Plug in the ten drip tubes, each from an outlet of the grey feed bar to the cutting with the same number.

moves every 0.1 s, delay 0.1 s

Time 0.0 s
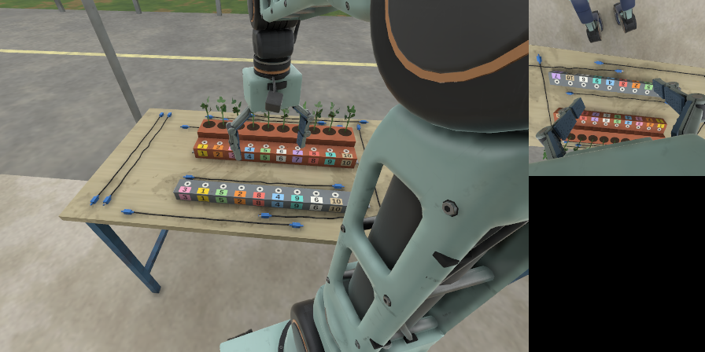C545 R507586359500600501404500472138e527499275 E483546

hold
R500497500
R500491500e500491500
R500483500e500482500
R500477500e500478500
R500475500e500479499
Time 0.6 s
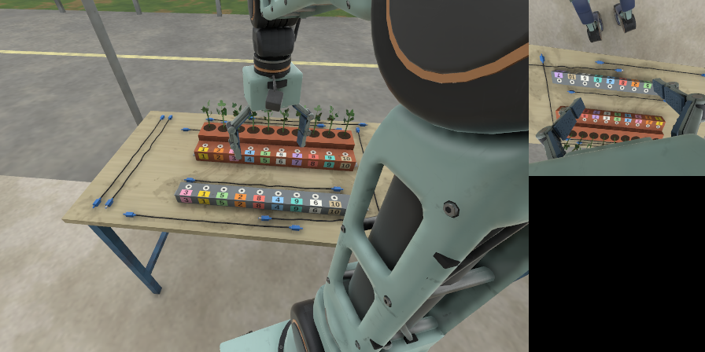C545 R507585359500600501404500472138e527500275 E483546

R500477500e500480500
R500482500e500480500
R500489500e500482501
hold
hold
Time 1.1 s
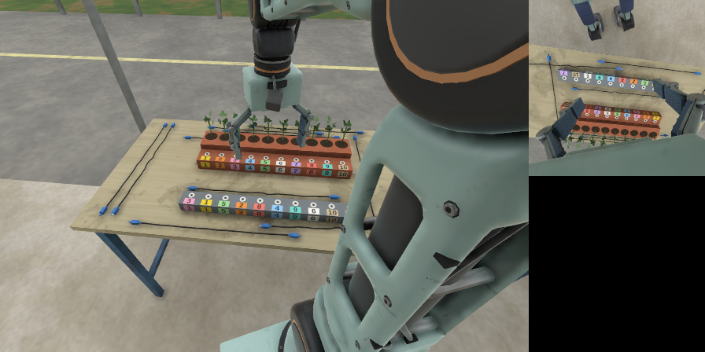C545 R507586359500600501404500472138e527499275 E483546

hold
hold
hold
R511505500497501499460
R523512500494503498460
R533518500491505498460
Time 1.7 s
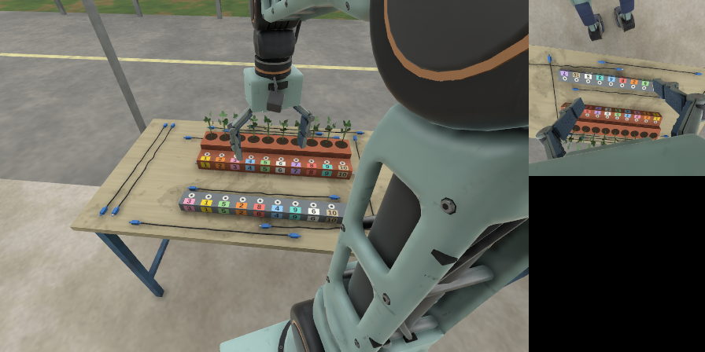C545 R509586359500600499404500472137e527499276 E483546

R540522500488506497460
R542526501487506497460
R543529501487506497460
R542529500487506497460
R541529501488506497460
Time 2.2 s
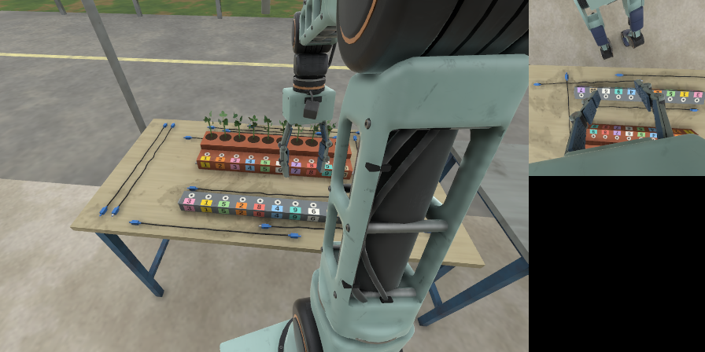C545 R530599359503597477402499483071e526502293 E483546

R541530501488506498500
R541529502488505499500
R541529502488505499500
R541530502488505498500
R541532501488506498500
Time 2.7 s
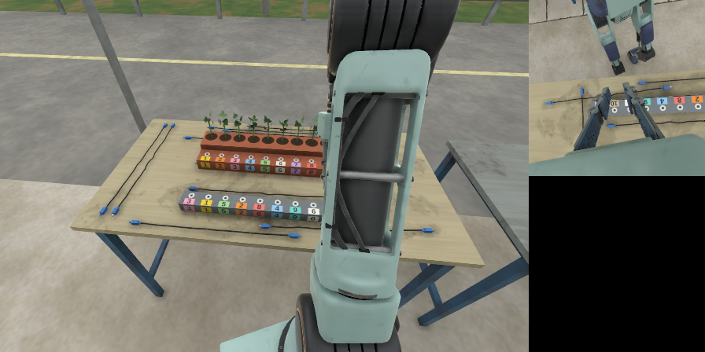C545 R553616360502589454400499494031e531513318 E483546

R539532500489505499500
R539532499489505500500
R538533499489505500500
R538534498489506500500
R537535497488506500500
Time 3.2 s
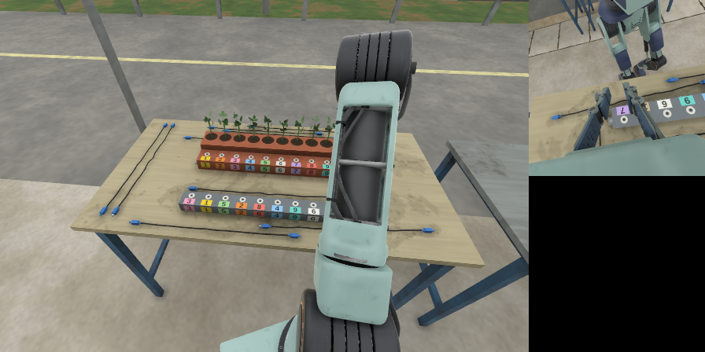C545 R575633360496576435400499505031e543535340 E483546

R535535496489505500500
R531535496490505501500
R524530496491504501500
R517524496493503501500
R508513497496502500500
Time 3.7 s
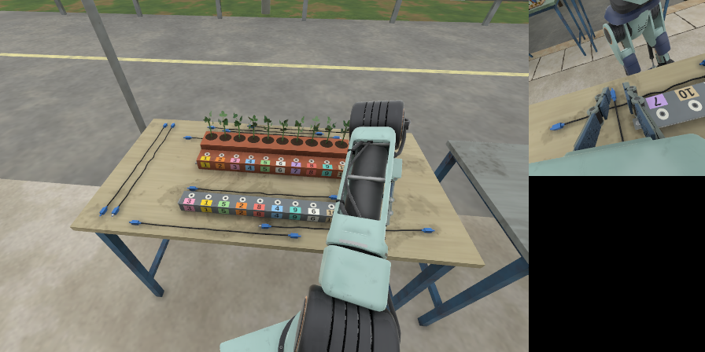C545 R592652358487560421401499515031e558566350 E483546

R503504499
hold
hold
R500506496500498500492
R501513492500497500500
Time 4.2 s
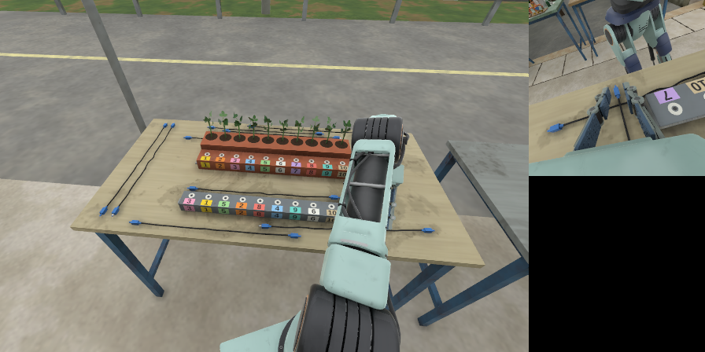C545 R595655357486557419401500517031e561572351 E483546

R501516491501497500500
R501516492501498500500
R500513494500499500500
R500509497
R499505498
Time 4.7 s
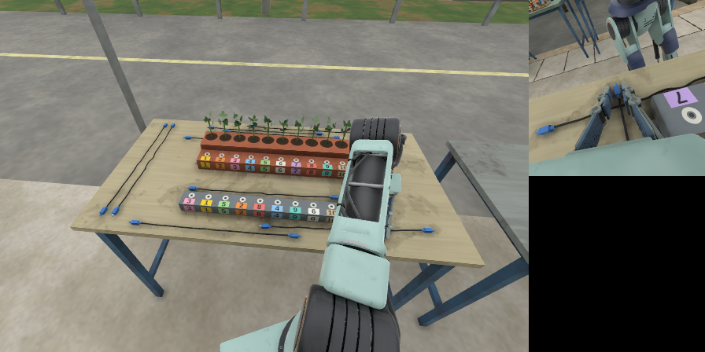C545 R595663353489557419401500513023e561573352 E483546

R499505498500500500490
R500505498500500500490
R500505498501500500490
R500504499501500500492
R500504499501500500494
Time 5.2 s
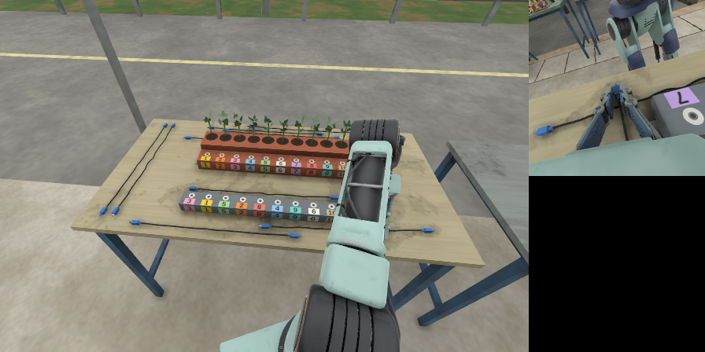C545 R595663353489557418401500513013e561574352 E483546

R500504499501500500494
R500504499500500500494
hold
hold
R500504499501500500500
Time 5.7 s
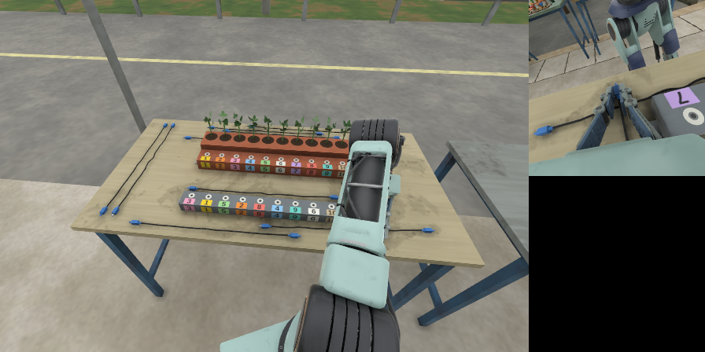C545 R595663353489557418401500513012e561574352 E483546

hold
hold
R501495499502500500500
R502483499503500500500
R504468498505501499500
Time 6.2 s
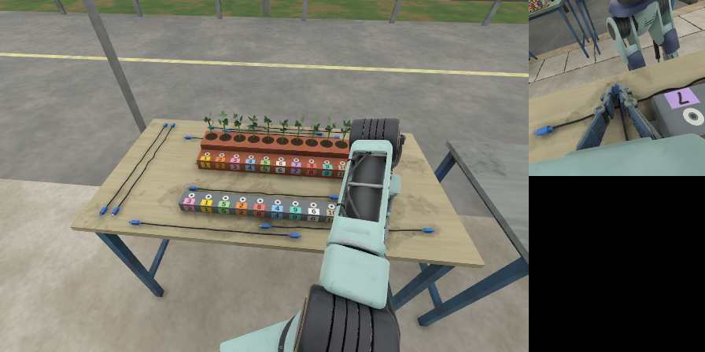C545 R595663353489558419401500513012e560572351 E483546

R505458498507502499500
R508453497509503499500
R511449496511504498500
R513447495512504498500
R513448493512504498500
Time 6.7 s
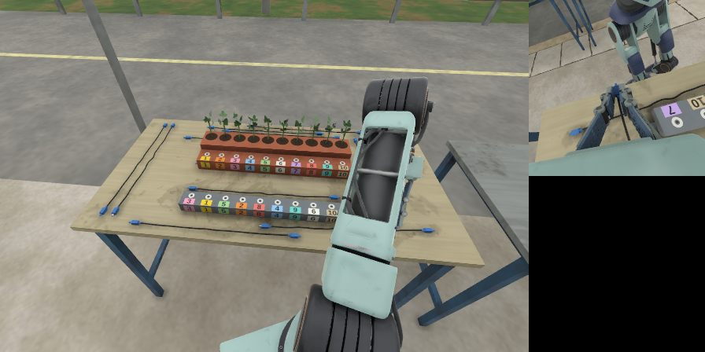C545 R599640351488570429401500517012e559547342 E483546

R514449494512505498500
R515449494513505497500
R516450493512504497500
R515449493512504497500
R516448494513505496500
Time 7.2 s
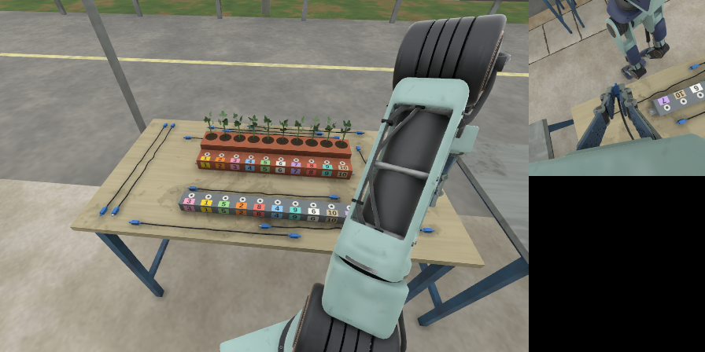C545 R607612348487585450403500525012e557524325 E483546

R516448494513505496500
R517449494513505496500
R518450495513505496500
R519451496513505495500
R521451497514505495500
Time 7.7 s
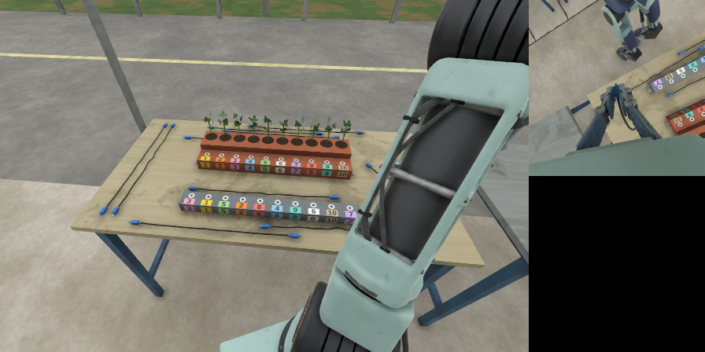C545 R616583345491596474406500534012e554512308 E483546

R523452499514506494500
R525455501514506494500
R529461506515507493500
R532471511515507492500
R532485519514507492500
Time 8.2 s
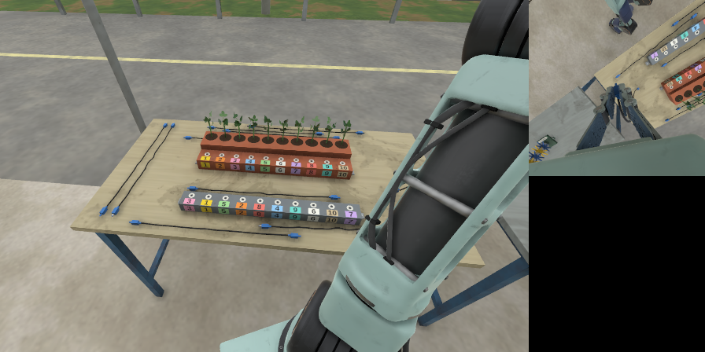C545 R629558345500600501410500544012e556508299 E483546

R530500526512507493500
R522516532510505494500
R511528535509504494500
R497535535507502495500
R487538535506500495500
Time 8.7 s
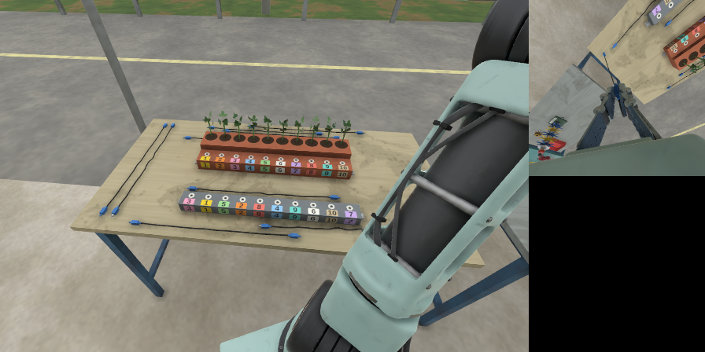C545 R642560359513597522416499554012e559510300 E483546

R479539533506499496500
R474538531505498497500
R471538529504497497500
R468538528504497497500
R467536526504497498500
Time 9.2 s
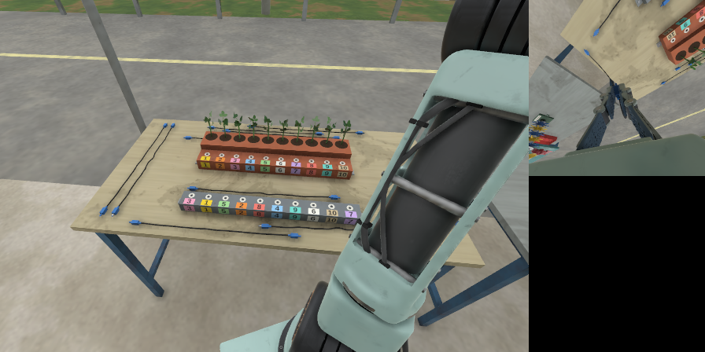C545 R632580377519593531415500552012e550507300 E483546

R466535526504496498500
R466535526504496498500
R465535525503497498500
R466534524503497499500
R466535525503496499500
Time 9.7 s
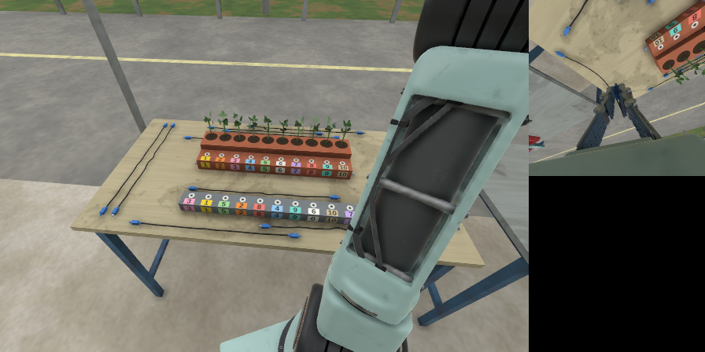C545 R612602392521589540412500547012e544507303 E483546

R466534524504496498500
R465534524504496498500
R465535524504496499500
R467535525504496499500
R467536525504496499500
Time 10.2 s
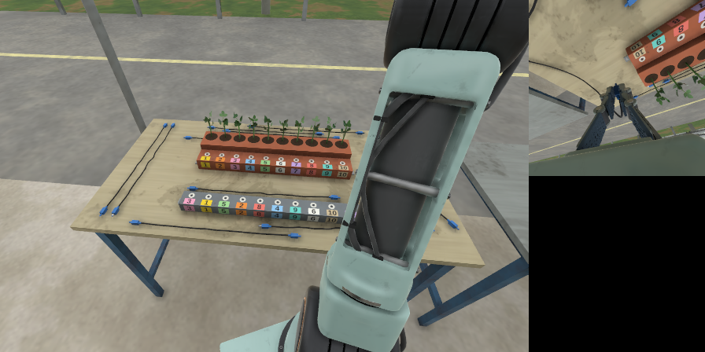C545 R595619404521586546409500541012e542510310 E483546

R470534525504497499500
R475533524503498499500
R482531522503498499500
R490525518
R497517512502499500500
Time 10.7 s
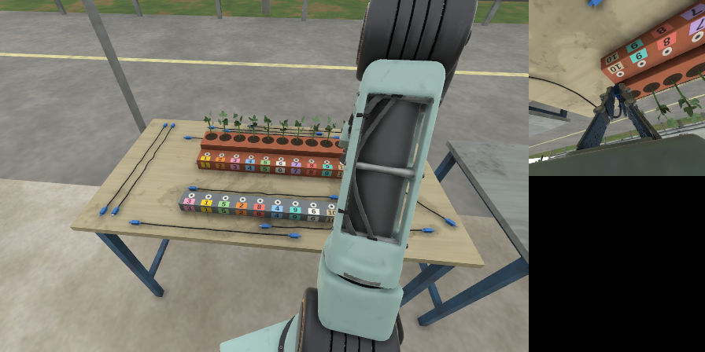C545 R580638418520583552407500536012e541518324 E483546

R499509506
hold
hold
hold
hold
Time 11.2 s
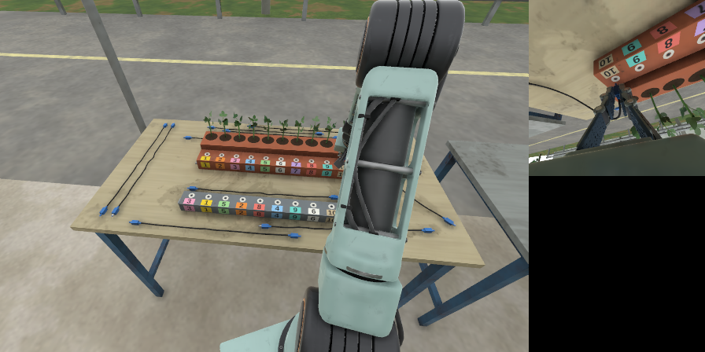C545 R579643421520582554406499535012e544522327 E483546

hold
hold
hold
hold
hold
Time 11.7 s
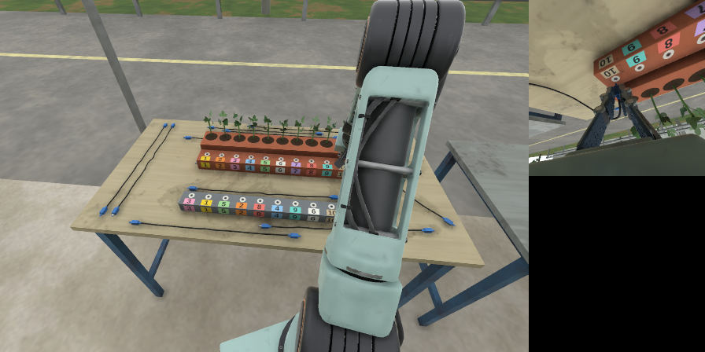C545 R579643421520582554406499535012e544522327 E483546

hold
hold
hold
hold
hold
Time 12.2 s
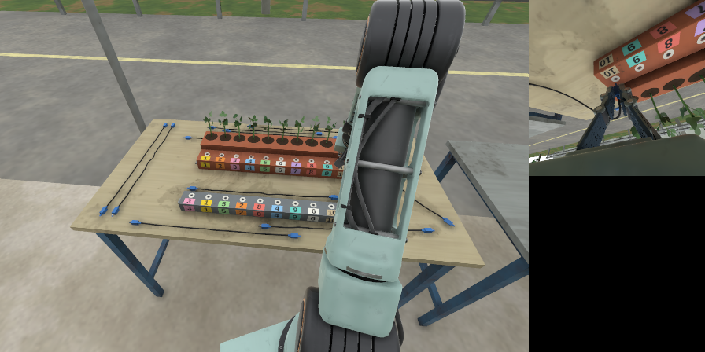C545 R579643421520582554406499535012e544522327 E483546

hold
hold
hold
hold
hold
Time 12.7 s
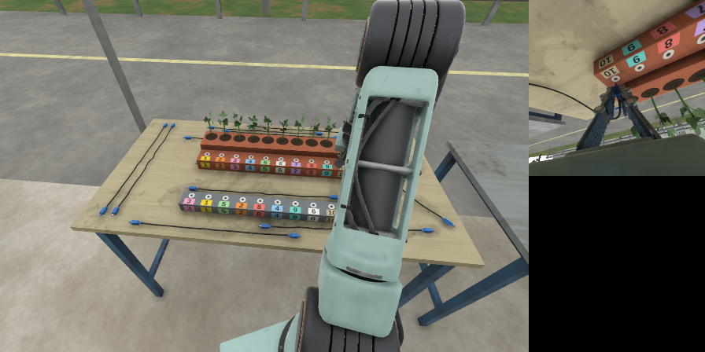C545 R579643421520582554406499535012e544522327 E483546

hold
hold
hold
hold
hold
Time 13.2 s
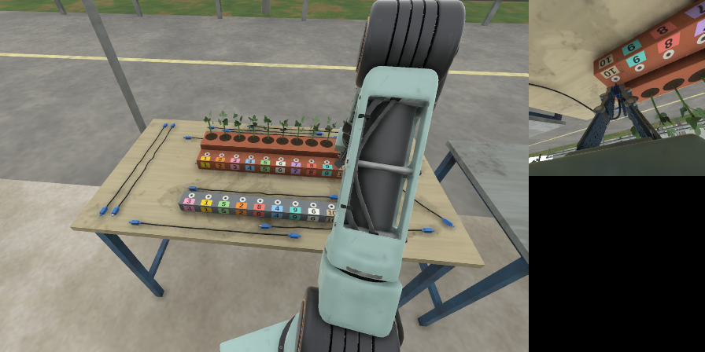C545 R579643421520582554406499535012e544522327 E483546

hold
hold
hold
hold
hold
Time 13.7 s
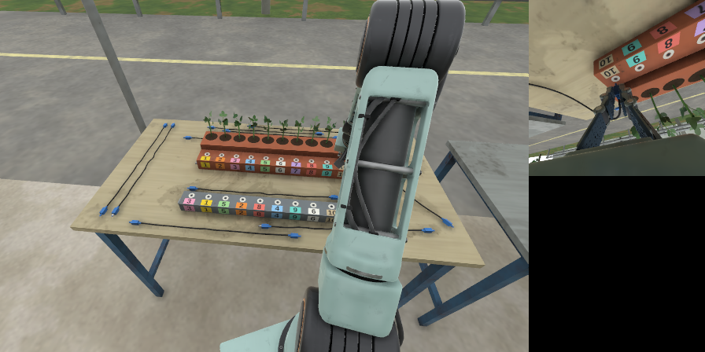C545 R579643421520582554406499535012e544522327 E483546

hold
hold
hold
hold
hold
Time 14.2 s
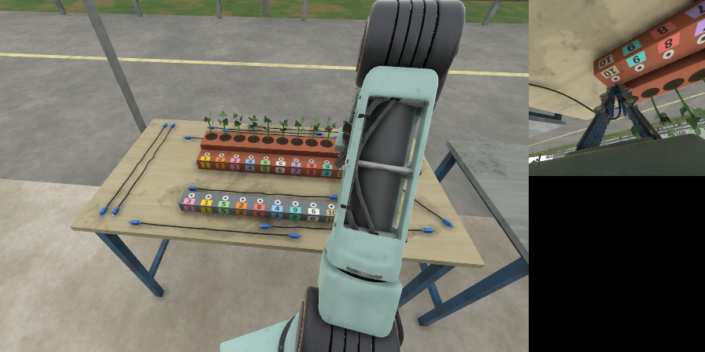C545 R579643421520582554406499535012e544522327 E483546

hold
hold
hold
hold
hold
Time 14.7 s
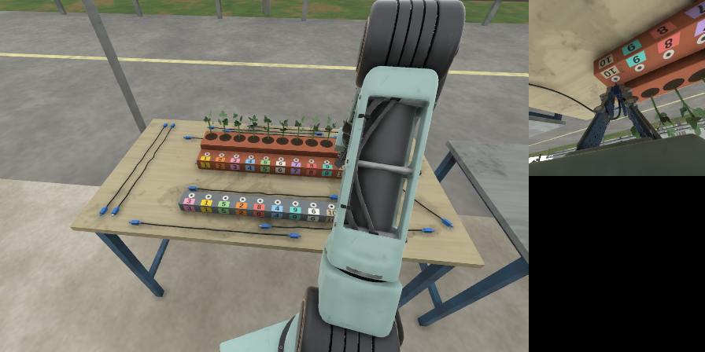C545 R579643421520582554406499535012e544522327 E483546

hold
hold
hold
hold
hold
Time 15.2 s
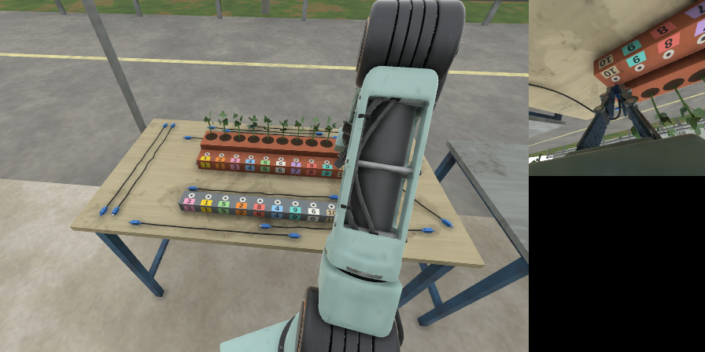C545 R579643421520582554406499535012e544522327 E483546

hold
hold
hold
R500503501
R499506502
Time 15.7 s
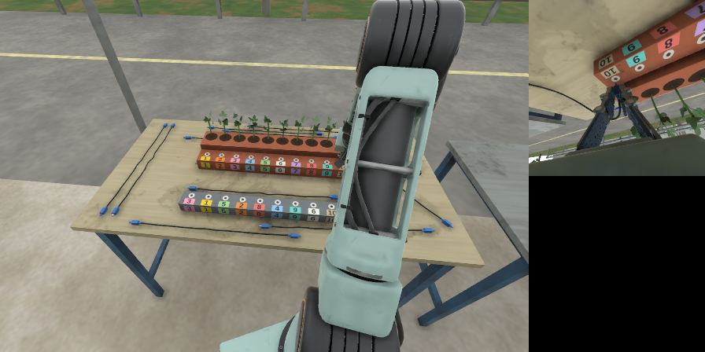C545 R579643421520582554406499535012e544522327 E483546

R499507502
R500507501
R500508500
R500511500
R500515500
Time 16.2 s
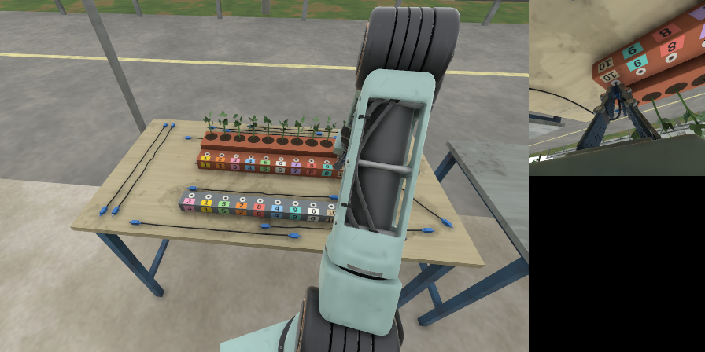C545 R579646422520582554406499535012e545524329 E483546

R500522500
R500525500
R500528500
R500525500
R500523500
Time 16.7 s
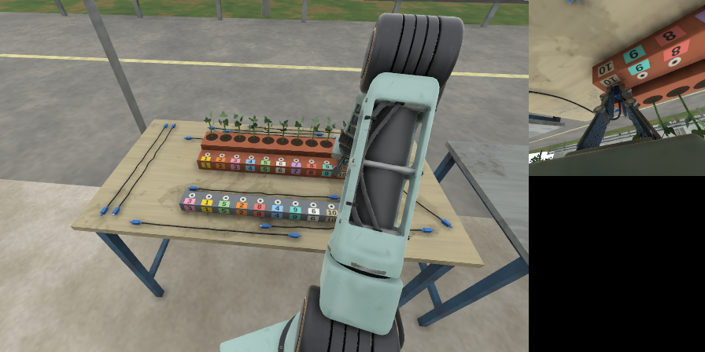C544 R579649423521580557407500536012e548526332 E483546

R500511500
R500499500
R500496500
hold
hold
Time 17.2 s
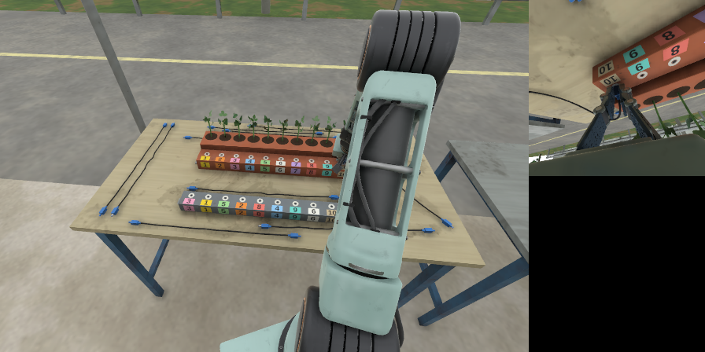C545 R579648421520582554406500535012e545525329 E483546

R500497500500500500518
hold
hold
hold
hold
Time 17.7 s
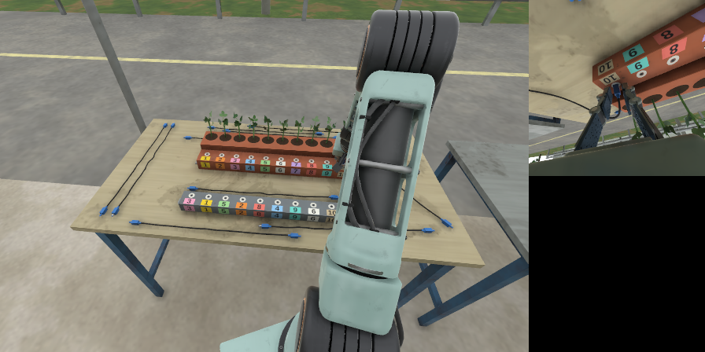C545 R579648422520582554406500535031e545524330 E483546

hold
hold
hold
R500499500
R500499500500500500470
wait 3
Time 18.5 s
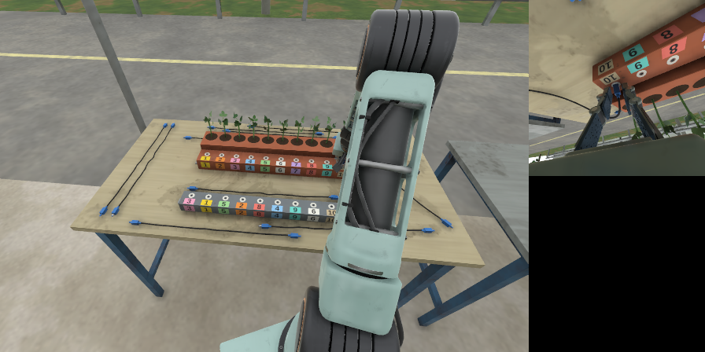C545 R579647422520582554406500535019e545524330 E483546

hold
hold
hold
hold
R500510500
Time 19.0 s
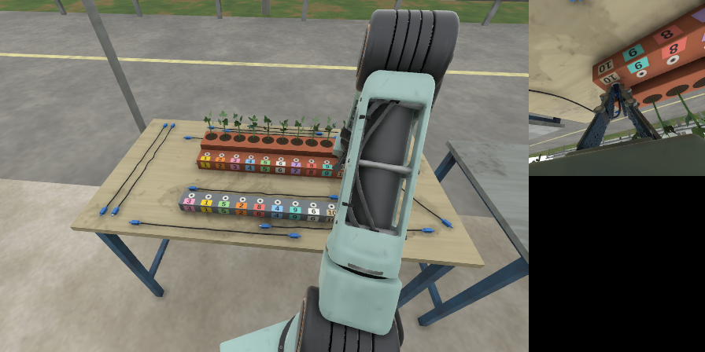C545 R579647422520582554406500535012e545524330 E483546

R500518500
R500525500499500500500
R500529500
R500530500
R500528500
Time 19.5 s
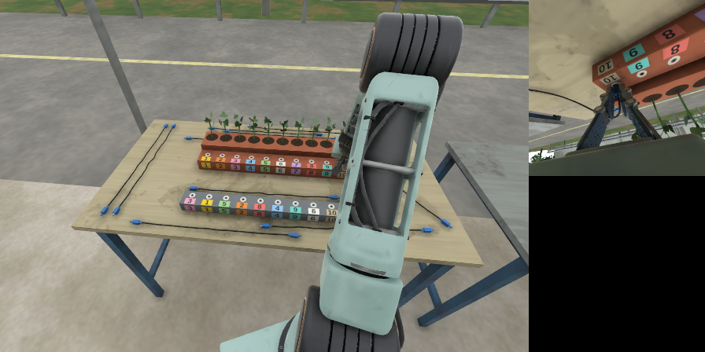C544 R580648424522579558407500536012e548525332 E483546

R500514500
R500500500
R500497499
R500497499
hold
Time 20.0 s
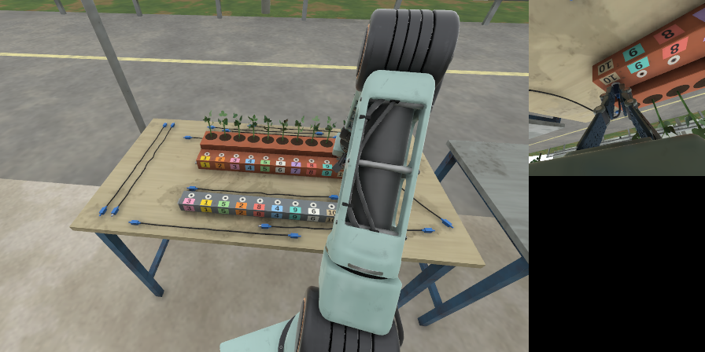C545 R579647422520582554406500535012e545524329 E483546

hold
R500497499500500500518
hold
hold
hold
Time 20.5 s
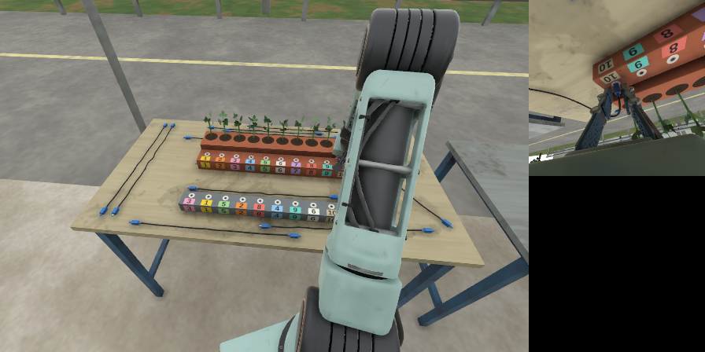C545 R579647422520581554407500535028e545524330 E483546

hold
hold
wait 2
R498492496499499500500
R497484491498499501500
R498477486496497502500
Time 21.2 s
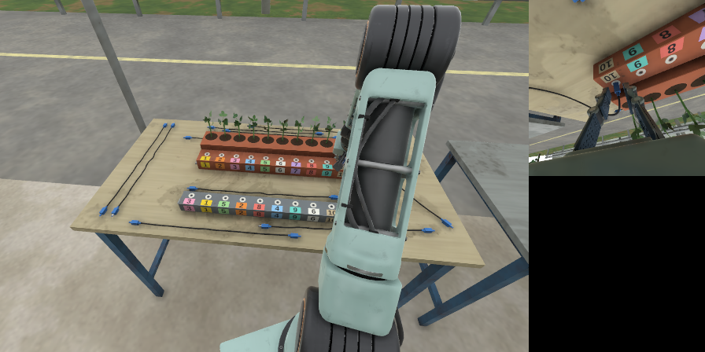C545 R579645420520582553406500535030e544523328 E483546

R499475482493495502500
R503476478490493503500
R507480476487491504500
R515486474485491504500
R519492475485490503500
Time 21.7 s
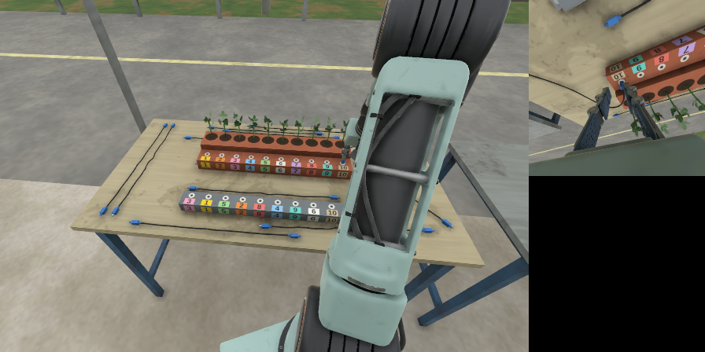C545 R580632409509591540403500523030e544515319 E483546

R524497475485490502500
R528500477485490502500
R531502478485490502500e515515515
R533504480485491501500e515519518
R534505481484491500500
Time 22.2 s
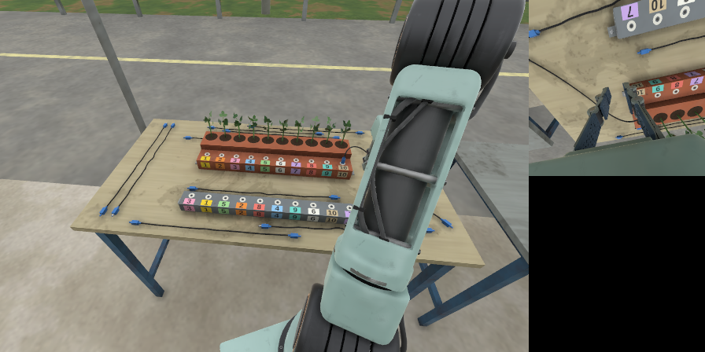C545 R595631396500599514400500504030e552519321 E483546

R536506480484490499500
R536507481485490499500
R535508482485491499500
R535509483485491498500
R535509484485491497500
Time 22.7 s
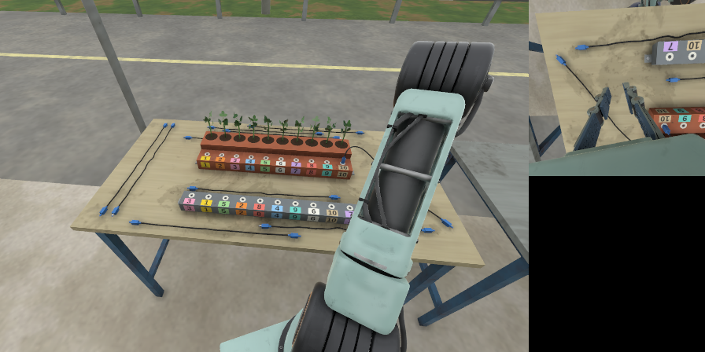C545 R614635386501599485401499486030e562533331 E483546

R535510484485490496500
R535512485485490496500
R534514485486491495500
R535515486486491495500
R533516487486490494500
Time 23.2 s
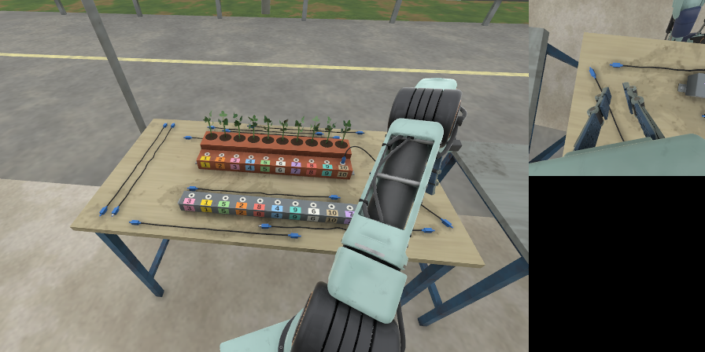C545 R633641377513590459405500469030e570552340 E483546

R532518487486490493500
R527519489487490493500
R524520489487491494500
R518519491489492494500
R512516494492494495500
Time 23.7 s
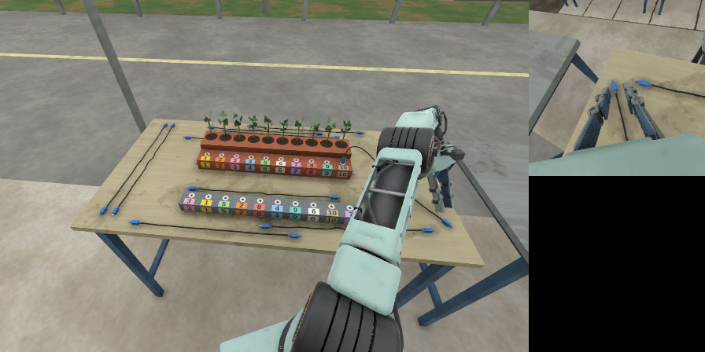C545 R649651371531575442412499453030e574574345 E483546

R506508497496497497500
R503504499
hold
hold
R501507498
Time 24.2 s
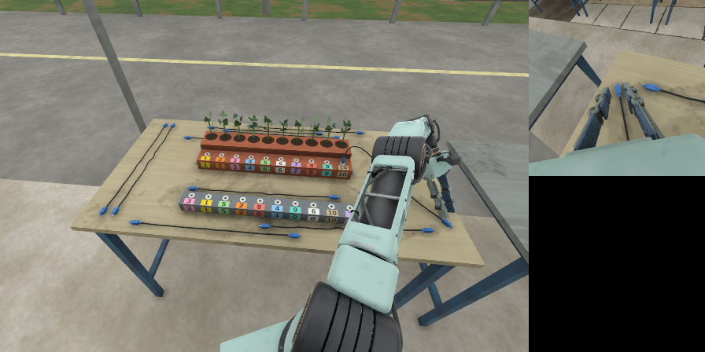C545 R651655369536571439414500449030e574580346 E483546

R503514496
R503517494500501500500
R503517495
R502513496
R502509497
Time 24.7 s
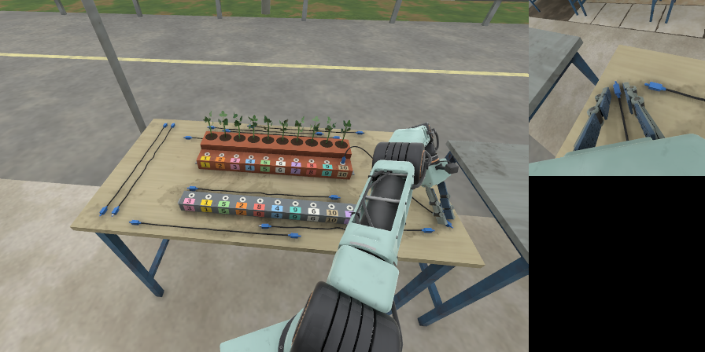C545 R653662367535571439413500450030e575584346 E483546

R501505498500500500470
hold
hold
hold
hold
hold
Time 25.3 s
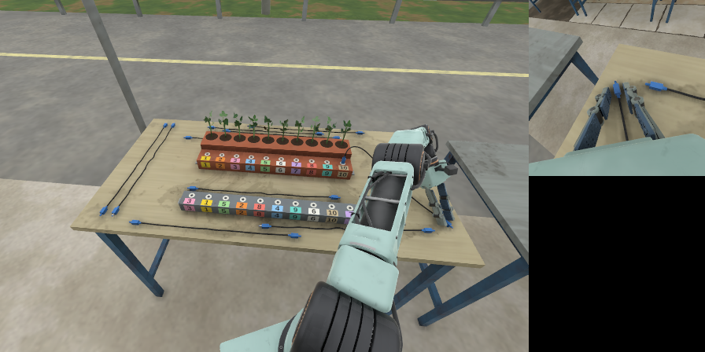C545 R653662367536570439413500450028e575585346 E483546

hold
R500505499
hold
hold
hold
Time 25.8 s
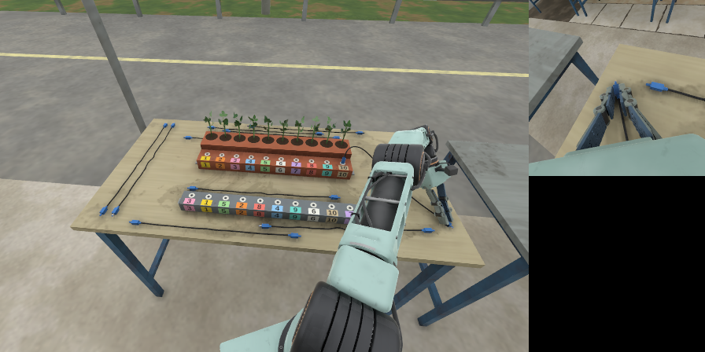C545 R653662367536570439413501450012e575585346 E483546

hold
R498496500502500502500
R495487500503501503500
R490475502506501504500
R484468503510502505500
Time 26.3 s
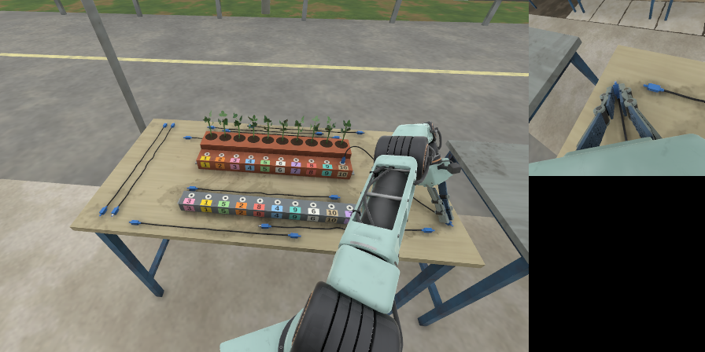C545 R651659367533573441413500451012e574580346 E483546

R476464504513503507500
R471463505515503508500
R469465504515503509500
R468468502515503509500
R468470498515503509500
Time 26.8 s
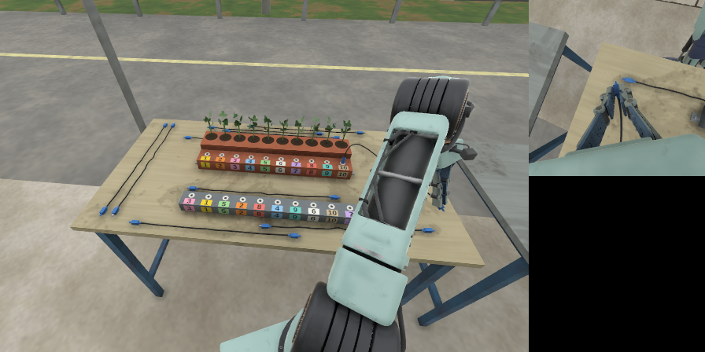C545 R637640369521590461411501454012e569547338 E483546

R468473495516503509500
R470478489516503509500
R472483483516502508500
R473487478516502508500
R473490474516501509500
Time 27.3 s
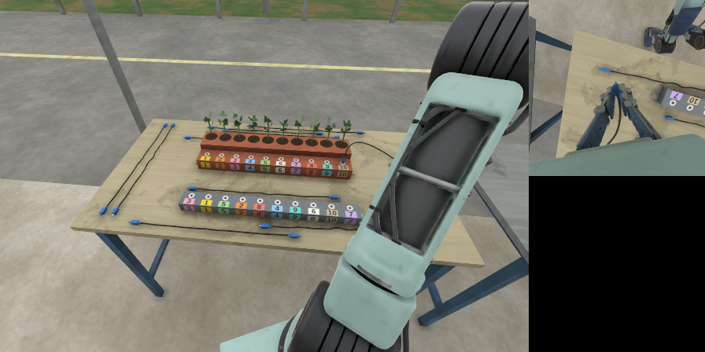C545 R621628364506599490409501458012e562520317 E483546

R473494471516500509500
R473497471516500508500
R471501475516499508500
R467504479516498509500
R464508487516498509500
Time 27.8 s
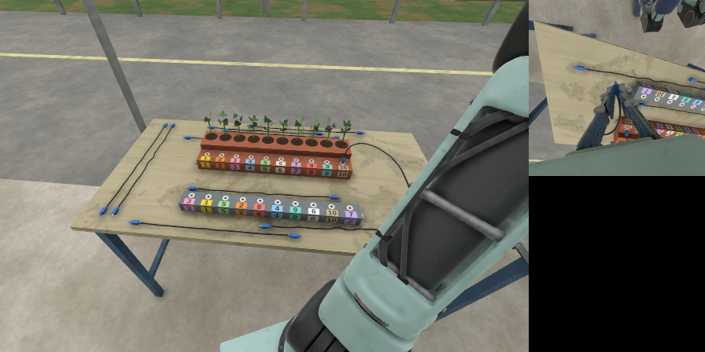C545 R605626349491597522409501458012e556506293 E483546

R461511495515498509500
R458514504515497508500
R456516511515497508500
R457518518514497508500
R459519524514497507500
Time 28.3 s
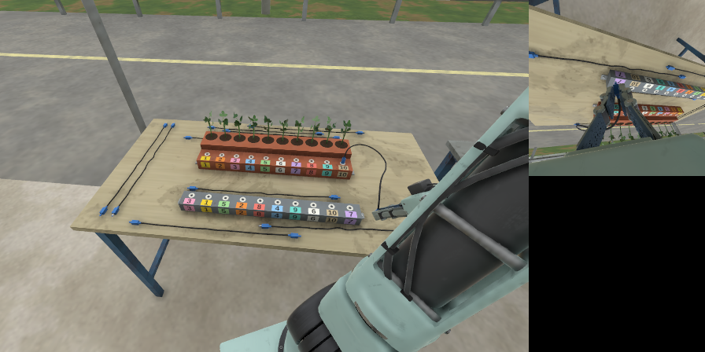C545 R583633350476585547411500454012e556504284 E483546

R464518529513498506500
R469517531511499506500
R476515530507499504500
R481514527505500503500
R486510522
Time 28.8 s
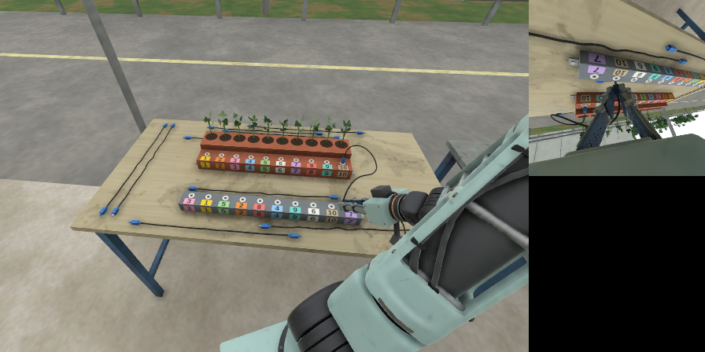C545 R566643365466572561412500452012e570511291 E483546

R491506516
R496503509
R499501503
hold
hold
R500503500
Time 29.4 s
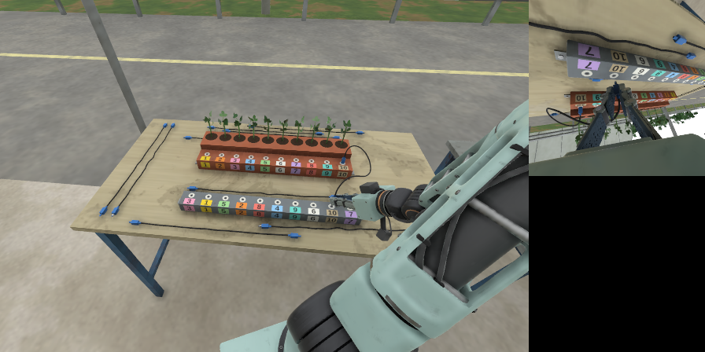C545 R562645371466571562412500452012e573515295 E483546

R500507500
R501508500
R501508500
R500509500
R500510500
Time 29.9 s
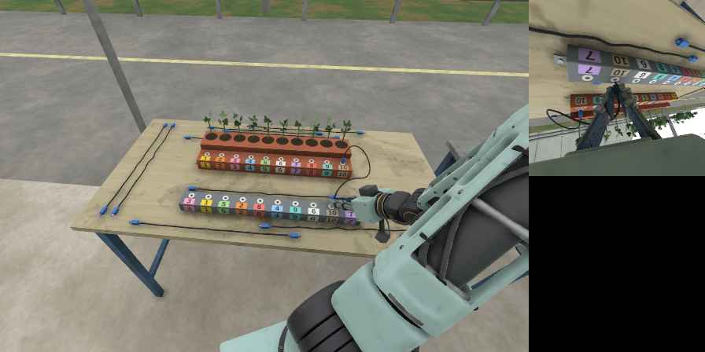C545 R562648371466571562412500452012e576517297 E483546

R500511500
R500514500
R500515501
R499516501
R500513501
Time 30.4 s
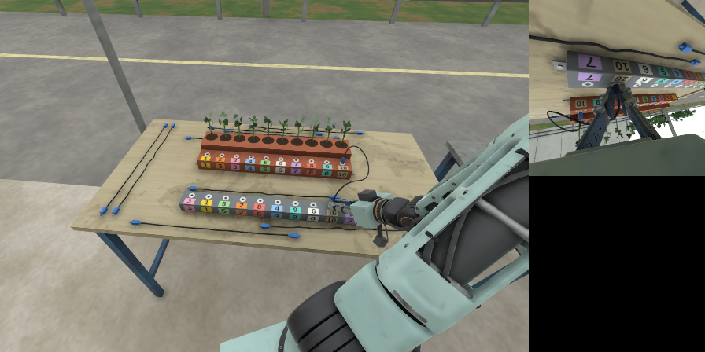C545 R562652371465569564412500452012e580521299 E483546

R500512501
R500506501
R500499501
R500498501
hold
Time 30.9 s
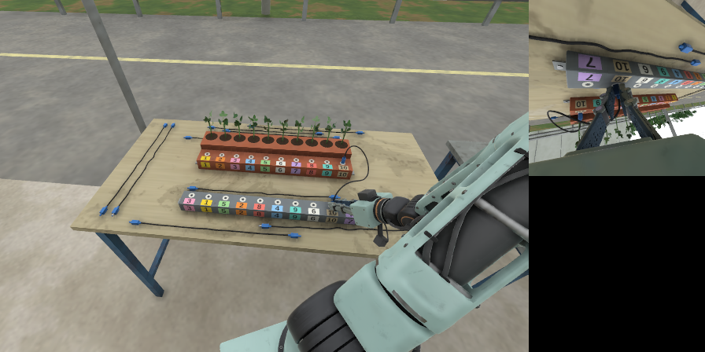C545 R562651370466570562412500452012e579520298 E483546

R500498500
hold
R500498500500500500518
hold
hold
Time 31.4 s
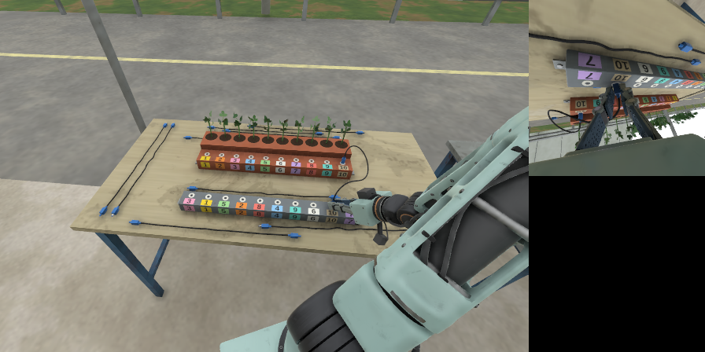C545 R562651371466571562412500452020e578519298 E483546

hold
hold
hold
R503493495
R506484490499501499500
R511477485497504498500
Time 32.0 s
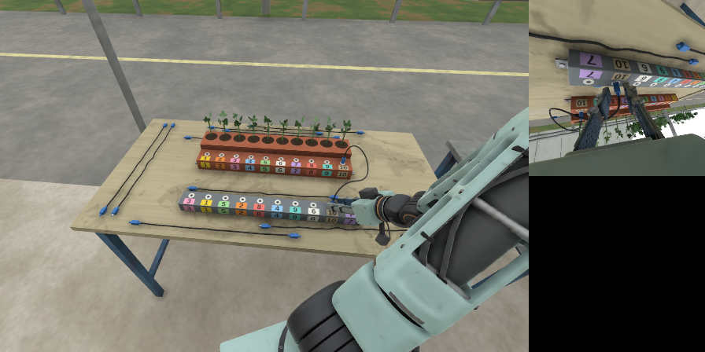C545 R563649369466571562412500452030e577518297 E483546

R515475482495507498500
R519477480492510497500
R523481481489512496500
R524490484488513496500
R526497488487513496500
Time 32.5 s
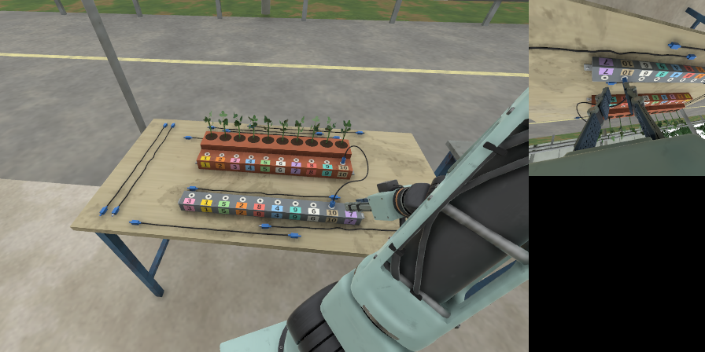C545 R573637359481581556405500468030e559506287 E483546

R524504491486513497500
R522508492486514497500
R516509492487514498500
R510509493488514499500
R503510494488515499500
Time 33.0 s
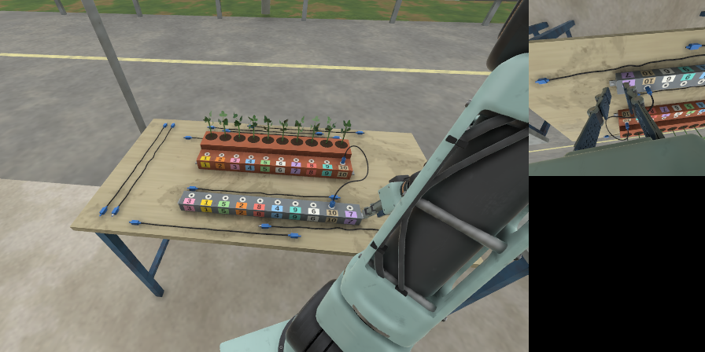C545 R584639354497593537400499493030e551504289 E483546

R498510494488516499500
R493509493488516501500
R489509492489516502500
R486508493489516502500
R482508493489516502500
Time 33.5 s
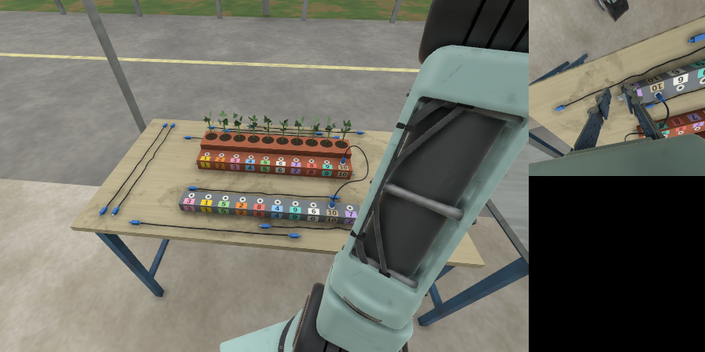C545 R581644350503599516402499522030e544505299 E483546

R480508494490516503500
R479508494491517503500
R477507494491517504500
R475507494491517505500
R474507494492516505500
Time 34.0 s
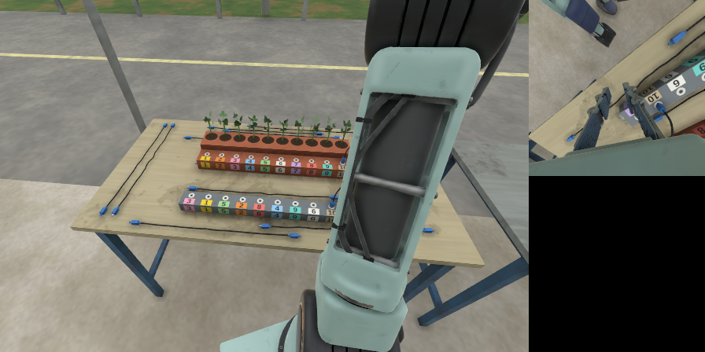C545 R569649347499600497414500551030e537508308 E483546

R473506494493516506500
R473506495493517506500
R474506495493516507500
R474506496494516508500
R475505497494516508500
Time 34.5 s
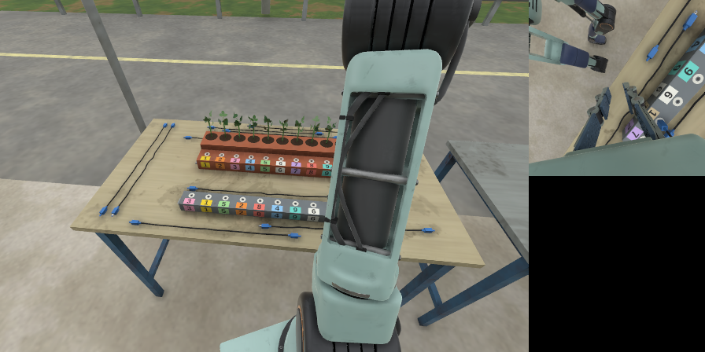C545 R555652344485598486434500575030e534511315 E483546

R475504498494516508500
R476504499495516508500
R477503499496516509500
R477503500496516509500
R478502501497516510500
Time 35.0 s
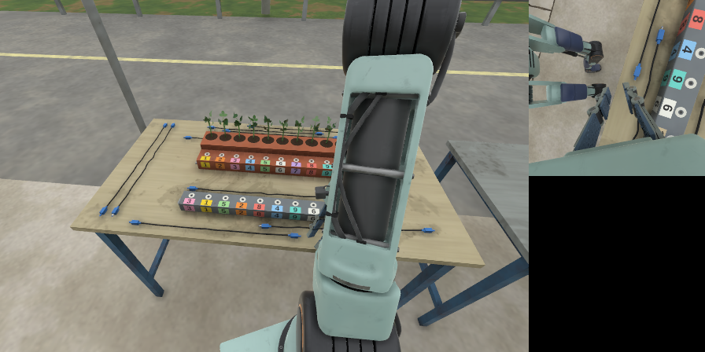C545 R541654343465592484460500592030e536514319 E483546

R478502501497516510500
R480501503498516510500
R480500504498516511500
R482499506499516511500
R483499507500515511500
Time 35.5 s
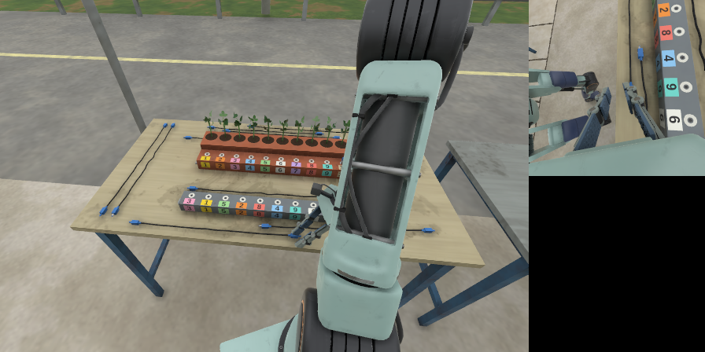C545 R530655345444583494489500599030e541517323 E483546

R484498508500515511500
R484498509501516511500
R485498509501516511500
R485498509502515511500
R486498510503515511500
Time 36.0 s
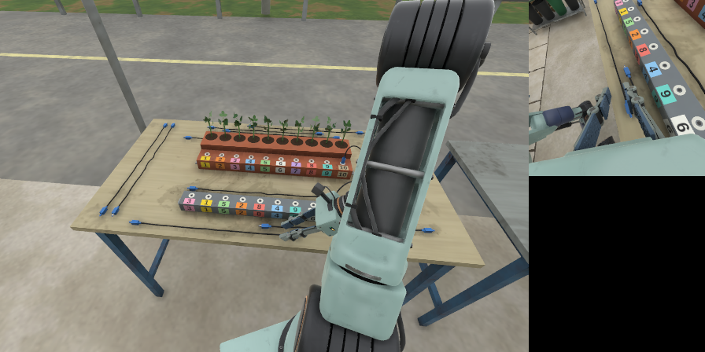C545 R521654350429570513519500598030e549521325 E483546

R487499510503515510500
R487501509504515510500
R488503508504514510500
R491504507504512508500
R493504505503510506500
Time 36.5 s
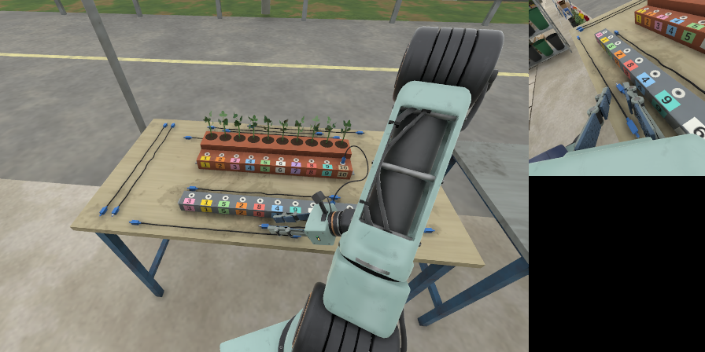C545 R514655355425554537545500590030e559528328 E483546

R496503502
hold
R500500500500500500500
hold
R499501500
R496507503500500499500
R492513505
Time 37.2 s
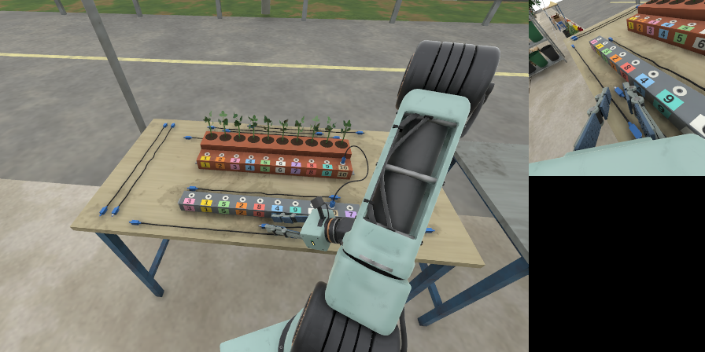C545 R512656356425550544551500586030e563533331 E483546

R491516507499501499500
R492515507499501498500
R493512506
R496508505
R499506503500500500470
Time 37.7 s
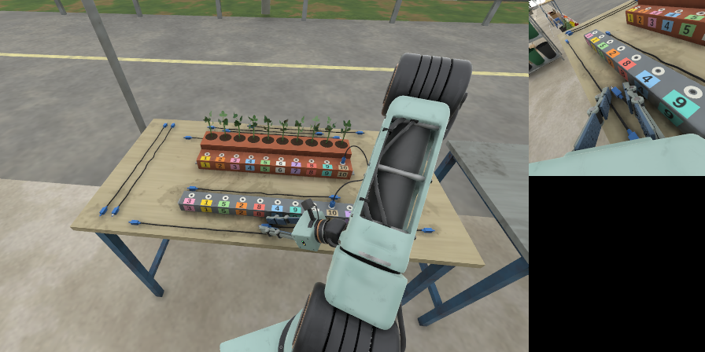C545 R508663359427552544551500586030e561539336 E483546

R499506503500501499500
hold
hold
hold
hold
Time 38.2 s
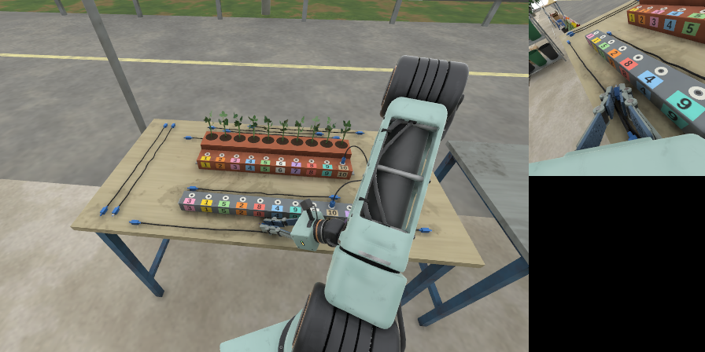C545 R507663359426551543551501586013e561540337 E483546

hold
hold
hold
hold
R503497504500500497500
R504488503499498496500
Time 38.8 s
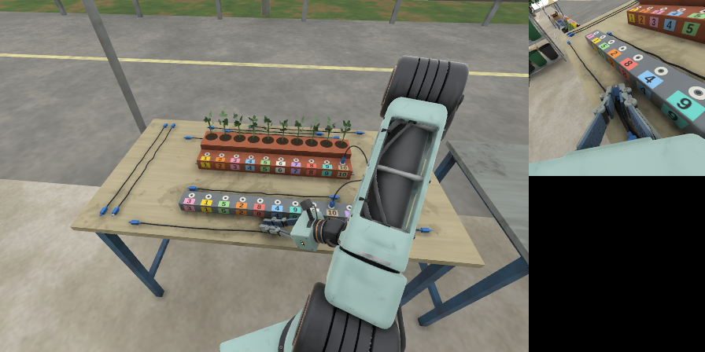C545 R507663359426551543551501586012e562540337 E483546

R504477499498495495500
R507469496497492493500
R509466495496489491500
R511466494495487489500
R515466497495487488500
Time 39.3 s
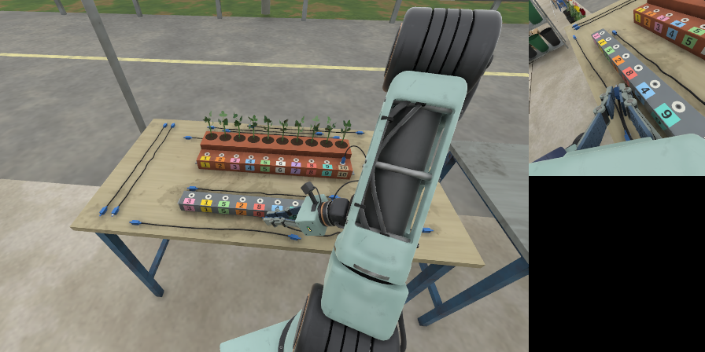C545 R510650358428562532541500591012e551521324 E483546

R516467500496487488500
R517468504496487488500
R518467508497487488500
R519467511498487487500
R519467513498487486500
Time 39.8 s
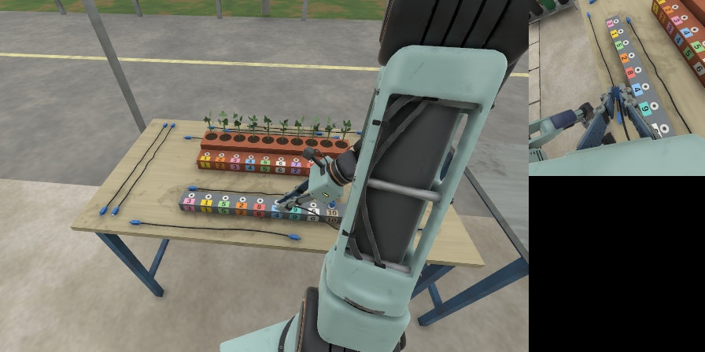C545 R519632359439579511518500598012e538506304 E483546

R519468515499488487500
R519469517500488487500
R519470518500488487500
R519471520500488487500
R519477520501488487500
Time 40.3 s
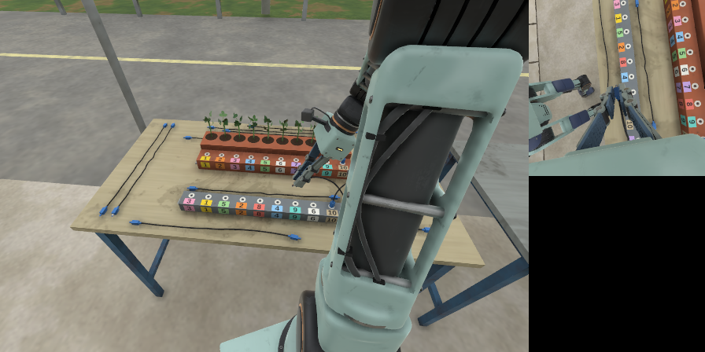C545 R530614367461592498494500600012e533503298 E483546

R519481521502487487500
R517485522503487487500
R517491523504487487500
R516497525504487487500
R516502525505488488500
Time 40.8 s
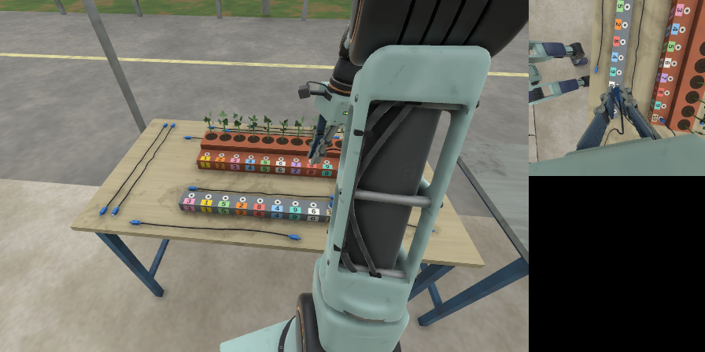C545 R540604379485599495470500595012e530505302 E483546

R515508527506488488500
R514513527506488489500
R514519528507487489500
R514523529507487489500
R513526528508487489500
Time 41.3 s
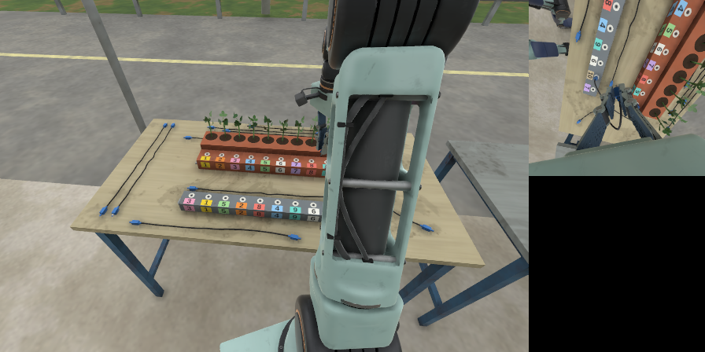C545 R548609394507600504449500586012e528508310 E483546

R514529529509487489500
R514531528509487490500
R514533528509487491500
R514533527510488491500
R515533526510488492500
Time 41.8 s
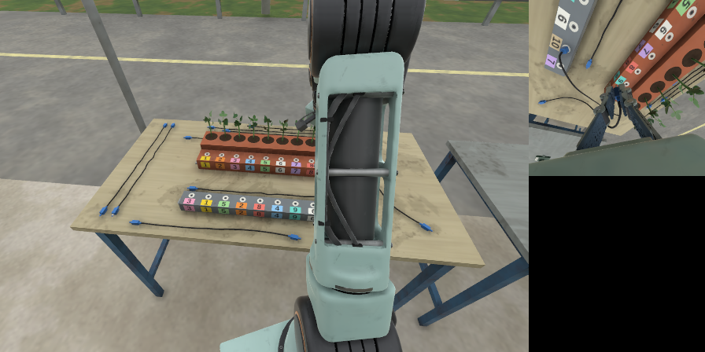C545 R555625410523595522429500571012e526514320 E483546

R514532524509489494500
R514531521508492495500
R511524515505495496500
R507517510503497498500
R504509506
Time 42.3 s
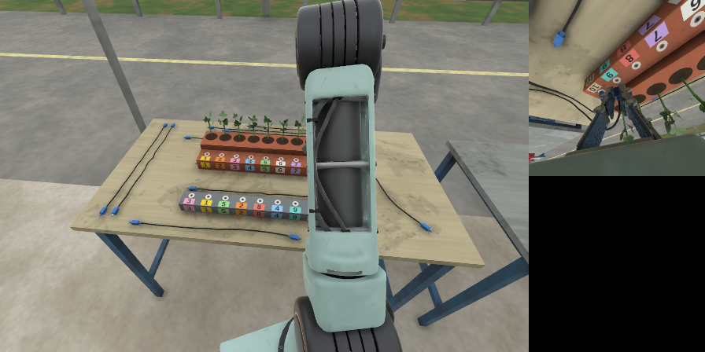C545 R563641422528587540418500557012e525523330 E483546

hold
hold
hold
hold
R500502499
R500504499
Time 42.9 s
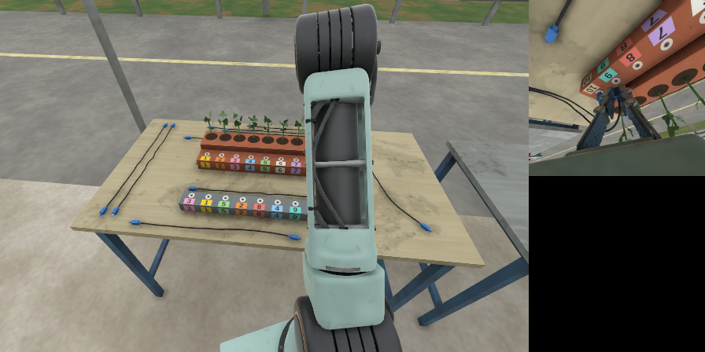C545 R563644424528587541417500556012e525525332 E483546

R500506499
R499507500
R500509500
R500511500
R501515499
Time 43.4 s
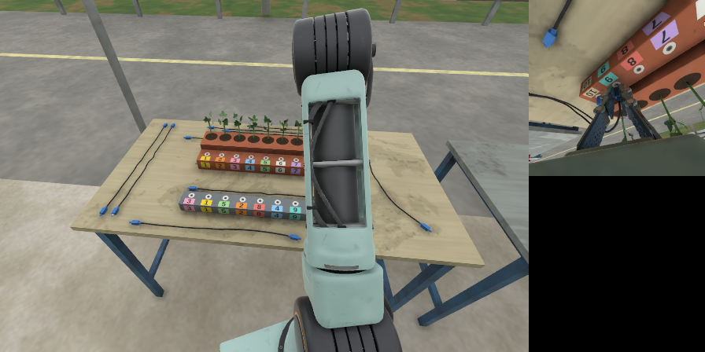C545 R563647424528587541418500557012e525526334 E483546

R501521499
R501525500
R502528500
R502525500
R502523500
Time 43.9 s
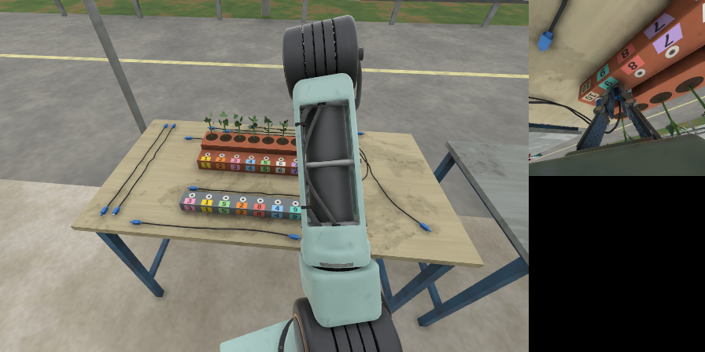C544 R563649425529585544418499557012e522528337 E483546

R502511500
R502499500
R502497500
hold
R501497499
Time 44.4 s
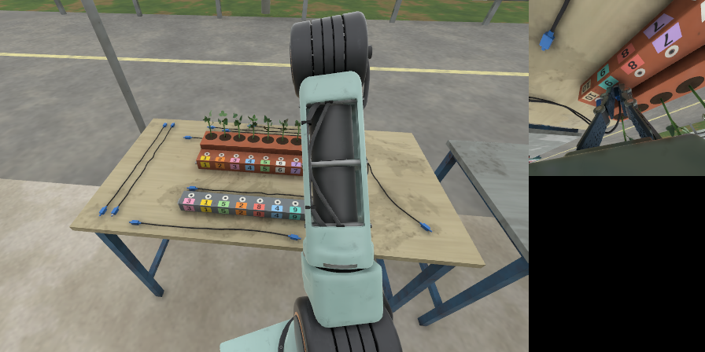C545 R563649423528587541417499556012e525527334 E483546

hold
R501497499500500499518
hold
hold
hold
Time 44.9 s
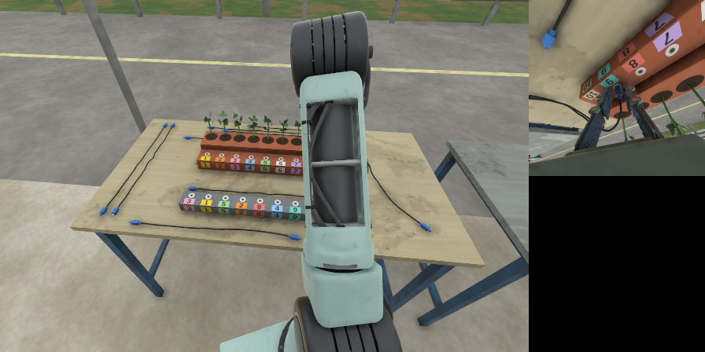C545 R563648423528586541417500556031e524527334 E483546

hold
hold
R498492498
R497483495499499501500
R496473493496496503500
R498468494494494504500
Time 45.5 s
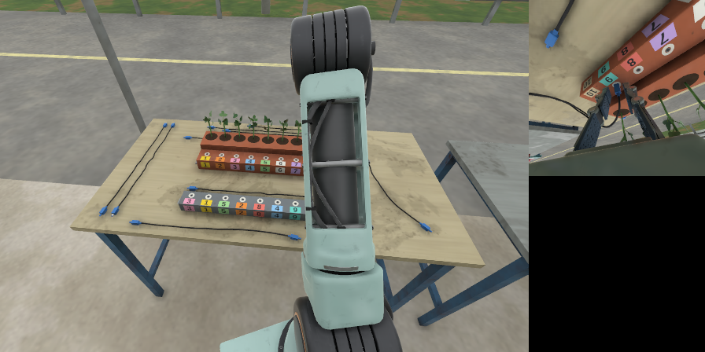C545 R563644422528587541417500556030e525524332 E483546

R500464496491491505500
R501464497489489506500
R506466496488488507500
R510470493487487506500
R515477489487487506500
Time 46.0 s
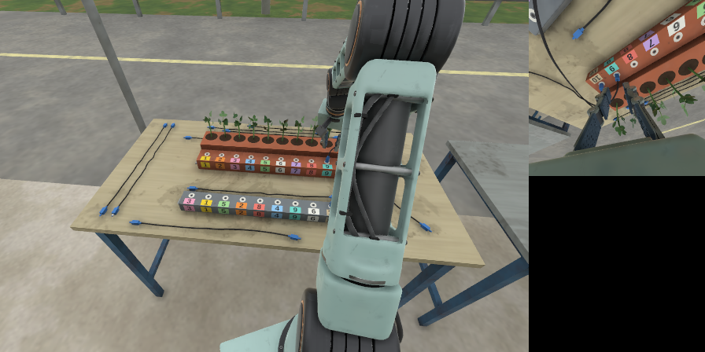C545 R563626419513595529409500541030e540518323 E483546

R520484485486488505500
R525490481486488504500
R526494479486488503500
R529499476486488503500
R531502474486488502500
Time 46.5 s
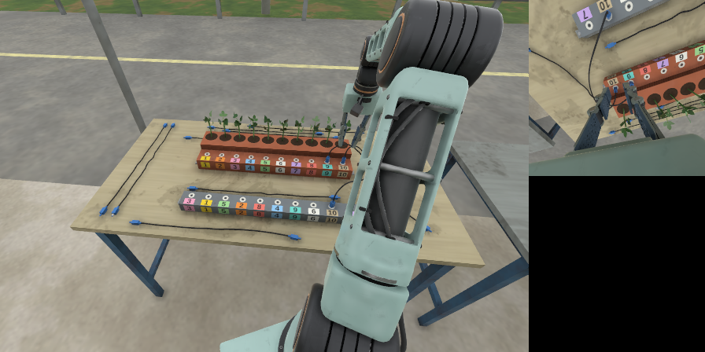C545 R574617411501600506402500518030e551522325 E483546

R532505473486488501500
R532506473486488500500
R533510473485488499500
R532512474486488499500
R532515474486488498500
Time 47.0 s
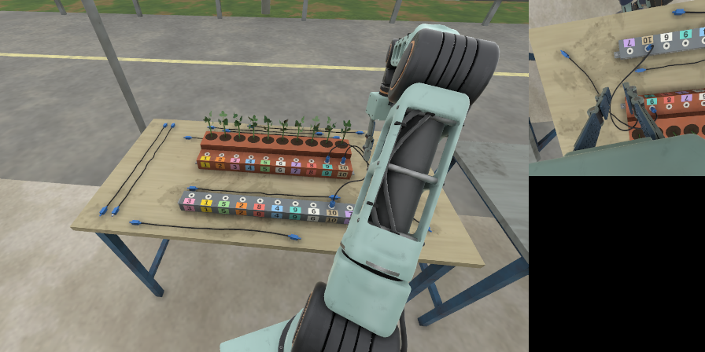C545 R592620396501598479400500495030e560531331 E483546

R533516474486488497500
R532520475486488497500
R533523476486488496500
R532525476486488495500
R531526477487487495500
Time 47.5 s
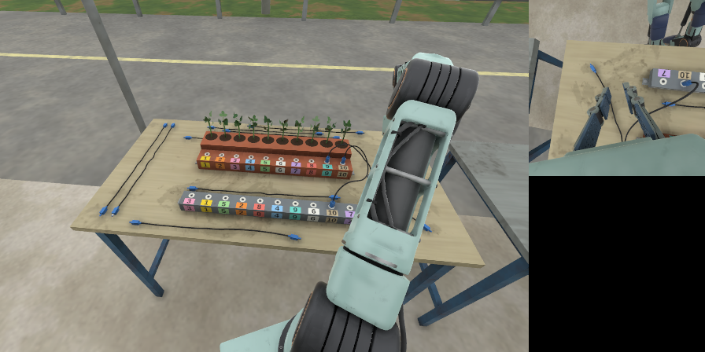C545 R610630382512589456404500472030e565542337 E483546

R530528478487487494500e505519509
R527529479487488494500
R524531481488488494500
R521530484490489493500
R516526487491490493500
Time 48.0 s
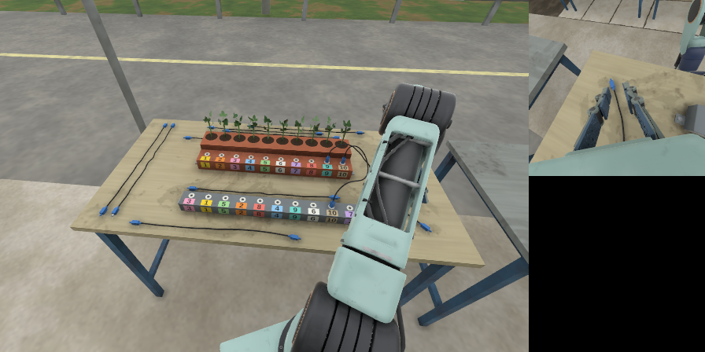C545 R625646370533574441413499451030e567553342 E483546

R511521491493492495500
R505512495
R502503498499499499500
hold
hold
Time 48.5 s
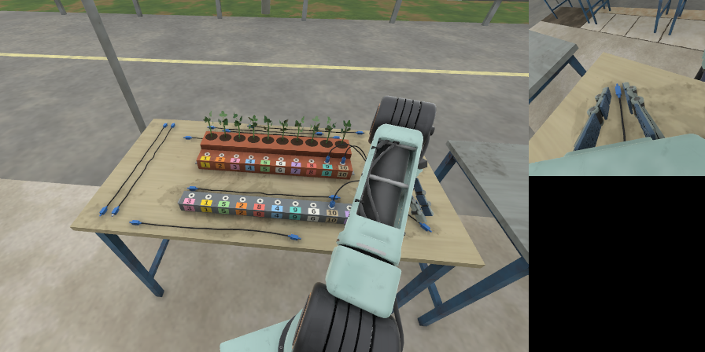C545 R631655365545564438419500442030e566560346 E483546

R502507498501501500492
R504514495501502500500
R505518494500502500500
R505516496500502500500
R504513497
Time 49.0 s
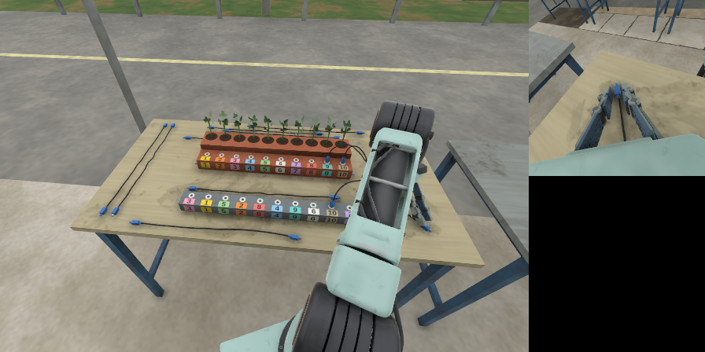C545 R632660364543564437418500443022e567563346 E483546

R502508497
R500504498
hold
R500505499500500500490
R500505499500500500490
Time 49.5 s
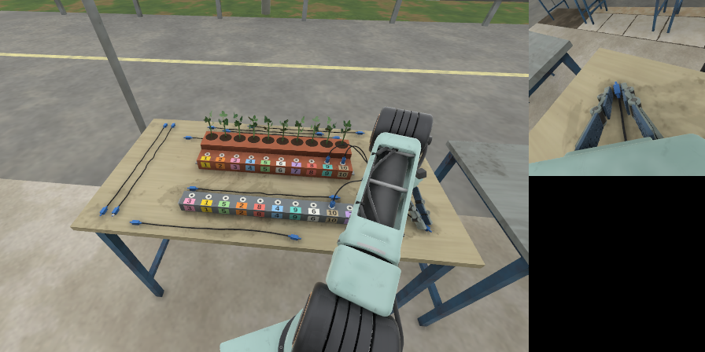C545 R633663363543564437417500444022e568565346 E483546

R500505498500500501490
R502504500500500501485
hold
hold
hold
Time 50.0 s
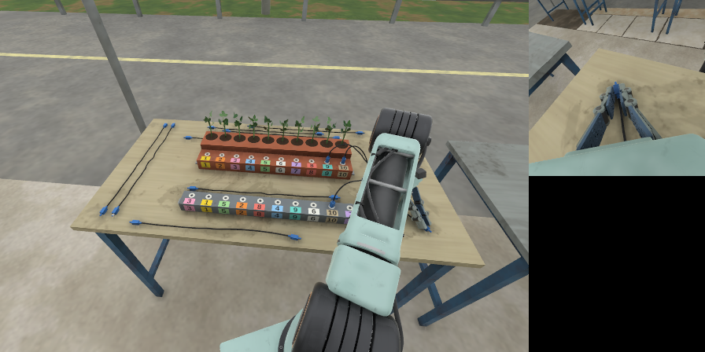C545 R633663363543564436417500445012e568566347 E483546

hold
hold
hold
R499495500502500501500
R497485501503500502500
R491471502505501504500
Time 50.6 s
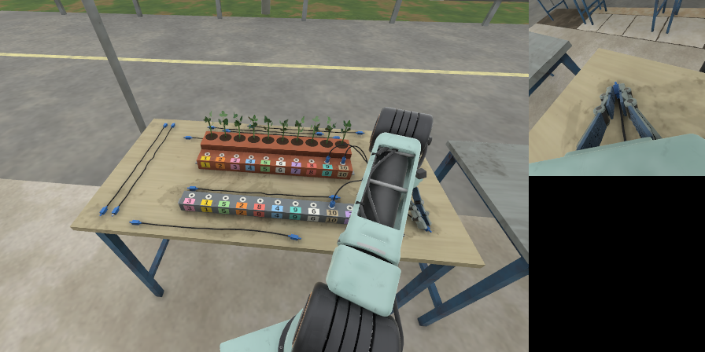C545 R633662363542565437417500445012e568565346 E483546

R485463504508502506500
R480459506511503507500
R476457507513504509500
R473457507514505510500
R472457508515505510500
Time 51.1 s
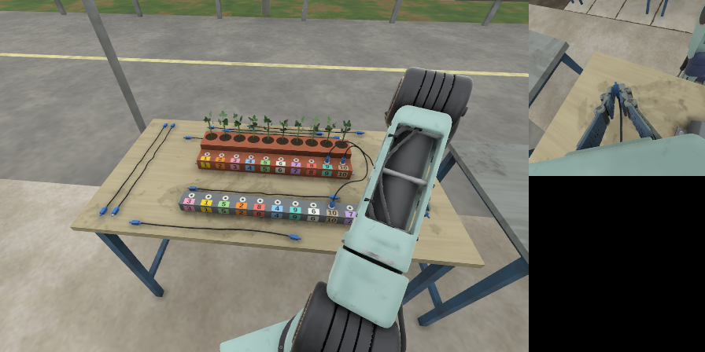C545 R624643365533579448415500447012e566542336 E483546

R473459508515504509500
R473462507515504509500
R473465507515503509500
R474468506515502509500
R474474505516502509500
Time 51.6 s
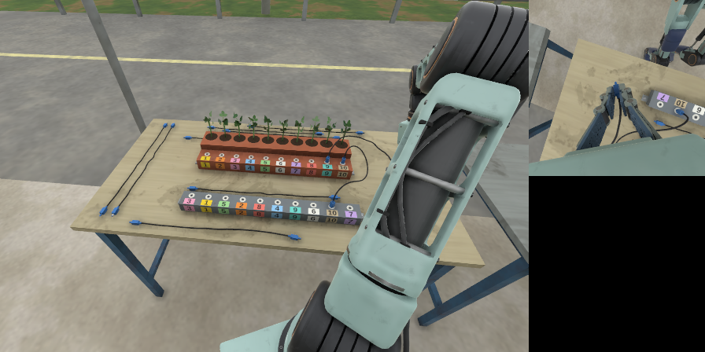C545 R609621369515595472412501453012e561520317 E483546

R473478504516501509500
R474483503515500509500
R475488502516499509500
R476495501516498509500
R475500499516497509500
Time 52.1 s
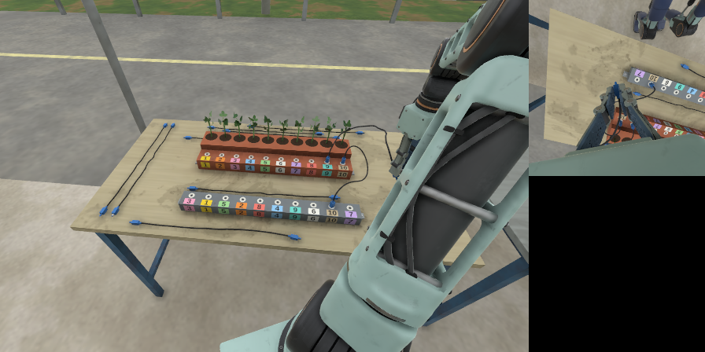C545 R595610371499600502411500454012e555508299 E483546

R476505498515496509500
R474509497515496510500
R471514496515496510500
R469518496514495509500
R464522495513495508500e505499489
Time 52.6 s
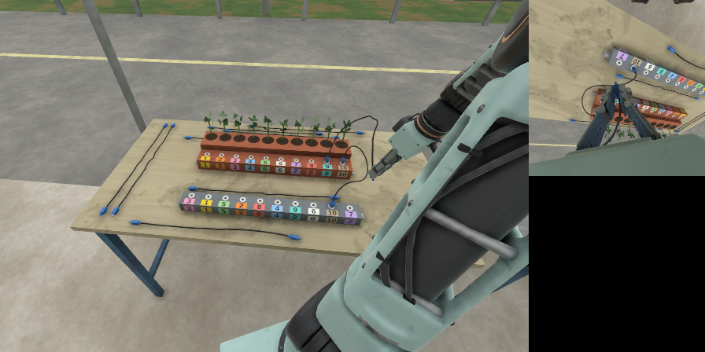C545 R580613370482594530414500448012e550503287 E483546

R461524494512496508500
R459526494510496507500
R457529495508496506500
R456530495506497505500
R457528497505498503500
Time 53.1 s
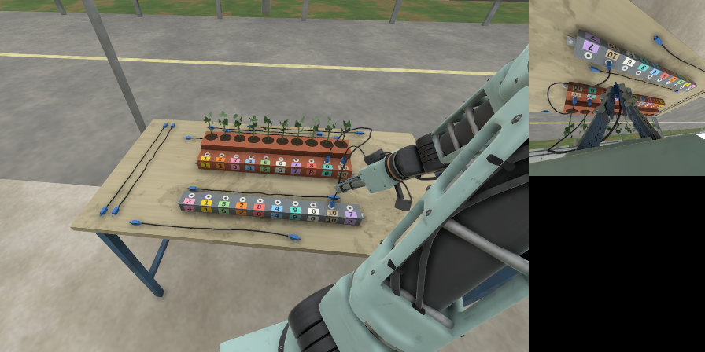C545 R559627367467582546419500442012e555504284 E483546

R460526501504498503500
R463525506503498503500
R470520511503499502500
R476516514
R483511514
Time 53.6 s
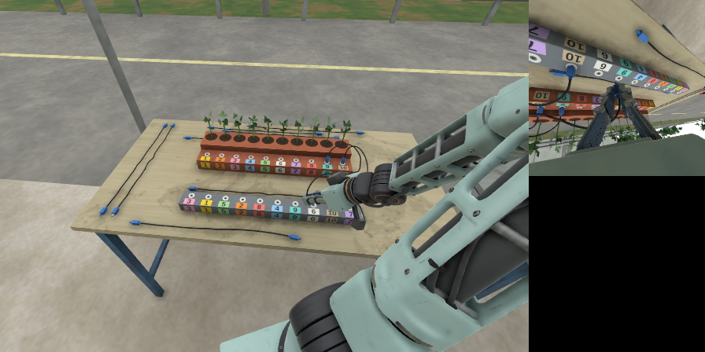C545 R538642369461577550421500439012e571512289 E483546

R488507513e507510515
R494503508e499503510
Re498500504
hold
hold
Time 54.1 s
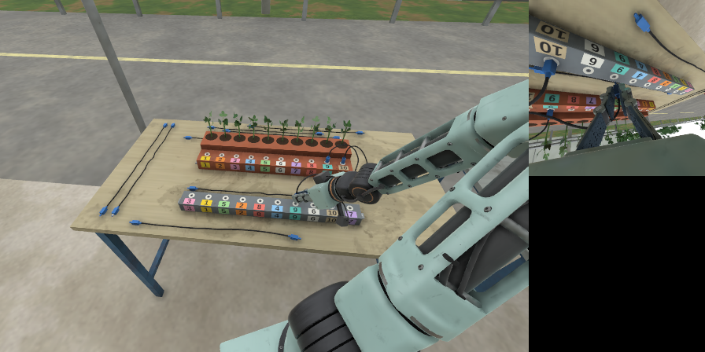C545 R533645374461577551421500439012e576517295 E483546

R501503500e498501504
R501507500e497502508
R500508500e497502510
R500508500e496502510
R500508500e496502511
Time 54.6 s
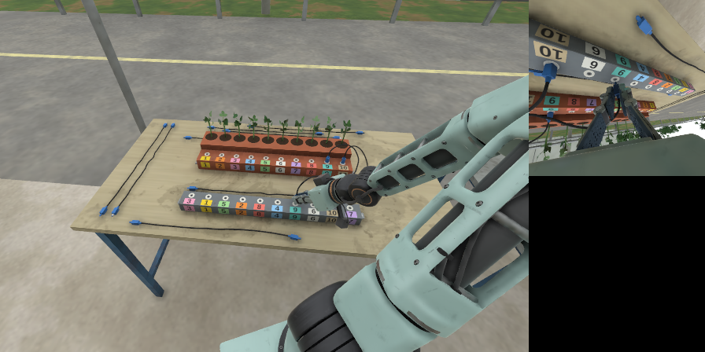C545 R533648374461577551421500439012e576517298 E483546

R500509500500500500500e495502513
R500511501e488501519
R500514501e481501523
R500515501e481501522
R500513501e485502518
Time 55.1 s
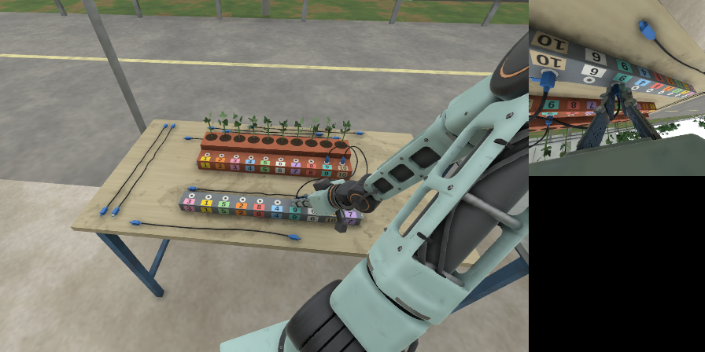C545 R533651375460575552421500439012e570518306 E483546

R500513501e492504514
R500512501e496504509
R500506501
R500499501
R500498501
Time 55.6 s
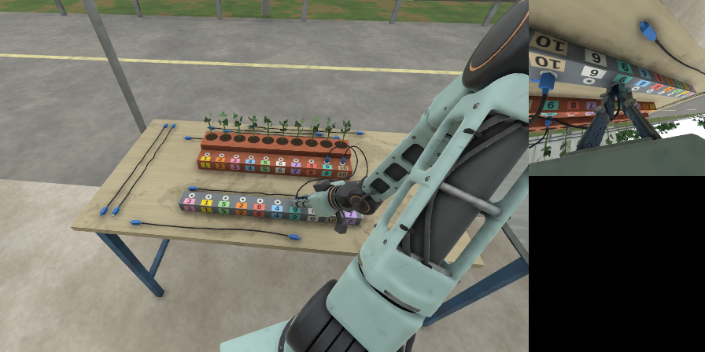C545 R533651374460575553421500439012e566516308 E483546

hold
hold
R501498500500500500518
hold
hold
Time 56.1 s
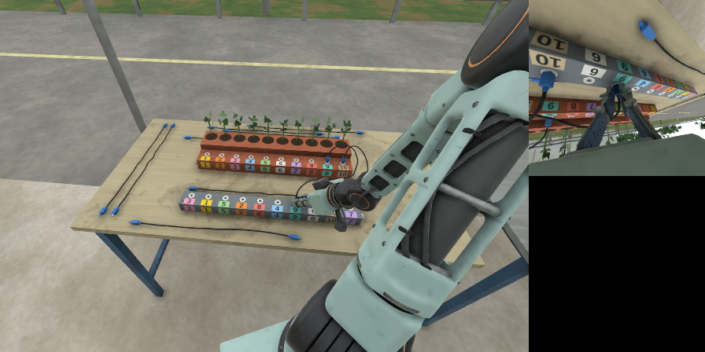C545 R533651374461577551421500439016e564515307 E483546

hold
hold
hold
R502493496
R505484493499501499500
R507476491497503498500
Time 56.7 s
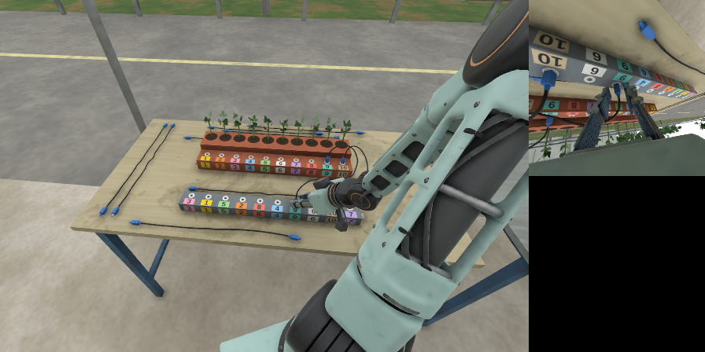C545 R533650373461577551421500439030e564514305 E483546

R507472491494505496500
R505472493492506495500
R503473495490507494500e452481476
R502476499489508494500e457487481
R500477502489508494500e468492484
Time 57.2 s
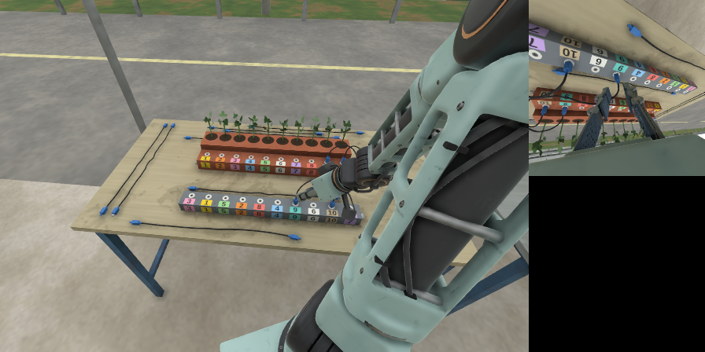C545 R536635369472585545415500447030e544503291 E483546

R502479503489509494500e479496488
R504482504488511495500
R506484506488513495500
R507487507490514496500
R507488509491516497500
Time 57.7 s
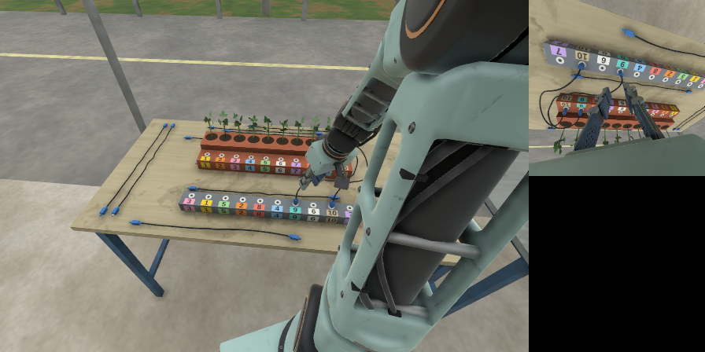C545 R538623371488595529407499463030e533500285 E483546

R506488512491517498500
R504487514492516498500
R502485517492517498500
R499483518493517499500
R498481519493516500500
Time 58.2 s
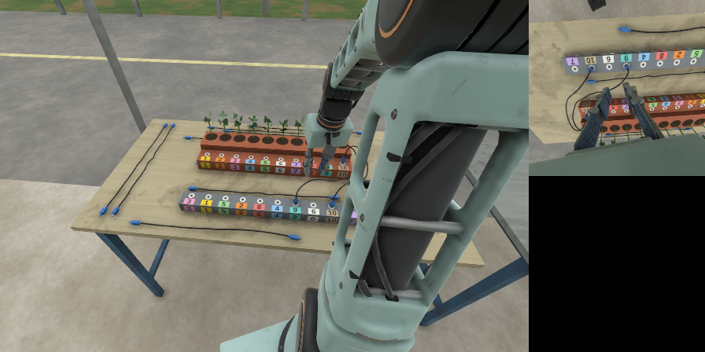C545 R540616378499599516400500493030e532502293 E483546

R498480517493514500500
R498482514494512501500
R499487509496508501500
R500493504498504500500
hold
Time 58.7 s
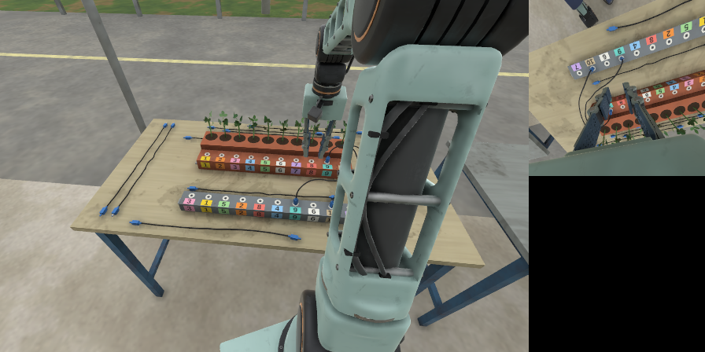C545 R539606386500600504401500517030e532505302 E483546

R500500500500500500500
hold
hold
B500502499
B501505497
B502508496
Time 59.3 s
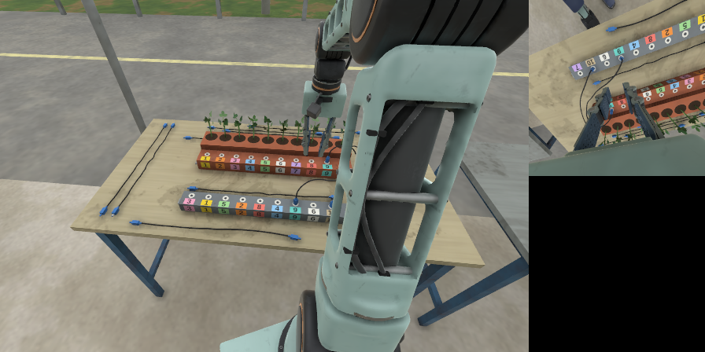C545 R539606387501600503402500518030e532505303 E483546

B502511494
B502515492
B503517491
B504520490
B504522488
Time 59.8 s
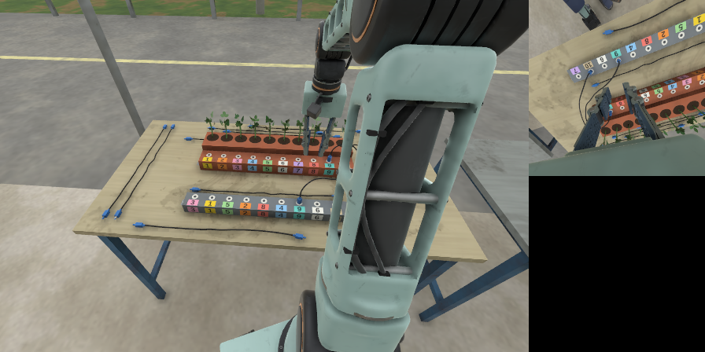C545 R539605387501600503402500518030e531505302 E483546

B505525487
B505528485
R499500500 B506530484
B506531483
B506532483
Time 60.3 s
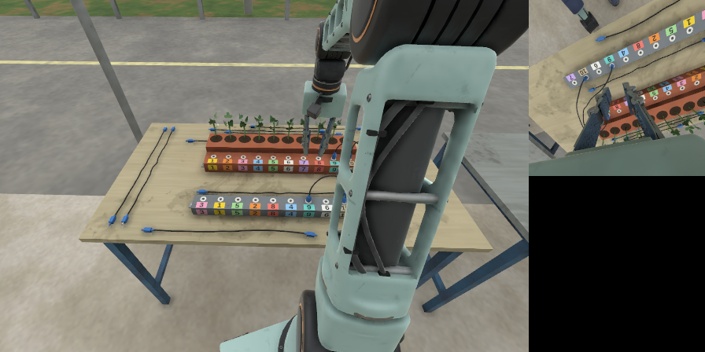C545 R539605387501600503402500518030e532505303 E483546

B506534482
B507536481
B507537480
B507538480
B508539479
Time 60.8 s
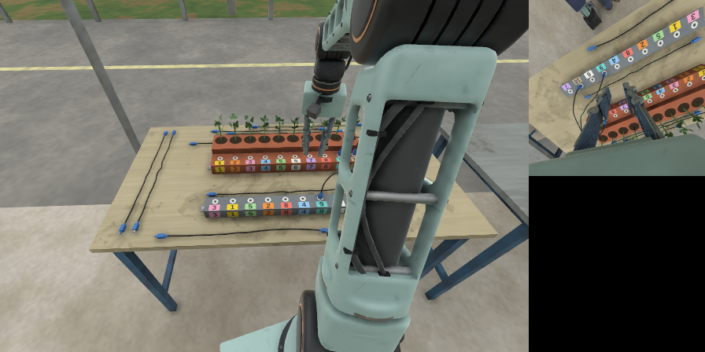C545 R539605387501600503402500518030e532505302 E483546

B508538479
B508539479
B507539480
B507538480
B507538480
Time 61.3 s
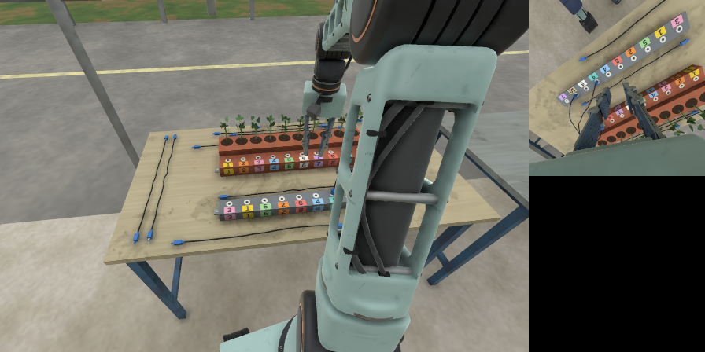C545 R539605387501600503402500518030e532505303 E483546

B507536480
B507535481
B507534482
B506533482
B506532483
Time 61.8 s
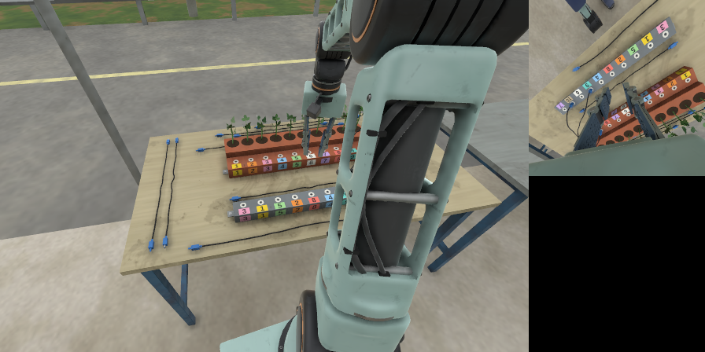C545 R539605387501600503402500518030e532505302 E483546

B505529485
B505527486
B505525486
B504522488
B503520490
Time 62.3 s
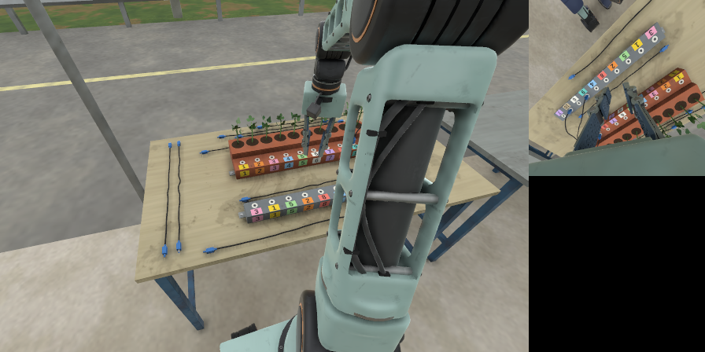C545 R539605387501600503402500518030e532505303 E483546

B503517491
B503514492
B502511494
B501508496
B501505498
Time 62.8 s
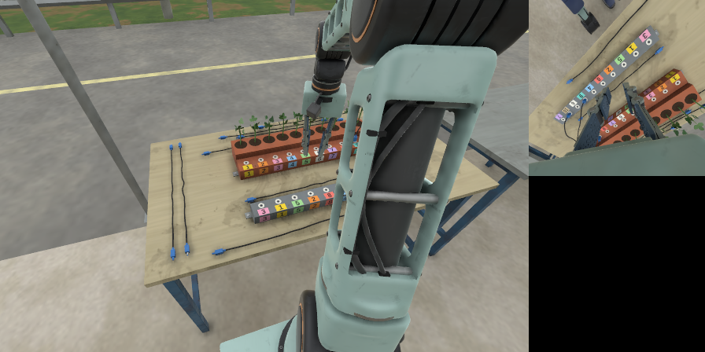C545 R539606387501600503402500518030e532505302 E483546

hold
hold
hold
R493504501497503501500
R485509503493506502500
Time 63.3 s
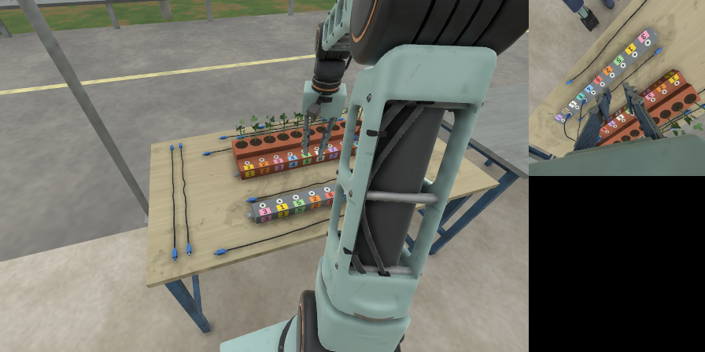C545 R539605387501600503402500518030e532505302 E483546

R479515504489509502500
R476519504487510503500
R475522505487511505500
R475524505486512506500
R476525505486512506500
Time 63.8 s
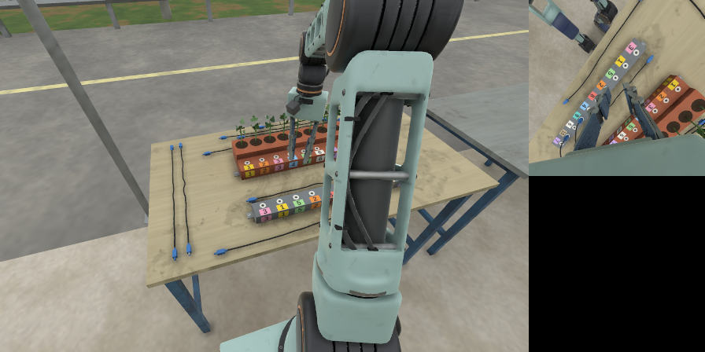C545 R528614389494598484406500534030e531513318 E483546

R476527505487512506500
R477528505488512507500
R477529505488512508500
R478530505488512509500
R478531504489512509500
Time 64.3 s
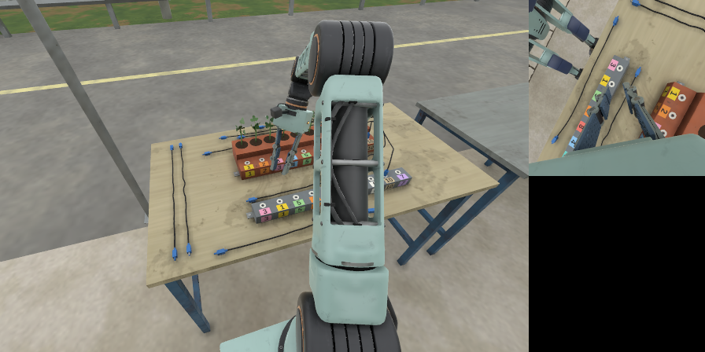C545 R515629391476590462416501554030e531530337 E483546

R478532504489512509500
R479532503490512510500
R482533502490513511500
R484531501491512510500
R487527500493510509500
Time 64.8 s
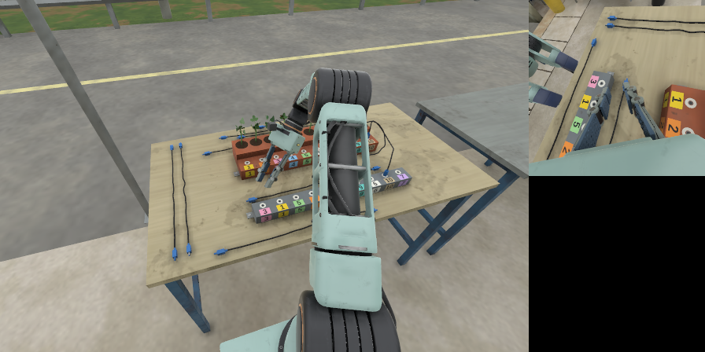C545 R504646393452574453431500572030e536551350 E483546

R491520499495508507500
R495511499
hold
hold
hold
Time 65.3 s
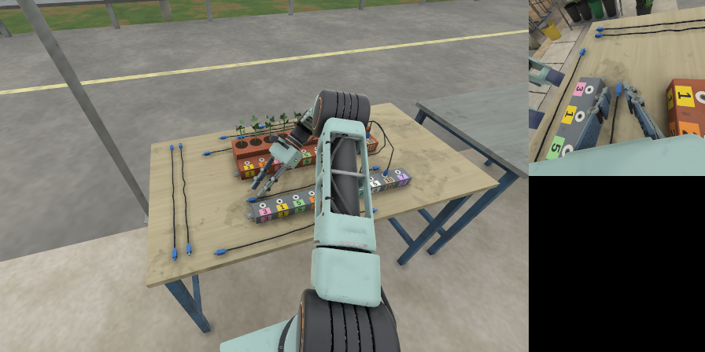C545 R499655393439564453439500579030e540560354 E483546

R497507498
R493514496500499500500
R492517494
R493516495
R495512496
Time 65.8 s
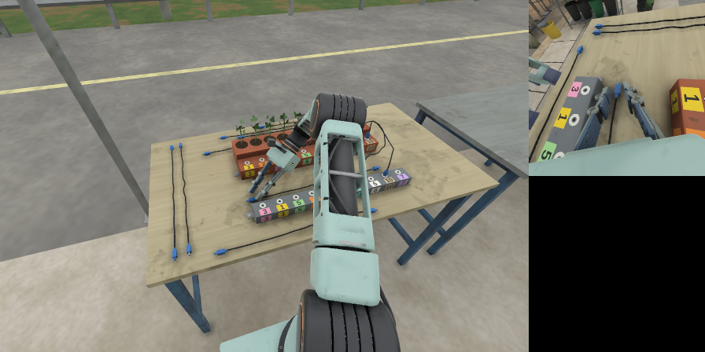C545 R497660391440564453438500579030e539562354 E483546

R496508497
R498505498
R498506498500500500490
R498506498500500500490
R498506499500500500490
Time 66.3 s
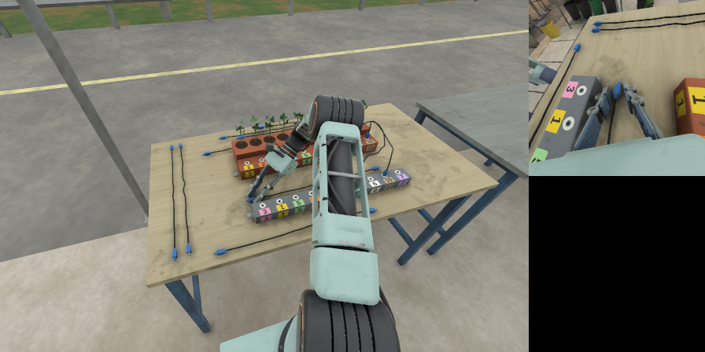C545 R496663391440564453438500579030e538563355 E483546

R497505500500500500490
R498505500500500500490
R499505500500500499492
R499505500500500499494
R499505500500500499494
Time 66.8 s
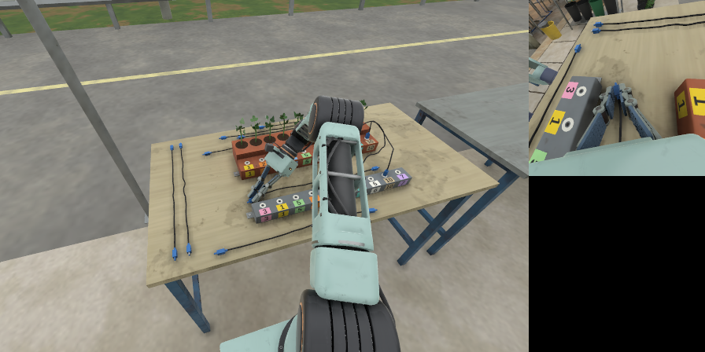C545 R495663391439564452438500579013e538564355 E483546

R499505500501500500494
hold
R500505500500500499500
hold
hold
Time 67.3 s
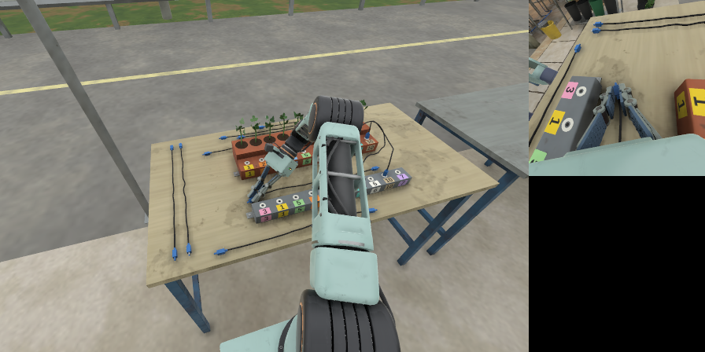C545 R495663391440564452438500578012e538564355 E483546

R497496498501499499500
R494486496502499498500
R487472494503498497500
R482464491504496495500
R475461487505494493500
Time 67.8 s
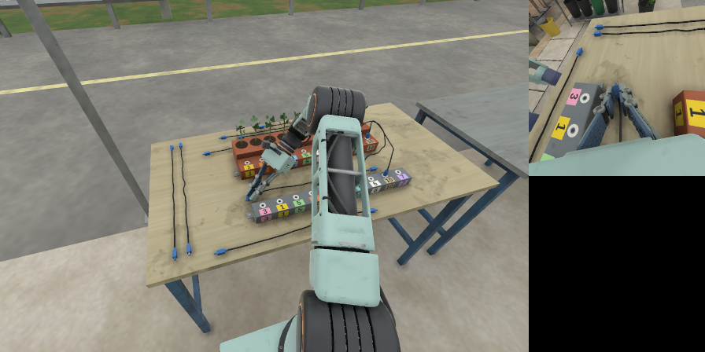C545 R492657389442567453437499578012e536556352 E483546

R471460484505494493500
R469460483506493493500
R468460483506493493500
R468461483507493493500
R468461483507494494500
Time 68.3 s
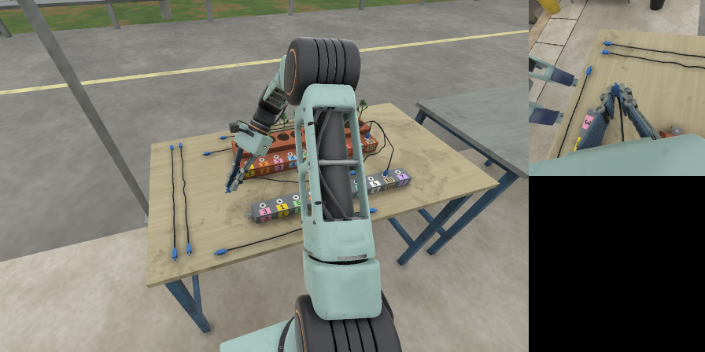C545 R477635380457579456428500570012e522532339 E483546

R467461483507494494500
R467462483507493494500
R467462483507493494500
R466461483508493494500
R466461483508494494500
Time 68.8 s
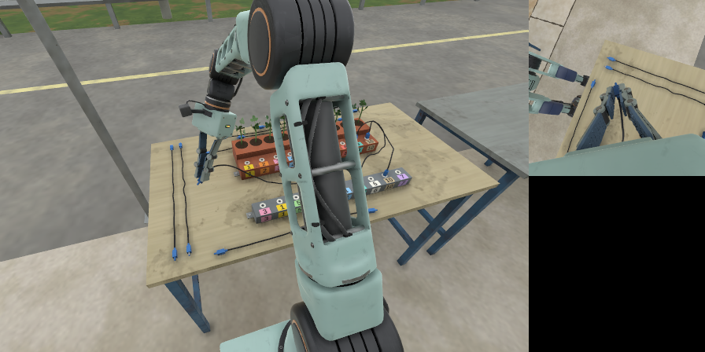C545 R459613371472589464420500560012e512518322 E483546

R467462483508494494500
R467462483509493495500
R467462483509493495500
R467461483509493495500
R466460484509492495500
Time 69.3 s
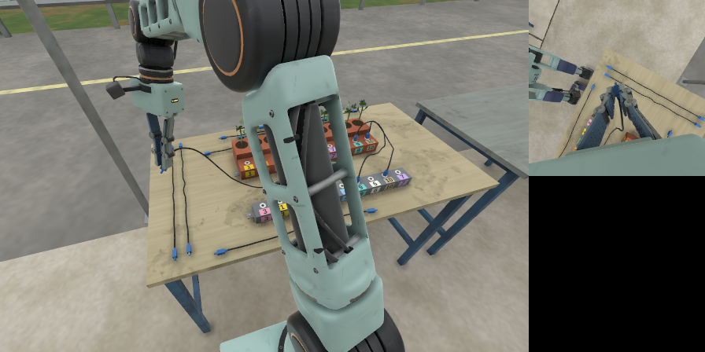C545 R440592361487596477413500550012e504512310 E483546

R467461484509491496500
R467461484509491496500
R468460484510490496500
R470461486510489496500
R476465490510487497500
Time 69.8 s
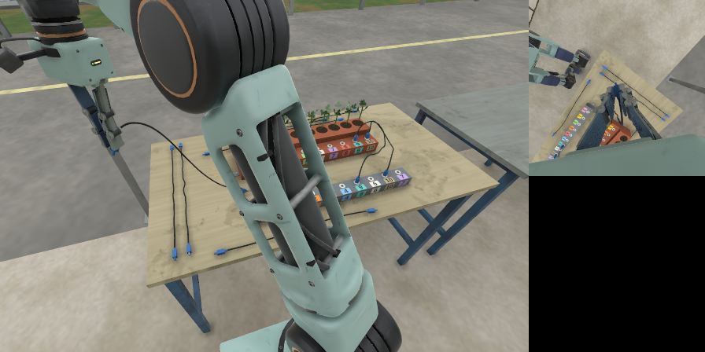C545 R422570352497600493406500534012e493513304 E483546

R484472494509485498500
R499483502506483499500
R512496510504483500500
R525510518503486500500
R533520523503487500500
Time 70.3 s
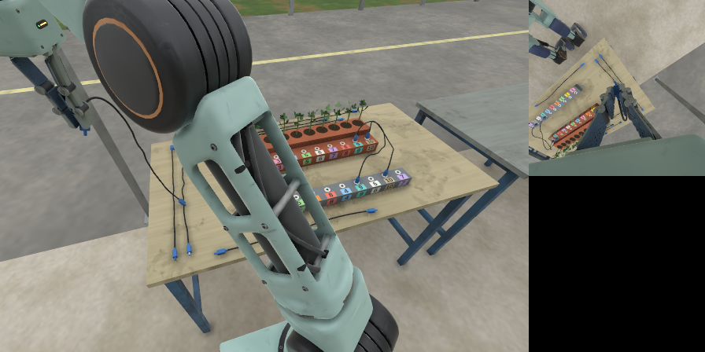C545 R418558351500600508400500506012e488514301 E483546

R536527526504489500500
R537529527505492500500
R537531528506494501500
R536532528507495501500
R534532527507495501500
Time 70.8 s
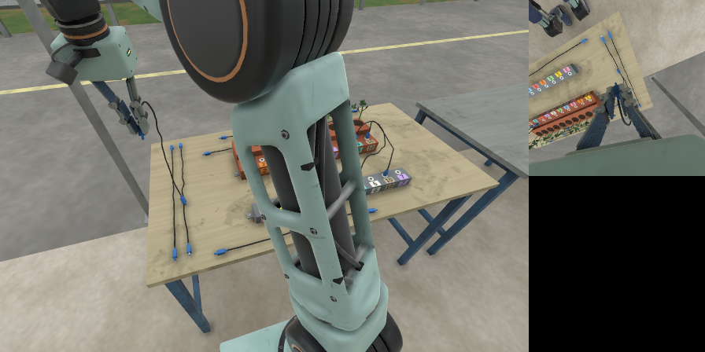C545 R437572365498599516401500488012e504506296 E483546

R534533528508496501500
R534532528508497501500
R534533527508497501500
R533533527509498502500
R532533527509498502500
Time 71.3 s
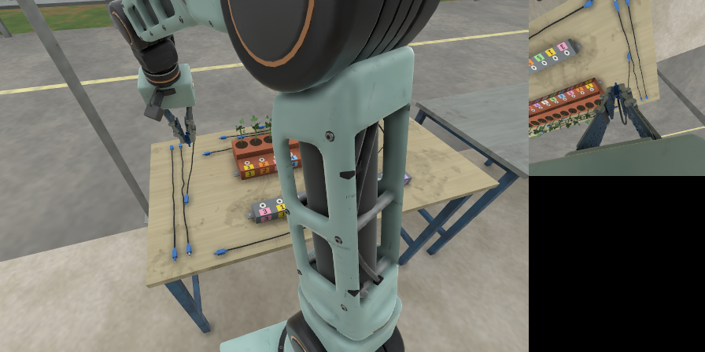C545 R455590380494595529402500480012e513503293 E483546

R531533527509498502500
R531534528509498502500
R530535529509498502500
R530535529509498502500
R528536529509498502500
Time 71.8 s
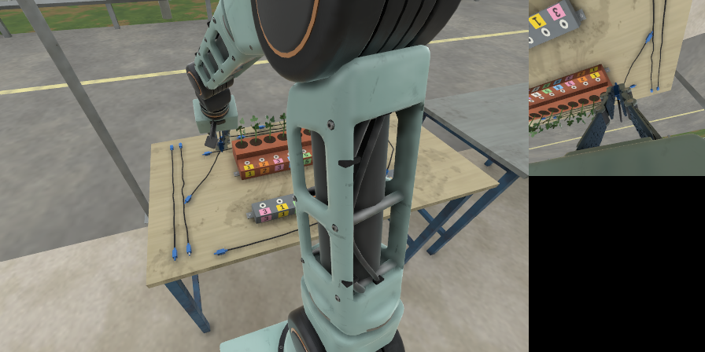C545 R473609396489589545403500476012e516504297 E483546

R526537529509498502500
R524539531508498502500
R520539531508497502500
R514537529507497502500
R508533526505498502500
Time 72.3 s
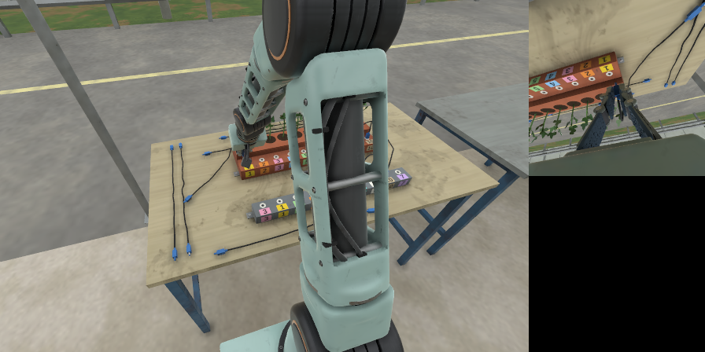C545 R487630412484580557404500472012e517511313 E483546

R502526520504499501500
R498519514
R498510507
hold
R500500500
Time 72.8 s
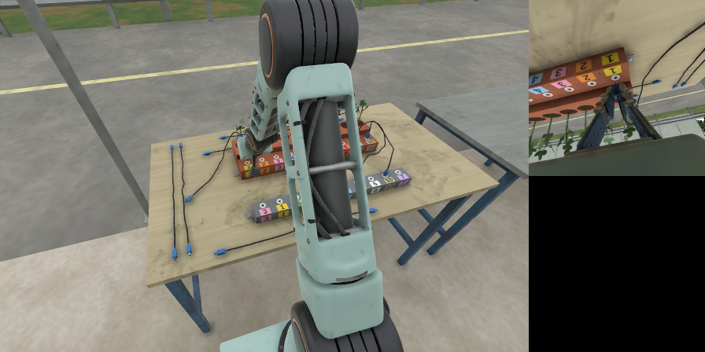C545 R489643422481577561405500470012e515520326 E483546

hold
hold
hold
hold
R499503501
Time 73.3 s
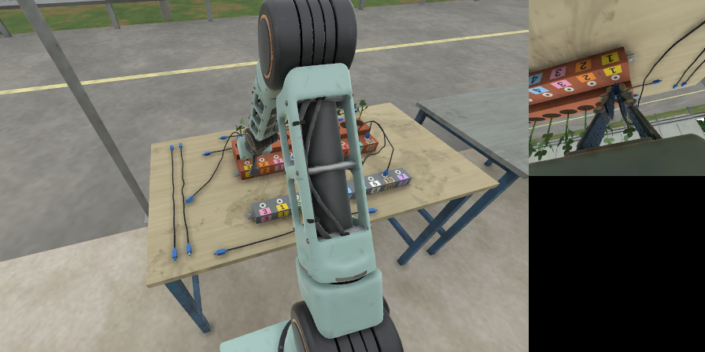C545 R489643422481577561405500470012e515520326 E483546

R498507501
R498508501
R499507500
R500509500
R500511500
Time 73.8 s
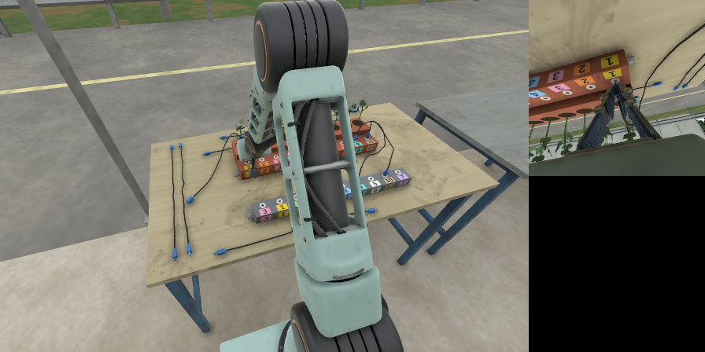C545 R488646422481577561405500470012e513522328 E483546

R500514500
R500521500
R500524501
R500525501
R500524500
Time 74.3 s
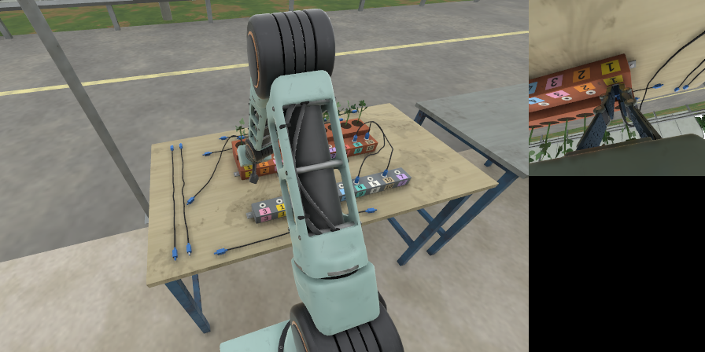C545 R488649423480574564405500470012e511525331 E483546

R500522501
R500510501
R500499501
R500496500
hold
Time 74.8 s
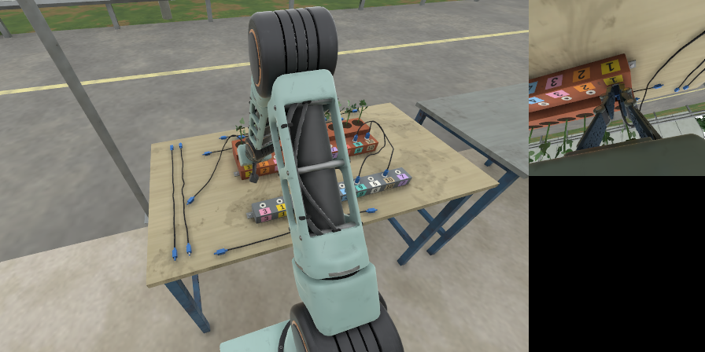C545 R488649422481576562405500470012e512524329 E483546

hold
R500497500500500500518
hold
hold
hold
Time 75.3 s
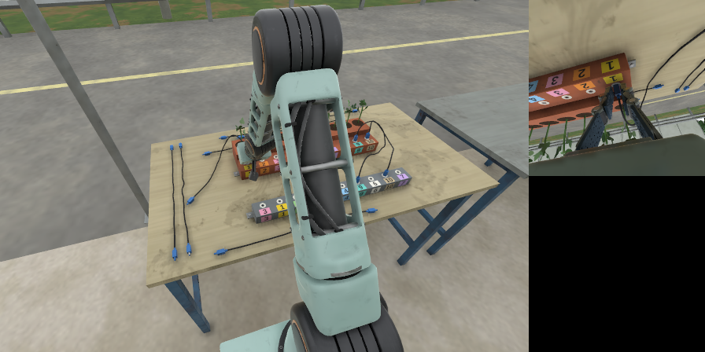C545 R488648422481577561405500470023e513523329 E483546

R500500500
hold
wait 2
R501493495
R502484490499501500500
R503477484497504499500
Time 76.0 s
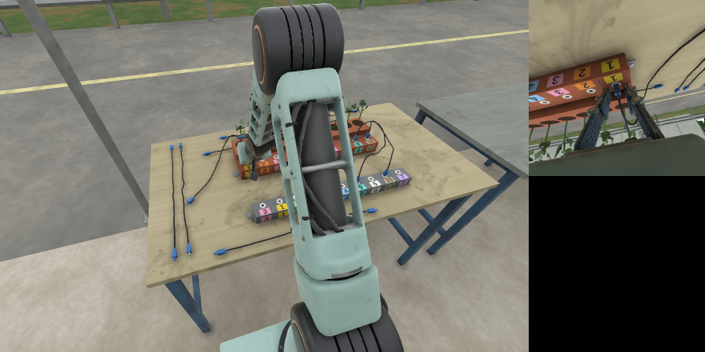C545 R488647421481577561405500470030e513522328 E483546

R501475480494506498500
R497476477491509498500
R495479476489512498500
R491486476488513498500
R488492478487513498500e486497488
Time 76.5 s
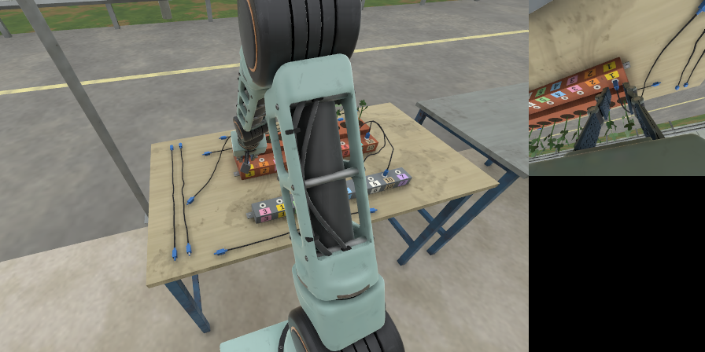C545 R488635410491584553401500483030e509513314 E483546

R487496482487513499500e490501497
R486498485487513499500
R485502487486512500500
R485503490486512501500
R487504493486512502500
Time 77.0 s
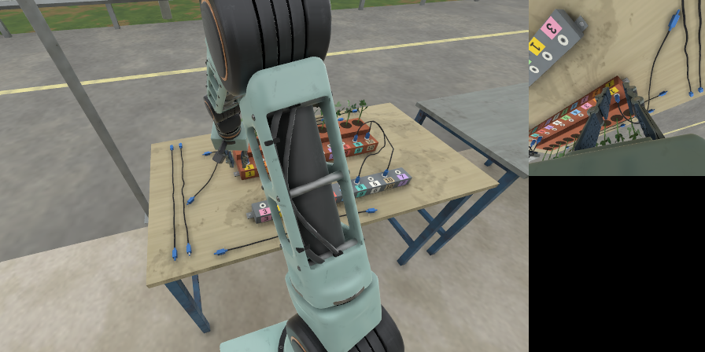C545 R480632400502595531400500507030e503514312 E483546

R485504493486511502500
R485505494486511503500
R485505495486511504500
R485505497486511505500
R484506497487511505500
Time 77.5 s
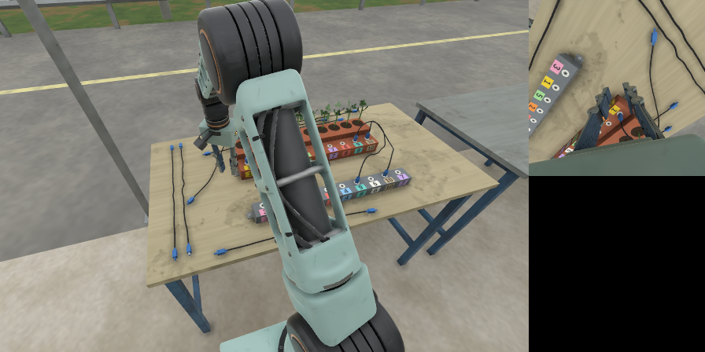C545 R472635397502600504404500529030e500522323 E483546

R484507497487511505500
R484507497487511506500
R483507497488511507500
R482508497488511507500
R481509497488511508500
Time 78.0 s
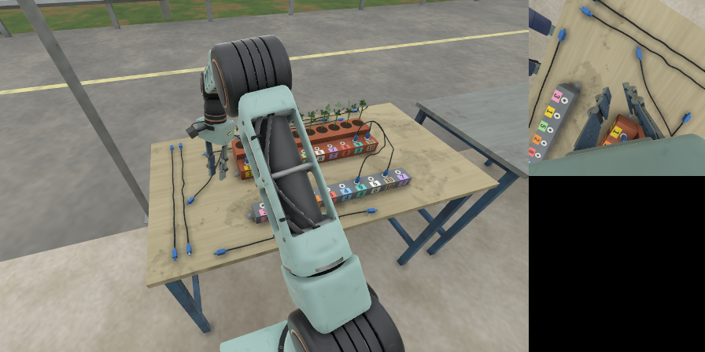C545 R463638395489597480412500548030e499533334 E483546

R481510498488511509500
R482511498489511509500
R481512498489511509500
R482514497490512510500
R484516497490512510500
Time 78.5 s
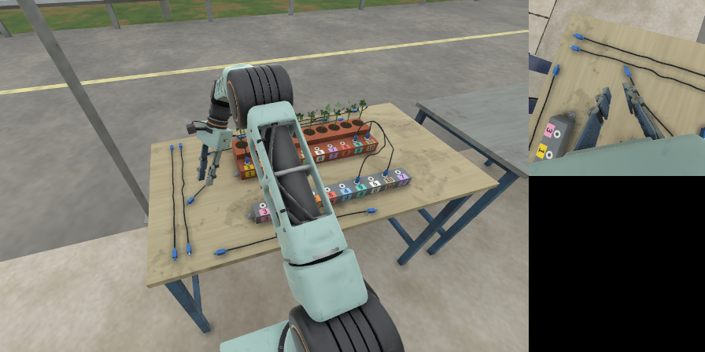C545 R453643394469588464424501565030e502546344 E483546

R487518497491511510500
R488518497492511510500
R491517497493509509500
R494513498495507507500
R496508499498504504500
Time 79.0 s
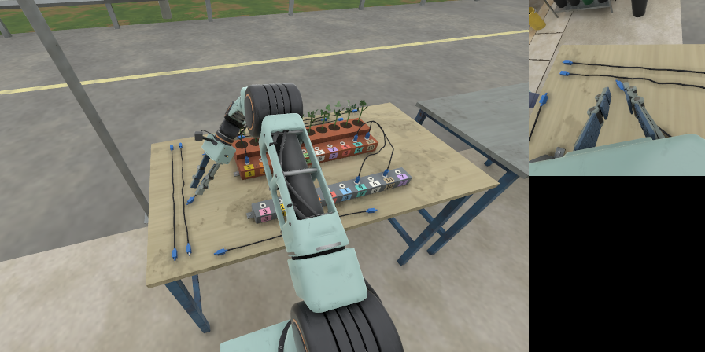C545 R446653392447574458439500579030e508556350 E483546

hold
hold
hold
R499500500501496498492
R497501499502492497500
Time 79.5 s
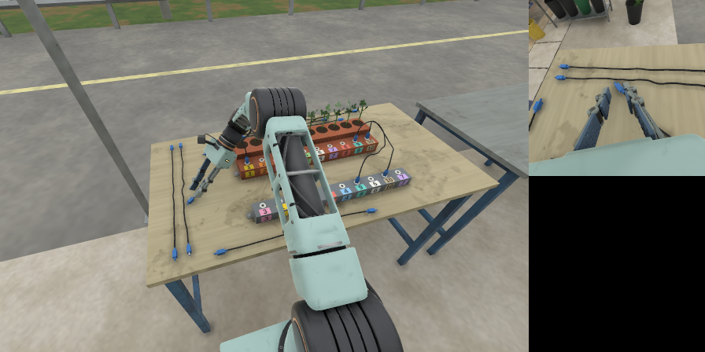C545 R445655392442571459442500581030e509557351 E483546

R495501498503488496500
R494501499504486496500
R493501499504484496500
R493501499505484496500
R494501499505485496500
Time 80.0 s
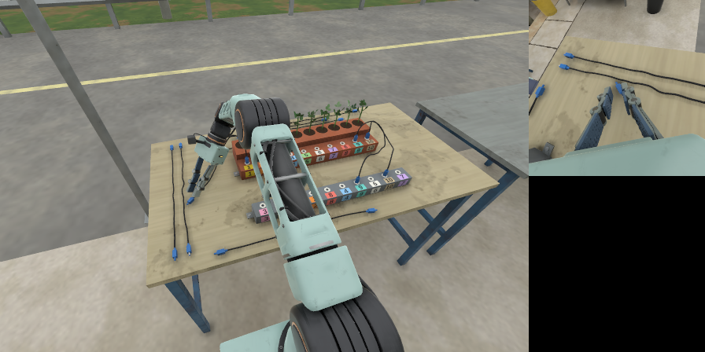C545 R442655391458577452425500566022e501564351 E483546

R495502499504487497500
R496506499503490498500
R498510498502494499500
R500513497501497499500
R502514498
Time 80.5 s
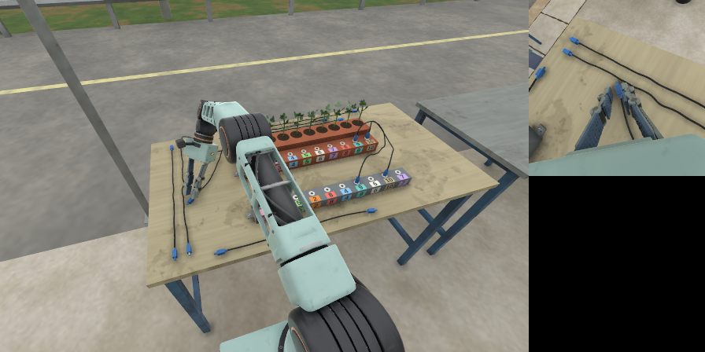C545 R440658390472582450412500548022e494571350 E483546

R502513498
R502510498
R501506499
hold
R501506499500500500490
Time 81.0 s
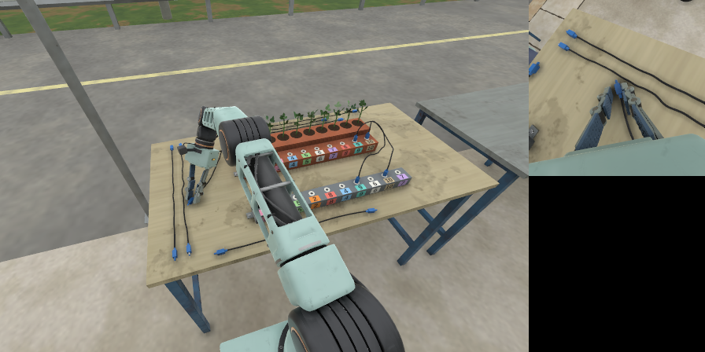C545 R440662390473582450412500547022e494573351 E483546

R501506499500500500490
R501506499500500499490
R499505500500500499485
hold
hold
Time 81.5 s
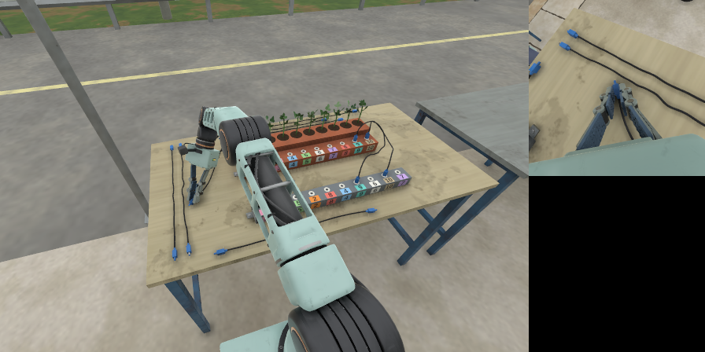C545 R440662389473582450412500547013e494572351 E483546

R499505500
hold
hold
hold
R500495500502501499500
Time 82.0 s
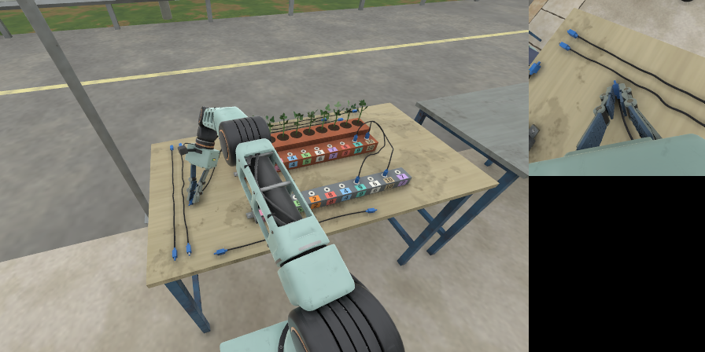C545 R440662389473582450412500547012e494572351 E483546

R501484499504501498500
R503468497507501496500
R507458494510501494500
R511452491512500493500
R514451488514500492500
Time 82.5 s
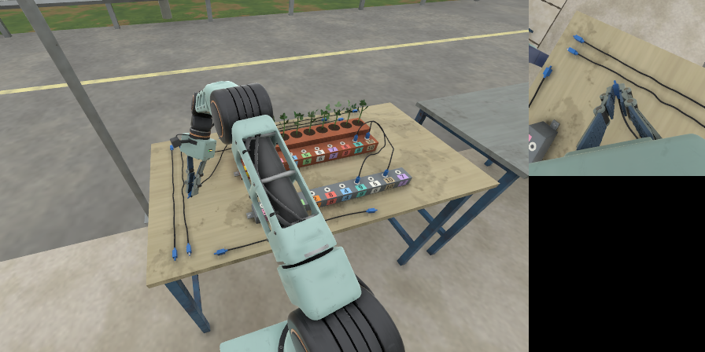C545 R443648387478590462413500549012e494553344 E483546

R517452485516500490500
R520453483517500489500
R522459484516501490500
R523465485516501490500
R525474487515501489500
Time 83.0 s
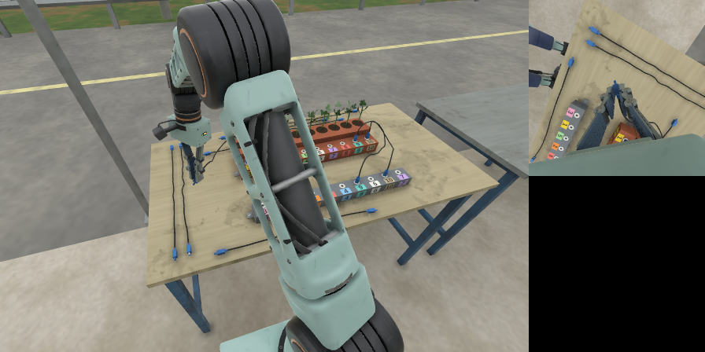C545 R453623379494599492413499550012e496520318 E483546

R526483489515503489500
R529494492516504489500
R532504494516505489500
R533514497515506489500
R536522498514506489500
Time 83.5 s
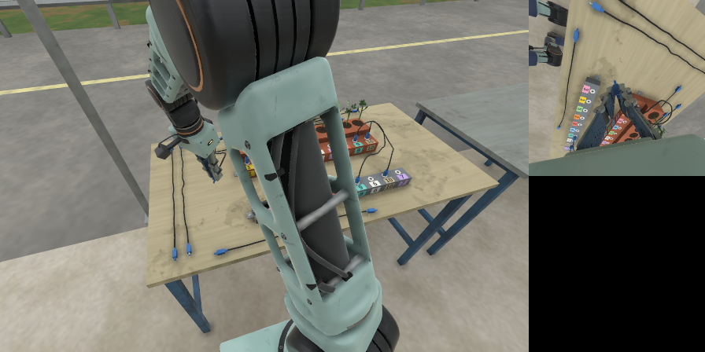C545 R469619374514597521417500556012e500507297 E483546

R539528498514506489500
R542530497514506489500
R545528495513505490500
R547525494511504491500
R546521496509502493500
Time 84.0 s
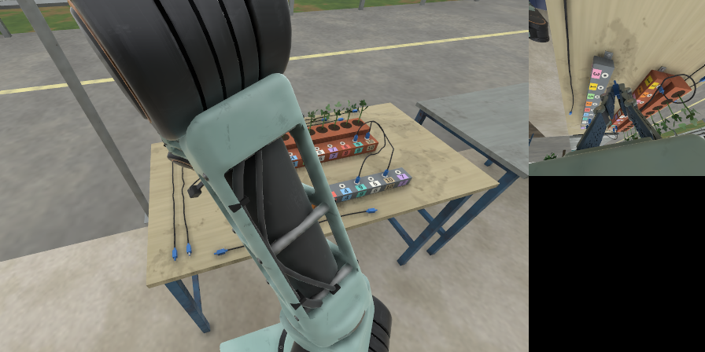C545 R492634372534584541423500564012e493508291 E483546

R544519500507501494500
R539517506505501495500
R530513512503501497500
R522510514
R514507513
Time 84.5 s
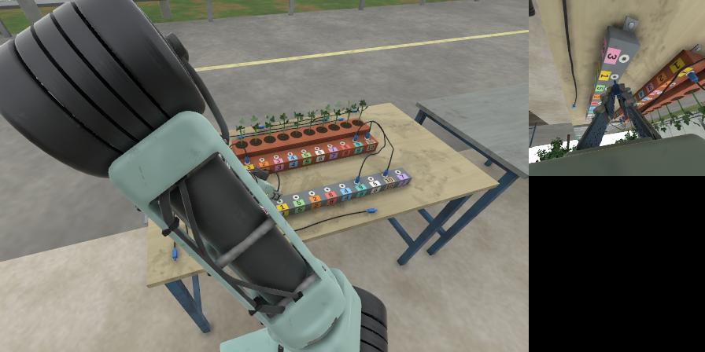C545 R513643375542577548425500566012e479516291 E483546

R507504508
hold
hold
R500500500
R499500499
R495496495497499503500
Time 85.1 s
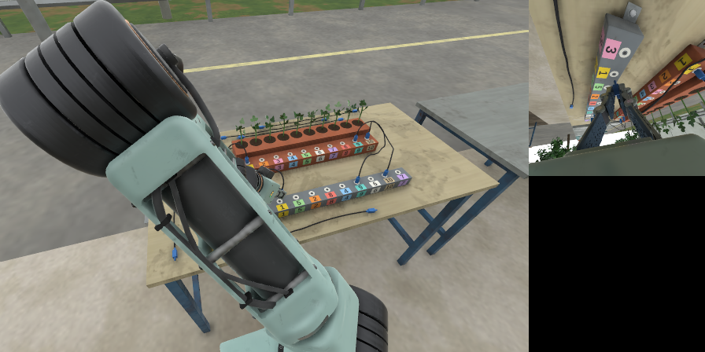C545 R515645378542577549424500566012e476519294 E483546

R489492490493498506500
R483491483489497508500
R476491477487496510500
R470491473486495511500
R467494471485495511500
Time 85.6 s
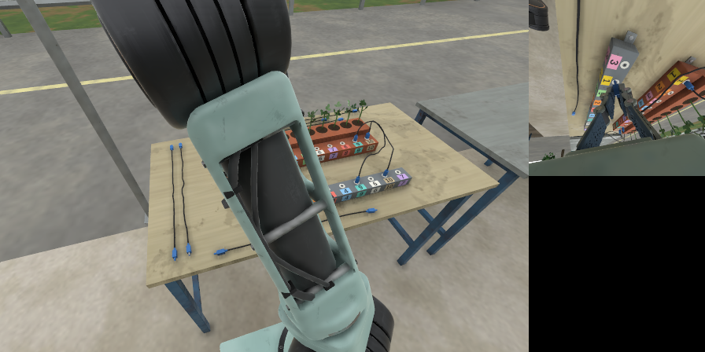C545 R508641371531587539422500562012e496508294 E483546

R466496471484495511500
R466497474484495511500
R468498478483495511500
R470500482483495511500
R472503486483495511500
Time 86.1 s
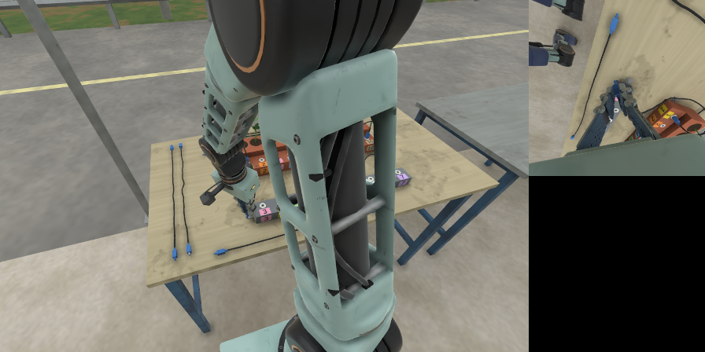C545 R490638356510598514416501554012e510504294 E483546

R473505489483494510500
R475508494484494510500
R476511496484495509500
R477514498483495509500
R478516499483495509500
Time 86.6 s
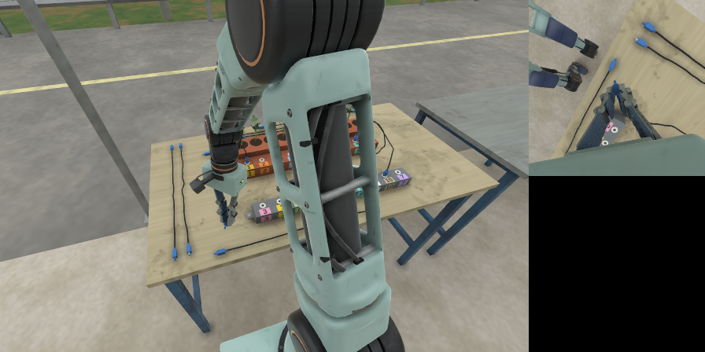C545 R476641351492598484411500545012e510510308 E483546

R480518500483495508500
R482519500483495508500
R485520500484495507500
R489521500485496506500
R492519500487497505500
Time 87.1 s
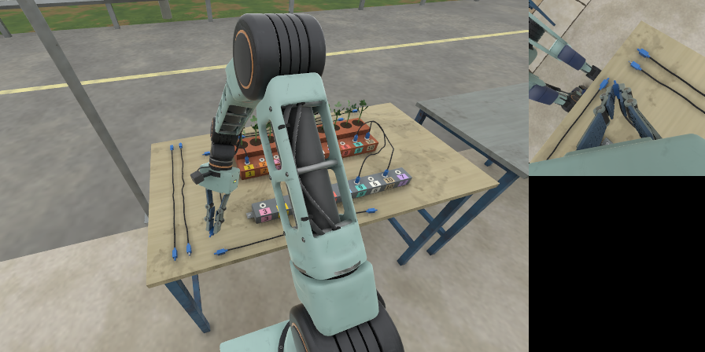C545 R465651351482586452406500535012e507527331 E483546

R495516500490497504500
R498509499
R499503500499500501500
hold
hold
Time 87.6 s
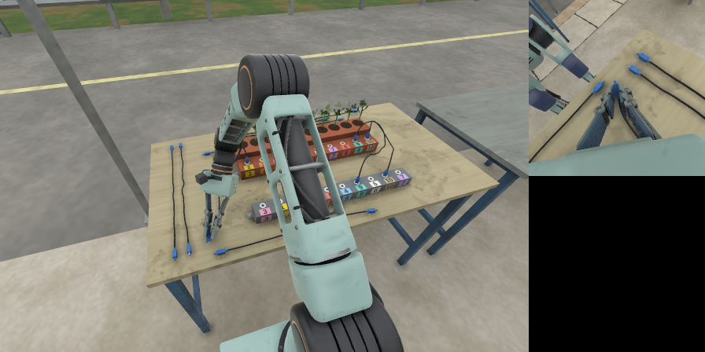C545 R463657351480577439405500531012e507540342 E483546

R500503500
R500506500
R500508500
R500509500
R500509500
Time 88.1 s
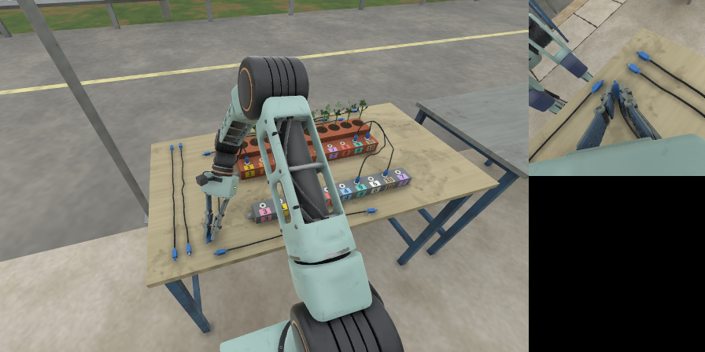C545 R463659351480577439405500531012e507541342 E483546

R500507500500500500518
hold
R500501500
hold
hold
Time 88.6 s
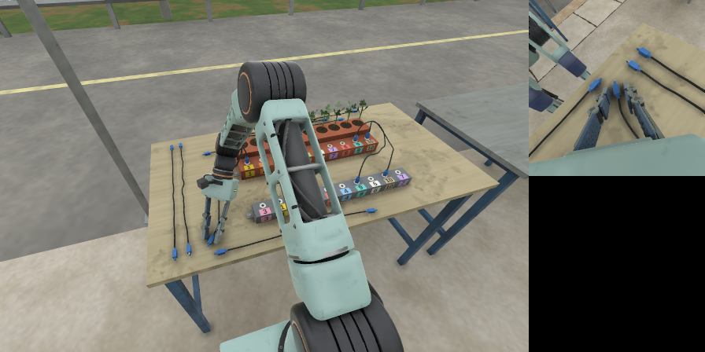C545 R462662351480577439405500531030e506543343 E483546

hold
hold
hold
hold
hold
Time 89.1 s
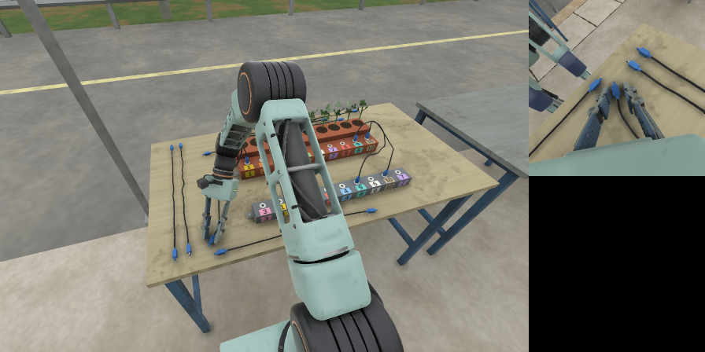C545 R462662351480577439405500531030e506543343 E483546

hold
hold
hold
hold
hold
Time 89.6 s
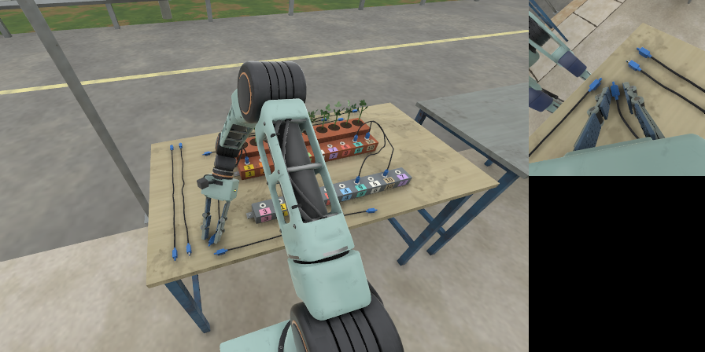C545 R462662351480577439405500531030e506543343 E483546

hold
hold
hold
hold
hold
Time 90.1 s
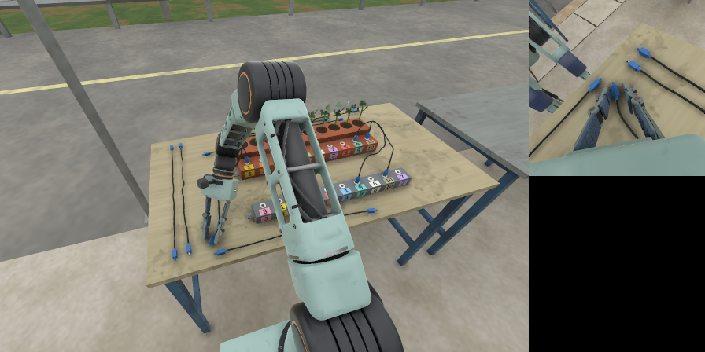C545 R462662351480577439405500531030e506543343 E483546

R502499501495500501500
R503497502490499503500
R503497503486499505500
R503497502485500505500
R502500500489500503500
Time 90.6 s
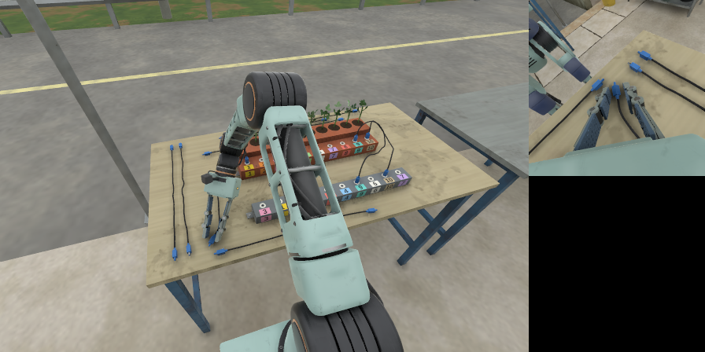C545 R463661352478567430405500530030e508550348 E483546

R500502498493500502500
hold
R500501499499500501500
hold
R500500500500500500485
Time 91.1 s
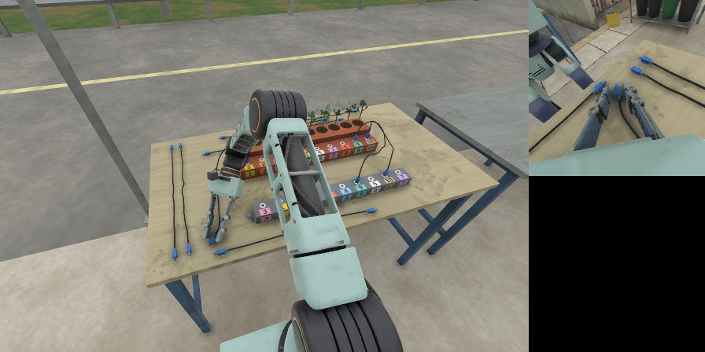C545 R464662351475557422405500530030e510558352 E483546

hold
hold
hold
hold
hold
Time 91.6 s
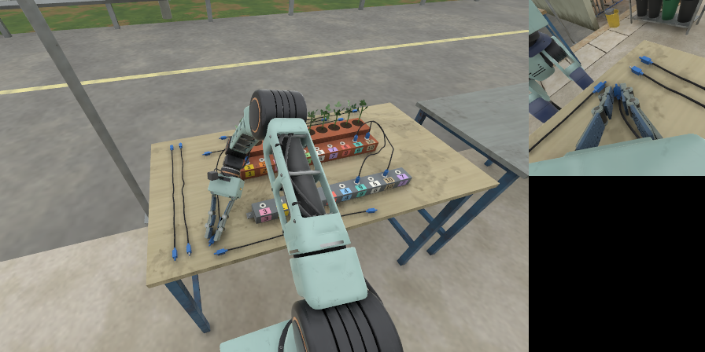C545 R464662351475557422405500530018e510559352 E483546

R499502500500500500497
R496506501
R494508501
R495507501
R497504501
hold
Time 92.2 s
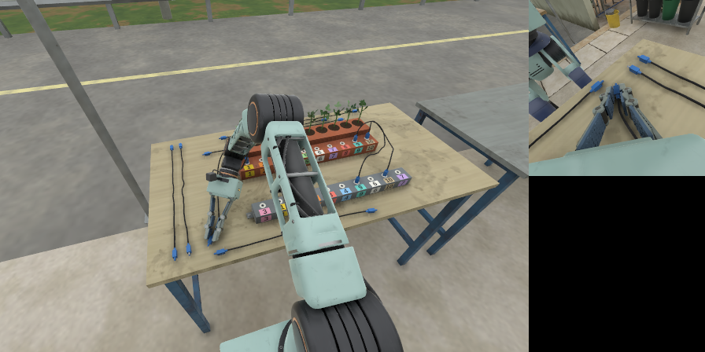C545 R462663352475557422405500530015e508561353 E483546

hold
hold
R500500500500500500500
hold
hold
hold
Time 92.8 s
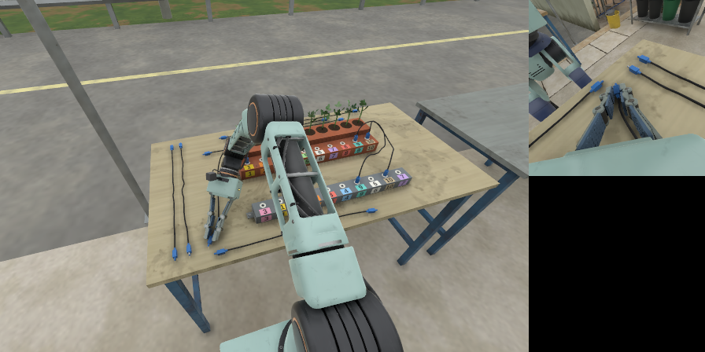C545 R463663352476557421405500530015e509561352 E483546

hold
R500501500500500500486
hold
R500502500
hold
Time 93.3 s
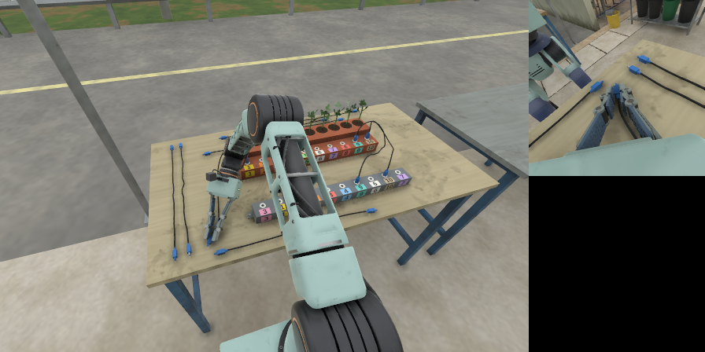C545 R463663352475557421405500530013e509561352 E483546

hold
R500502500
hold
hold
R500494502503500499500
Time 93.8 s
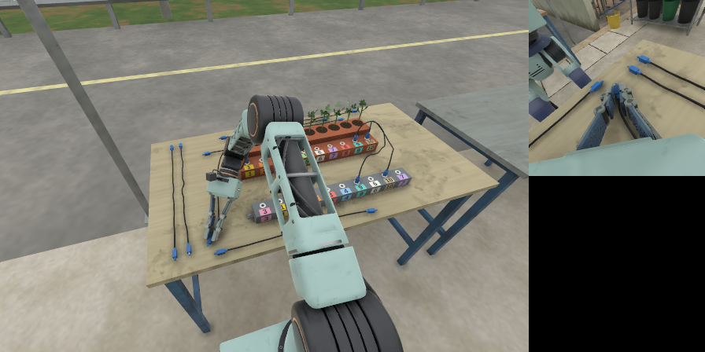C545 R462663352475556421405500530012e509561353 E483546

R499485504505500498500
R497474506509500497500
R495468510512500496500
R494464514515500495500
R493464516517500494500
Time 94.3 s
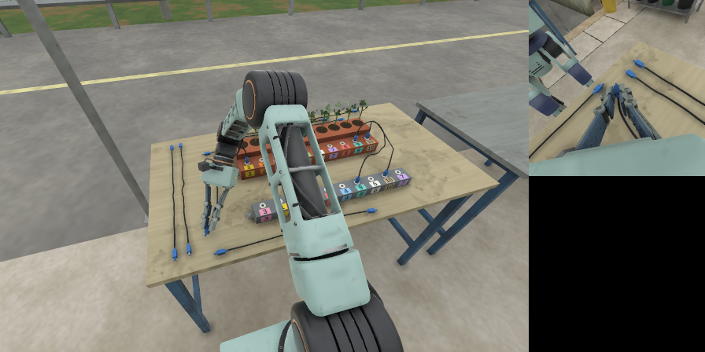C545 R461651356478569431405500530012e508548347 E483546

R493466517517499494500
R494468516517499495500
R497471515518500495500
R500475513518501494500
R503481509517501494500
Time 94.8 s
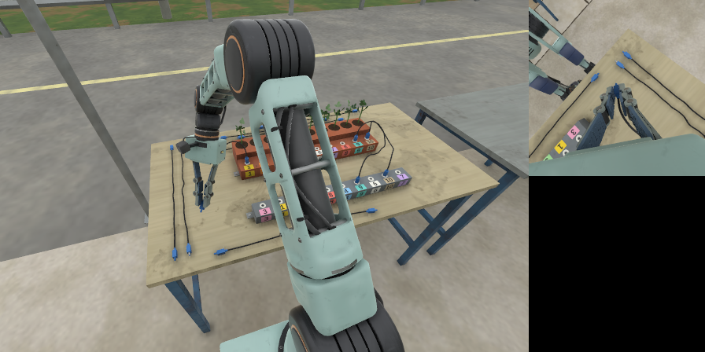C545 R458634364487590459405500530012e505526330 E483546

R507486507517501494500
R511491503518502494500
R515496500518503494500
R519501498517504493500
R523505497516504493500
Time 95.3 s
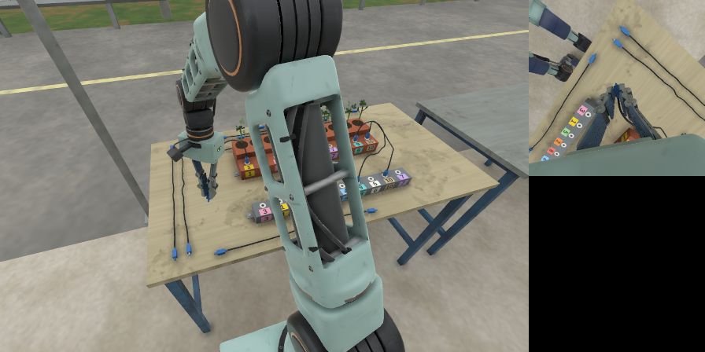C545 R464628366496600491406500534012e505512312 E483546

R528508498516505493500
R533509498516506493500
R539510500516507493500
R544512502515508492500
R548513504513509492500
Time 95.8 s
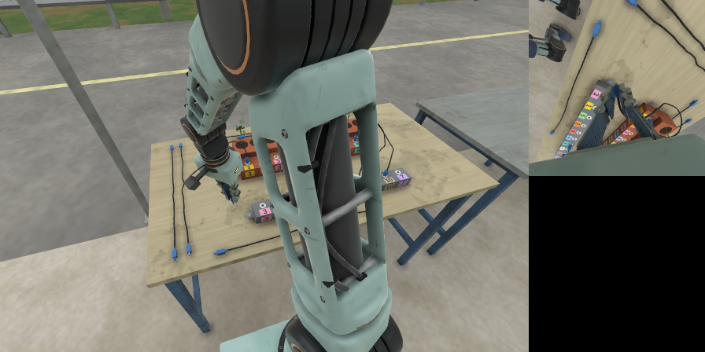C545 R482633366510597520411499545012e507505297 E483546

R550514506513509492500
R547514509511508493500
R543514513509507493500
R537514517507505494500
R528512519505503496500
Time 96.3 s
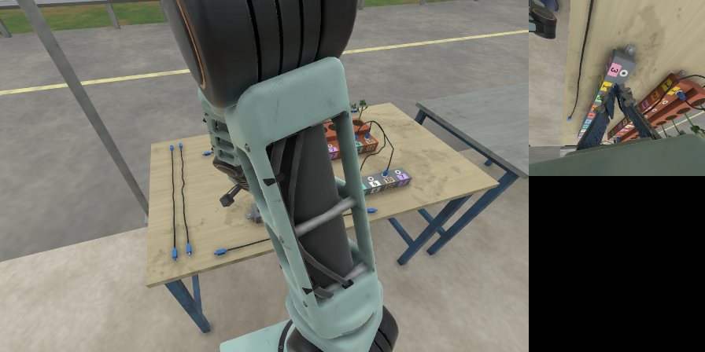C545 R507641370526589537418500557012e502506295 E483546

R520509518503502498500
R512507515
R506503508
R502501503
hold
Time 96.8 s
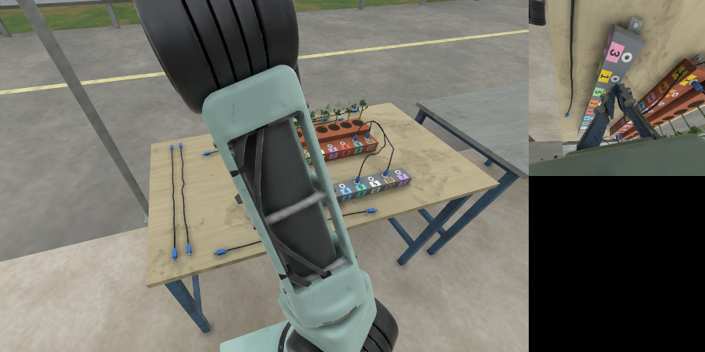C545 R515645377529587539419500559012e496511301 E483546

hold
R499503499
R499506499
R500508500
R500508500
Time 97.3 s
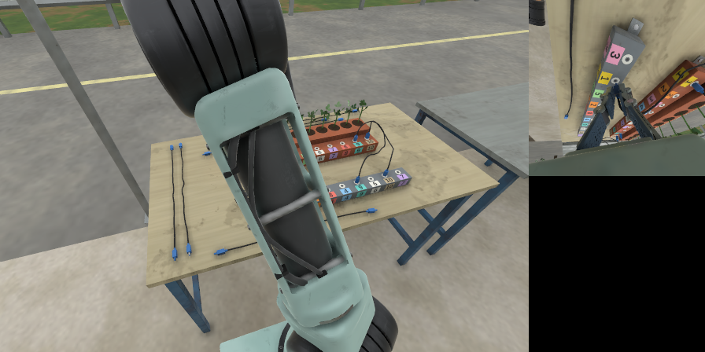C545 R515647377529587539419500559012e494512302 E483546

R500508500
R500509500
R500511500
R500514500
R500516500
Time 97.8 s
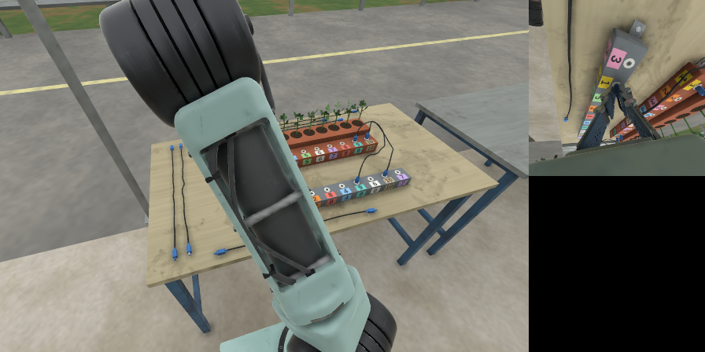C545 R515650378529587540420499559012e489515304 E483546

R500517501
R500515501
R501513501
R501506501
R501499501
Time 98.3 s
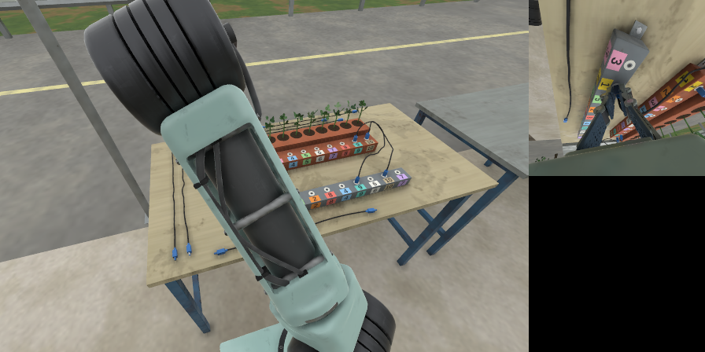C545 R514651378530586541420500559012e486517304 E483546

R501498500
hold
R500498500
hold
R500498500500500500518
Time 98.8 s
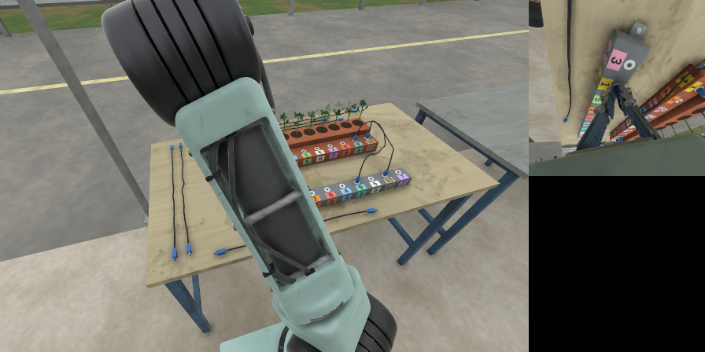C545 R515651377528587539419500559012e489515304 E483546

hold
hold
hold
hold
hold
R498493497499499500500
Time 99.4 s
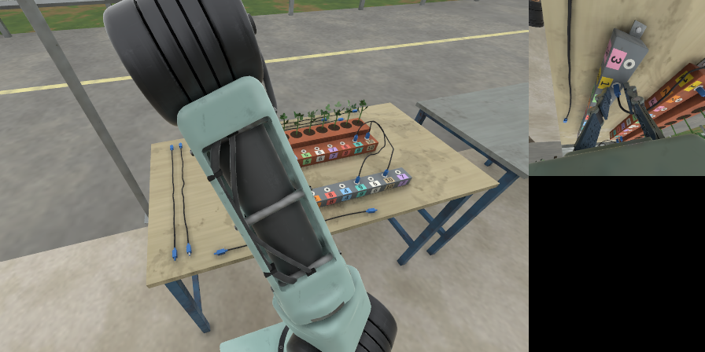C545 R515650377528587539419500559030e489515304 E483546

R496484495499498500500
R495478493497496502500
R495477493494493504500
R497476495492490505500
R497476496490488505500
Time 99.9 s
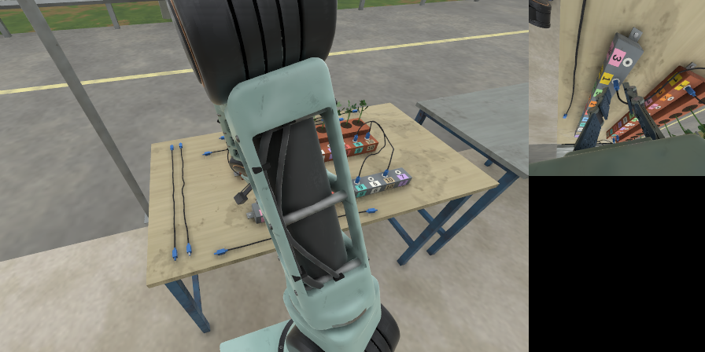C545 R513642375523590537416500554030e504507299 E483546

R498476498488487506500
R499478499486487506500
R500479500485487506500
R500480500485488505500
R502481501486487505500
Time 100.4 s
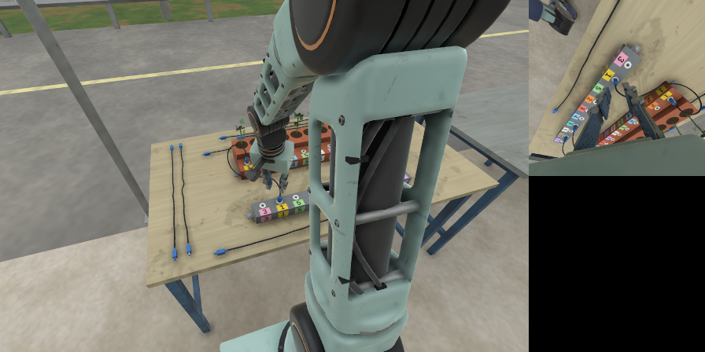C545 R512629373508598519406501533030e521503296 E483546

R505484500486487504500
R509486499486486503500
R511488499487486502500
R514490498487485501500
R517492497488485500500
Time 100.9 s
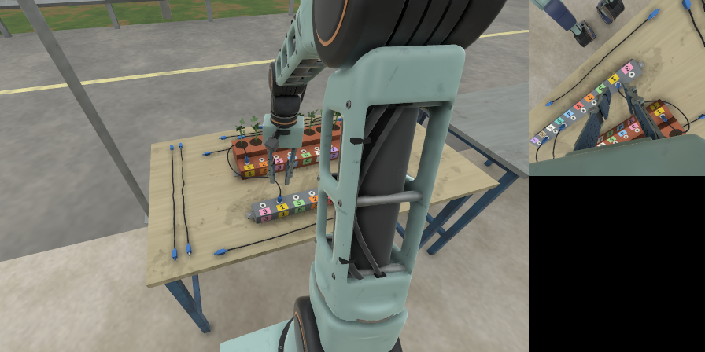C545 R515620373499600494400500508030e525505302 E483546

R519496496489484499500
R521497495490483498500
R523499494491483498500
R525500494491483498500
R526501494492483497500
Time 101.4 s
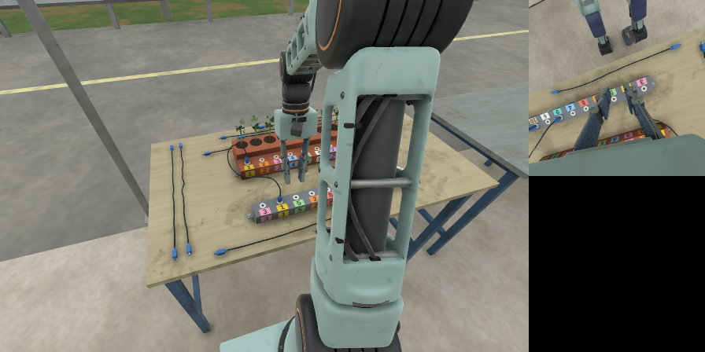C545 R526617371506597475403500477030e528509311 E483546

R526503494493483497500
R527504493493483496500
R529504493494482496500
R528505494494482496500
R528505494495482496500
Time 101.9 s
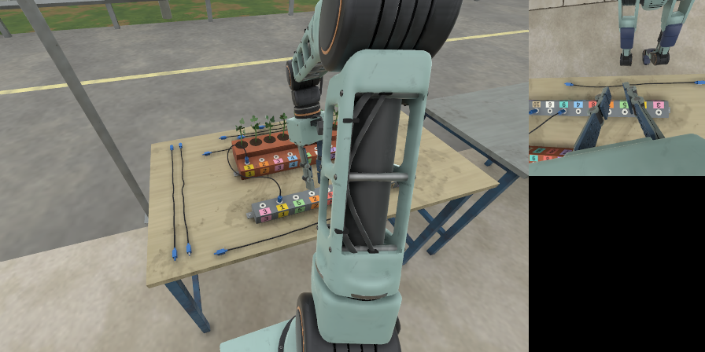C545 R541619367521592466415500447030e529511314 E483546

R529507495495482495500
R528507496495483494500
R527508497495482494500
R526508498496482495500
R525509498497482494500
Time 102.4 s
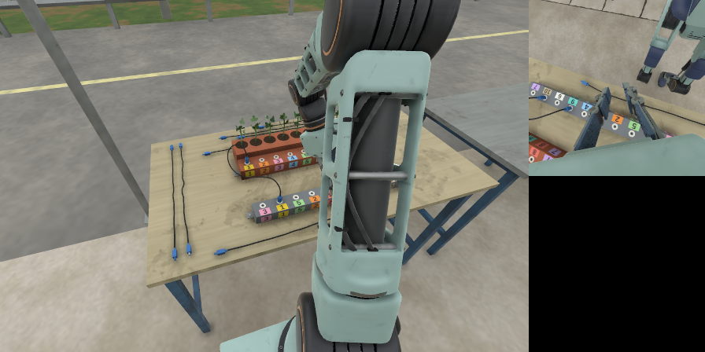C545 R556623365540586468438500422030e530512316 E483546

R524510500497482494500
R523511503497482494500
R523513505498482493500
R521515507498482493500e501504506
R520517508499482493500
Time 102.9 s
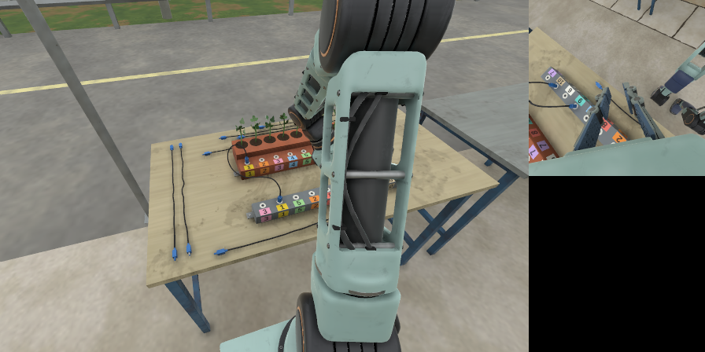C545 R570629365559578480468500405030e529512317 E483546

R520519509499482493500
R518522510500482492500
R517525510500483492500
R516527509501483492500
R516529508501483492500
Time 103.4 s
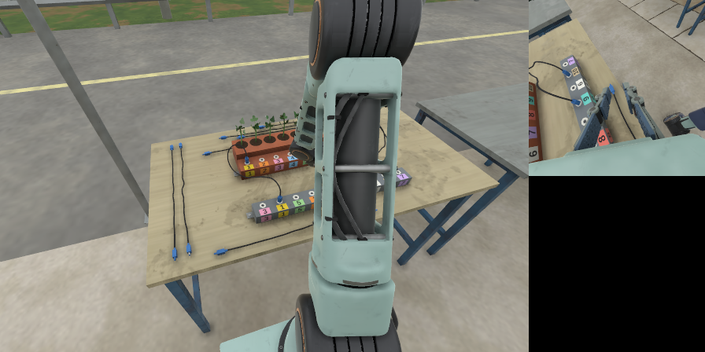C545 R581640370573569501501500400030e527517324 E483546

R514529506502484492500
R512527505502487493500
R508522504502490495500
R504512503501494498500
R502504500
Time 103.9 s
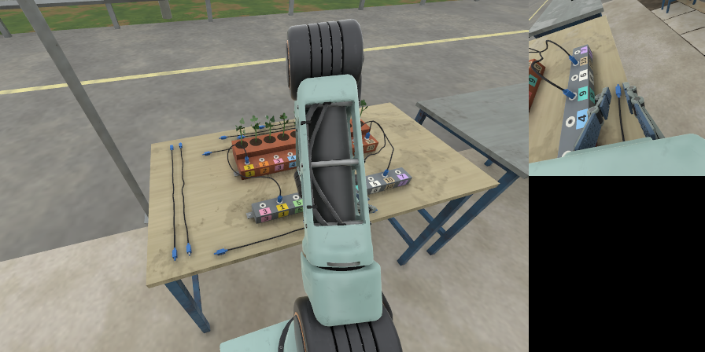C545 R588655374578558522527500404030e523530337 E483546

hold
R500500500
R500500501
R502502502500503501500
R504506502499507503500
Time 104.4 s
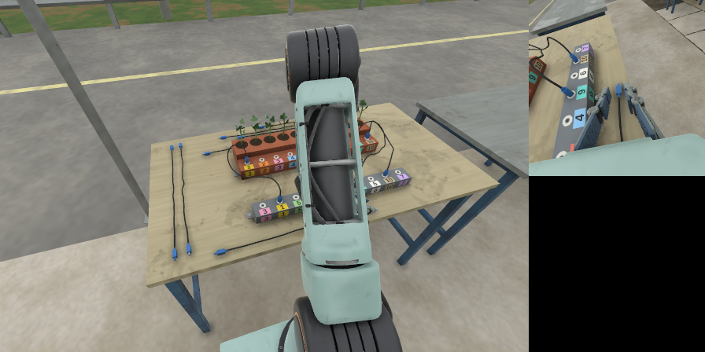C545 R588656374578558524529500404030e523531338 E483546

R506509503499509505500
R506510503499509505500
R506511502499506504500
R505512501500503502500
R505510501500502501500
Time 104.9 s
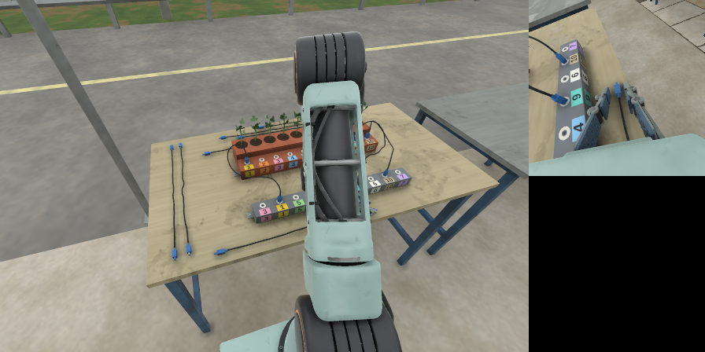C545 R591661375576564512516500401030e527533340 E483546

R503508501
R502505500
R502505499500500501490
R502505499500500501490
R502505500499500500490
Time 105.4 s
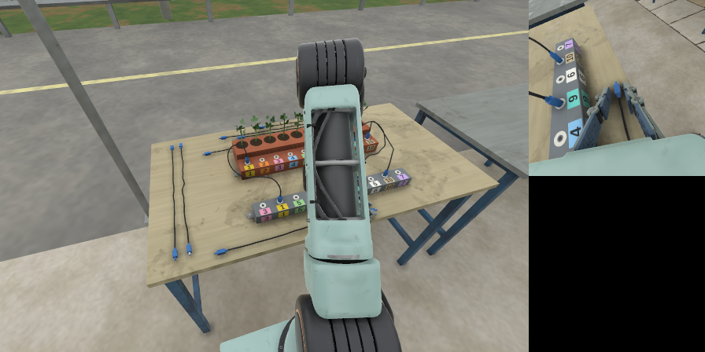C545 R592663376576564511514500401029e528535342 E483546

R501505501499499500490
R501505501500499501491
R500505499500500501487
hold
hold
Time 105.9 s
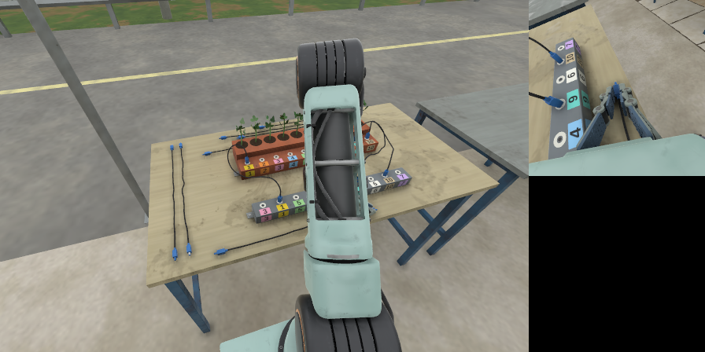C545 R593663376576564511514501401013e527536342 E483546

hold
hold
R497496499499500502500
R492487498499500503500
R483474499500501503500
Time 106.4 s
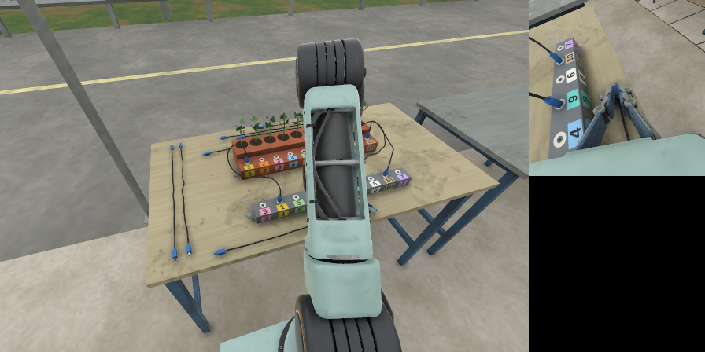C545 R591662375575565511514500401012e527532339 E483546

R474469499499502504500
R465468498499502506500
R459467498499502507500
R457467498499502507500
R455468498498502507500
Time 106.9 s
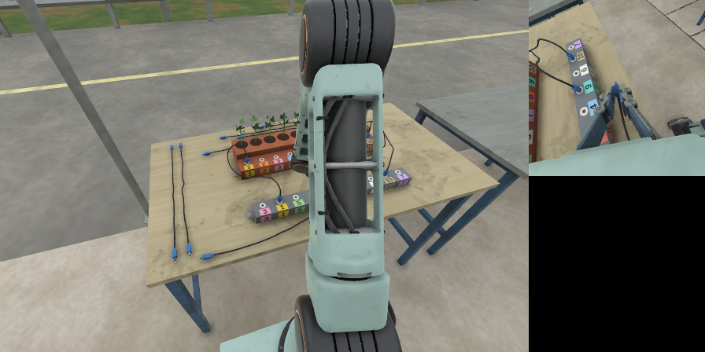C545 R576646375569572509512501401012e526519327 E483546

R454469498498501507500
R454470498499501506500
R455470498499502506500
R453469498499502507500
R454470498499502507500
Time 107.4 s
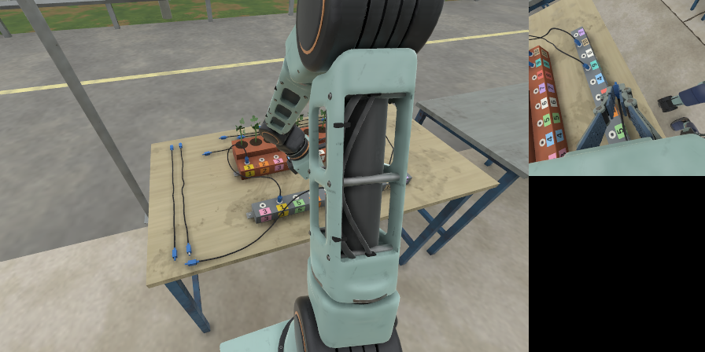C545 R551629374560580506510501400012e523509311 E483546

R454470498499501507500
R453470498499501507500
R453470498499502507500
R453470499499502508500
R454469499499502508500
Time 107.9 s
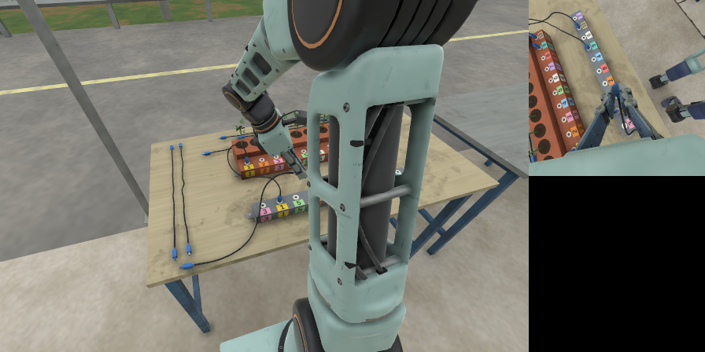C545 R526612372549587504507501400012e521505301 E483546

R455470498499501508500
R454470498499501509500
R454470499499502509500
R453469499499502509500
R455471499499501510500
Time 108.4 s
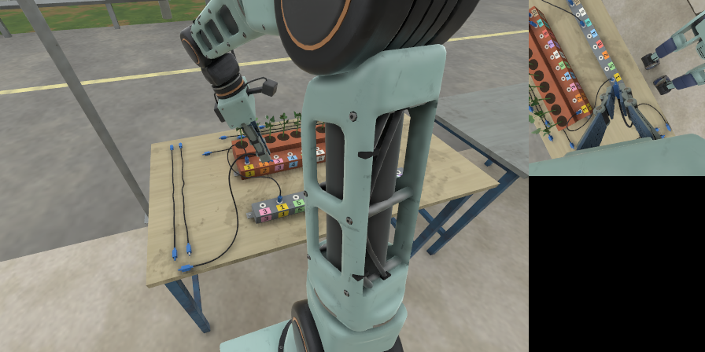C545 R500595371534594502505500400012e519504298 E483546

R454470499500501511500
R455469500500501512500
R455470500499501512500
R455469500499502514500
R456469500500502515500
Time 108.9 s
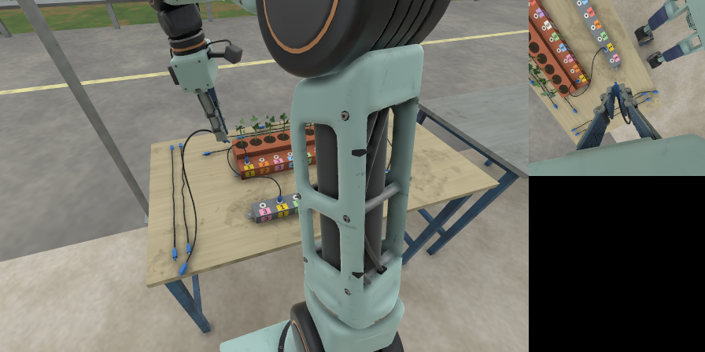C545 R475578371514599500503500400012e516505300 E483546

R458470501500502516500
R461474503500502517500
R467480507500503519500
R476487510501505519500
R488499516501507518500e515496497
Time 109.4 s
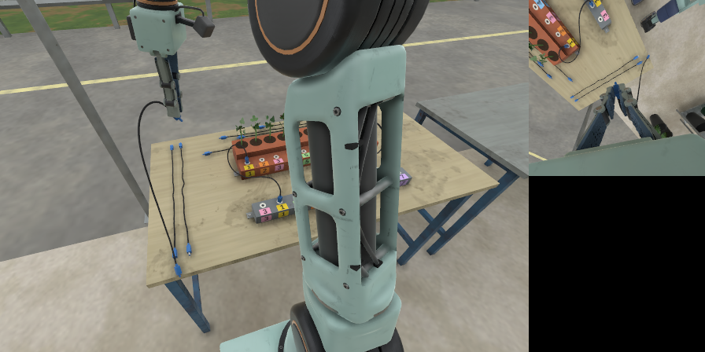C545 R453563372484599500499500400012e516506302 E483546

R500511520501509516500
R513523525502511514500
R521530526502512512500
R527534526502511509500
R531537526502511507500
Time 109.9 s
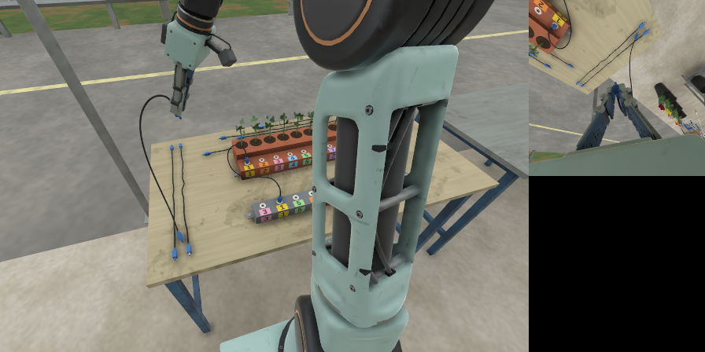C545 R454571383457590508481500402012e524504300 E483546

R533539525502511505500
R533538524502510504500
R532538523502510503500
R533537523502510503500
R533537522502509503500
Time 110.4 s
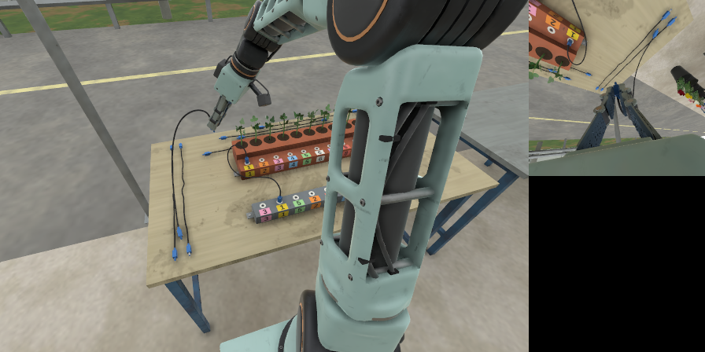C545 R472591397451585520462500407012e529505303 E483546

R533538522502509503500
R532539523502510503500
R532539523501510502500
R531538523502510502500
R530539523502509502500
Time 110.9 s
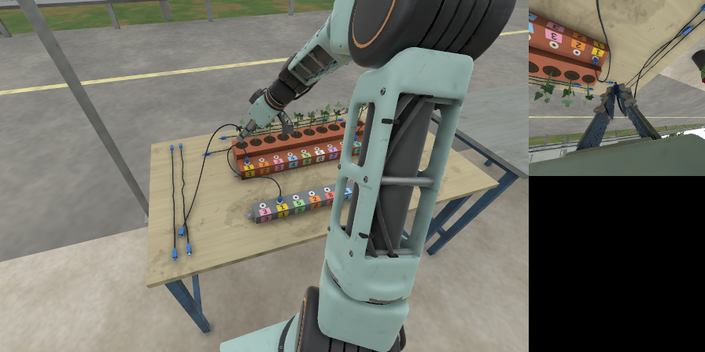C545 R489612410451581531446499416012e537511314 E483546

R528540523502509503500
R525540524503509503500
R519538522503508502500
R511534519502506501500
R503527515501504501500
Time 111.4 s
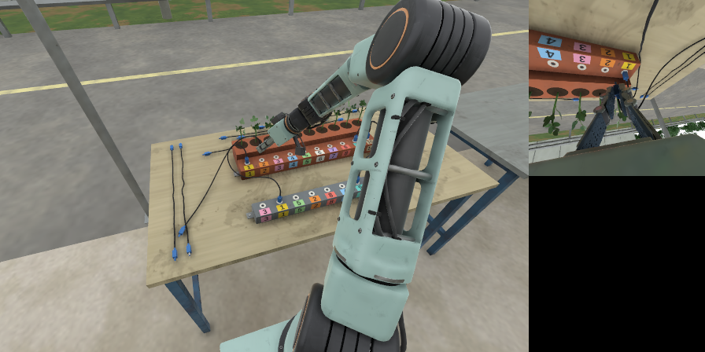C545 R504634422452577542434500425012e549523327 E483546

R498519511
R498509506501501500500
hold
hold
hold
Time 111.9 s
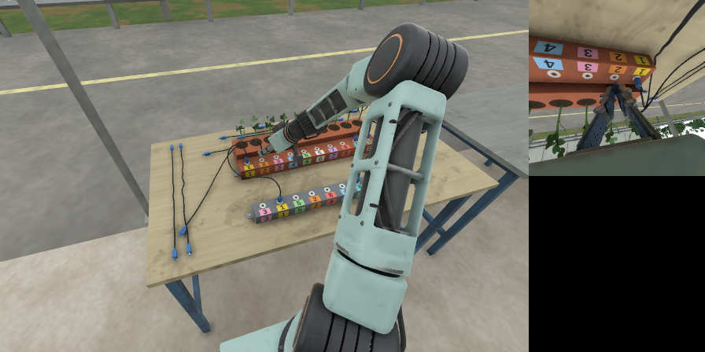C545 R504643427454577545431500428012e553531333 E483546

hold
hold
hold
R500501500
R500503500
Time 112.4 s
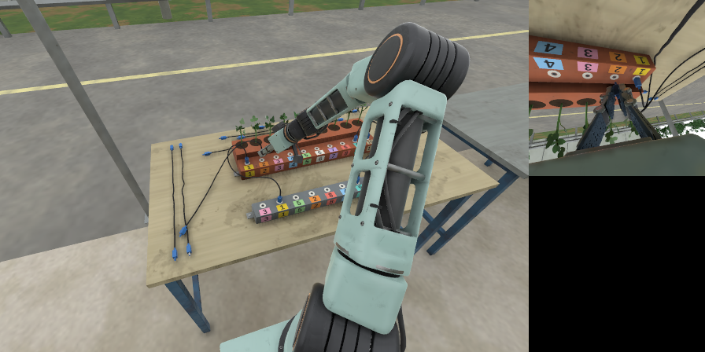C545 R504643427454577545431500428012e553530333 E483546

R501505499
R501507499
R500508500
R499509500
R500510500
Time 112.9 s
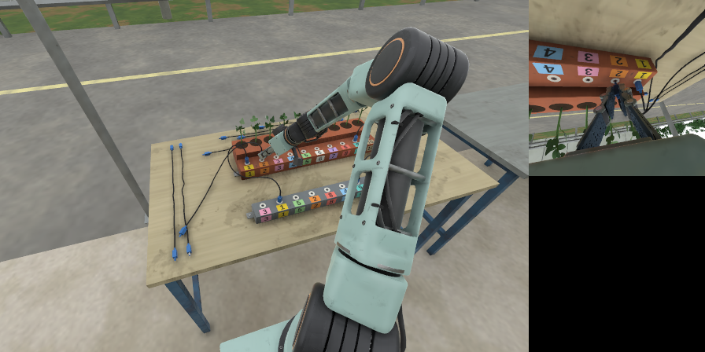C545 R504646427454576545431500428012e554532334 E483546

R500514500
R500521500
R500525500
R500528500
R500528500
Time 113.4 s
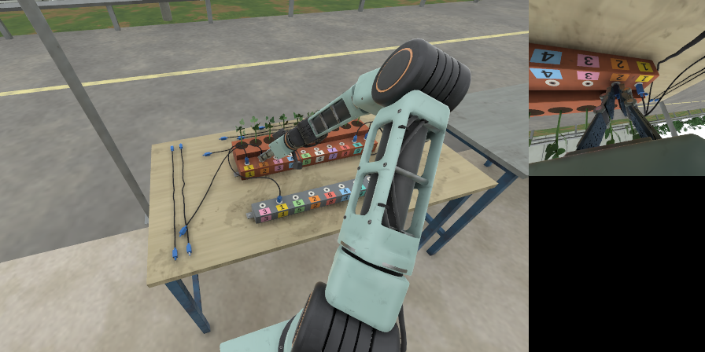C544 R504648429452574547431501428012e559536337 E483546

R500522500
R500510500
R500498500
R500495500
hold
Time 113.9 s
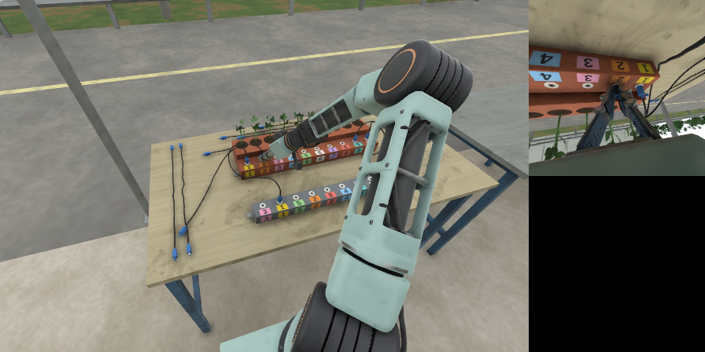C545 R504649427453575545431500428012e558535335 E483546

hold
R500495499500500500518
hold
R501498499
hold
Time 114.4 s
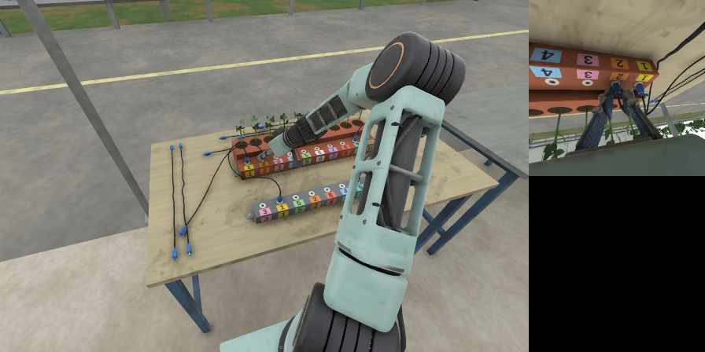C545 R504647428454577545431500428024e555533335 E483546

hold
hold
R503493497
R507485493499501499500
R510477490497503497500
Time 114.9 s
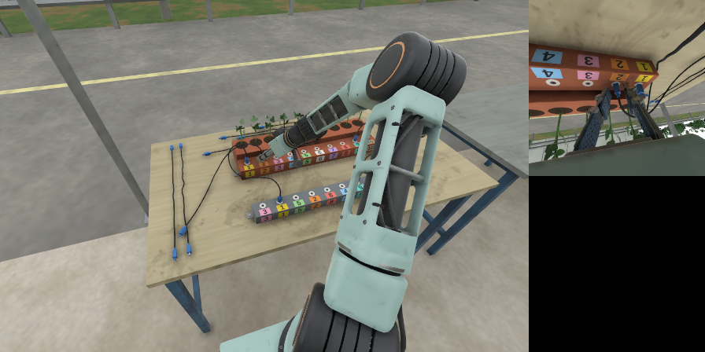C545 R505647427454577544431500428030e555533334 E483546

R511473488494505494500
R511471487491507492500
R510470487490509491500
R507470487488510490500
R504472488487510490500
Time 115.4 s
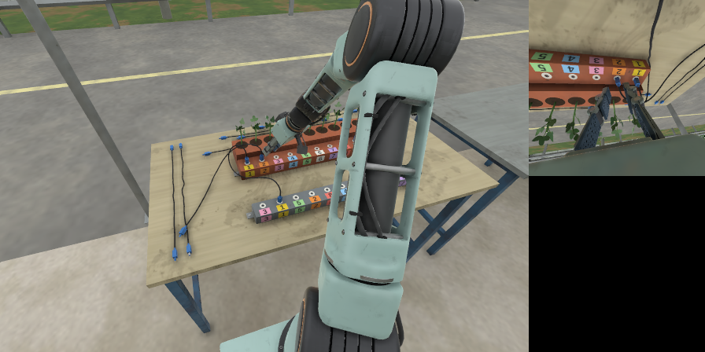C545 R511632420467586539423500436030e537518324 E483546

R499477488487510490500
R494481488487510491500
R488485487486511491500
R483489486486511491500
R476494484486510492500
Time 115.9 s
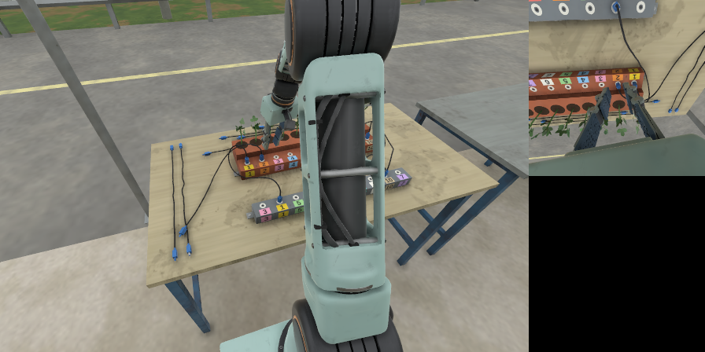C545 R509620413488597521412499452030e519514319 E483546

R472498482486510493500
R468501480485510494500
R466504478485511495500
R464507477485511496500
R463509477486510496500
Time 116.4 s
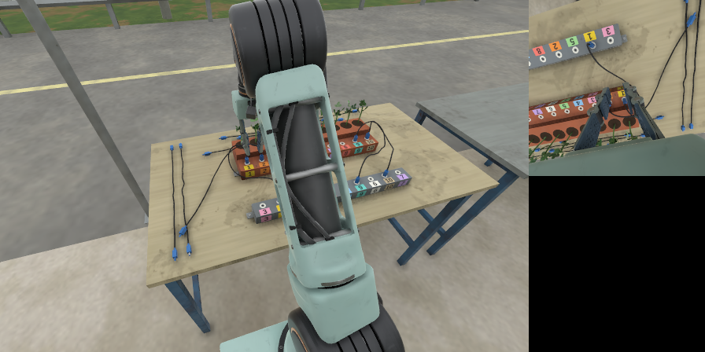C545 R493619403502600495404500470030e506521324 E483546

R463512477485510497500
R463514476485510498500
R463517475485510498500
R464518475485510499500
R464520475484510500500
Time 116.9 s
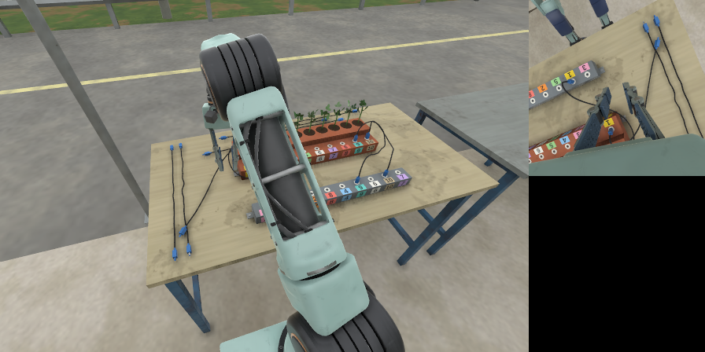C545 R473625390504594467401501489030e495534333 E483546

R465522476484510500500
R466523475484510501500
R468525476484510502500
R471527477484510502500
R473528478485510502500
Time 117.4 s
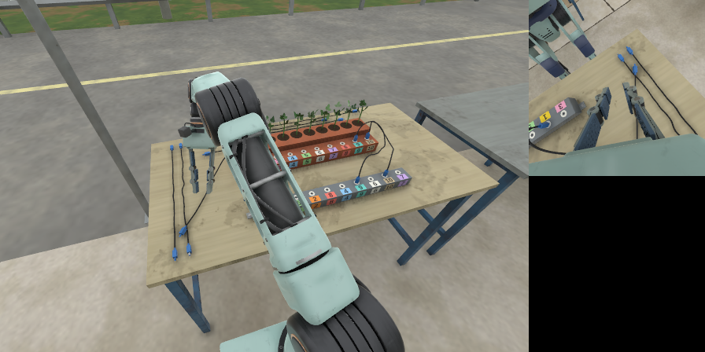C545 R454638376495580440400500508030e489552342 E483546

R477528480486510503500
R482528482486510503500
R488525486488508503500
R492520490491506503500
R495511494496504502500
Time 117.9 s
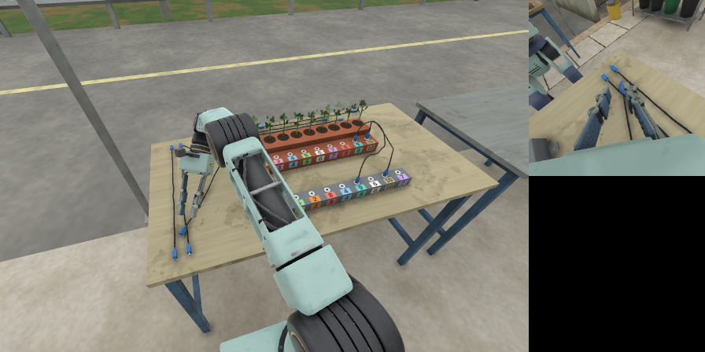C545 R442653365481561423403501525030e489571348 E483546

R499503498499502501500
R500500500
hold
R500502500
R498508495e494501497
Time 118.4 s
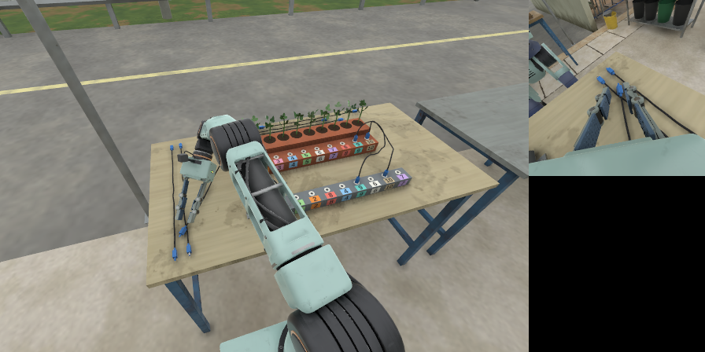C545 R441655364477557421404500528030e490574349 E483546

R495514490
R492515490
R492512493
R491506497
R491502500
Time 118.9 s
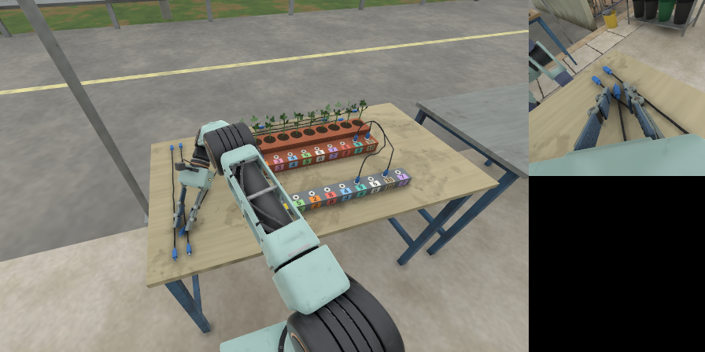C545 R438661360477557421404500528030e487575348 E483546

hold
hold
hold
R499500500500501500485
hold
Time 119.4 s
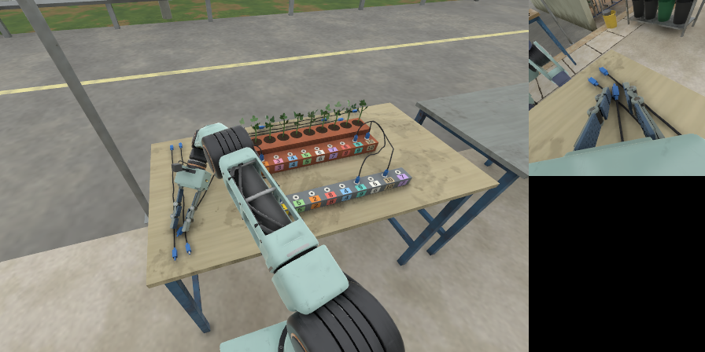C545 R436662360477557421404500528030e486577348 E483546

R500500500500500500500
hold
hold
hold
hold
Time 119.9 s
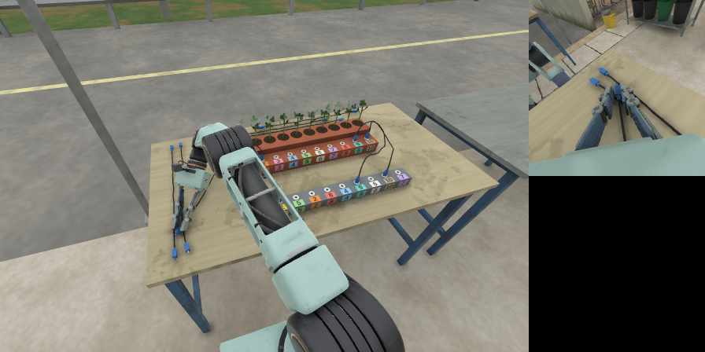C545 R436662360477557421404500529015e486577348 E483546

hold
R501502500
R504505499
R505507499
R505508499
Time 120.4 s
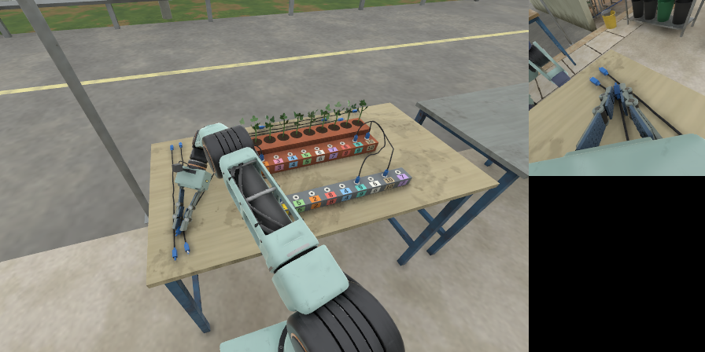C545 R436662360476557421404500529015e486577348 E483546

R505508499
hold
R504508499501500498492
R504508499501500498492
R505507499501499498492
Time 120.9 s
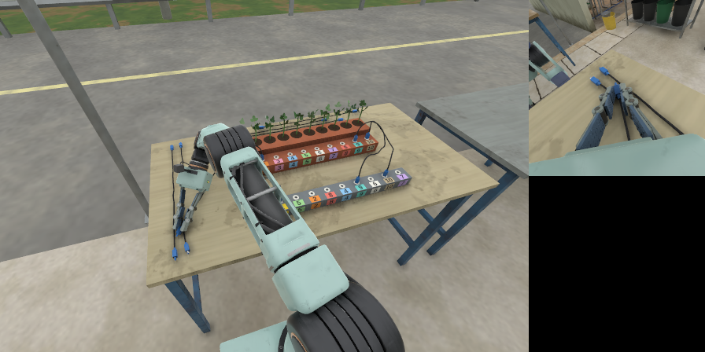C545 R436662360475557421404499529015e486577348 E483546

R505508499500499498494
R504508499500500499494
R504508499501500499494
hold
hold
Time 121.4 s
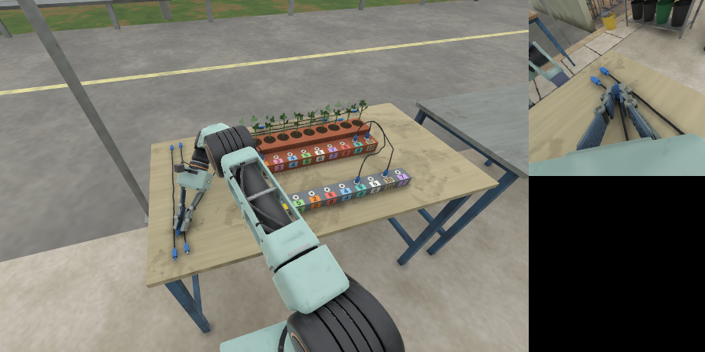C545 R437662360475556421404498529012e486577348 E483546

R506500500501499498500
R509492501503498497500
R514481503506495498500
R520472505508493498500
R529470507510491497500
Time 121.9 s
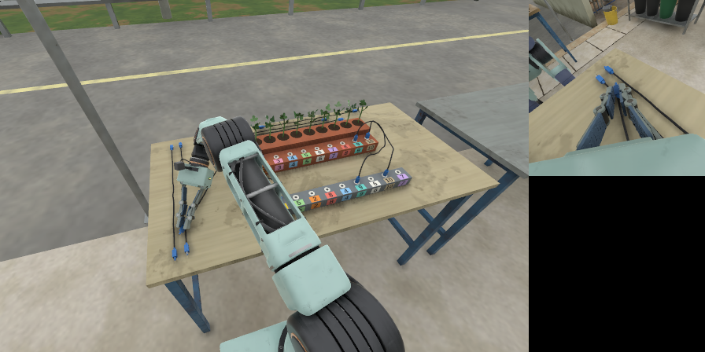C545 R440658360479561423403500526012e487570346 E483546

R536470509512488497500
R540471511513487498500
R543472512513487498500
R544474512513487499500
R545474512513487499500
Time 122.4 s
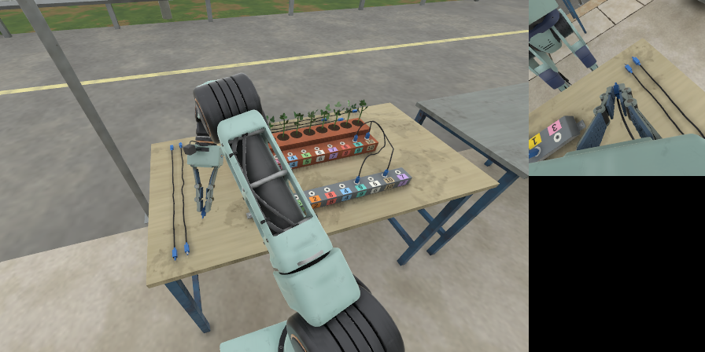C545 R460643366496577437400499506012e490546338 E483546

R546475511513487500500
R545478510513487501500
R546480509513487501500
R547482508512487501500
R548485506512487502500
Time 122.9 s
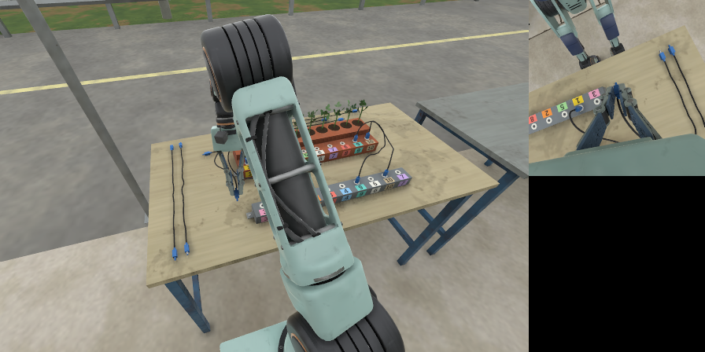C545 R485630371507591459402499482012e500524325 E483546

R549488505512487503500
R549491503511487504500
R550494503511487505500
R550498502512488506500
R549501501513489506500
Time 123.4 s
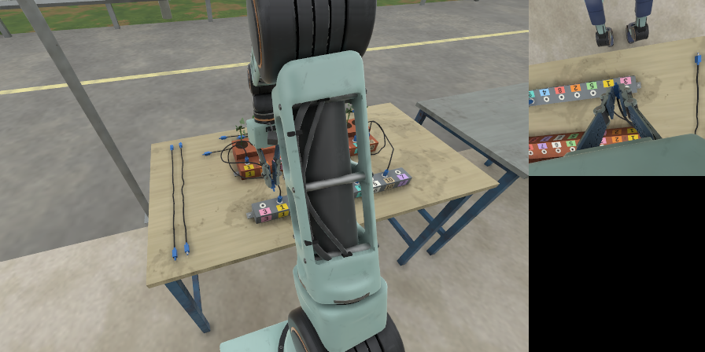C545 R515624374507599485410499456012e517508308 E483546

R545505500513491507500
R542509500513493508500
R538512500514494509500
R534514500515496510500
R530515501515497510500
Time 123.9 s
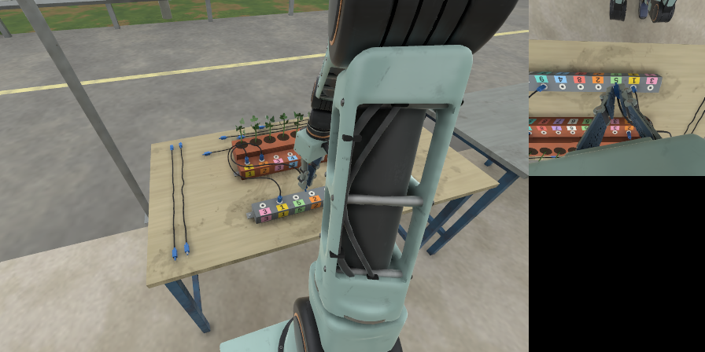C545 R536627374493599508417499444012e528504300 E483546

R528517501515498510500
R524518502514498510500
R520518505514498510500e530509512
R513518510513498510500e531512516
R505516513512497508500e530514517
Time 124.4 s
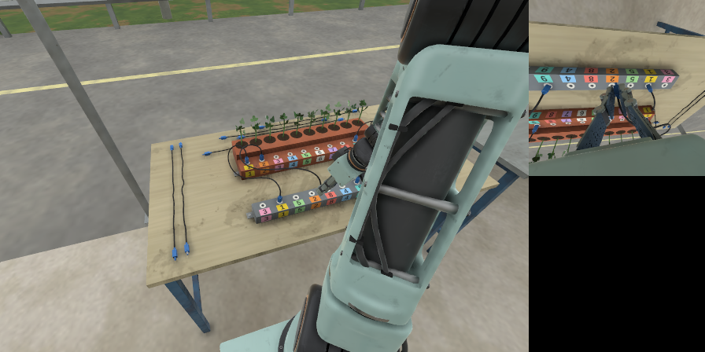C545 R551637375474591534420499441012e543506302 E483546

R497514517509498506500
R491512519506498504500
R489510517
R490507513
R494503507
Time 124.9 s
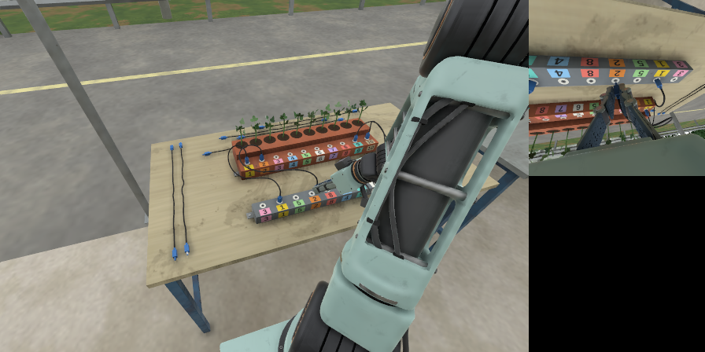C545 R549645384464582544422499437012e553513311 E483546

hold
hold
hold
R500502500502500501500
R501504500503500502500
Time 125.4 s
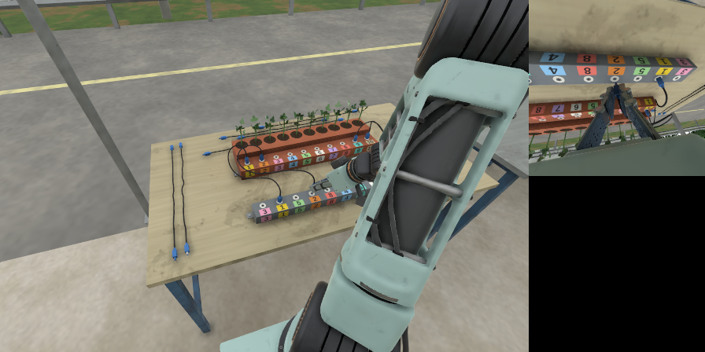C545 R548646386464582545422500438012e553514312 E483546

R501506500
R500508500
R500509500
R500509500
R500507499
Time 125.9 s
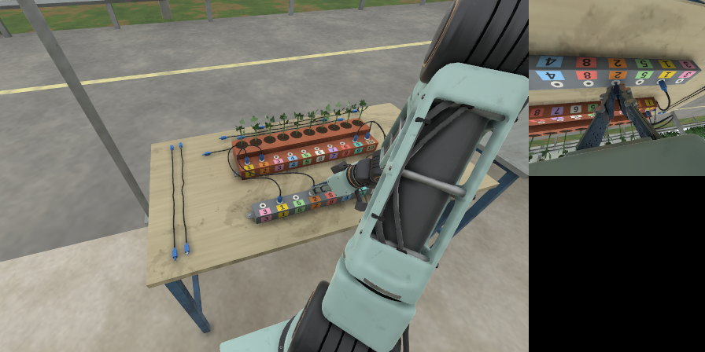C545 R548649386463580547422500437012e557516314 E483546

hold
hold
R500509499
R500514499
R500516499
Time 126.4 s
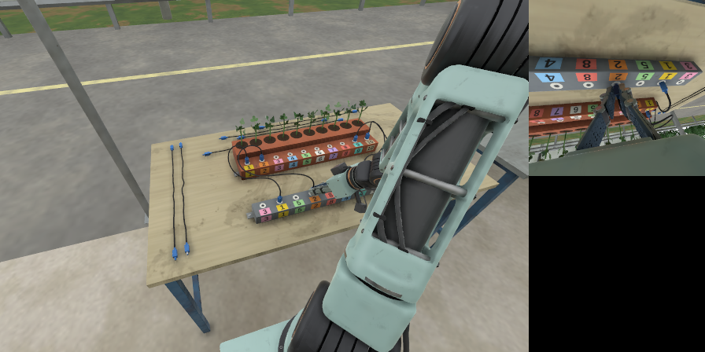C545 R548650386462579548422501437012e558517316 E483546

R500518500
hold
hold
R500505499
R500498499
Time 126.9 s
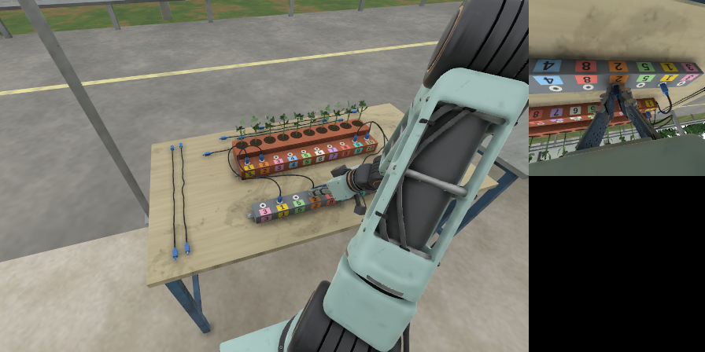C545 R548651386462579548422501437012e560518317 E483546

R500496499
hold
hold
R501496499500500500518
hold
hold
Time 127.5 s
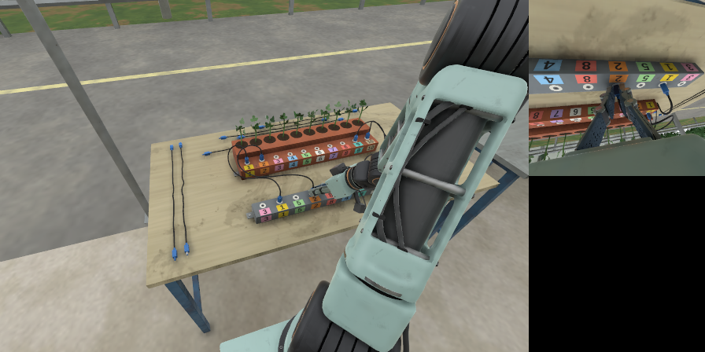C545 R548651386463580547422500438014e558517315 E483546

hold
hold
hold
R502493497
R505484493499498500500
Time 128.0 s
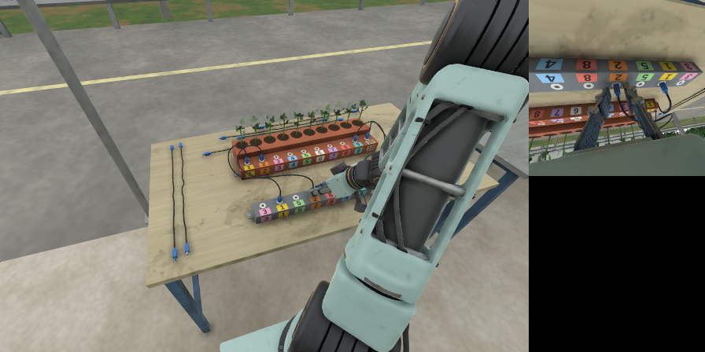C545 R548650385463580546422500438030e557517315 E483546

R506476490498495499500
R506472489496492497500
R504471489495489495500
R501471489494487494500
R496473490493485493500
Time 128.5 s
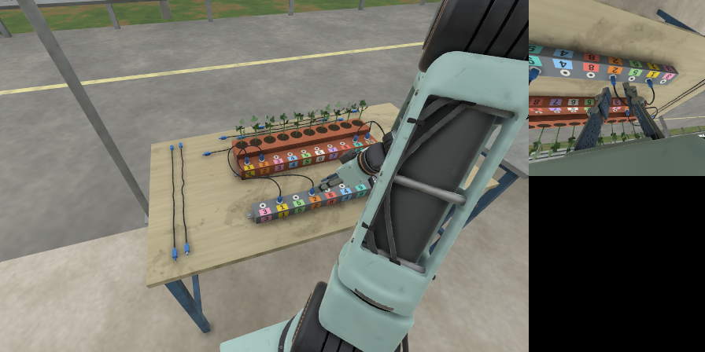C545 R551636380462585537431500427030e550510307 E483546

R492475492493484492500
R487478495494484491500
R484480497495484491500
R480482498495484491500
R476484499495485491500
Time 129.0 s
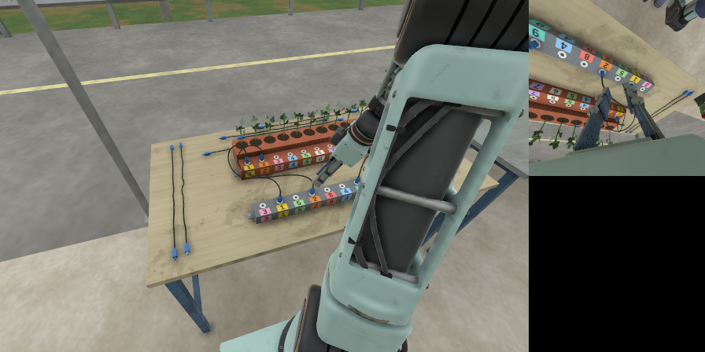C545 R545623376469594516456501410030e540505301 E483546

R474486501496485491500
R472487503497485491500
R471490503498485491500
R470491503498485490500
R469491504498485490500
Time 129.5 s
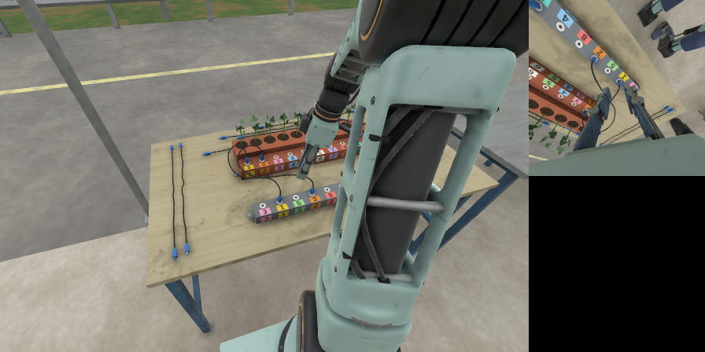C545 R530616377484599503483500401030e532504299 E483546

R469492505499485490500
R469494505500485490500
R468495505500485489500
R468496506501485489500
R468497506502485490500
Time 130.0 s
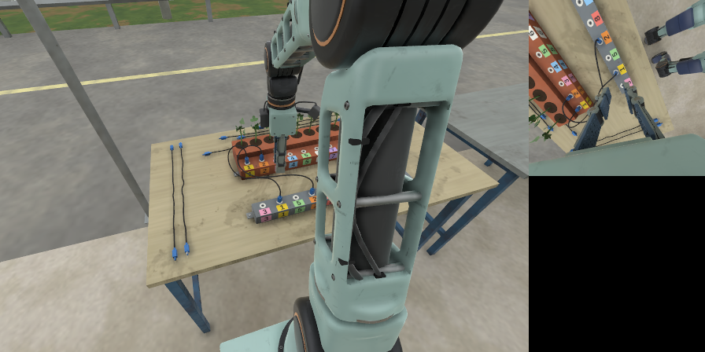C545 R512612380504600500511500401030e524504301 E483546

R468498507503485490500
R468500507503485490500
R467501507503485490500
R467501508504485490500
R467503510505485490500
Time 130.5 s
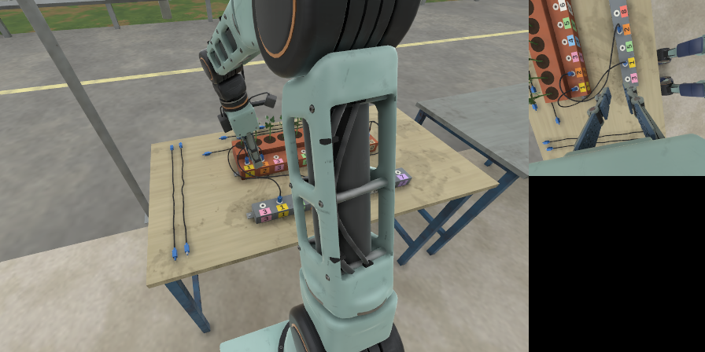C545 R495612383522597509539500408030e515507305 E483546

R467504512506485491500
R467506514506485492500
R467507515506485492500
R467509518507485492500
R467511520507484493500
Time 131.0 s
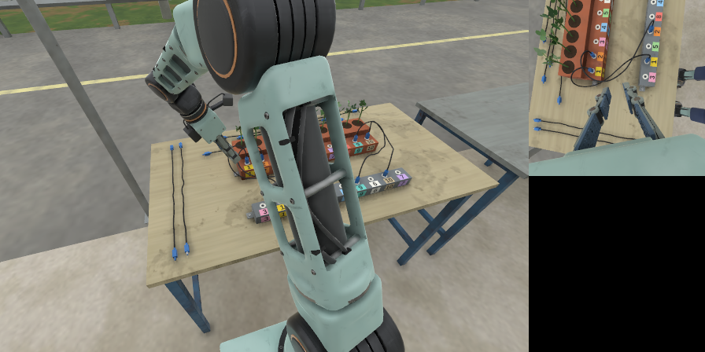C545 R476615391534590527563500423030e503512310 E483546

R468512523507484494500
R469513525507484494500
R468515526508484495500
R468516528508484496500
R468517531508483496500
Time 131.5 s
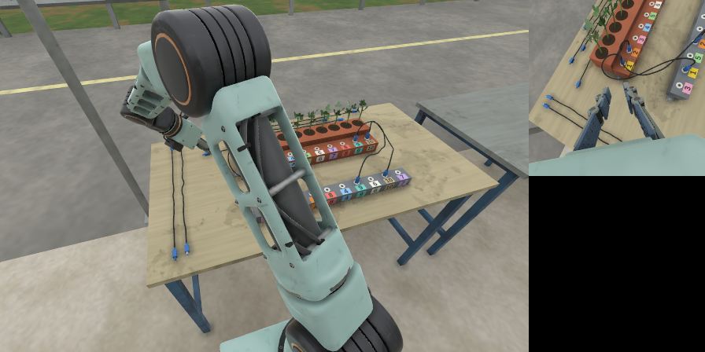C545 R459622404533581549583500445030e491521315 E483546

R469518532508483497500
R469520533508483498500
R469521536508483498500
R469521537508483498500
R469522537508483499500
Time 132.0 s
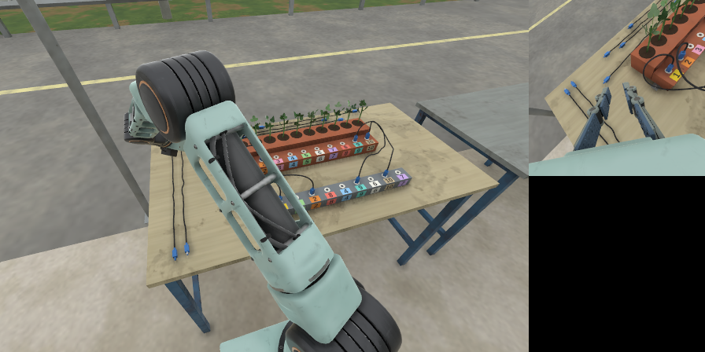C545 R441632423519571568596499473030e480534322 E483546

R470522537508483500500
R470523538508483500500
R470524539508482501500
R470523538508483501500
R472523537508483502500
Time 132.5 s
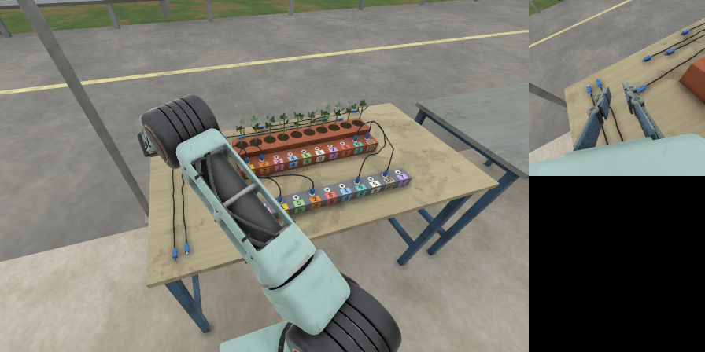C545 R424645443497560580600500505030e472552329 E483546

R473524535508484502500
R478522530507486502500
R483517523505489502500
R491509513503494502500
hold
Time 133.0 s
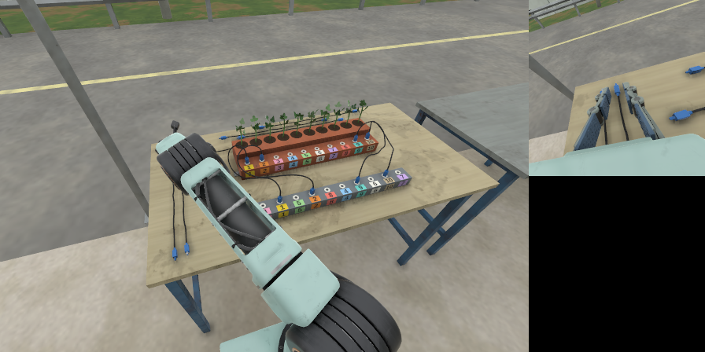C545 R412656457476551582596500529030e469575335 E483546

hold
R501499502500500500500
hold
hold
R500502503499497499496
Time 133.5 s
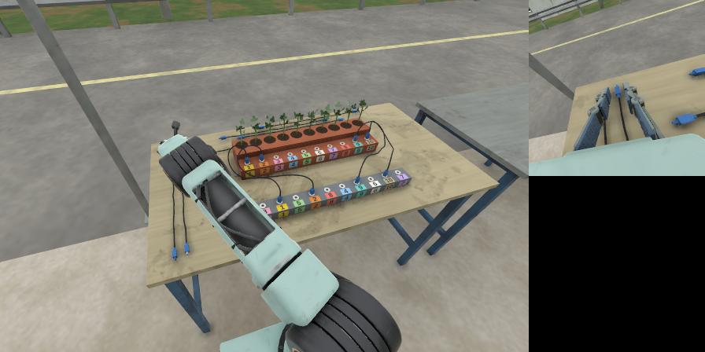C545 R412656458475550583596500529030e469577336 E483546

R500506505497493499500
R499509507495491499500e520507517
R497509507495491498500
R497509508497493499500
R498509507498495499500
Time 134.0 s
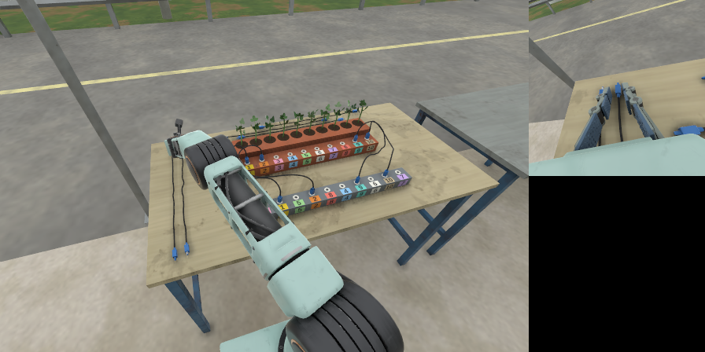C545 R411660461466556576591500541026e477580343 E483546

R497510505499496499500
R499509506
R499507503
hold
R501507501499500500474
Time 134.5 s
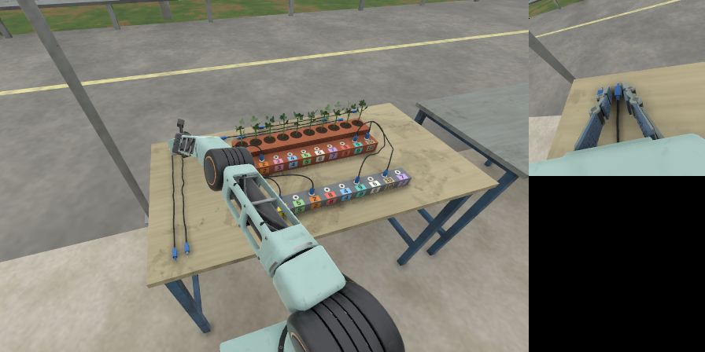C545 R410663464463557574589500545026e484589348 E483546

hold
hold
hold
hold
hold
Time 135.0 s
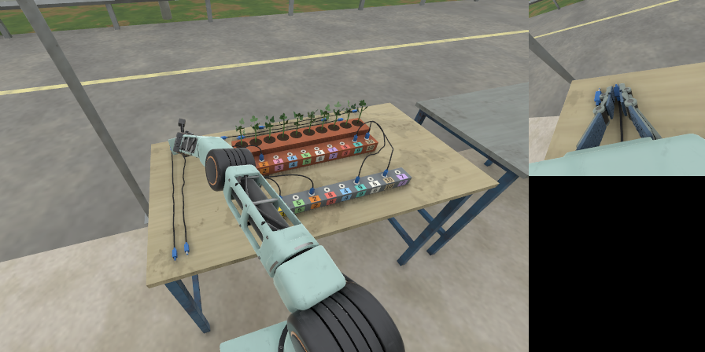C545 R411663465463557574590500544013e485590348 E483546

hold
hold
hold
hold
R499499496499501499500
R502491493498503499500
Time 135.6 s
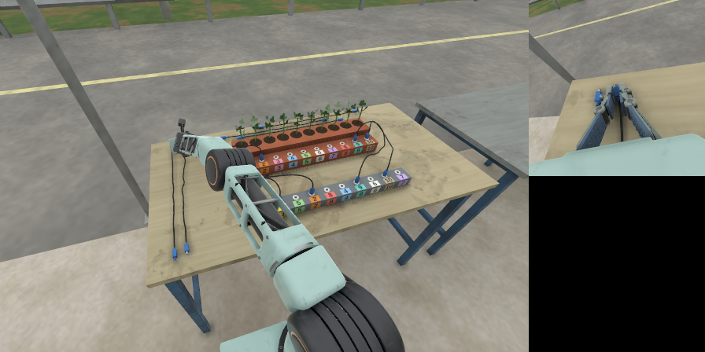C545 R411663465463557574590500544012e485590348 E483546

R508479490497507498500
R516471486495510497500
R524469480493513497500
R529471475492515497500
R533470472492517497500
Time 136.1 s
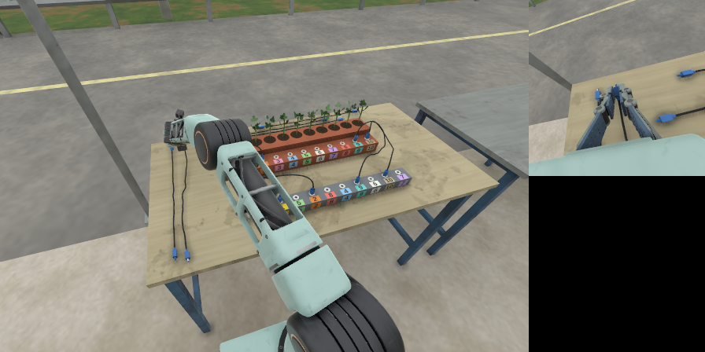C545 R419650457478564573596501528012e484570345 E483546

R534470471491517498500
R535471471491517499500
R536471470491518499500
R535472470491517499500
R535472470490517499500
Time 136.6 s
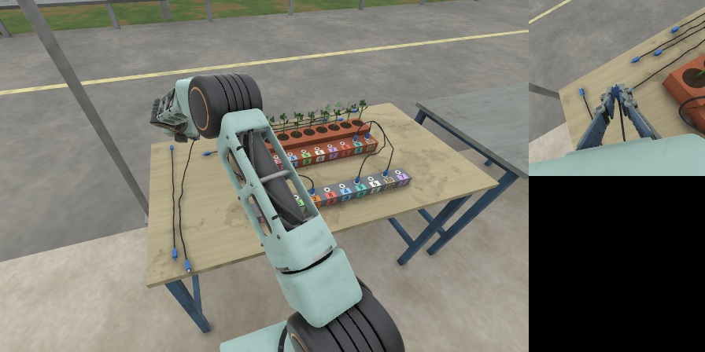C545 R437634441501575566600501497012e489545337 E483546

R536472472490517500500
R535473473491517501500
R535474474491517502500
R534475476491517502500
R533477479490517503500
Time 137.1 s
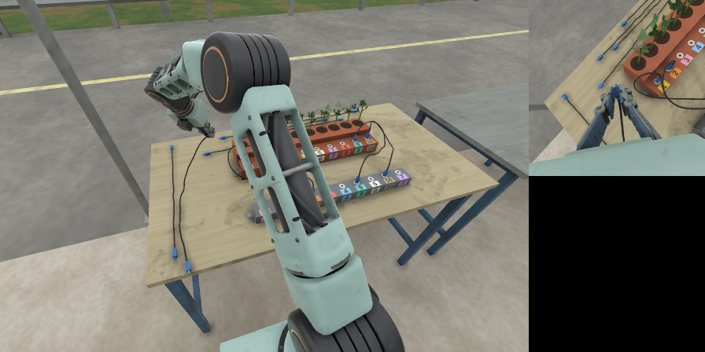C545 R456620426517585550594501467012e498530330 E483546

R532478481490517504500
R532479483491517504500
R531480485491516504500
R530482489491516505500
R530484492492516506500
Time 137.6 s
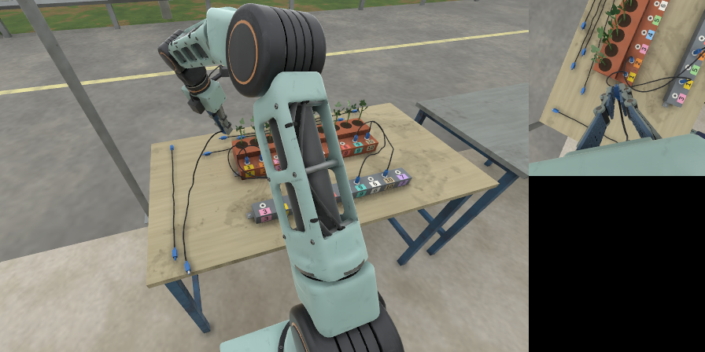C545 R473608417522593529580500440012e507523327 E483546

R528486495492516507500
R526488498492515508500
R525492500493515508500
R525494502493515508500
R523496503494515508500
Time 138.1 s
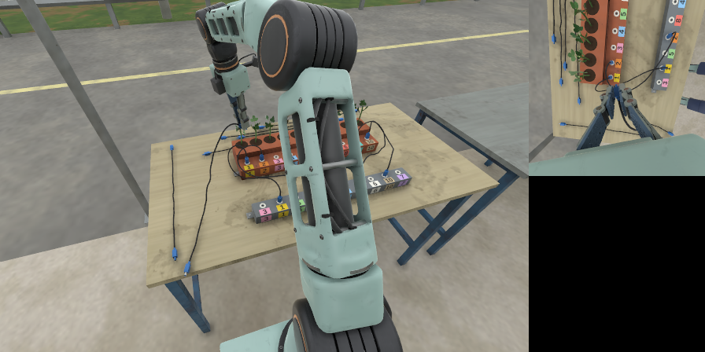C545 R488602415513599510559501419012e516523329 E483546

R523500504494515509500
R522503504495515509500
R522505505496515510500
R521509505496515510500
R520511506497515509500
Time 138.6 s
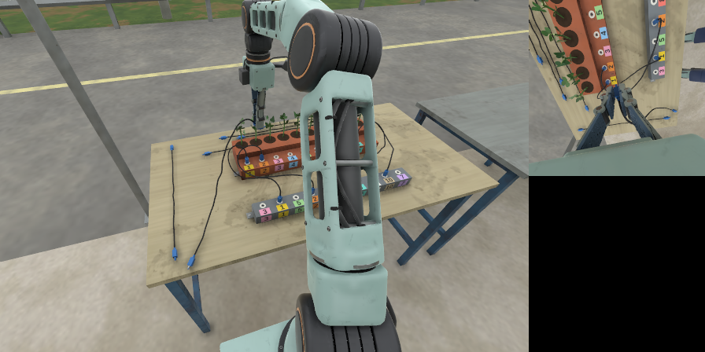C545 R500603418496600499534500406012e525526334 E483546

R519513506498516509500
R518515506498516510500
R518517506499515510500
R518520507500515510500
R517521507500516510500
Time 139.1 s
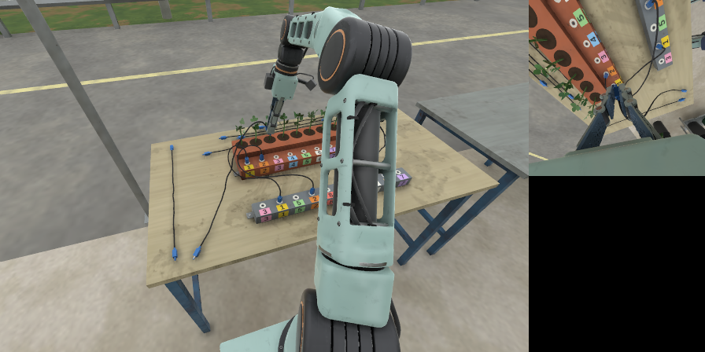C545 R510611421478597499505500400012e536529336 E483546

R517522507500516510500
R515523507501515509500
R514523508502516509500
R513523508503516509500
R512525508504515509500
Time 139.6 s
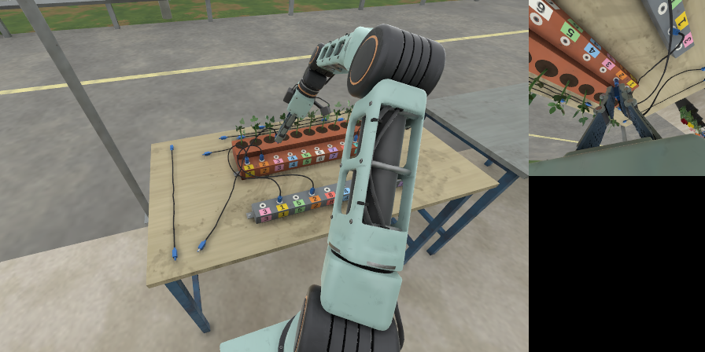C545 R519623425461592510475500403012e547531335 E483546

R508525509504515509500
R504525510504515509500
R500525510503513507500
R496523509503511505500
R492520508503507503500
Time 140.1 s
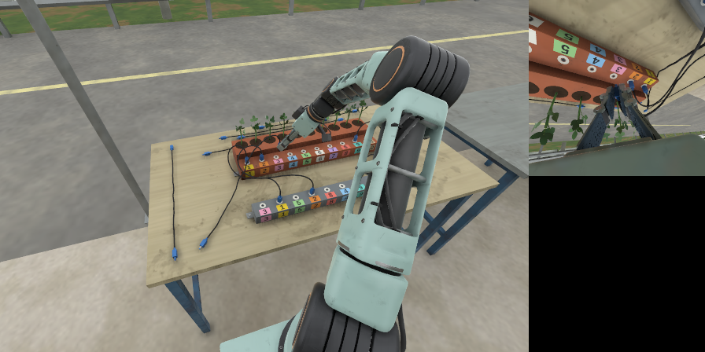C545 R521637431452584527450500413012e557535335 E483546

R493514506502503502500
R496508503500501501500
hold
hold
hold
R499505500
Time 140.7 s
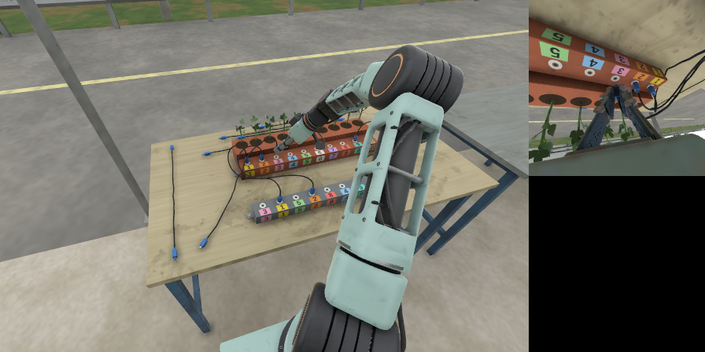C545 R519643433452582531446500416012e558538337 E483546

R499510500
R499511500
R500509499
R500508500
R500510500
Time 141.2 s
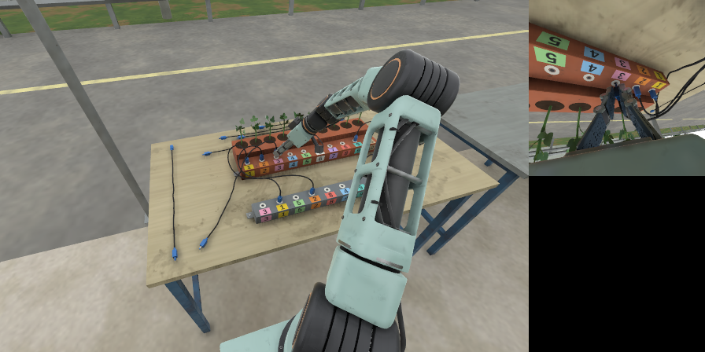C545 R519647432452582531446500416012e559540338 E483546

R499515500
R499522500
R499525500
R499525500
R499526500
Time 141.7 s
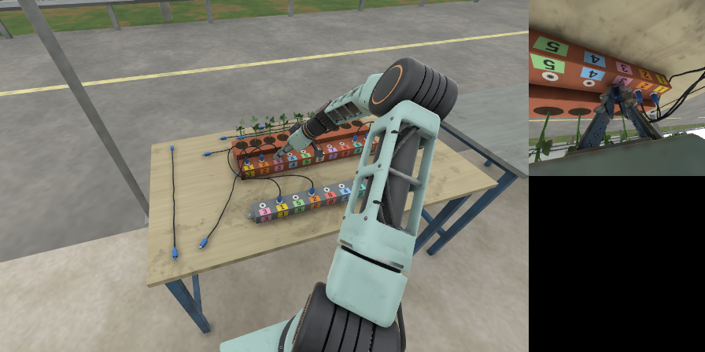C545 R519650434451581532446501416012e560543341 E483546

R499524500
R499512500
R499499500
R499496500
hold
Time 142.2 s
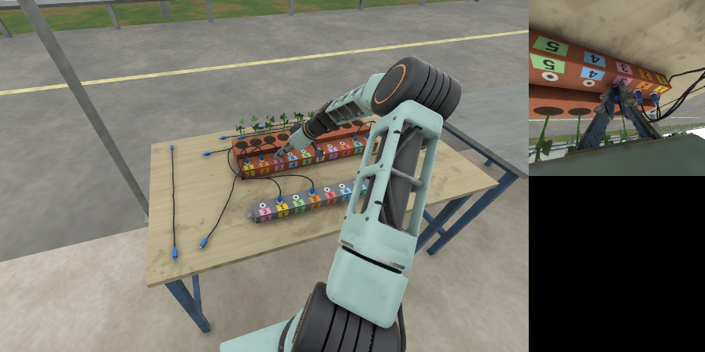C545 R519650432451581532446500416012e560542339 E483546

hold
R500497500500500501518
hold
hold
hold
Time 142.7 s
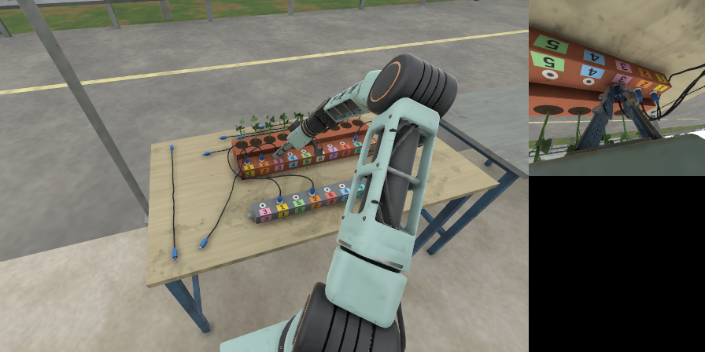C545 R519649433452582531446500416021e559541339 E483546

hold
hold
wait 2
R503492498500501499500
R506483496499502498500
R507475495498504497500
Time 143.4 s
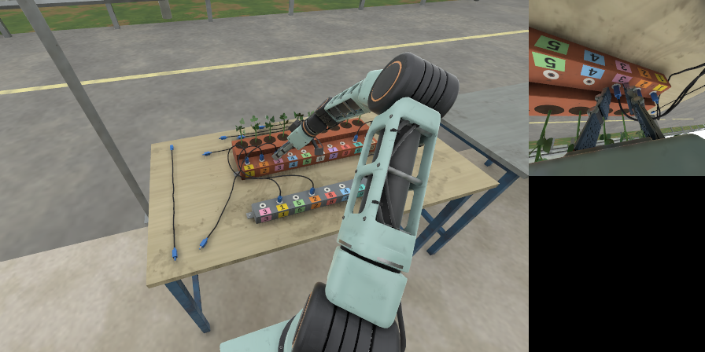C545 R519648432452582531445500416030e559540338 E483546

R507471496497506495500
R505469496494509493500
R502467497492511491500
R499467498492513490500
R496469497491514491500
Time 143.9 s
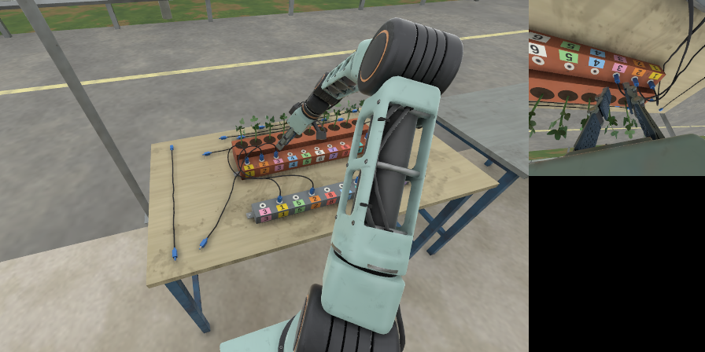C545 R522632430465589530434500425030e547527332 E483546

R493472494490514491500
R489478491490513491500
R484483486490513492500
R480488482489513492500
R475492477488513493500
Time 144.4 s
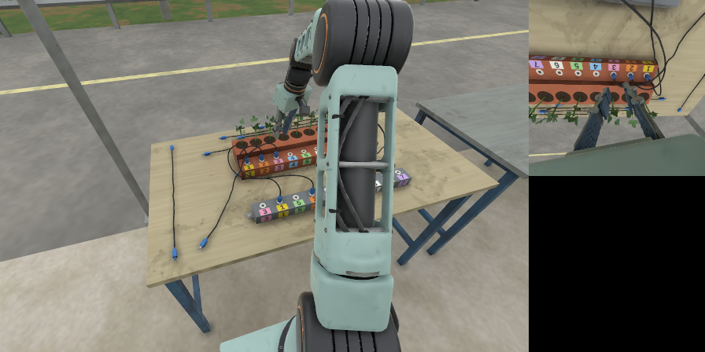C545 R517618425486597520417500444030e529521329 E483546

R471497473488513494500
R468501469488513494500
R466504467488513494500
R467507466487513495500
R467510464487513497500
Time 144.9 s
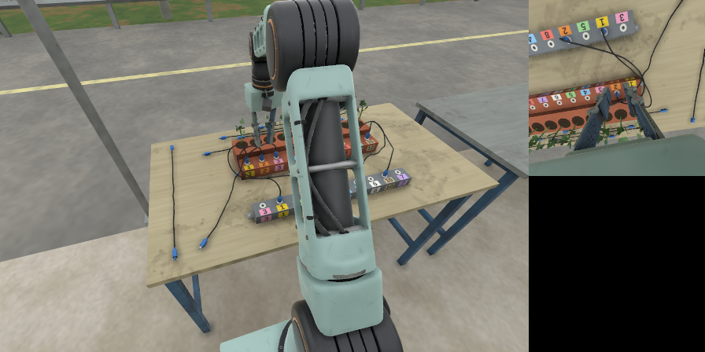C545 R501616410501600499406500466030e515522328 E483546

R467512463487513497500
R469513462487512498500
R470516461486513498500
R472518461486513499500
R472520461486513500500
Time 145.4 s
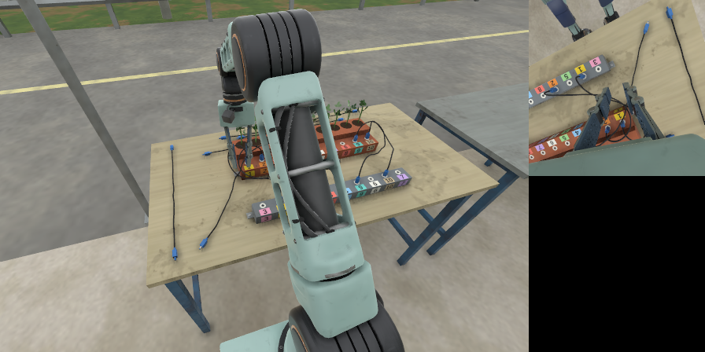C545 R484623390503597474401500490030e506525329 E483546

R474521461487513501500
R475523461487513501500
R477525462486512502500
R479528465486512502500
R481529467487513503500
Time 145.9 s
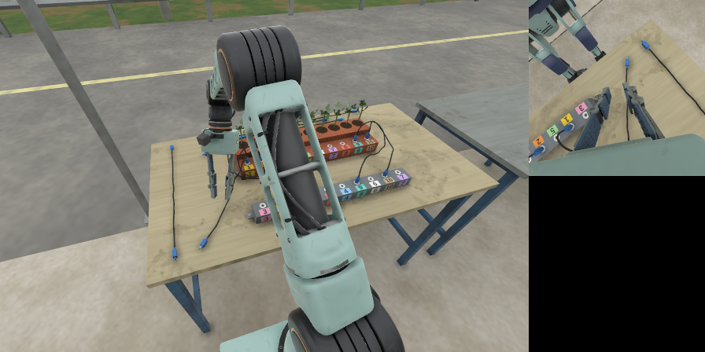C545 R470635368493587451401500514030e502530332 E483546

R483530471488513504500
R486531476489512504500
R490528483491510503500
R493523487493508503500
R497513494496505502500
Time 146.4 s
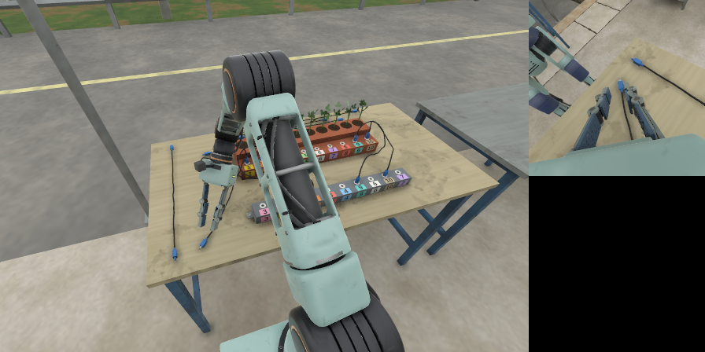C545 R461652354476574437407501536030e502539339 E483546

hold
hold
hold
R498507497
R495514494500501500500
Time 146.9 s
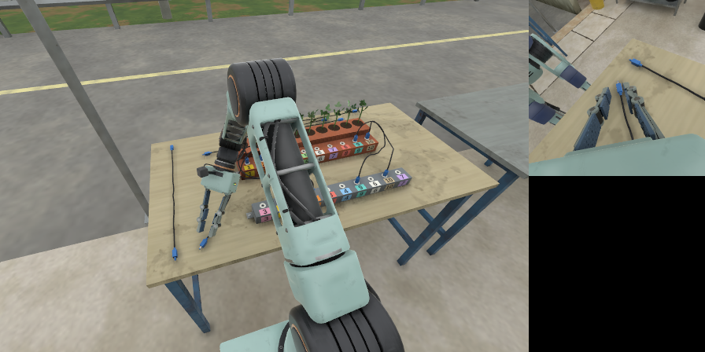C545 R460655352472571435408500540030e502542342 E483546

R494517493
R496516494500501500500
R497513495
R498509497
hold
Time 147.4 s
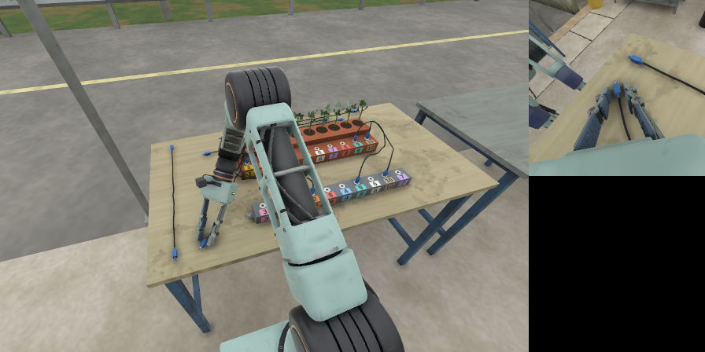C545 R458663349471570435409500541030e501546343 E483546

R500505498500500500490
R500505498500500500490
R499505498500500499490
R499505499501500499490
R500505499501500500490
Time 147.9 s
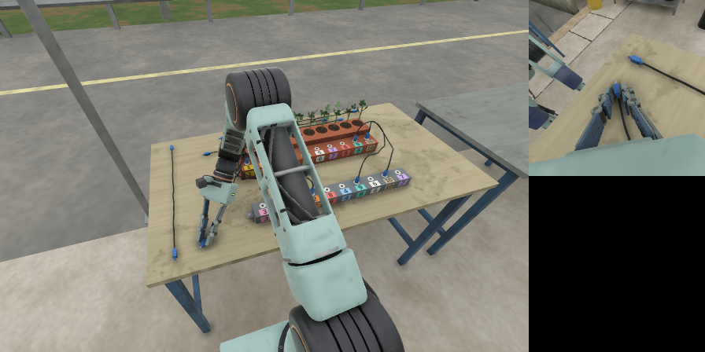C545 R458663349471570435409500541020e501546344 E483546

R501505499500500500486
R501505499500500499500
hold
hold
hold
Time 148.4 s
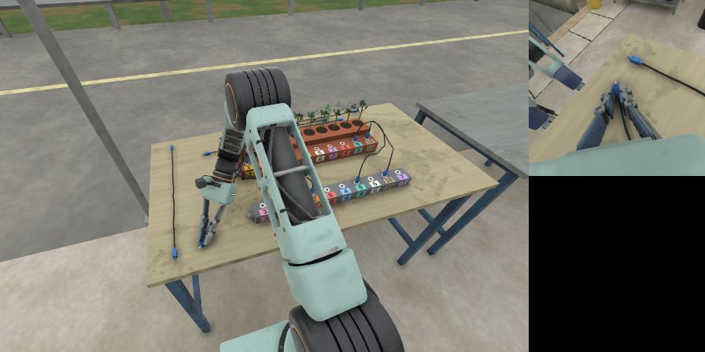C545 R457663349471571436409500541012e501546344 E483546

hold
hold
R502495499502501499500
R502483499504501497500
R503467500507501496500
R505458502511502495500
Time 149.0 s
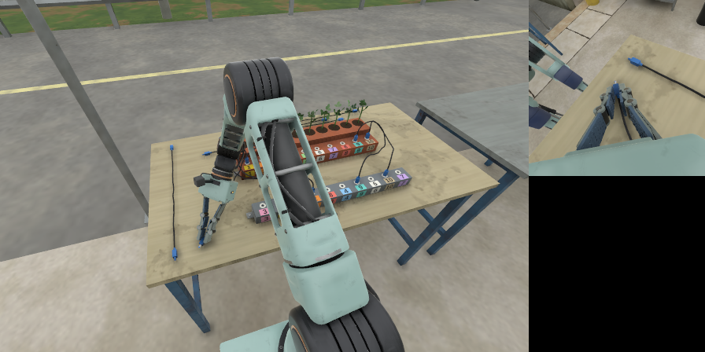C545 R458655349472575441410500543012e501537337 E483546

R508453503514503493500
R509450502515503492500
R510451503515503491500
R512456504515504491500
R511463507516504490500
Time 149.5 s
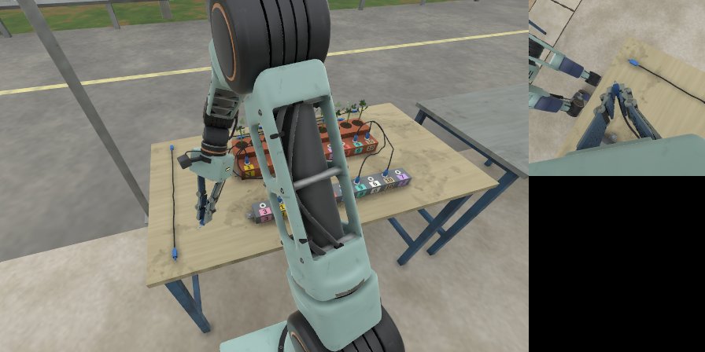C545 R463632350480591464412500548012e504515316 E483546

R509470508516503490500
R506481510516503490500
R505491512516503490500
R503500514515503489500
R502506516515504489500
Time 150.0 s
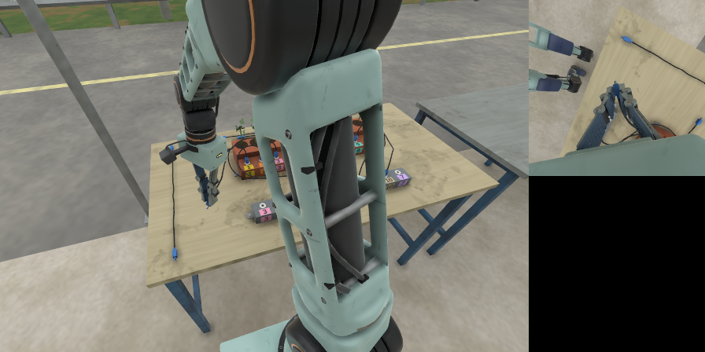C545 R467621356498600496416500555012e507505295 E483546

R501512517516504489500
R502516516516503489500
R505519514516503489500
R508519513516503489500
R514519510516503489500
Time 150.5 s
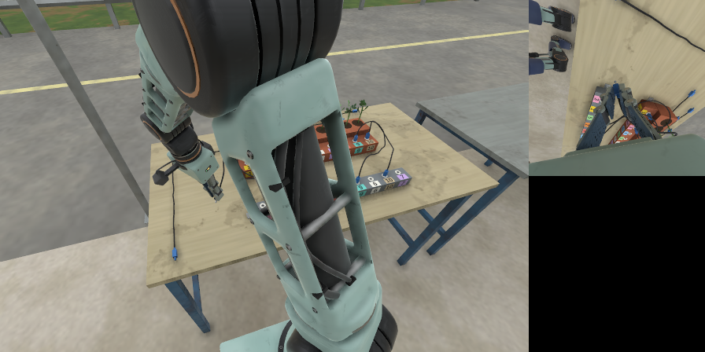C545 R469628364517596522420501560012e500507293 E483546

R520518507515504489500
R529518502515504488500
R536518499515504488500
R539517500514504489500
R540516503512504490500
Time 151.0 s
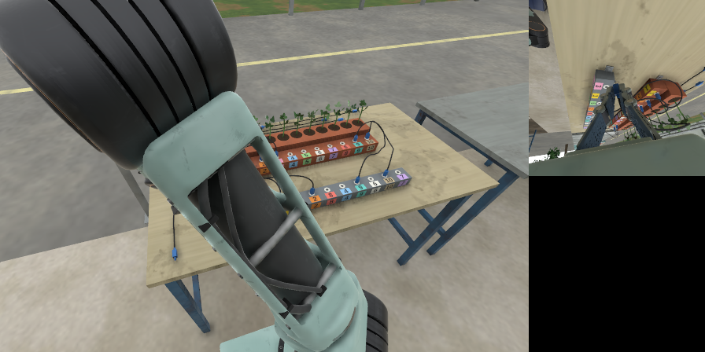C545 R483638366538581545424500565012e485512288 E483546

R534513509508503492500
R528512513505502495500
R521510513503502497500
R514507511
R507504507500500500500
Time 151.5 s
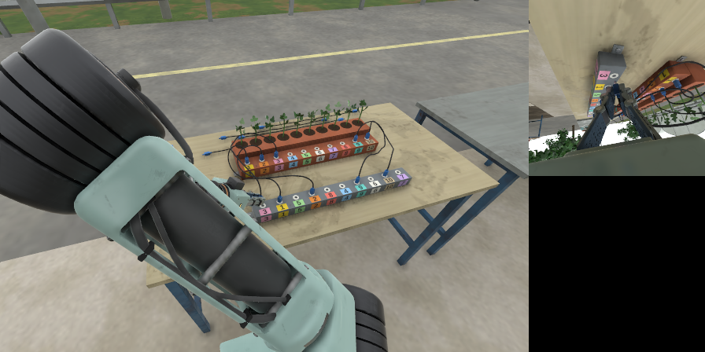C545 R498645371549570552427500568012e471522287 E483546

hold
hold
hold
R499503499
R498506498
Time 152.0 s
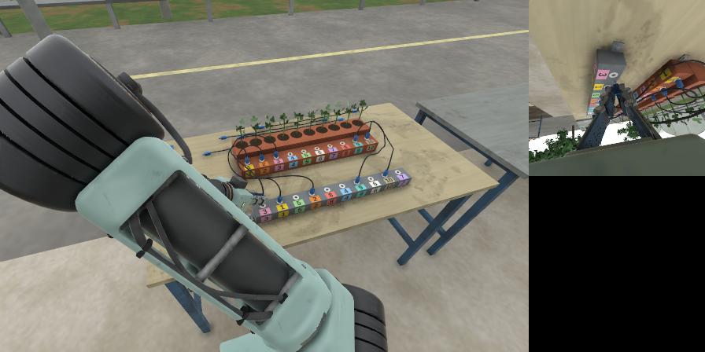C545 R500646373548571552427500568012e470523289 E483546

R498507498
R499508499
R500509500
R500510500
R500511500
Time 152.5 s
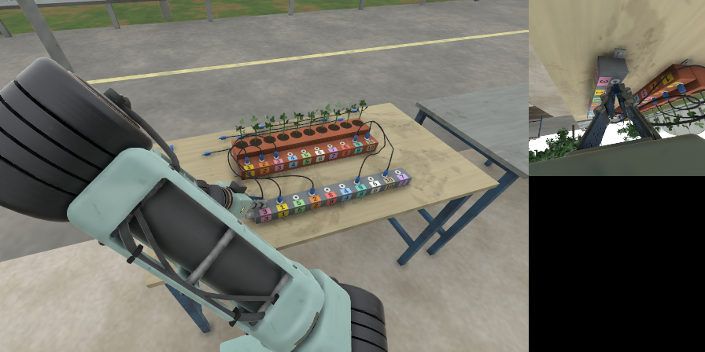C545 R499650372549570552427500568012e466526289 E483546

R500514500
R500515500
R500516501
R500516501
hold
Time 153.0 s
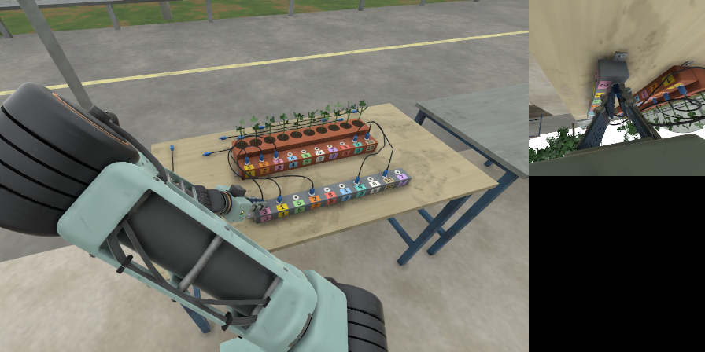C545 R499652373550569553427500569012e462530289 E483546

R500505500
R500499501
R500497500
hold
hold
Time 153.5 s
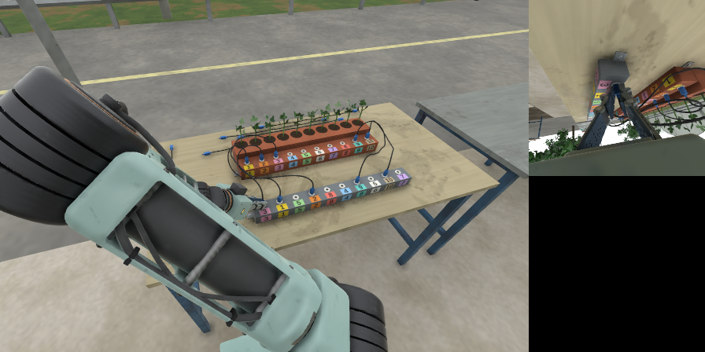C545 R499651372548571552427500568012e465528289 E483546

R500497500500500500518
hold
hold
hold
hold
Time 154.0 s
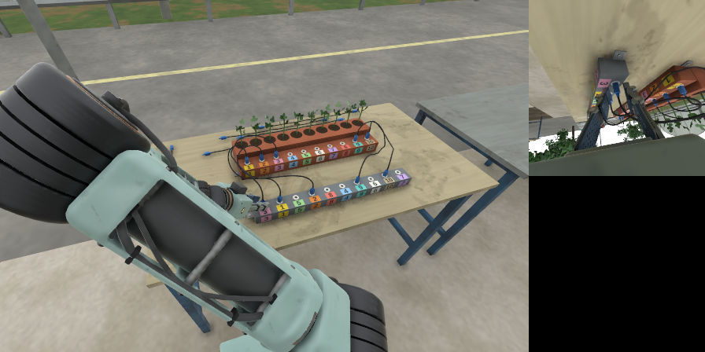C545 R499651372548571552427500568030e465527289 E483546

hold
R496494496
R492486492499499501500
R488480489496497503500
R485478488493496506500
R482482488490496508500
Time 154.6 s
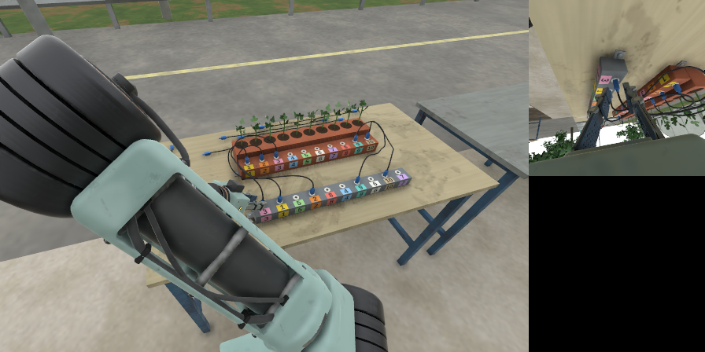C545 R496645369546573551425500567030e472520287 E483546

R479487490488494509500
R476492492486493510500
R475496492486493511500
R474500492486492510500
R474502491486491509500
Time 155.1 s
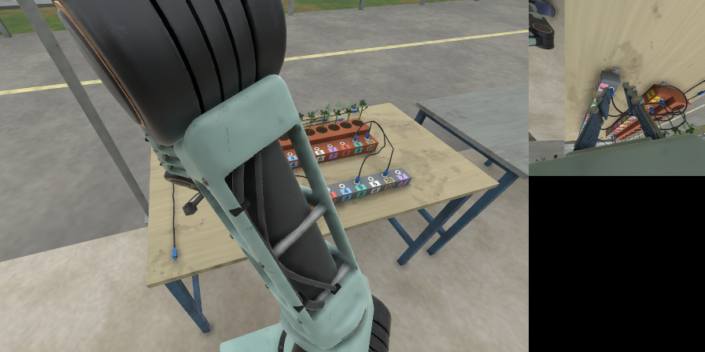C545 R484639364526589537418500558030e493508290 E483546

R474502490485491509500
R474502490485490509500
R475503490485489508500
R475504490485489507500
R475504491485490506500
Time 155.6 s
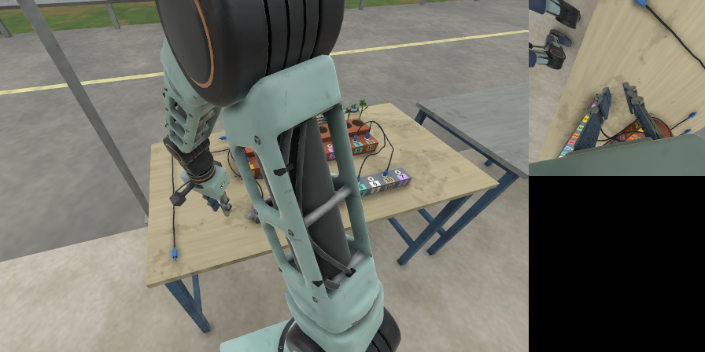C545 R470639358507599514409500542030e501508299 E483546

R476504491485490506500
R477504491484490505500
R478504492484490504500
R478505493484490504500
R479505494484490504500
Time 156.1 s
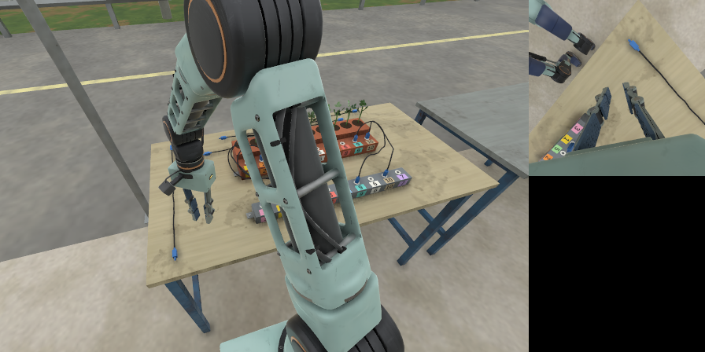C545 R457641354498599486403501523030e501514312 E483546

R480505495484490503500
R480505495485490502500
R481505495485490501500
R482506495484490501500
R483507496484491500500
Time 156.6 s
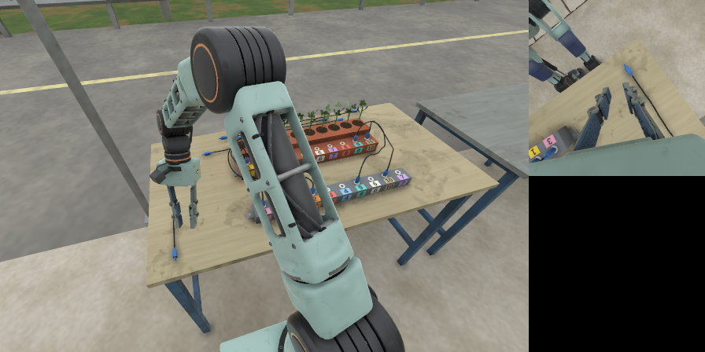C545 R446644351499590457400501503030e495529328 E483546

R484508496484491499500
R485510494484490499500
R486513494484490499500
R489515493485491498500
R492517493486492497500
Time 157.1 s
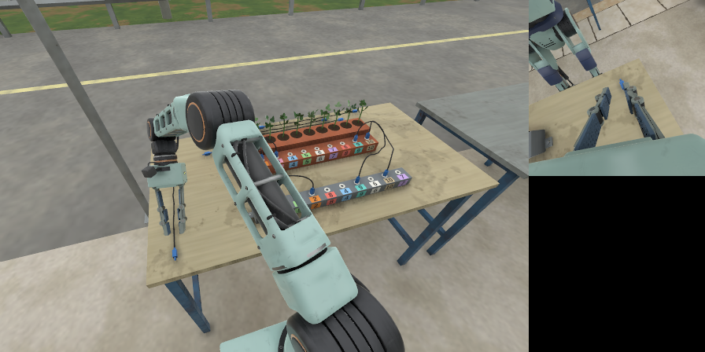C545 R437648348511573432401500484030e484556340 E483546

R496516493488493497500
R498514494491494498500
R499508496495497499500
hold
hold
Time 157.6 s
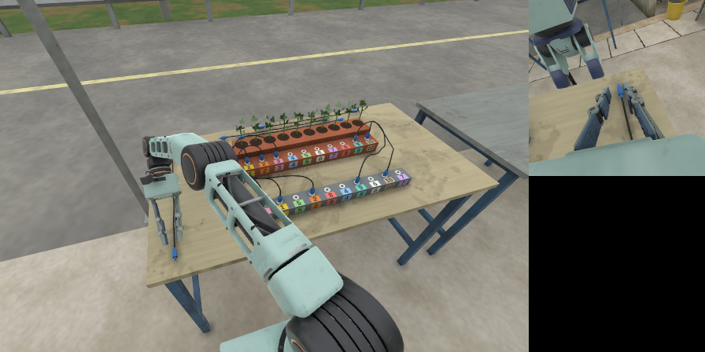C545 R435656345523557421404500473030e476581342 E483546

hold
R500507496500499500492
R500513493
R500516491500499500500
R501515492
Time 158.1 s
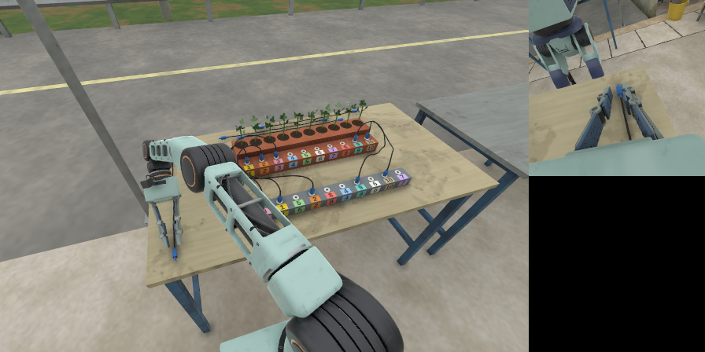C545 R435659343523557421404500472022e475583342 E483546

R501513494
R501508497
R500505498
R500505498500500500490
R500505499500500500490
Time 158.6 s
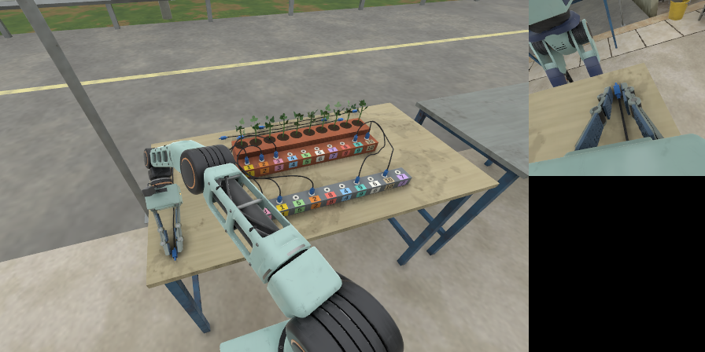C545 R435663341523557421404500471022e475583341 E483546

R500505499501500500490
R499505499501500500494
R499505499501500500494
R499505499501500500494
hold
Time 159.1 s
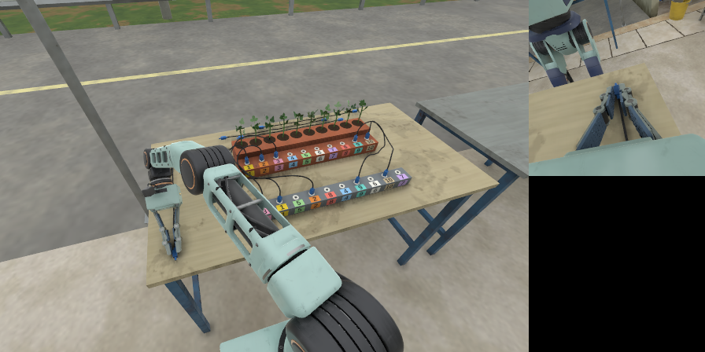C545 R435663340524557421404500471012e474583341 E483546

hold
R500495499
R500484499502500501500
R501468498504500501500
R503457497505501501500
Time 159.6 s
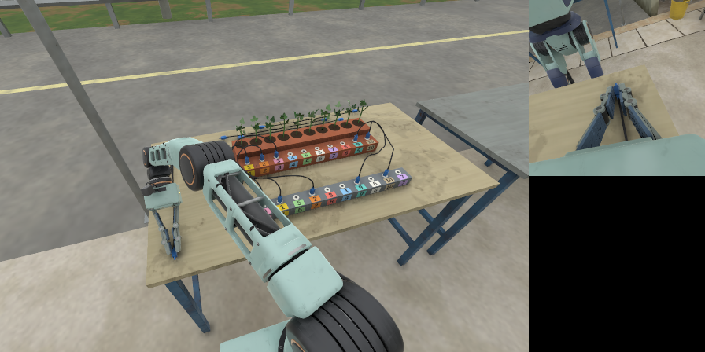C545 R435660340524558422404500471012e476579341 E483546

R505451495505501502500
R506449493505502502500
R507447492506502501500
R507447491506502501500
R508447490505502501500
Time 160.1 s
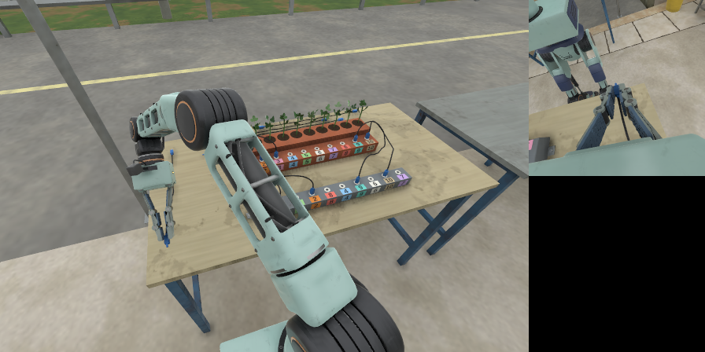C545 R438634337519567429404500474012e483548335 E483546

R509448489504503501500e523458479
R509448489504503501500
R510448489505503501500
R511448489505503501500
R513450490505503500500
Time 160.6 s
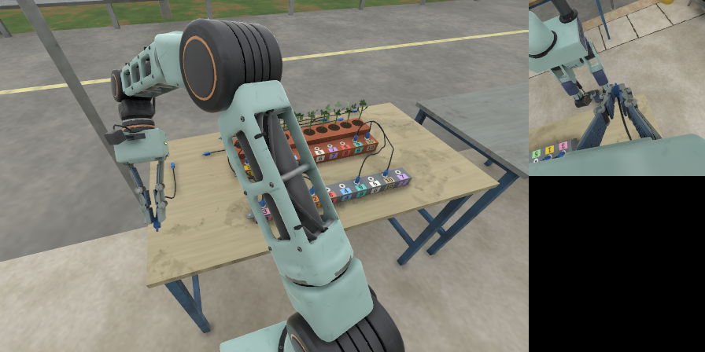C545 R443605331514575435402500479012e496523322 E483546

R515451493505503500500
R519451495506502501500
R524454500507501501500
R529458505507500501500
R535464511508499501500
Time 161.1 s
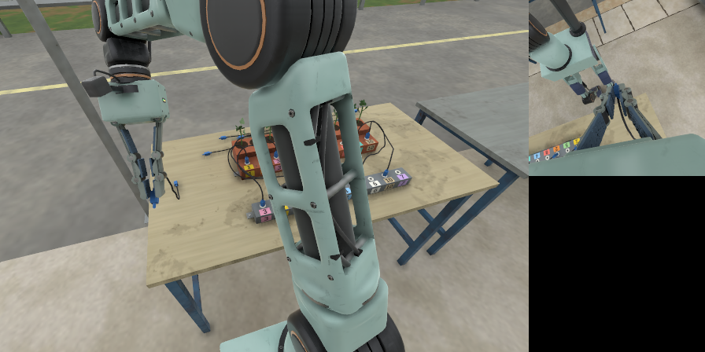C545 R452579328509583445401500484012e507509305 E483546

R539472516509498501500
R541481522509496501500
R543489527509495501500
R544497530508495501500
R543503531508495501500
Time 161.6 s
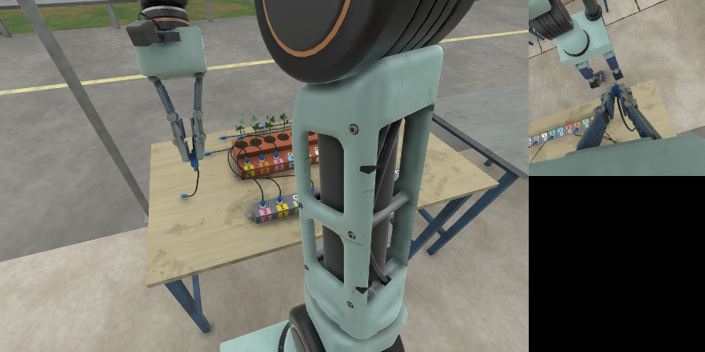C545 R474565337508591460402499479012e518502293 E483546

R541508534509494502500
R540512535509494502500
R538515535509495502500
R536518536510495502500
R533521537511494503500
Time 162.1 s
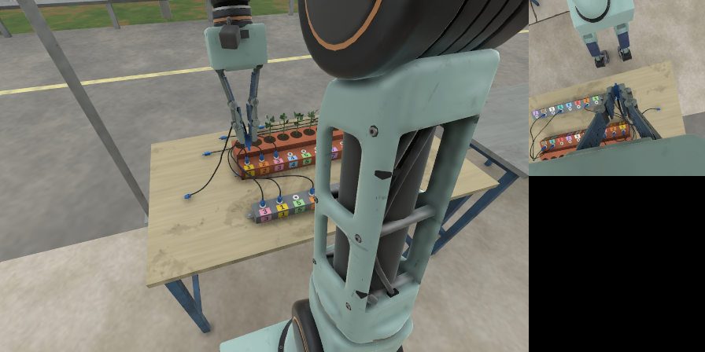C545 R496569356507596475405499470012e522501292 E483546

R531523537511495504500
R529526538511496504500
R526528539512496504500
R523530538512496504500
R521532539512496505500
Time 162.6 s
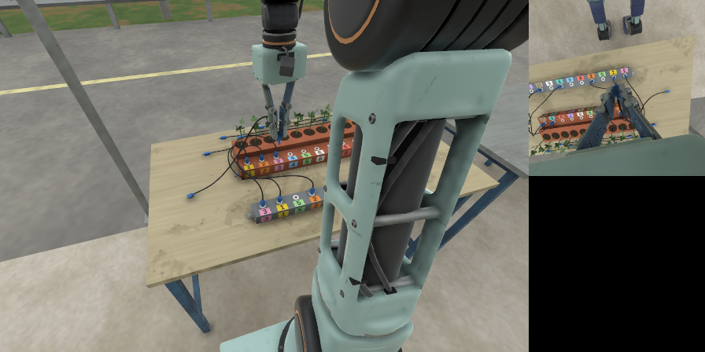C545 R513583376502600494408500461012e526502294 E483546

R519535539513496506500
R517535538513497506500
R514536538513498506500
R512538538513498506500
R511539538513498506500
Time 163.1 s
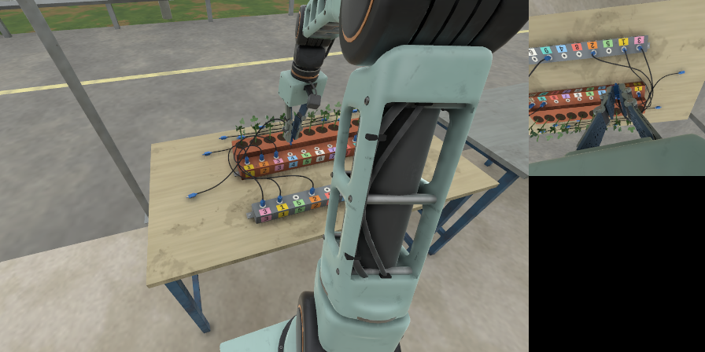C545 R524601397492598516411500455012e530505303 E483546

R510538537512498507500
R510539538512498507500
R509539538512498507500
R508538537512498507500
R506538536512498506500
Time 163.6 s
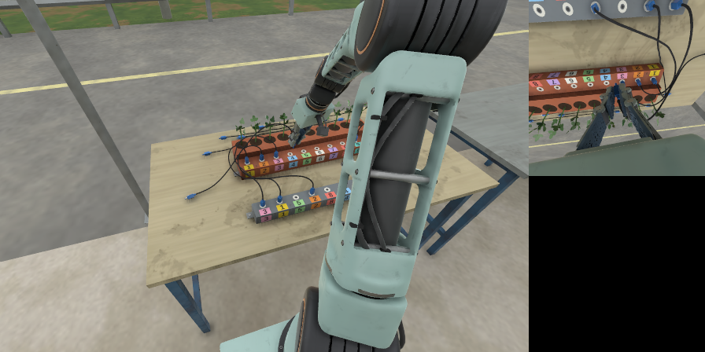C545 R530622418479591536413500451012e540514317 E483546

R504537533510498505500
R500532528508499505500
R497525522505500504500
R495518515503500502500
R495510508
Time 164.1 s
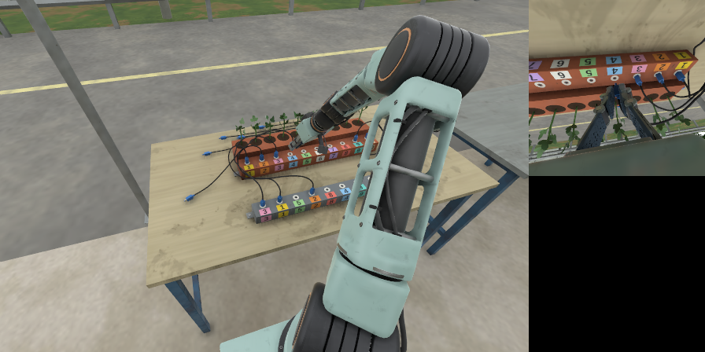C545 R533640434471583548415500448012e555529330 E483546

R498503502
hold
hold
hold
hold
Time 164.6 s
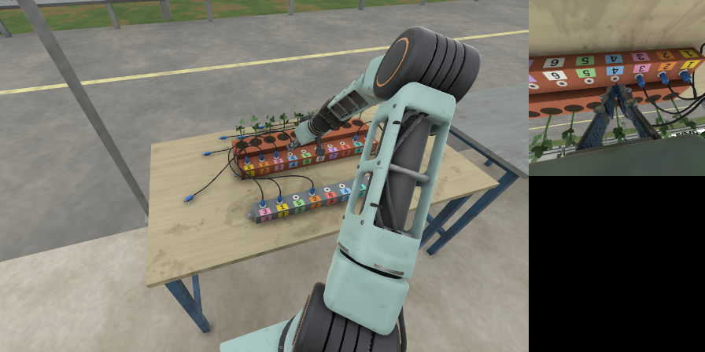C545 R532643436470582549415500448012e556531332 E483546

hold
hold
R500503500
R500506500
R500507501
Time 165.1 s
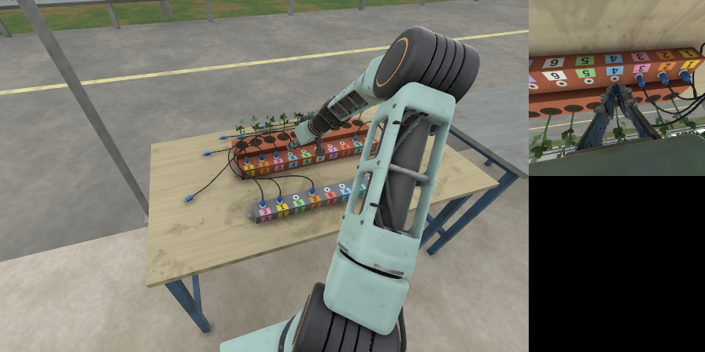C545 R532643436470582549415500448012e556531333 E483546

R500508500
R500509500
R500510500
R499515500
R499523500
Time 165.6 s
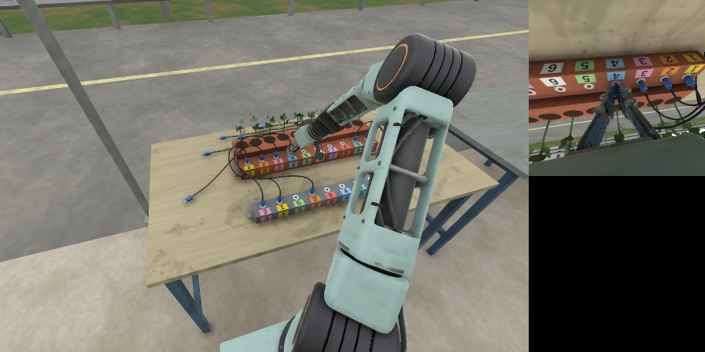C545 R532647436470582549415500448012e557534334 E483546

R499526501
R499529501
R499528500
R499524500
R499511500
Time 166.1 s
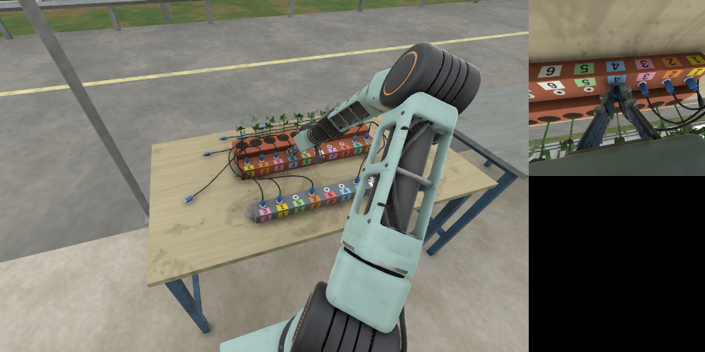C544 R532649437469580552415501448012e561536336 E483546

R499498500
R499496500
R499495500
hold
hold
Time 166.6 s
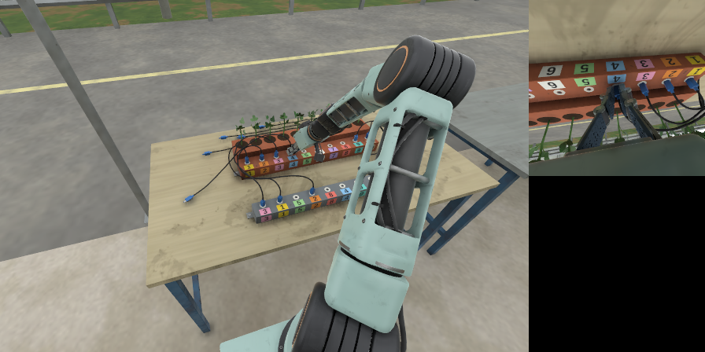C545 R532648436471582549414500448012e558534334 E483546

R500496500500500500518
hold
hold
hold
hold
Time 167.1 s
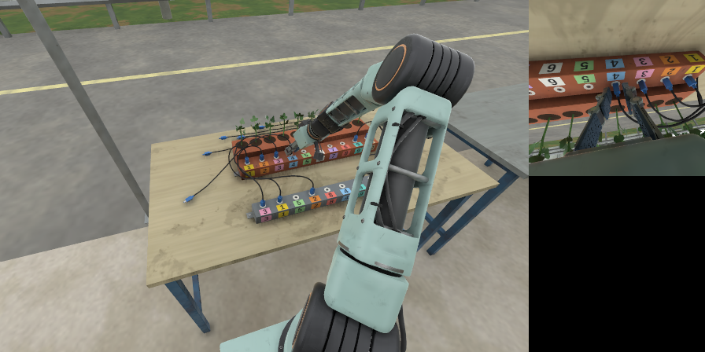C545 R532647436471582549414501448031e557534334 E483546

hold
hold
hold
hold
R502492496
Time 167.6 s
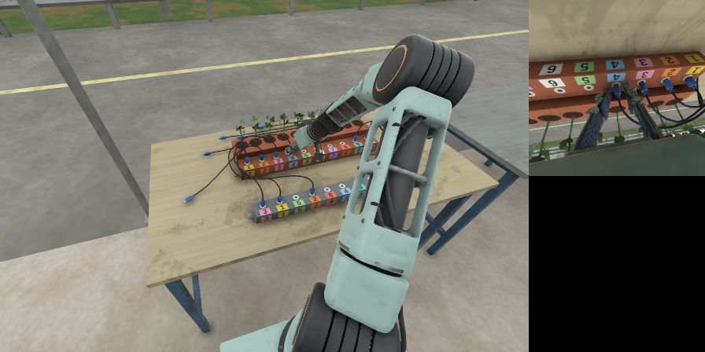C545 R532648436471582549414500448030e557534334 E483546

R504483492499502500500
R505475489497505498500
R502473487494507497500
R500470485491509496500
R499469484489512495500
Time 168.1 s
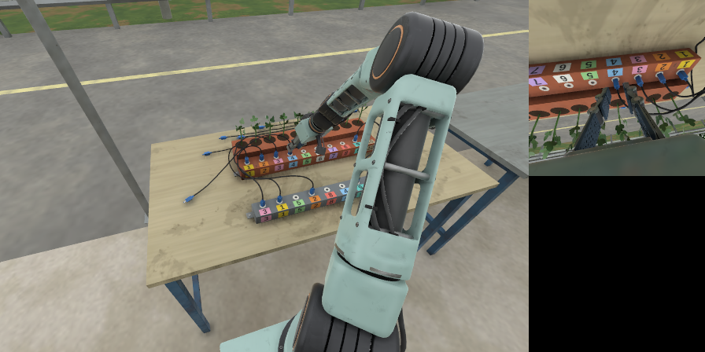C545 R533638431475585547411500454030e550525329 E483546

R495470484489514495500
R491473485488514495500
R486477486488515496500
R481480487487515497500
R476485487487515497500
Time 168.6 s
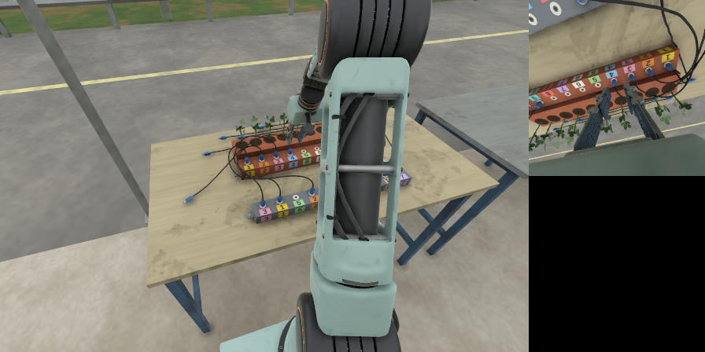C545 R530623423492594533403499477030e528516322 E483546

R472488488487514498500
R468491488488514499500
R467493488488515499500
R464496488488515500500
R463499489488514501500
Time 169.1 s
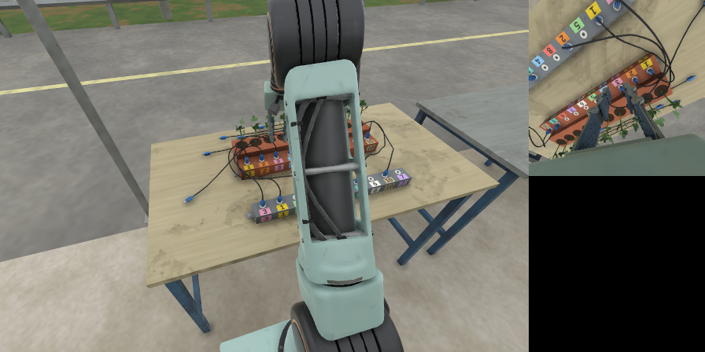C545 R514616416501599511400500505030e515519325 E483546

R462502489488514502500
R462504488488514503500
R462507488488514504500
R462510488489515505500
R461513487489515505500
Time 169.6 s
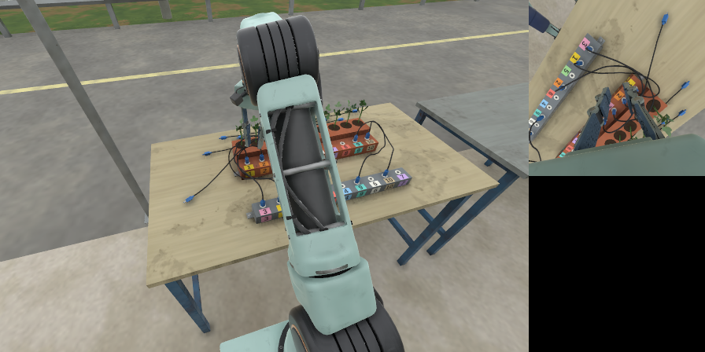C545 R493617409497599488405501532030e507529333 E483546

R462514487489514505500
R462517487490514506500
R462519487490515507500
R463520487490515508500
R464522488491514508500
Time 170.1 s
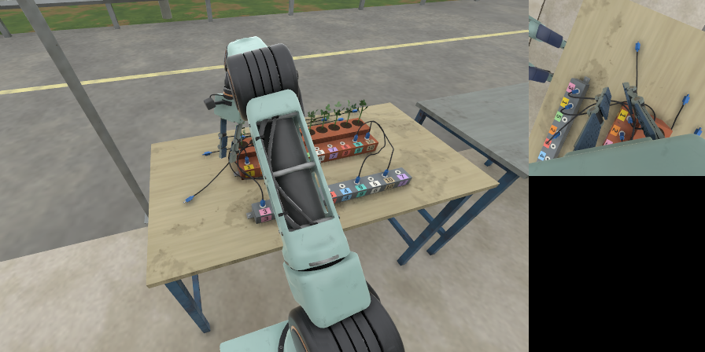C545 R472625402481594471418501557030e503538339 E483546

R466524489491514508500
R467525489492515509500
R471528490492515510500
R474528490493515510500
R477530491494514510500
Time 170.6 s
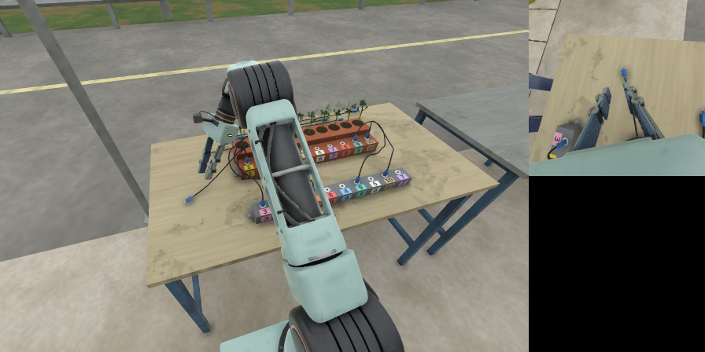C545 R453639396458583465436501577030e502544343 E483546

R481529493495513509500
R486526495495511508500
R490521496497509507500
R496512498499505504500
hold
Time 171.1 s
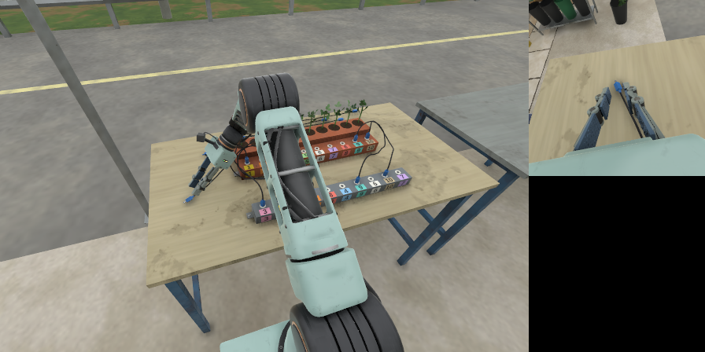C545 R444654392438572468455500589030e506550347 E483546

hold
hold
R497501499501497497500
R494503499503493494500
R492505498504490493500
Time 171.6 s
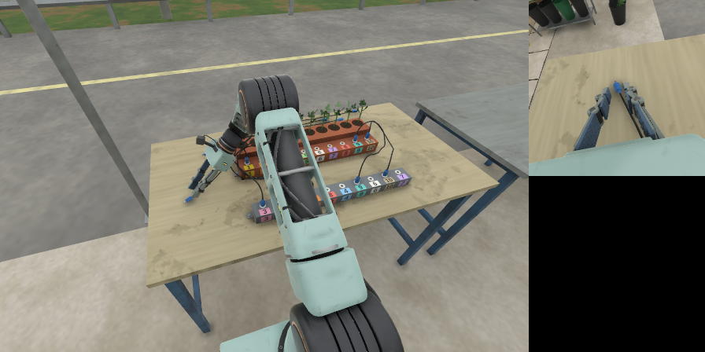C545 R442655392439573468453500589030e505551347 E483546

R492506497505489492500
R493509497504491493500
R494510498503494495500
R497511499502497498500
R499510499
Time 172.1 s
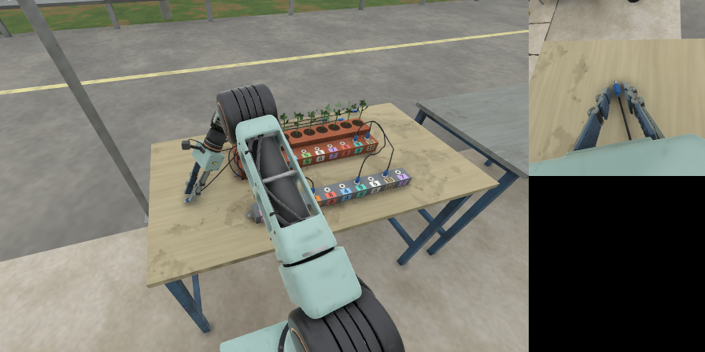C545 R439659391454582465440501580030e496554346 E483546

R500506499
hold
hold
R500500500500500500485
hold
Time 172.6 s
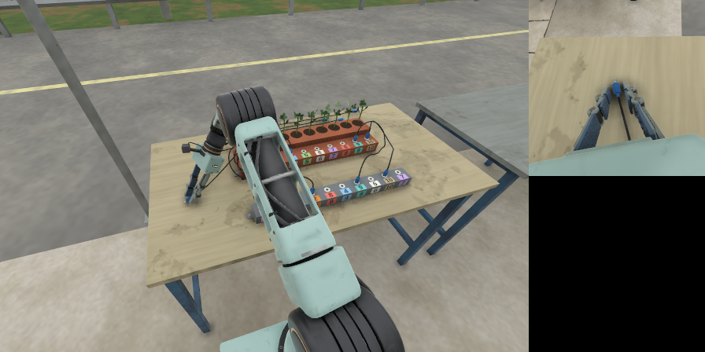C545 R439661390454582465440500580030e496555346 E483546

hold
hold
R500500501
R498503503500500500497
R497507504
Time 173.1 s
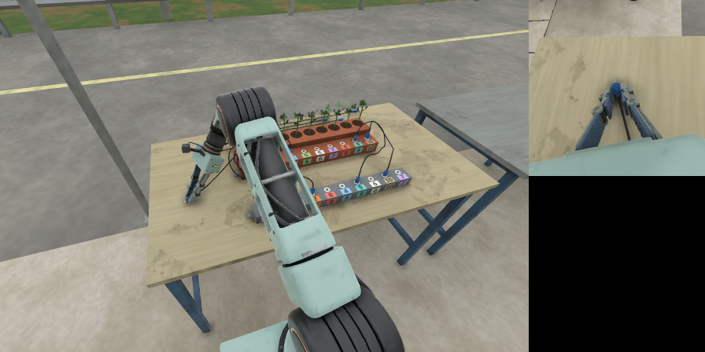C545 R439661391454582465440500580018e496556346 E483546

R497507503
R497505502
R497506502
R498506502500500499491
R499506501500500499491
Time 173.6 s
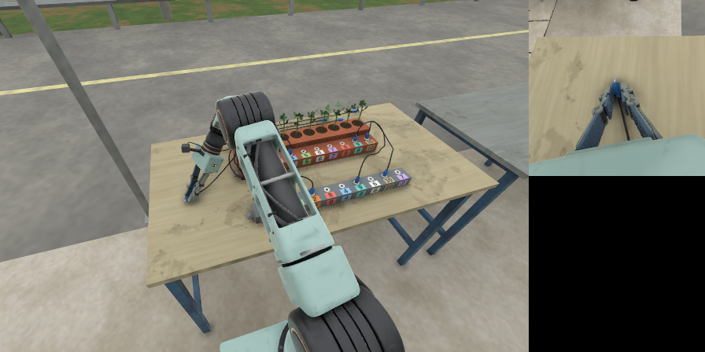C545 R438662392454581465440500580018e495558347 E483546

R499506501500501500491
hold
hold
R499506501500500499500
hold
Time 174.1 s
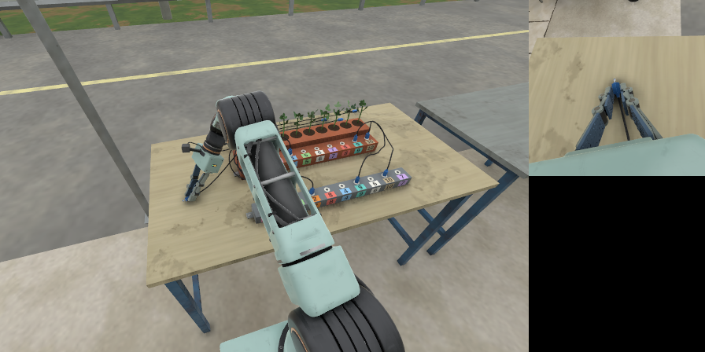C545 R438662392453581465440500580017e495558348 E483546

hold
R499506501501500499513
hold
hold
R500506499
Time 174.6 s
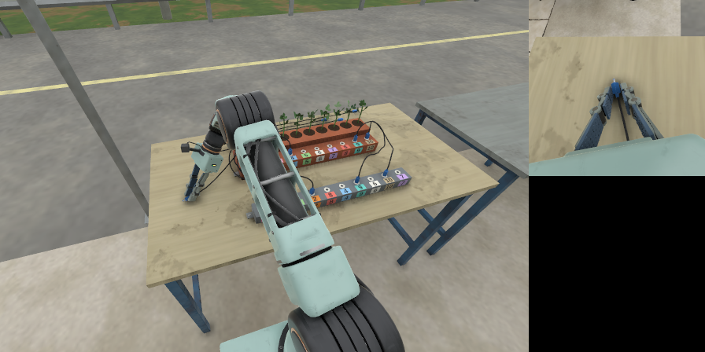C545 R437662393454582466440500580027e495558347 E483546

hold
hold
hold
hold
hold
R500494501
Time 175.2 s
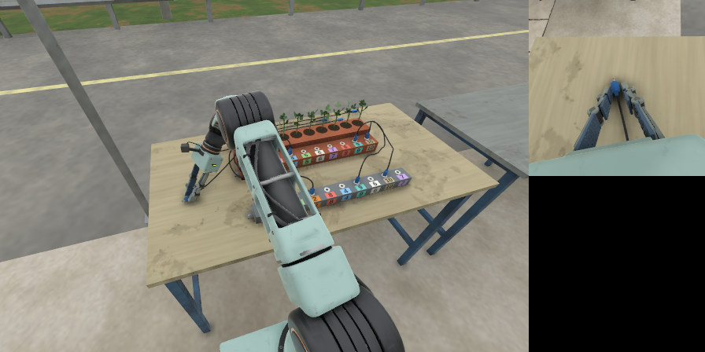C545 R437662393454582466440499580029e495558347 E483546

R501483502
R502474502
R505476500
R506487498
R506497496
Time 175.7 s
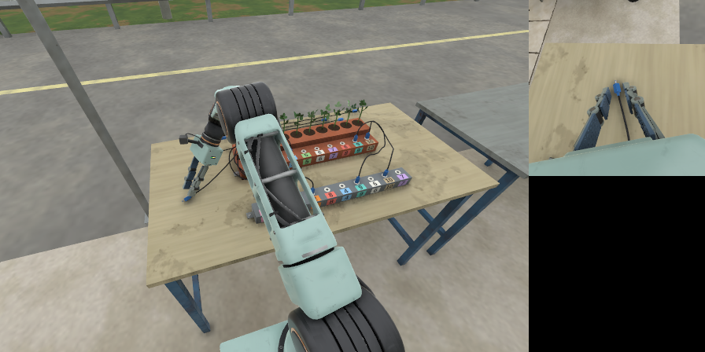C545 R439653393454582466440500580030e496553345 E483546

R504501497499500500500
hold
hold
R500501500
hold
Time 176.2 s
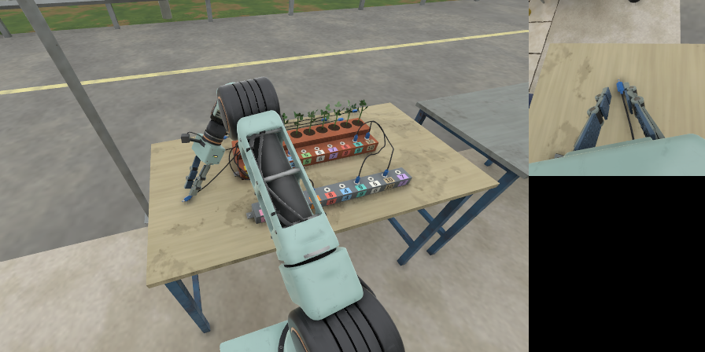C545 R440653392454582465440500580030e497551345 E483546

hold
R497506500499500502500
R494513500498500503500
R493517500498500503500
R493516499499501502500
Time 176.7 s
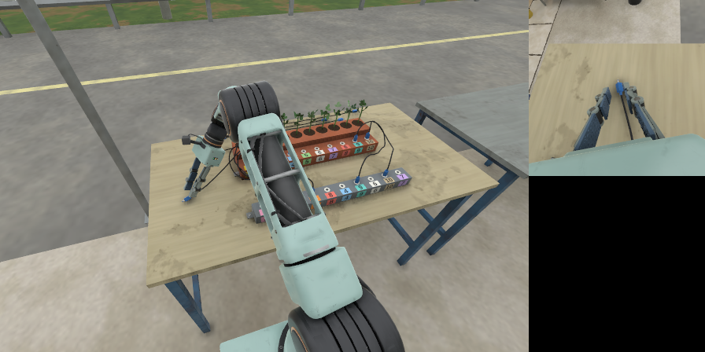C545 R439656392453580464440500580030e497554346 E483546

R495512498499501501500
R497508498
R499504499
hold
hold
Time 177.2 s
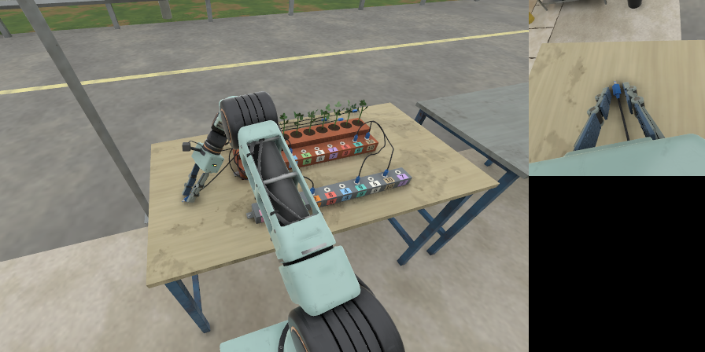C545 R437661391451579463440501580030e497559348 E483546

R500500500500500500487
hold
hold
hold
R500501501500500500497
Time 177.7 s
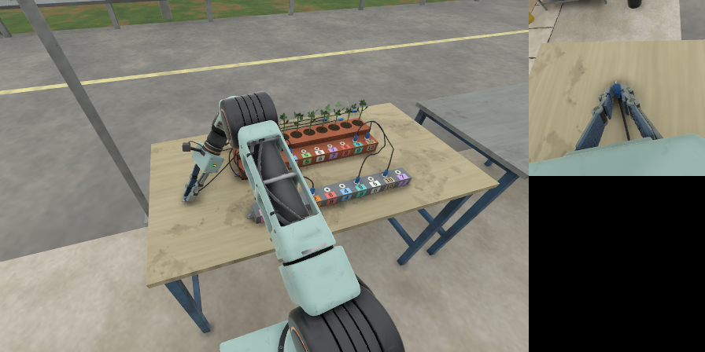C545 R437661391451579463440501580018e497559348 E483546

R499505502
R498509502
R497509503
R496508504501500500496
R497507504501500500509
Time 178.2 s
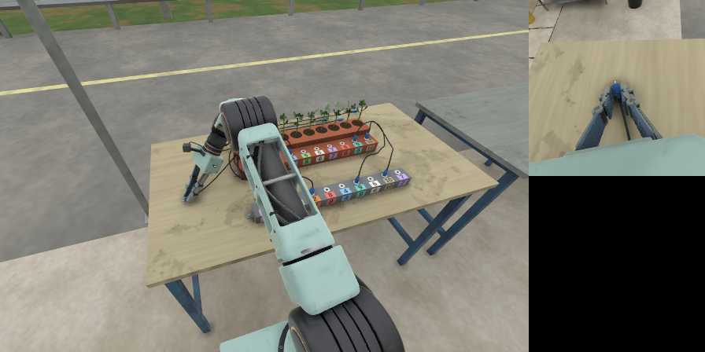C545 R436662392451578462440501580018e496561349 E483546

R497506504501500500490
hold
R498506502500501499500
hold
hold
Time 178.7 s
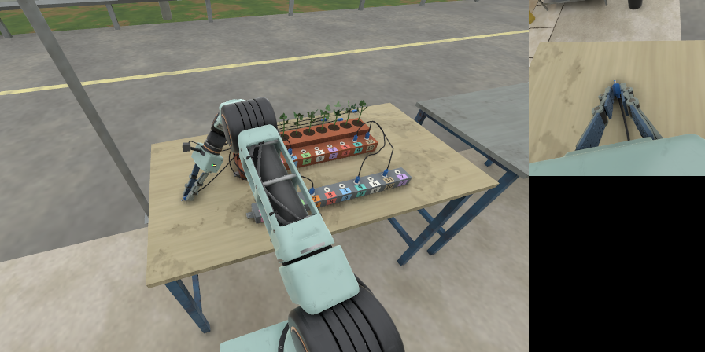C545 R436662393450578462440500580017e496562349 E483546

hold
hold
hold
R499506501501500499514
hold
hold
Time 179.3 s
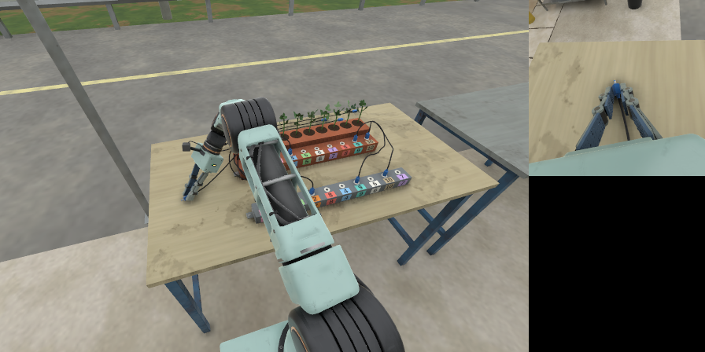C545 R436662393451578462440500580017e496562349 E483546

hold
hold
hold
hold
hold
R501494501
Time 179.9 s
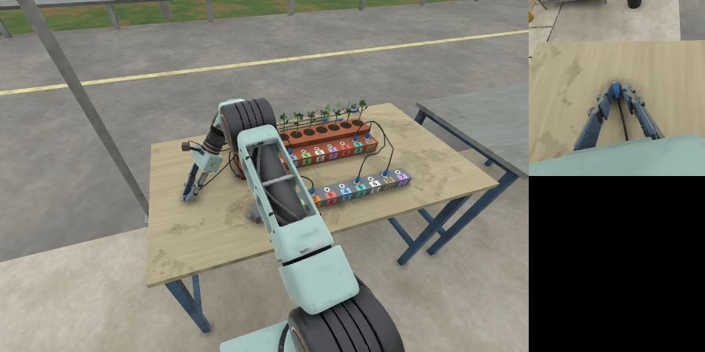C545 R435662393451579463440500580029e496562349 E483546

R501483502
R503475502
R507477501
R508488500
R507498498
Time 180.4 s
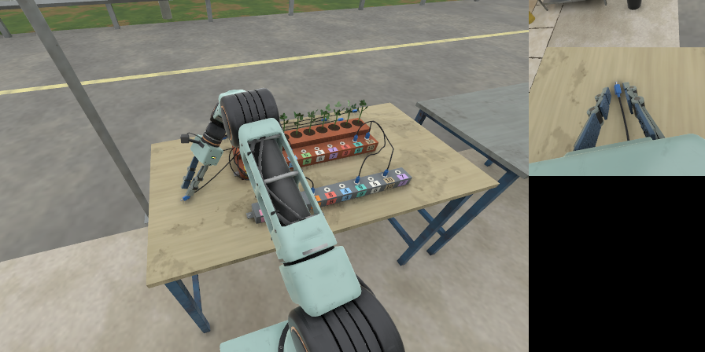C545 R437654394451579463440500580031e497556347 E483546

R504501498
hold
hold
R500501500
hold
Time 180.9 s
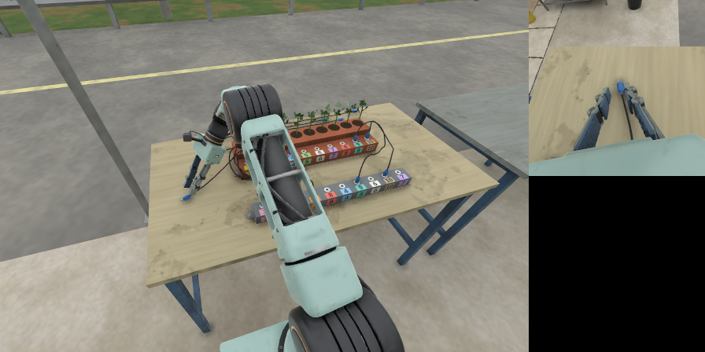C545 R439653393451579463440500580031e498554347 E483546

hold
R497506500500501501500
R494512499
R492516498499501500500
R492515498
R495513499
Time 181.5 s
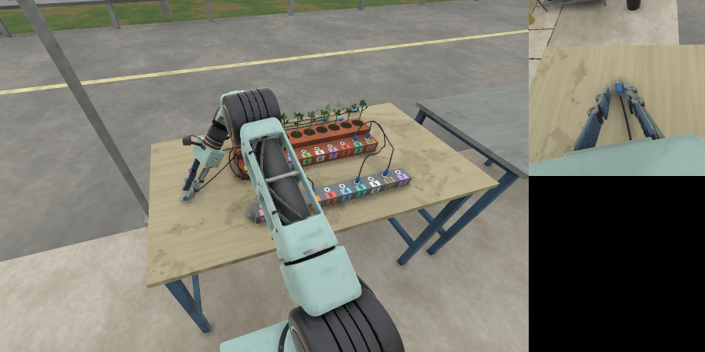C545 R437658392450578463441501581031e497559348 E483546

R497508499
R499504499
hold
hold
R500500500500500501485
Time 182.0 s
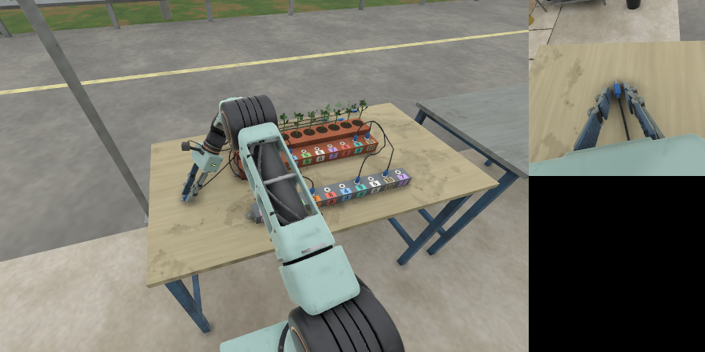C545 R436661392450578463441501581031e497560348 E483546

hold
R500500500500500500500
hold
R500500500
R501504499
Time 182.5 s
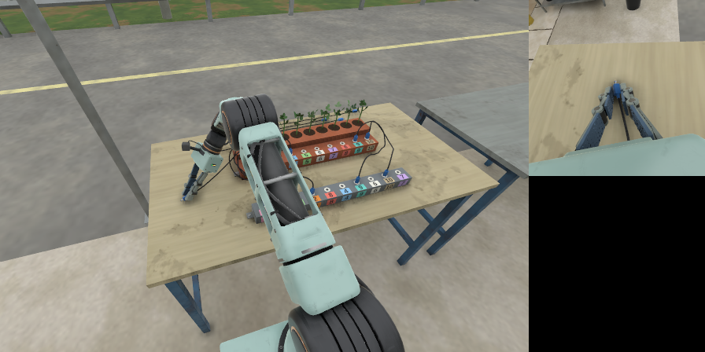C545 R436661392450578463441500581017e497560348 E483546

R502508498
R502508496
R503507495
hold
R503506495499500499492
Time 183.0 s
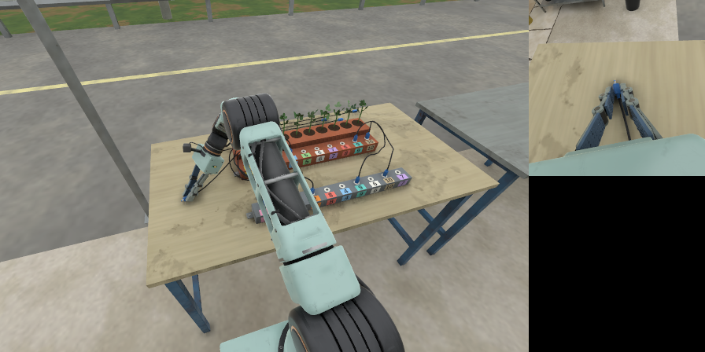C545 R436662392449578464441499581017e497560349 E483546

R502506496499500499492
R502506497499500499492
hold
hold
R501505498500499499494
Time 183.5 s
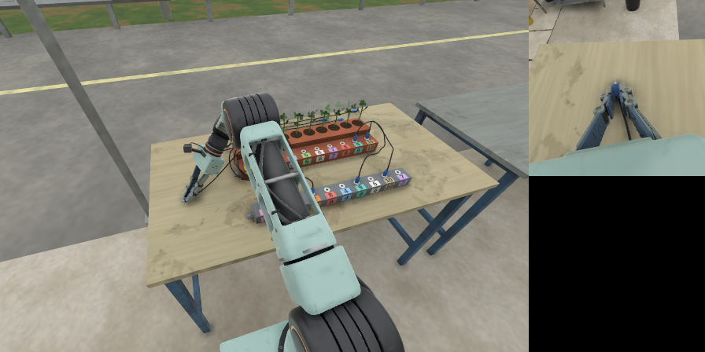C545 R436662391449578463441500581013e498559349 E483546

R501505498500499499494
R501505498500500499494
hold
hold
R503497498500498498500
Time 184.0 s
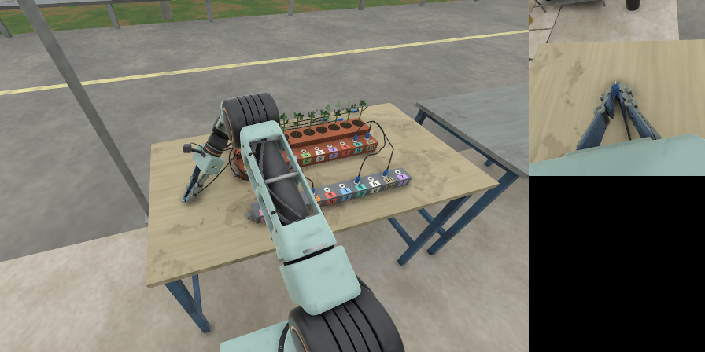C545 R436662391449578464441499581012e497559348 E483546

R507488498501497497500
R513476500503494497500
R522470500504491495500
R531468499505488493500e499475487
R537468498506486493500e500473485
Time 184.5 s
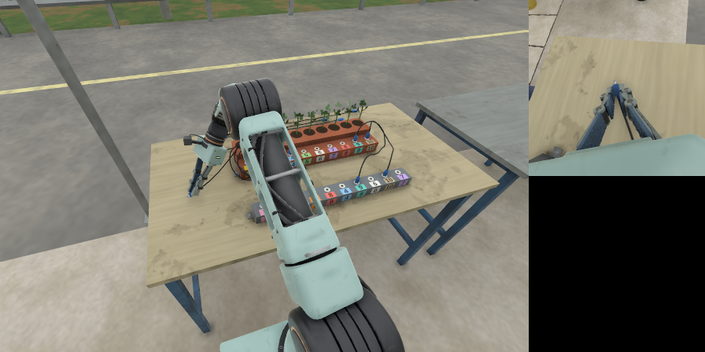C545 R444652390459583463433500574012e498552345 E483546

R541469498507485493500
R545470499508484493500
R546473498507484493500
R546475497507484494500
R547477495507483495500
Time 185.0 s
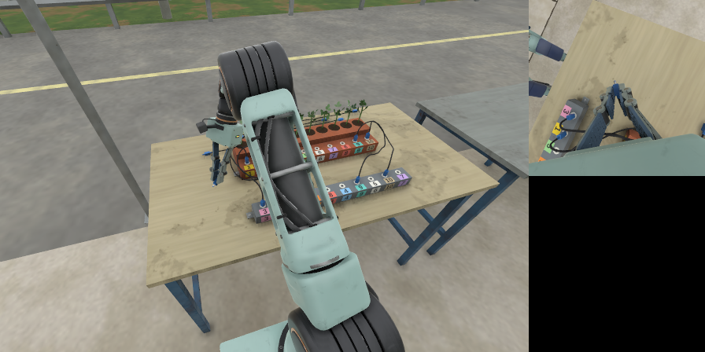C545 R468636389479592467415500552012e501536336 E483546

R548478494507483496500
R549481494507483497500
R550483492507483497500
R549485491507483498500
R550486491506483498500
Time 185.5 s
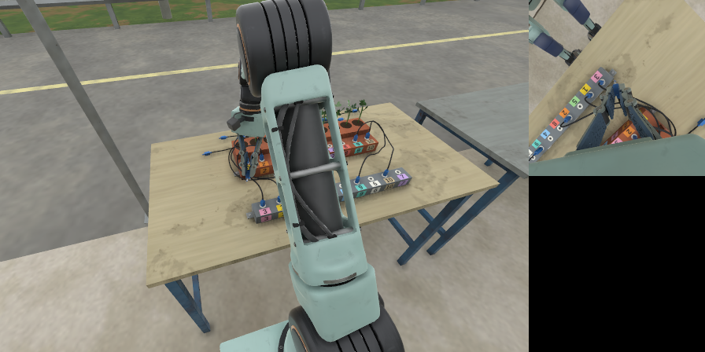C545 R494625385494597476403499523012e509521325 E483546

R550488491506483499500
R550490491507484499500
R549493491508484499500
R549496492509484500500
R548499495510486501500
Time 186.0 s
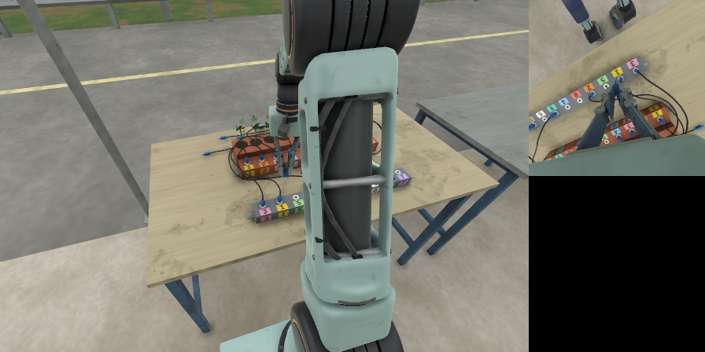C545 R522620381501600490400500491012e519510312 E483546

R548502496511487502500
R546505498513487503500
R543508499514488504500
R540511501514490504500
R538513503515491505500
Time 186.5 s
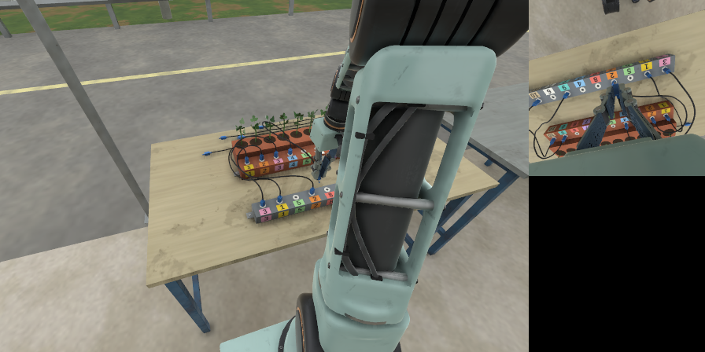C545 R547622379494599513405499468012e530504300 E483546

R536515504515492506500
R535517505515493507500
R534518506516494507500
R533519507516494507500
R530518507516494508500
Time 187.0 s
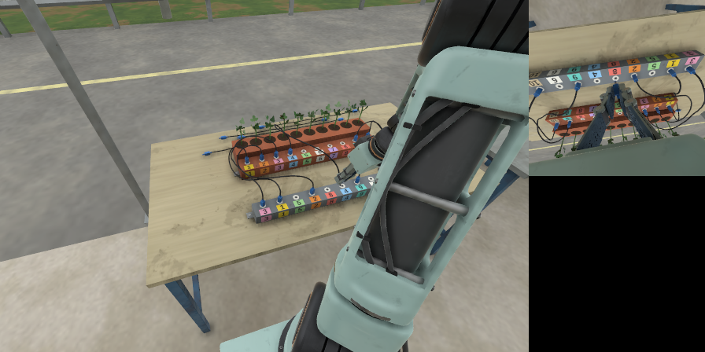C545 R567631382480590539410499455012e546506301 E483546

R527518509516493508500
R523517512514494507500
R516517514512494507500
R506515517509496505500
R498513518506497503500e516518513
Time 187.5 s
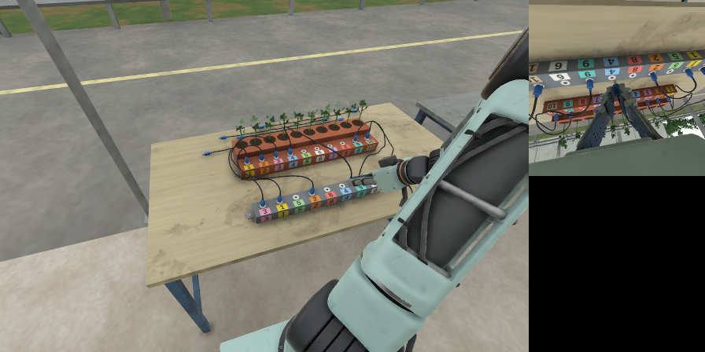C545 R579641388462574556416499445012e571518306 E483546

R492510517503499501500
R491507514501500500500
R494503507
hold
R500500500
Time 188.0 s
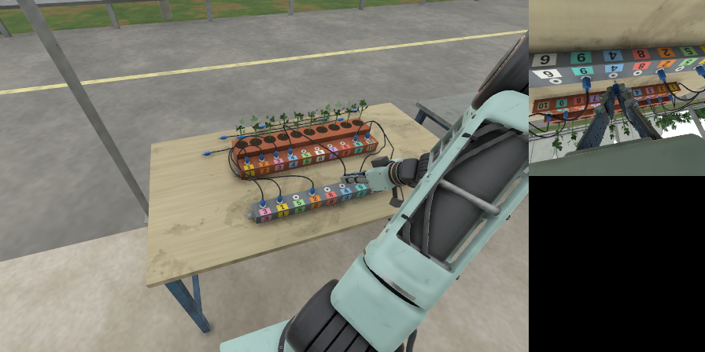C545 R576645395460571559417500444012e575524311 E483546

hold
R500500500
hold
hold
hold
R501503500503500503500
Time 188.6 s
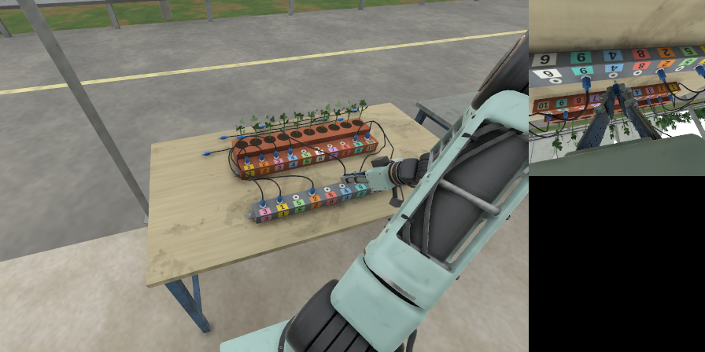C545 R576645395460571559417500444012e575524311 E483546

R502505501506500505500
R502505501505500503500
R500504500502500501500
R499505500
R500508500
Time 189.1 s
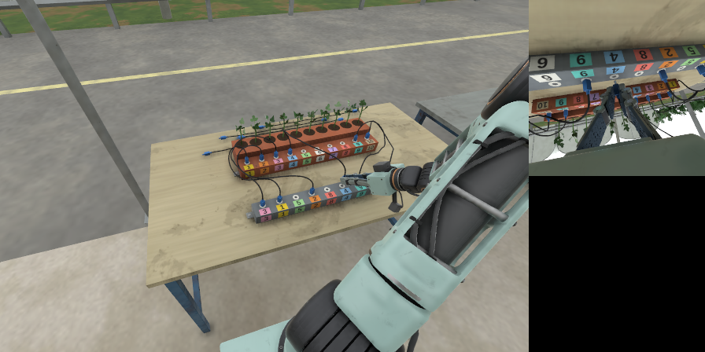C545 R576647395457565563417500444012e580528311 E483546

R500510500
R500510500
R500509500
hold
hold
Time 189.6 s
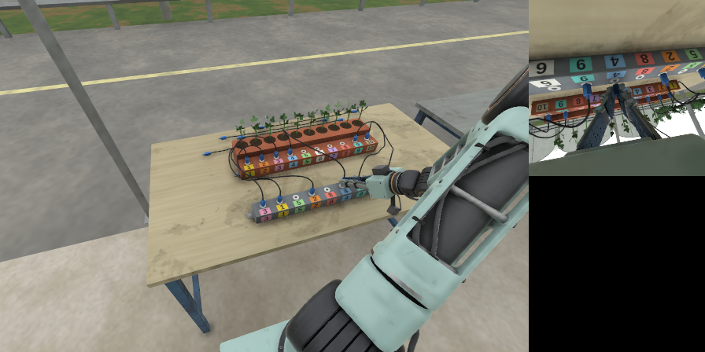C545 R577650395457564564417500444012e582530312 E483546

R500503500
R500497500
R499489501
R500485501
R500491500
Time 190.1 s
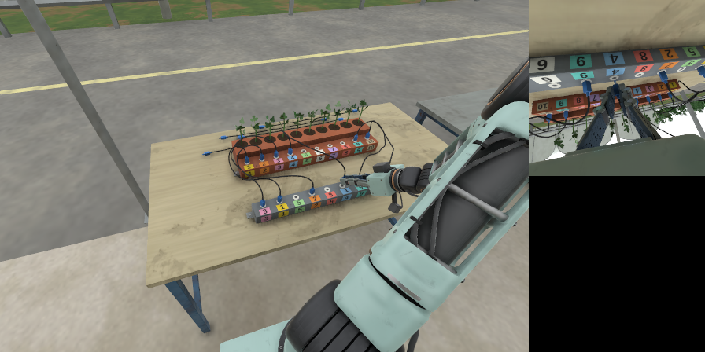C545 R576647395457565563417500444012e580528311 E483546

hold
hold
hold
hold
hold
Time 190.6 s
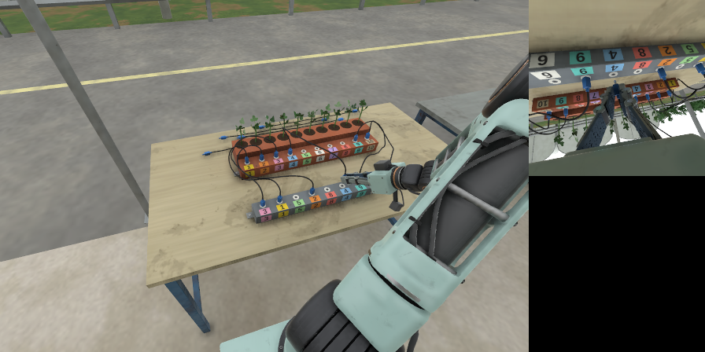C545 R576645395457565562417500444012e579527310 E483546

hold
R500504501
R500508502
R499509502
R500508500
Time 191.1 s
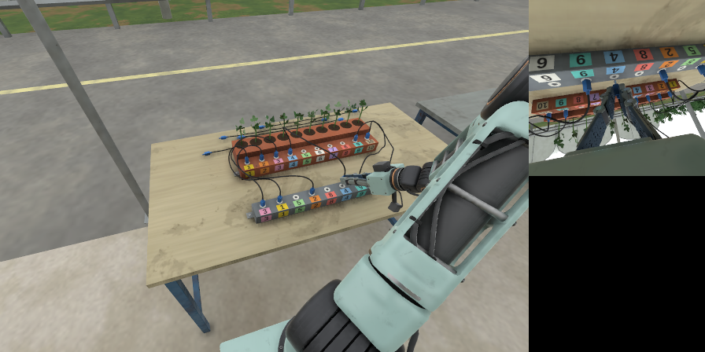C545 R576648395457565562417499444012e580528311 E483546

R500509500
R500510500
hold
hold
hold
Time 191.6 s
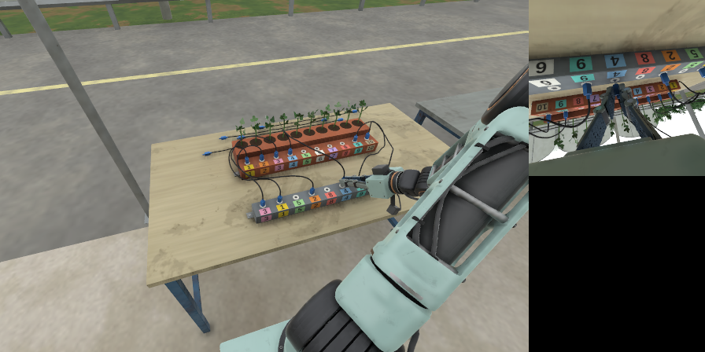C545 R577649396457564563417500444012e582530312 E483546

R499503501
R499497501
R500491501
R500487500
R500491499
hold
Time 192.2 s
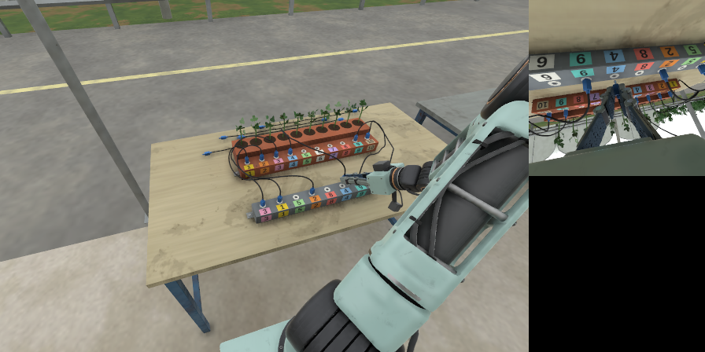C545 R576646395457565563417500444012e579527311 E483546

hold
hold
hold
R500504500
R501507499
R501509499
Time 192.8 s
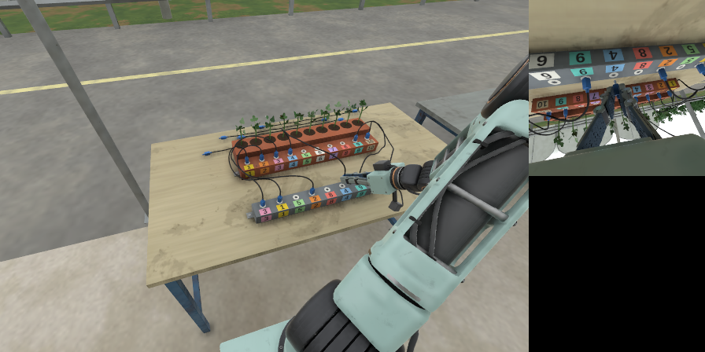C545 R576647395457565562417500444012e580527311 E483546

R500508500
R500509500
R500510500
R500509500
hold
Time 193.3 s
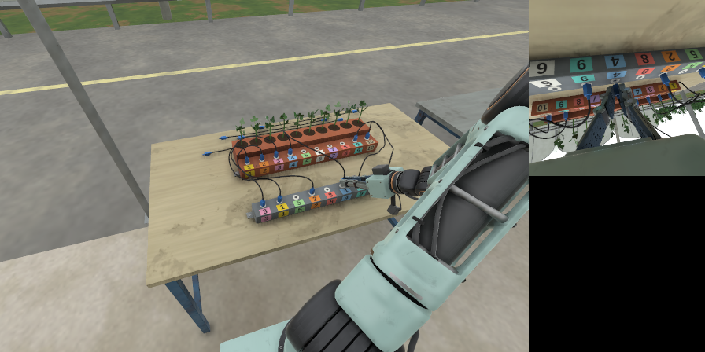C545 R577650395457565563417500444012e582530312 E483546

hold
hold
R499512502
R499518502
R499521502
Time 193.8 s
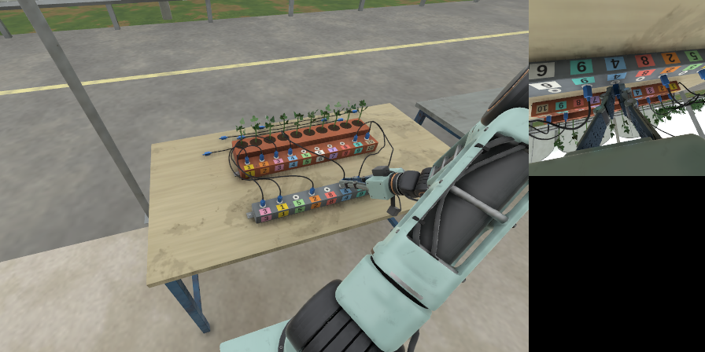C545 R577651395457564563417500444012e583531313 E483546

R499523502
R499523502
R499518502
R499509502
R499500502
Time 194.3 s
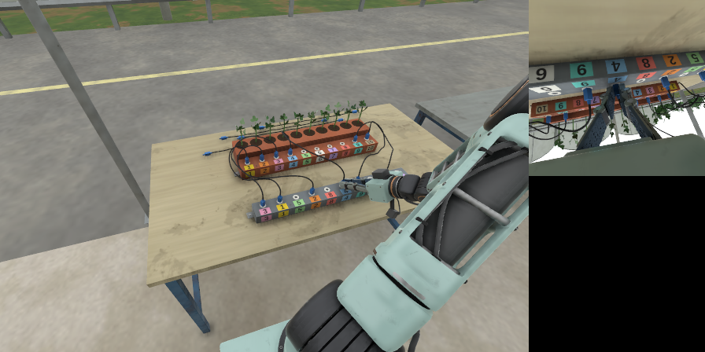C545 R577652395456562565418500443012e585533313 E483546

R499498502
hold
hold
R500498502499500500518
hold
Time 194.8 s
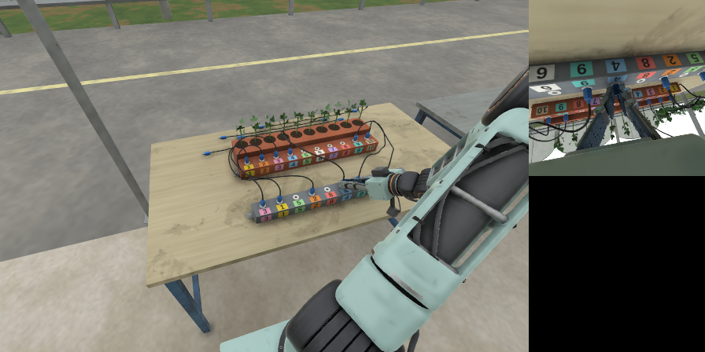C545 R576652394457565563417500444012e583531312 E483546

hold
hold
hold
hold
R502493496500501500500
R505485492499502499500
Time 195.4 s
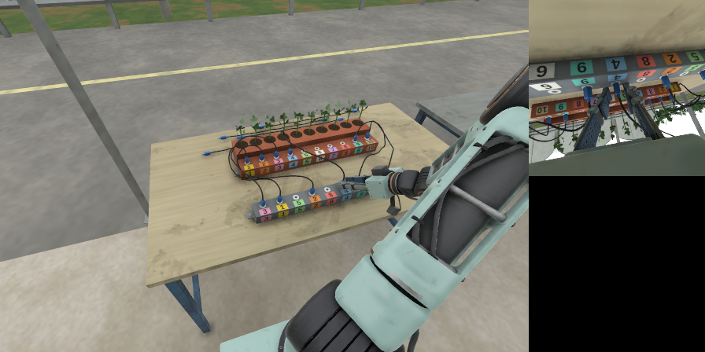C545 R577651395457565562417500444030e582531312 E483546

R507476490496504498500
R506469491494506496500
R503463494491508495500
R500461497488509494500
R496462501487510494500
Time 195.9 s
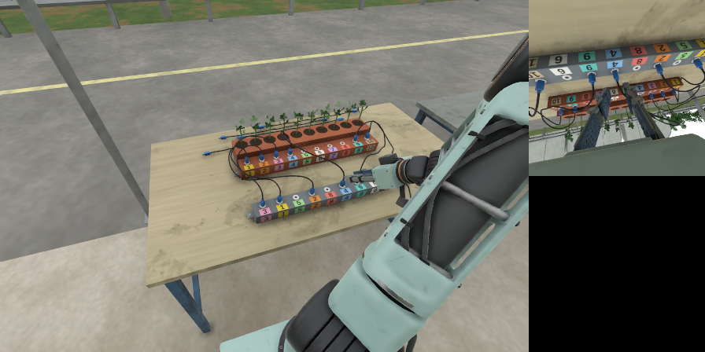C545 R579637391467573560412500452030e569517305 E483546

R492464504486511494500
R488467506486512495500
R484473507487513495500
R480480508487513496500
R476486510487514497500
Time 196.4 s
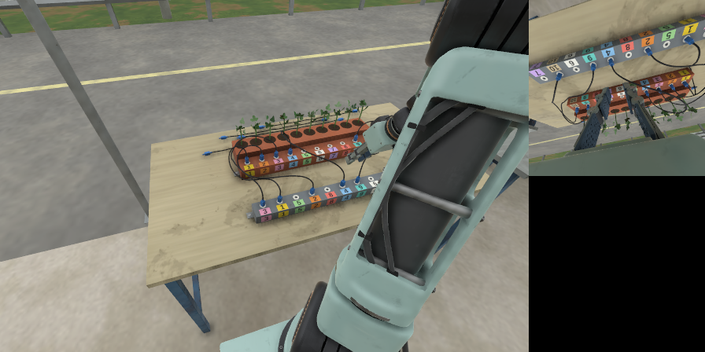C545 R574618392486588545404499472030e545506300 E483546

R471490511488515498500
R467494511489515498500
R464496511489516499500
R460496513490517500500
R457497513491516501500
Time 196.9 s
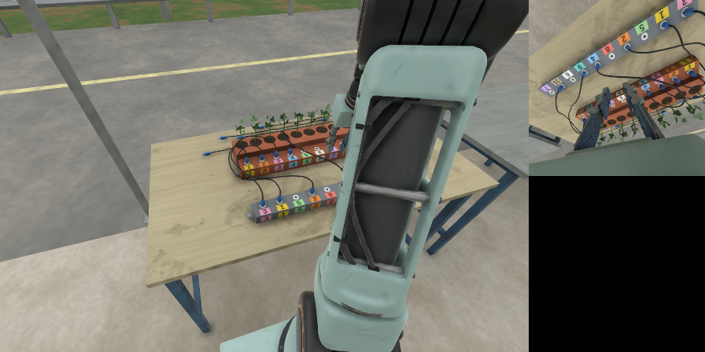C545 R557612398500597526400500499030e532506306 E483546

R453496514492517501500
R452496514492517501500
R451495514493517502500
R451493514493517503500
R452489514493517504500
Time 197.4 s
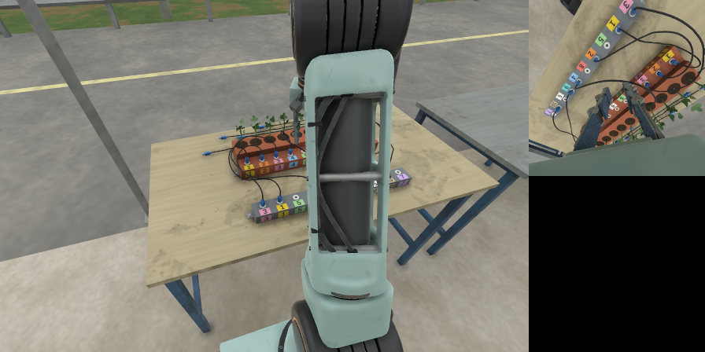C545 R532610406503599509405500530030e520512316 E483546

R455485513493516504500
R458481512493515504500
R467480509495512504500
R476482506496509504500
R487489503497505503500
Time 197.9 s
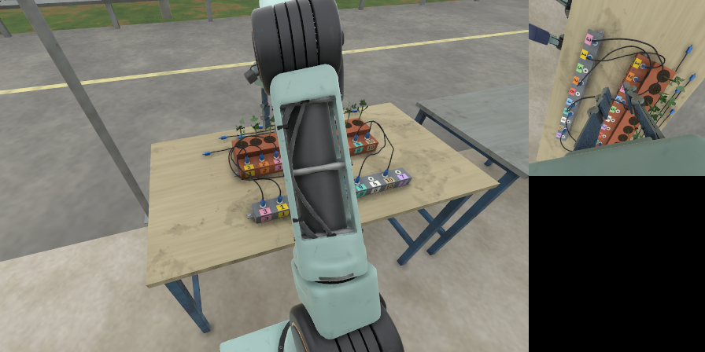C545 R508601412498600496417500556030e513522327 E483546

R496498502499502501500
hold
hold
hold
B507497500
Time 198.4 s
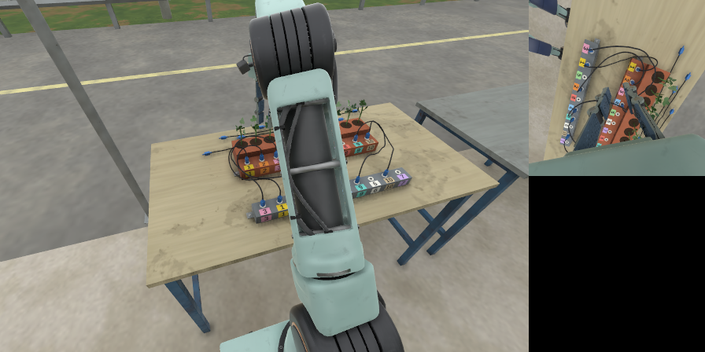C545 R505598413496600494420500560030e512524330 E483546

B518491500
B530485500
B541479500
B549476501
B554473501
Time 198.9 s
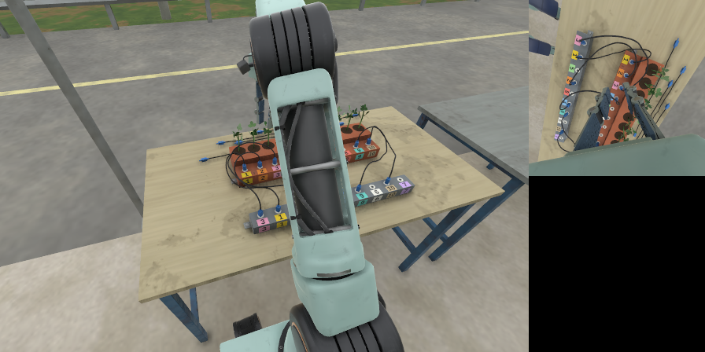C545 R505598413495600494420500560030e512524330 E483546

B554473500
B552474500
B547477500
B540480501
R500499499 B530485501
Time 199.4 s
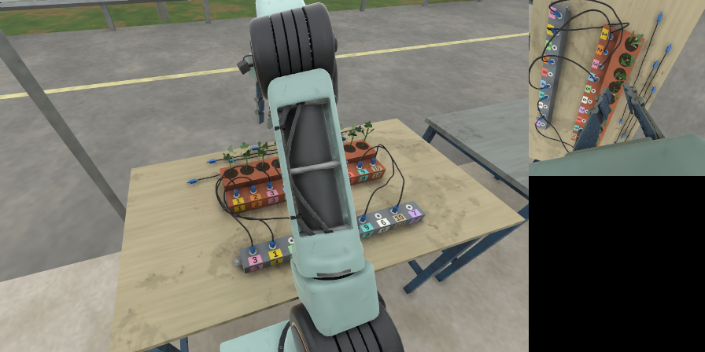C545 R505598413495600494420500560030e512524330 E483546

B518491500
hold
hold
R488503503498504502500 B500500500
R475509508496508503500
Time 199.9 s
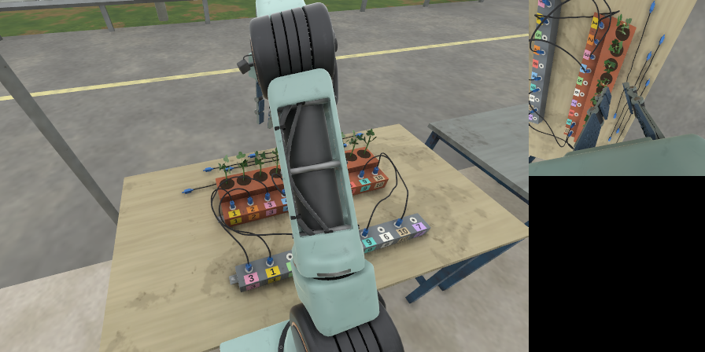C545 R505598413495600494420500560030e512524330 E483546

R464517512494511505500
R457518512493513507500
R456522513493515508500
R457528512493516508500
R459533510494516509500
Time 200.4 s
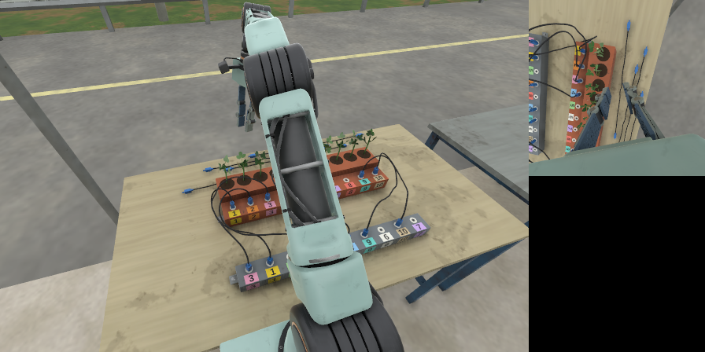C545 R486606419483597485435500576030e509540342 E483546

R462537510494515510500
R468540510495515511500
R471543510495515512500
R474544509496515512500
R477545509497515512500
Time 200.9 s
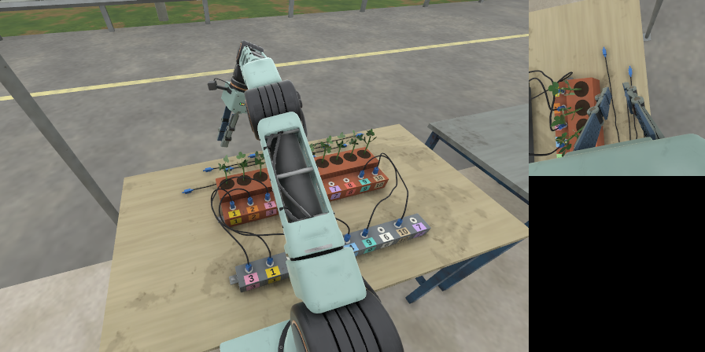C545 R466627424461590481459501591030e508557351 E483546

R479544507498515512500
R482543507498514511500
R485538505499512509500
R489530503500509507500
R494515501500506504500
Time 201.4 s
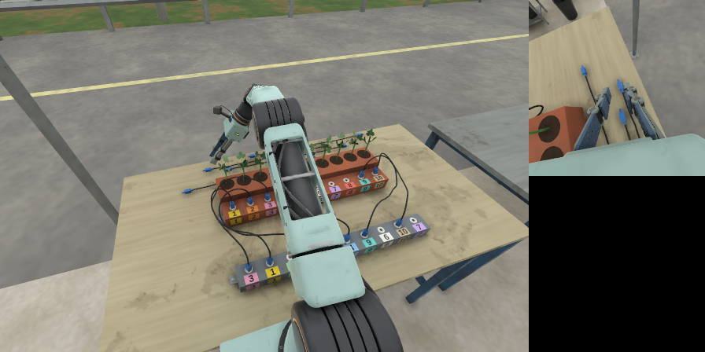C545 R455650428440579489483501599030e510564354 E483546

R500505501
hold
R500500500
R499502499
R497507499
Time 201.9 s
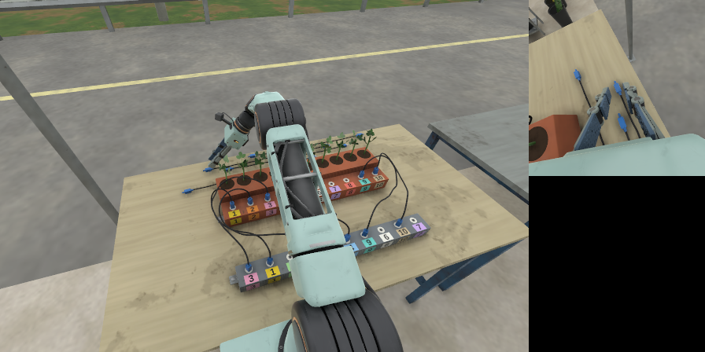C545 R454654428436577492489500599030e511565354 E483546

R495513498
R493517498
R494517499
R496514499
R497509499
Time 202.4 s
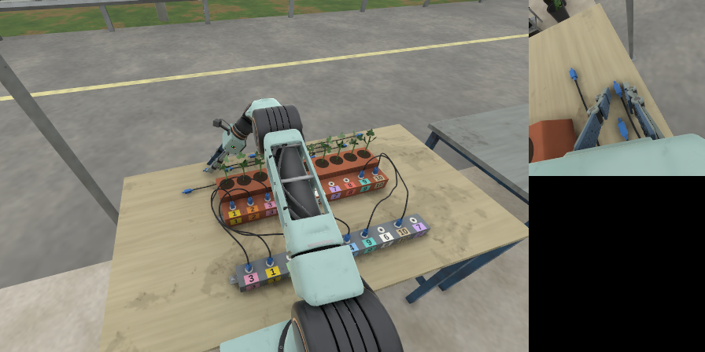C545 R451661427437577492488500599030e510569355 E483546

R498505499500500500470
hold
hold
hold
hold
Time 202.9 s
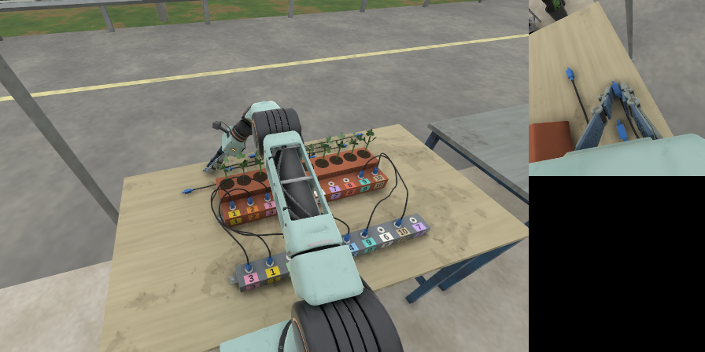C545 R450662428436577493489500599014e510570355 E483546

hold
hold
hold
hold
hold
R503496498500499499500
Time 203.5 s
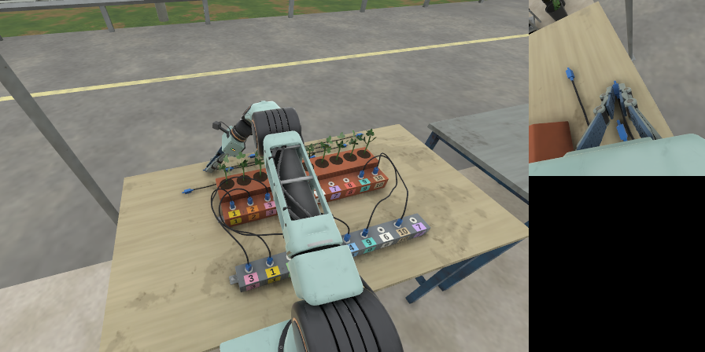C545 R450662428436577493489499599012e510570355 E483546

R508487498500498498500
R517475501500497496500
R526469501500495493500
R535466501501494491500
R541467500502493489500
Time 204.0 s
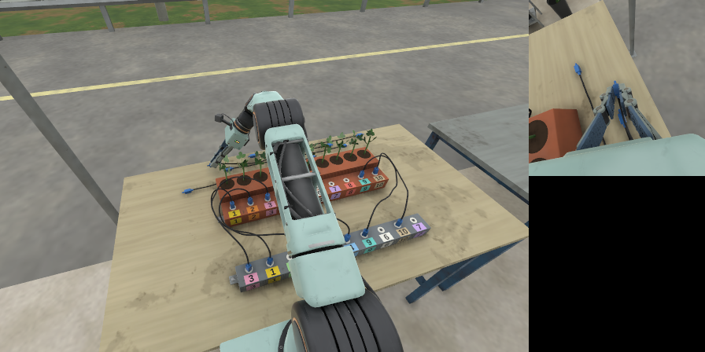C545 R457653427441580491484500599012e511564354 E483546

R544468500502493489500
R545467501502492489500
R545468501503492489500
R546468501503492488500
R546468500503493488500
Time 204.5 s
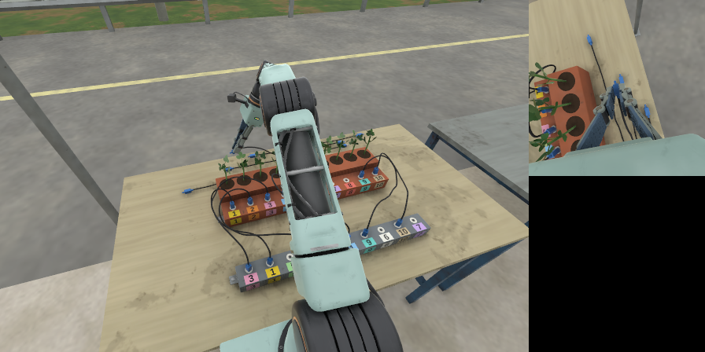C545 R483633428462592489470499595012e515551349 E483546

R545470501503493489500
R545470501504492489500
R545469501504492489500
R546468501505493489500
R545469501505493490500
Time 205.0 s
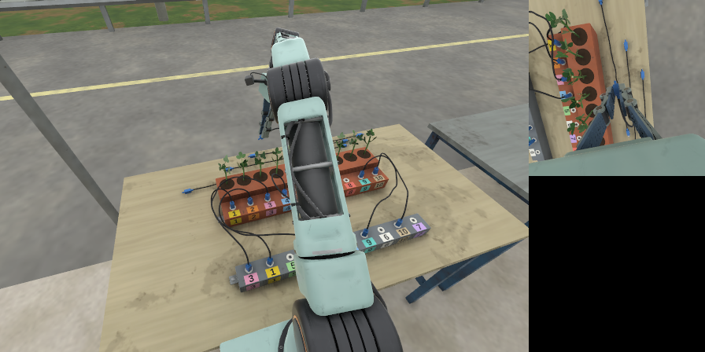C545 R506618428482598492458500591012e518544346 E483546

R545470501505493490500e503485491
R545469502506493489500e502485490
R544470502506492489500e504485489
R546469501506492490500
R546469501506493491500
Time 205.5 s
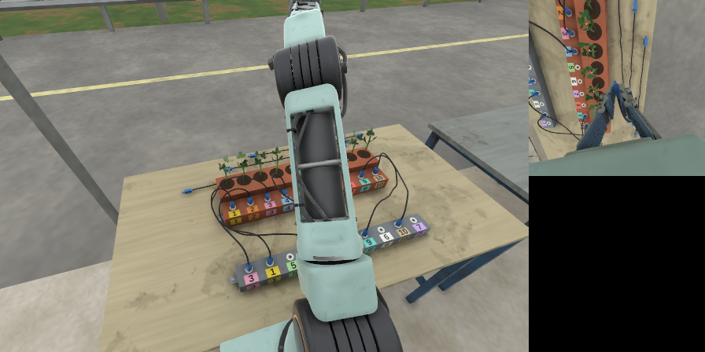C545 R531601429501600501446500584012e521535341 E483546

R546470500507493490500
R546470501507493490500
R546470500507493491500
R548470500508493491500
R547471499508494491500
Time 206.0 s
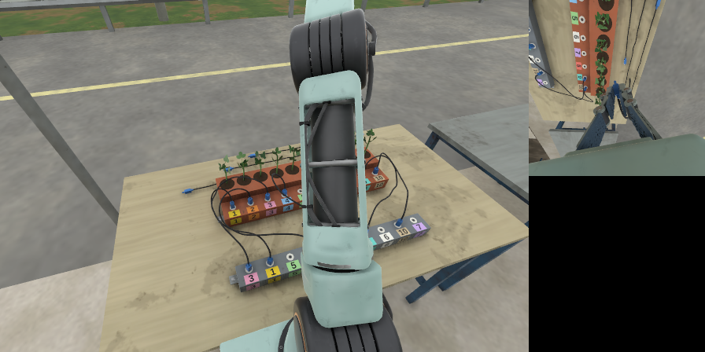C545 R556584429517597515435500576012e526526333 E483546

R546471498508494492500
R547472498508494492500
R548472497508494492500
R547474496508494492500
R548474495509494493500
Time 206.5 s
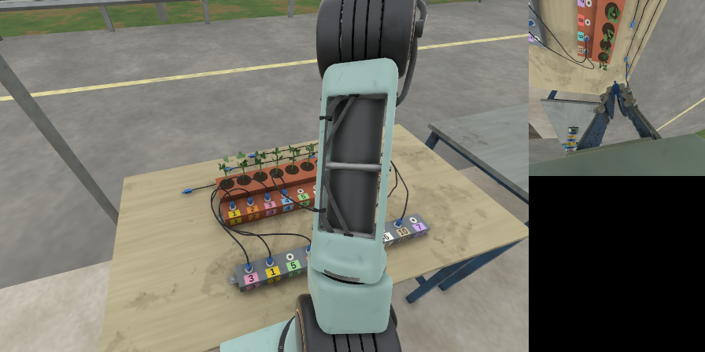C545 R583568428529590532426500567012e532518324 E483546

R549475494509494493500
R549476493509495493500
R548478492508496493500
R549478490508496494500
R550481488508496494500
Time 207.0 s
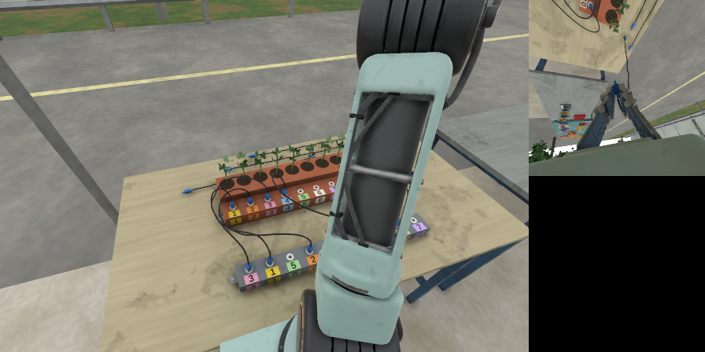C545 R609555424536579549419500559012e540512315 E483546

R550483486508496494500
R550485484508497495500
R550489481508498496500
R549493478507499496500
R548497474506500496500
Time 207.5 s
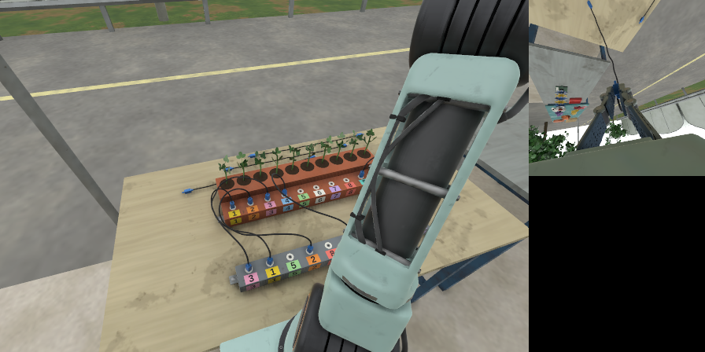C545 R637546416539568562416500554012e550511309 E483546

R546501472505501496500
R542508469504502497500
R537513467503503498500
R529520465503502498500
R519527465
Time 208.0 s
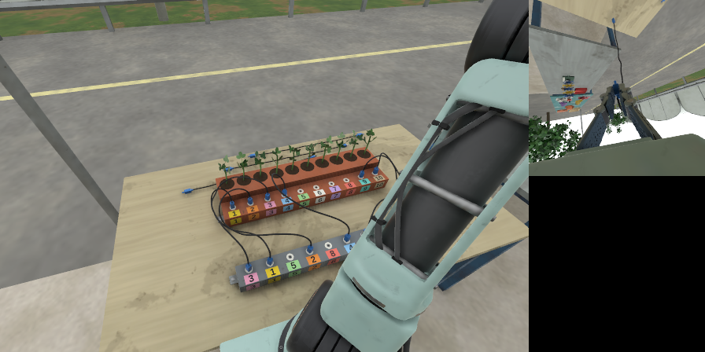C545 R661548400545560567417500556012e559510301 E483546

R505533468501499499500
R492537473500497500500
R478538480499495501500
R468539485499493501500
R462536491499493501500
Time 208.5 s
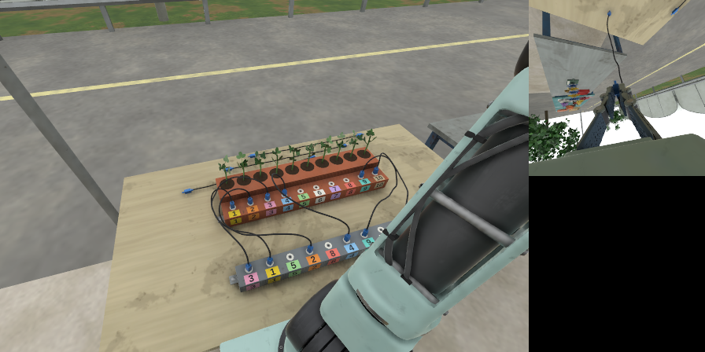C545 R661567384543557570415500553012e559506290 E483546

R458535494498493501500
R456533498498493501500
R455532500498492501500
R455531501497493501500
R453530502497493501500
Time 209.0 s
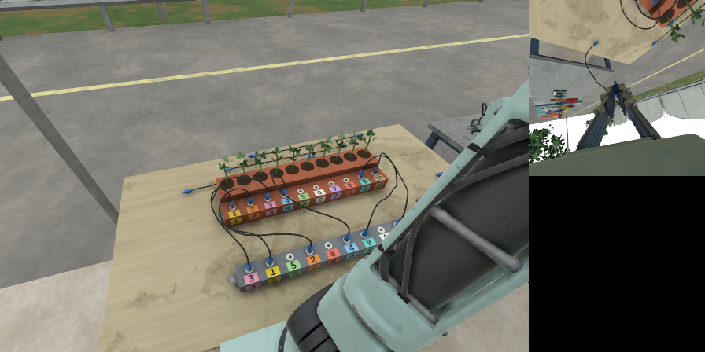C545 R639585381534559573409500542012e553503283 E483546

R453529503498493501500
R454530503498492501500
R454532504498492501500
R455532504498493501500
R455533505498493501500
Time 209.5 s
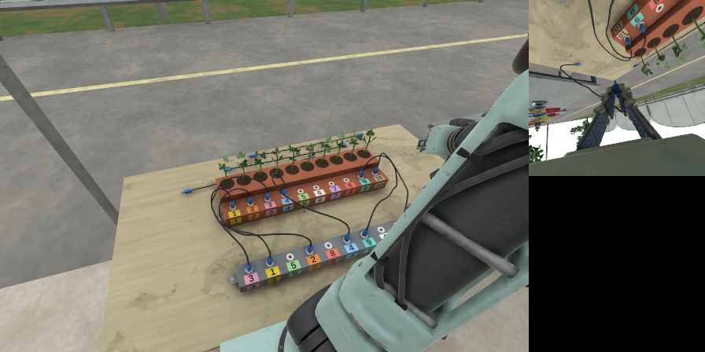C545 R613602383523563574404500529012e550502283 E483546

R457533507498493501500
R458535508499492501500
R459536510499493500500
R464537512499493500500
R468539515500494500500
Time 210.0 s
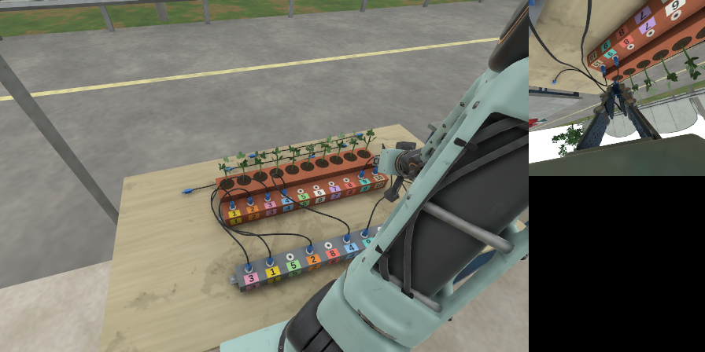C545 R590621387513565575401500517012e552505291 E483546

R476538517501495500500e507519544
R484534518501496500500e500520545
R491527516500497500500e497519538
R497519512500499500500e496515527
R499509507
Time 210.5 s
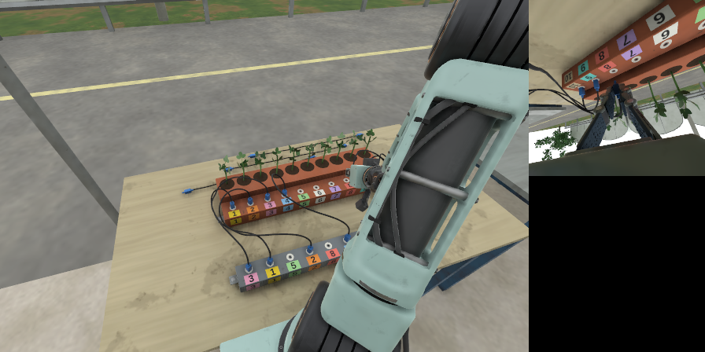C545 R578640396506565576400500508012e555515313 E483546

hold
hold
hold
hold
hold
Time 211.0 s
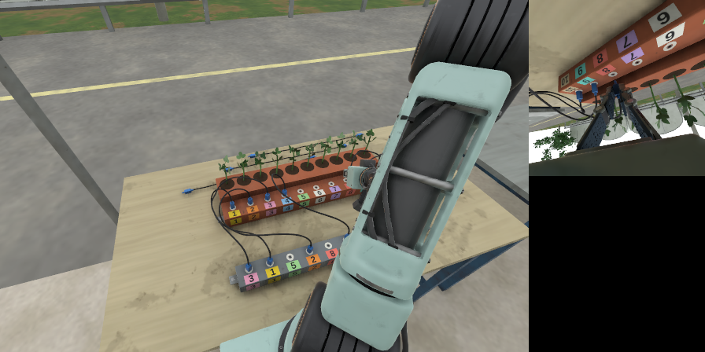C545 R578642398506564576400500508012e554517316 E483546

hold
hold
R501505501
R502509501e499507511
R502510501e496508512
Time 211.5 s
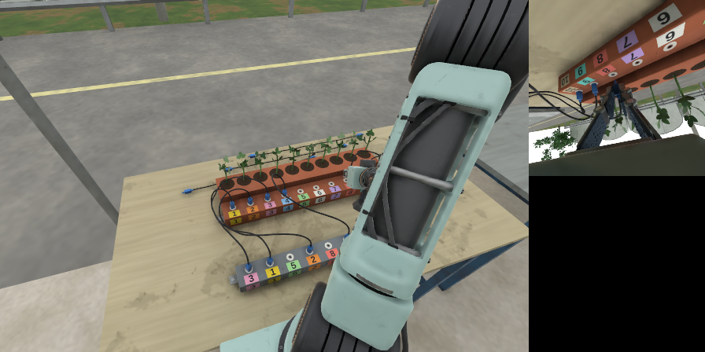C545 R578643398506564576400500508012e555517317 E483546

R500508501e496507511
R500508500e496507511
R500510500e496508512
R501514500e495511515
R501518501e493514518
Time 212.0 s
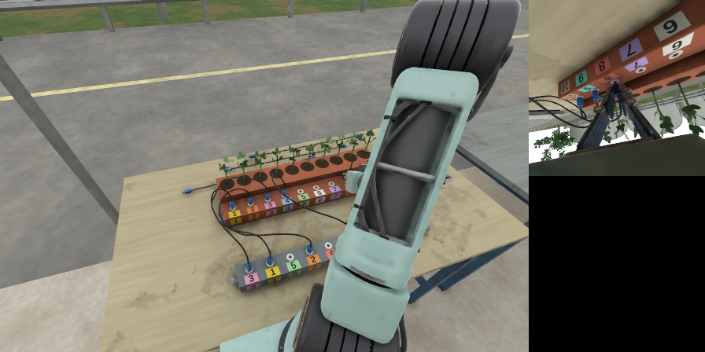C545 R578648398505564577400500507012e553521323 E483546

R500521501e494514518
R500521501e495513516
R500520501e494512514
R501518501e493509511
R501509501495500500500e490501503
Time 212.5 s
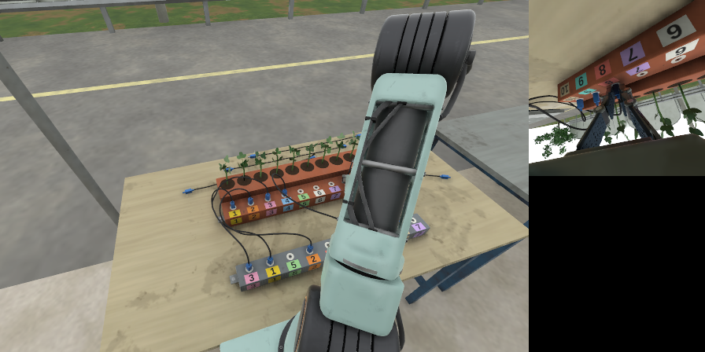C545 R579649399506561579400500507012e550525330 E483546

R501499501e490493495
R501497501
hold
hold
R501498500500500500518
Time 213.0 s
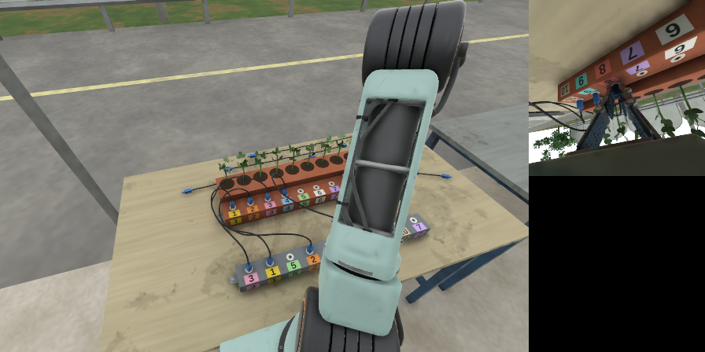C545 R578649398505564576400500507012e546523328 E483546

hold
hold
hold
hold
hold
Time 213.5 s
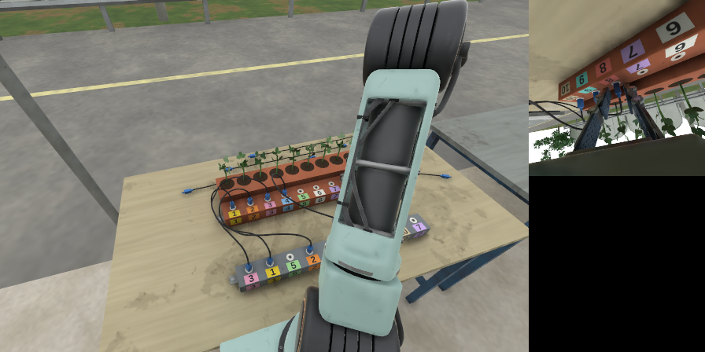C545 R579649398505564576400500507030e546522327 E483546

R499494495
R498486490499498500500
R498479487497495500500
R498475487496492500500
R498471490494489500500
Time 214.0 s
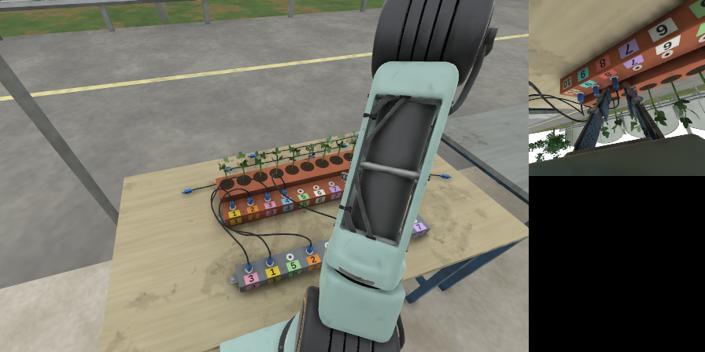C545 R578642394502566575400500502030e546517321 E483546

R497470494493486500500
R499471497492484499500
R501472498492483499500
R503475499492483498500
R506479500491484498500
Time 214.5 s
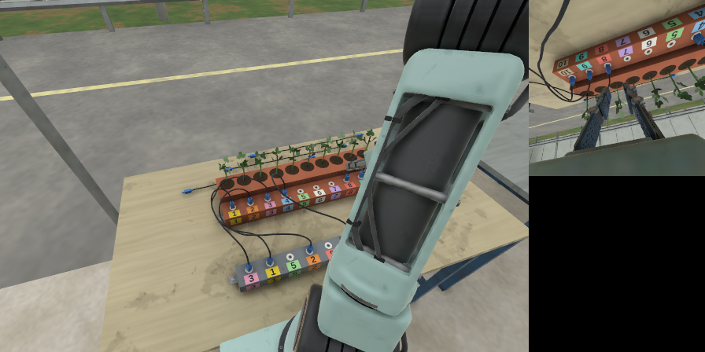C545 R577625391483576563403500475030e545508306 E483546

R511483500490485497500
R515487500489485495500
R518491501489486494500
R522493502489487494500
R525495502489487494500
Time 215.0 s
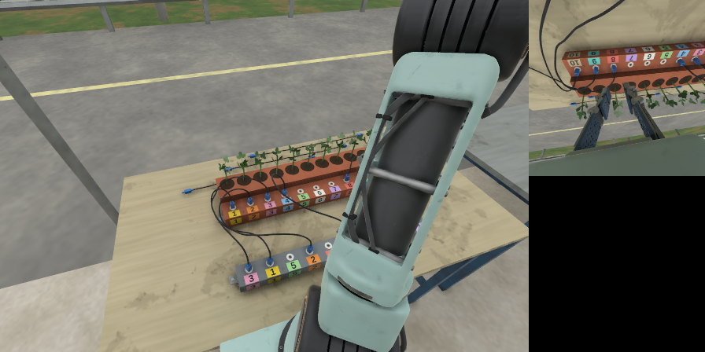C545 R585617391476588541414500449030e546511311 E483546

R527497502490487493500
R528499502490488491500
R530500502490488490500
R531502503490488490500
R532503504490489490500
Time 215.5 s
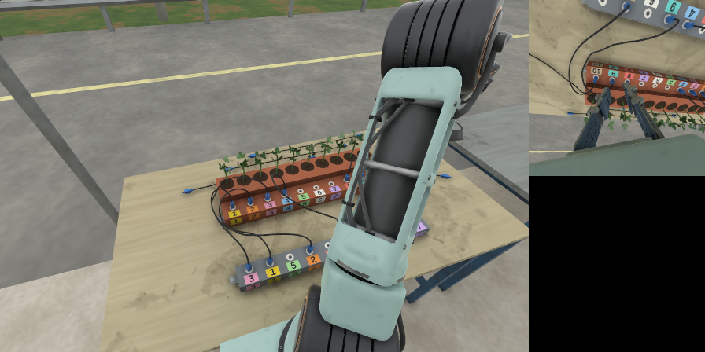C545 R600616392483597517429500430030e551520323 E483546

R532504505491489489500
R533505505492489488500
R534506505492489488500
R534507506492489488500
R534509508493488488500
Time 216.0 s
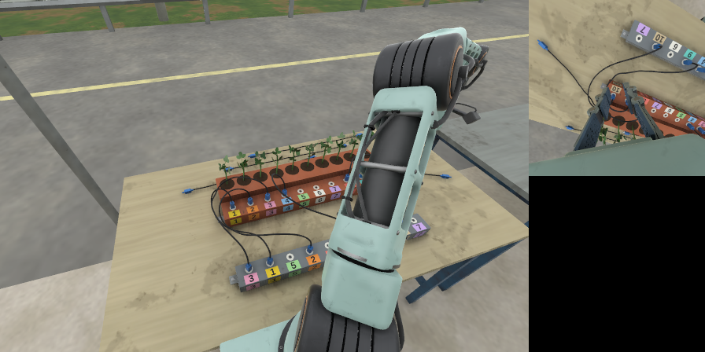C545 R619618395503600498445500416030e556533334 E483546

R533510509494488488500
R535511510494489486500
R536512511495489486500
R536514513496488486500
R537516513496488486500
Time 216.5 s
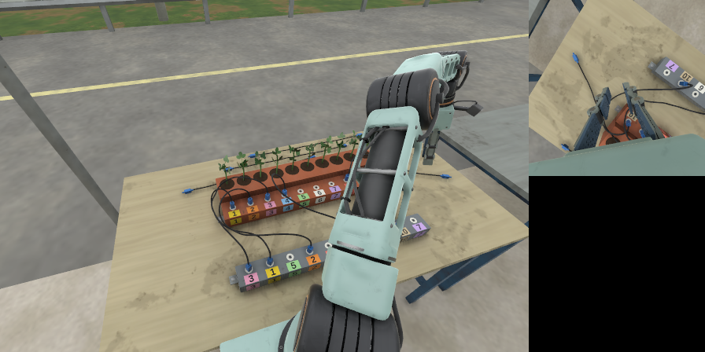C545 R638624400527596489465500406030e560547342 E483546

R537518515496488486500
R537520516497488486500
R536522516498488486500e500527509
R534524516499487486500
R532525515500487485500
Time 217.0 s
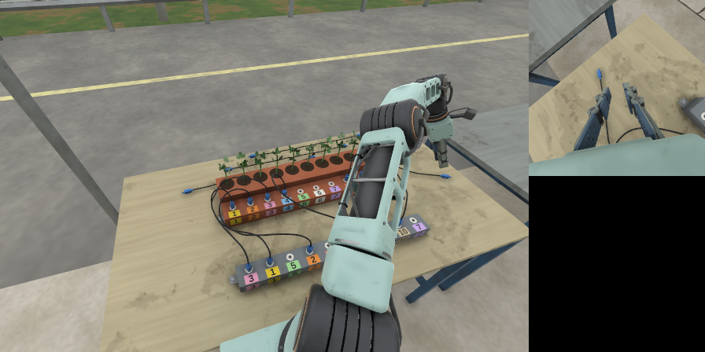C545 R657635408553585492486499401030e564563347 E483546

R531527513500487485500
R527529511501488486500
R523530509502488488500
R518526507502490490500
R512521504501492492500
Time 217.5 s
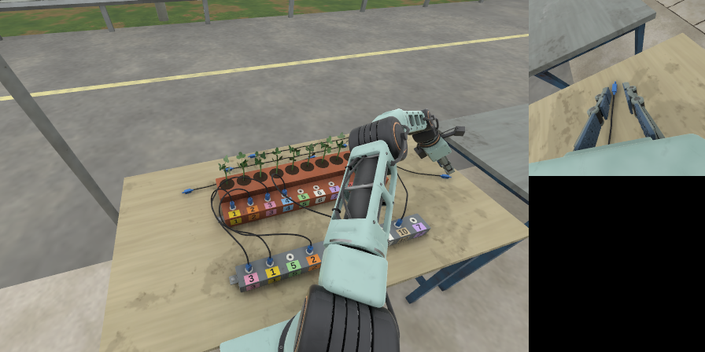C545 R672650414572569506509500400030e563575351 E483546

R506512502501495495500
hold
hold
hold
R504507501
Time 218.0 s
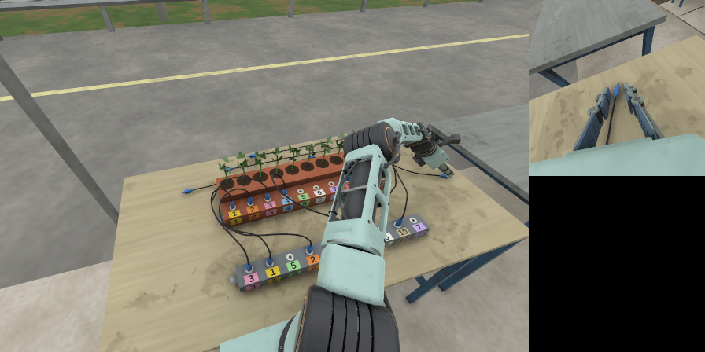C545 R675655415576564511515500401030e561579352 E483546

R508514503
R509518503500501500500
R508516502
R506513502
R505509501
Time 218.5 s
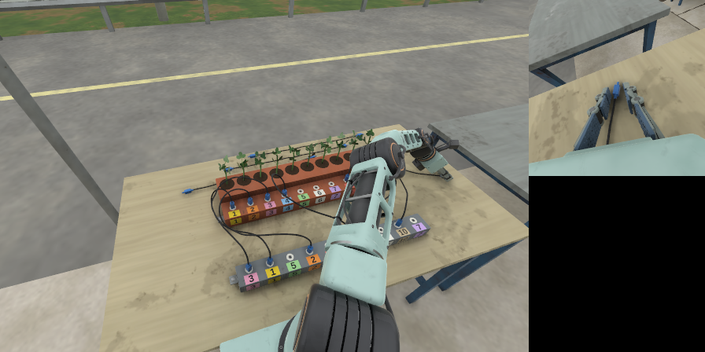C545 R678662417576565510514500401030e567587350 E483546

hold
R502505499
R502505498500500500490
R502505498500500500490
R502505499499500501490
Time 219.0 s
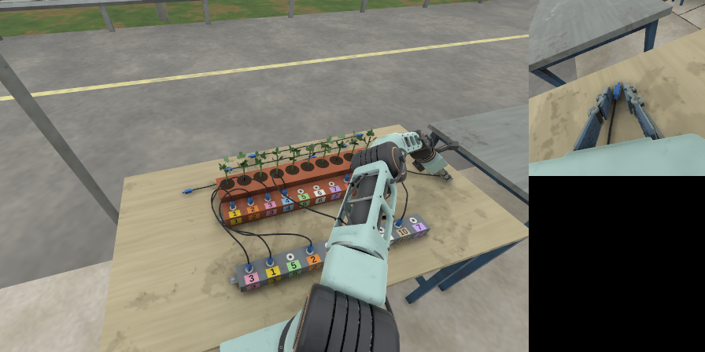C545 R679662417576564511514501401028e568590350 E483546

R502505498499500501477
hold
hold
hold
hold
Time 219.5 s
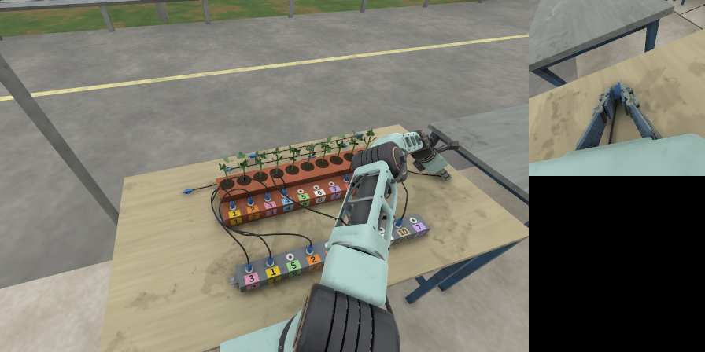C545 R679663418576564512515501401014e568590350 E483546

hold
hold
hold
hold
R498496496499502502500
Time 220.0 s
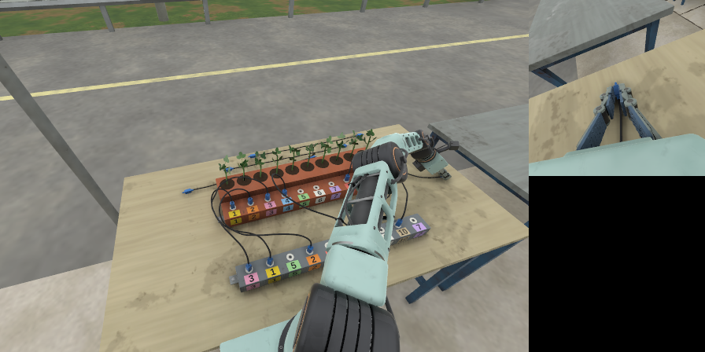C545 R679663418576564512515501401012e568590350 E483546

R495487494499503503500
R488476495499504506500
R481472492498506510500
R475471489499508513500
R471472486499510515500
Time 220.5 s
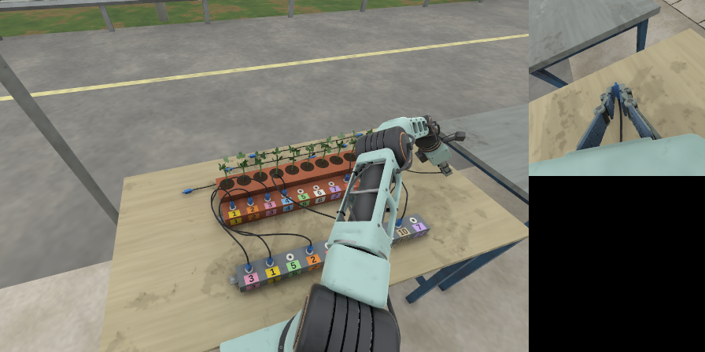C545 R673653414569572505507500400012e567579350 E483546

R467473485499511516500
R466473484500511516500e497471494
R465474484501510516500e496472494
R465476484501510516500e499473491
R464476483502510517500e500471488
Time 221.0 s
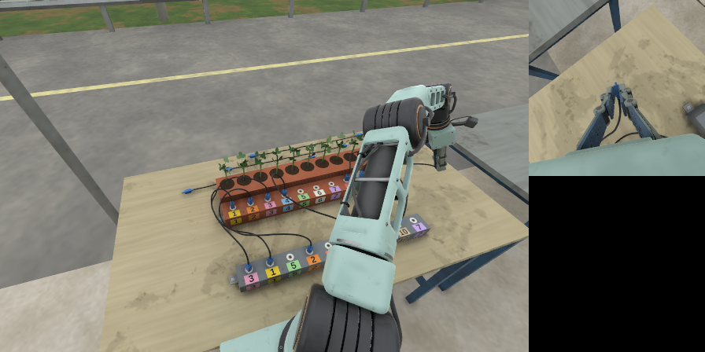C545 R655638406545589495489501401012e565561347 E483546

R464477481502510517500
R463478480502510516500
R463480479503510516500
R462480477504509517500
R462482475505508517500
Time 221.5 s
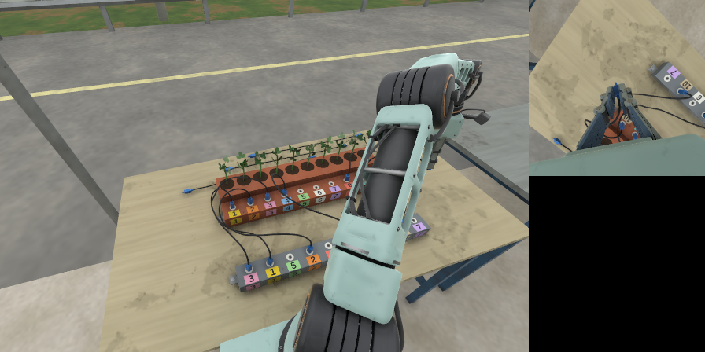C545 R635626395517598495471500404012e563544339 E483546

R460484473506508517500
R459485472506508517500
R459486471506507517500
R459487469506506517500
R458489467507506517500e492472468
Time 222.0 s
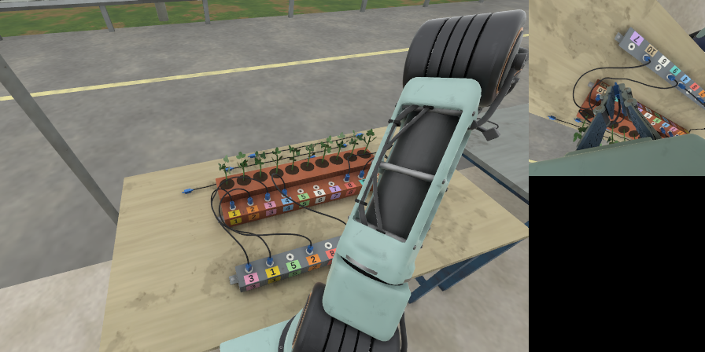C545 R614618381487599507458501409012e559524324 E483546

R457490466507506517500e491474468
R458492465507505516500e492477467
R459494464508505515500e493481467
R459497463508505515500
R460499464507504514500
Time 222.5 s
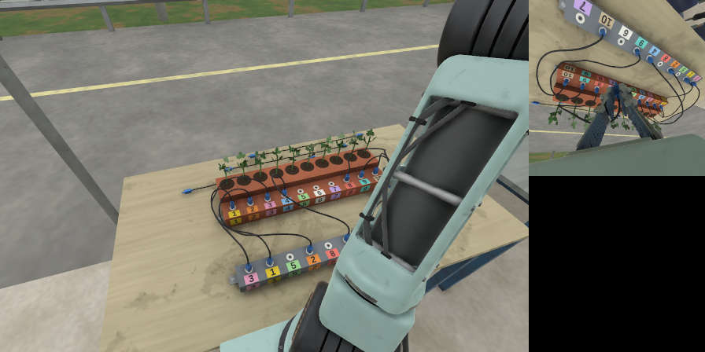C545 R591613362461589524448501414012e554510305 E483546

R461504464507504513500
R463509463507504512500
R468517463505504509500
R472524465503503506500
R477532469501502503500
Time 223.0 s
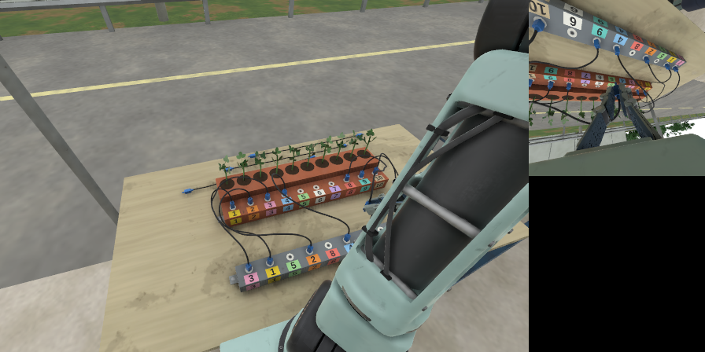C545 R572619342447576538442501419012e551504292 E483546

R481539474499502500500
R483540483
R481538490498501498500
R480531499498501498500
R479522506
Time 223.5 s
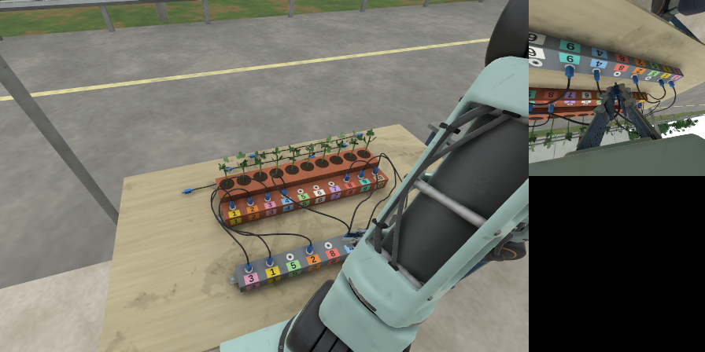C545 R561639332448576540439500421012e557508295 E483546

R482514510
R487508509
R493503506
hold
hold
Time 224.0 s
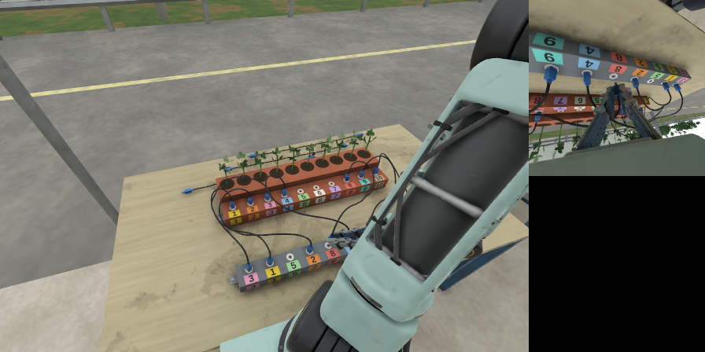C545 R554645336449576539439500421012e559510300 E483546

hold
hold
hold
hold
R501505500
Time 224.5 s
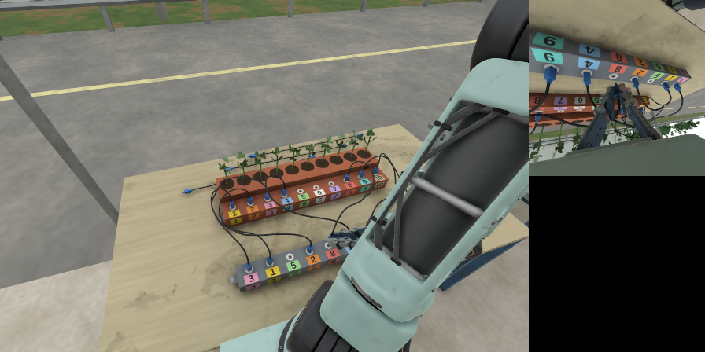C545 R554645336449576539439500421012e559510300 E483546

R501509501
R501510501
R501508500
R500509500
R500510500
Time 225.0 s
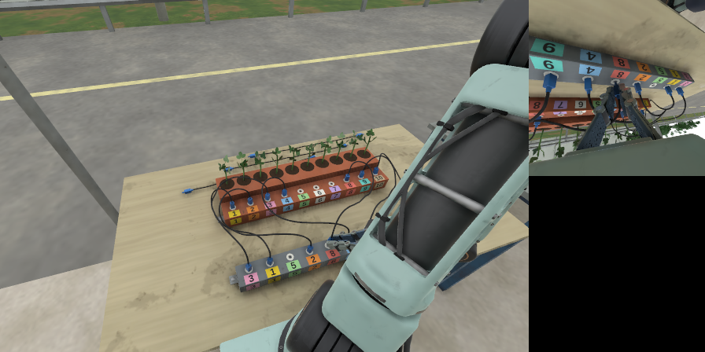C545 R554649336449576539439500421012e562512303 E483546

R500510500
R500512500
R499514501e509507504
R499514501e510506500
Re507504499
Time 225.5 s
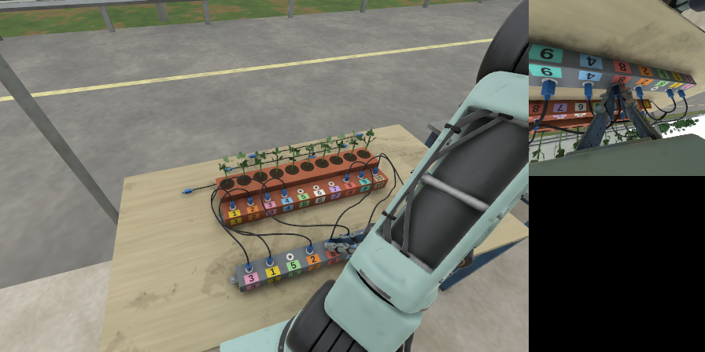C545 R554652337448575541439500421012e566515306 E483546

hold
R500505501
R500499501
R500498500
R500498500
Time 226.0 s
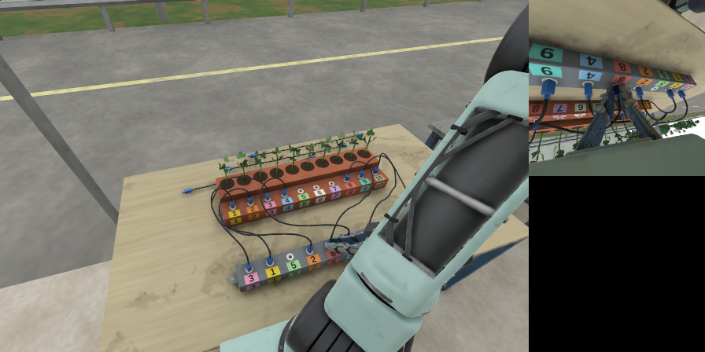C545 R554651336449576539439500421012e566514303 E483546

R500498500
hold
R500498500500500500518
hold
hold
hold
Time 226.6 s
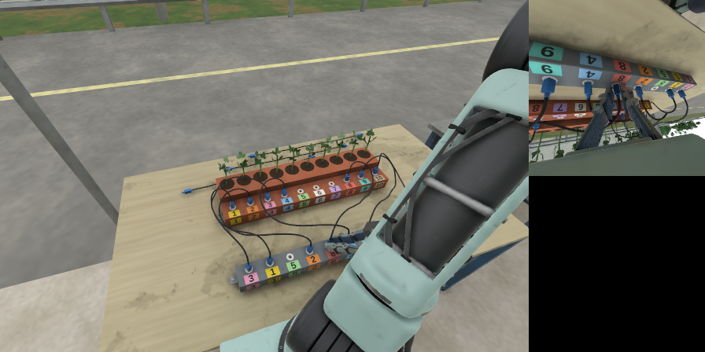C545 R554651336449576539439500421022e565513303 E483546

hold
hold
R504492497
R509483494
R513474491499501499500
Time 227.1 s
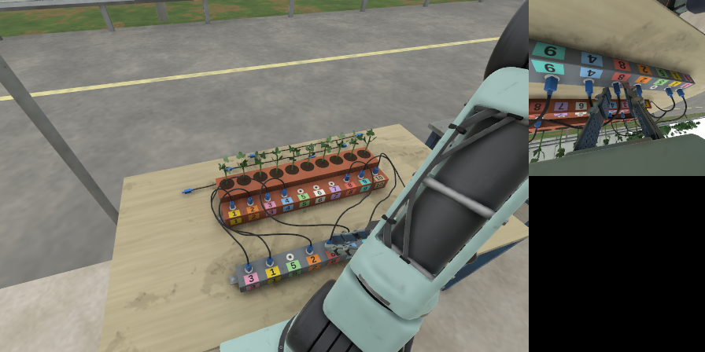C545 R555649335449577539439500421030e564513301 E483546

R517467491499502499500
R522461493498503498500
R527459496497504496500
R528463505495505495500
R530468516493506494500
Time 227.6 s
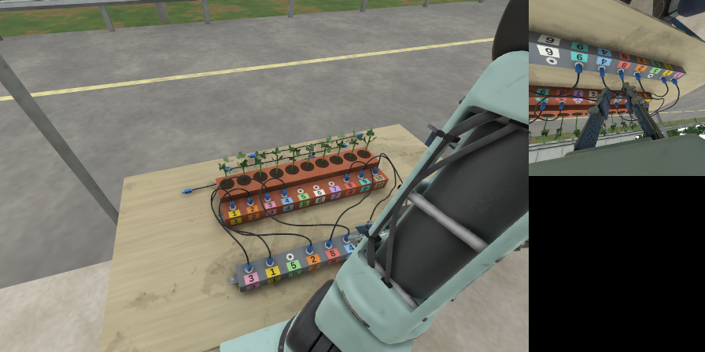C545 R567629332456581539434501425030e551503287 E483546

R528477527492507492500
R524484534491507490500
R515490537489509490500
R507495538489510490500
R497498535489511490500
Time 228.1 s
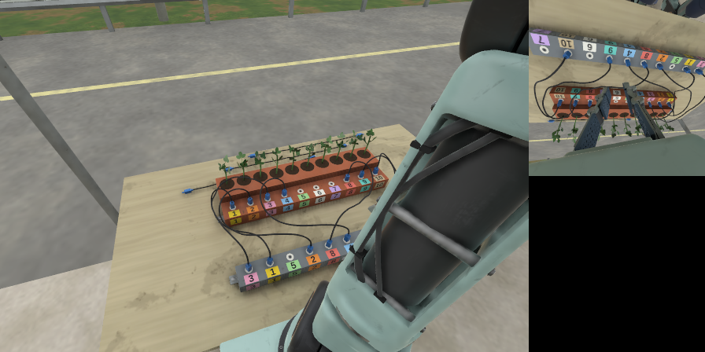C545 R579619348475592528424499435030e542501285 E483546

R487499531489512491500
R478499525489513492500
R471500521490513493500
R464500514491515494500
R459499508491516496500
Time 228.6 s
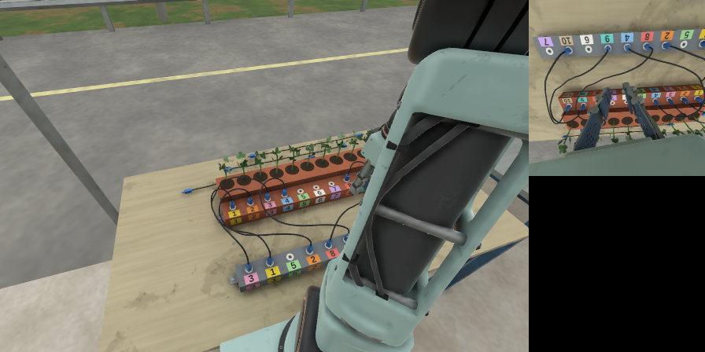C545 R568618363494599512411500454030e537501290 E483546

R455499502492516497500
R451499499493517498500
R449498495494518499500
R449498493494518499500
R448498491495517500500
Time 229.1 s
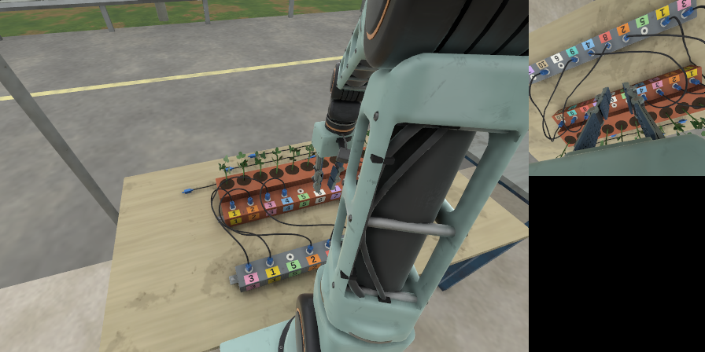C545 R542617363501600499401500483030e530501291 E483546

R448497490495517500500
R448496490495517501500
R448495491496517501500
R448493491496517501500
R449490492496516502500
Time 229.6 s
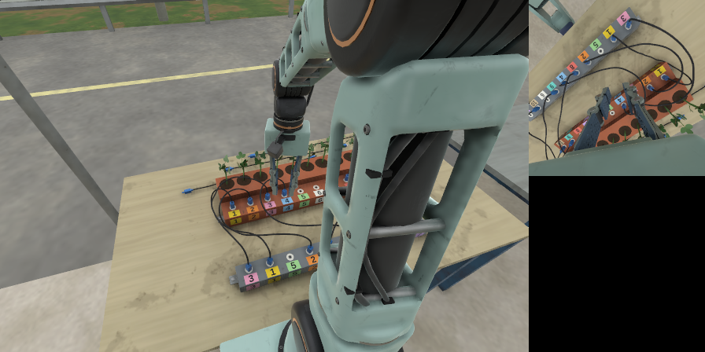C545 R513615358499599490401501515030e524501290 E483546

R451486495495515502500
R455482497495513502500
R465482499497510502500
R473484501498507502500
R485491501498504501500
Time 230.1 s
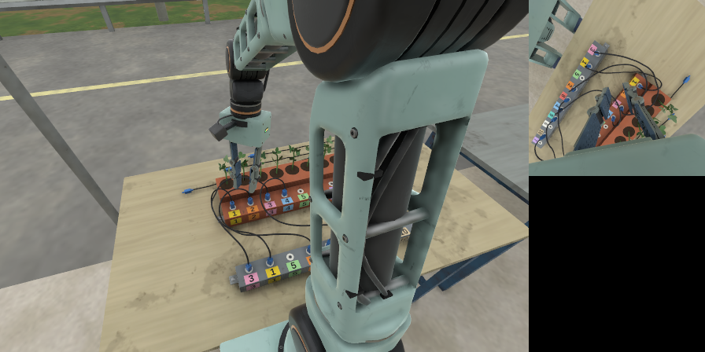C545 R490607356494598484407500538030e520502291 E483546

hold
hold
hold
hold
hold
B500497500
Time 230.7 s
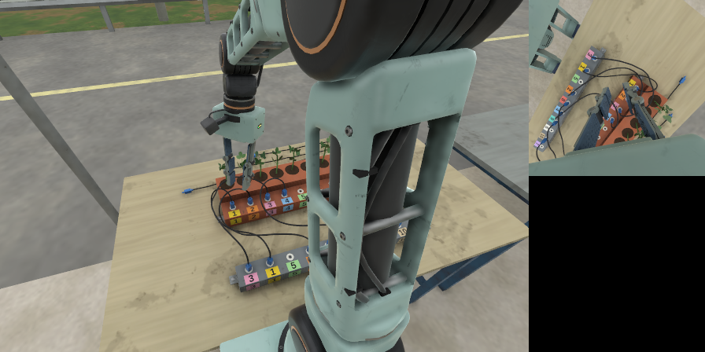C545 R487605356493598482408500540030e519502292 E483546

B500492500
B500486500
B501481500
B501476500
B501472500
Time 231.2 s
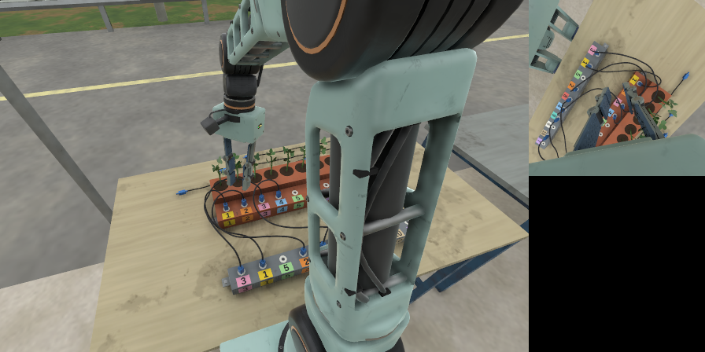C545 R488605356493598483408500540030e518502292 E483546

B501469500
B501467500
B501466500
B500465501
B500464501
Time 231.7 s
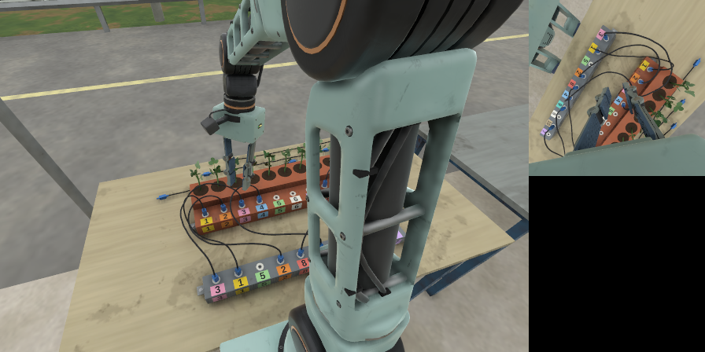C545 R488605356493598482408500540030e518502292 E483546

B501465500
B501467500
B501470500
B501474500
B501478500
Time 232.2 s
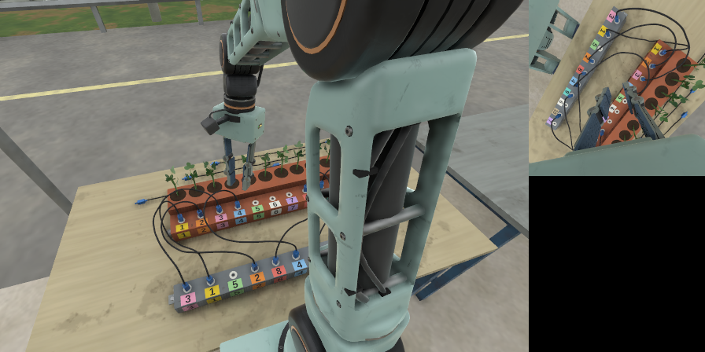C545 R487605356493598482408500540030e518502292 E483546

B500483500
B500488500
B500493500
R499500500
hold
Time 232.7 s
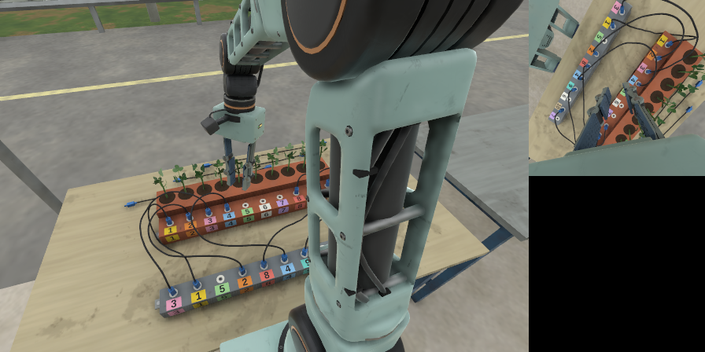C545 R487605356493598482408500540030e519502292 E483546

hold
hold
hold
R492499510499503501500
R483497522497506502500
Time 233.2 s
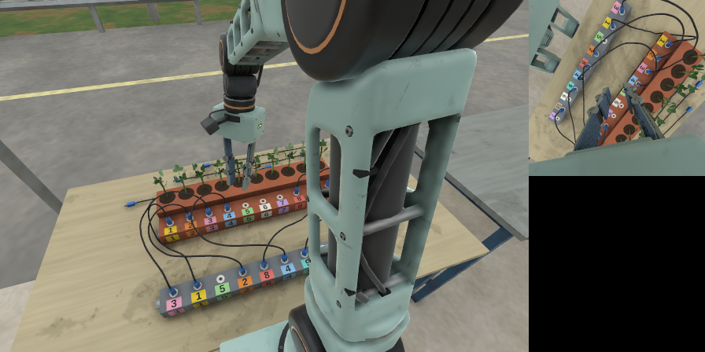C545 R487605356492598482409500540030e519502292 E483546

R475496533495508502500
R471495538494510503500
R469494541494512504500
R469493543495513504500
R468493544495513505500
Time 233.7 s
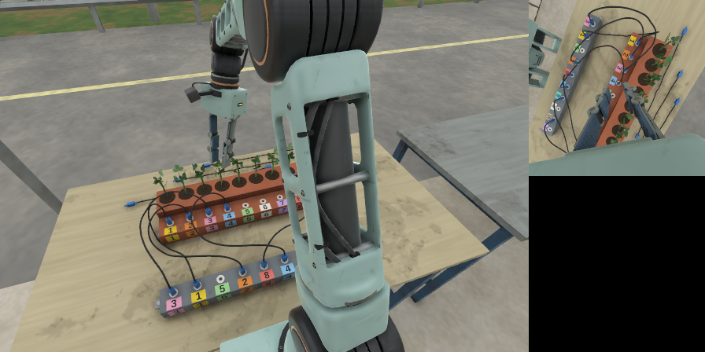C545 R472602376484595475417501556030e512511311 E483546

R467495544495513505500
R467500543494514506500
R466506542495514507500
R466514539495514507500
R466521534495514508500
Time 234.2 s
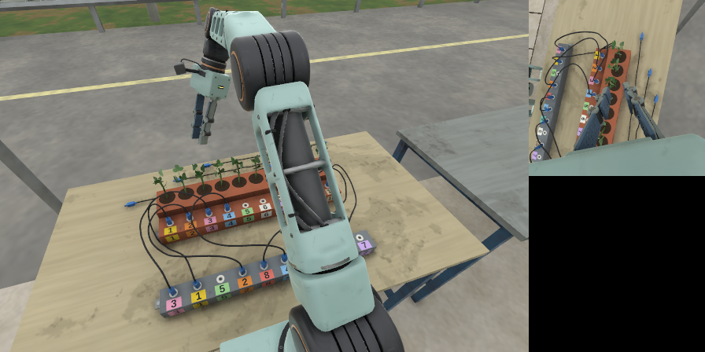C545 R454602399468590470434501575030e505531334 E483546

R468530529496514508500
R471537524496513508500
R474543519497512508500
R477549515497512508500
R479550510497511508500
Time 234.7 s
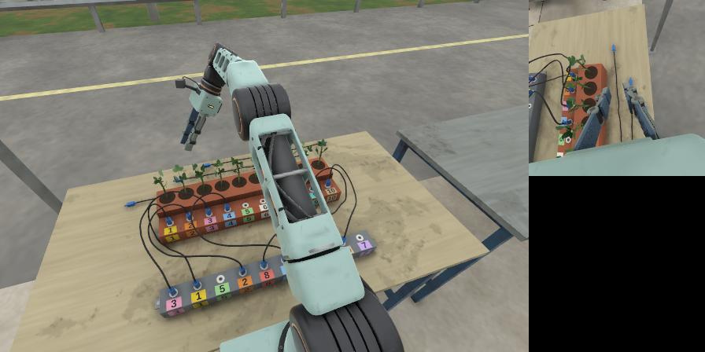C545 R439621412449582472453501588030e502555348 E483546

R482551507498510508500
R484552505498510507500
R486549503499509507500
R489541502499507505500
R491532500500506504500
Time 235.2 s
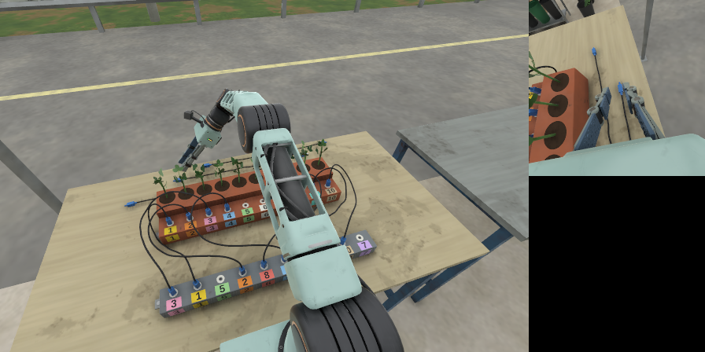C545 R430648415435573478469501595030e503566352 E483546

R495518500
hold
R500500500500500500500
R500500500
hold
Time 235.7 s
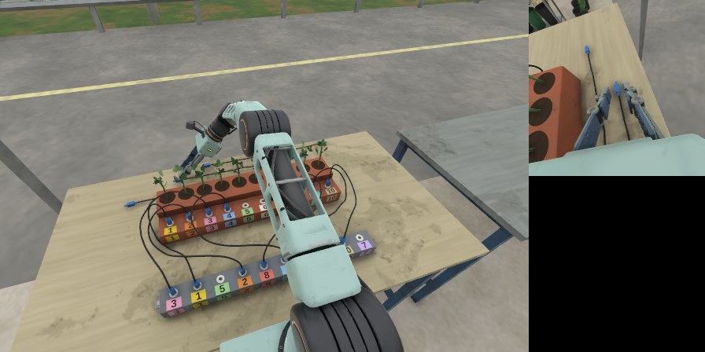C545 R428654415432571481473500596030e504570353 E483546

R500501500
R497507498
R493513497
R492517497500499500500
R493517497
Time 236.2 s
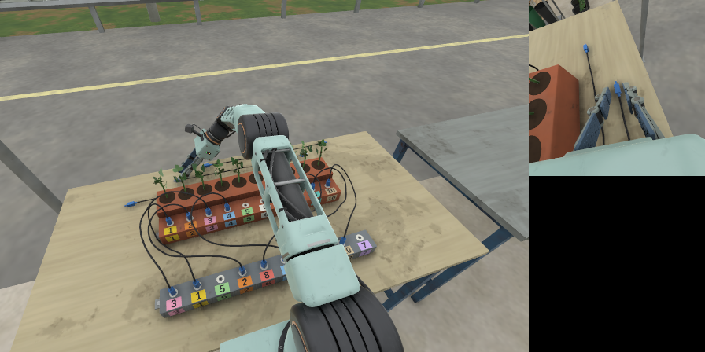C545 R426658414432571480472500596030e503572354 E483546

R495514498
R496508499
R498506499
hold
R498506499500500500490
R498506499500500500490
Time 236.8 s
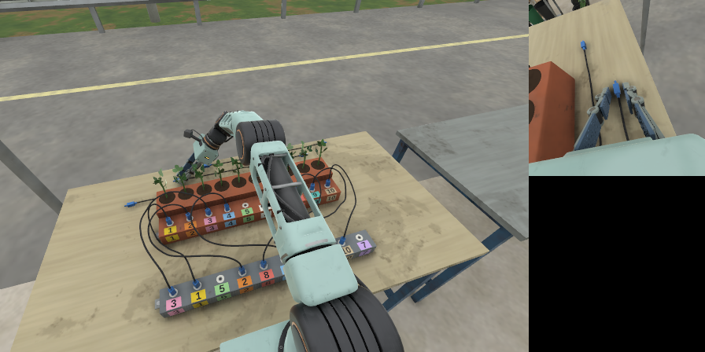C545 R424662414432571480472500596030e501576354 E483546

R498506499500500499490
R498506500500500499490
R499506500500500500490
R500505499500500500485
hold
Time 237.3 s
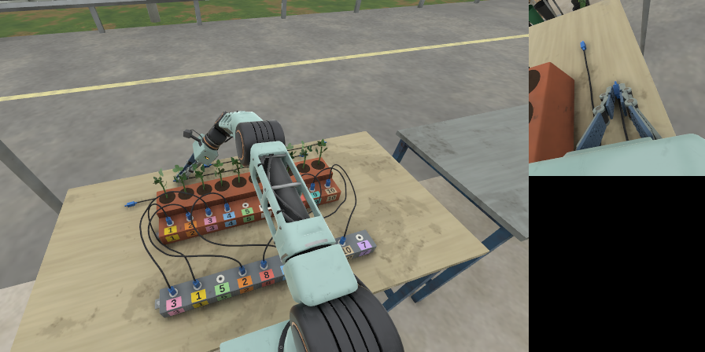C545 R424662414432570480472499596013e501576354 E483546

R500505499
hold
hold
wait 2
R501496499
R502484499500499498500
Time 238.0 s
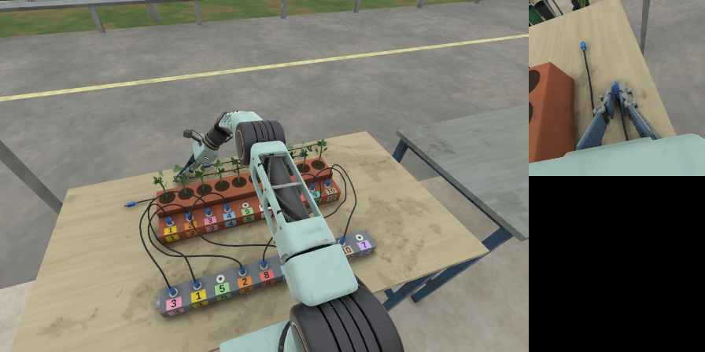C545 R424662414432570480472499596012e501576354 E483546

R505468500500499497500
R509458501501499496500
R516453501502499494500
R521452500502499493500
R527452500502498492500
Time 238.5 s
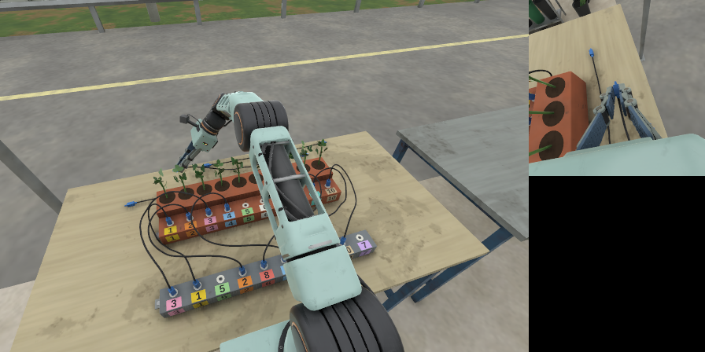C545 R428645414437575481471500596012e502562351 E483546

R531456500502498491500
R534458500502498490500
R536460499503498490500
R539460501503498489500
R541463501503499489500
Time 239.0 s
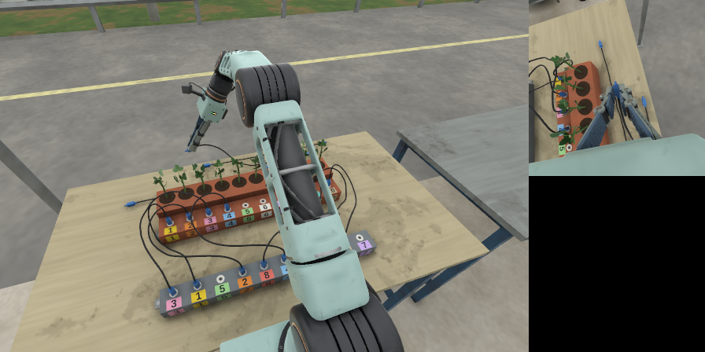C545 R445621414450585484468499595012e505543343 E483546

R542465501503498489500
R543465500503498489500
R544466501503498489500
R545467501504499489500
R545469500504499489500
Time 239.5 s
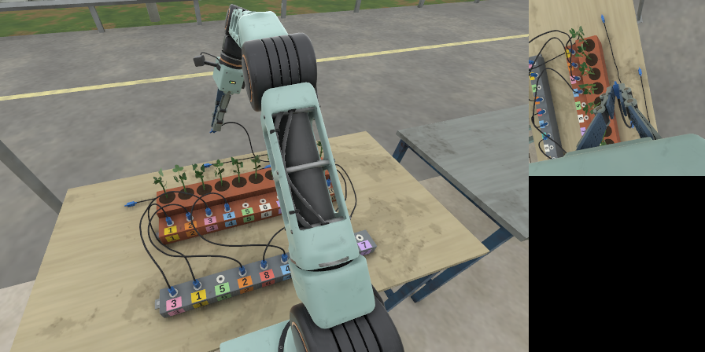C545 R469601414469594489465500594012e509532336 E483546

R546468500504498489500
R546469500503498489500
R546470501503499489500
R546471501504499489500
R547472500504499489500
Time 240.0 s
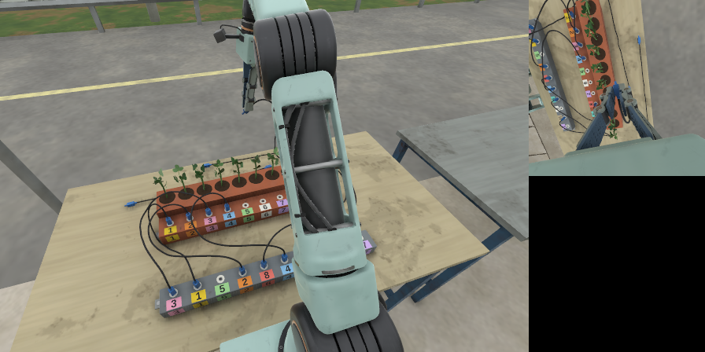C545 R494583414489599496463500593012e513525331 E483546

R548472500504499489500
R547472500504499489500
R548472500505499488500
R549473499505499488500
R549474499504500488500
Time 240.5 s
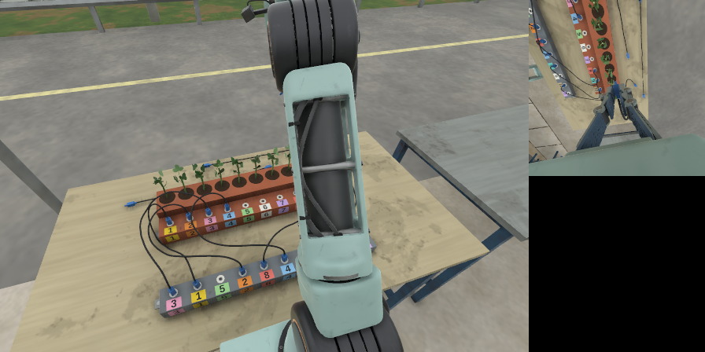C545 R520568414509600504462500592012e517520326 E483546

R549475499504500489500
R550475498505501488500
R550475497505501488500
R550477496504502488500
R551479496504502488500
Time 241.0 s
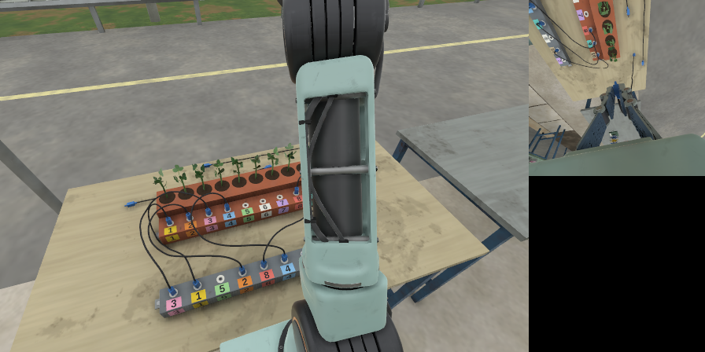C545 R547554413530595512462500593012e521516322 E483546

R552481493505503488500
R551483491505504488500
R552487490504506488500
R553491488504508487500
R550498484503509487500
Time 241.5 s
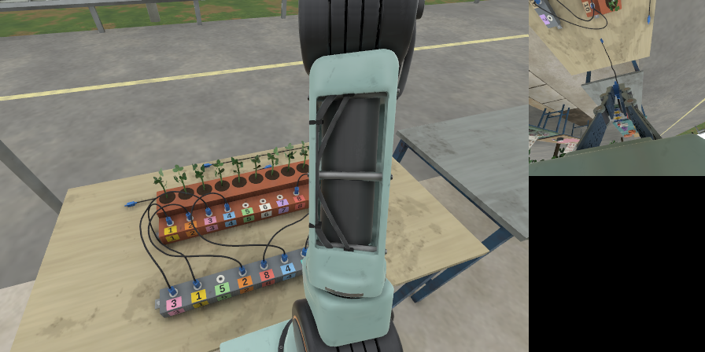C545 R576544409551585516469500595012e524512316 E483546

R547504480503511488500
R542513477502514490500
R535523475501516491500
R524531473501515492500
R515537472500514494500
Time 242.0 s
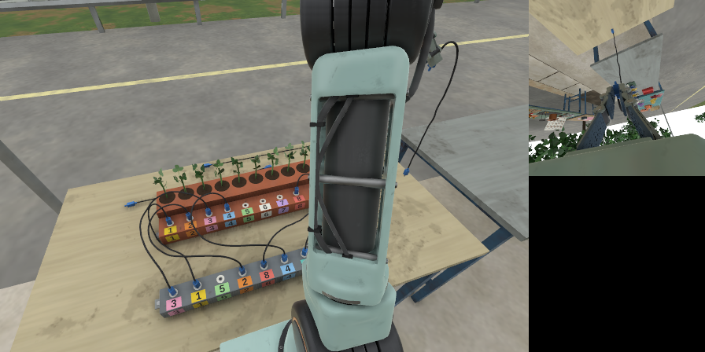C545 R601549398570572505492500600012e524509312 E483546

R503542472500512496500
R492545474500509497500
R481543478499504497500
R473541481499499498500
R466539485500496500500
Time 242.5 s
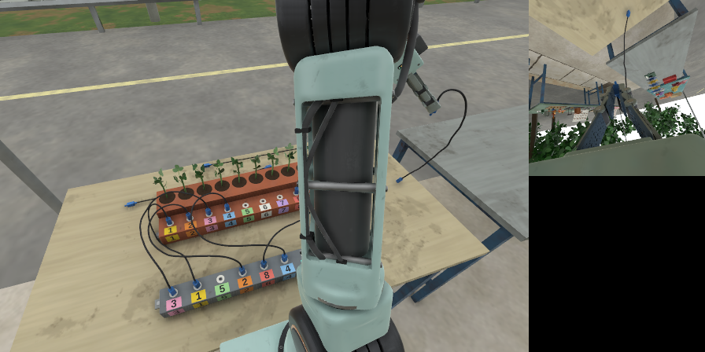C545 R601571383576565492510500599012e519508308 E483546

R461536488500494501500
R458534491500491502500
R456532493500490502500
R455529494499489502500
R453529496499488502500
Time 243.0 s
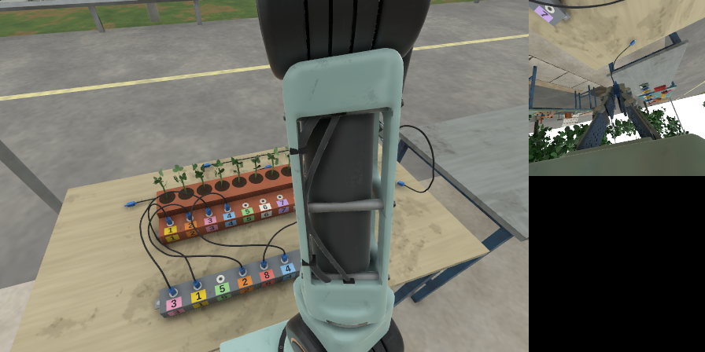C545 R580591377576565503497499600012e514505299 E483546

R453528498500488502500
R452527498500487502500
R452526498499486502500
R452526499499486502500
R452528499499486502500
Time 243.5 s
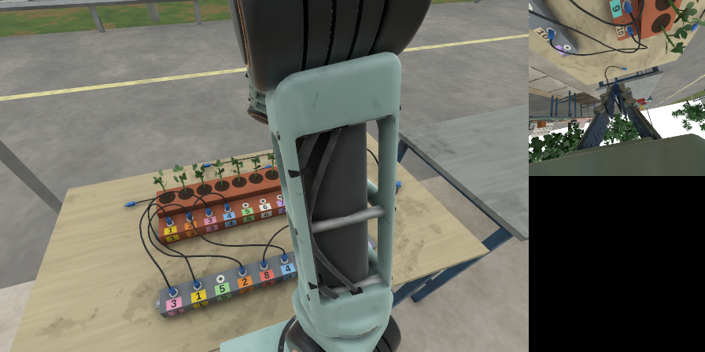C545 R554606376571567521472500596012e510504294 E483546

R452529499499486502500
R453529500499486502500
R454530501499486502500
R456532502499487502500
R460534503499487502500
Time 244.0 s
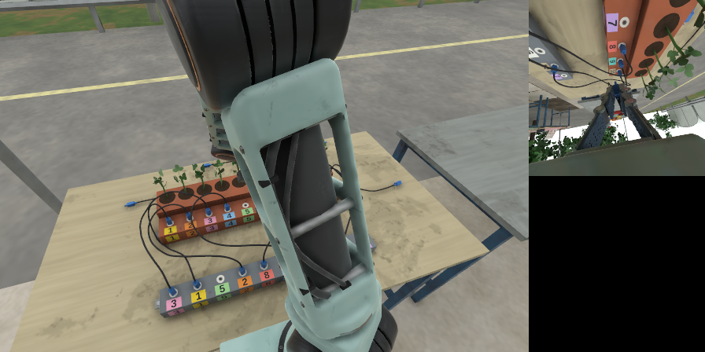C545 R528622376562569537448500585012e500507295 E483546

R470535506499489502500
R481533508499491502500
R493526508
R500519507500497501500
R502510504
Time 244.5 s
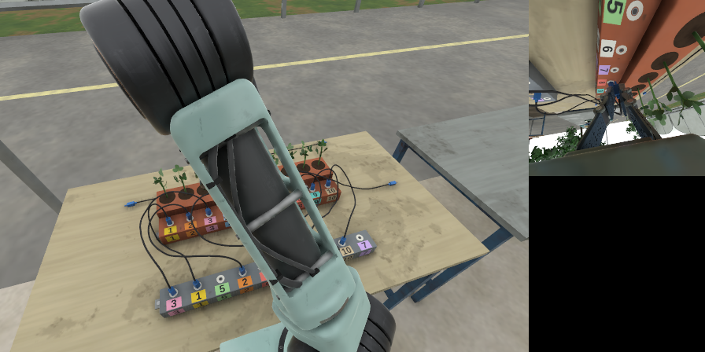C545 R514640379553571546434500575012e486516301 E483546

R501503501
hold
R500500500
R500501500
R499504499
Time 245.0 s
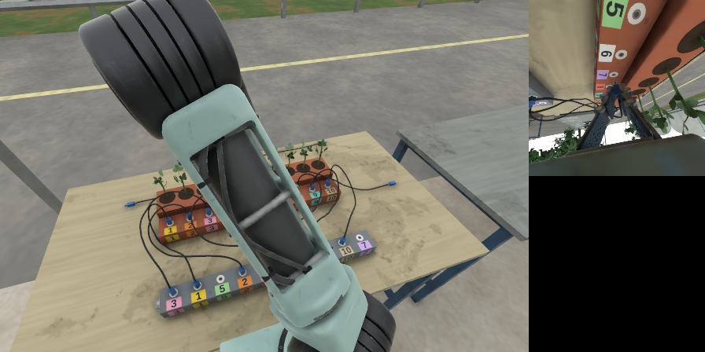C545 R514643380552571547433500574012e485517303 E483546

R499508499
R499509499
R499508500
R500509500
R500510500
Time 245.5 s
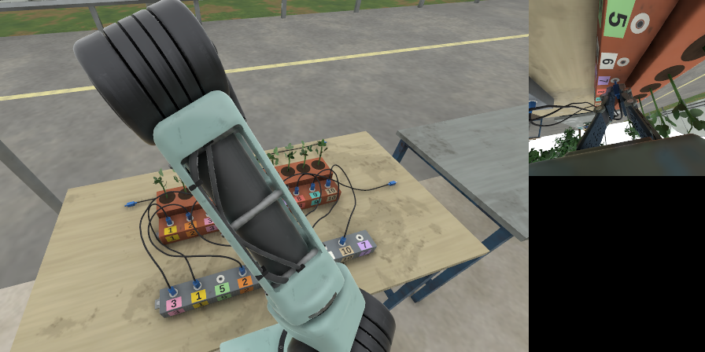C545 R514647379552571547433500574012e482520304 E483546

R500511500
R501515500
R501516501
R501518501
hold
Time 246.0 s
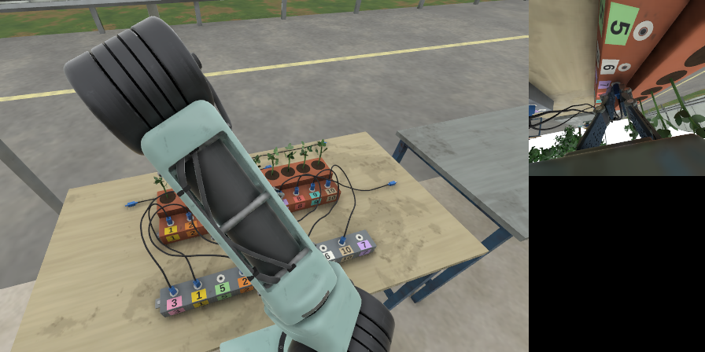C545 R513649380554569549433499574012e477523306 E483546

R501513501
R501506501
R501499501
R501498501
hold
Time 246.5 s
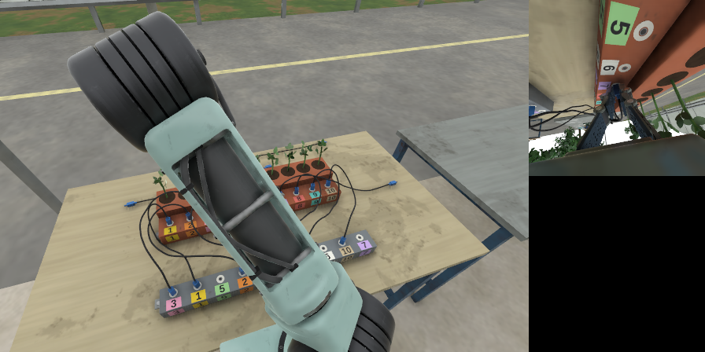C545 R514649379552571548433500574012e479522305 E483546

R500498500
hold
R500498500500500499518
hold
hold
hold
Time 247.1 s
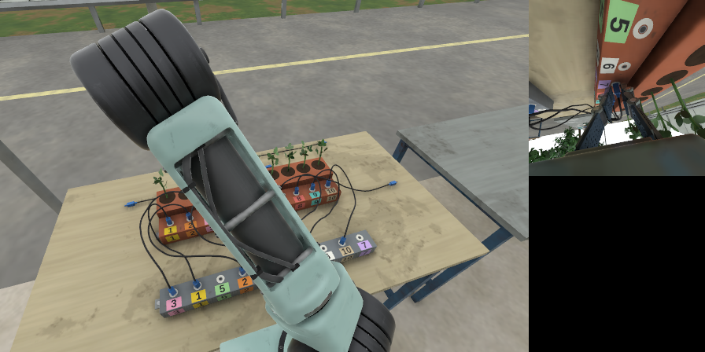C545 R514648380553570547433500574025e479522305 E483546

hold
hold
R496493497500499501500
R492486493499498501500
R490481491498496502500
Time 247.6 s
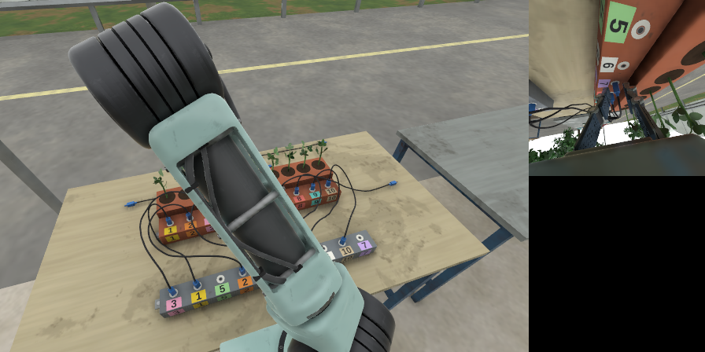C545 R513646379552571548432500574030e480521304 E483546

R488480491496492503500
R488483493494488505500
R489488495493486506500
R490493497492486506500
R491497499490485506500
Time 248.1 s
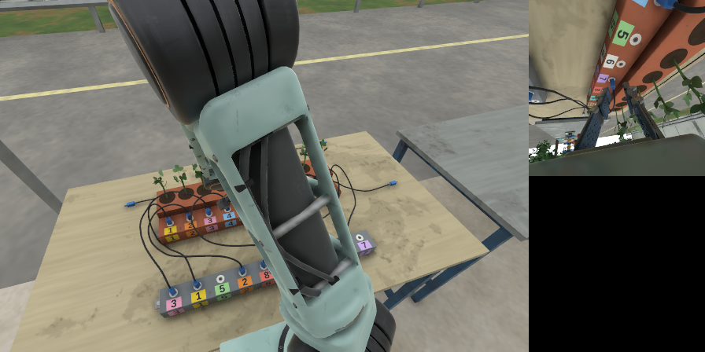C545 R506638375536579549419500559030e495509296 E483546

R493500501490485506500
R494502503490485506500
R495504503489485504500
R496503503489485504500
R497502503489484504500
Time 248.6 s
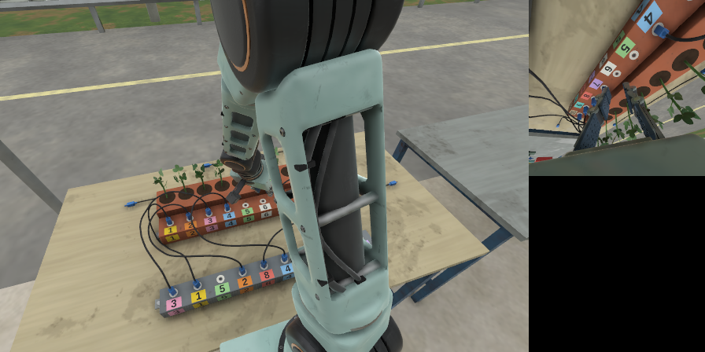C545 R503638376515591540406501534030e509505297 E483546

R498499503489484503500
R500496503489484502500
R502492503489484502500
R505487502490484501500
R507482501490483500500
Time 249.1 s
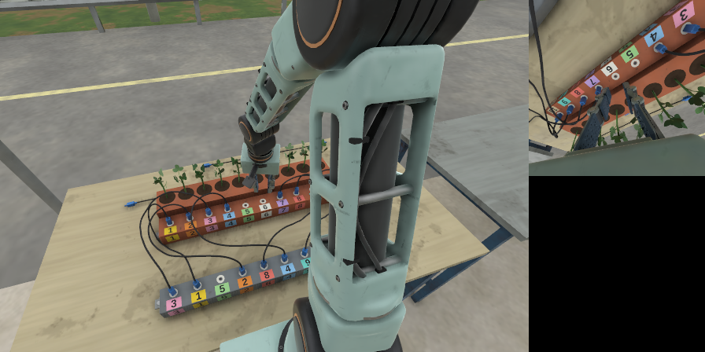C545 R503635377501597523400500505030e522505303 E483546

R510476500490483500500
R513472499490483499500
R516467499491483498500
R519464500491483498500
R524464500492483497500
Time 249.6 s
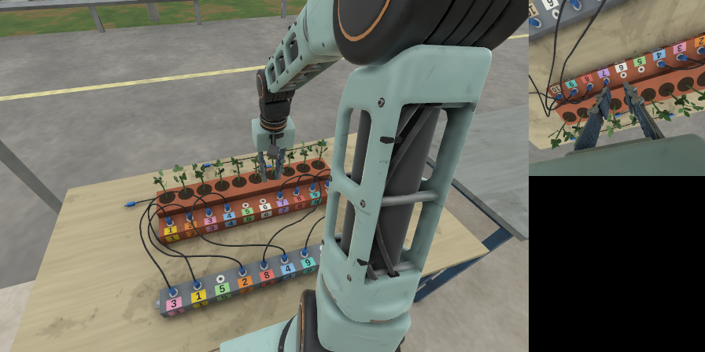C545 R509620377499600506404500473030e530504301 E483546

R528468501492483497500
R532474503492483496500
R535482505492483495500
R538489507493484495500
R541493508493484495500
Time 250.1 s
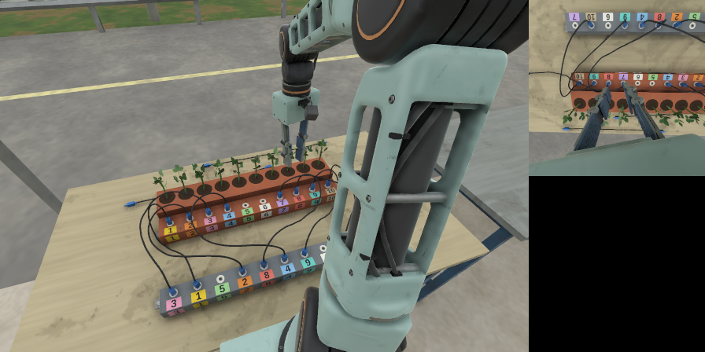C545 R526605378506599491417500444030e533505302 E483546

R542498509493483494500
R544503510494482493500
R546507511495483493500
R547509512495483493500
R548512513496483493500
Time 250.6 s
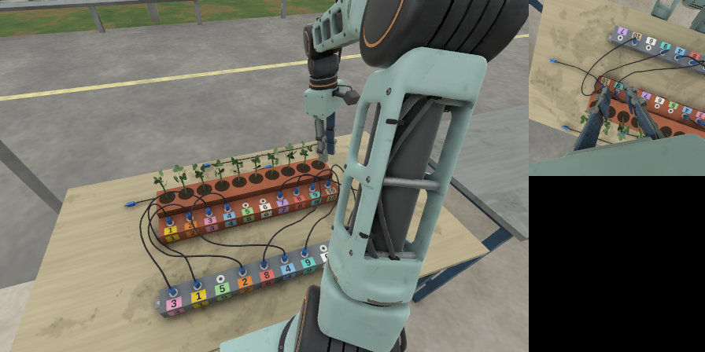C545 R550606384520597484439500421030e539510311 E483546

R548515514496483492500e514511515
R549517514497483492500
R549520515497483492500
R548521513498484492500
R547522514499483492500
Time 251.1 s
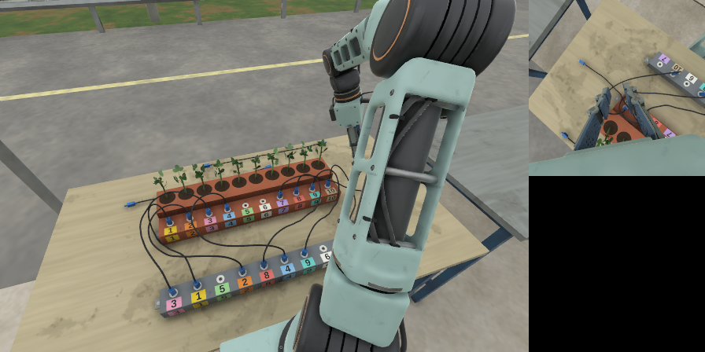C545 R577615391538591486468499405030e546516320 E483546

R546524514499483491500
R543526513499483491500
R541529513500482491500
R539530513501482491500
R536532512502483491500
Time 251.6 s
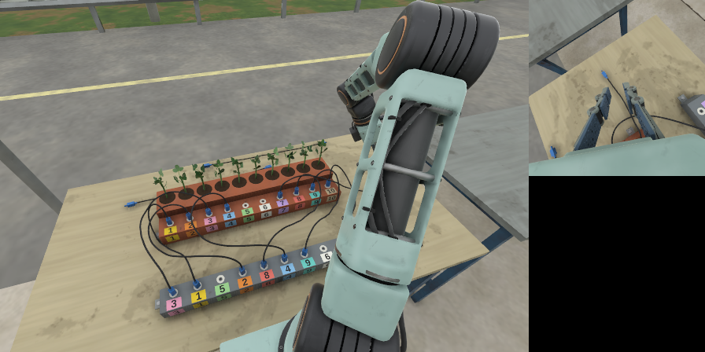C545 R601629399555583499499499400030e551523326 E483546

R534535512502483491500
R529537510503483492500e505517514
R524538509503484492500e502518515
R518535507503487493500
R511529506503490495500
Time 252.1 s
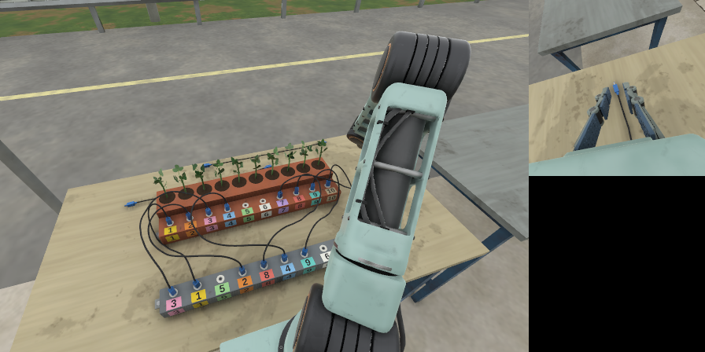C545 R618649404565573519529499404030e554531334 E483546

R505516503502494498500
hold
R499500500
hold
R500501500
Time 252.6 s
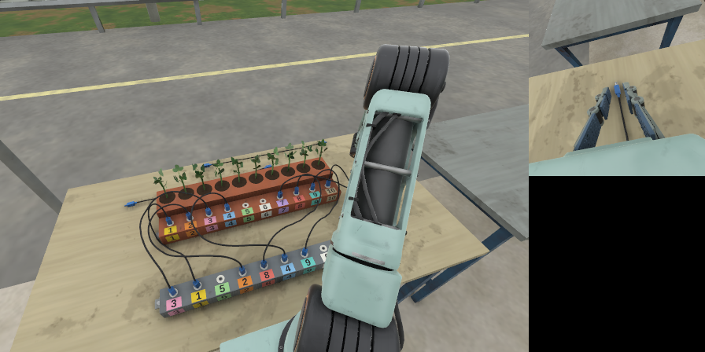C545 R621655405566571525536500407030e554536338 E483546

R502507501
R505513503500501500500
R506517504
R506517504500501500500
R504513503
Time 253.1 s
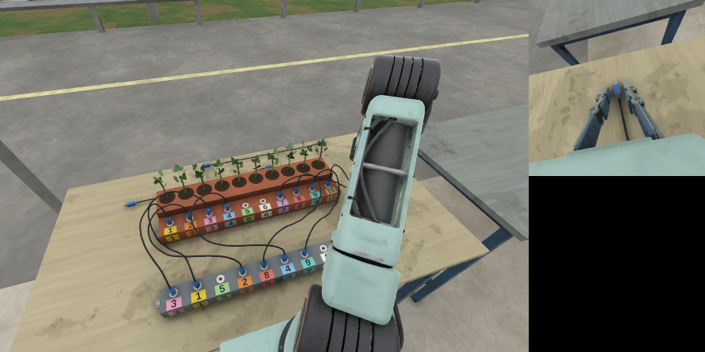C545 R623660406566571524535500406030e555540340 E483546

R502508501
R501505500500500500470
hold
hold
R501505498
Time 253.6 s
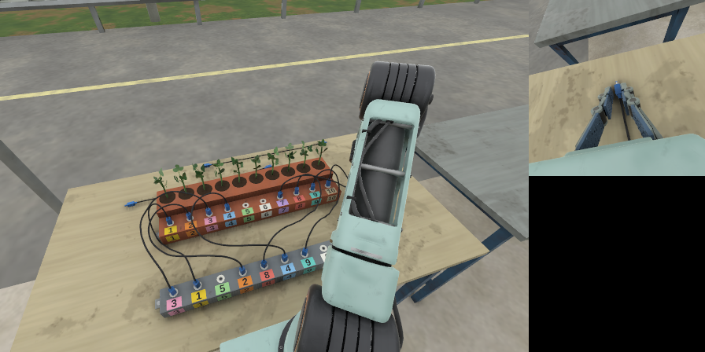C545 R624662408567570525535501406014e555543342 E483546

hold
hold
hold
hold
R500497496499500502500
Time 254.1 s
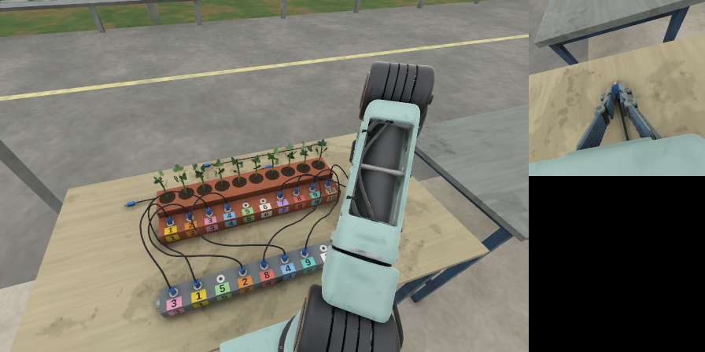C545 R624662408567570525535501406012e555543342 E483546

R498489493498501504500
R495478488498503506500
R492473480497504509500
R489473471496505513500
R487473464495506516500
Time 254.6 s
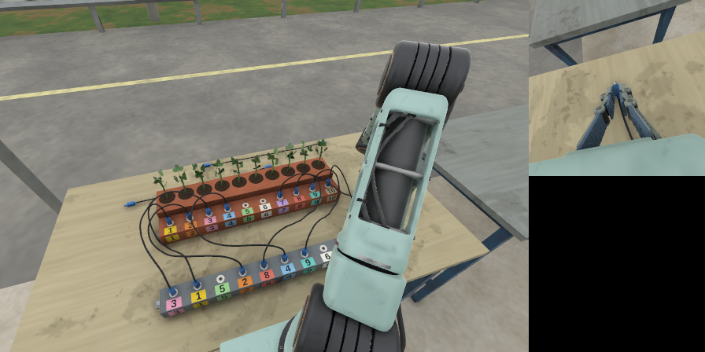C545 R621653400559578519530501405012e557534335 E483546

R484473460495506517500
R483474457495507517500
R483476457495507517500
R484478458496506518500
R486480460496506518500e515486460
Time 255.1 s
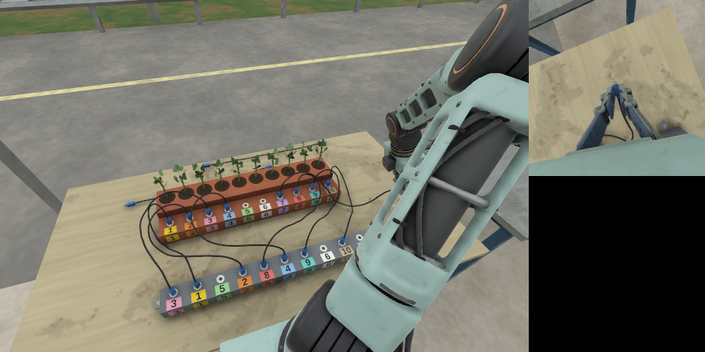C545 R612638376532595506518501402012e566517308 E483546

R487482460496506519500e514490463
R489486463497505519500
R491490466497505518500
R494493469497504518500
R496497472498504519500
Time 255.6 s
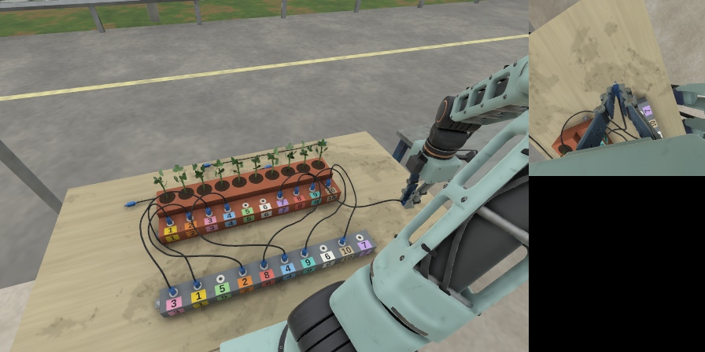C545 R606631357499600500509500400012e573513292 E483546

R497500476499503519500
R497503479499503518500
R497505483499503518500
R497506486499503518500
R494507490499503518500
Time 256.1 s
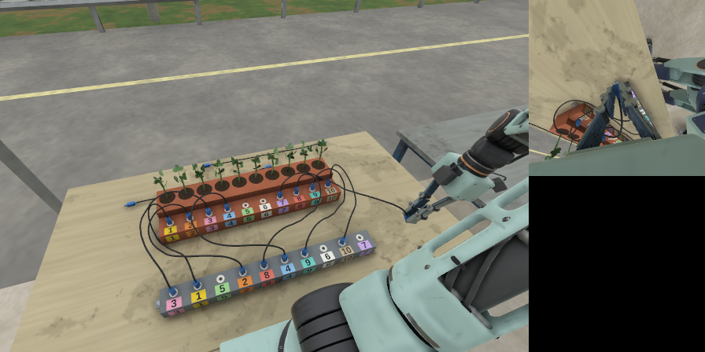C545 R605632347468595500503501400012e583519286 E483546

R491509493499504517500
R484512495500504517500
R478513497500504517500
R472513500500504516500
R468514502501503514500
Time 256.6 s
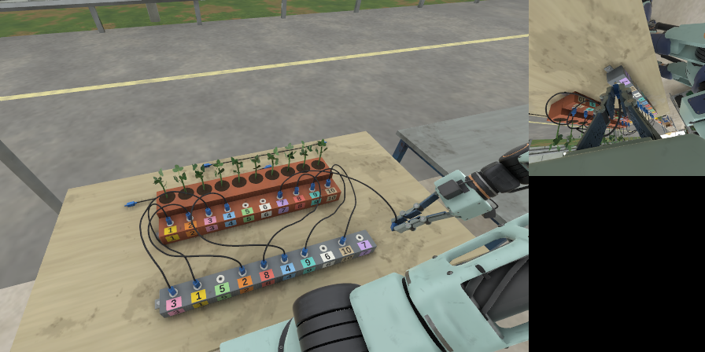C545 R596638344440580502496500400012e596531284 E483546

R467514502501502510500
R470512501500502506500
R475509502
R482507501
R491503500
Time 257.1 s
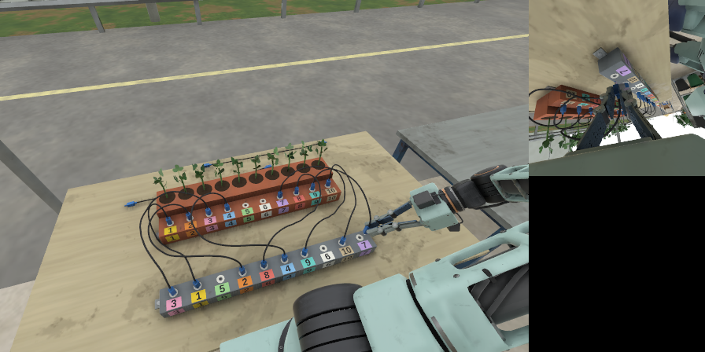C545 R581644345430571505493500400012e600536284 E483546

hold
R500500500
hold
R500501500
R501504500
R501507500
R500508500
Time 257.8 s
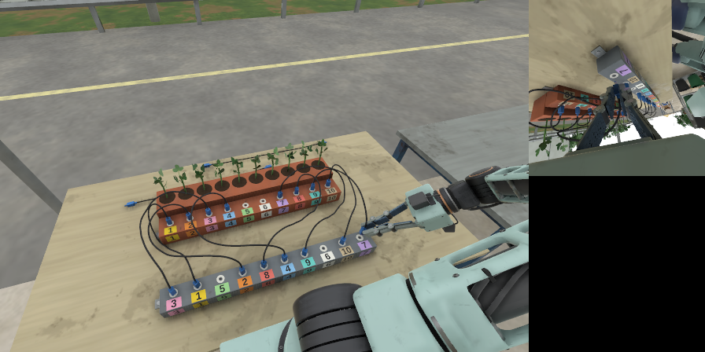C545 R579646345430571505493500400012e600536284 E483546

R500508500
R500509500
R500510500
R500511500
R500514500
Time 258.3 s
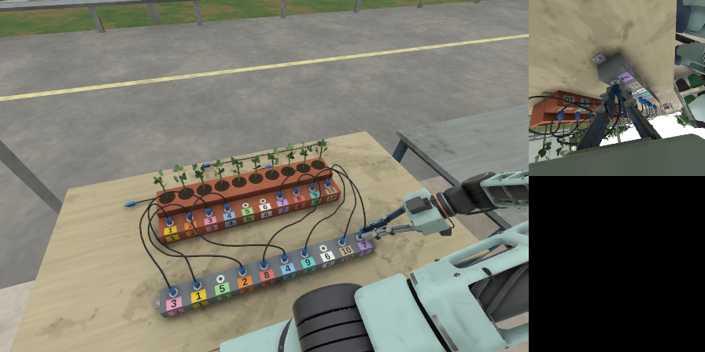C545 R580650345429571505493500400012e602539285 E483546

R499515500
R499516500500500498500
hold
R499511500
R499505500
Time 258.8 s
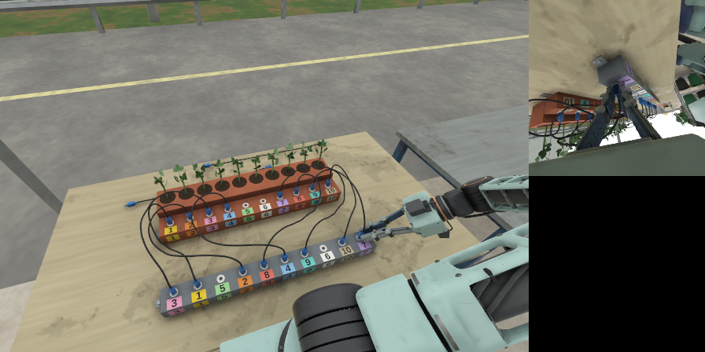C545 R580652345428569505493500400012e604542286 E483546

R499499500
R499498500
hold
hold
R500498500500500500518
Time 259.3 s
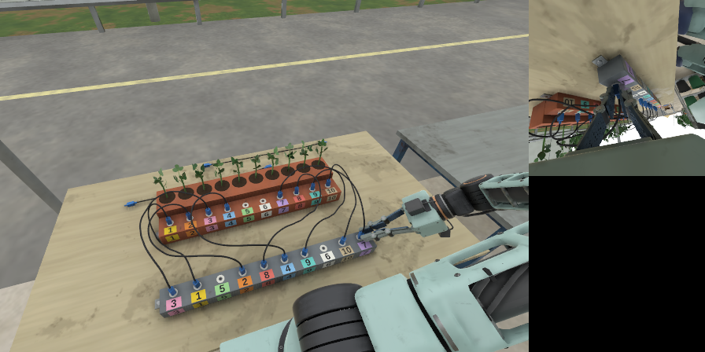C545 R579651345430571505492500400012e602539285 E483546

hold
hold
hold
hold
hold
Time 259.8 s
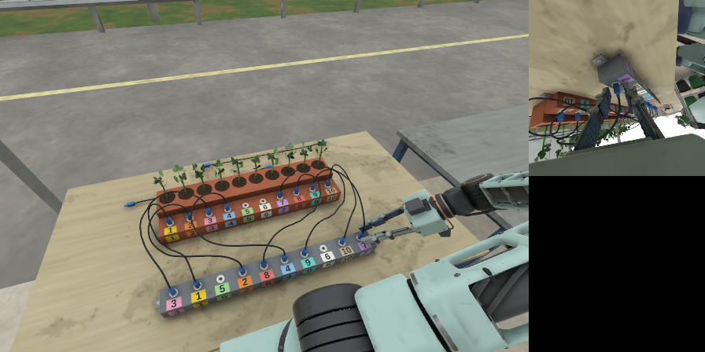C545 R580651345430571505492500400030e602539285 E483546

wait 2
R505493500
R511485500500502499500
R516477501500505498500
R518472503500508496500
R518471506499512494500
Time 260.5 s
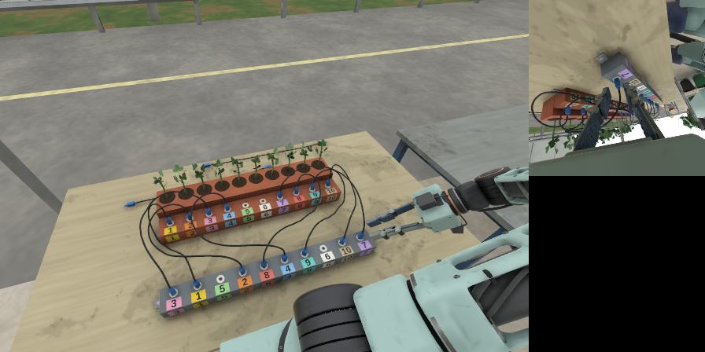C545 R585643345432573509487500401030e600536283 E483546

R517471509498515493500
R515473513497516492500
R512476517497516492500
R508479520497516492500
R507481522496516492500
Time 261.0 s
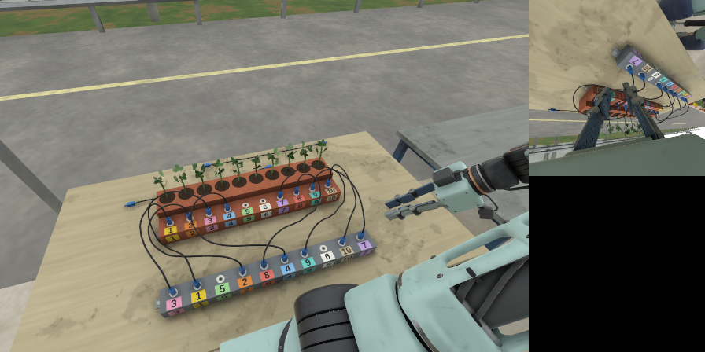C545 R593628352448582523460500408030e587521279 E483546

R504482525495516492500
R502484527495517492500
R500486528495517492500
R498487529494516492500
R495488530493516493500
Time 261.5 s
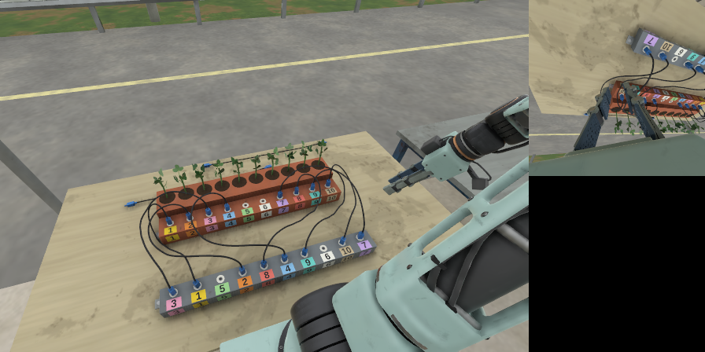C545 R594619366469591527433500425030e573512284 E483546

R492488530493516494500
R489488528493516494500
R485489526493517494500
R480489526493517495500
R478489524493517496500
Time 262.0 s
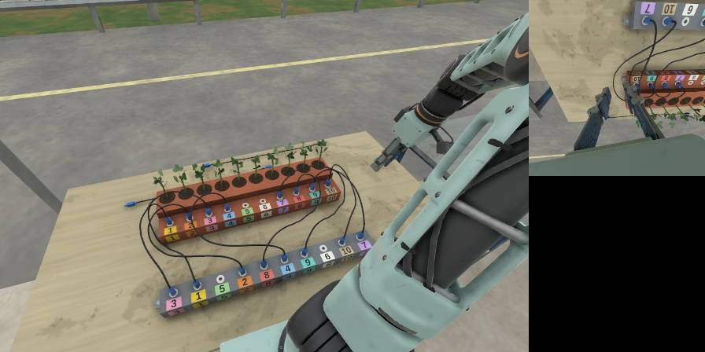C545 R588613382488597521414500449030e562509295 E483546

R474489521492517496500
R471490520492517497500
R466490520493518498500
R464490519493518498500
R461489517492517498500e489507521
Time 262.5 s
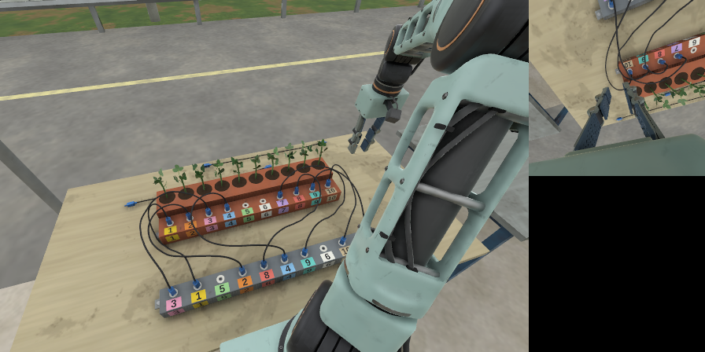C545 R572607393498600509402500480030e553510305 E483546

R458490515492517499500
R456491514493518500500
R454491514494518500500
R451491513494518501500
R449491512493518502500
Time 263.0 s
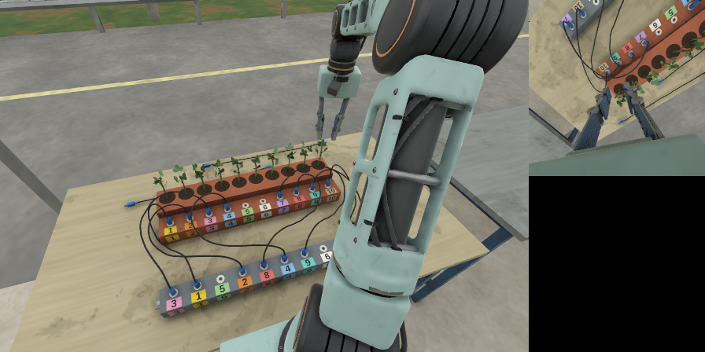C545 R548601402500600495401501513030e545515317 E483546

R448492512493518502500
R449494512494517502500
R450497512494517503500
R449498512494518503500
R451501513494518503500
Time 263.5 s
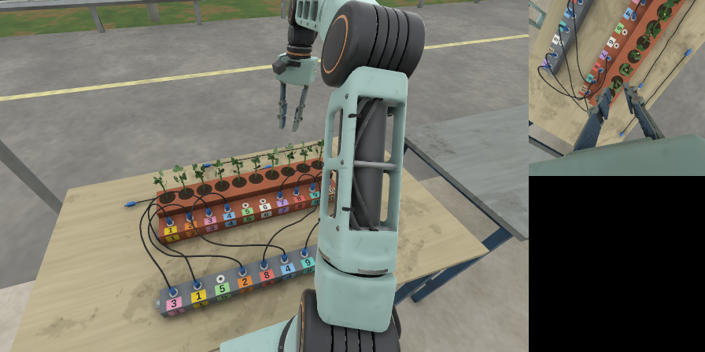C545 R517598409491598483412501548030e533526333 E483546

R453504512495517504500
R453507513495518505500
R455510514495518505500
R456514514495517506500
R457518514495517507500
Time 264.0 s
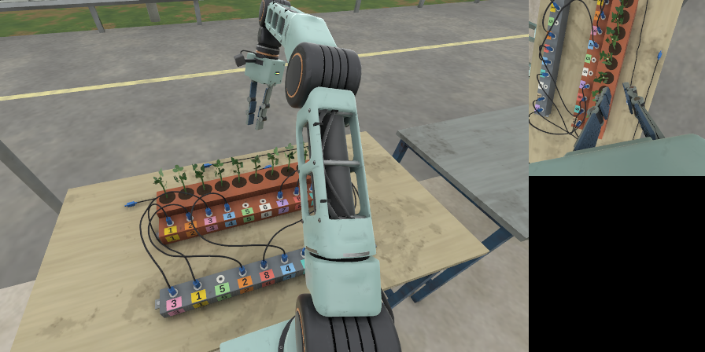C545 R494601415479595478431501572030e525537343 E483546

R461523515496517506500
R462528516497518507500
R464534516497518507500
R467537516497517507500
R468540517498517508500
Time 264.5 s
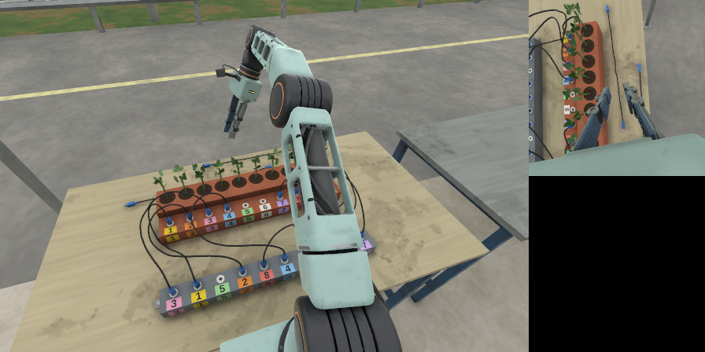C545 R473616423461590480457501590030e519552351 E483546

R470542516498517508500
R473543514499518508500
R475544512500518508500
R479543510500517508500e511504501
R482541508501516508500
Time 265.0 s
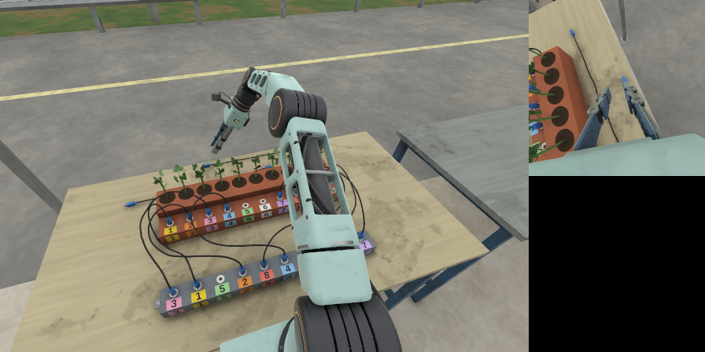C545 R457640431444582492488501599030e519560354 E483546

R486536506501514507500
R490527503501510505500
R495516502501506502500
hold
hold
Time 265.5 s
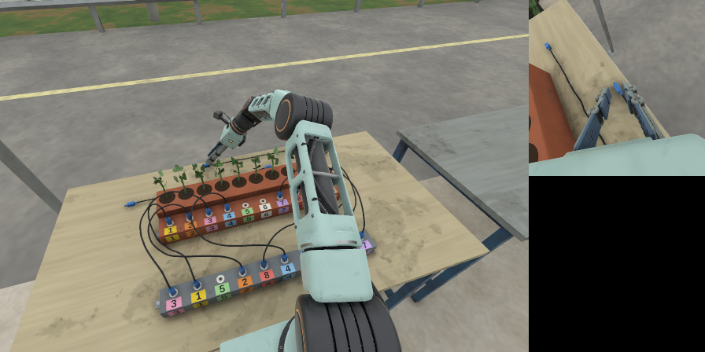C545 R451654433436577504507500600030e523563355 E483546

hold
hold
R497507500
R494515500500499499500
R492519500
R493518500500500499500
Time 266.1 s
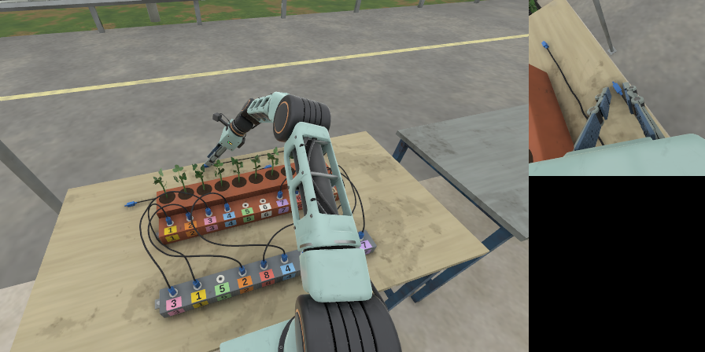C545 R450657433437577504507500600030e521565356 E483546

R495513500
R496508500
R497506499
R497506499500500499490
R498506499500500499490
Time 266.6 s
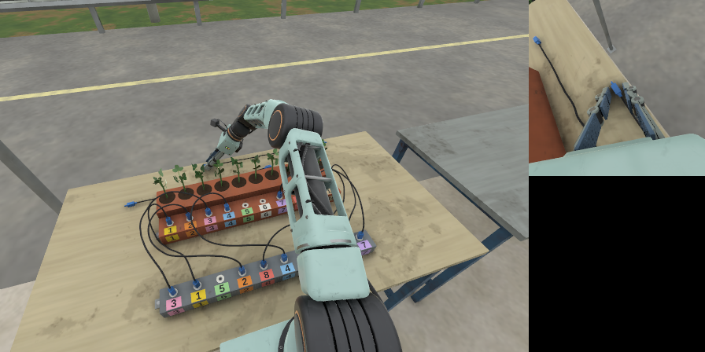C545 R448662434437578504507500600030e519569357 E483546

R498506499500500500490
R499506500500500500478
hold
hold
hold
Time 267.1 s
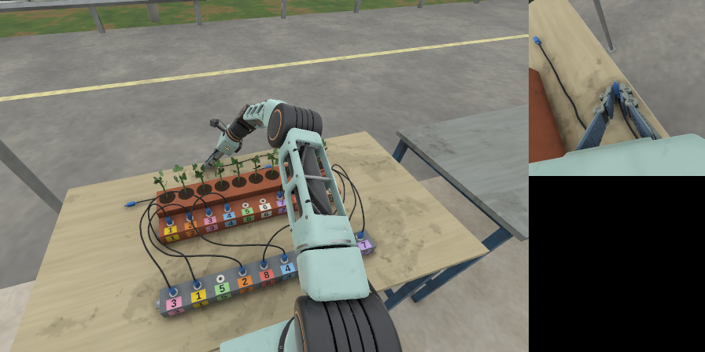C545 R447662433437578504507500600013e519569357 E483546

hold
hold
hold
R501496500
R503485500499500498500
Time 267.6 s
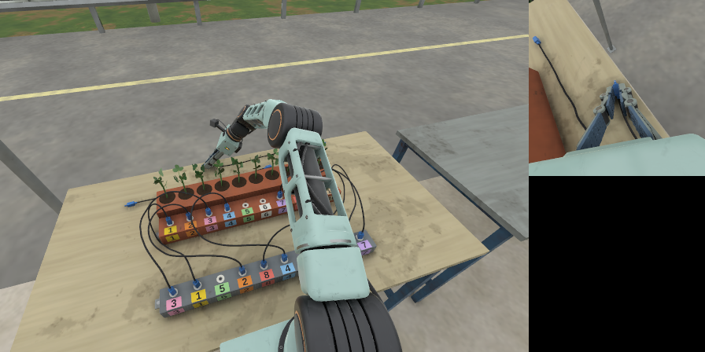C545 R447662433437578505507500600012e519569357 E483546

R508470499499499496500
R514462498500498494500
R522458498500498492500
R530457497499499490500
R535460496499499489500
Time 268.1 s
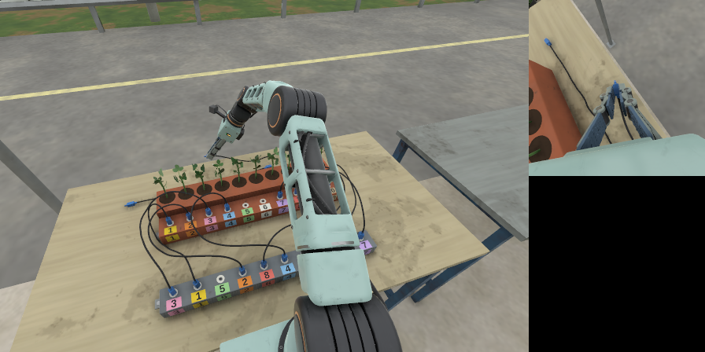C545 R454647432444583503505499600012e519557353 E483546

R539462495499498487500
R540465494498498487500
R542465495499499487500
R544466495499499486500
R543468495499498486500
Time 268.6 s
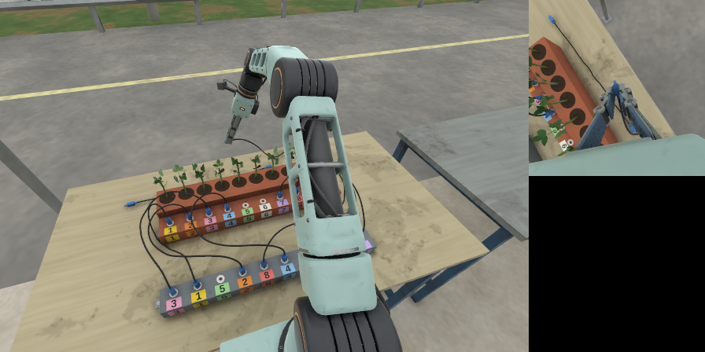C545 R475626430464593501503500600012e519542345 E483546

R544469495499498486500
R545471495499499486500
R547470495500499486500
R547471495500499486500
R547470495499499486500
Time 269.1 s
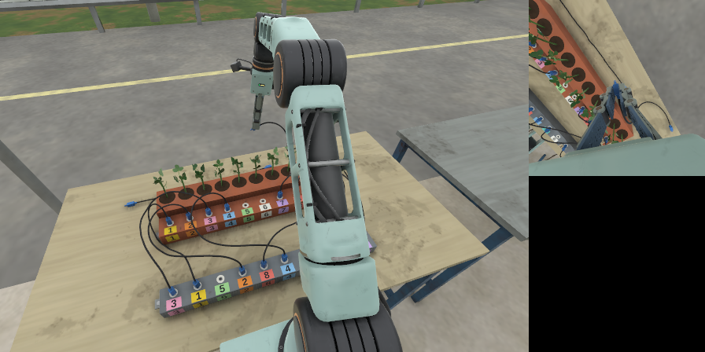C545 R499609427489599500501500600012e520534340 E483546

R547471495499499485500
R547473494500499485500e505492494
R547472494500499486500e505492494
R548472494500499486500e503493494
R547473494500499485500
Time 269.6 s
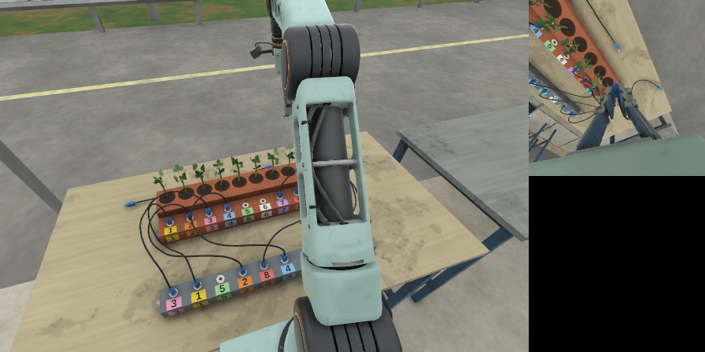C545 R525593424515599500499500600012e522529336 E483546

R546473493500500485500
R547472492500500485500
R547473491500500485500
R548473490500501485500
R546474489500501485500
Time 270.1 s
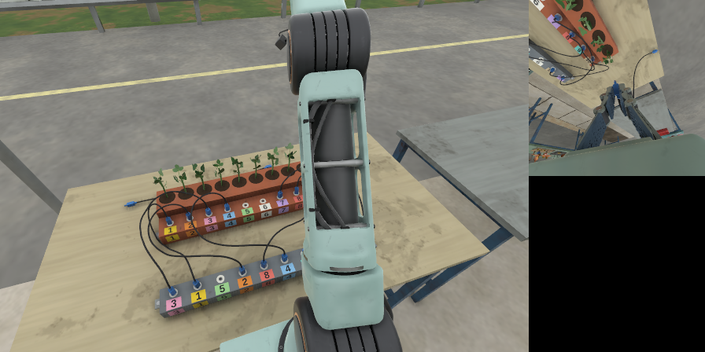C545 R552577419541591501499500600012e523524332 E483546

R546475487500501485500
R547474485500502485500
R546475484500503485500
R545477481499504484500
R544479478499504484500
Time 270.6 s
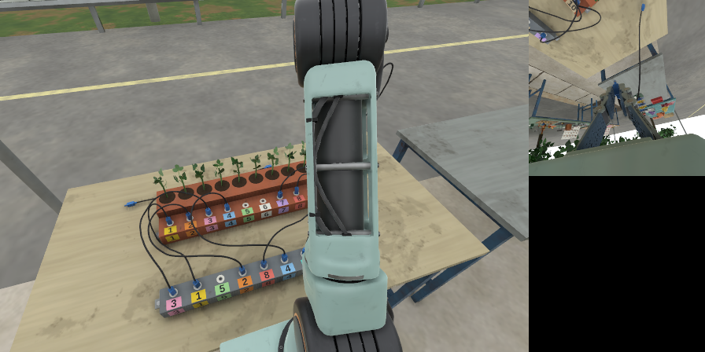C545 R578563412565576499502500600012e524519326 E483546

R542481474499506485500
R540483469499508485500
R534489464498509485500
R527494459498511486500
R516502454498511488500e498490486
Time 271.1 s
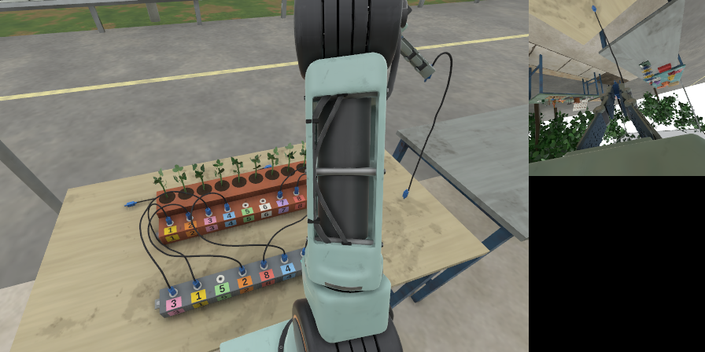C545 R600554396583555488515500599012e523514319 E483546

R505510454497510491500
R492519457497507493500
R481525464498503495500
R470530471499498497500
R463532479500495500500
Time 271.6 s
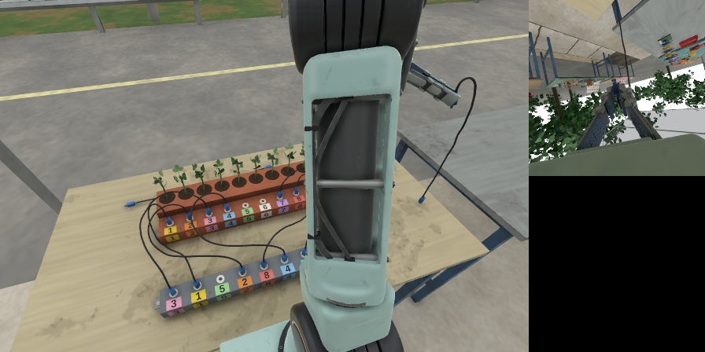C545 R601561373588539474528500596012e520508309 E483546

R460533486500493502500
R458534491500491503500
R457533495500489504500
R456532497500488505500
R456532499500488505500
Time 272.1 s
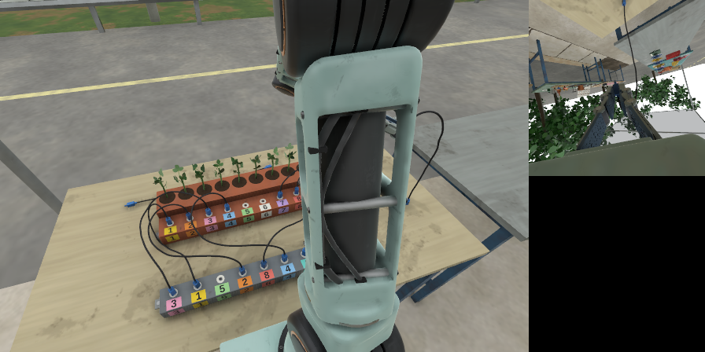C545 R579579366591541489512500599012e516504299 E483546

R455532501500487505500
R455532503500486505500
R455531503500486505500
R456531504499486505500
R455532504498486505500
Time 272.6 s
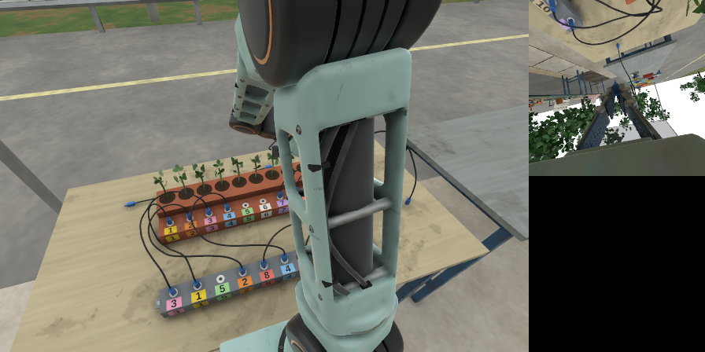C545 R555596366587547512486500599012e512504295 E483546

R456531504498486505500
R455531505499486506500
R455532505498485506500
R455532505498485505500
R456532505498486504500
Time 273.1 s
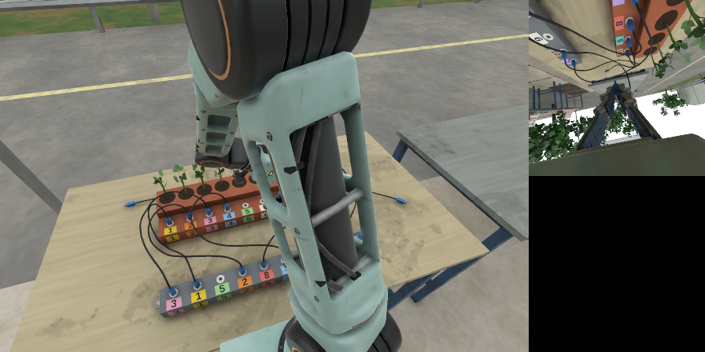C545 R530614369576555533460500592012e504507298 E483546

R456533505497486504500
R458532506497485504500
R460533506498486505500
R468532507498488504500
R477530508498490503500
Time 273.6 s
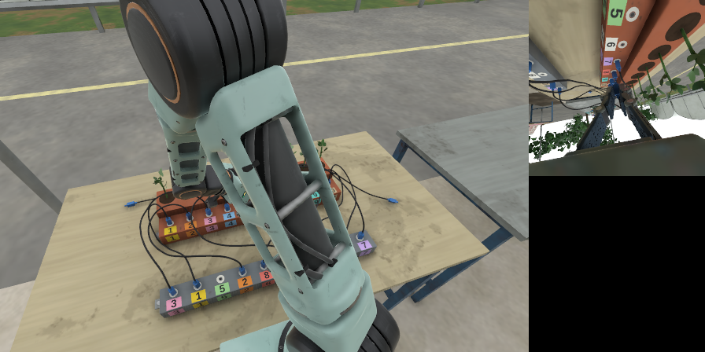C545 R506632372561562549437500578012e492513303 E483546

R488525508499493502500
R497518507e494510512
R500509504
R501503502
R500500500500499500500
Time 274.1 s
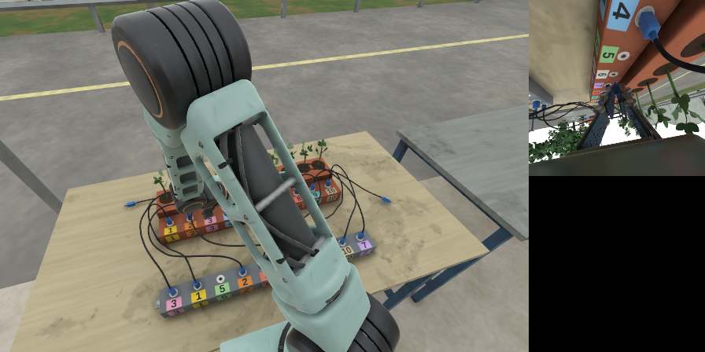C545 R500643375554564554430500571012e486519308 E483546

hold
hold
hold
hold
hold
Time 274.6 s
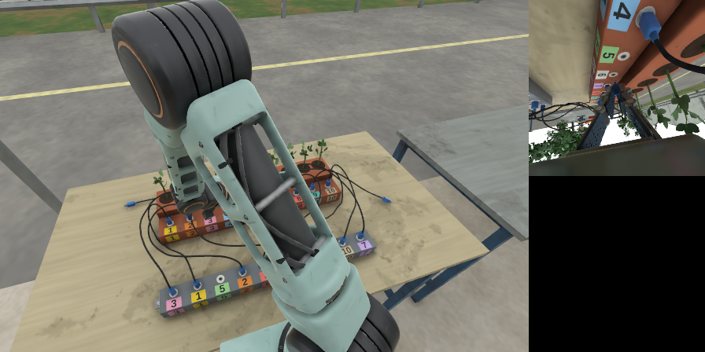C545 R500643375554564555429500570012e486519308 E483546

hold
hold
R500503499
R499505499
R499507500
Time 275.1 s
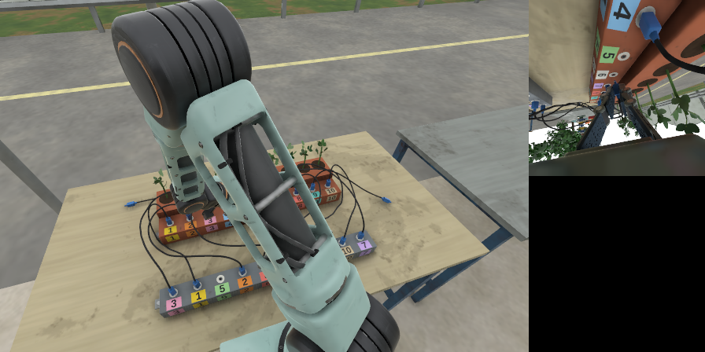C545 R500644375554564555429500570012e485520309 E483546

R500508500
R500509500
R500510500
R501511500
R501514500
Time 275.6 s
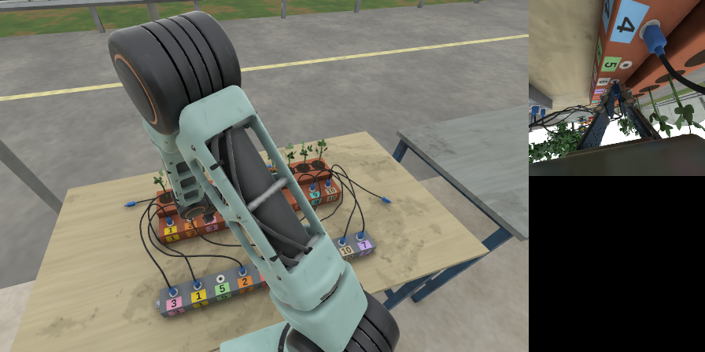C545 R500648375554564555429500570012e483522311 E483546

R501516501498500501500
R501518501
hold
R501515501
R501506501
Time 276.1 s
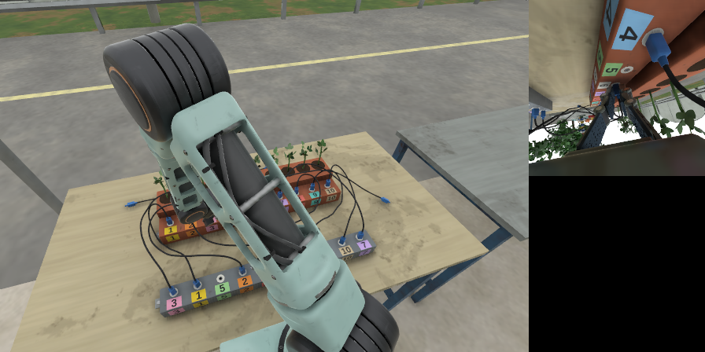C545 R499649376555562556429499571012e481525312 E483546

R501499501
R501497501
hold
hold
R501498500500500500518
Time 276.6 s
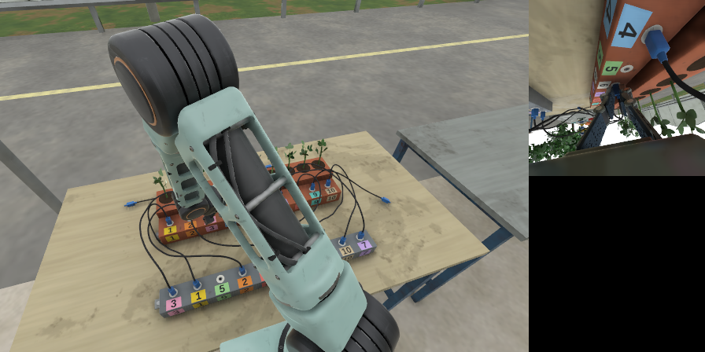C545 R500649375554565554429500570012e483523311 E483546

hold
hold
hold
hold
hold
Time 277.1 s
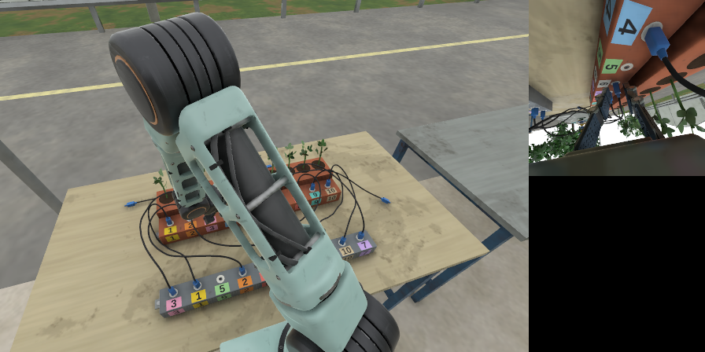C545 R500649375554565554429500570030e483522311 E483546

R496493496
R491486492499499500500
R488480490497497502500
R486477489495494505500
R487477491492492507500
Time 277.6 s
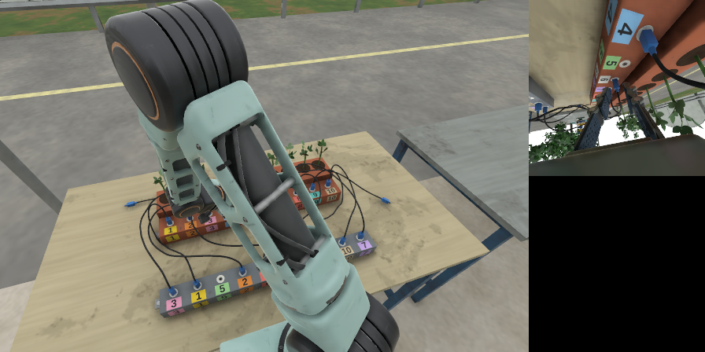C545 R497643372552566554427500569030e487518306 E483546

R488479494490491508500
R490483498488491509500
R492487500487491509500
R493489502486491509500
R494491503486491508500
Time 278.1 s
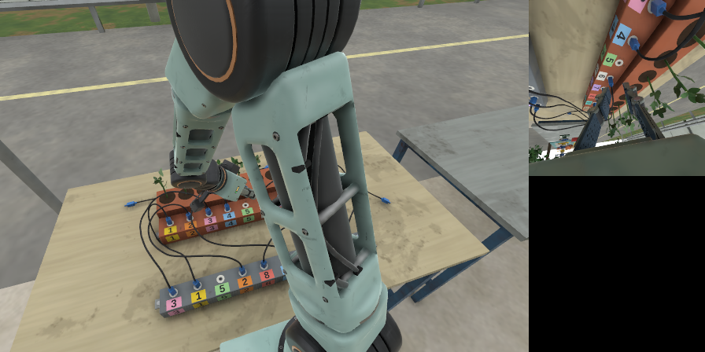C545 R490633369531582547417500556030e505506297 E483546

R497491504486491508500
R500492505486490507500
R504492505486489506500
R508492505486488506500
R514492504487488505500
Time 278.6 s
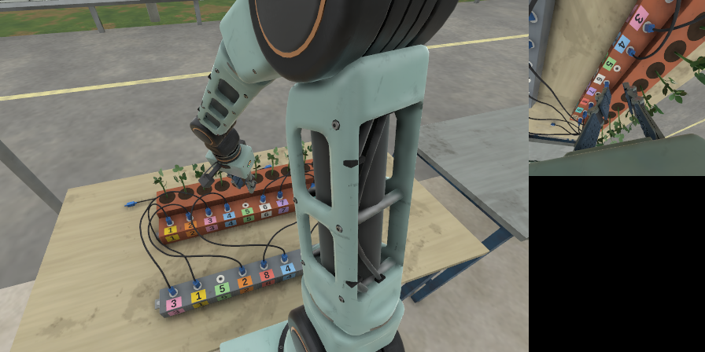C545 R490627372512595527408500540030e517503296 E483546

R519492504487487504500
R524492504488485503500
R529492504489485503500
R533491504490485502500
R538491504490484500500
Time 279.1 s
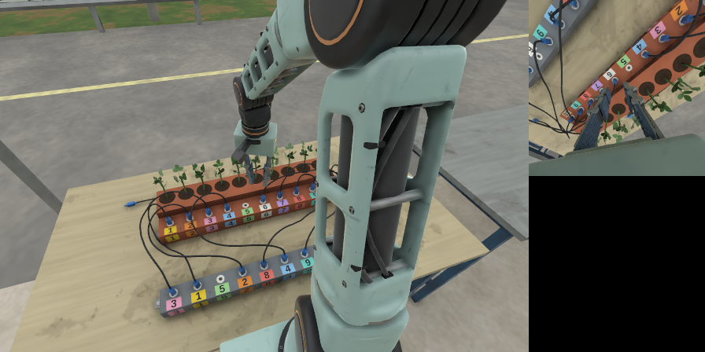C545 R501623374501600506401500516030e525504301 E483546

R542491504491483499500
R544491504492483500500
R547491504493483499500
R549492503494483498500
R551493503495482498500
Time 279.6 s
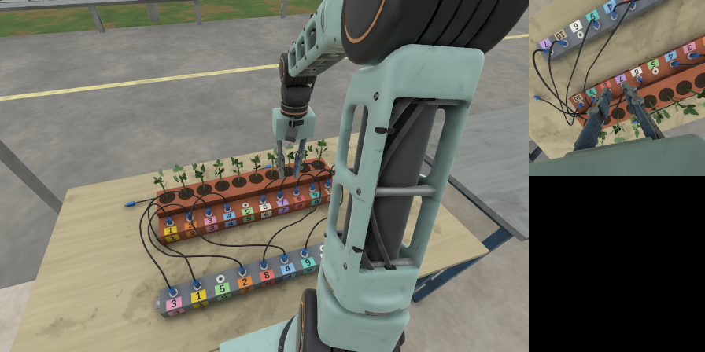C545 R524618376501600491401499485030e533507306 E483546

R551493504495482498500
R550495504495483498500
R550498505495483497500
R550500504495482496500e517509511
R549502504495482496500
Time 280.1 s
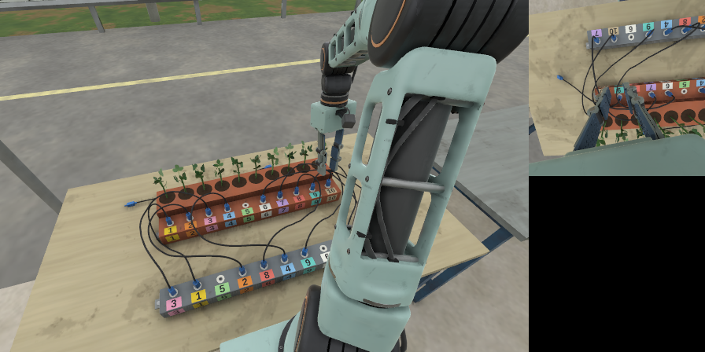C545 R552614378509598483412500453030e540510311 E483546

R546506505496483496500
R545509506496483496500
R544514506496482495500
R542519506496483495500
R539525507496483495500
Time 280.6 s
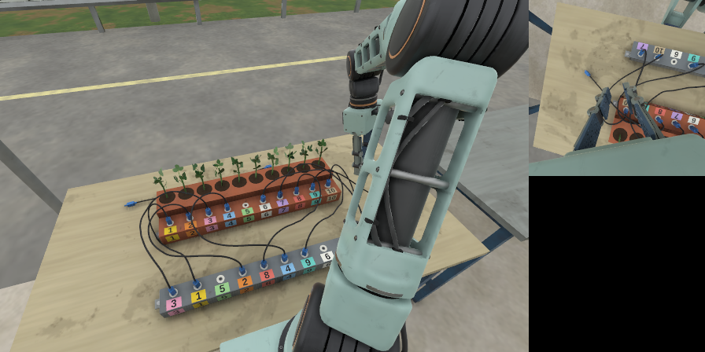C545 R578618381522595479432500427030e549515317 E483546

R537530507497483494500
R535536508498482493500
R533539508498482493500
R529541507498483493500
R525540506498485493500
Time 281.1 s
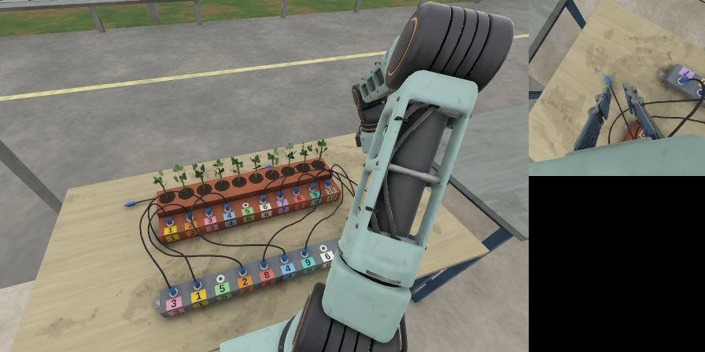C545 R598636385539591482459500409030e555524326 E483546

R519534504499487494500
R513527503500490495500
R506515502501494497500
hold
hold
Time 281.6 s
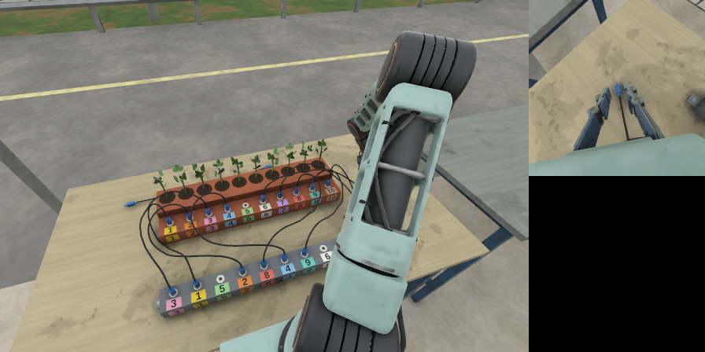C545 R608652387550586489479500402030e556531333 E483546

R500499500500500500500
R500500500
R500502500500500501500
R501509499501500504500
R503516500502501508500
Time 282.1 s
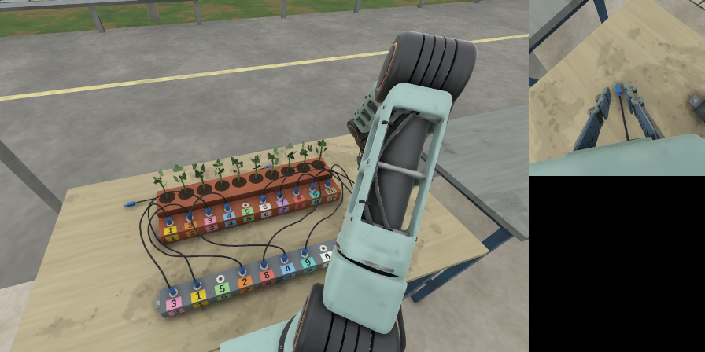C545 R608652387550586490480500402030e556531333 E483546

R503521500502501508500
R502521500501500506500
R499517500501500504500
R499512500
R499506500
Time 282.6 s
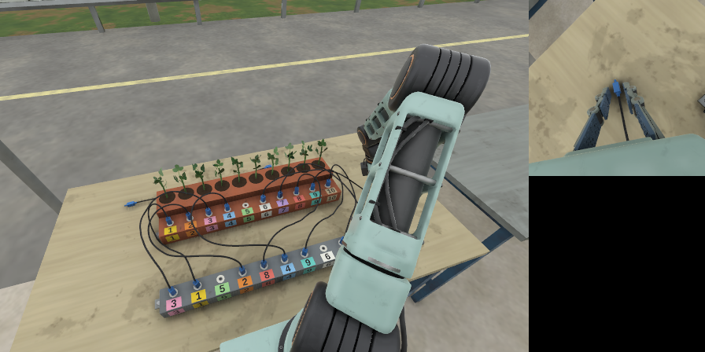C545 R609662387540591491479500402030e563536333 E483546

hold
R499505500499500500490
R499505500500500500490
R499506500500500501490
R499505499500500501490
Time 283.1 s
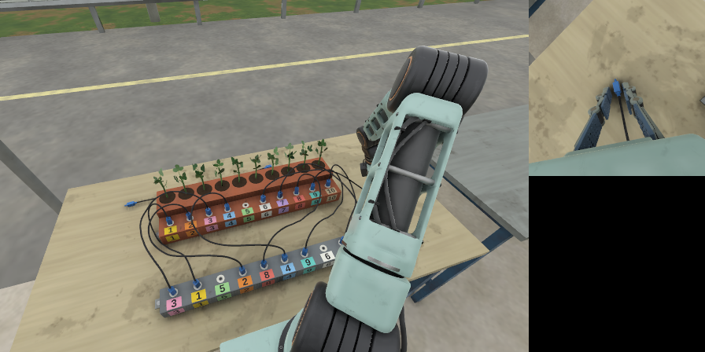C545 R609662388540591492479501402023e563536334 E483546

R499505500500500500490
R499505499499499500493
R499504499499499500494
R499504499500500501494
R499504499500500501494
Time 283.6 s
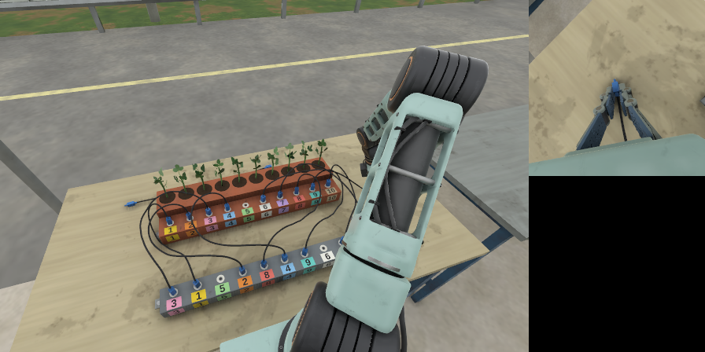C545 R609662388540591492479500402012e563536334 E483546

hold
hold
hold
R497495498500501502500
R494484495500502505500e508488486
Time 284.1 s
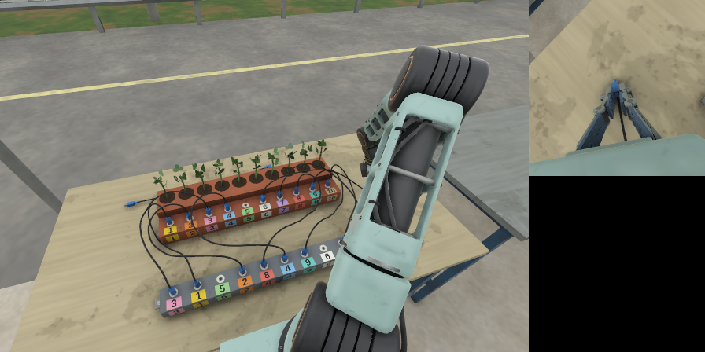C545 R608662387539592492479501402012e563536334 E483546

R491470491501503508500e510479475
R485464487503504511500e509474468
R479460483504506514500
R475459479504507516500
R472461477504507517500
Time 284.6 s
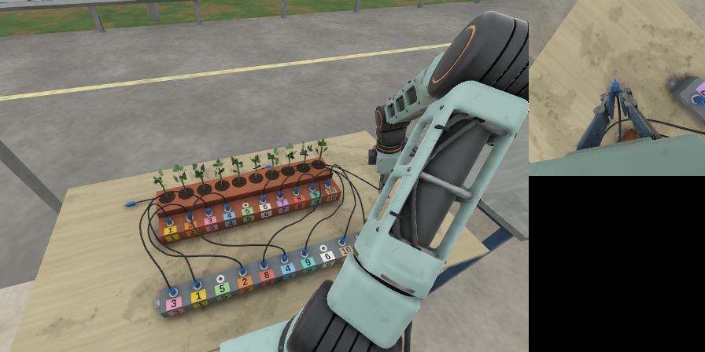C545 R600645380521598495471501404012e566525319 E483546

R471465475505506517500
R471468472506506518500
R471470469506505518500
R471474466506504518500
R472479463506503518500
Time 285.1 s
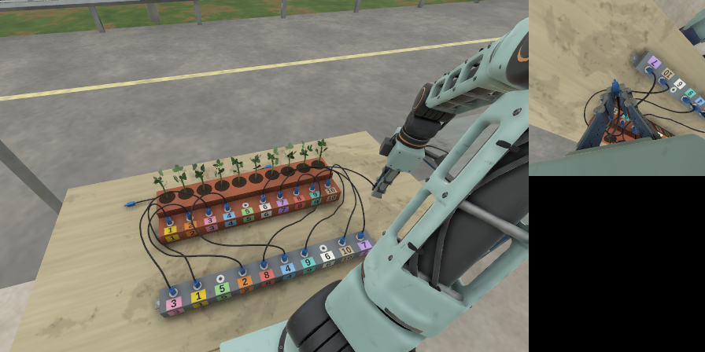C545 R585627366490599506461501408012e564510296 E483546

R473486460507502518500
R473493458507502519500
R473502458507502518500
R474510460507502517500
R474521464507502516500
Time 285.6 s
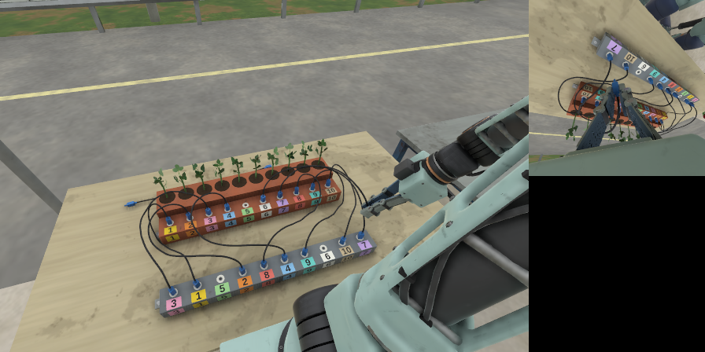C545 R571623344460590520457501410012e557504278 E483546

R475530471506502514500
R475533482505502512500
R474532490504503509500e541520490
R474527499503502506500e534518494
R475520505502501504500
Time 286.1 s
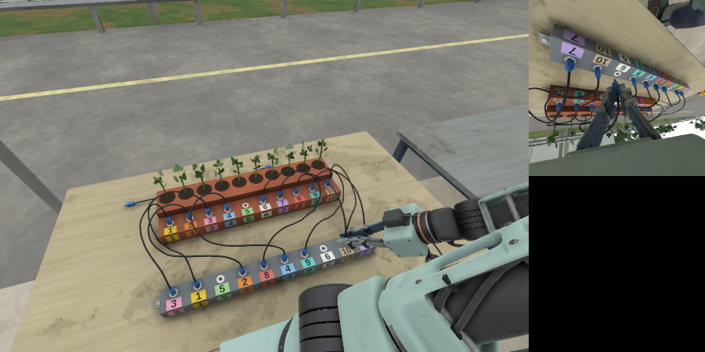C545 R556639332442575531452500412012e573510271 E483546

R479513508501501502500
R485507507
R492503504
hold
R500500500
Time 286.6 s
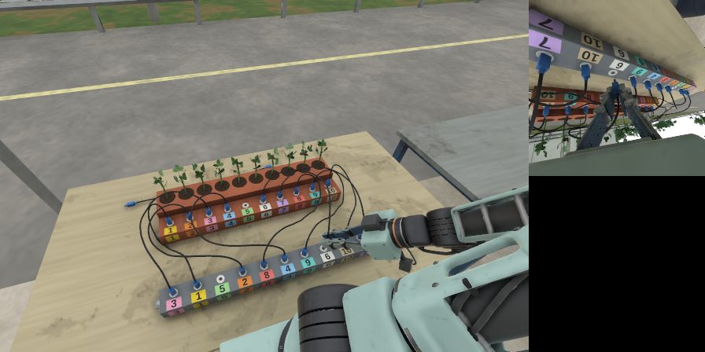C545 R548645336441573533451500413012e581516272 E483546

hold
R500501500
R500504500
R501508500
R501509500
R500509500
R500509500
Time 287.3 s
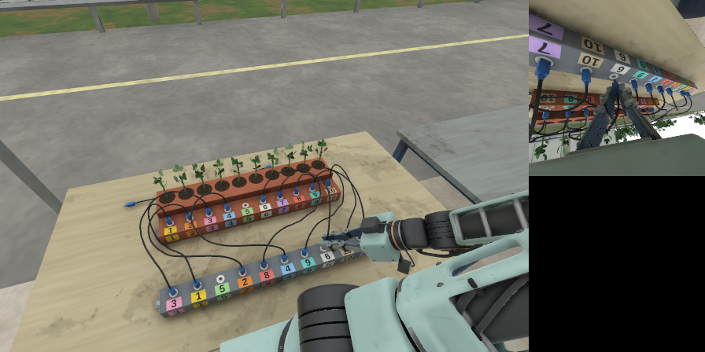C545 R548648336440573533452500413012e585518272 E483546

R500510500
R500507500
hold
hold
R500509500
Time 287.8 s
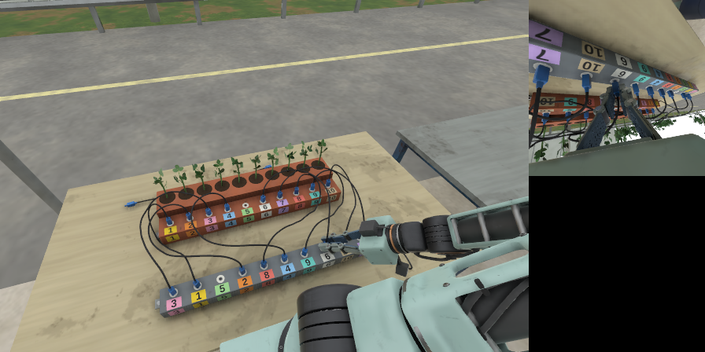C545 R549650336440573533452500413012e588521273 E483546

R499513500
R499514500
R499515501
R500513501
R500511501
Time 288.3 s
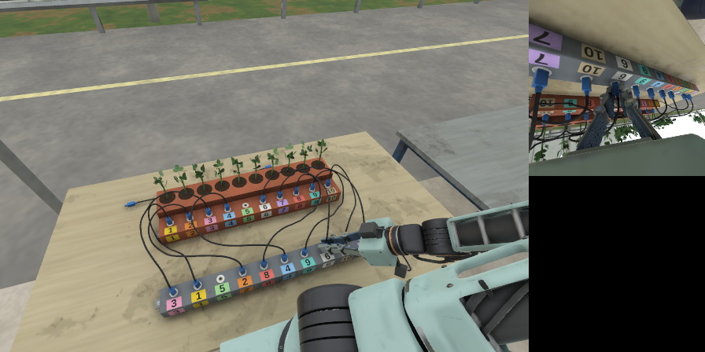C545 R548651336439572534452500413012e590523273 E483546

R500505501
R499499501
R499498501
R500498500
R500498500
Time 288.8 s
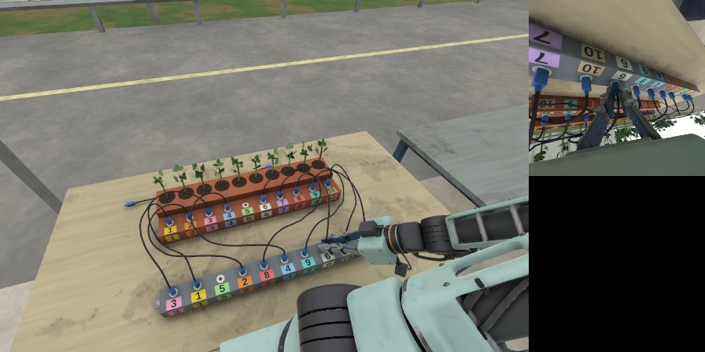C545 R548651336441574533451500413012e588521273 E483546

hold
R500498500500500500518
hold
hold
hold
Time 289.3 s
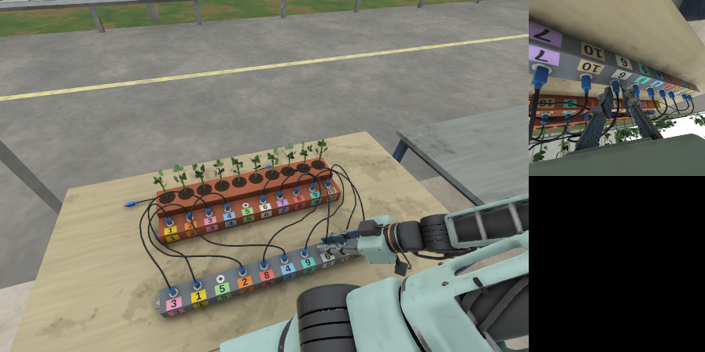C545 R548651336441574533452500413031e587521273 E483546

hold
hold
R504493498
R508483496500499500500
R510473495499498498500
R509465496499497497500
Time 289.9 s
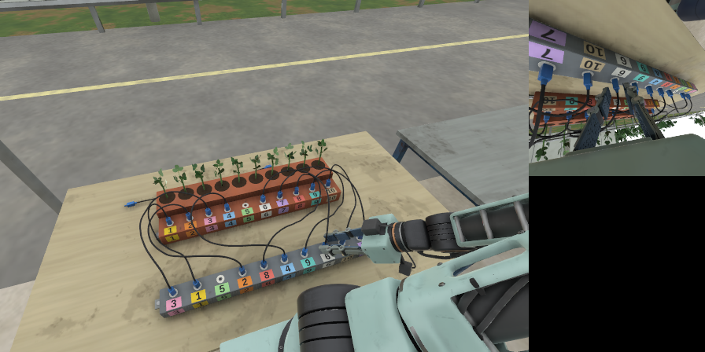C545 R550647335441574532452500412030e584518272 E483546

R504458501498496496500
R500456508497495494500
R494461518496493492500
R489468527495493490500
R484476536495492488500
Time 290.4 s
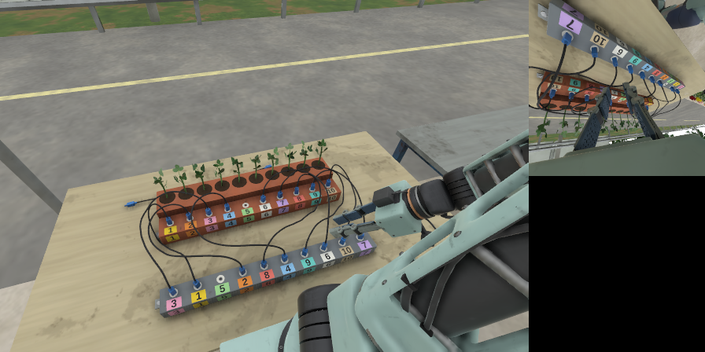C545 R552626338447581524459501409030e555502274 E483546

R479483541495492487500
R475486541495493486500
R472486536496494486500
R470482531497495485500
R470479526497495486500
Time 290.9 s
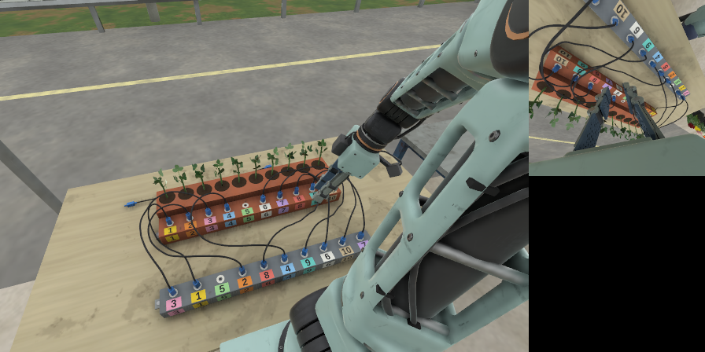C545 R540615358468594509473499404030e543500281 E483546

R475479519497496488500
R482482514498497491500
R491490508500499495500
R497497503
hold
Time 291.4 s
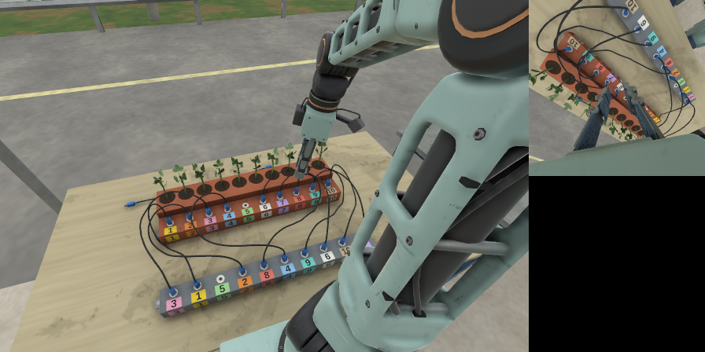C545 R528605367488599503479500402030e540501285 E483546

hold
B500498500
B500493500
B500485500
B500478500
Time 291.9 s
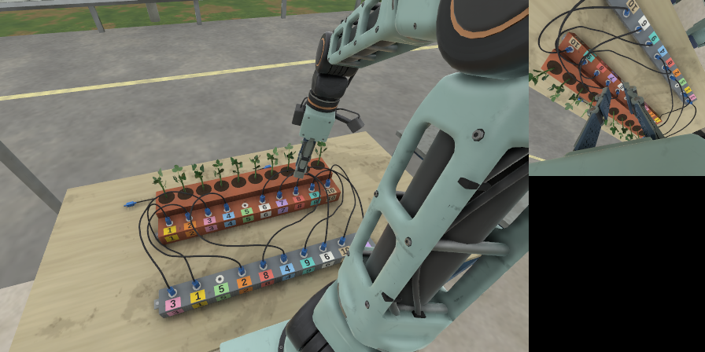C545 R528605368488599503479501402030e540500285 E483546

B500473500
B500469500
B500468500
B500470500
B500475500
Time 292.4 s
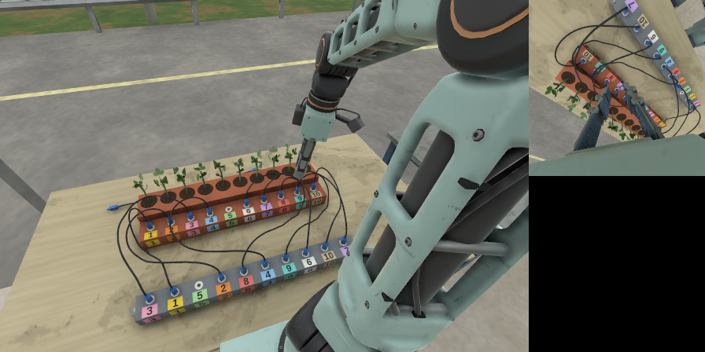C545 R528605368487599503479500402030e539501285 E483546

B500481500
B500488500
hold
hold
hold
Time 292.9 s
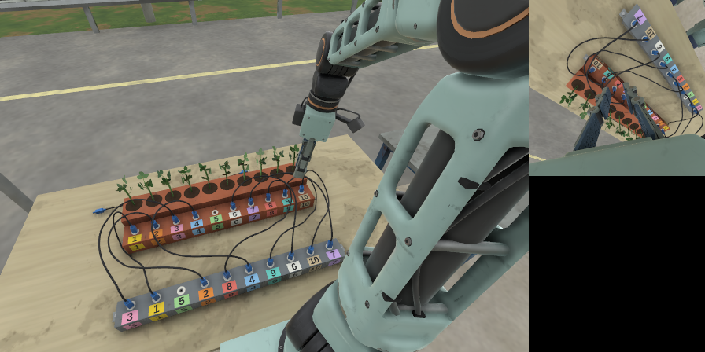C545 R528605368487599503479500402030e539501285 E483546

hold
hold
hold
E510506
E532519
E556534
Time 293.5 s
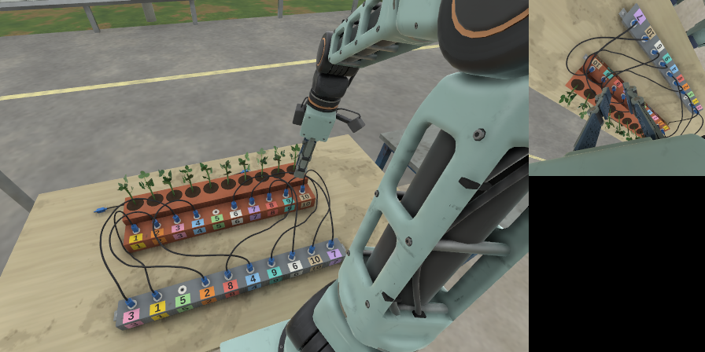C545 R529605367487599503478500402030e540500285 E484546

E566540
E554533
hold
hold
hold
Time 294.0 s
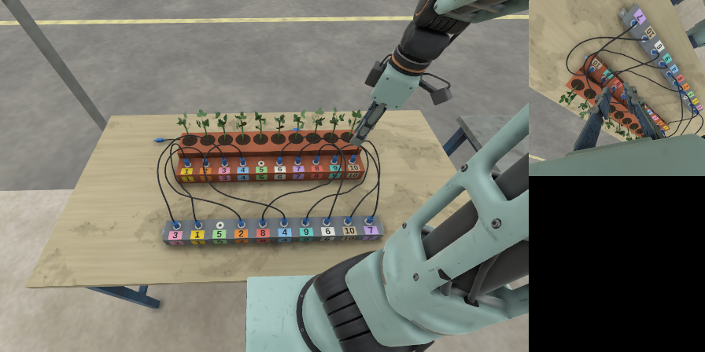C555 R564603358489599507452500412030e553498276 E499555

hold
hold
hold
R499500502
R495499512499499498500
R491498525498497497500
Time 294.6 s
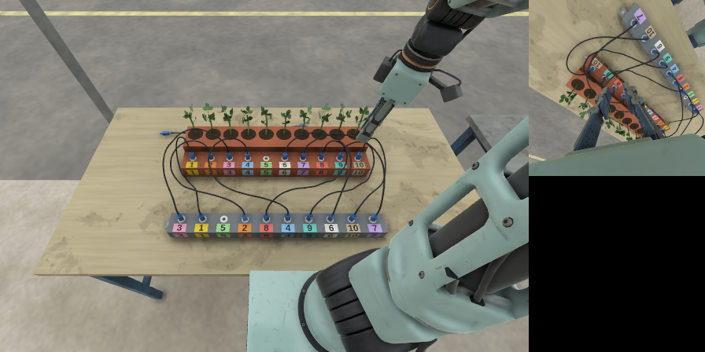C555 R566602358489599507451501413030e554498275 E500556

R488496536497496495500
R486494544497496493500
R483492548497495493500
R483491550497494492500
R484492551497494491500
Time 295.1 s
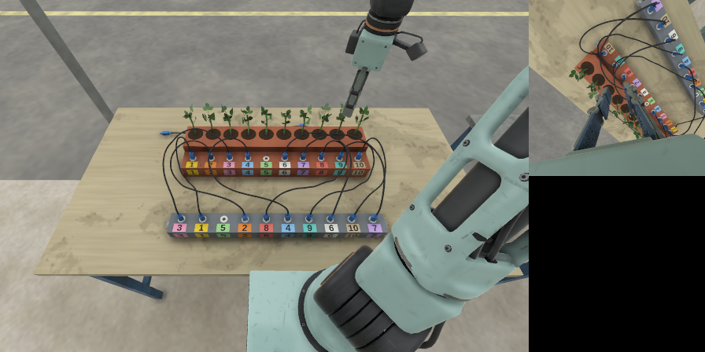C555 R558599380500600500459500409030e564505293 E500556

R483495551497494491500
R483499551497494491500
R483505550498493491500
R482513547498493490500
R481520542498494489500
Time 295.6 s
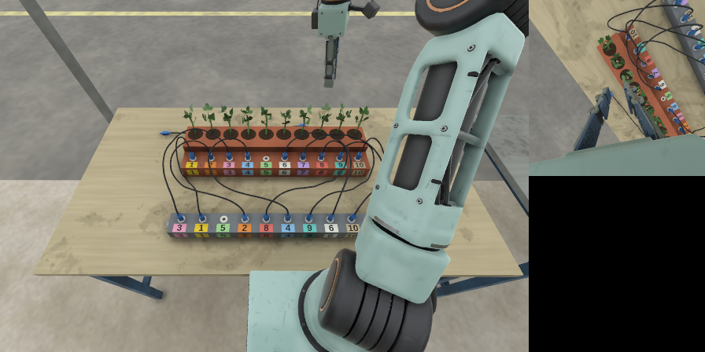C555 R549599408517598494470499405030e559523324 E500556

R481529535498494488500
R482538528498493487500
R483544519498494487500
R484547512498495487500
R486551508498495487500
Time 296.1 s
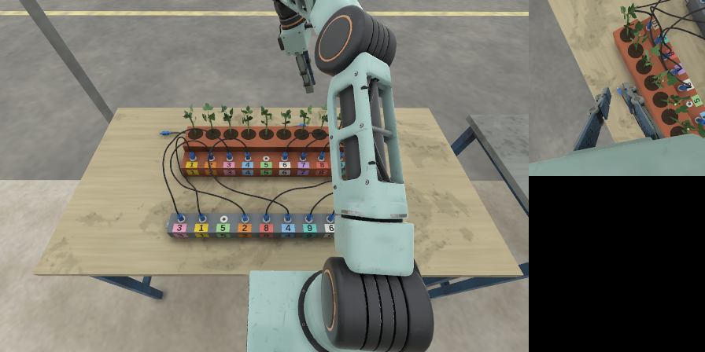C555 R539618423540591491479499402030e538547344 E500556

R488551505499495488500e478535511
R491550502499495489500
R494549501499495489500
R497541501499496490500
R500531501500497493500
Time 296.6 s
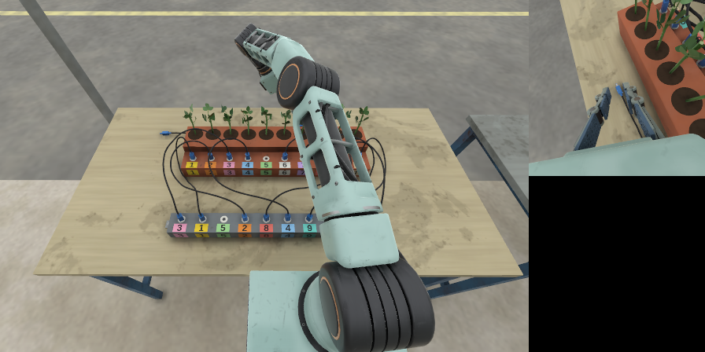C555 R534645425560579492488499401030e524568350 E500556

R501517500
hold
R500500500500500500500
hold
hold
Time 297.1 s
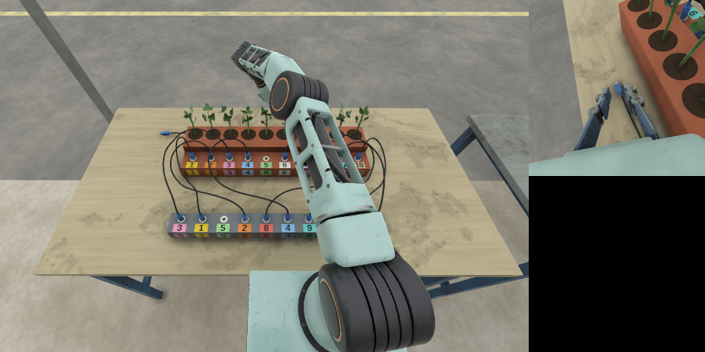C555 R534652425564577493489500401030e521575351 E500556

R502506500500500500496
R505514499
R507518498
R507516498
R504513499
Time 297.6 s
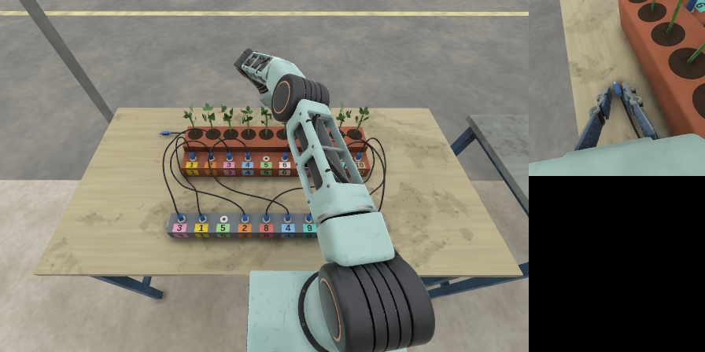C555 R536657424564576493489500401026e522577351 E500556

R503510500
hold
R502505500500499501490
R501505499500499501490
R501505500499500500490
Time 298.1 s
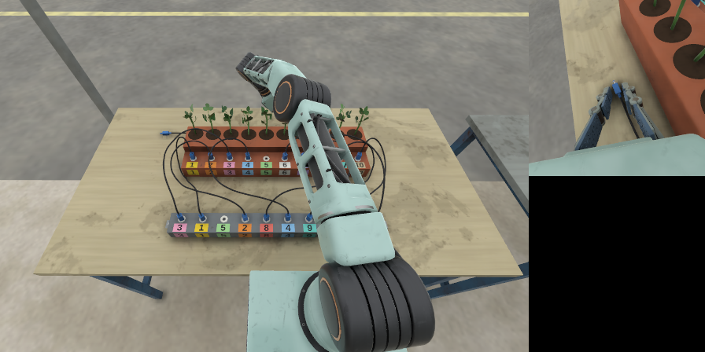C555 R537659425564577494490501400024e523578352 E500556

R501505500499500500490
R501505500500500500492
R501505499500500501494
R501505499499500501494
R501505499499500500494
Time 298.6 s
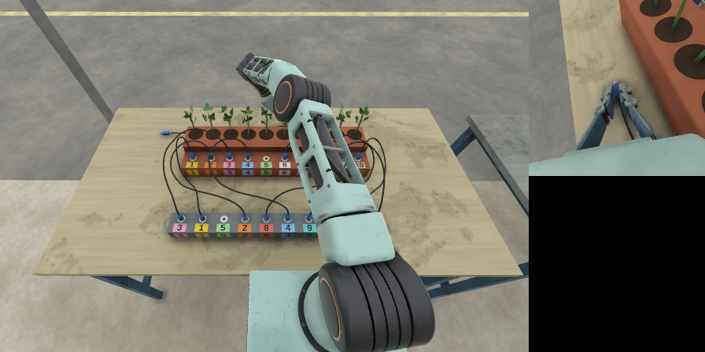C555 R537660425564577494490501400012e523578352 E500556

hold
hold
R498495499500501502500
R495485499500502504500
R489470499501503507500
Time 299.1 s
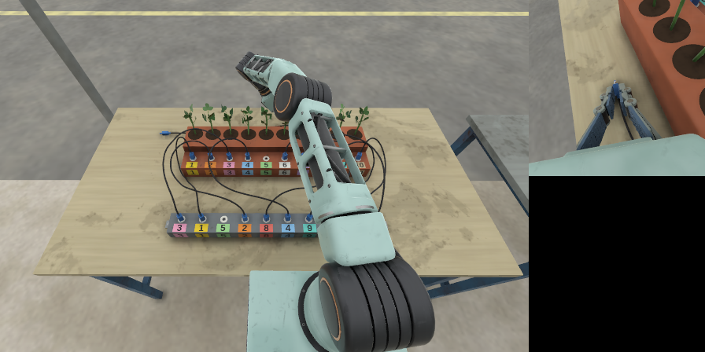C555 R537658424563577493489500401012e523577351 E500556

R482461499501504510500
R475458499501505512500
R469456498502506514500
R467455498503507516500
R466455498503507516500e506480495
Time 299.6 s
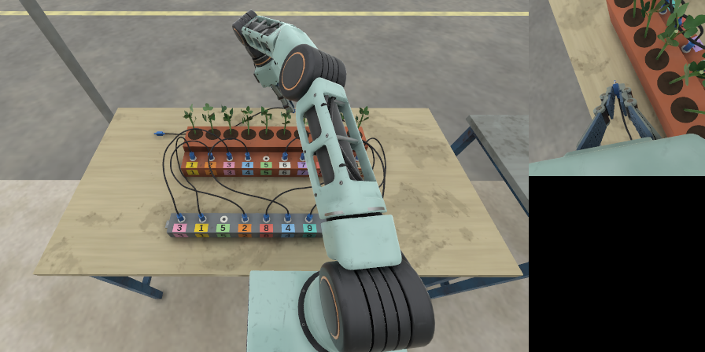C555 R524637423544589492481501402012e525563349 E500556

R466456498503507517500
R466457498504507516500
R466456499504506516500
R465457499505506516500
R464457499505506516500
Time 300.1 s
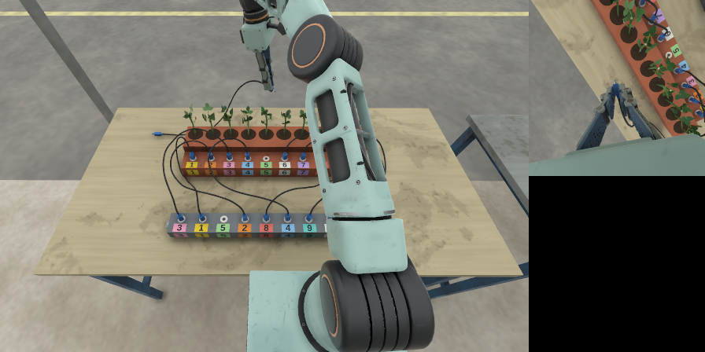C555 R505612423515599495469500405012e528551345 E500556

R464457498506506516500
R464458497506507516500
R465458496506507516500
R463458494507507515500
R463460492507508514500e516474481
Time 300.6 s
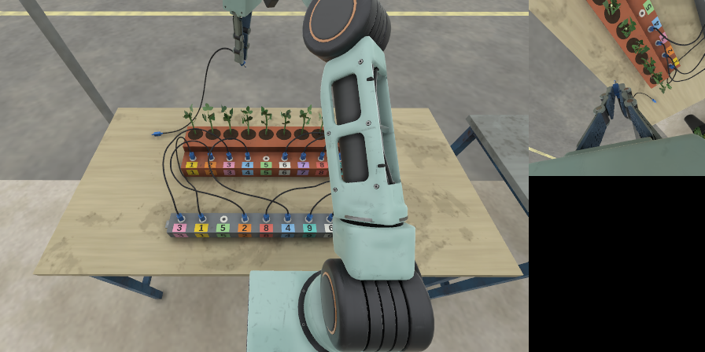C555 R485588421485599507457500410012e532538339 E500556

R462461488507509514500
R463463486508509513500
R462465482508509512500
R461466478508510512500
R462469475507511511500
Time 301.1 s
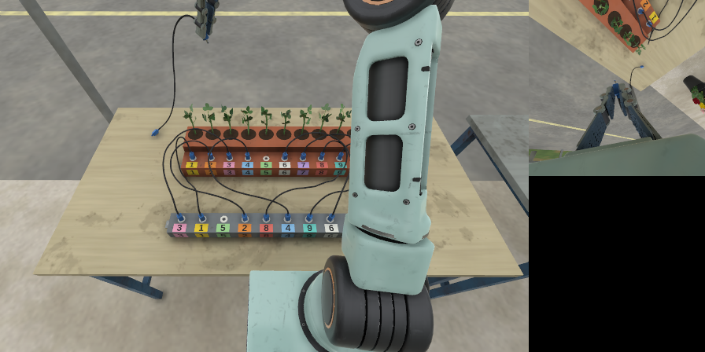C555 R464568413466590525442501419012e538521326 E500556

R463471473507511509500
R463474470507511508500
R463477467507512507500
R465480465506512506500
R465482463505512505500
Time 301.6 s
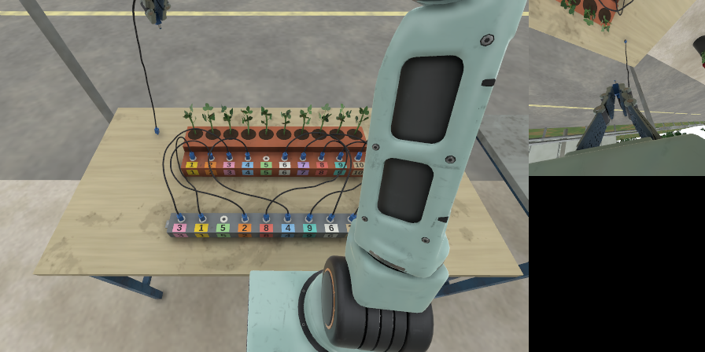C555 R444553396460579546425500434012e535506305 E500556

R467485461505513504500
R467488458505513503500
R467490456504513502500
R469492456503513502500
R470494455503513502500
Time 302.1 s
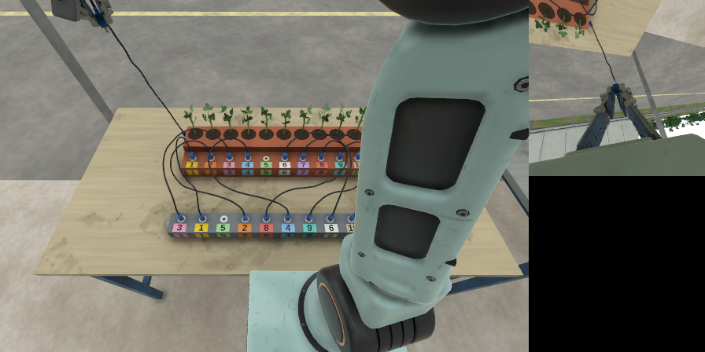C555 R425546374468573561411500454012e525500289 E500556

R471496454502513501500
R472498454501513501500e470509505
R472501452501514500500e465512505
R474502452501514500500e460514501
R475503451501514500500e456517496
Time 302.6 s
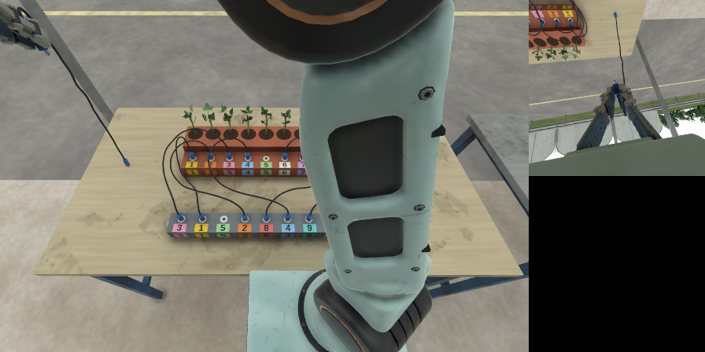C555 R410545348484570569403500477012e510503287 E500556

R478506451501514500500e454520491
R480509450501515500500e451524486
R484513451502516500500e453526482
R491518452502517500500
R502524459502516500500
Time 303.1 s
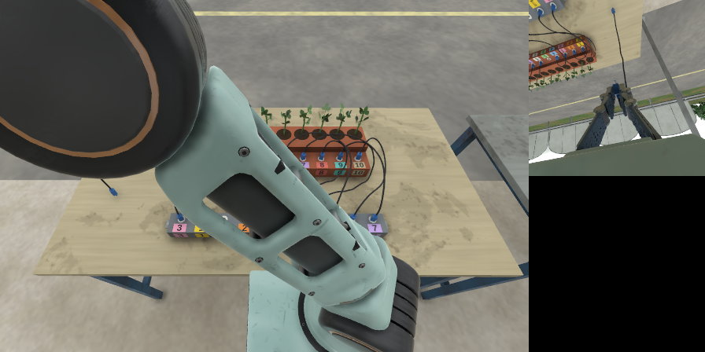C555 R400550321504569572400500506012e485515282 E500556

R513529468501516500500e485509478
R524533481501514499500e501497485
R532534492500511499500e513488498
R539534505500508500500
R542533513499506500500
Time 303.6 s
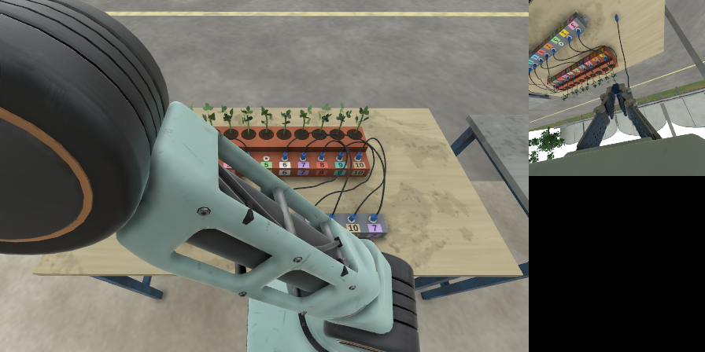C555 R411567309523566571405500531012e480517274 E500556

R542530517499504500500
R542529520499503500500
R542527522499502500500
R543527524
R541526524
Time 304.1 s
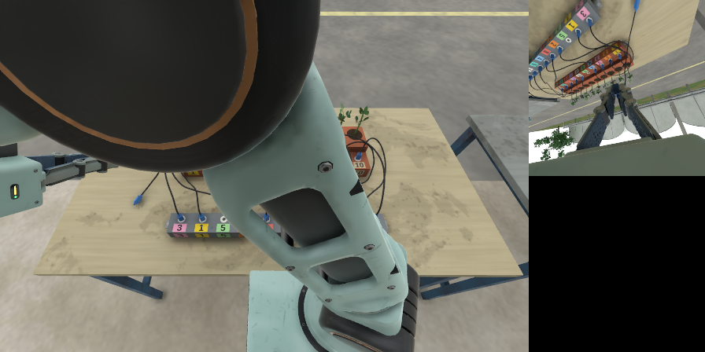C555 R434584320527566570407499536012e495507277 E500556

R541526525500501499500
R541525526
R540525526
R542526526
R541526526
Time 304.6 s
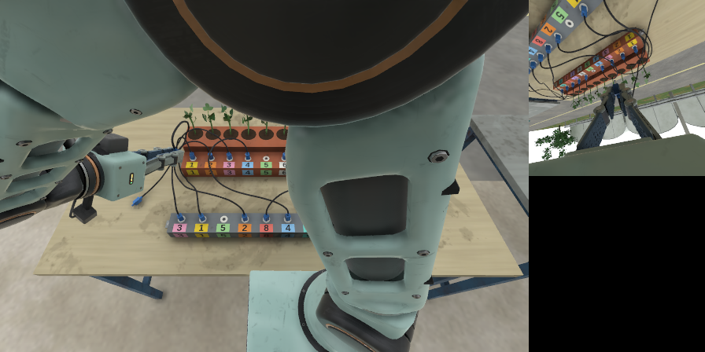C555 R457598334528566570407500537012e507502278 E500556

R540527526
R540527526500500500500
R539527527
R538527526
R538529526501500500500
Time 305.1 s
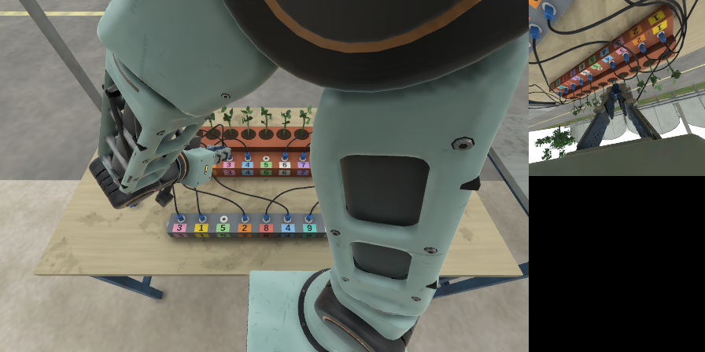C555 R479613349528566570407500537012e513501280 E500556

R537529527
R535531527
R533531527e493512530
R527530526501500499500e493516535
R522529524
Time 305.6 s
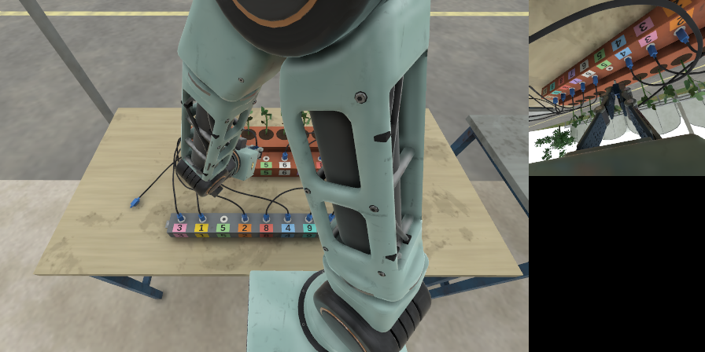C555 R498630363529565571407500537012e511505292 E500556

R514524519
R508518514
R503510507
hold
hold
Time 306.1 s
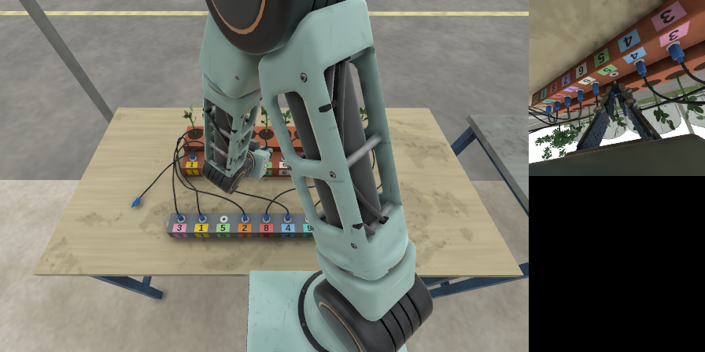C555 R504640371529564571407500537012e507512305 E500556

hold
R500500501500501500500
hold
R500500500
hold
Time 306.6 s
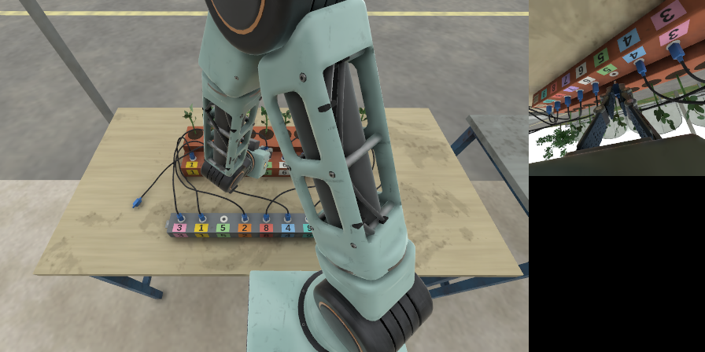C555 R504640371529564571408500538012e507512305 E500556

hold
R499503500
R498506500
R498508500
R499508500
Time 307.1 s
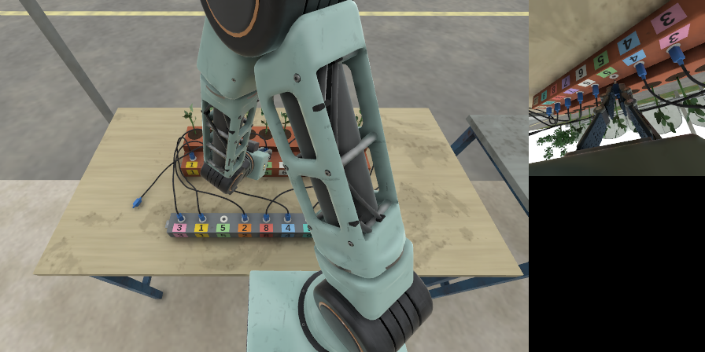C555 R504642371530564571408500538012e506513306 E500556

R500509500
R500510500
R500511501
R500514501
R500515501
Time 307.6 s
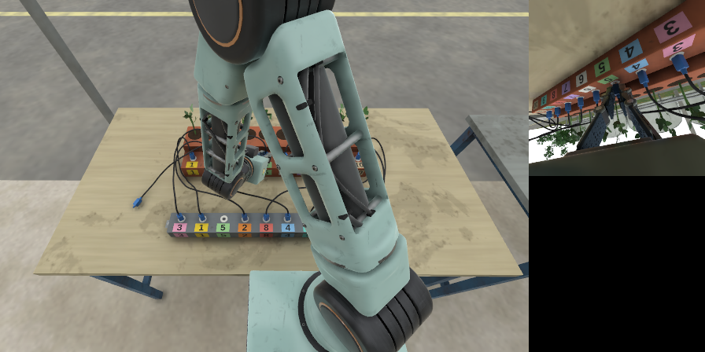C555 R503645371530563572408500538012e503517310 E500556

R500516501
R500514501
R500513502
R500506502
R500499502
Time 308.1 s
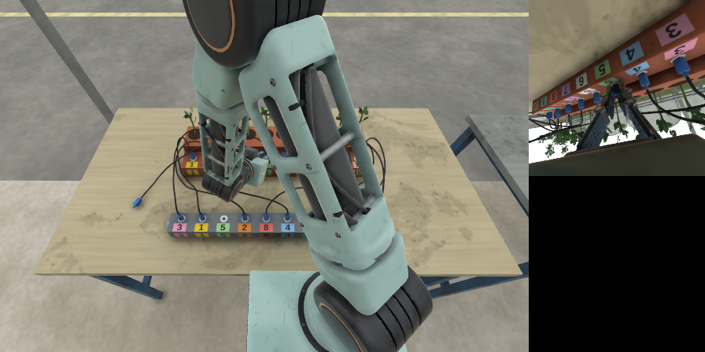C555 R503646371530562572408500539012e501518311 E500556

R500497501
hold
hold
R500497501501500500518
hold
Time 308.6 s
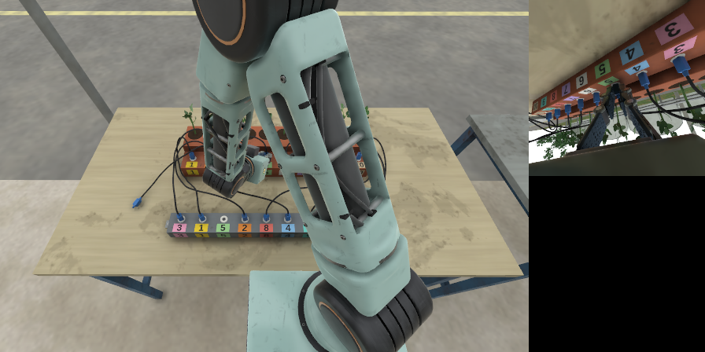C555 R504646371529565570408500538012e504516309 E500556

hold
R500501499
hold
hold
hold
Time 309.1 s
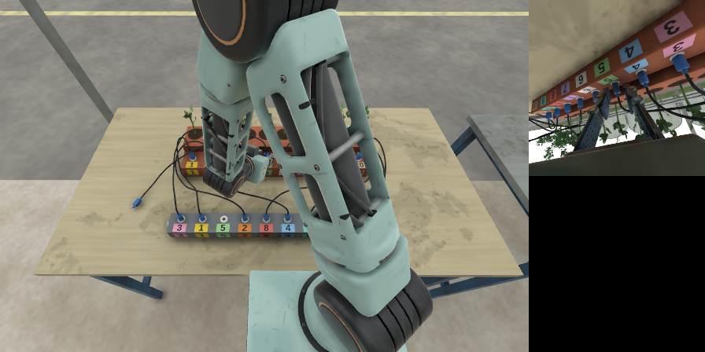C555 R504645371529564571408500538030e504516309 E500556

hold
R498493496499500500500
R496484492499501500500
R495473492498504501500
R495467496497508502500
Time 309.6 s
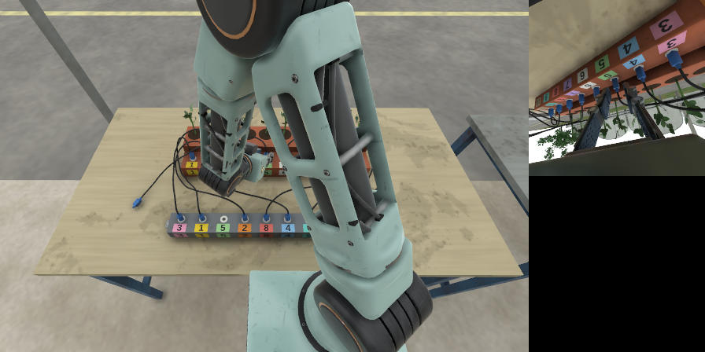C555 R502639369531565569409500540030e507511303 E500556

R495461502496512502500
R493459507495515502500
R486463508493515504500
R479469506492513506500
R468476500490511508500
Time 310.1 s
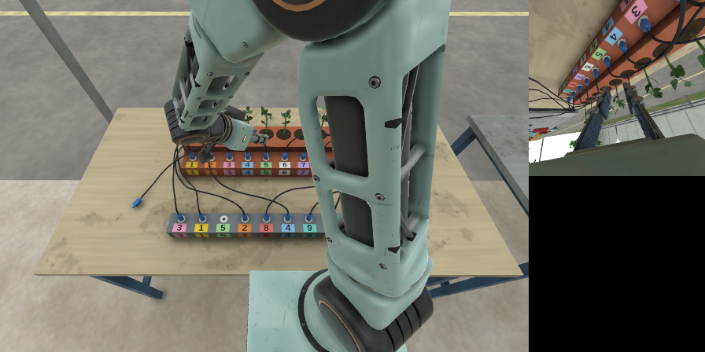C555 R497620371540574554420500560030e514505295 E500556

R461483495489509509500
R454489491488507510500
R451493488487505512500
R449497486487503512500
R450499485488502512500
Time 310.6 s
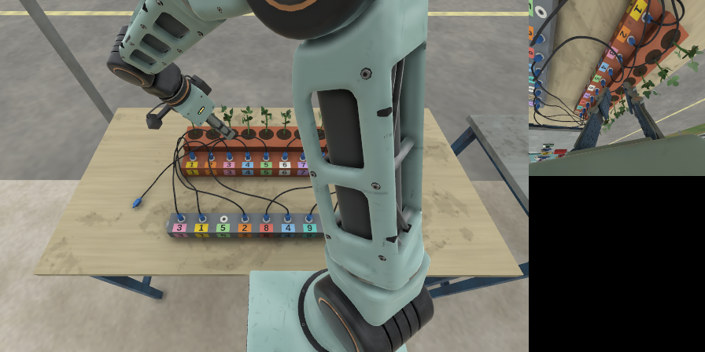C555 R471612366529591528429501571030e513507300 E500556

R448502484488502513500
R450503484488502513500
R449505483488501513500
R450507483488501513500
R451511483488500514500e494517522
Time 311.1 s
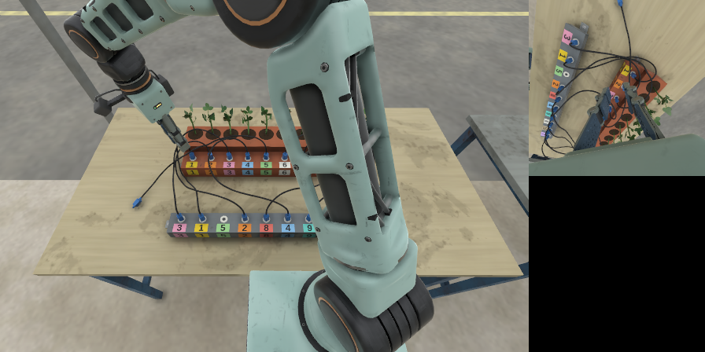C555 R445613358509599508431501572030e508512306 E500556

R453515484488500514500
R457522485488499513500
R460528484488499513500
R465536484488498513500
R472540487489498512500
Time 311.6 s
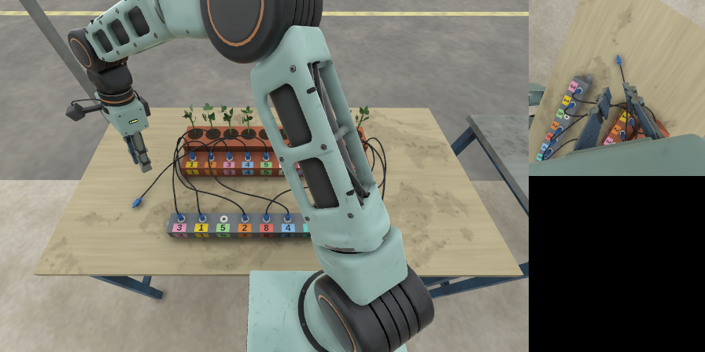C555 R421624349485598485430501571030e504524319 E500556

R478543488490499511500
R482544489491500510500
R488540491492501509500
R492532494494501507500e506526521
R497517497497501504500e505516513
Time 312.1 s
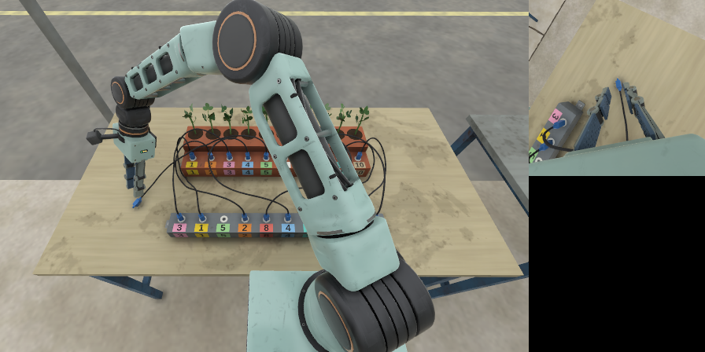C555 R410646343468589468429500570030e502540332 E500556

Re502505504
hold
R500500500500500500500
R500502500
R498510498
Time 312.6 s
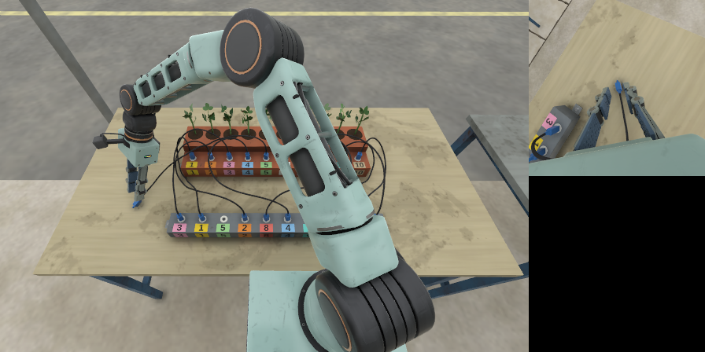C555 R409649343466588466429500571030e503544335 E500556

R496518497499501501500
R496522497
R498521499
R500516500
R501512501
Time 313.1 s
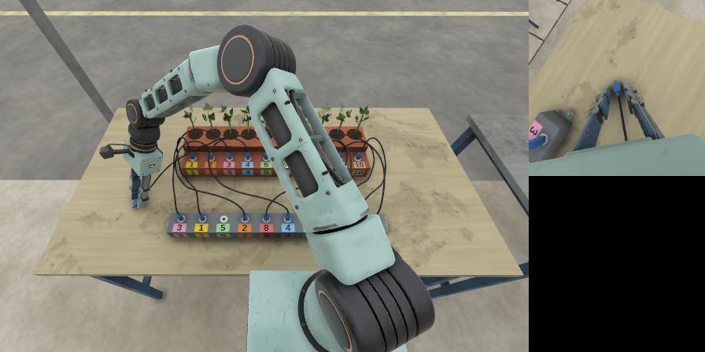C555 R408658342465587466430500571030e501550337 E500556

hold
R501506501500500500490
R501506501500500500490
R501506501500500499490
R500506501501500499490
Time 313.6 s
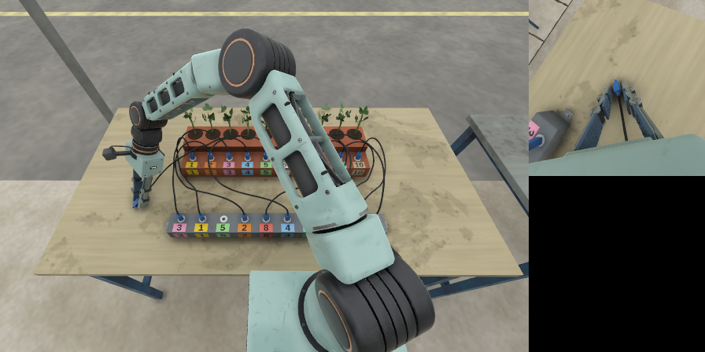C555 R408659342464587465430500571020e501551338 E500556

R500506501501500500490
R501505501500500500484
R500505501
hold
hold
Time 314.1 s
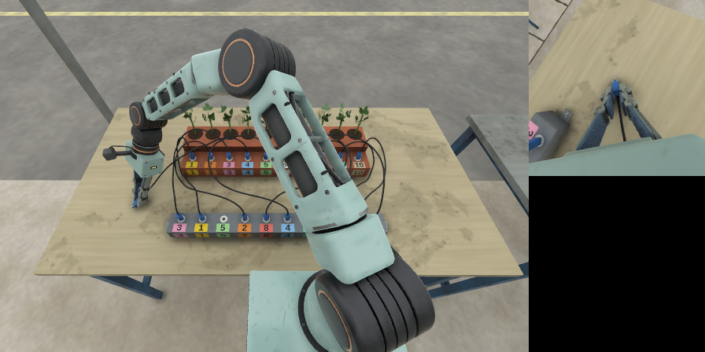C555 R408659342464587465430500571012e501551338 E500556

hold
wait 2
R502496501501500498500
R504487500502500497500
R508473497504500496500
R515465495506500494500
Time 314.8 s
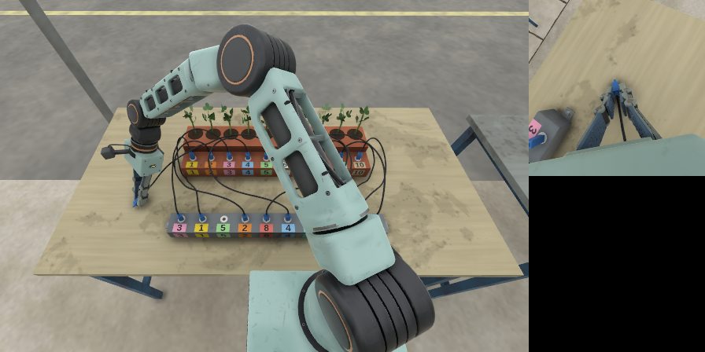C555 R409657342466588467430500571012e501548336 E500556

R522461493508500492500
R527459491510500490500
R531461488511501488500e506455462
R532464486511501487500
R534467484511502486500
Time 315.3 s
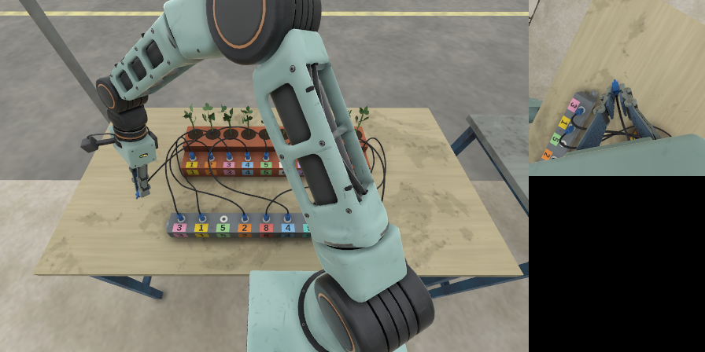C555 R421636337480596482431499572012e505524320 E500556

R535469481511503486500
R536473480511503486500
R536477479511503486500
R535484477511503485500
R533493478511502485500
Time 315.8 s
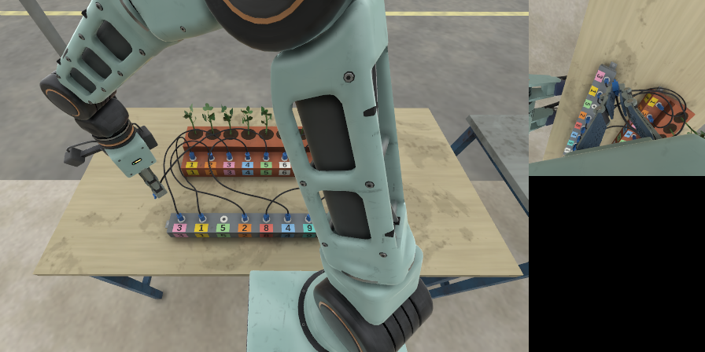C555 R440621327503600504434499575012e509507296 E500556

R531504478512501485500
R529515479512500486500
R527525483511498486500
R526532489510498487500
R526533497510498488500
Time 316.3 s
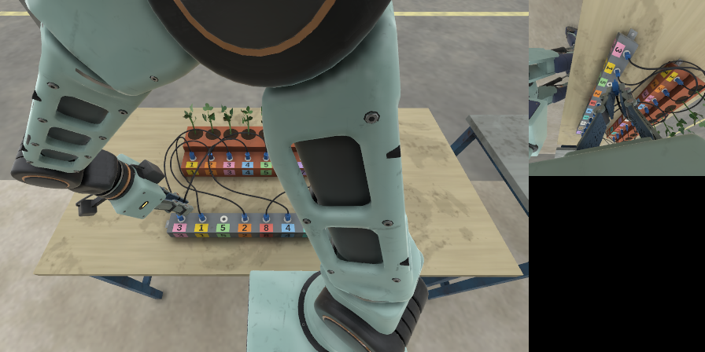C555 R457625316529592525435500576012e504505286 E500556

R526529505509498490500
R525523511506499493500e485511508
R523517515504500496500e494507510
R518511514
R513507510
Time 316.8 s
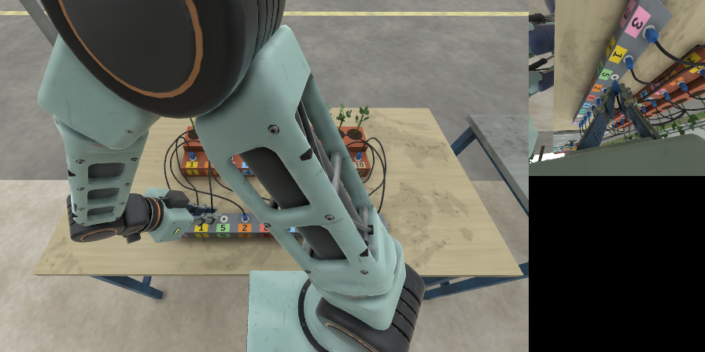C555 R471639319543582538433500574012e493512289 E500556

R507503506
hold
hold
hold
hold
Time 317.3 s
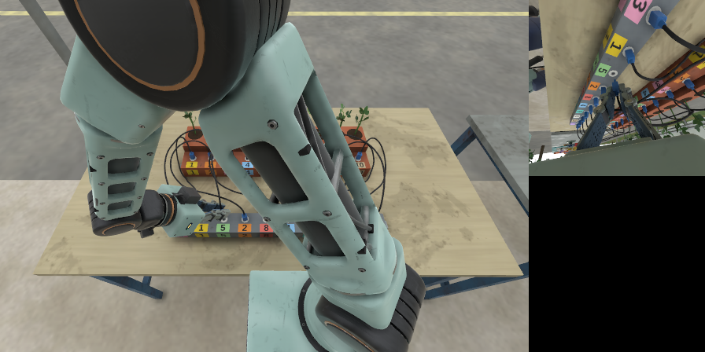C555 R474641322543582538433500575012e494512290 E500556

R499504498
R498508497
R498509499
R499508500
R500509500
R500510500
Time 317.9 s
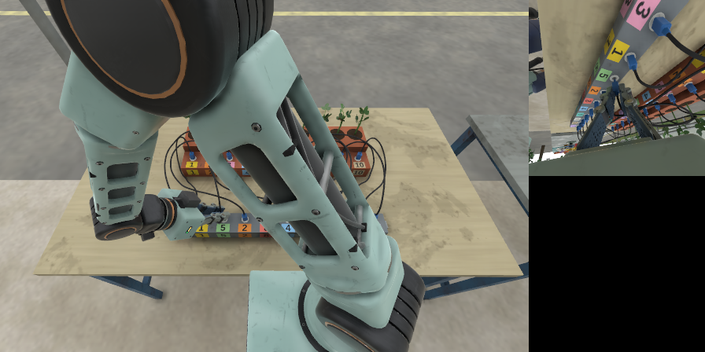C555 R474645321543582538433500575012e491514291 E500556

R499507499
hold
hold
R499508500
R499511500
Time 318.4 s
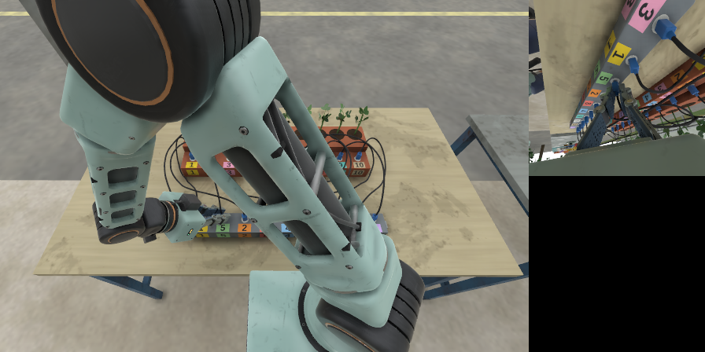C555 R474647321543581539433500575012e489515292 E500556

R499513499
R499513499
hold
R500510500
R500504499
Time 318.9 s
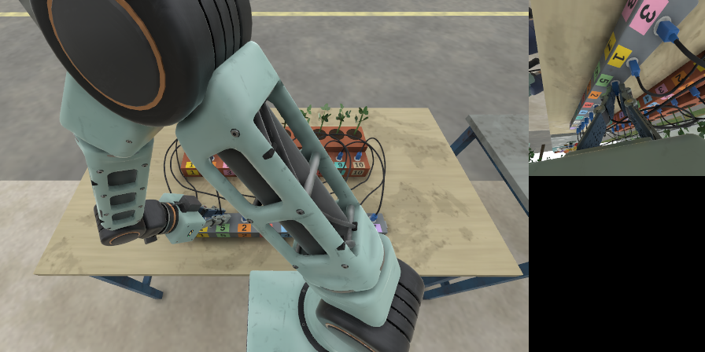C555 R474648322544581539433499575012e488516293 E500556

R500498499
R499497499
hold
R499497499
hold
R499497499500500500518
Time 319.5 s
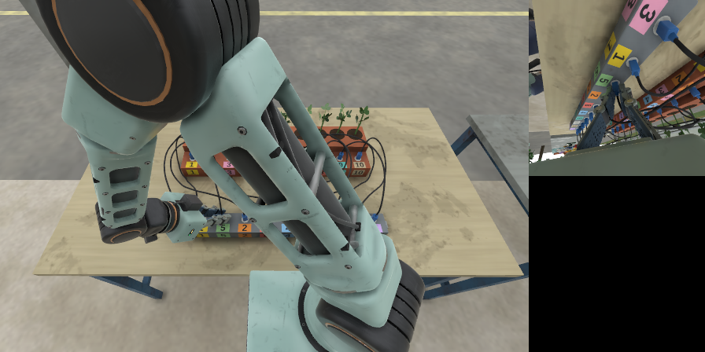C555 R474648321543582539433500575012e489515292 E500556

hold
hold
hold
hold
hold
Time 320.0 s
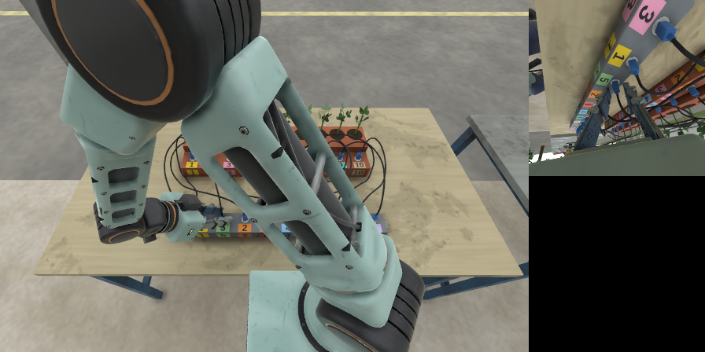C555 R474647321543582539433500574030e490515292 E500556

R498492498
R495481495500501499500
R493470495501503498500
R492463497502506497500
R491457503503508497500
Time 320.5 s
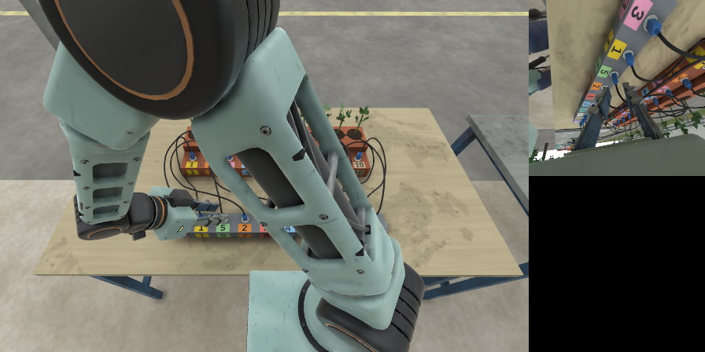C555 R472637320545581538436500577030e493512289 E500556

R489455510503508497540
R485458520501506499540
R480463528498503502540
R476469534495499506540
R473473537493495509540
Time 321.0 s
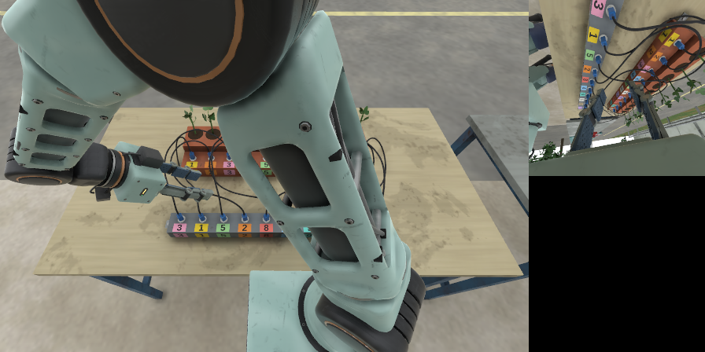C555 R463615329548581533443500582060e498508288 E500556

R474475537492493511540
R475475535492493511540
R479478529493494510540
R484482521495495507529
R492489512498497504500
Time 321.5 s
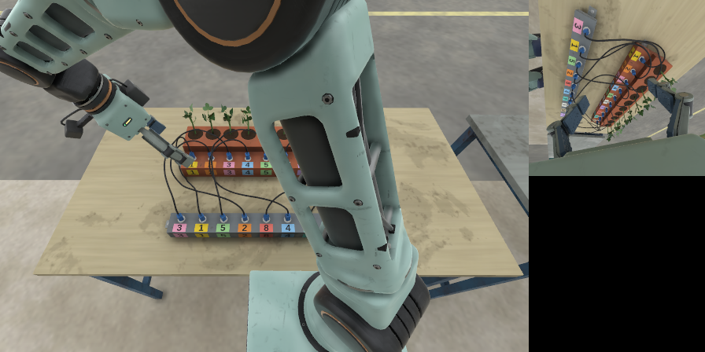C555 R450602347529592525435501576130e504508293 E500556

R497497504
hold
hold
R500500500500500500500
hold
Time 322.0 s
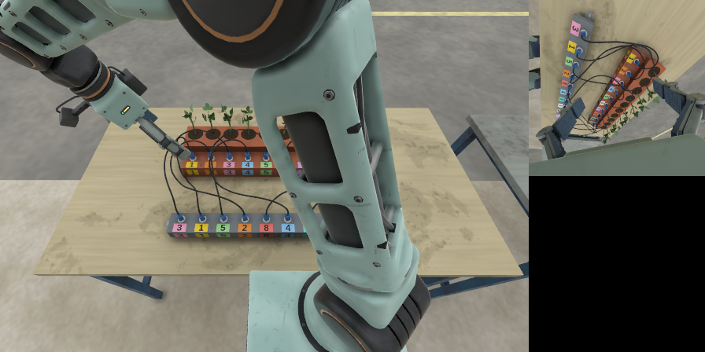C555 R449600349527593524433500574138e505508294 E500556

hold
hold
hold
hold
hold
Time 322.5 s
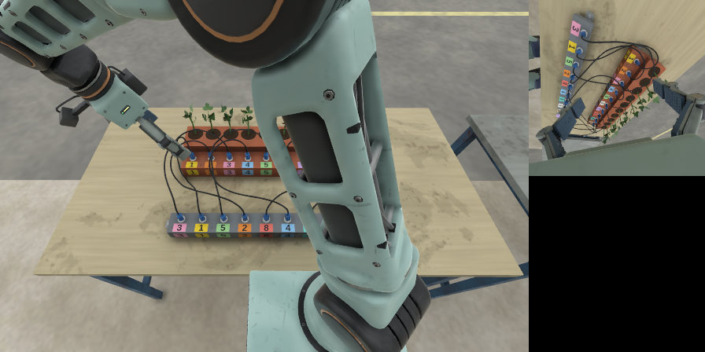C555 R449600349527593524433500574138e505508294 E500556

done
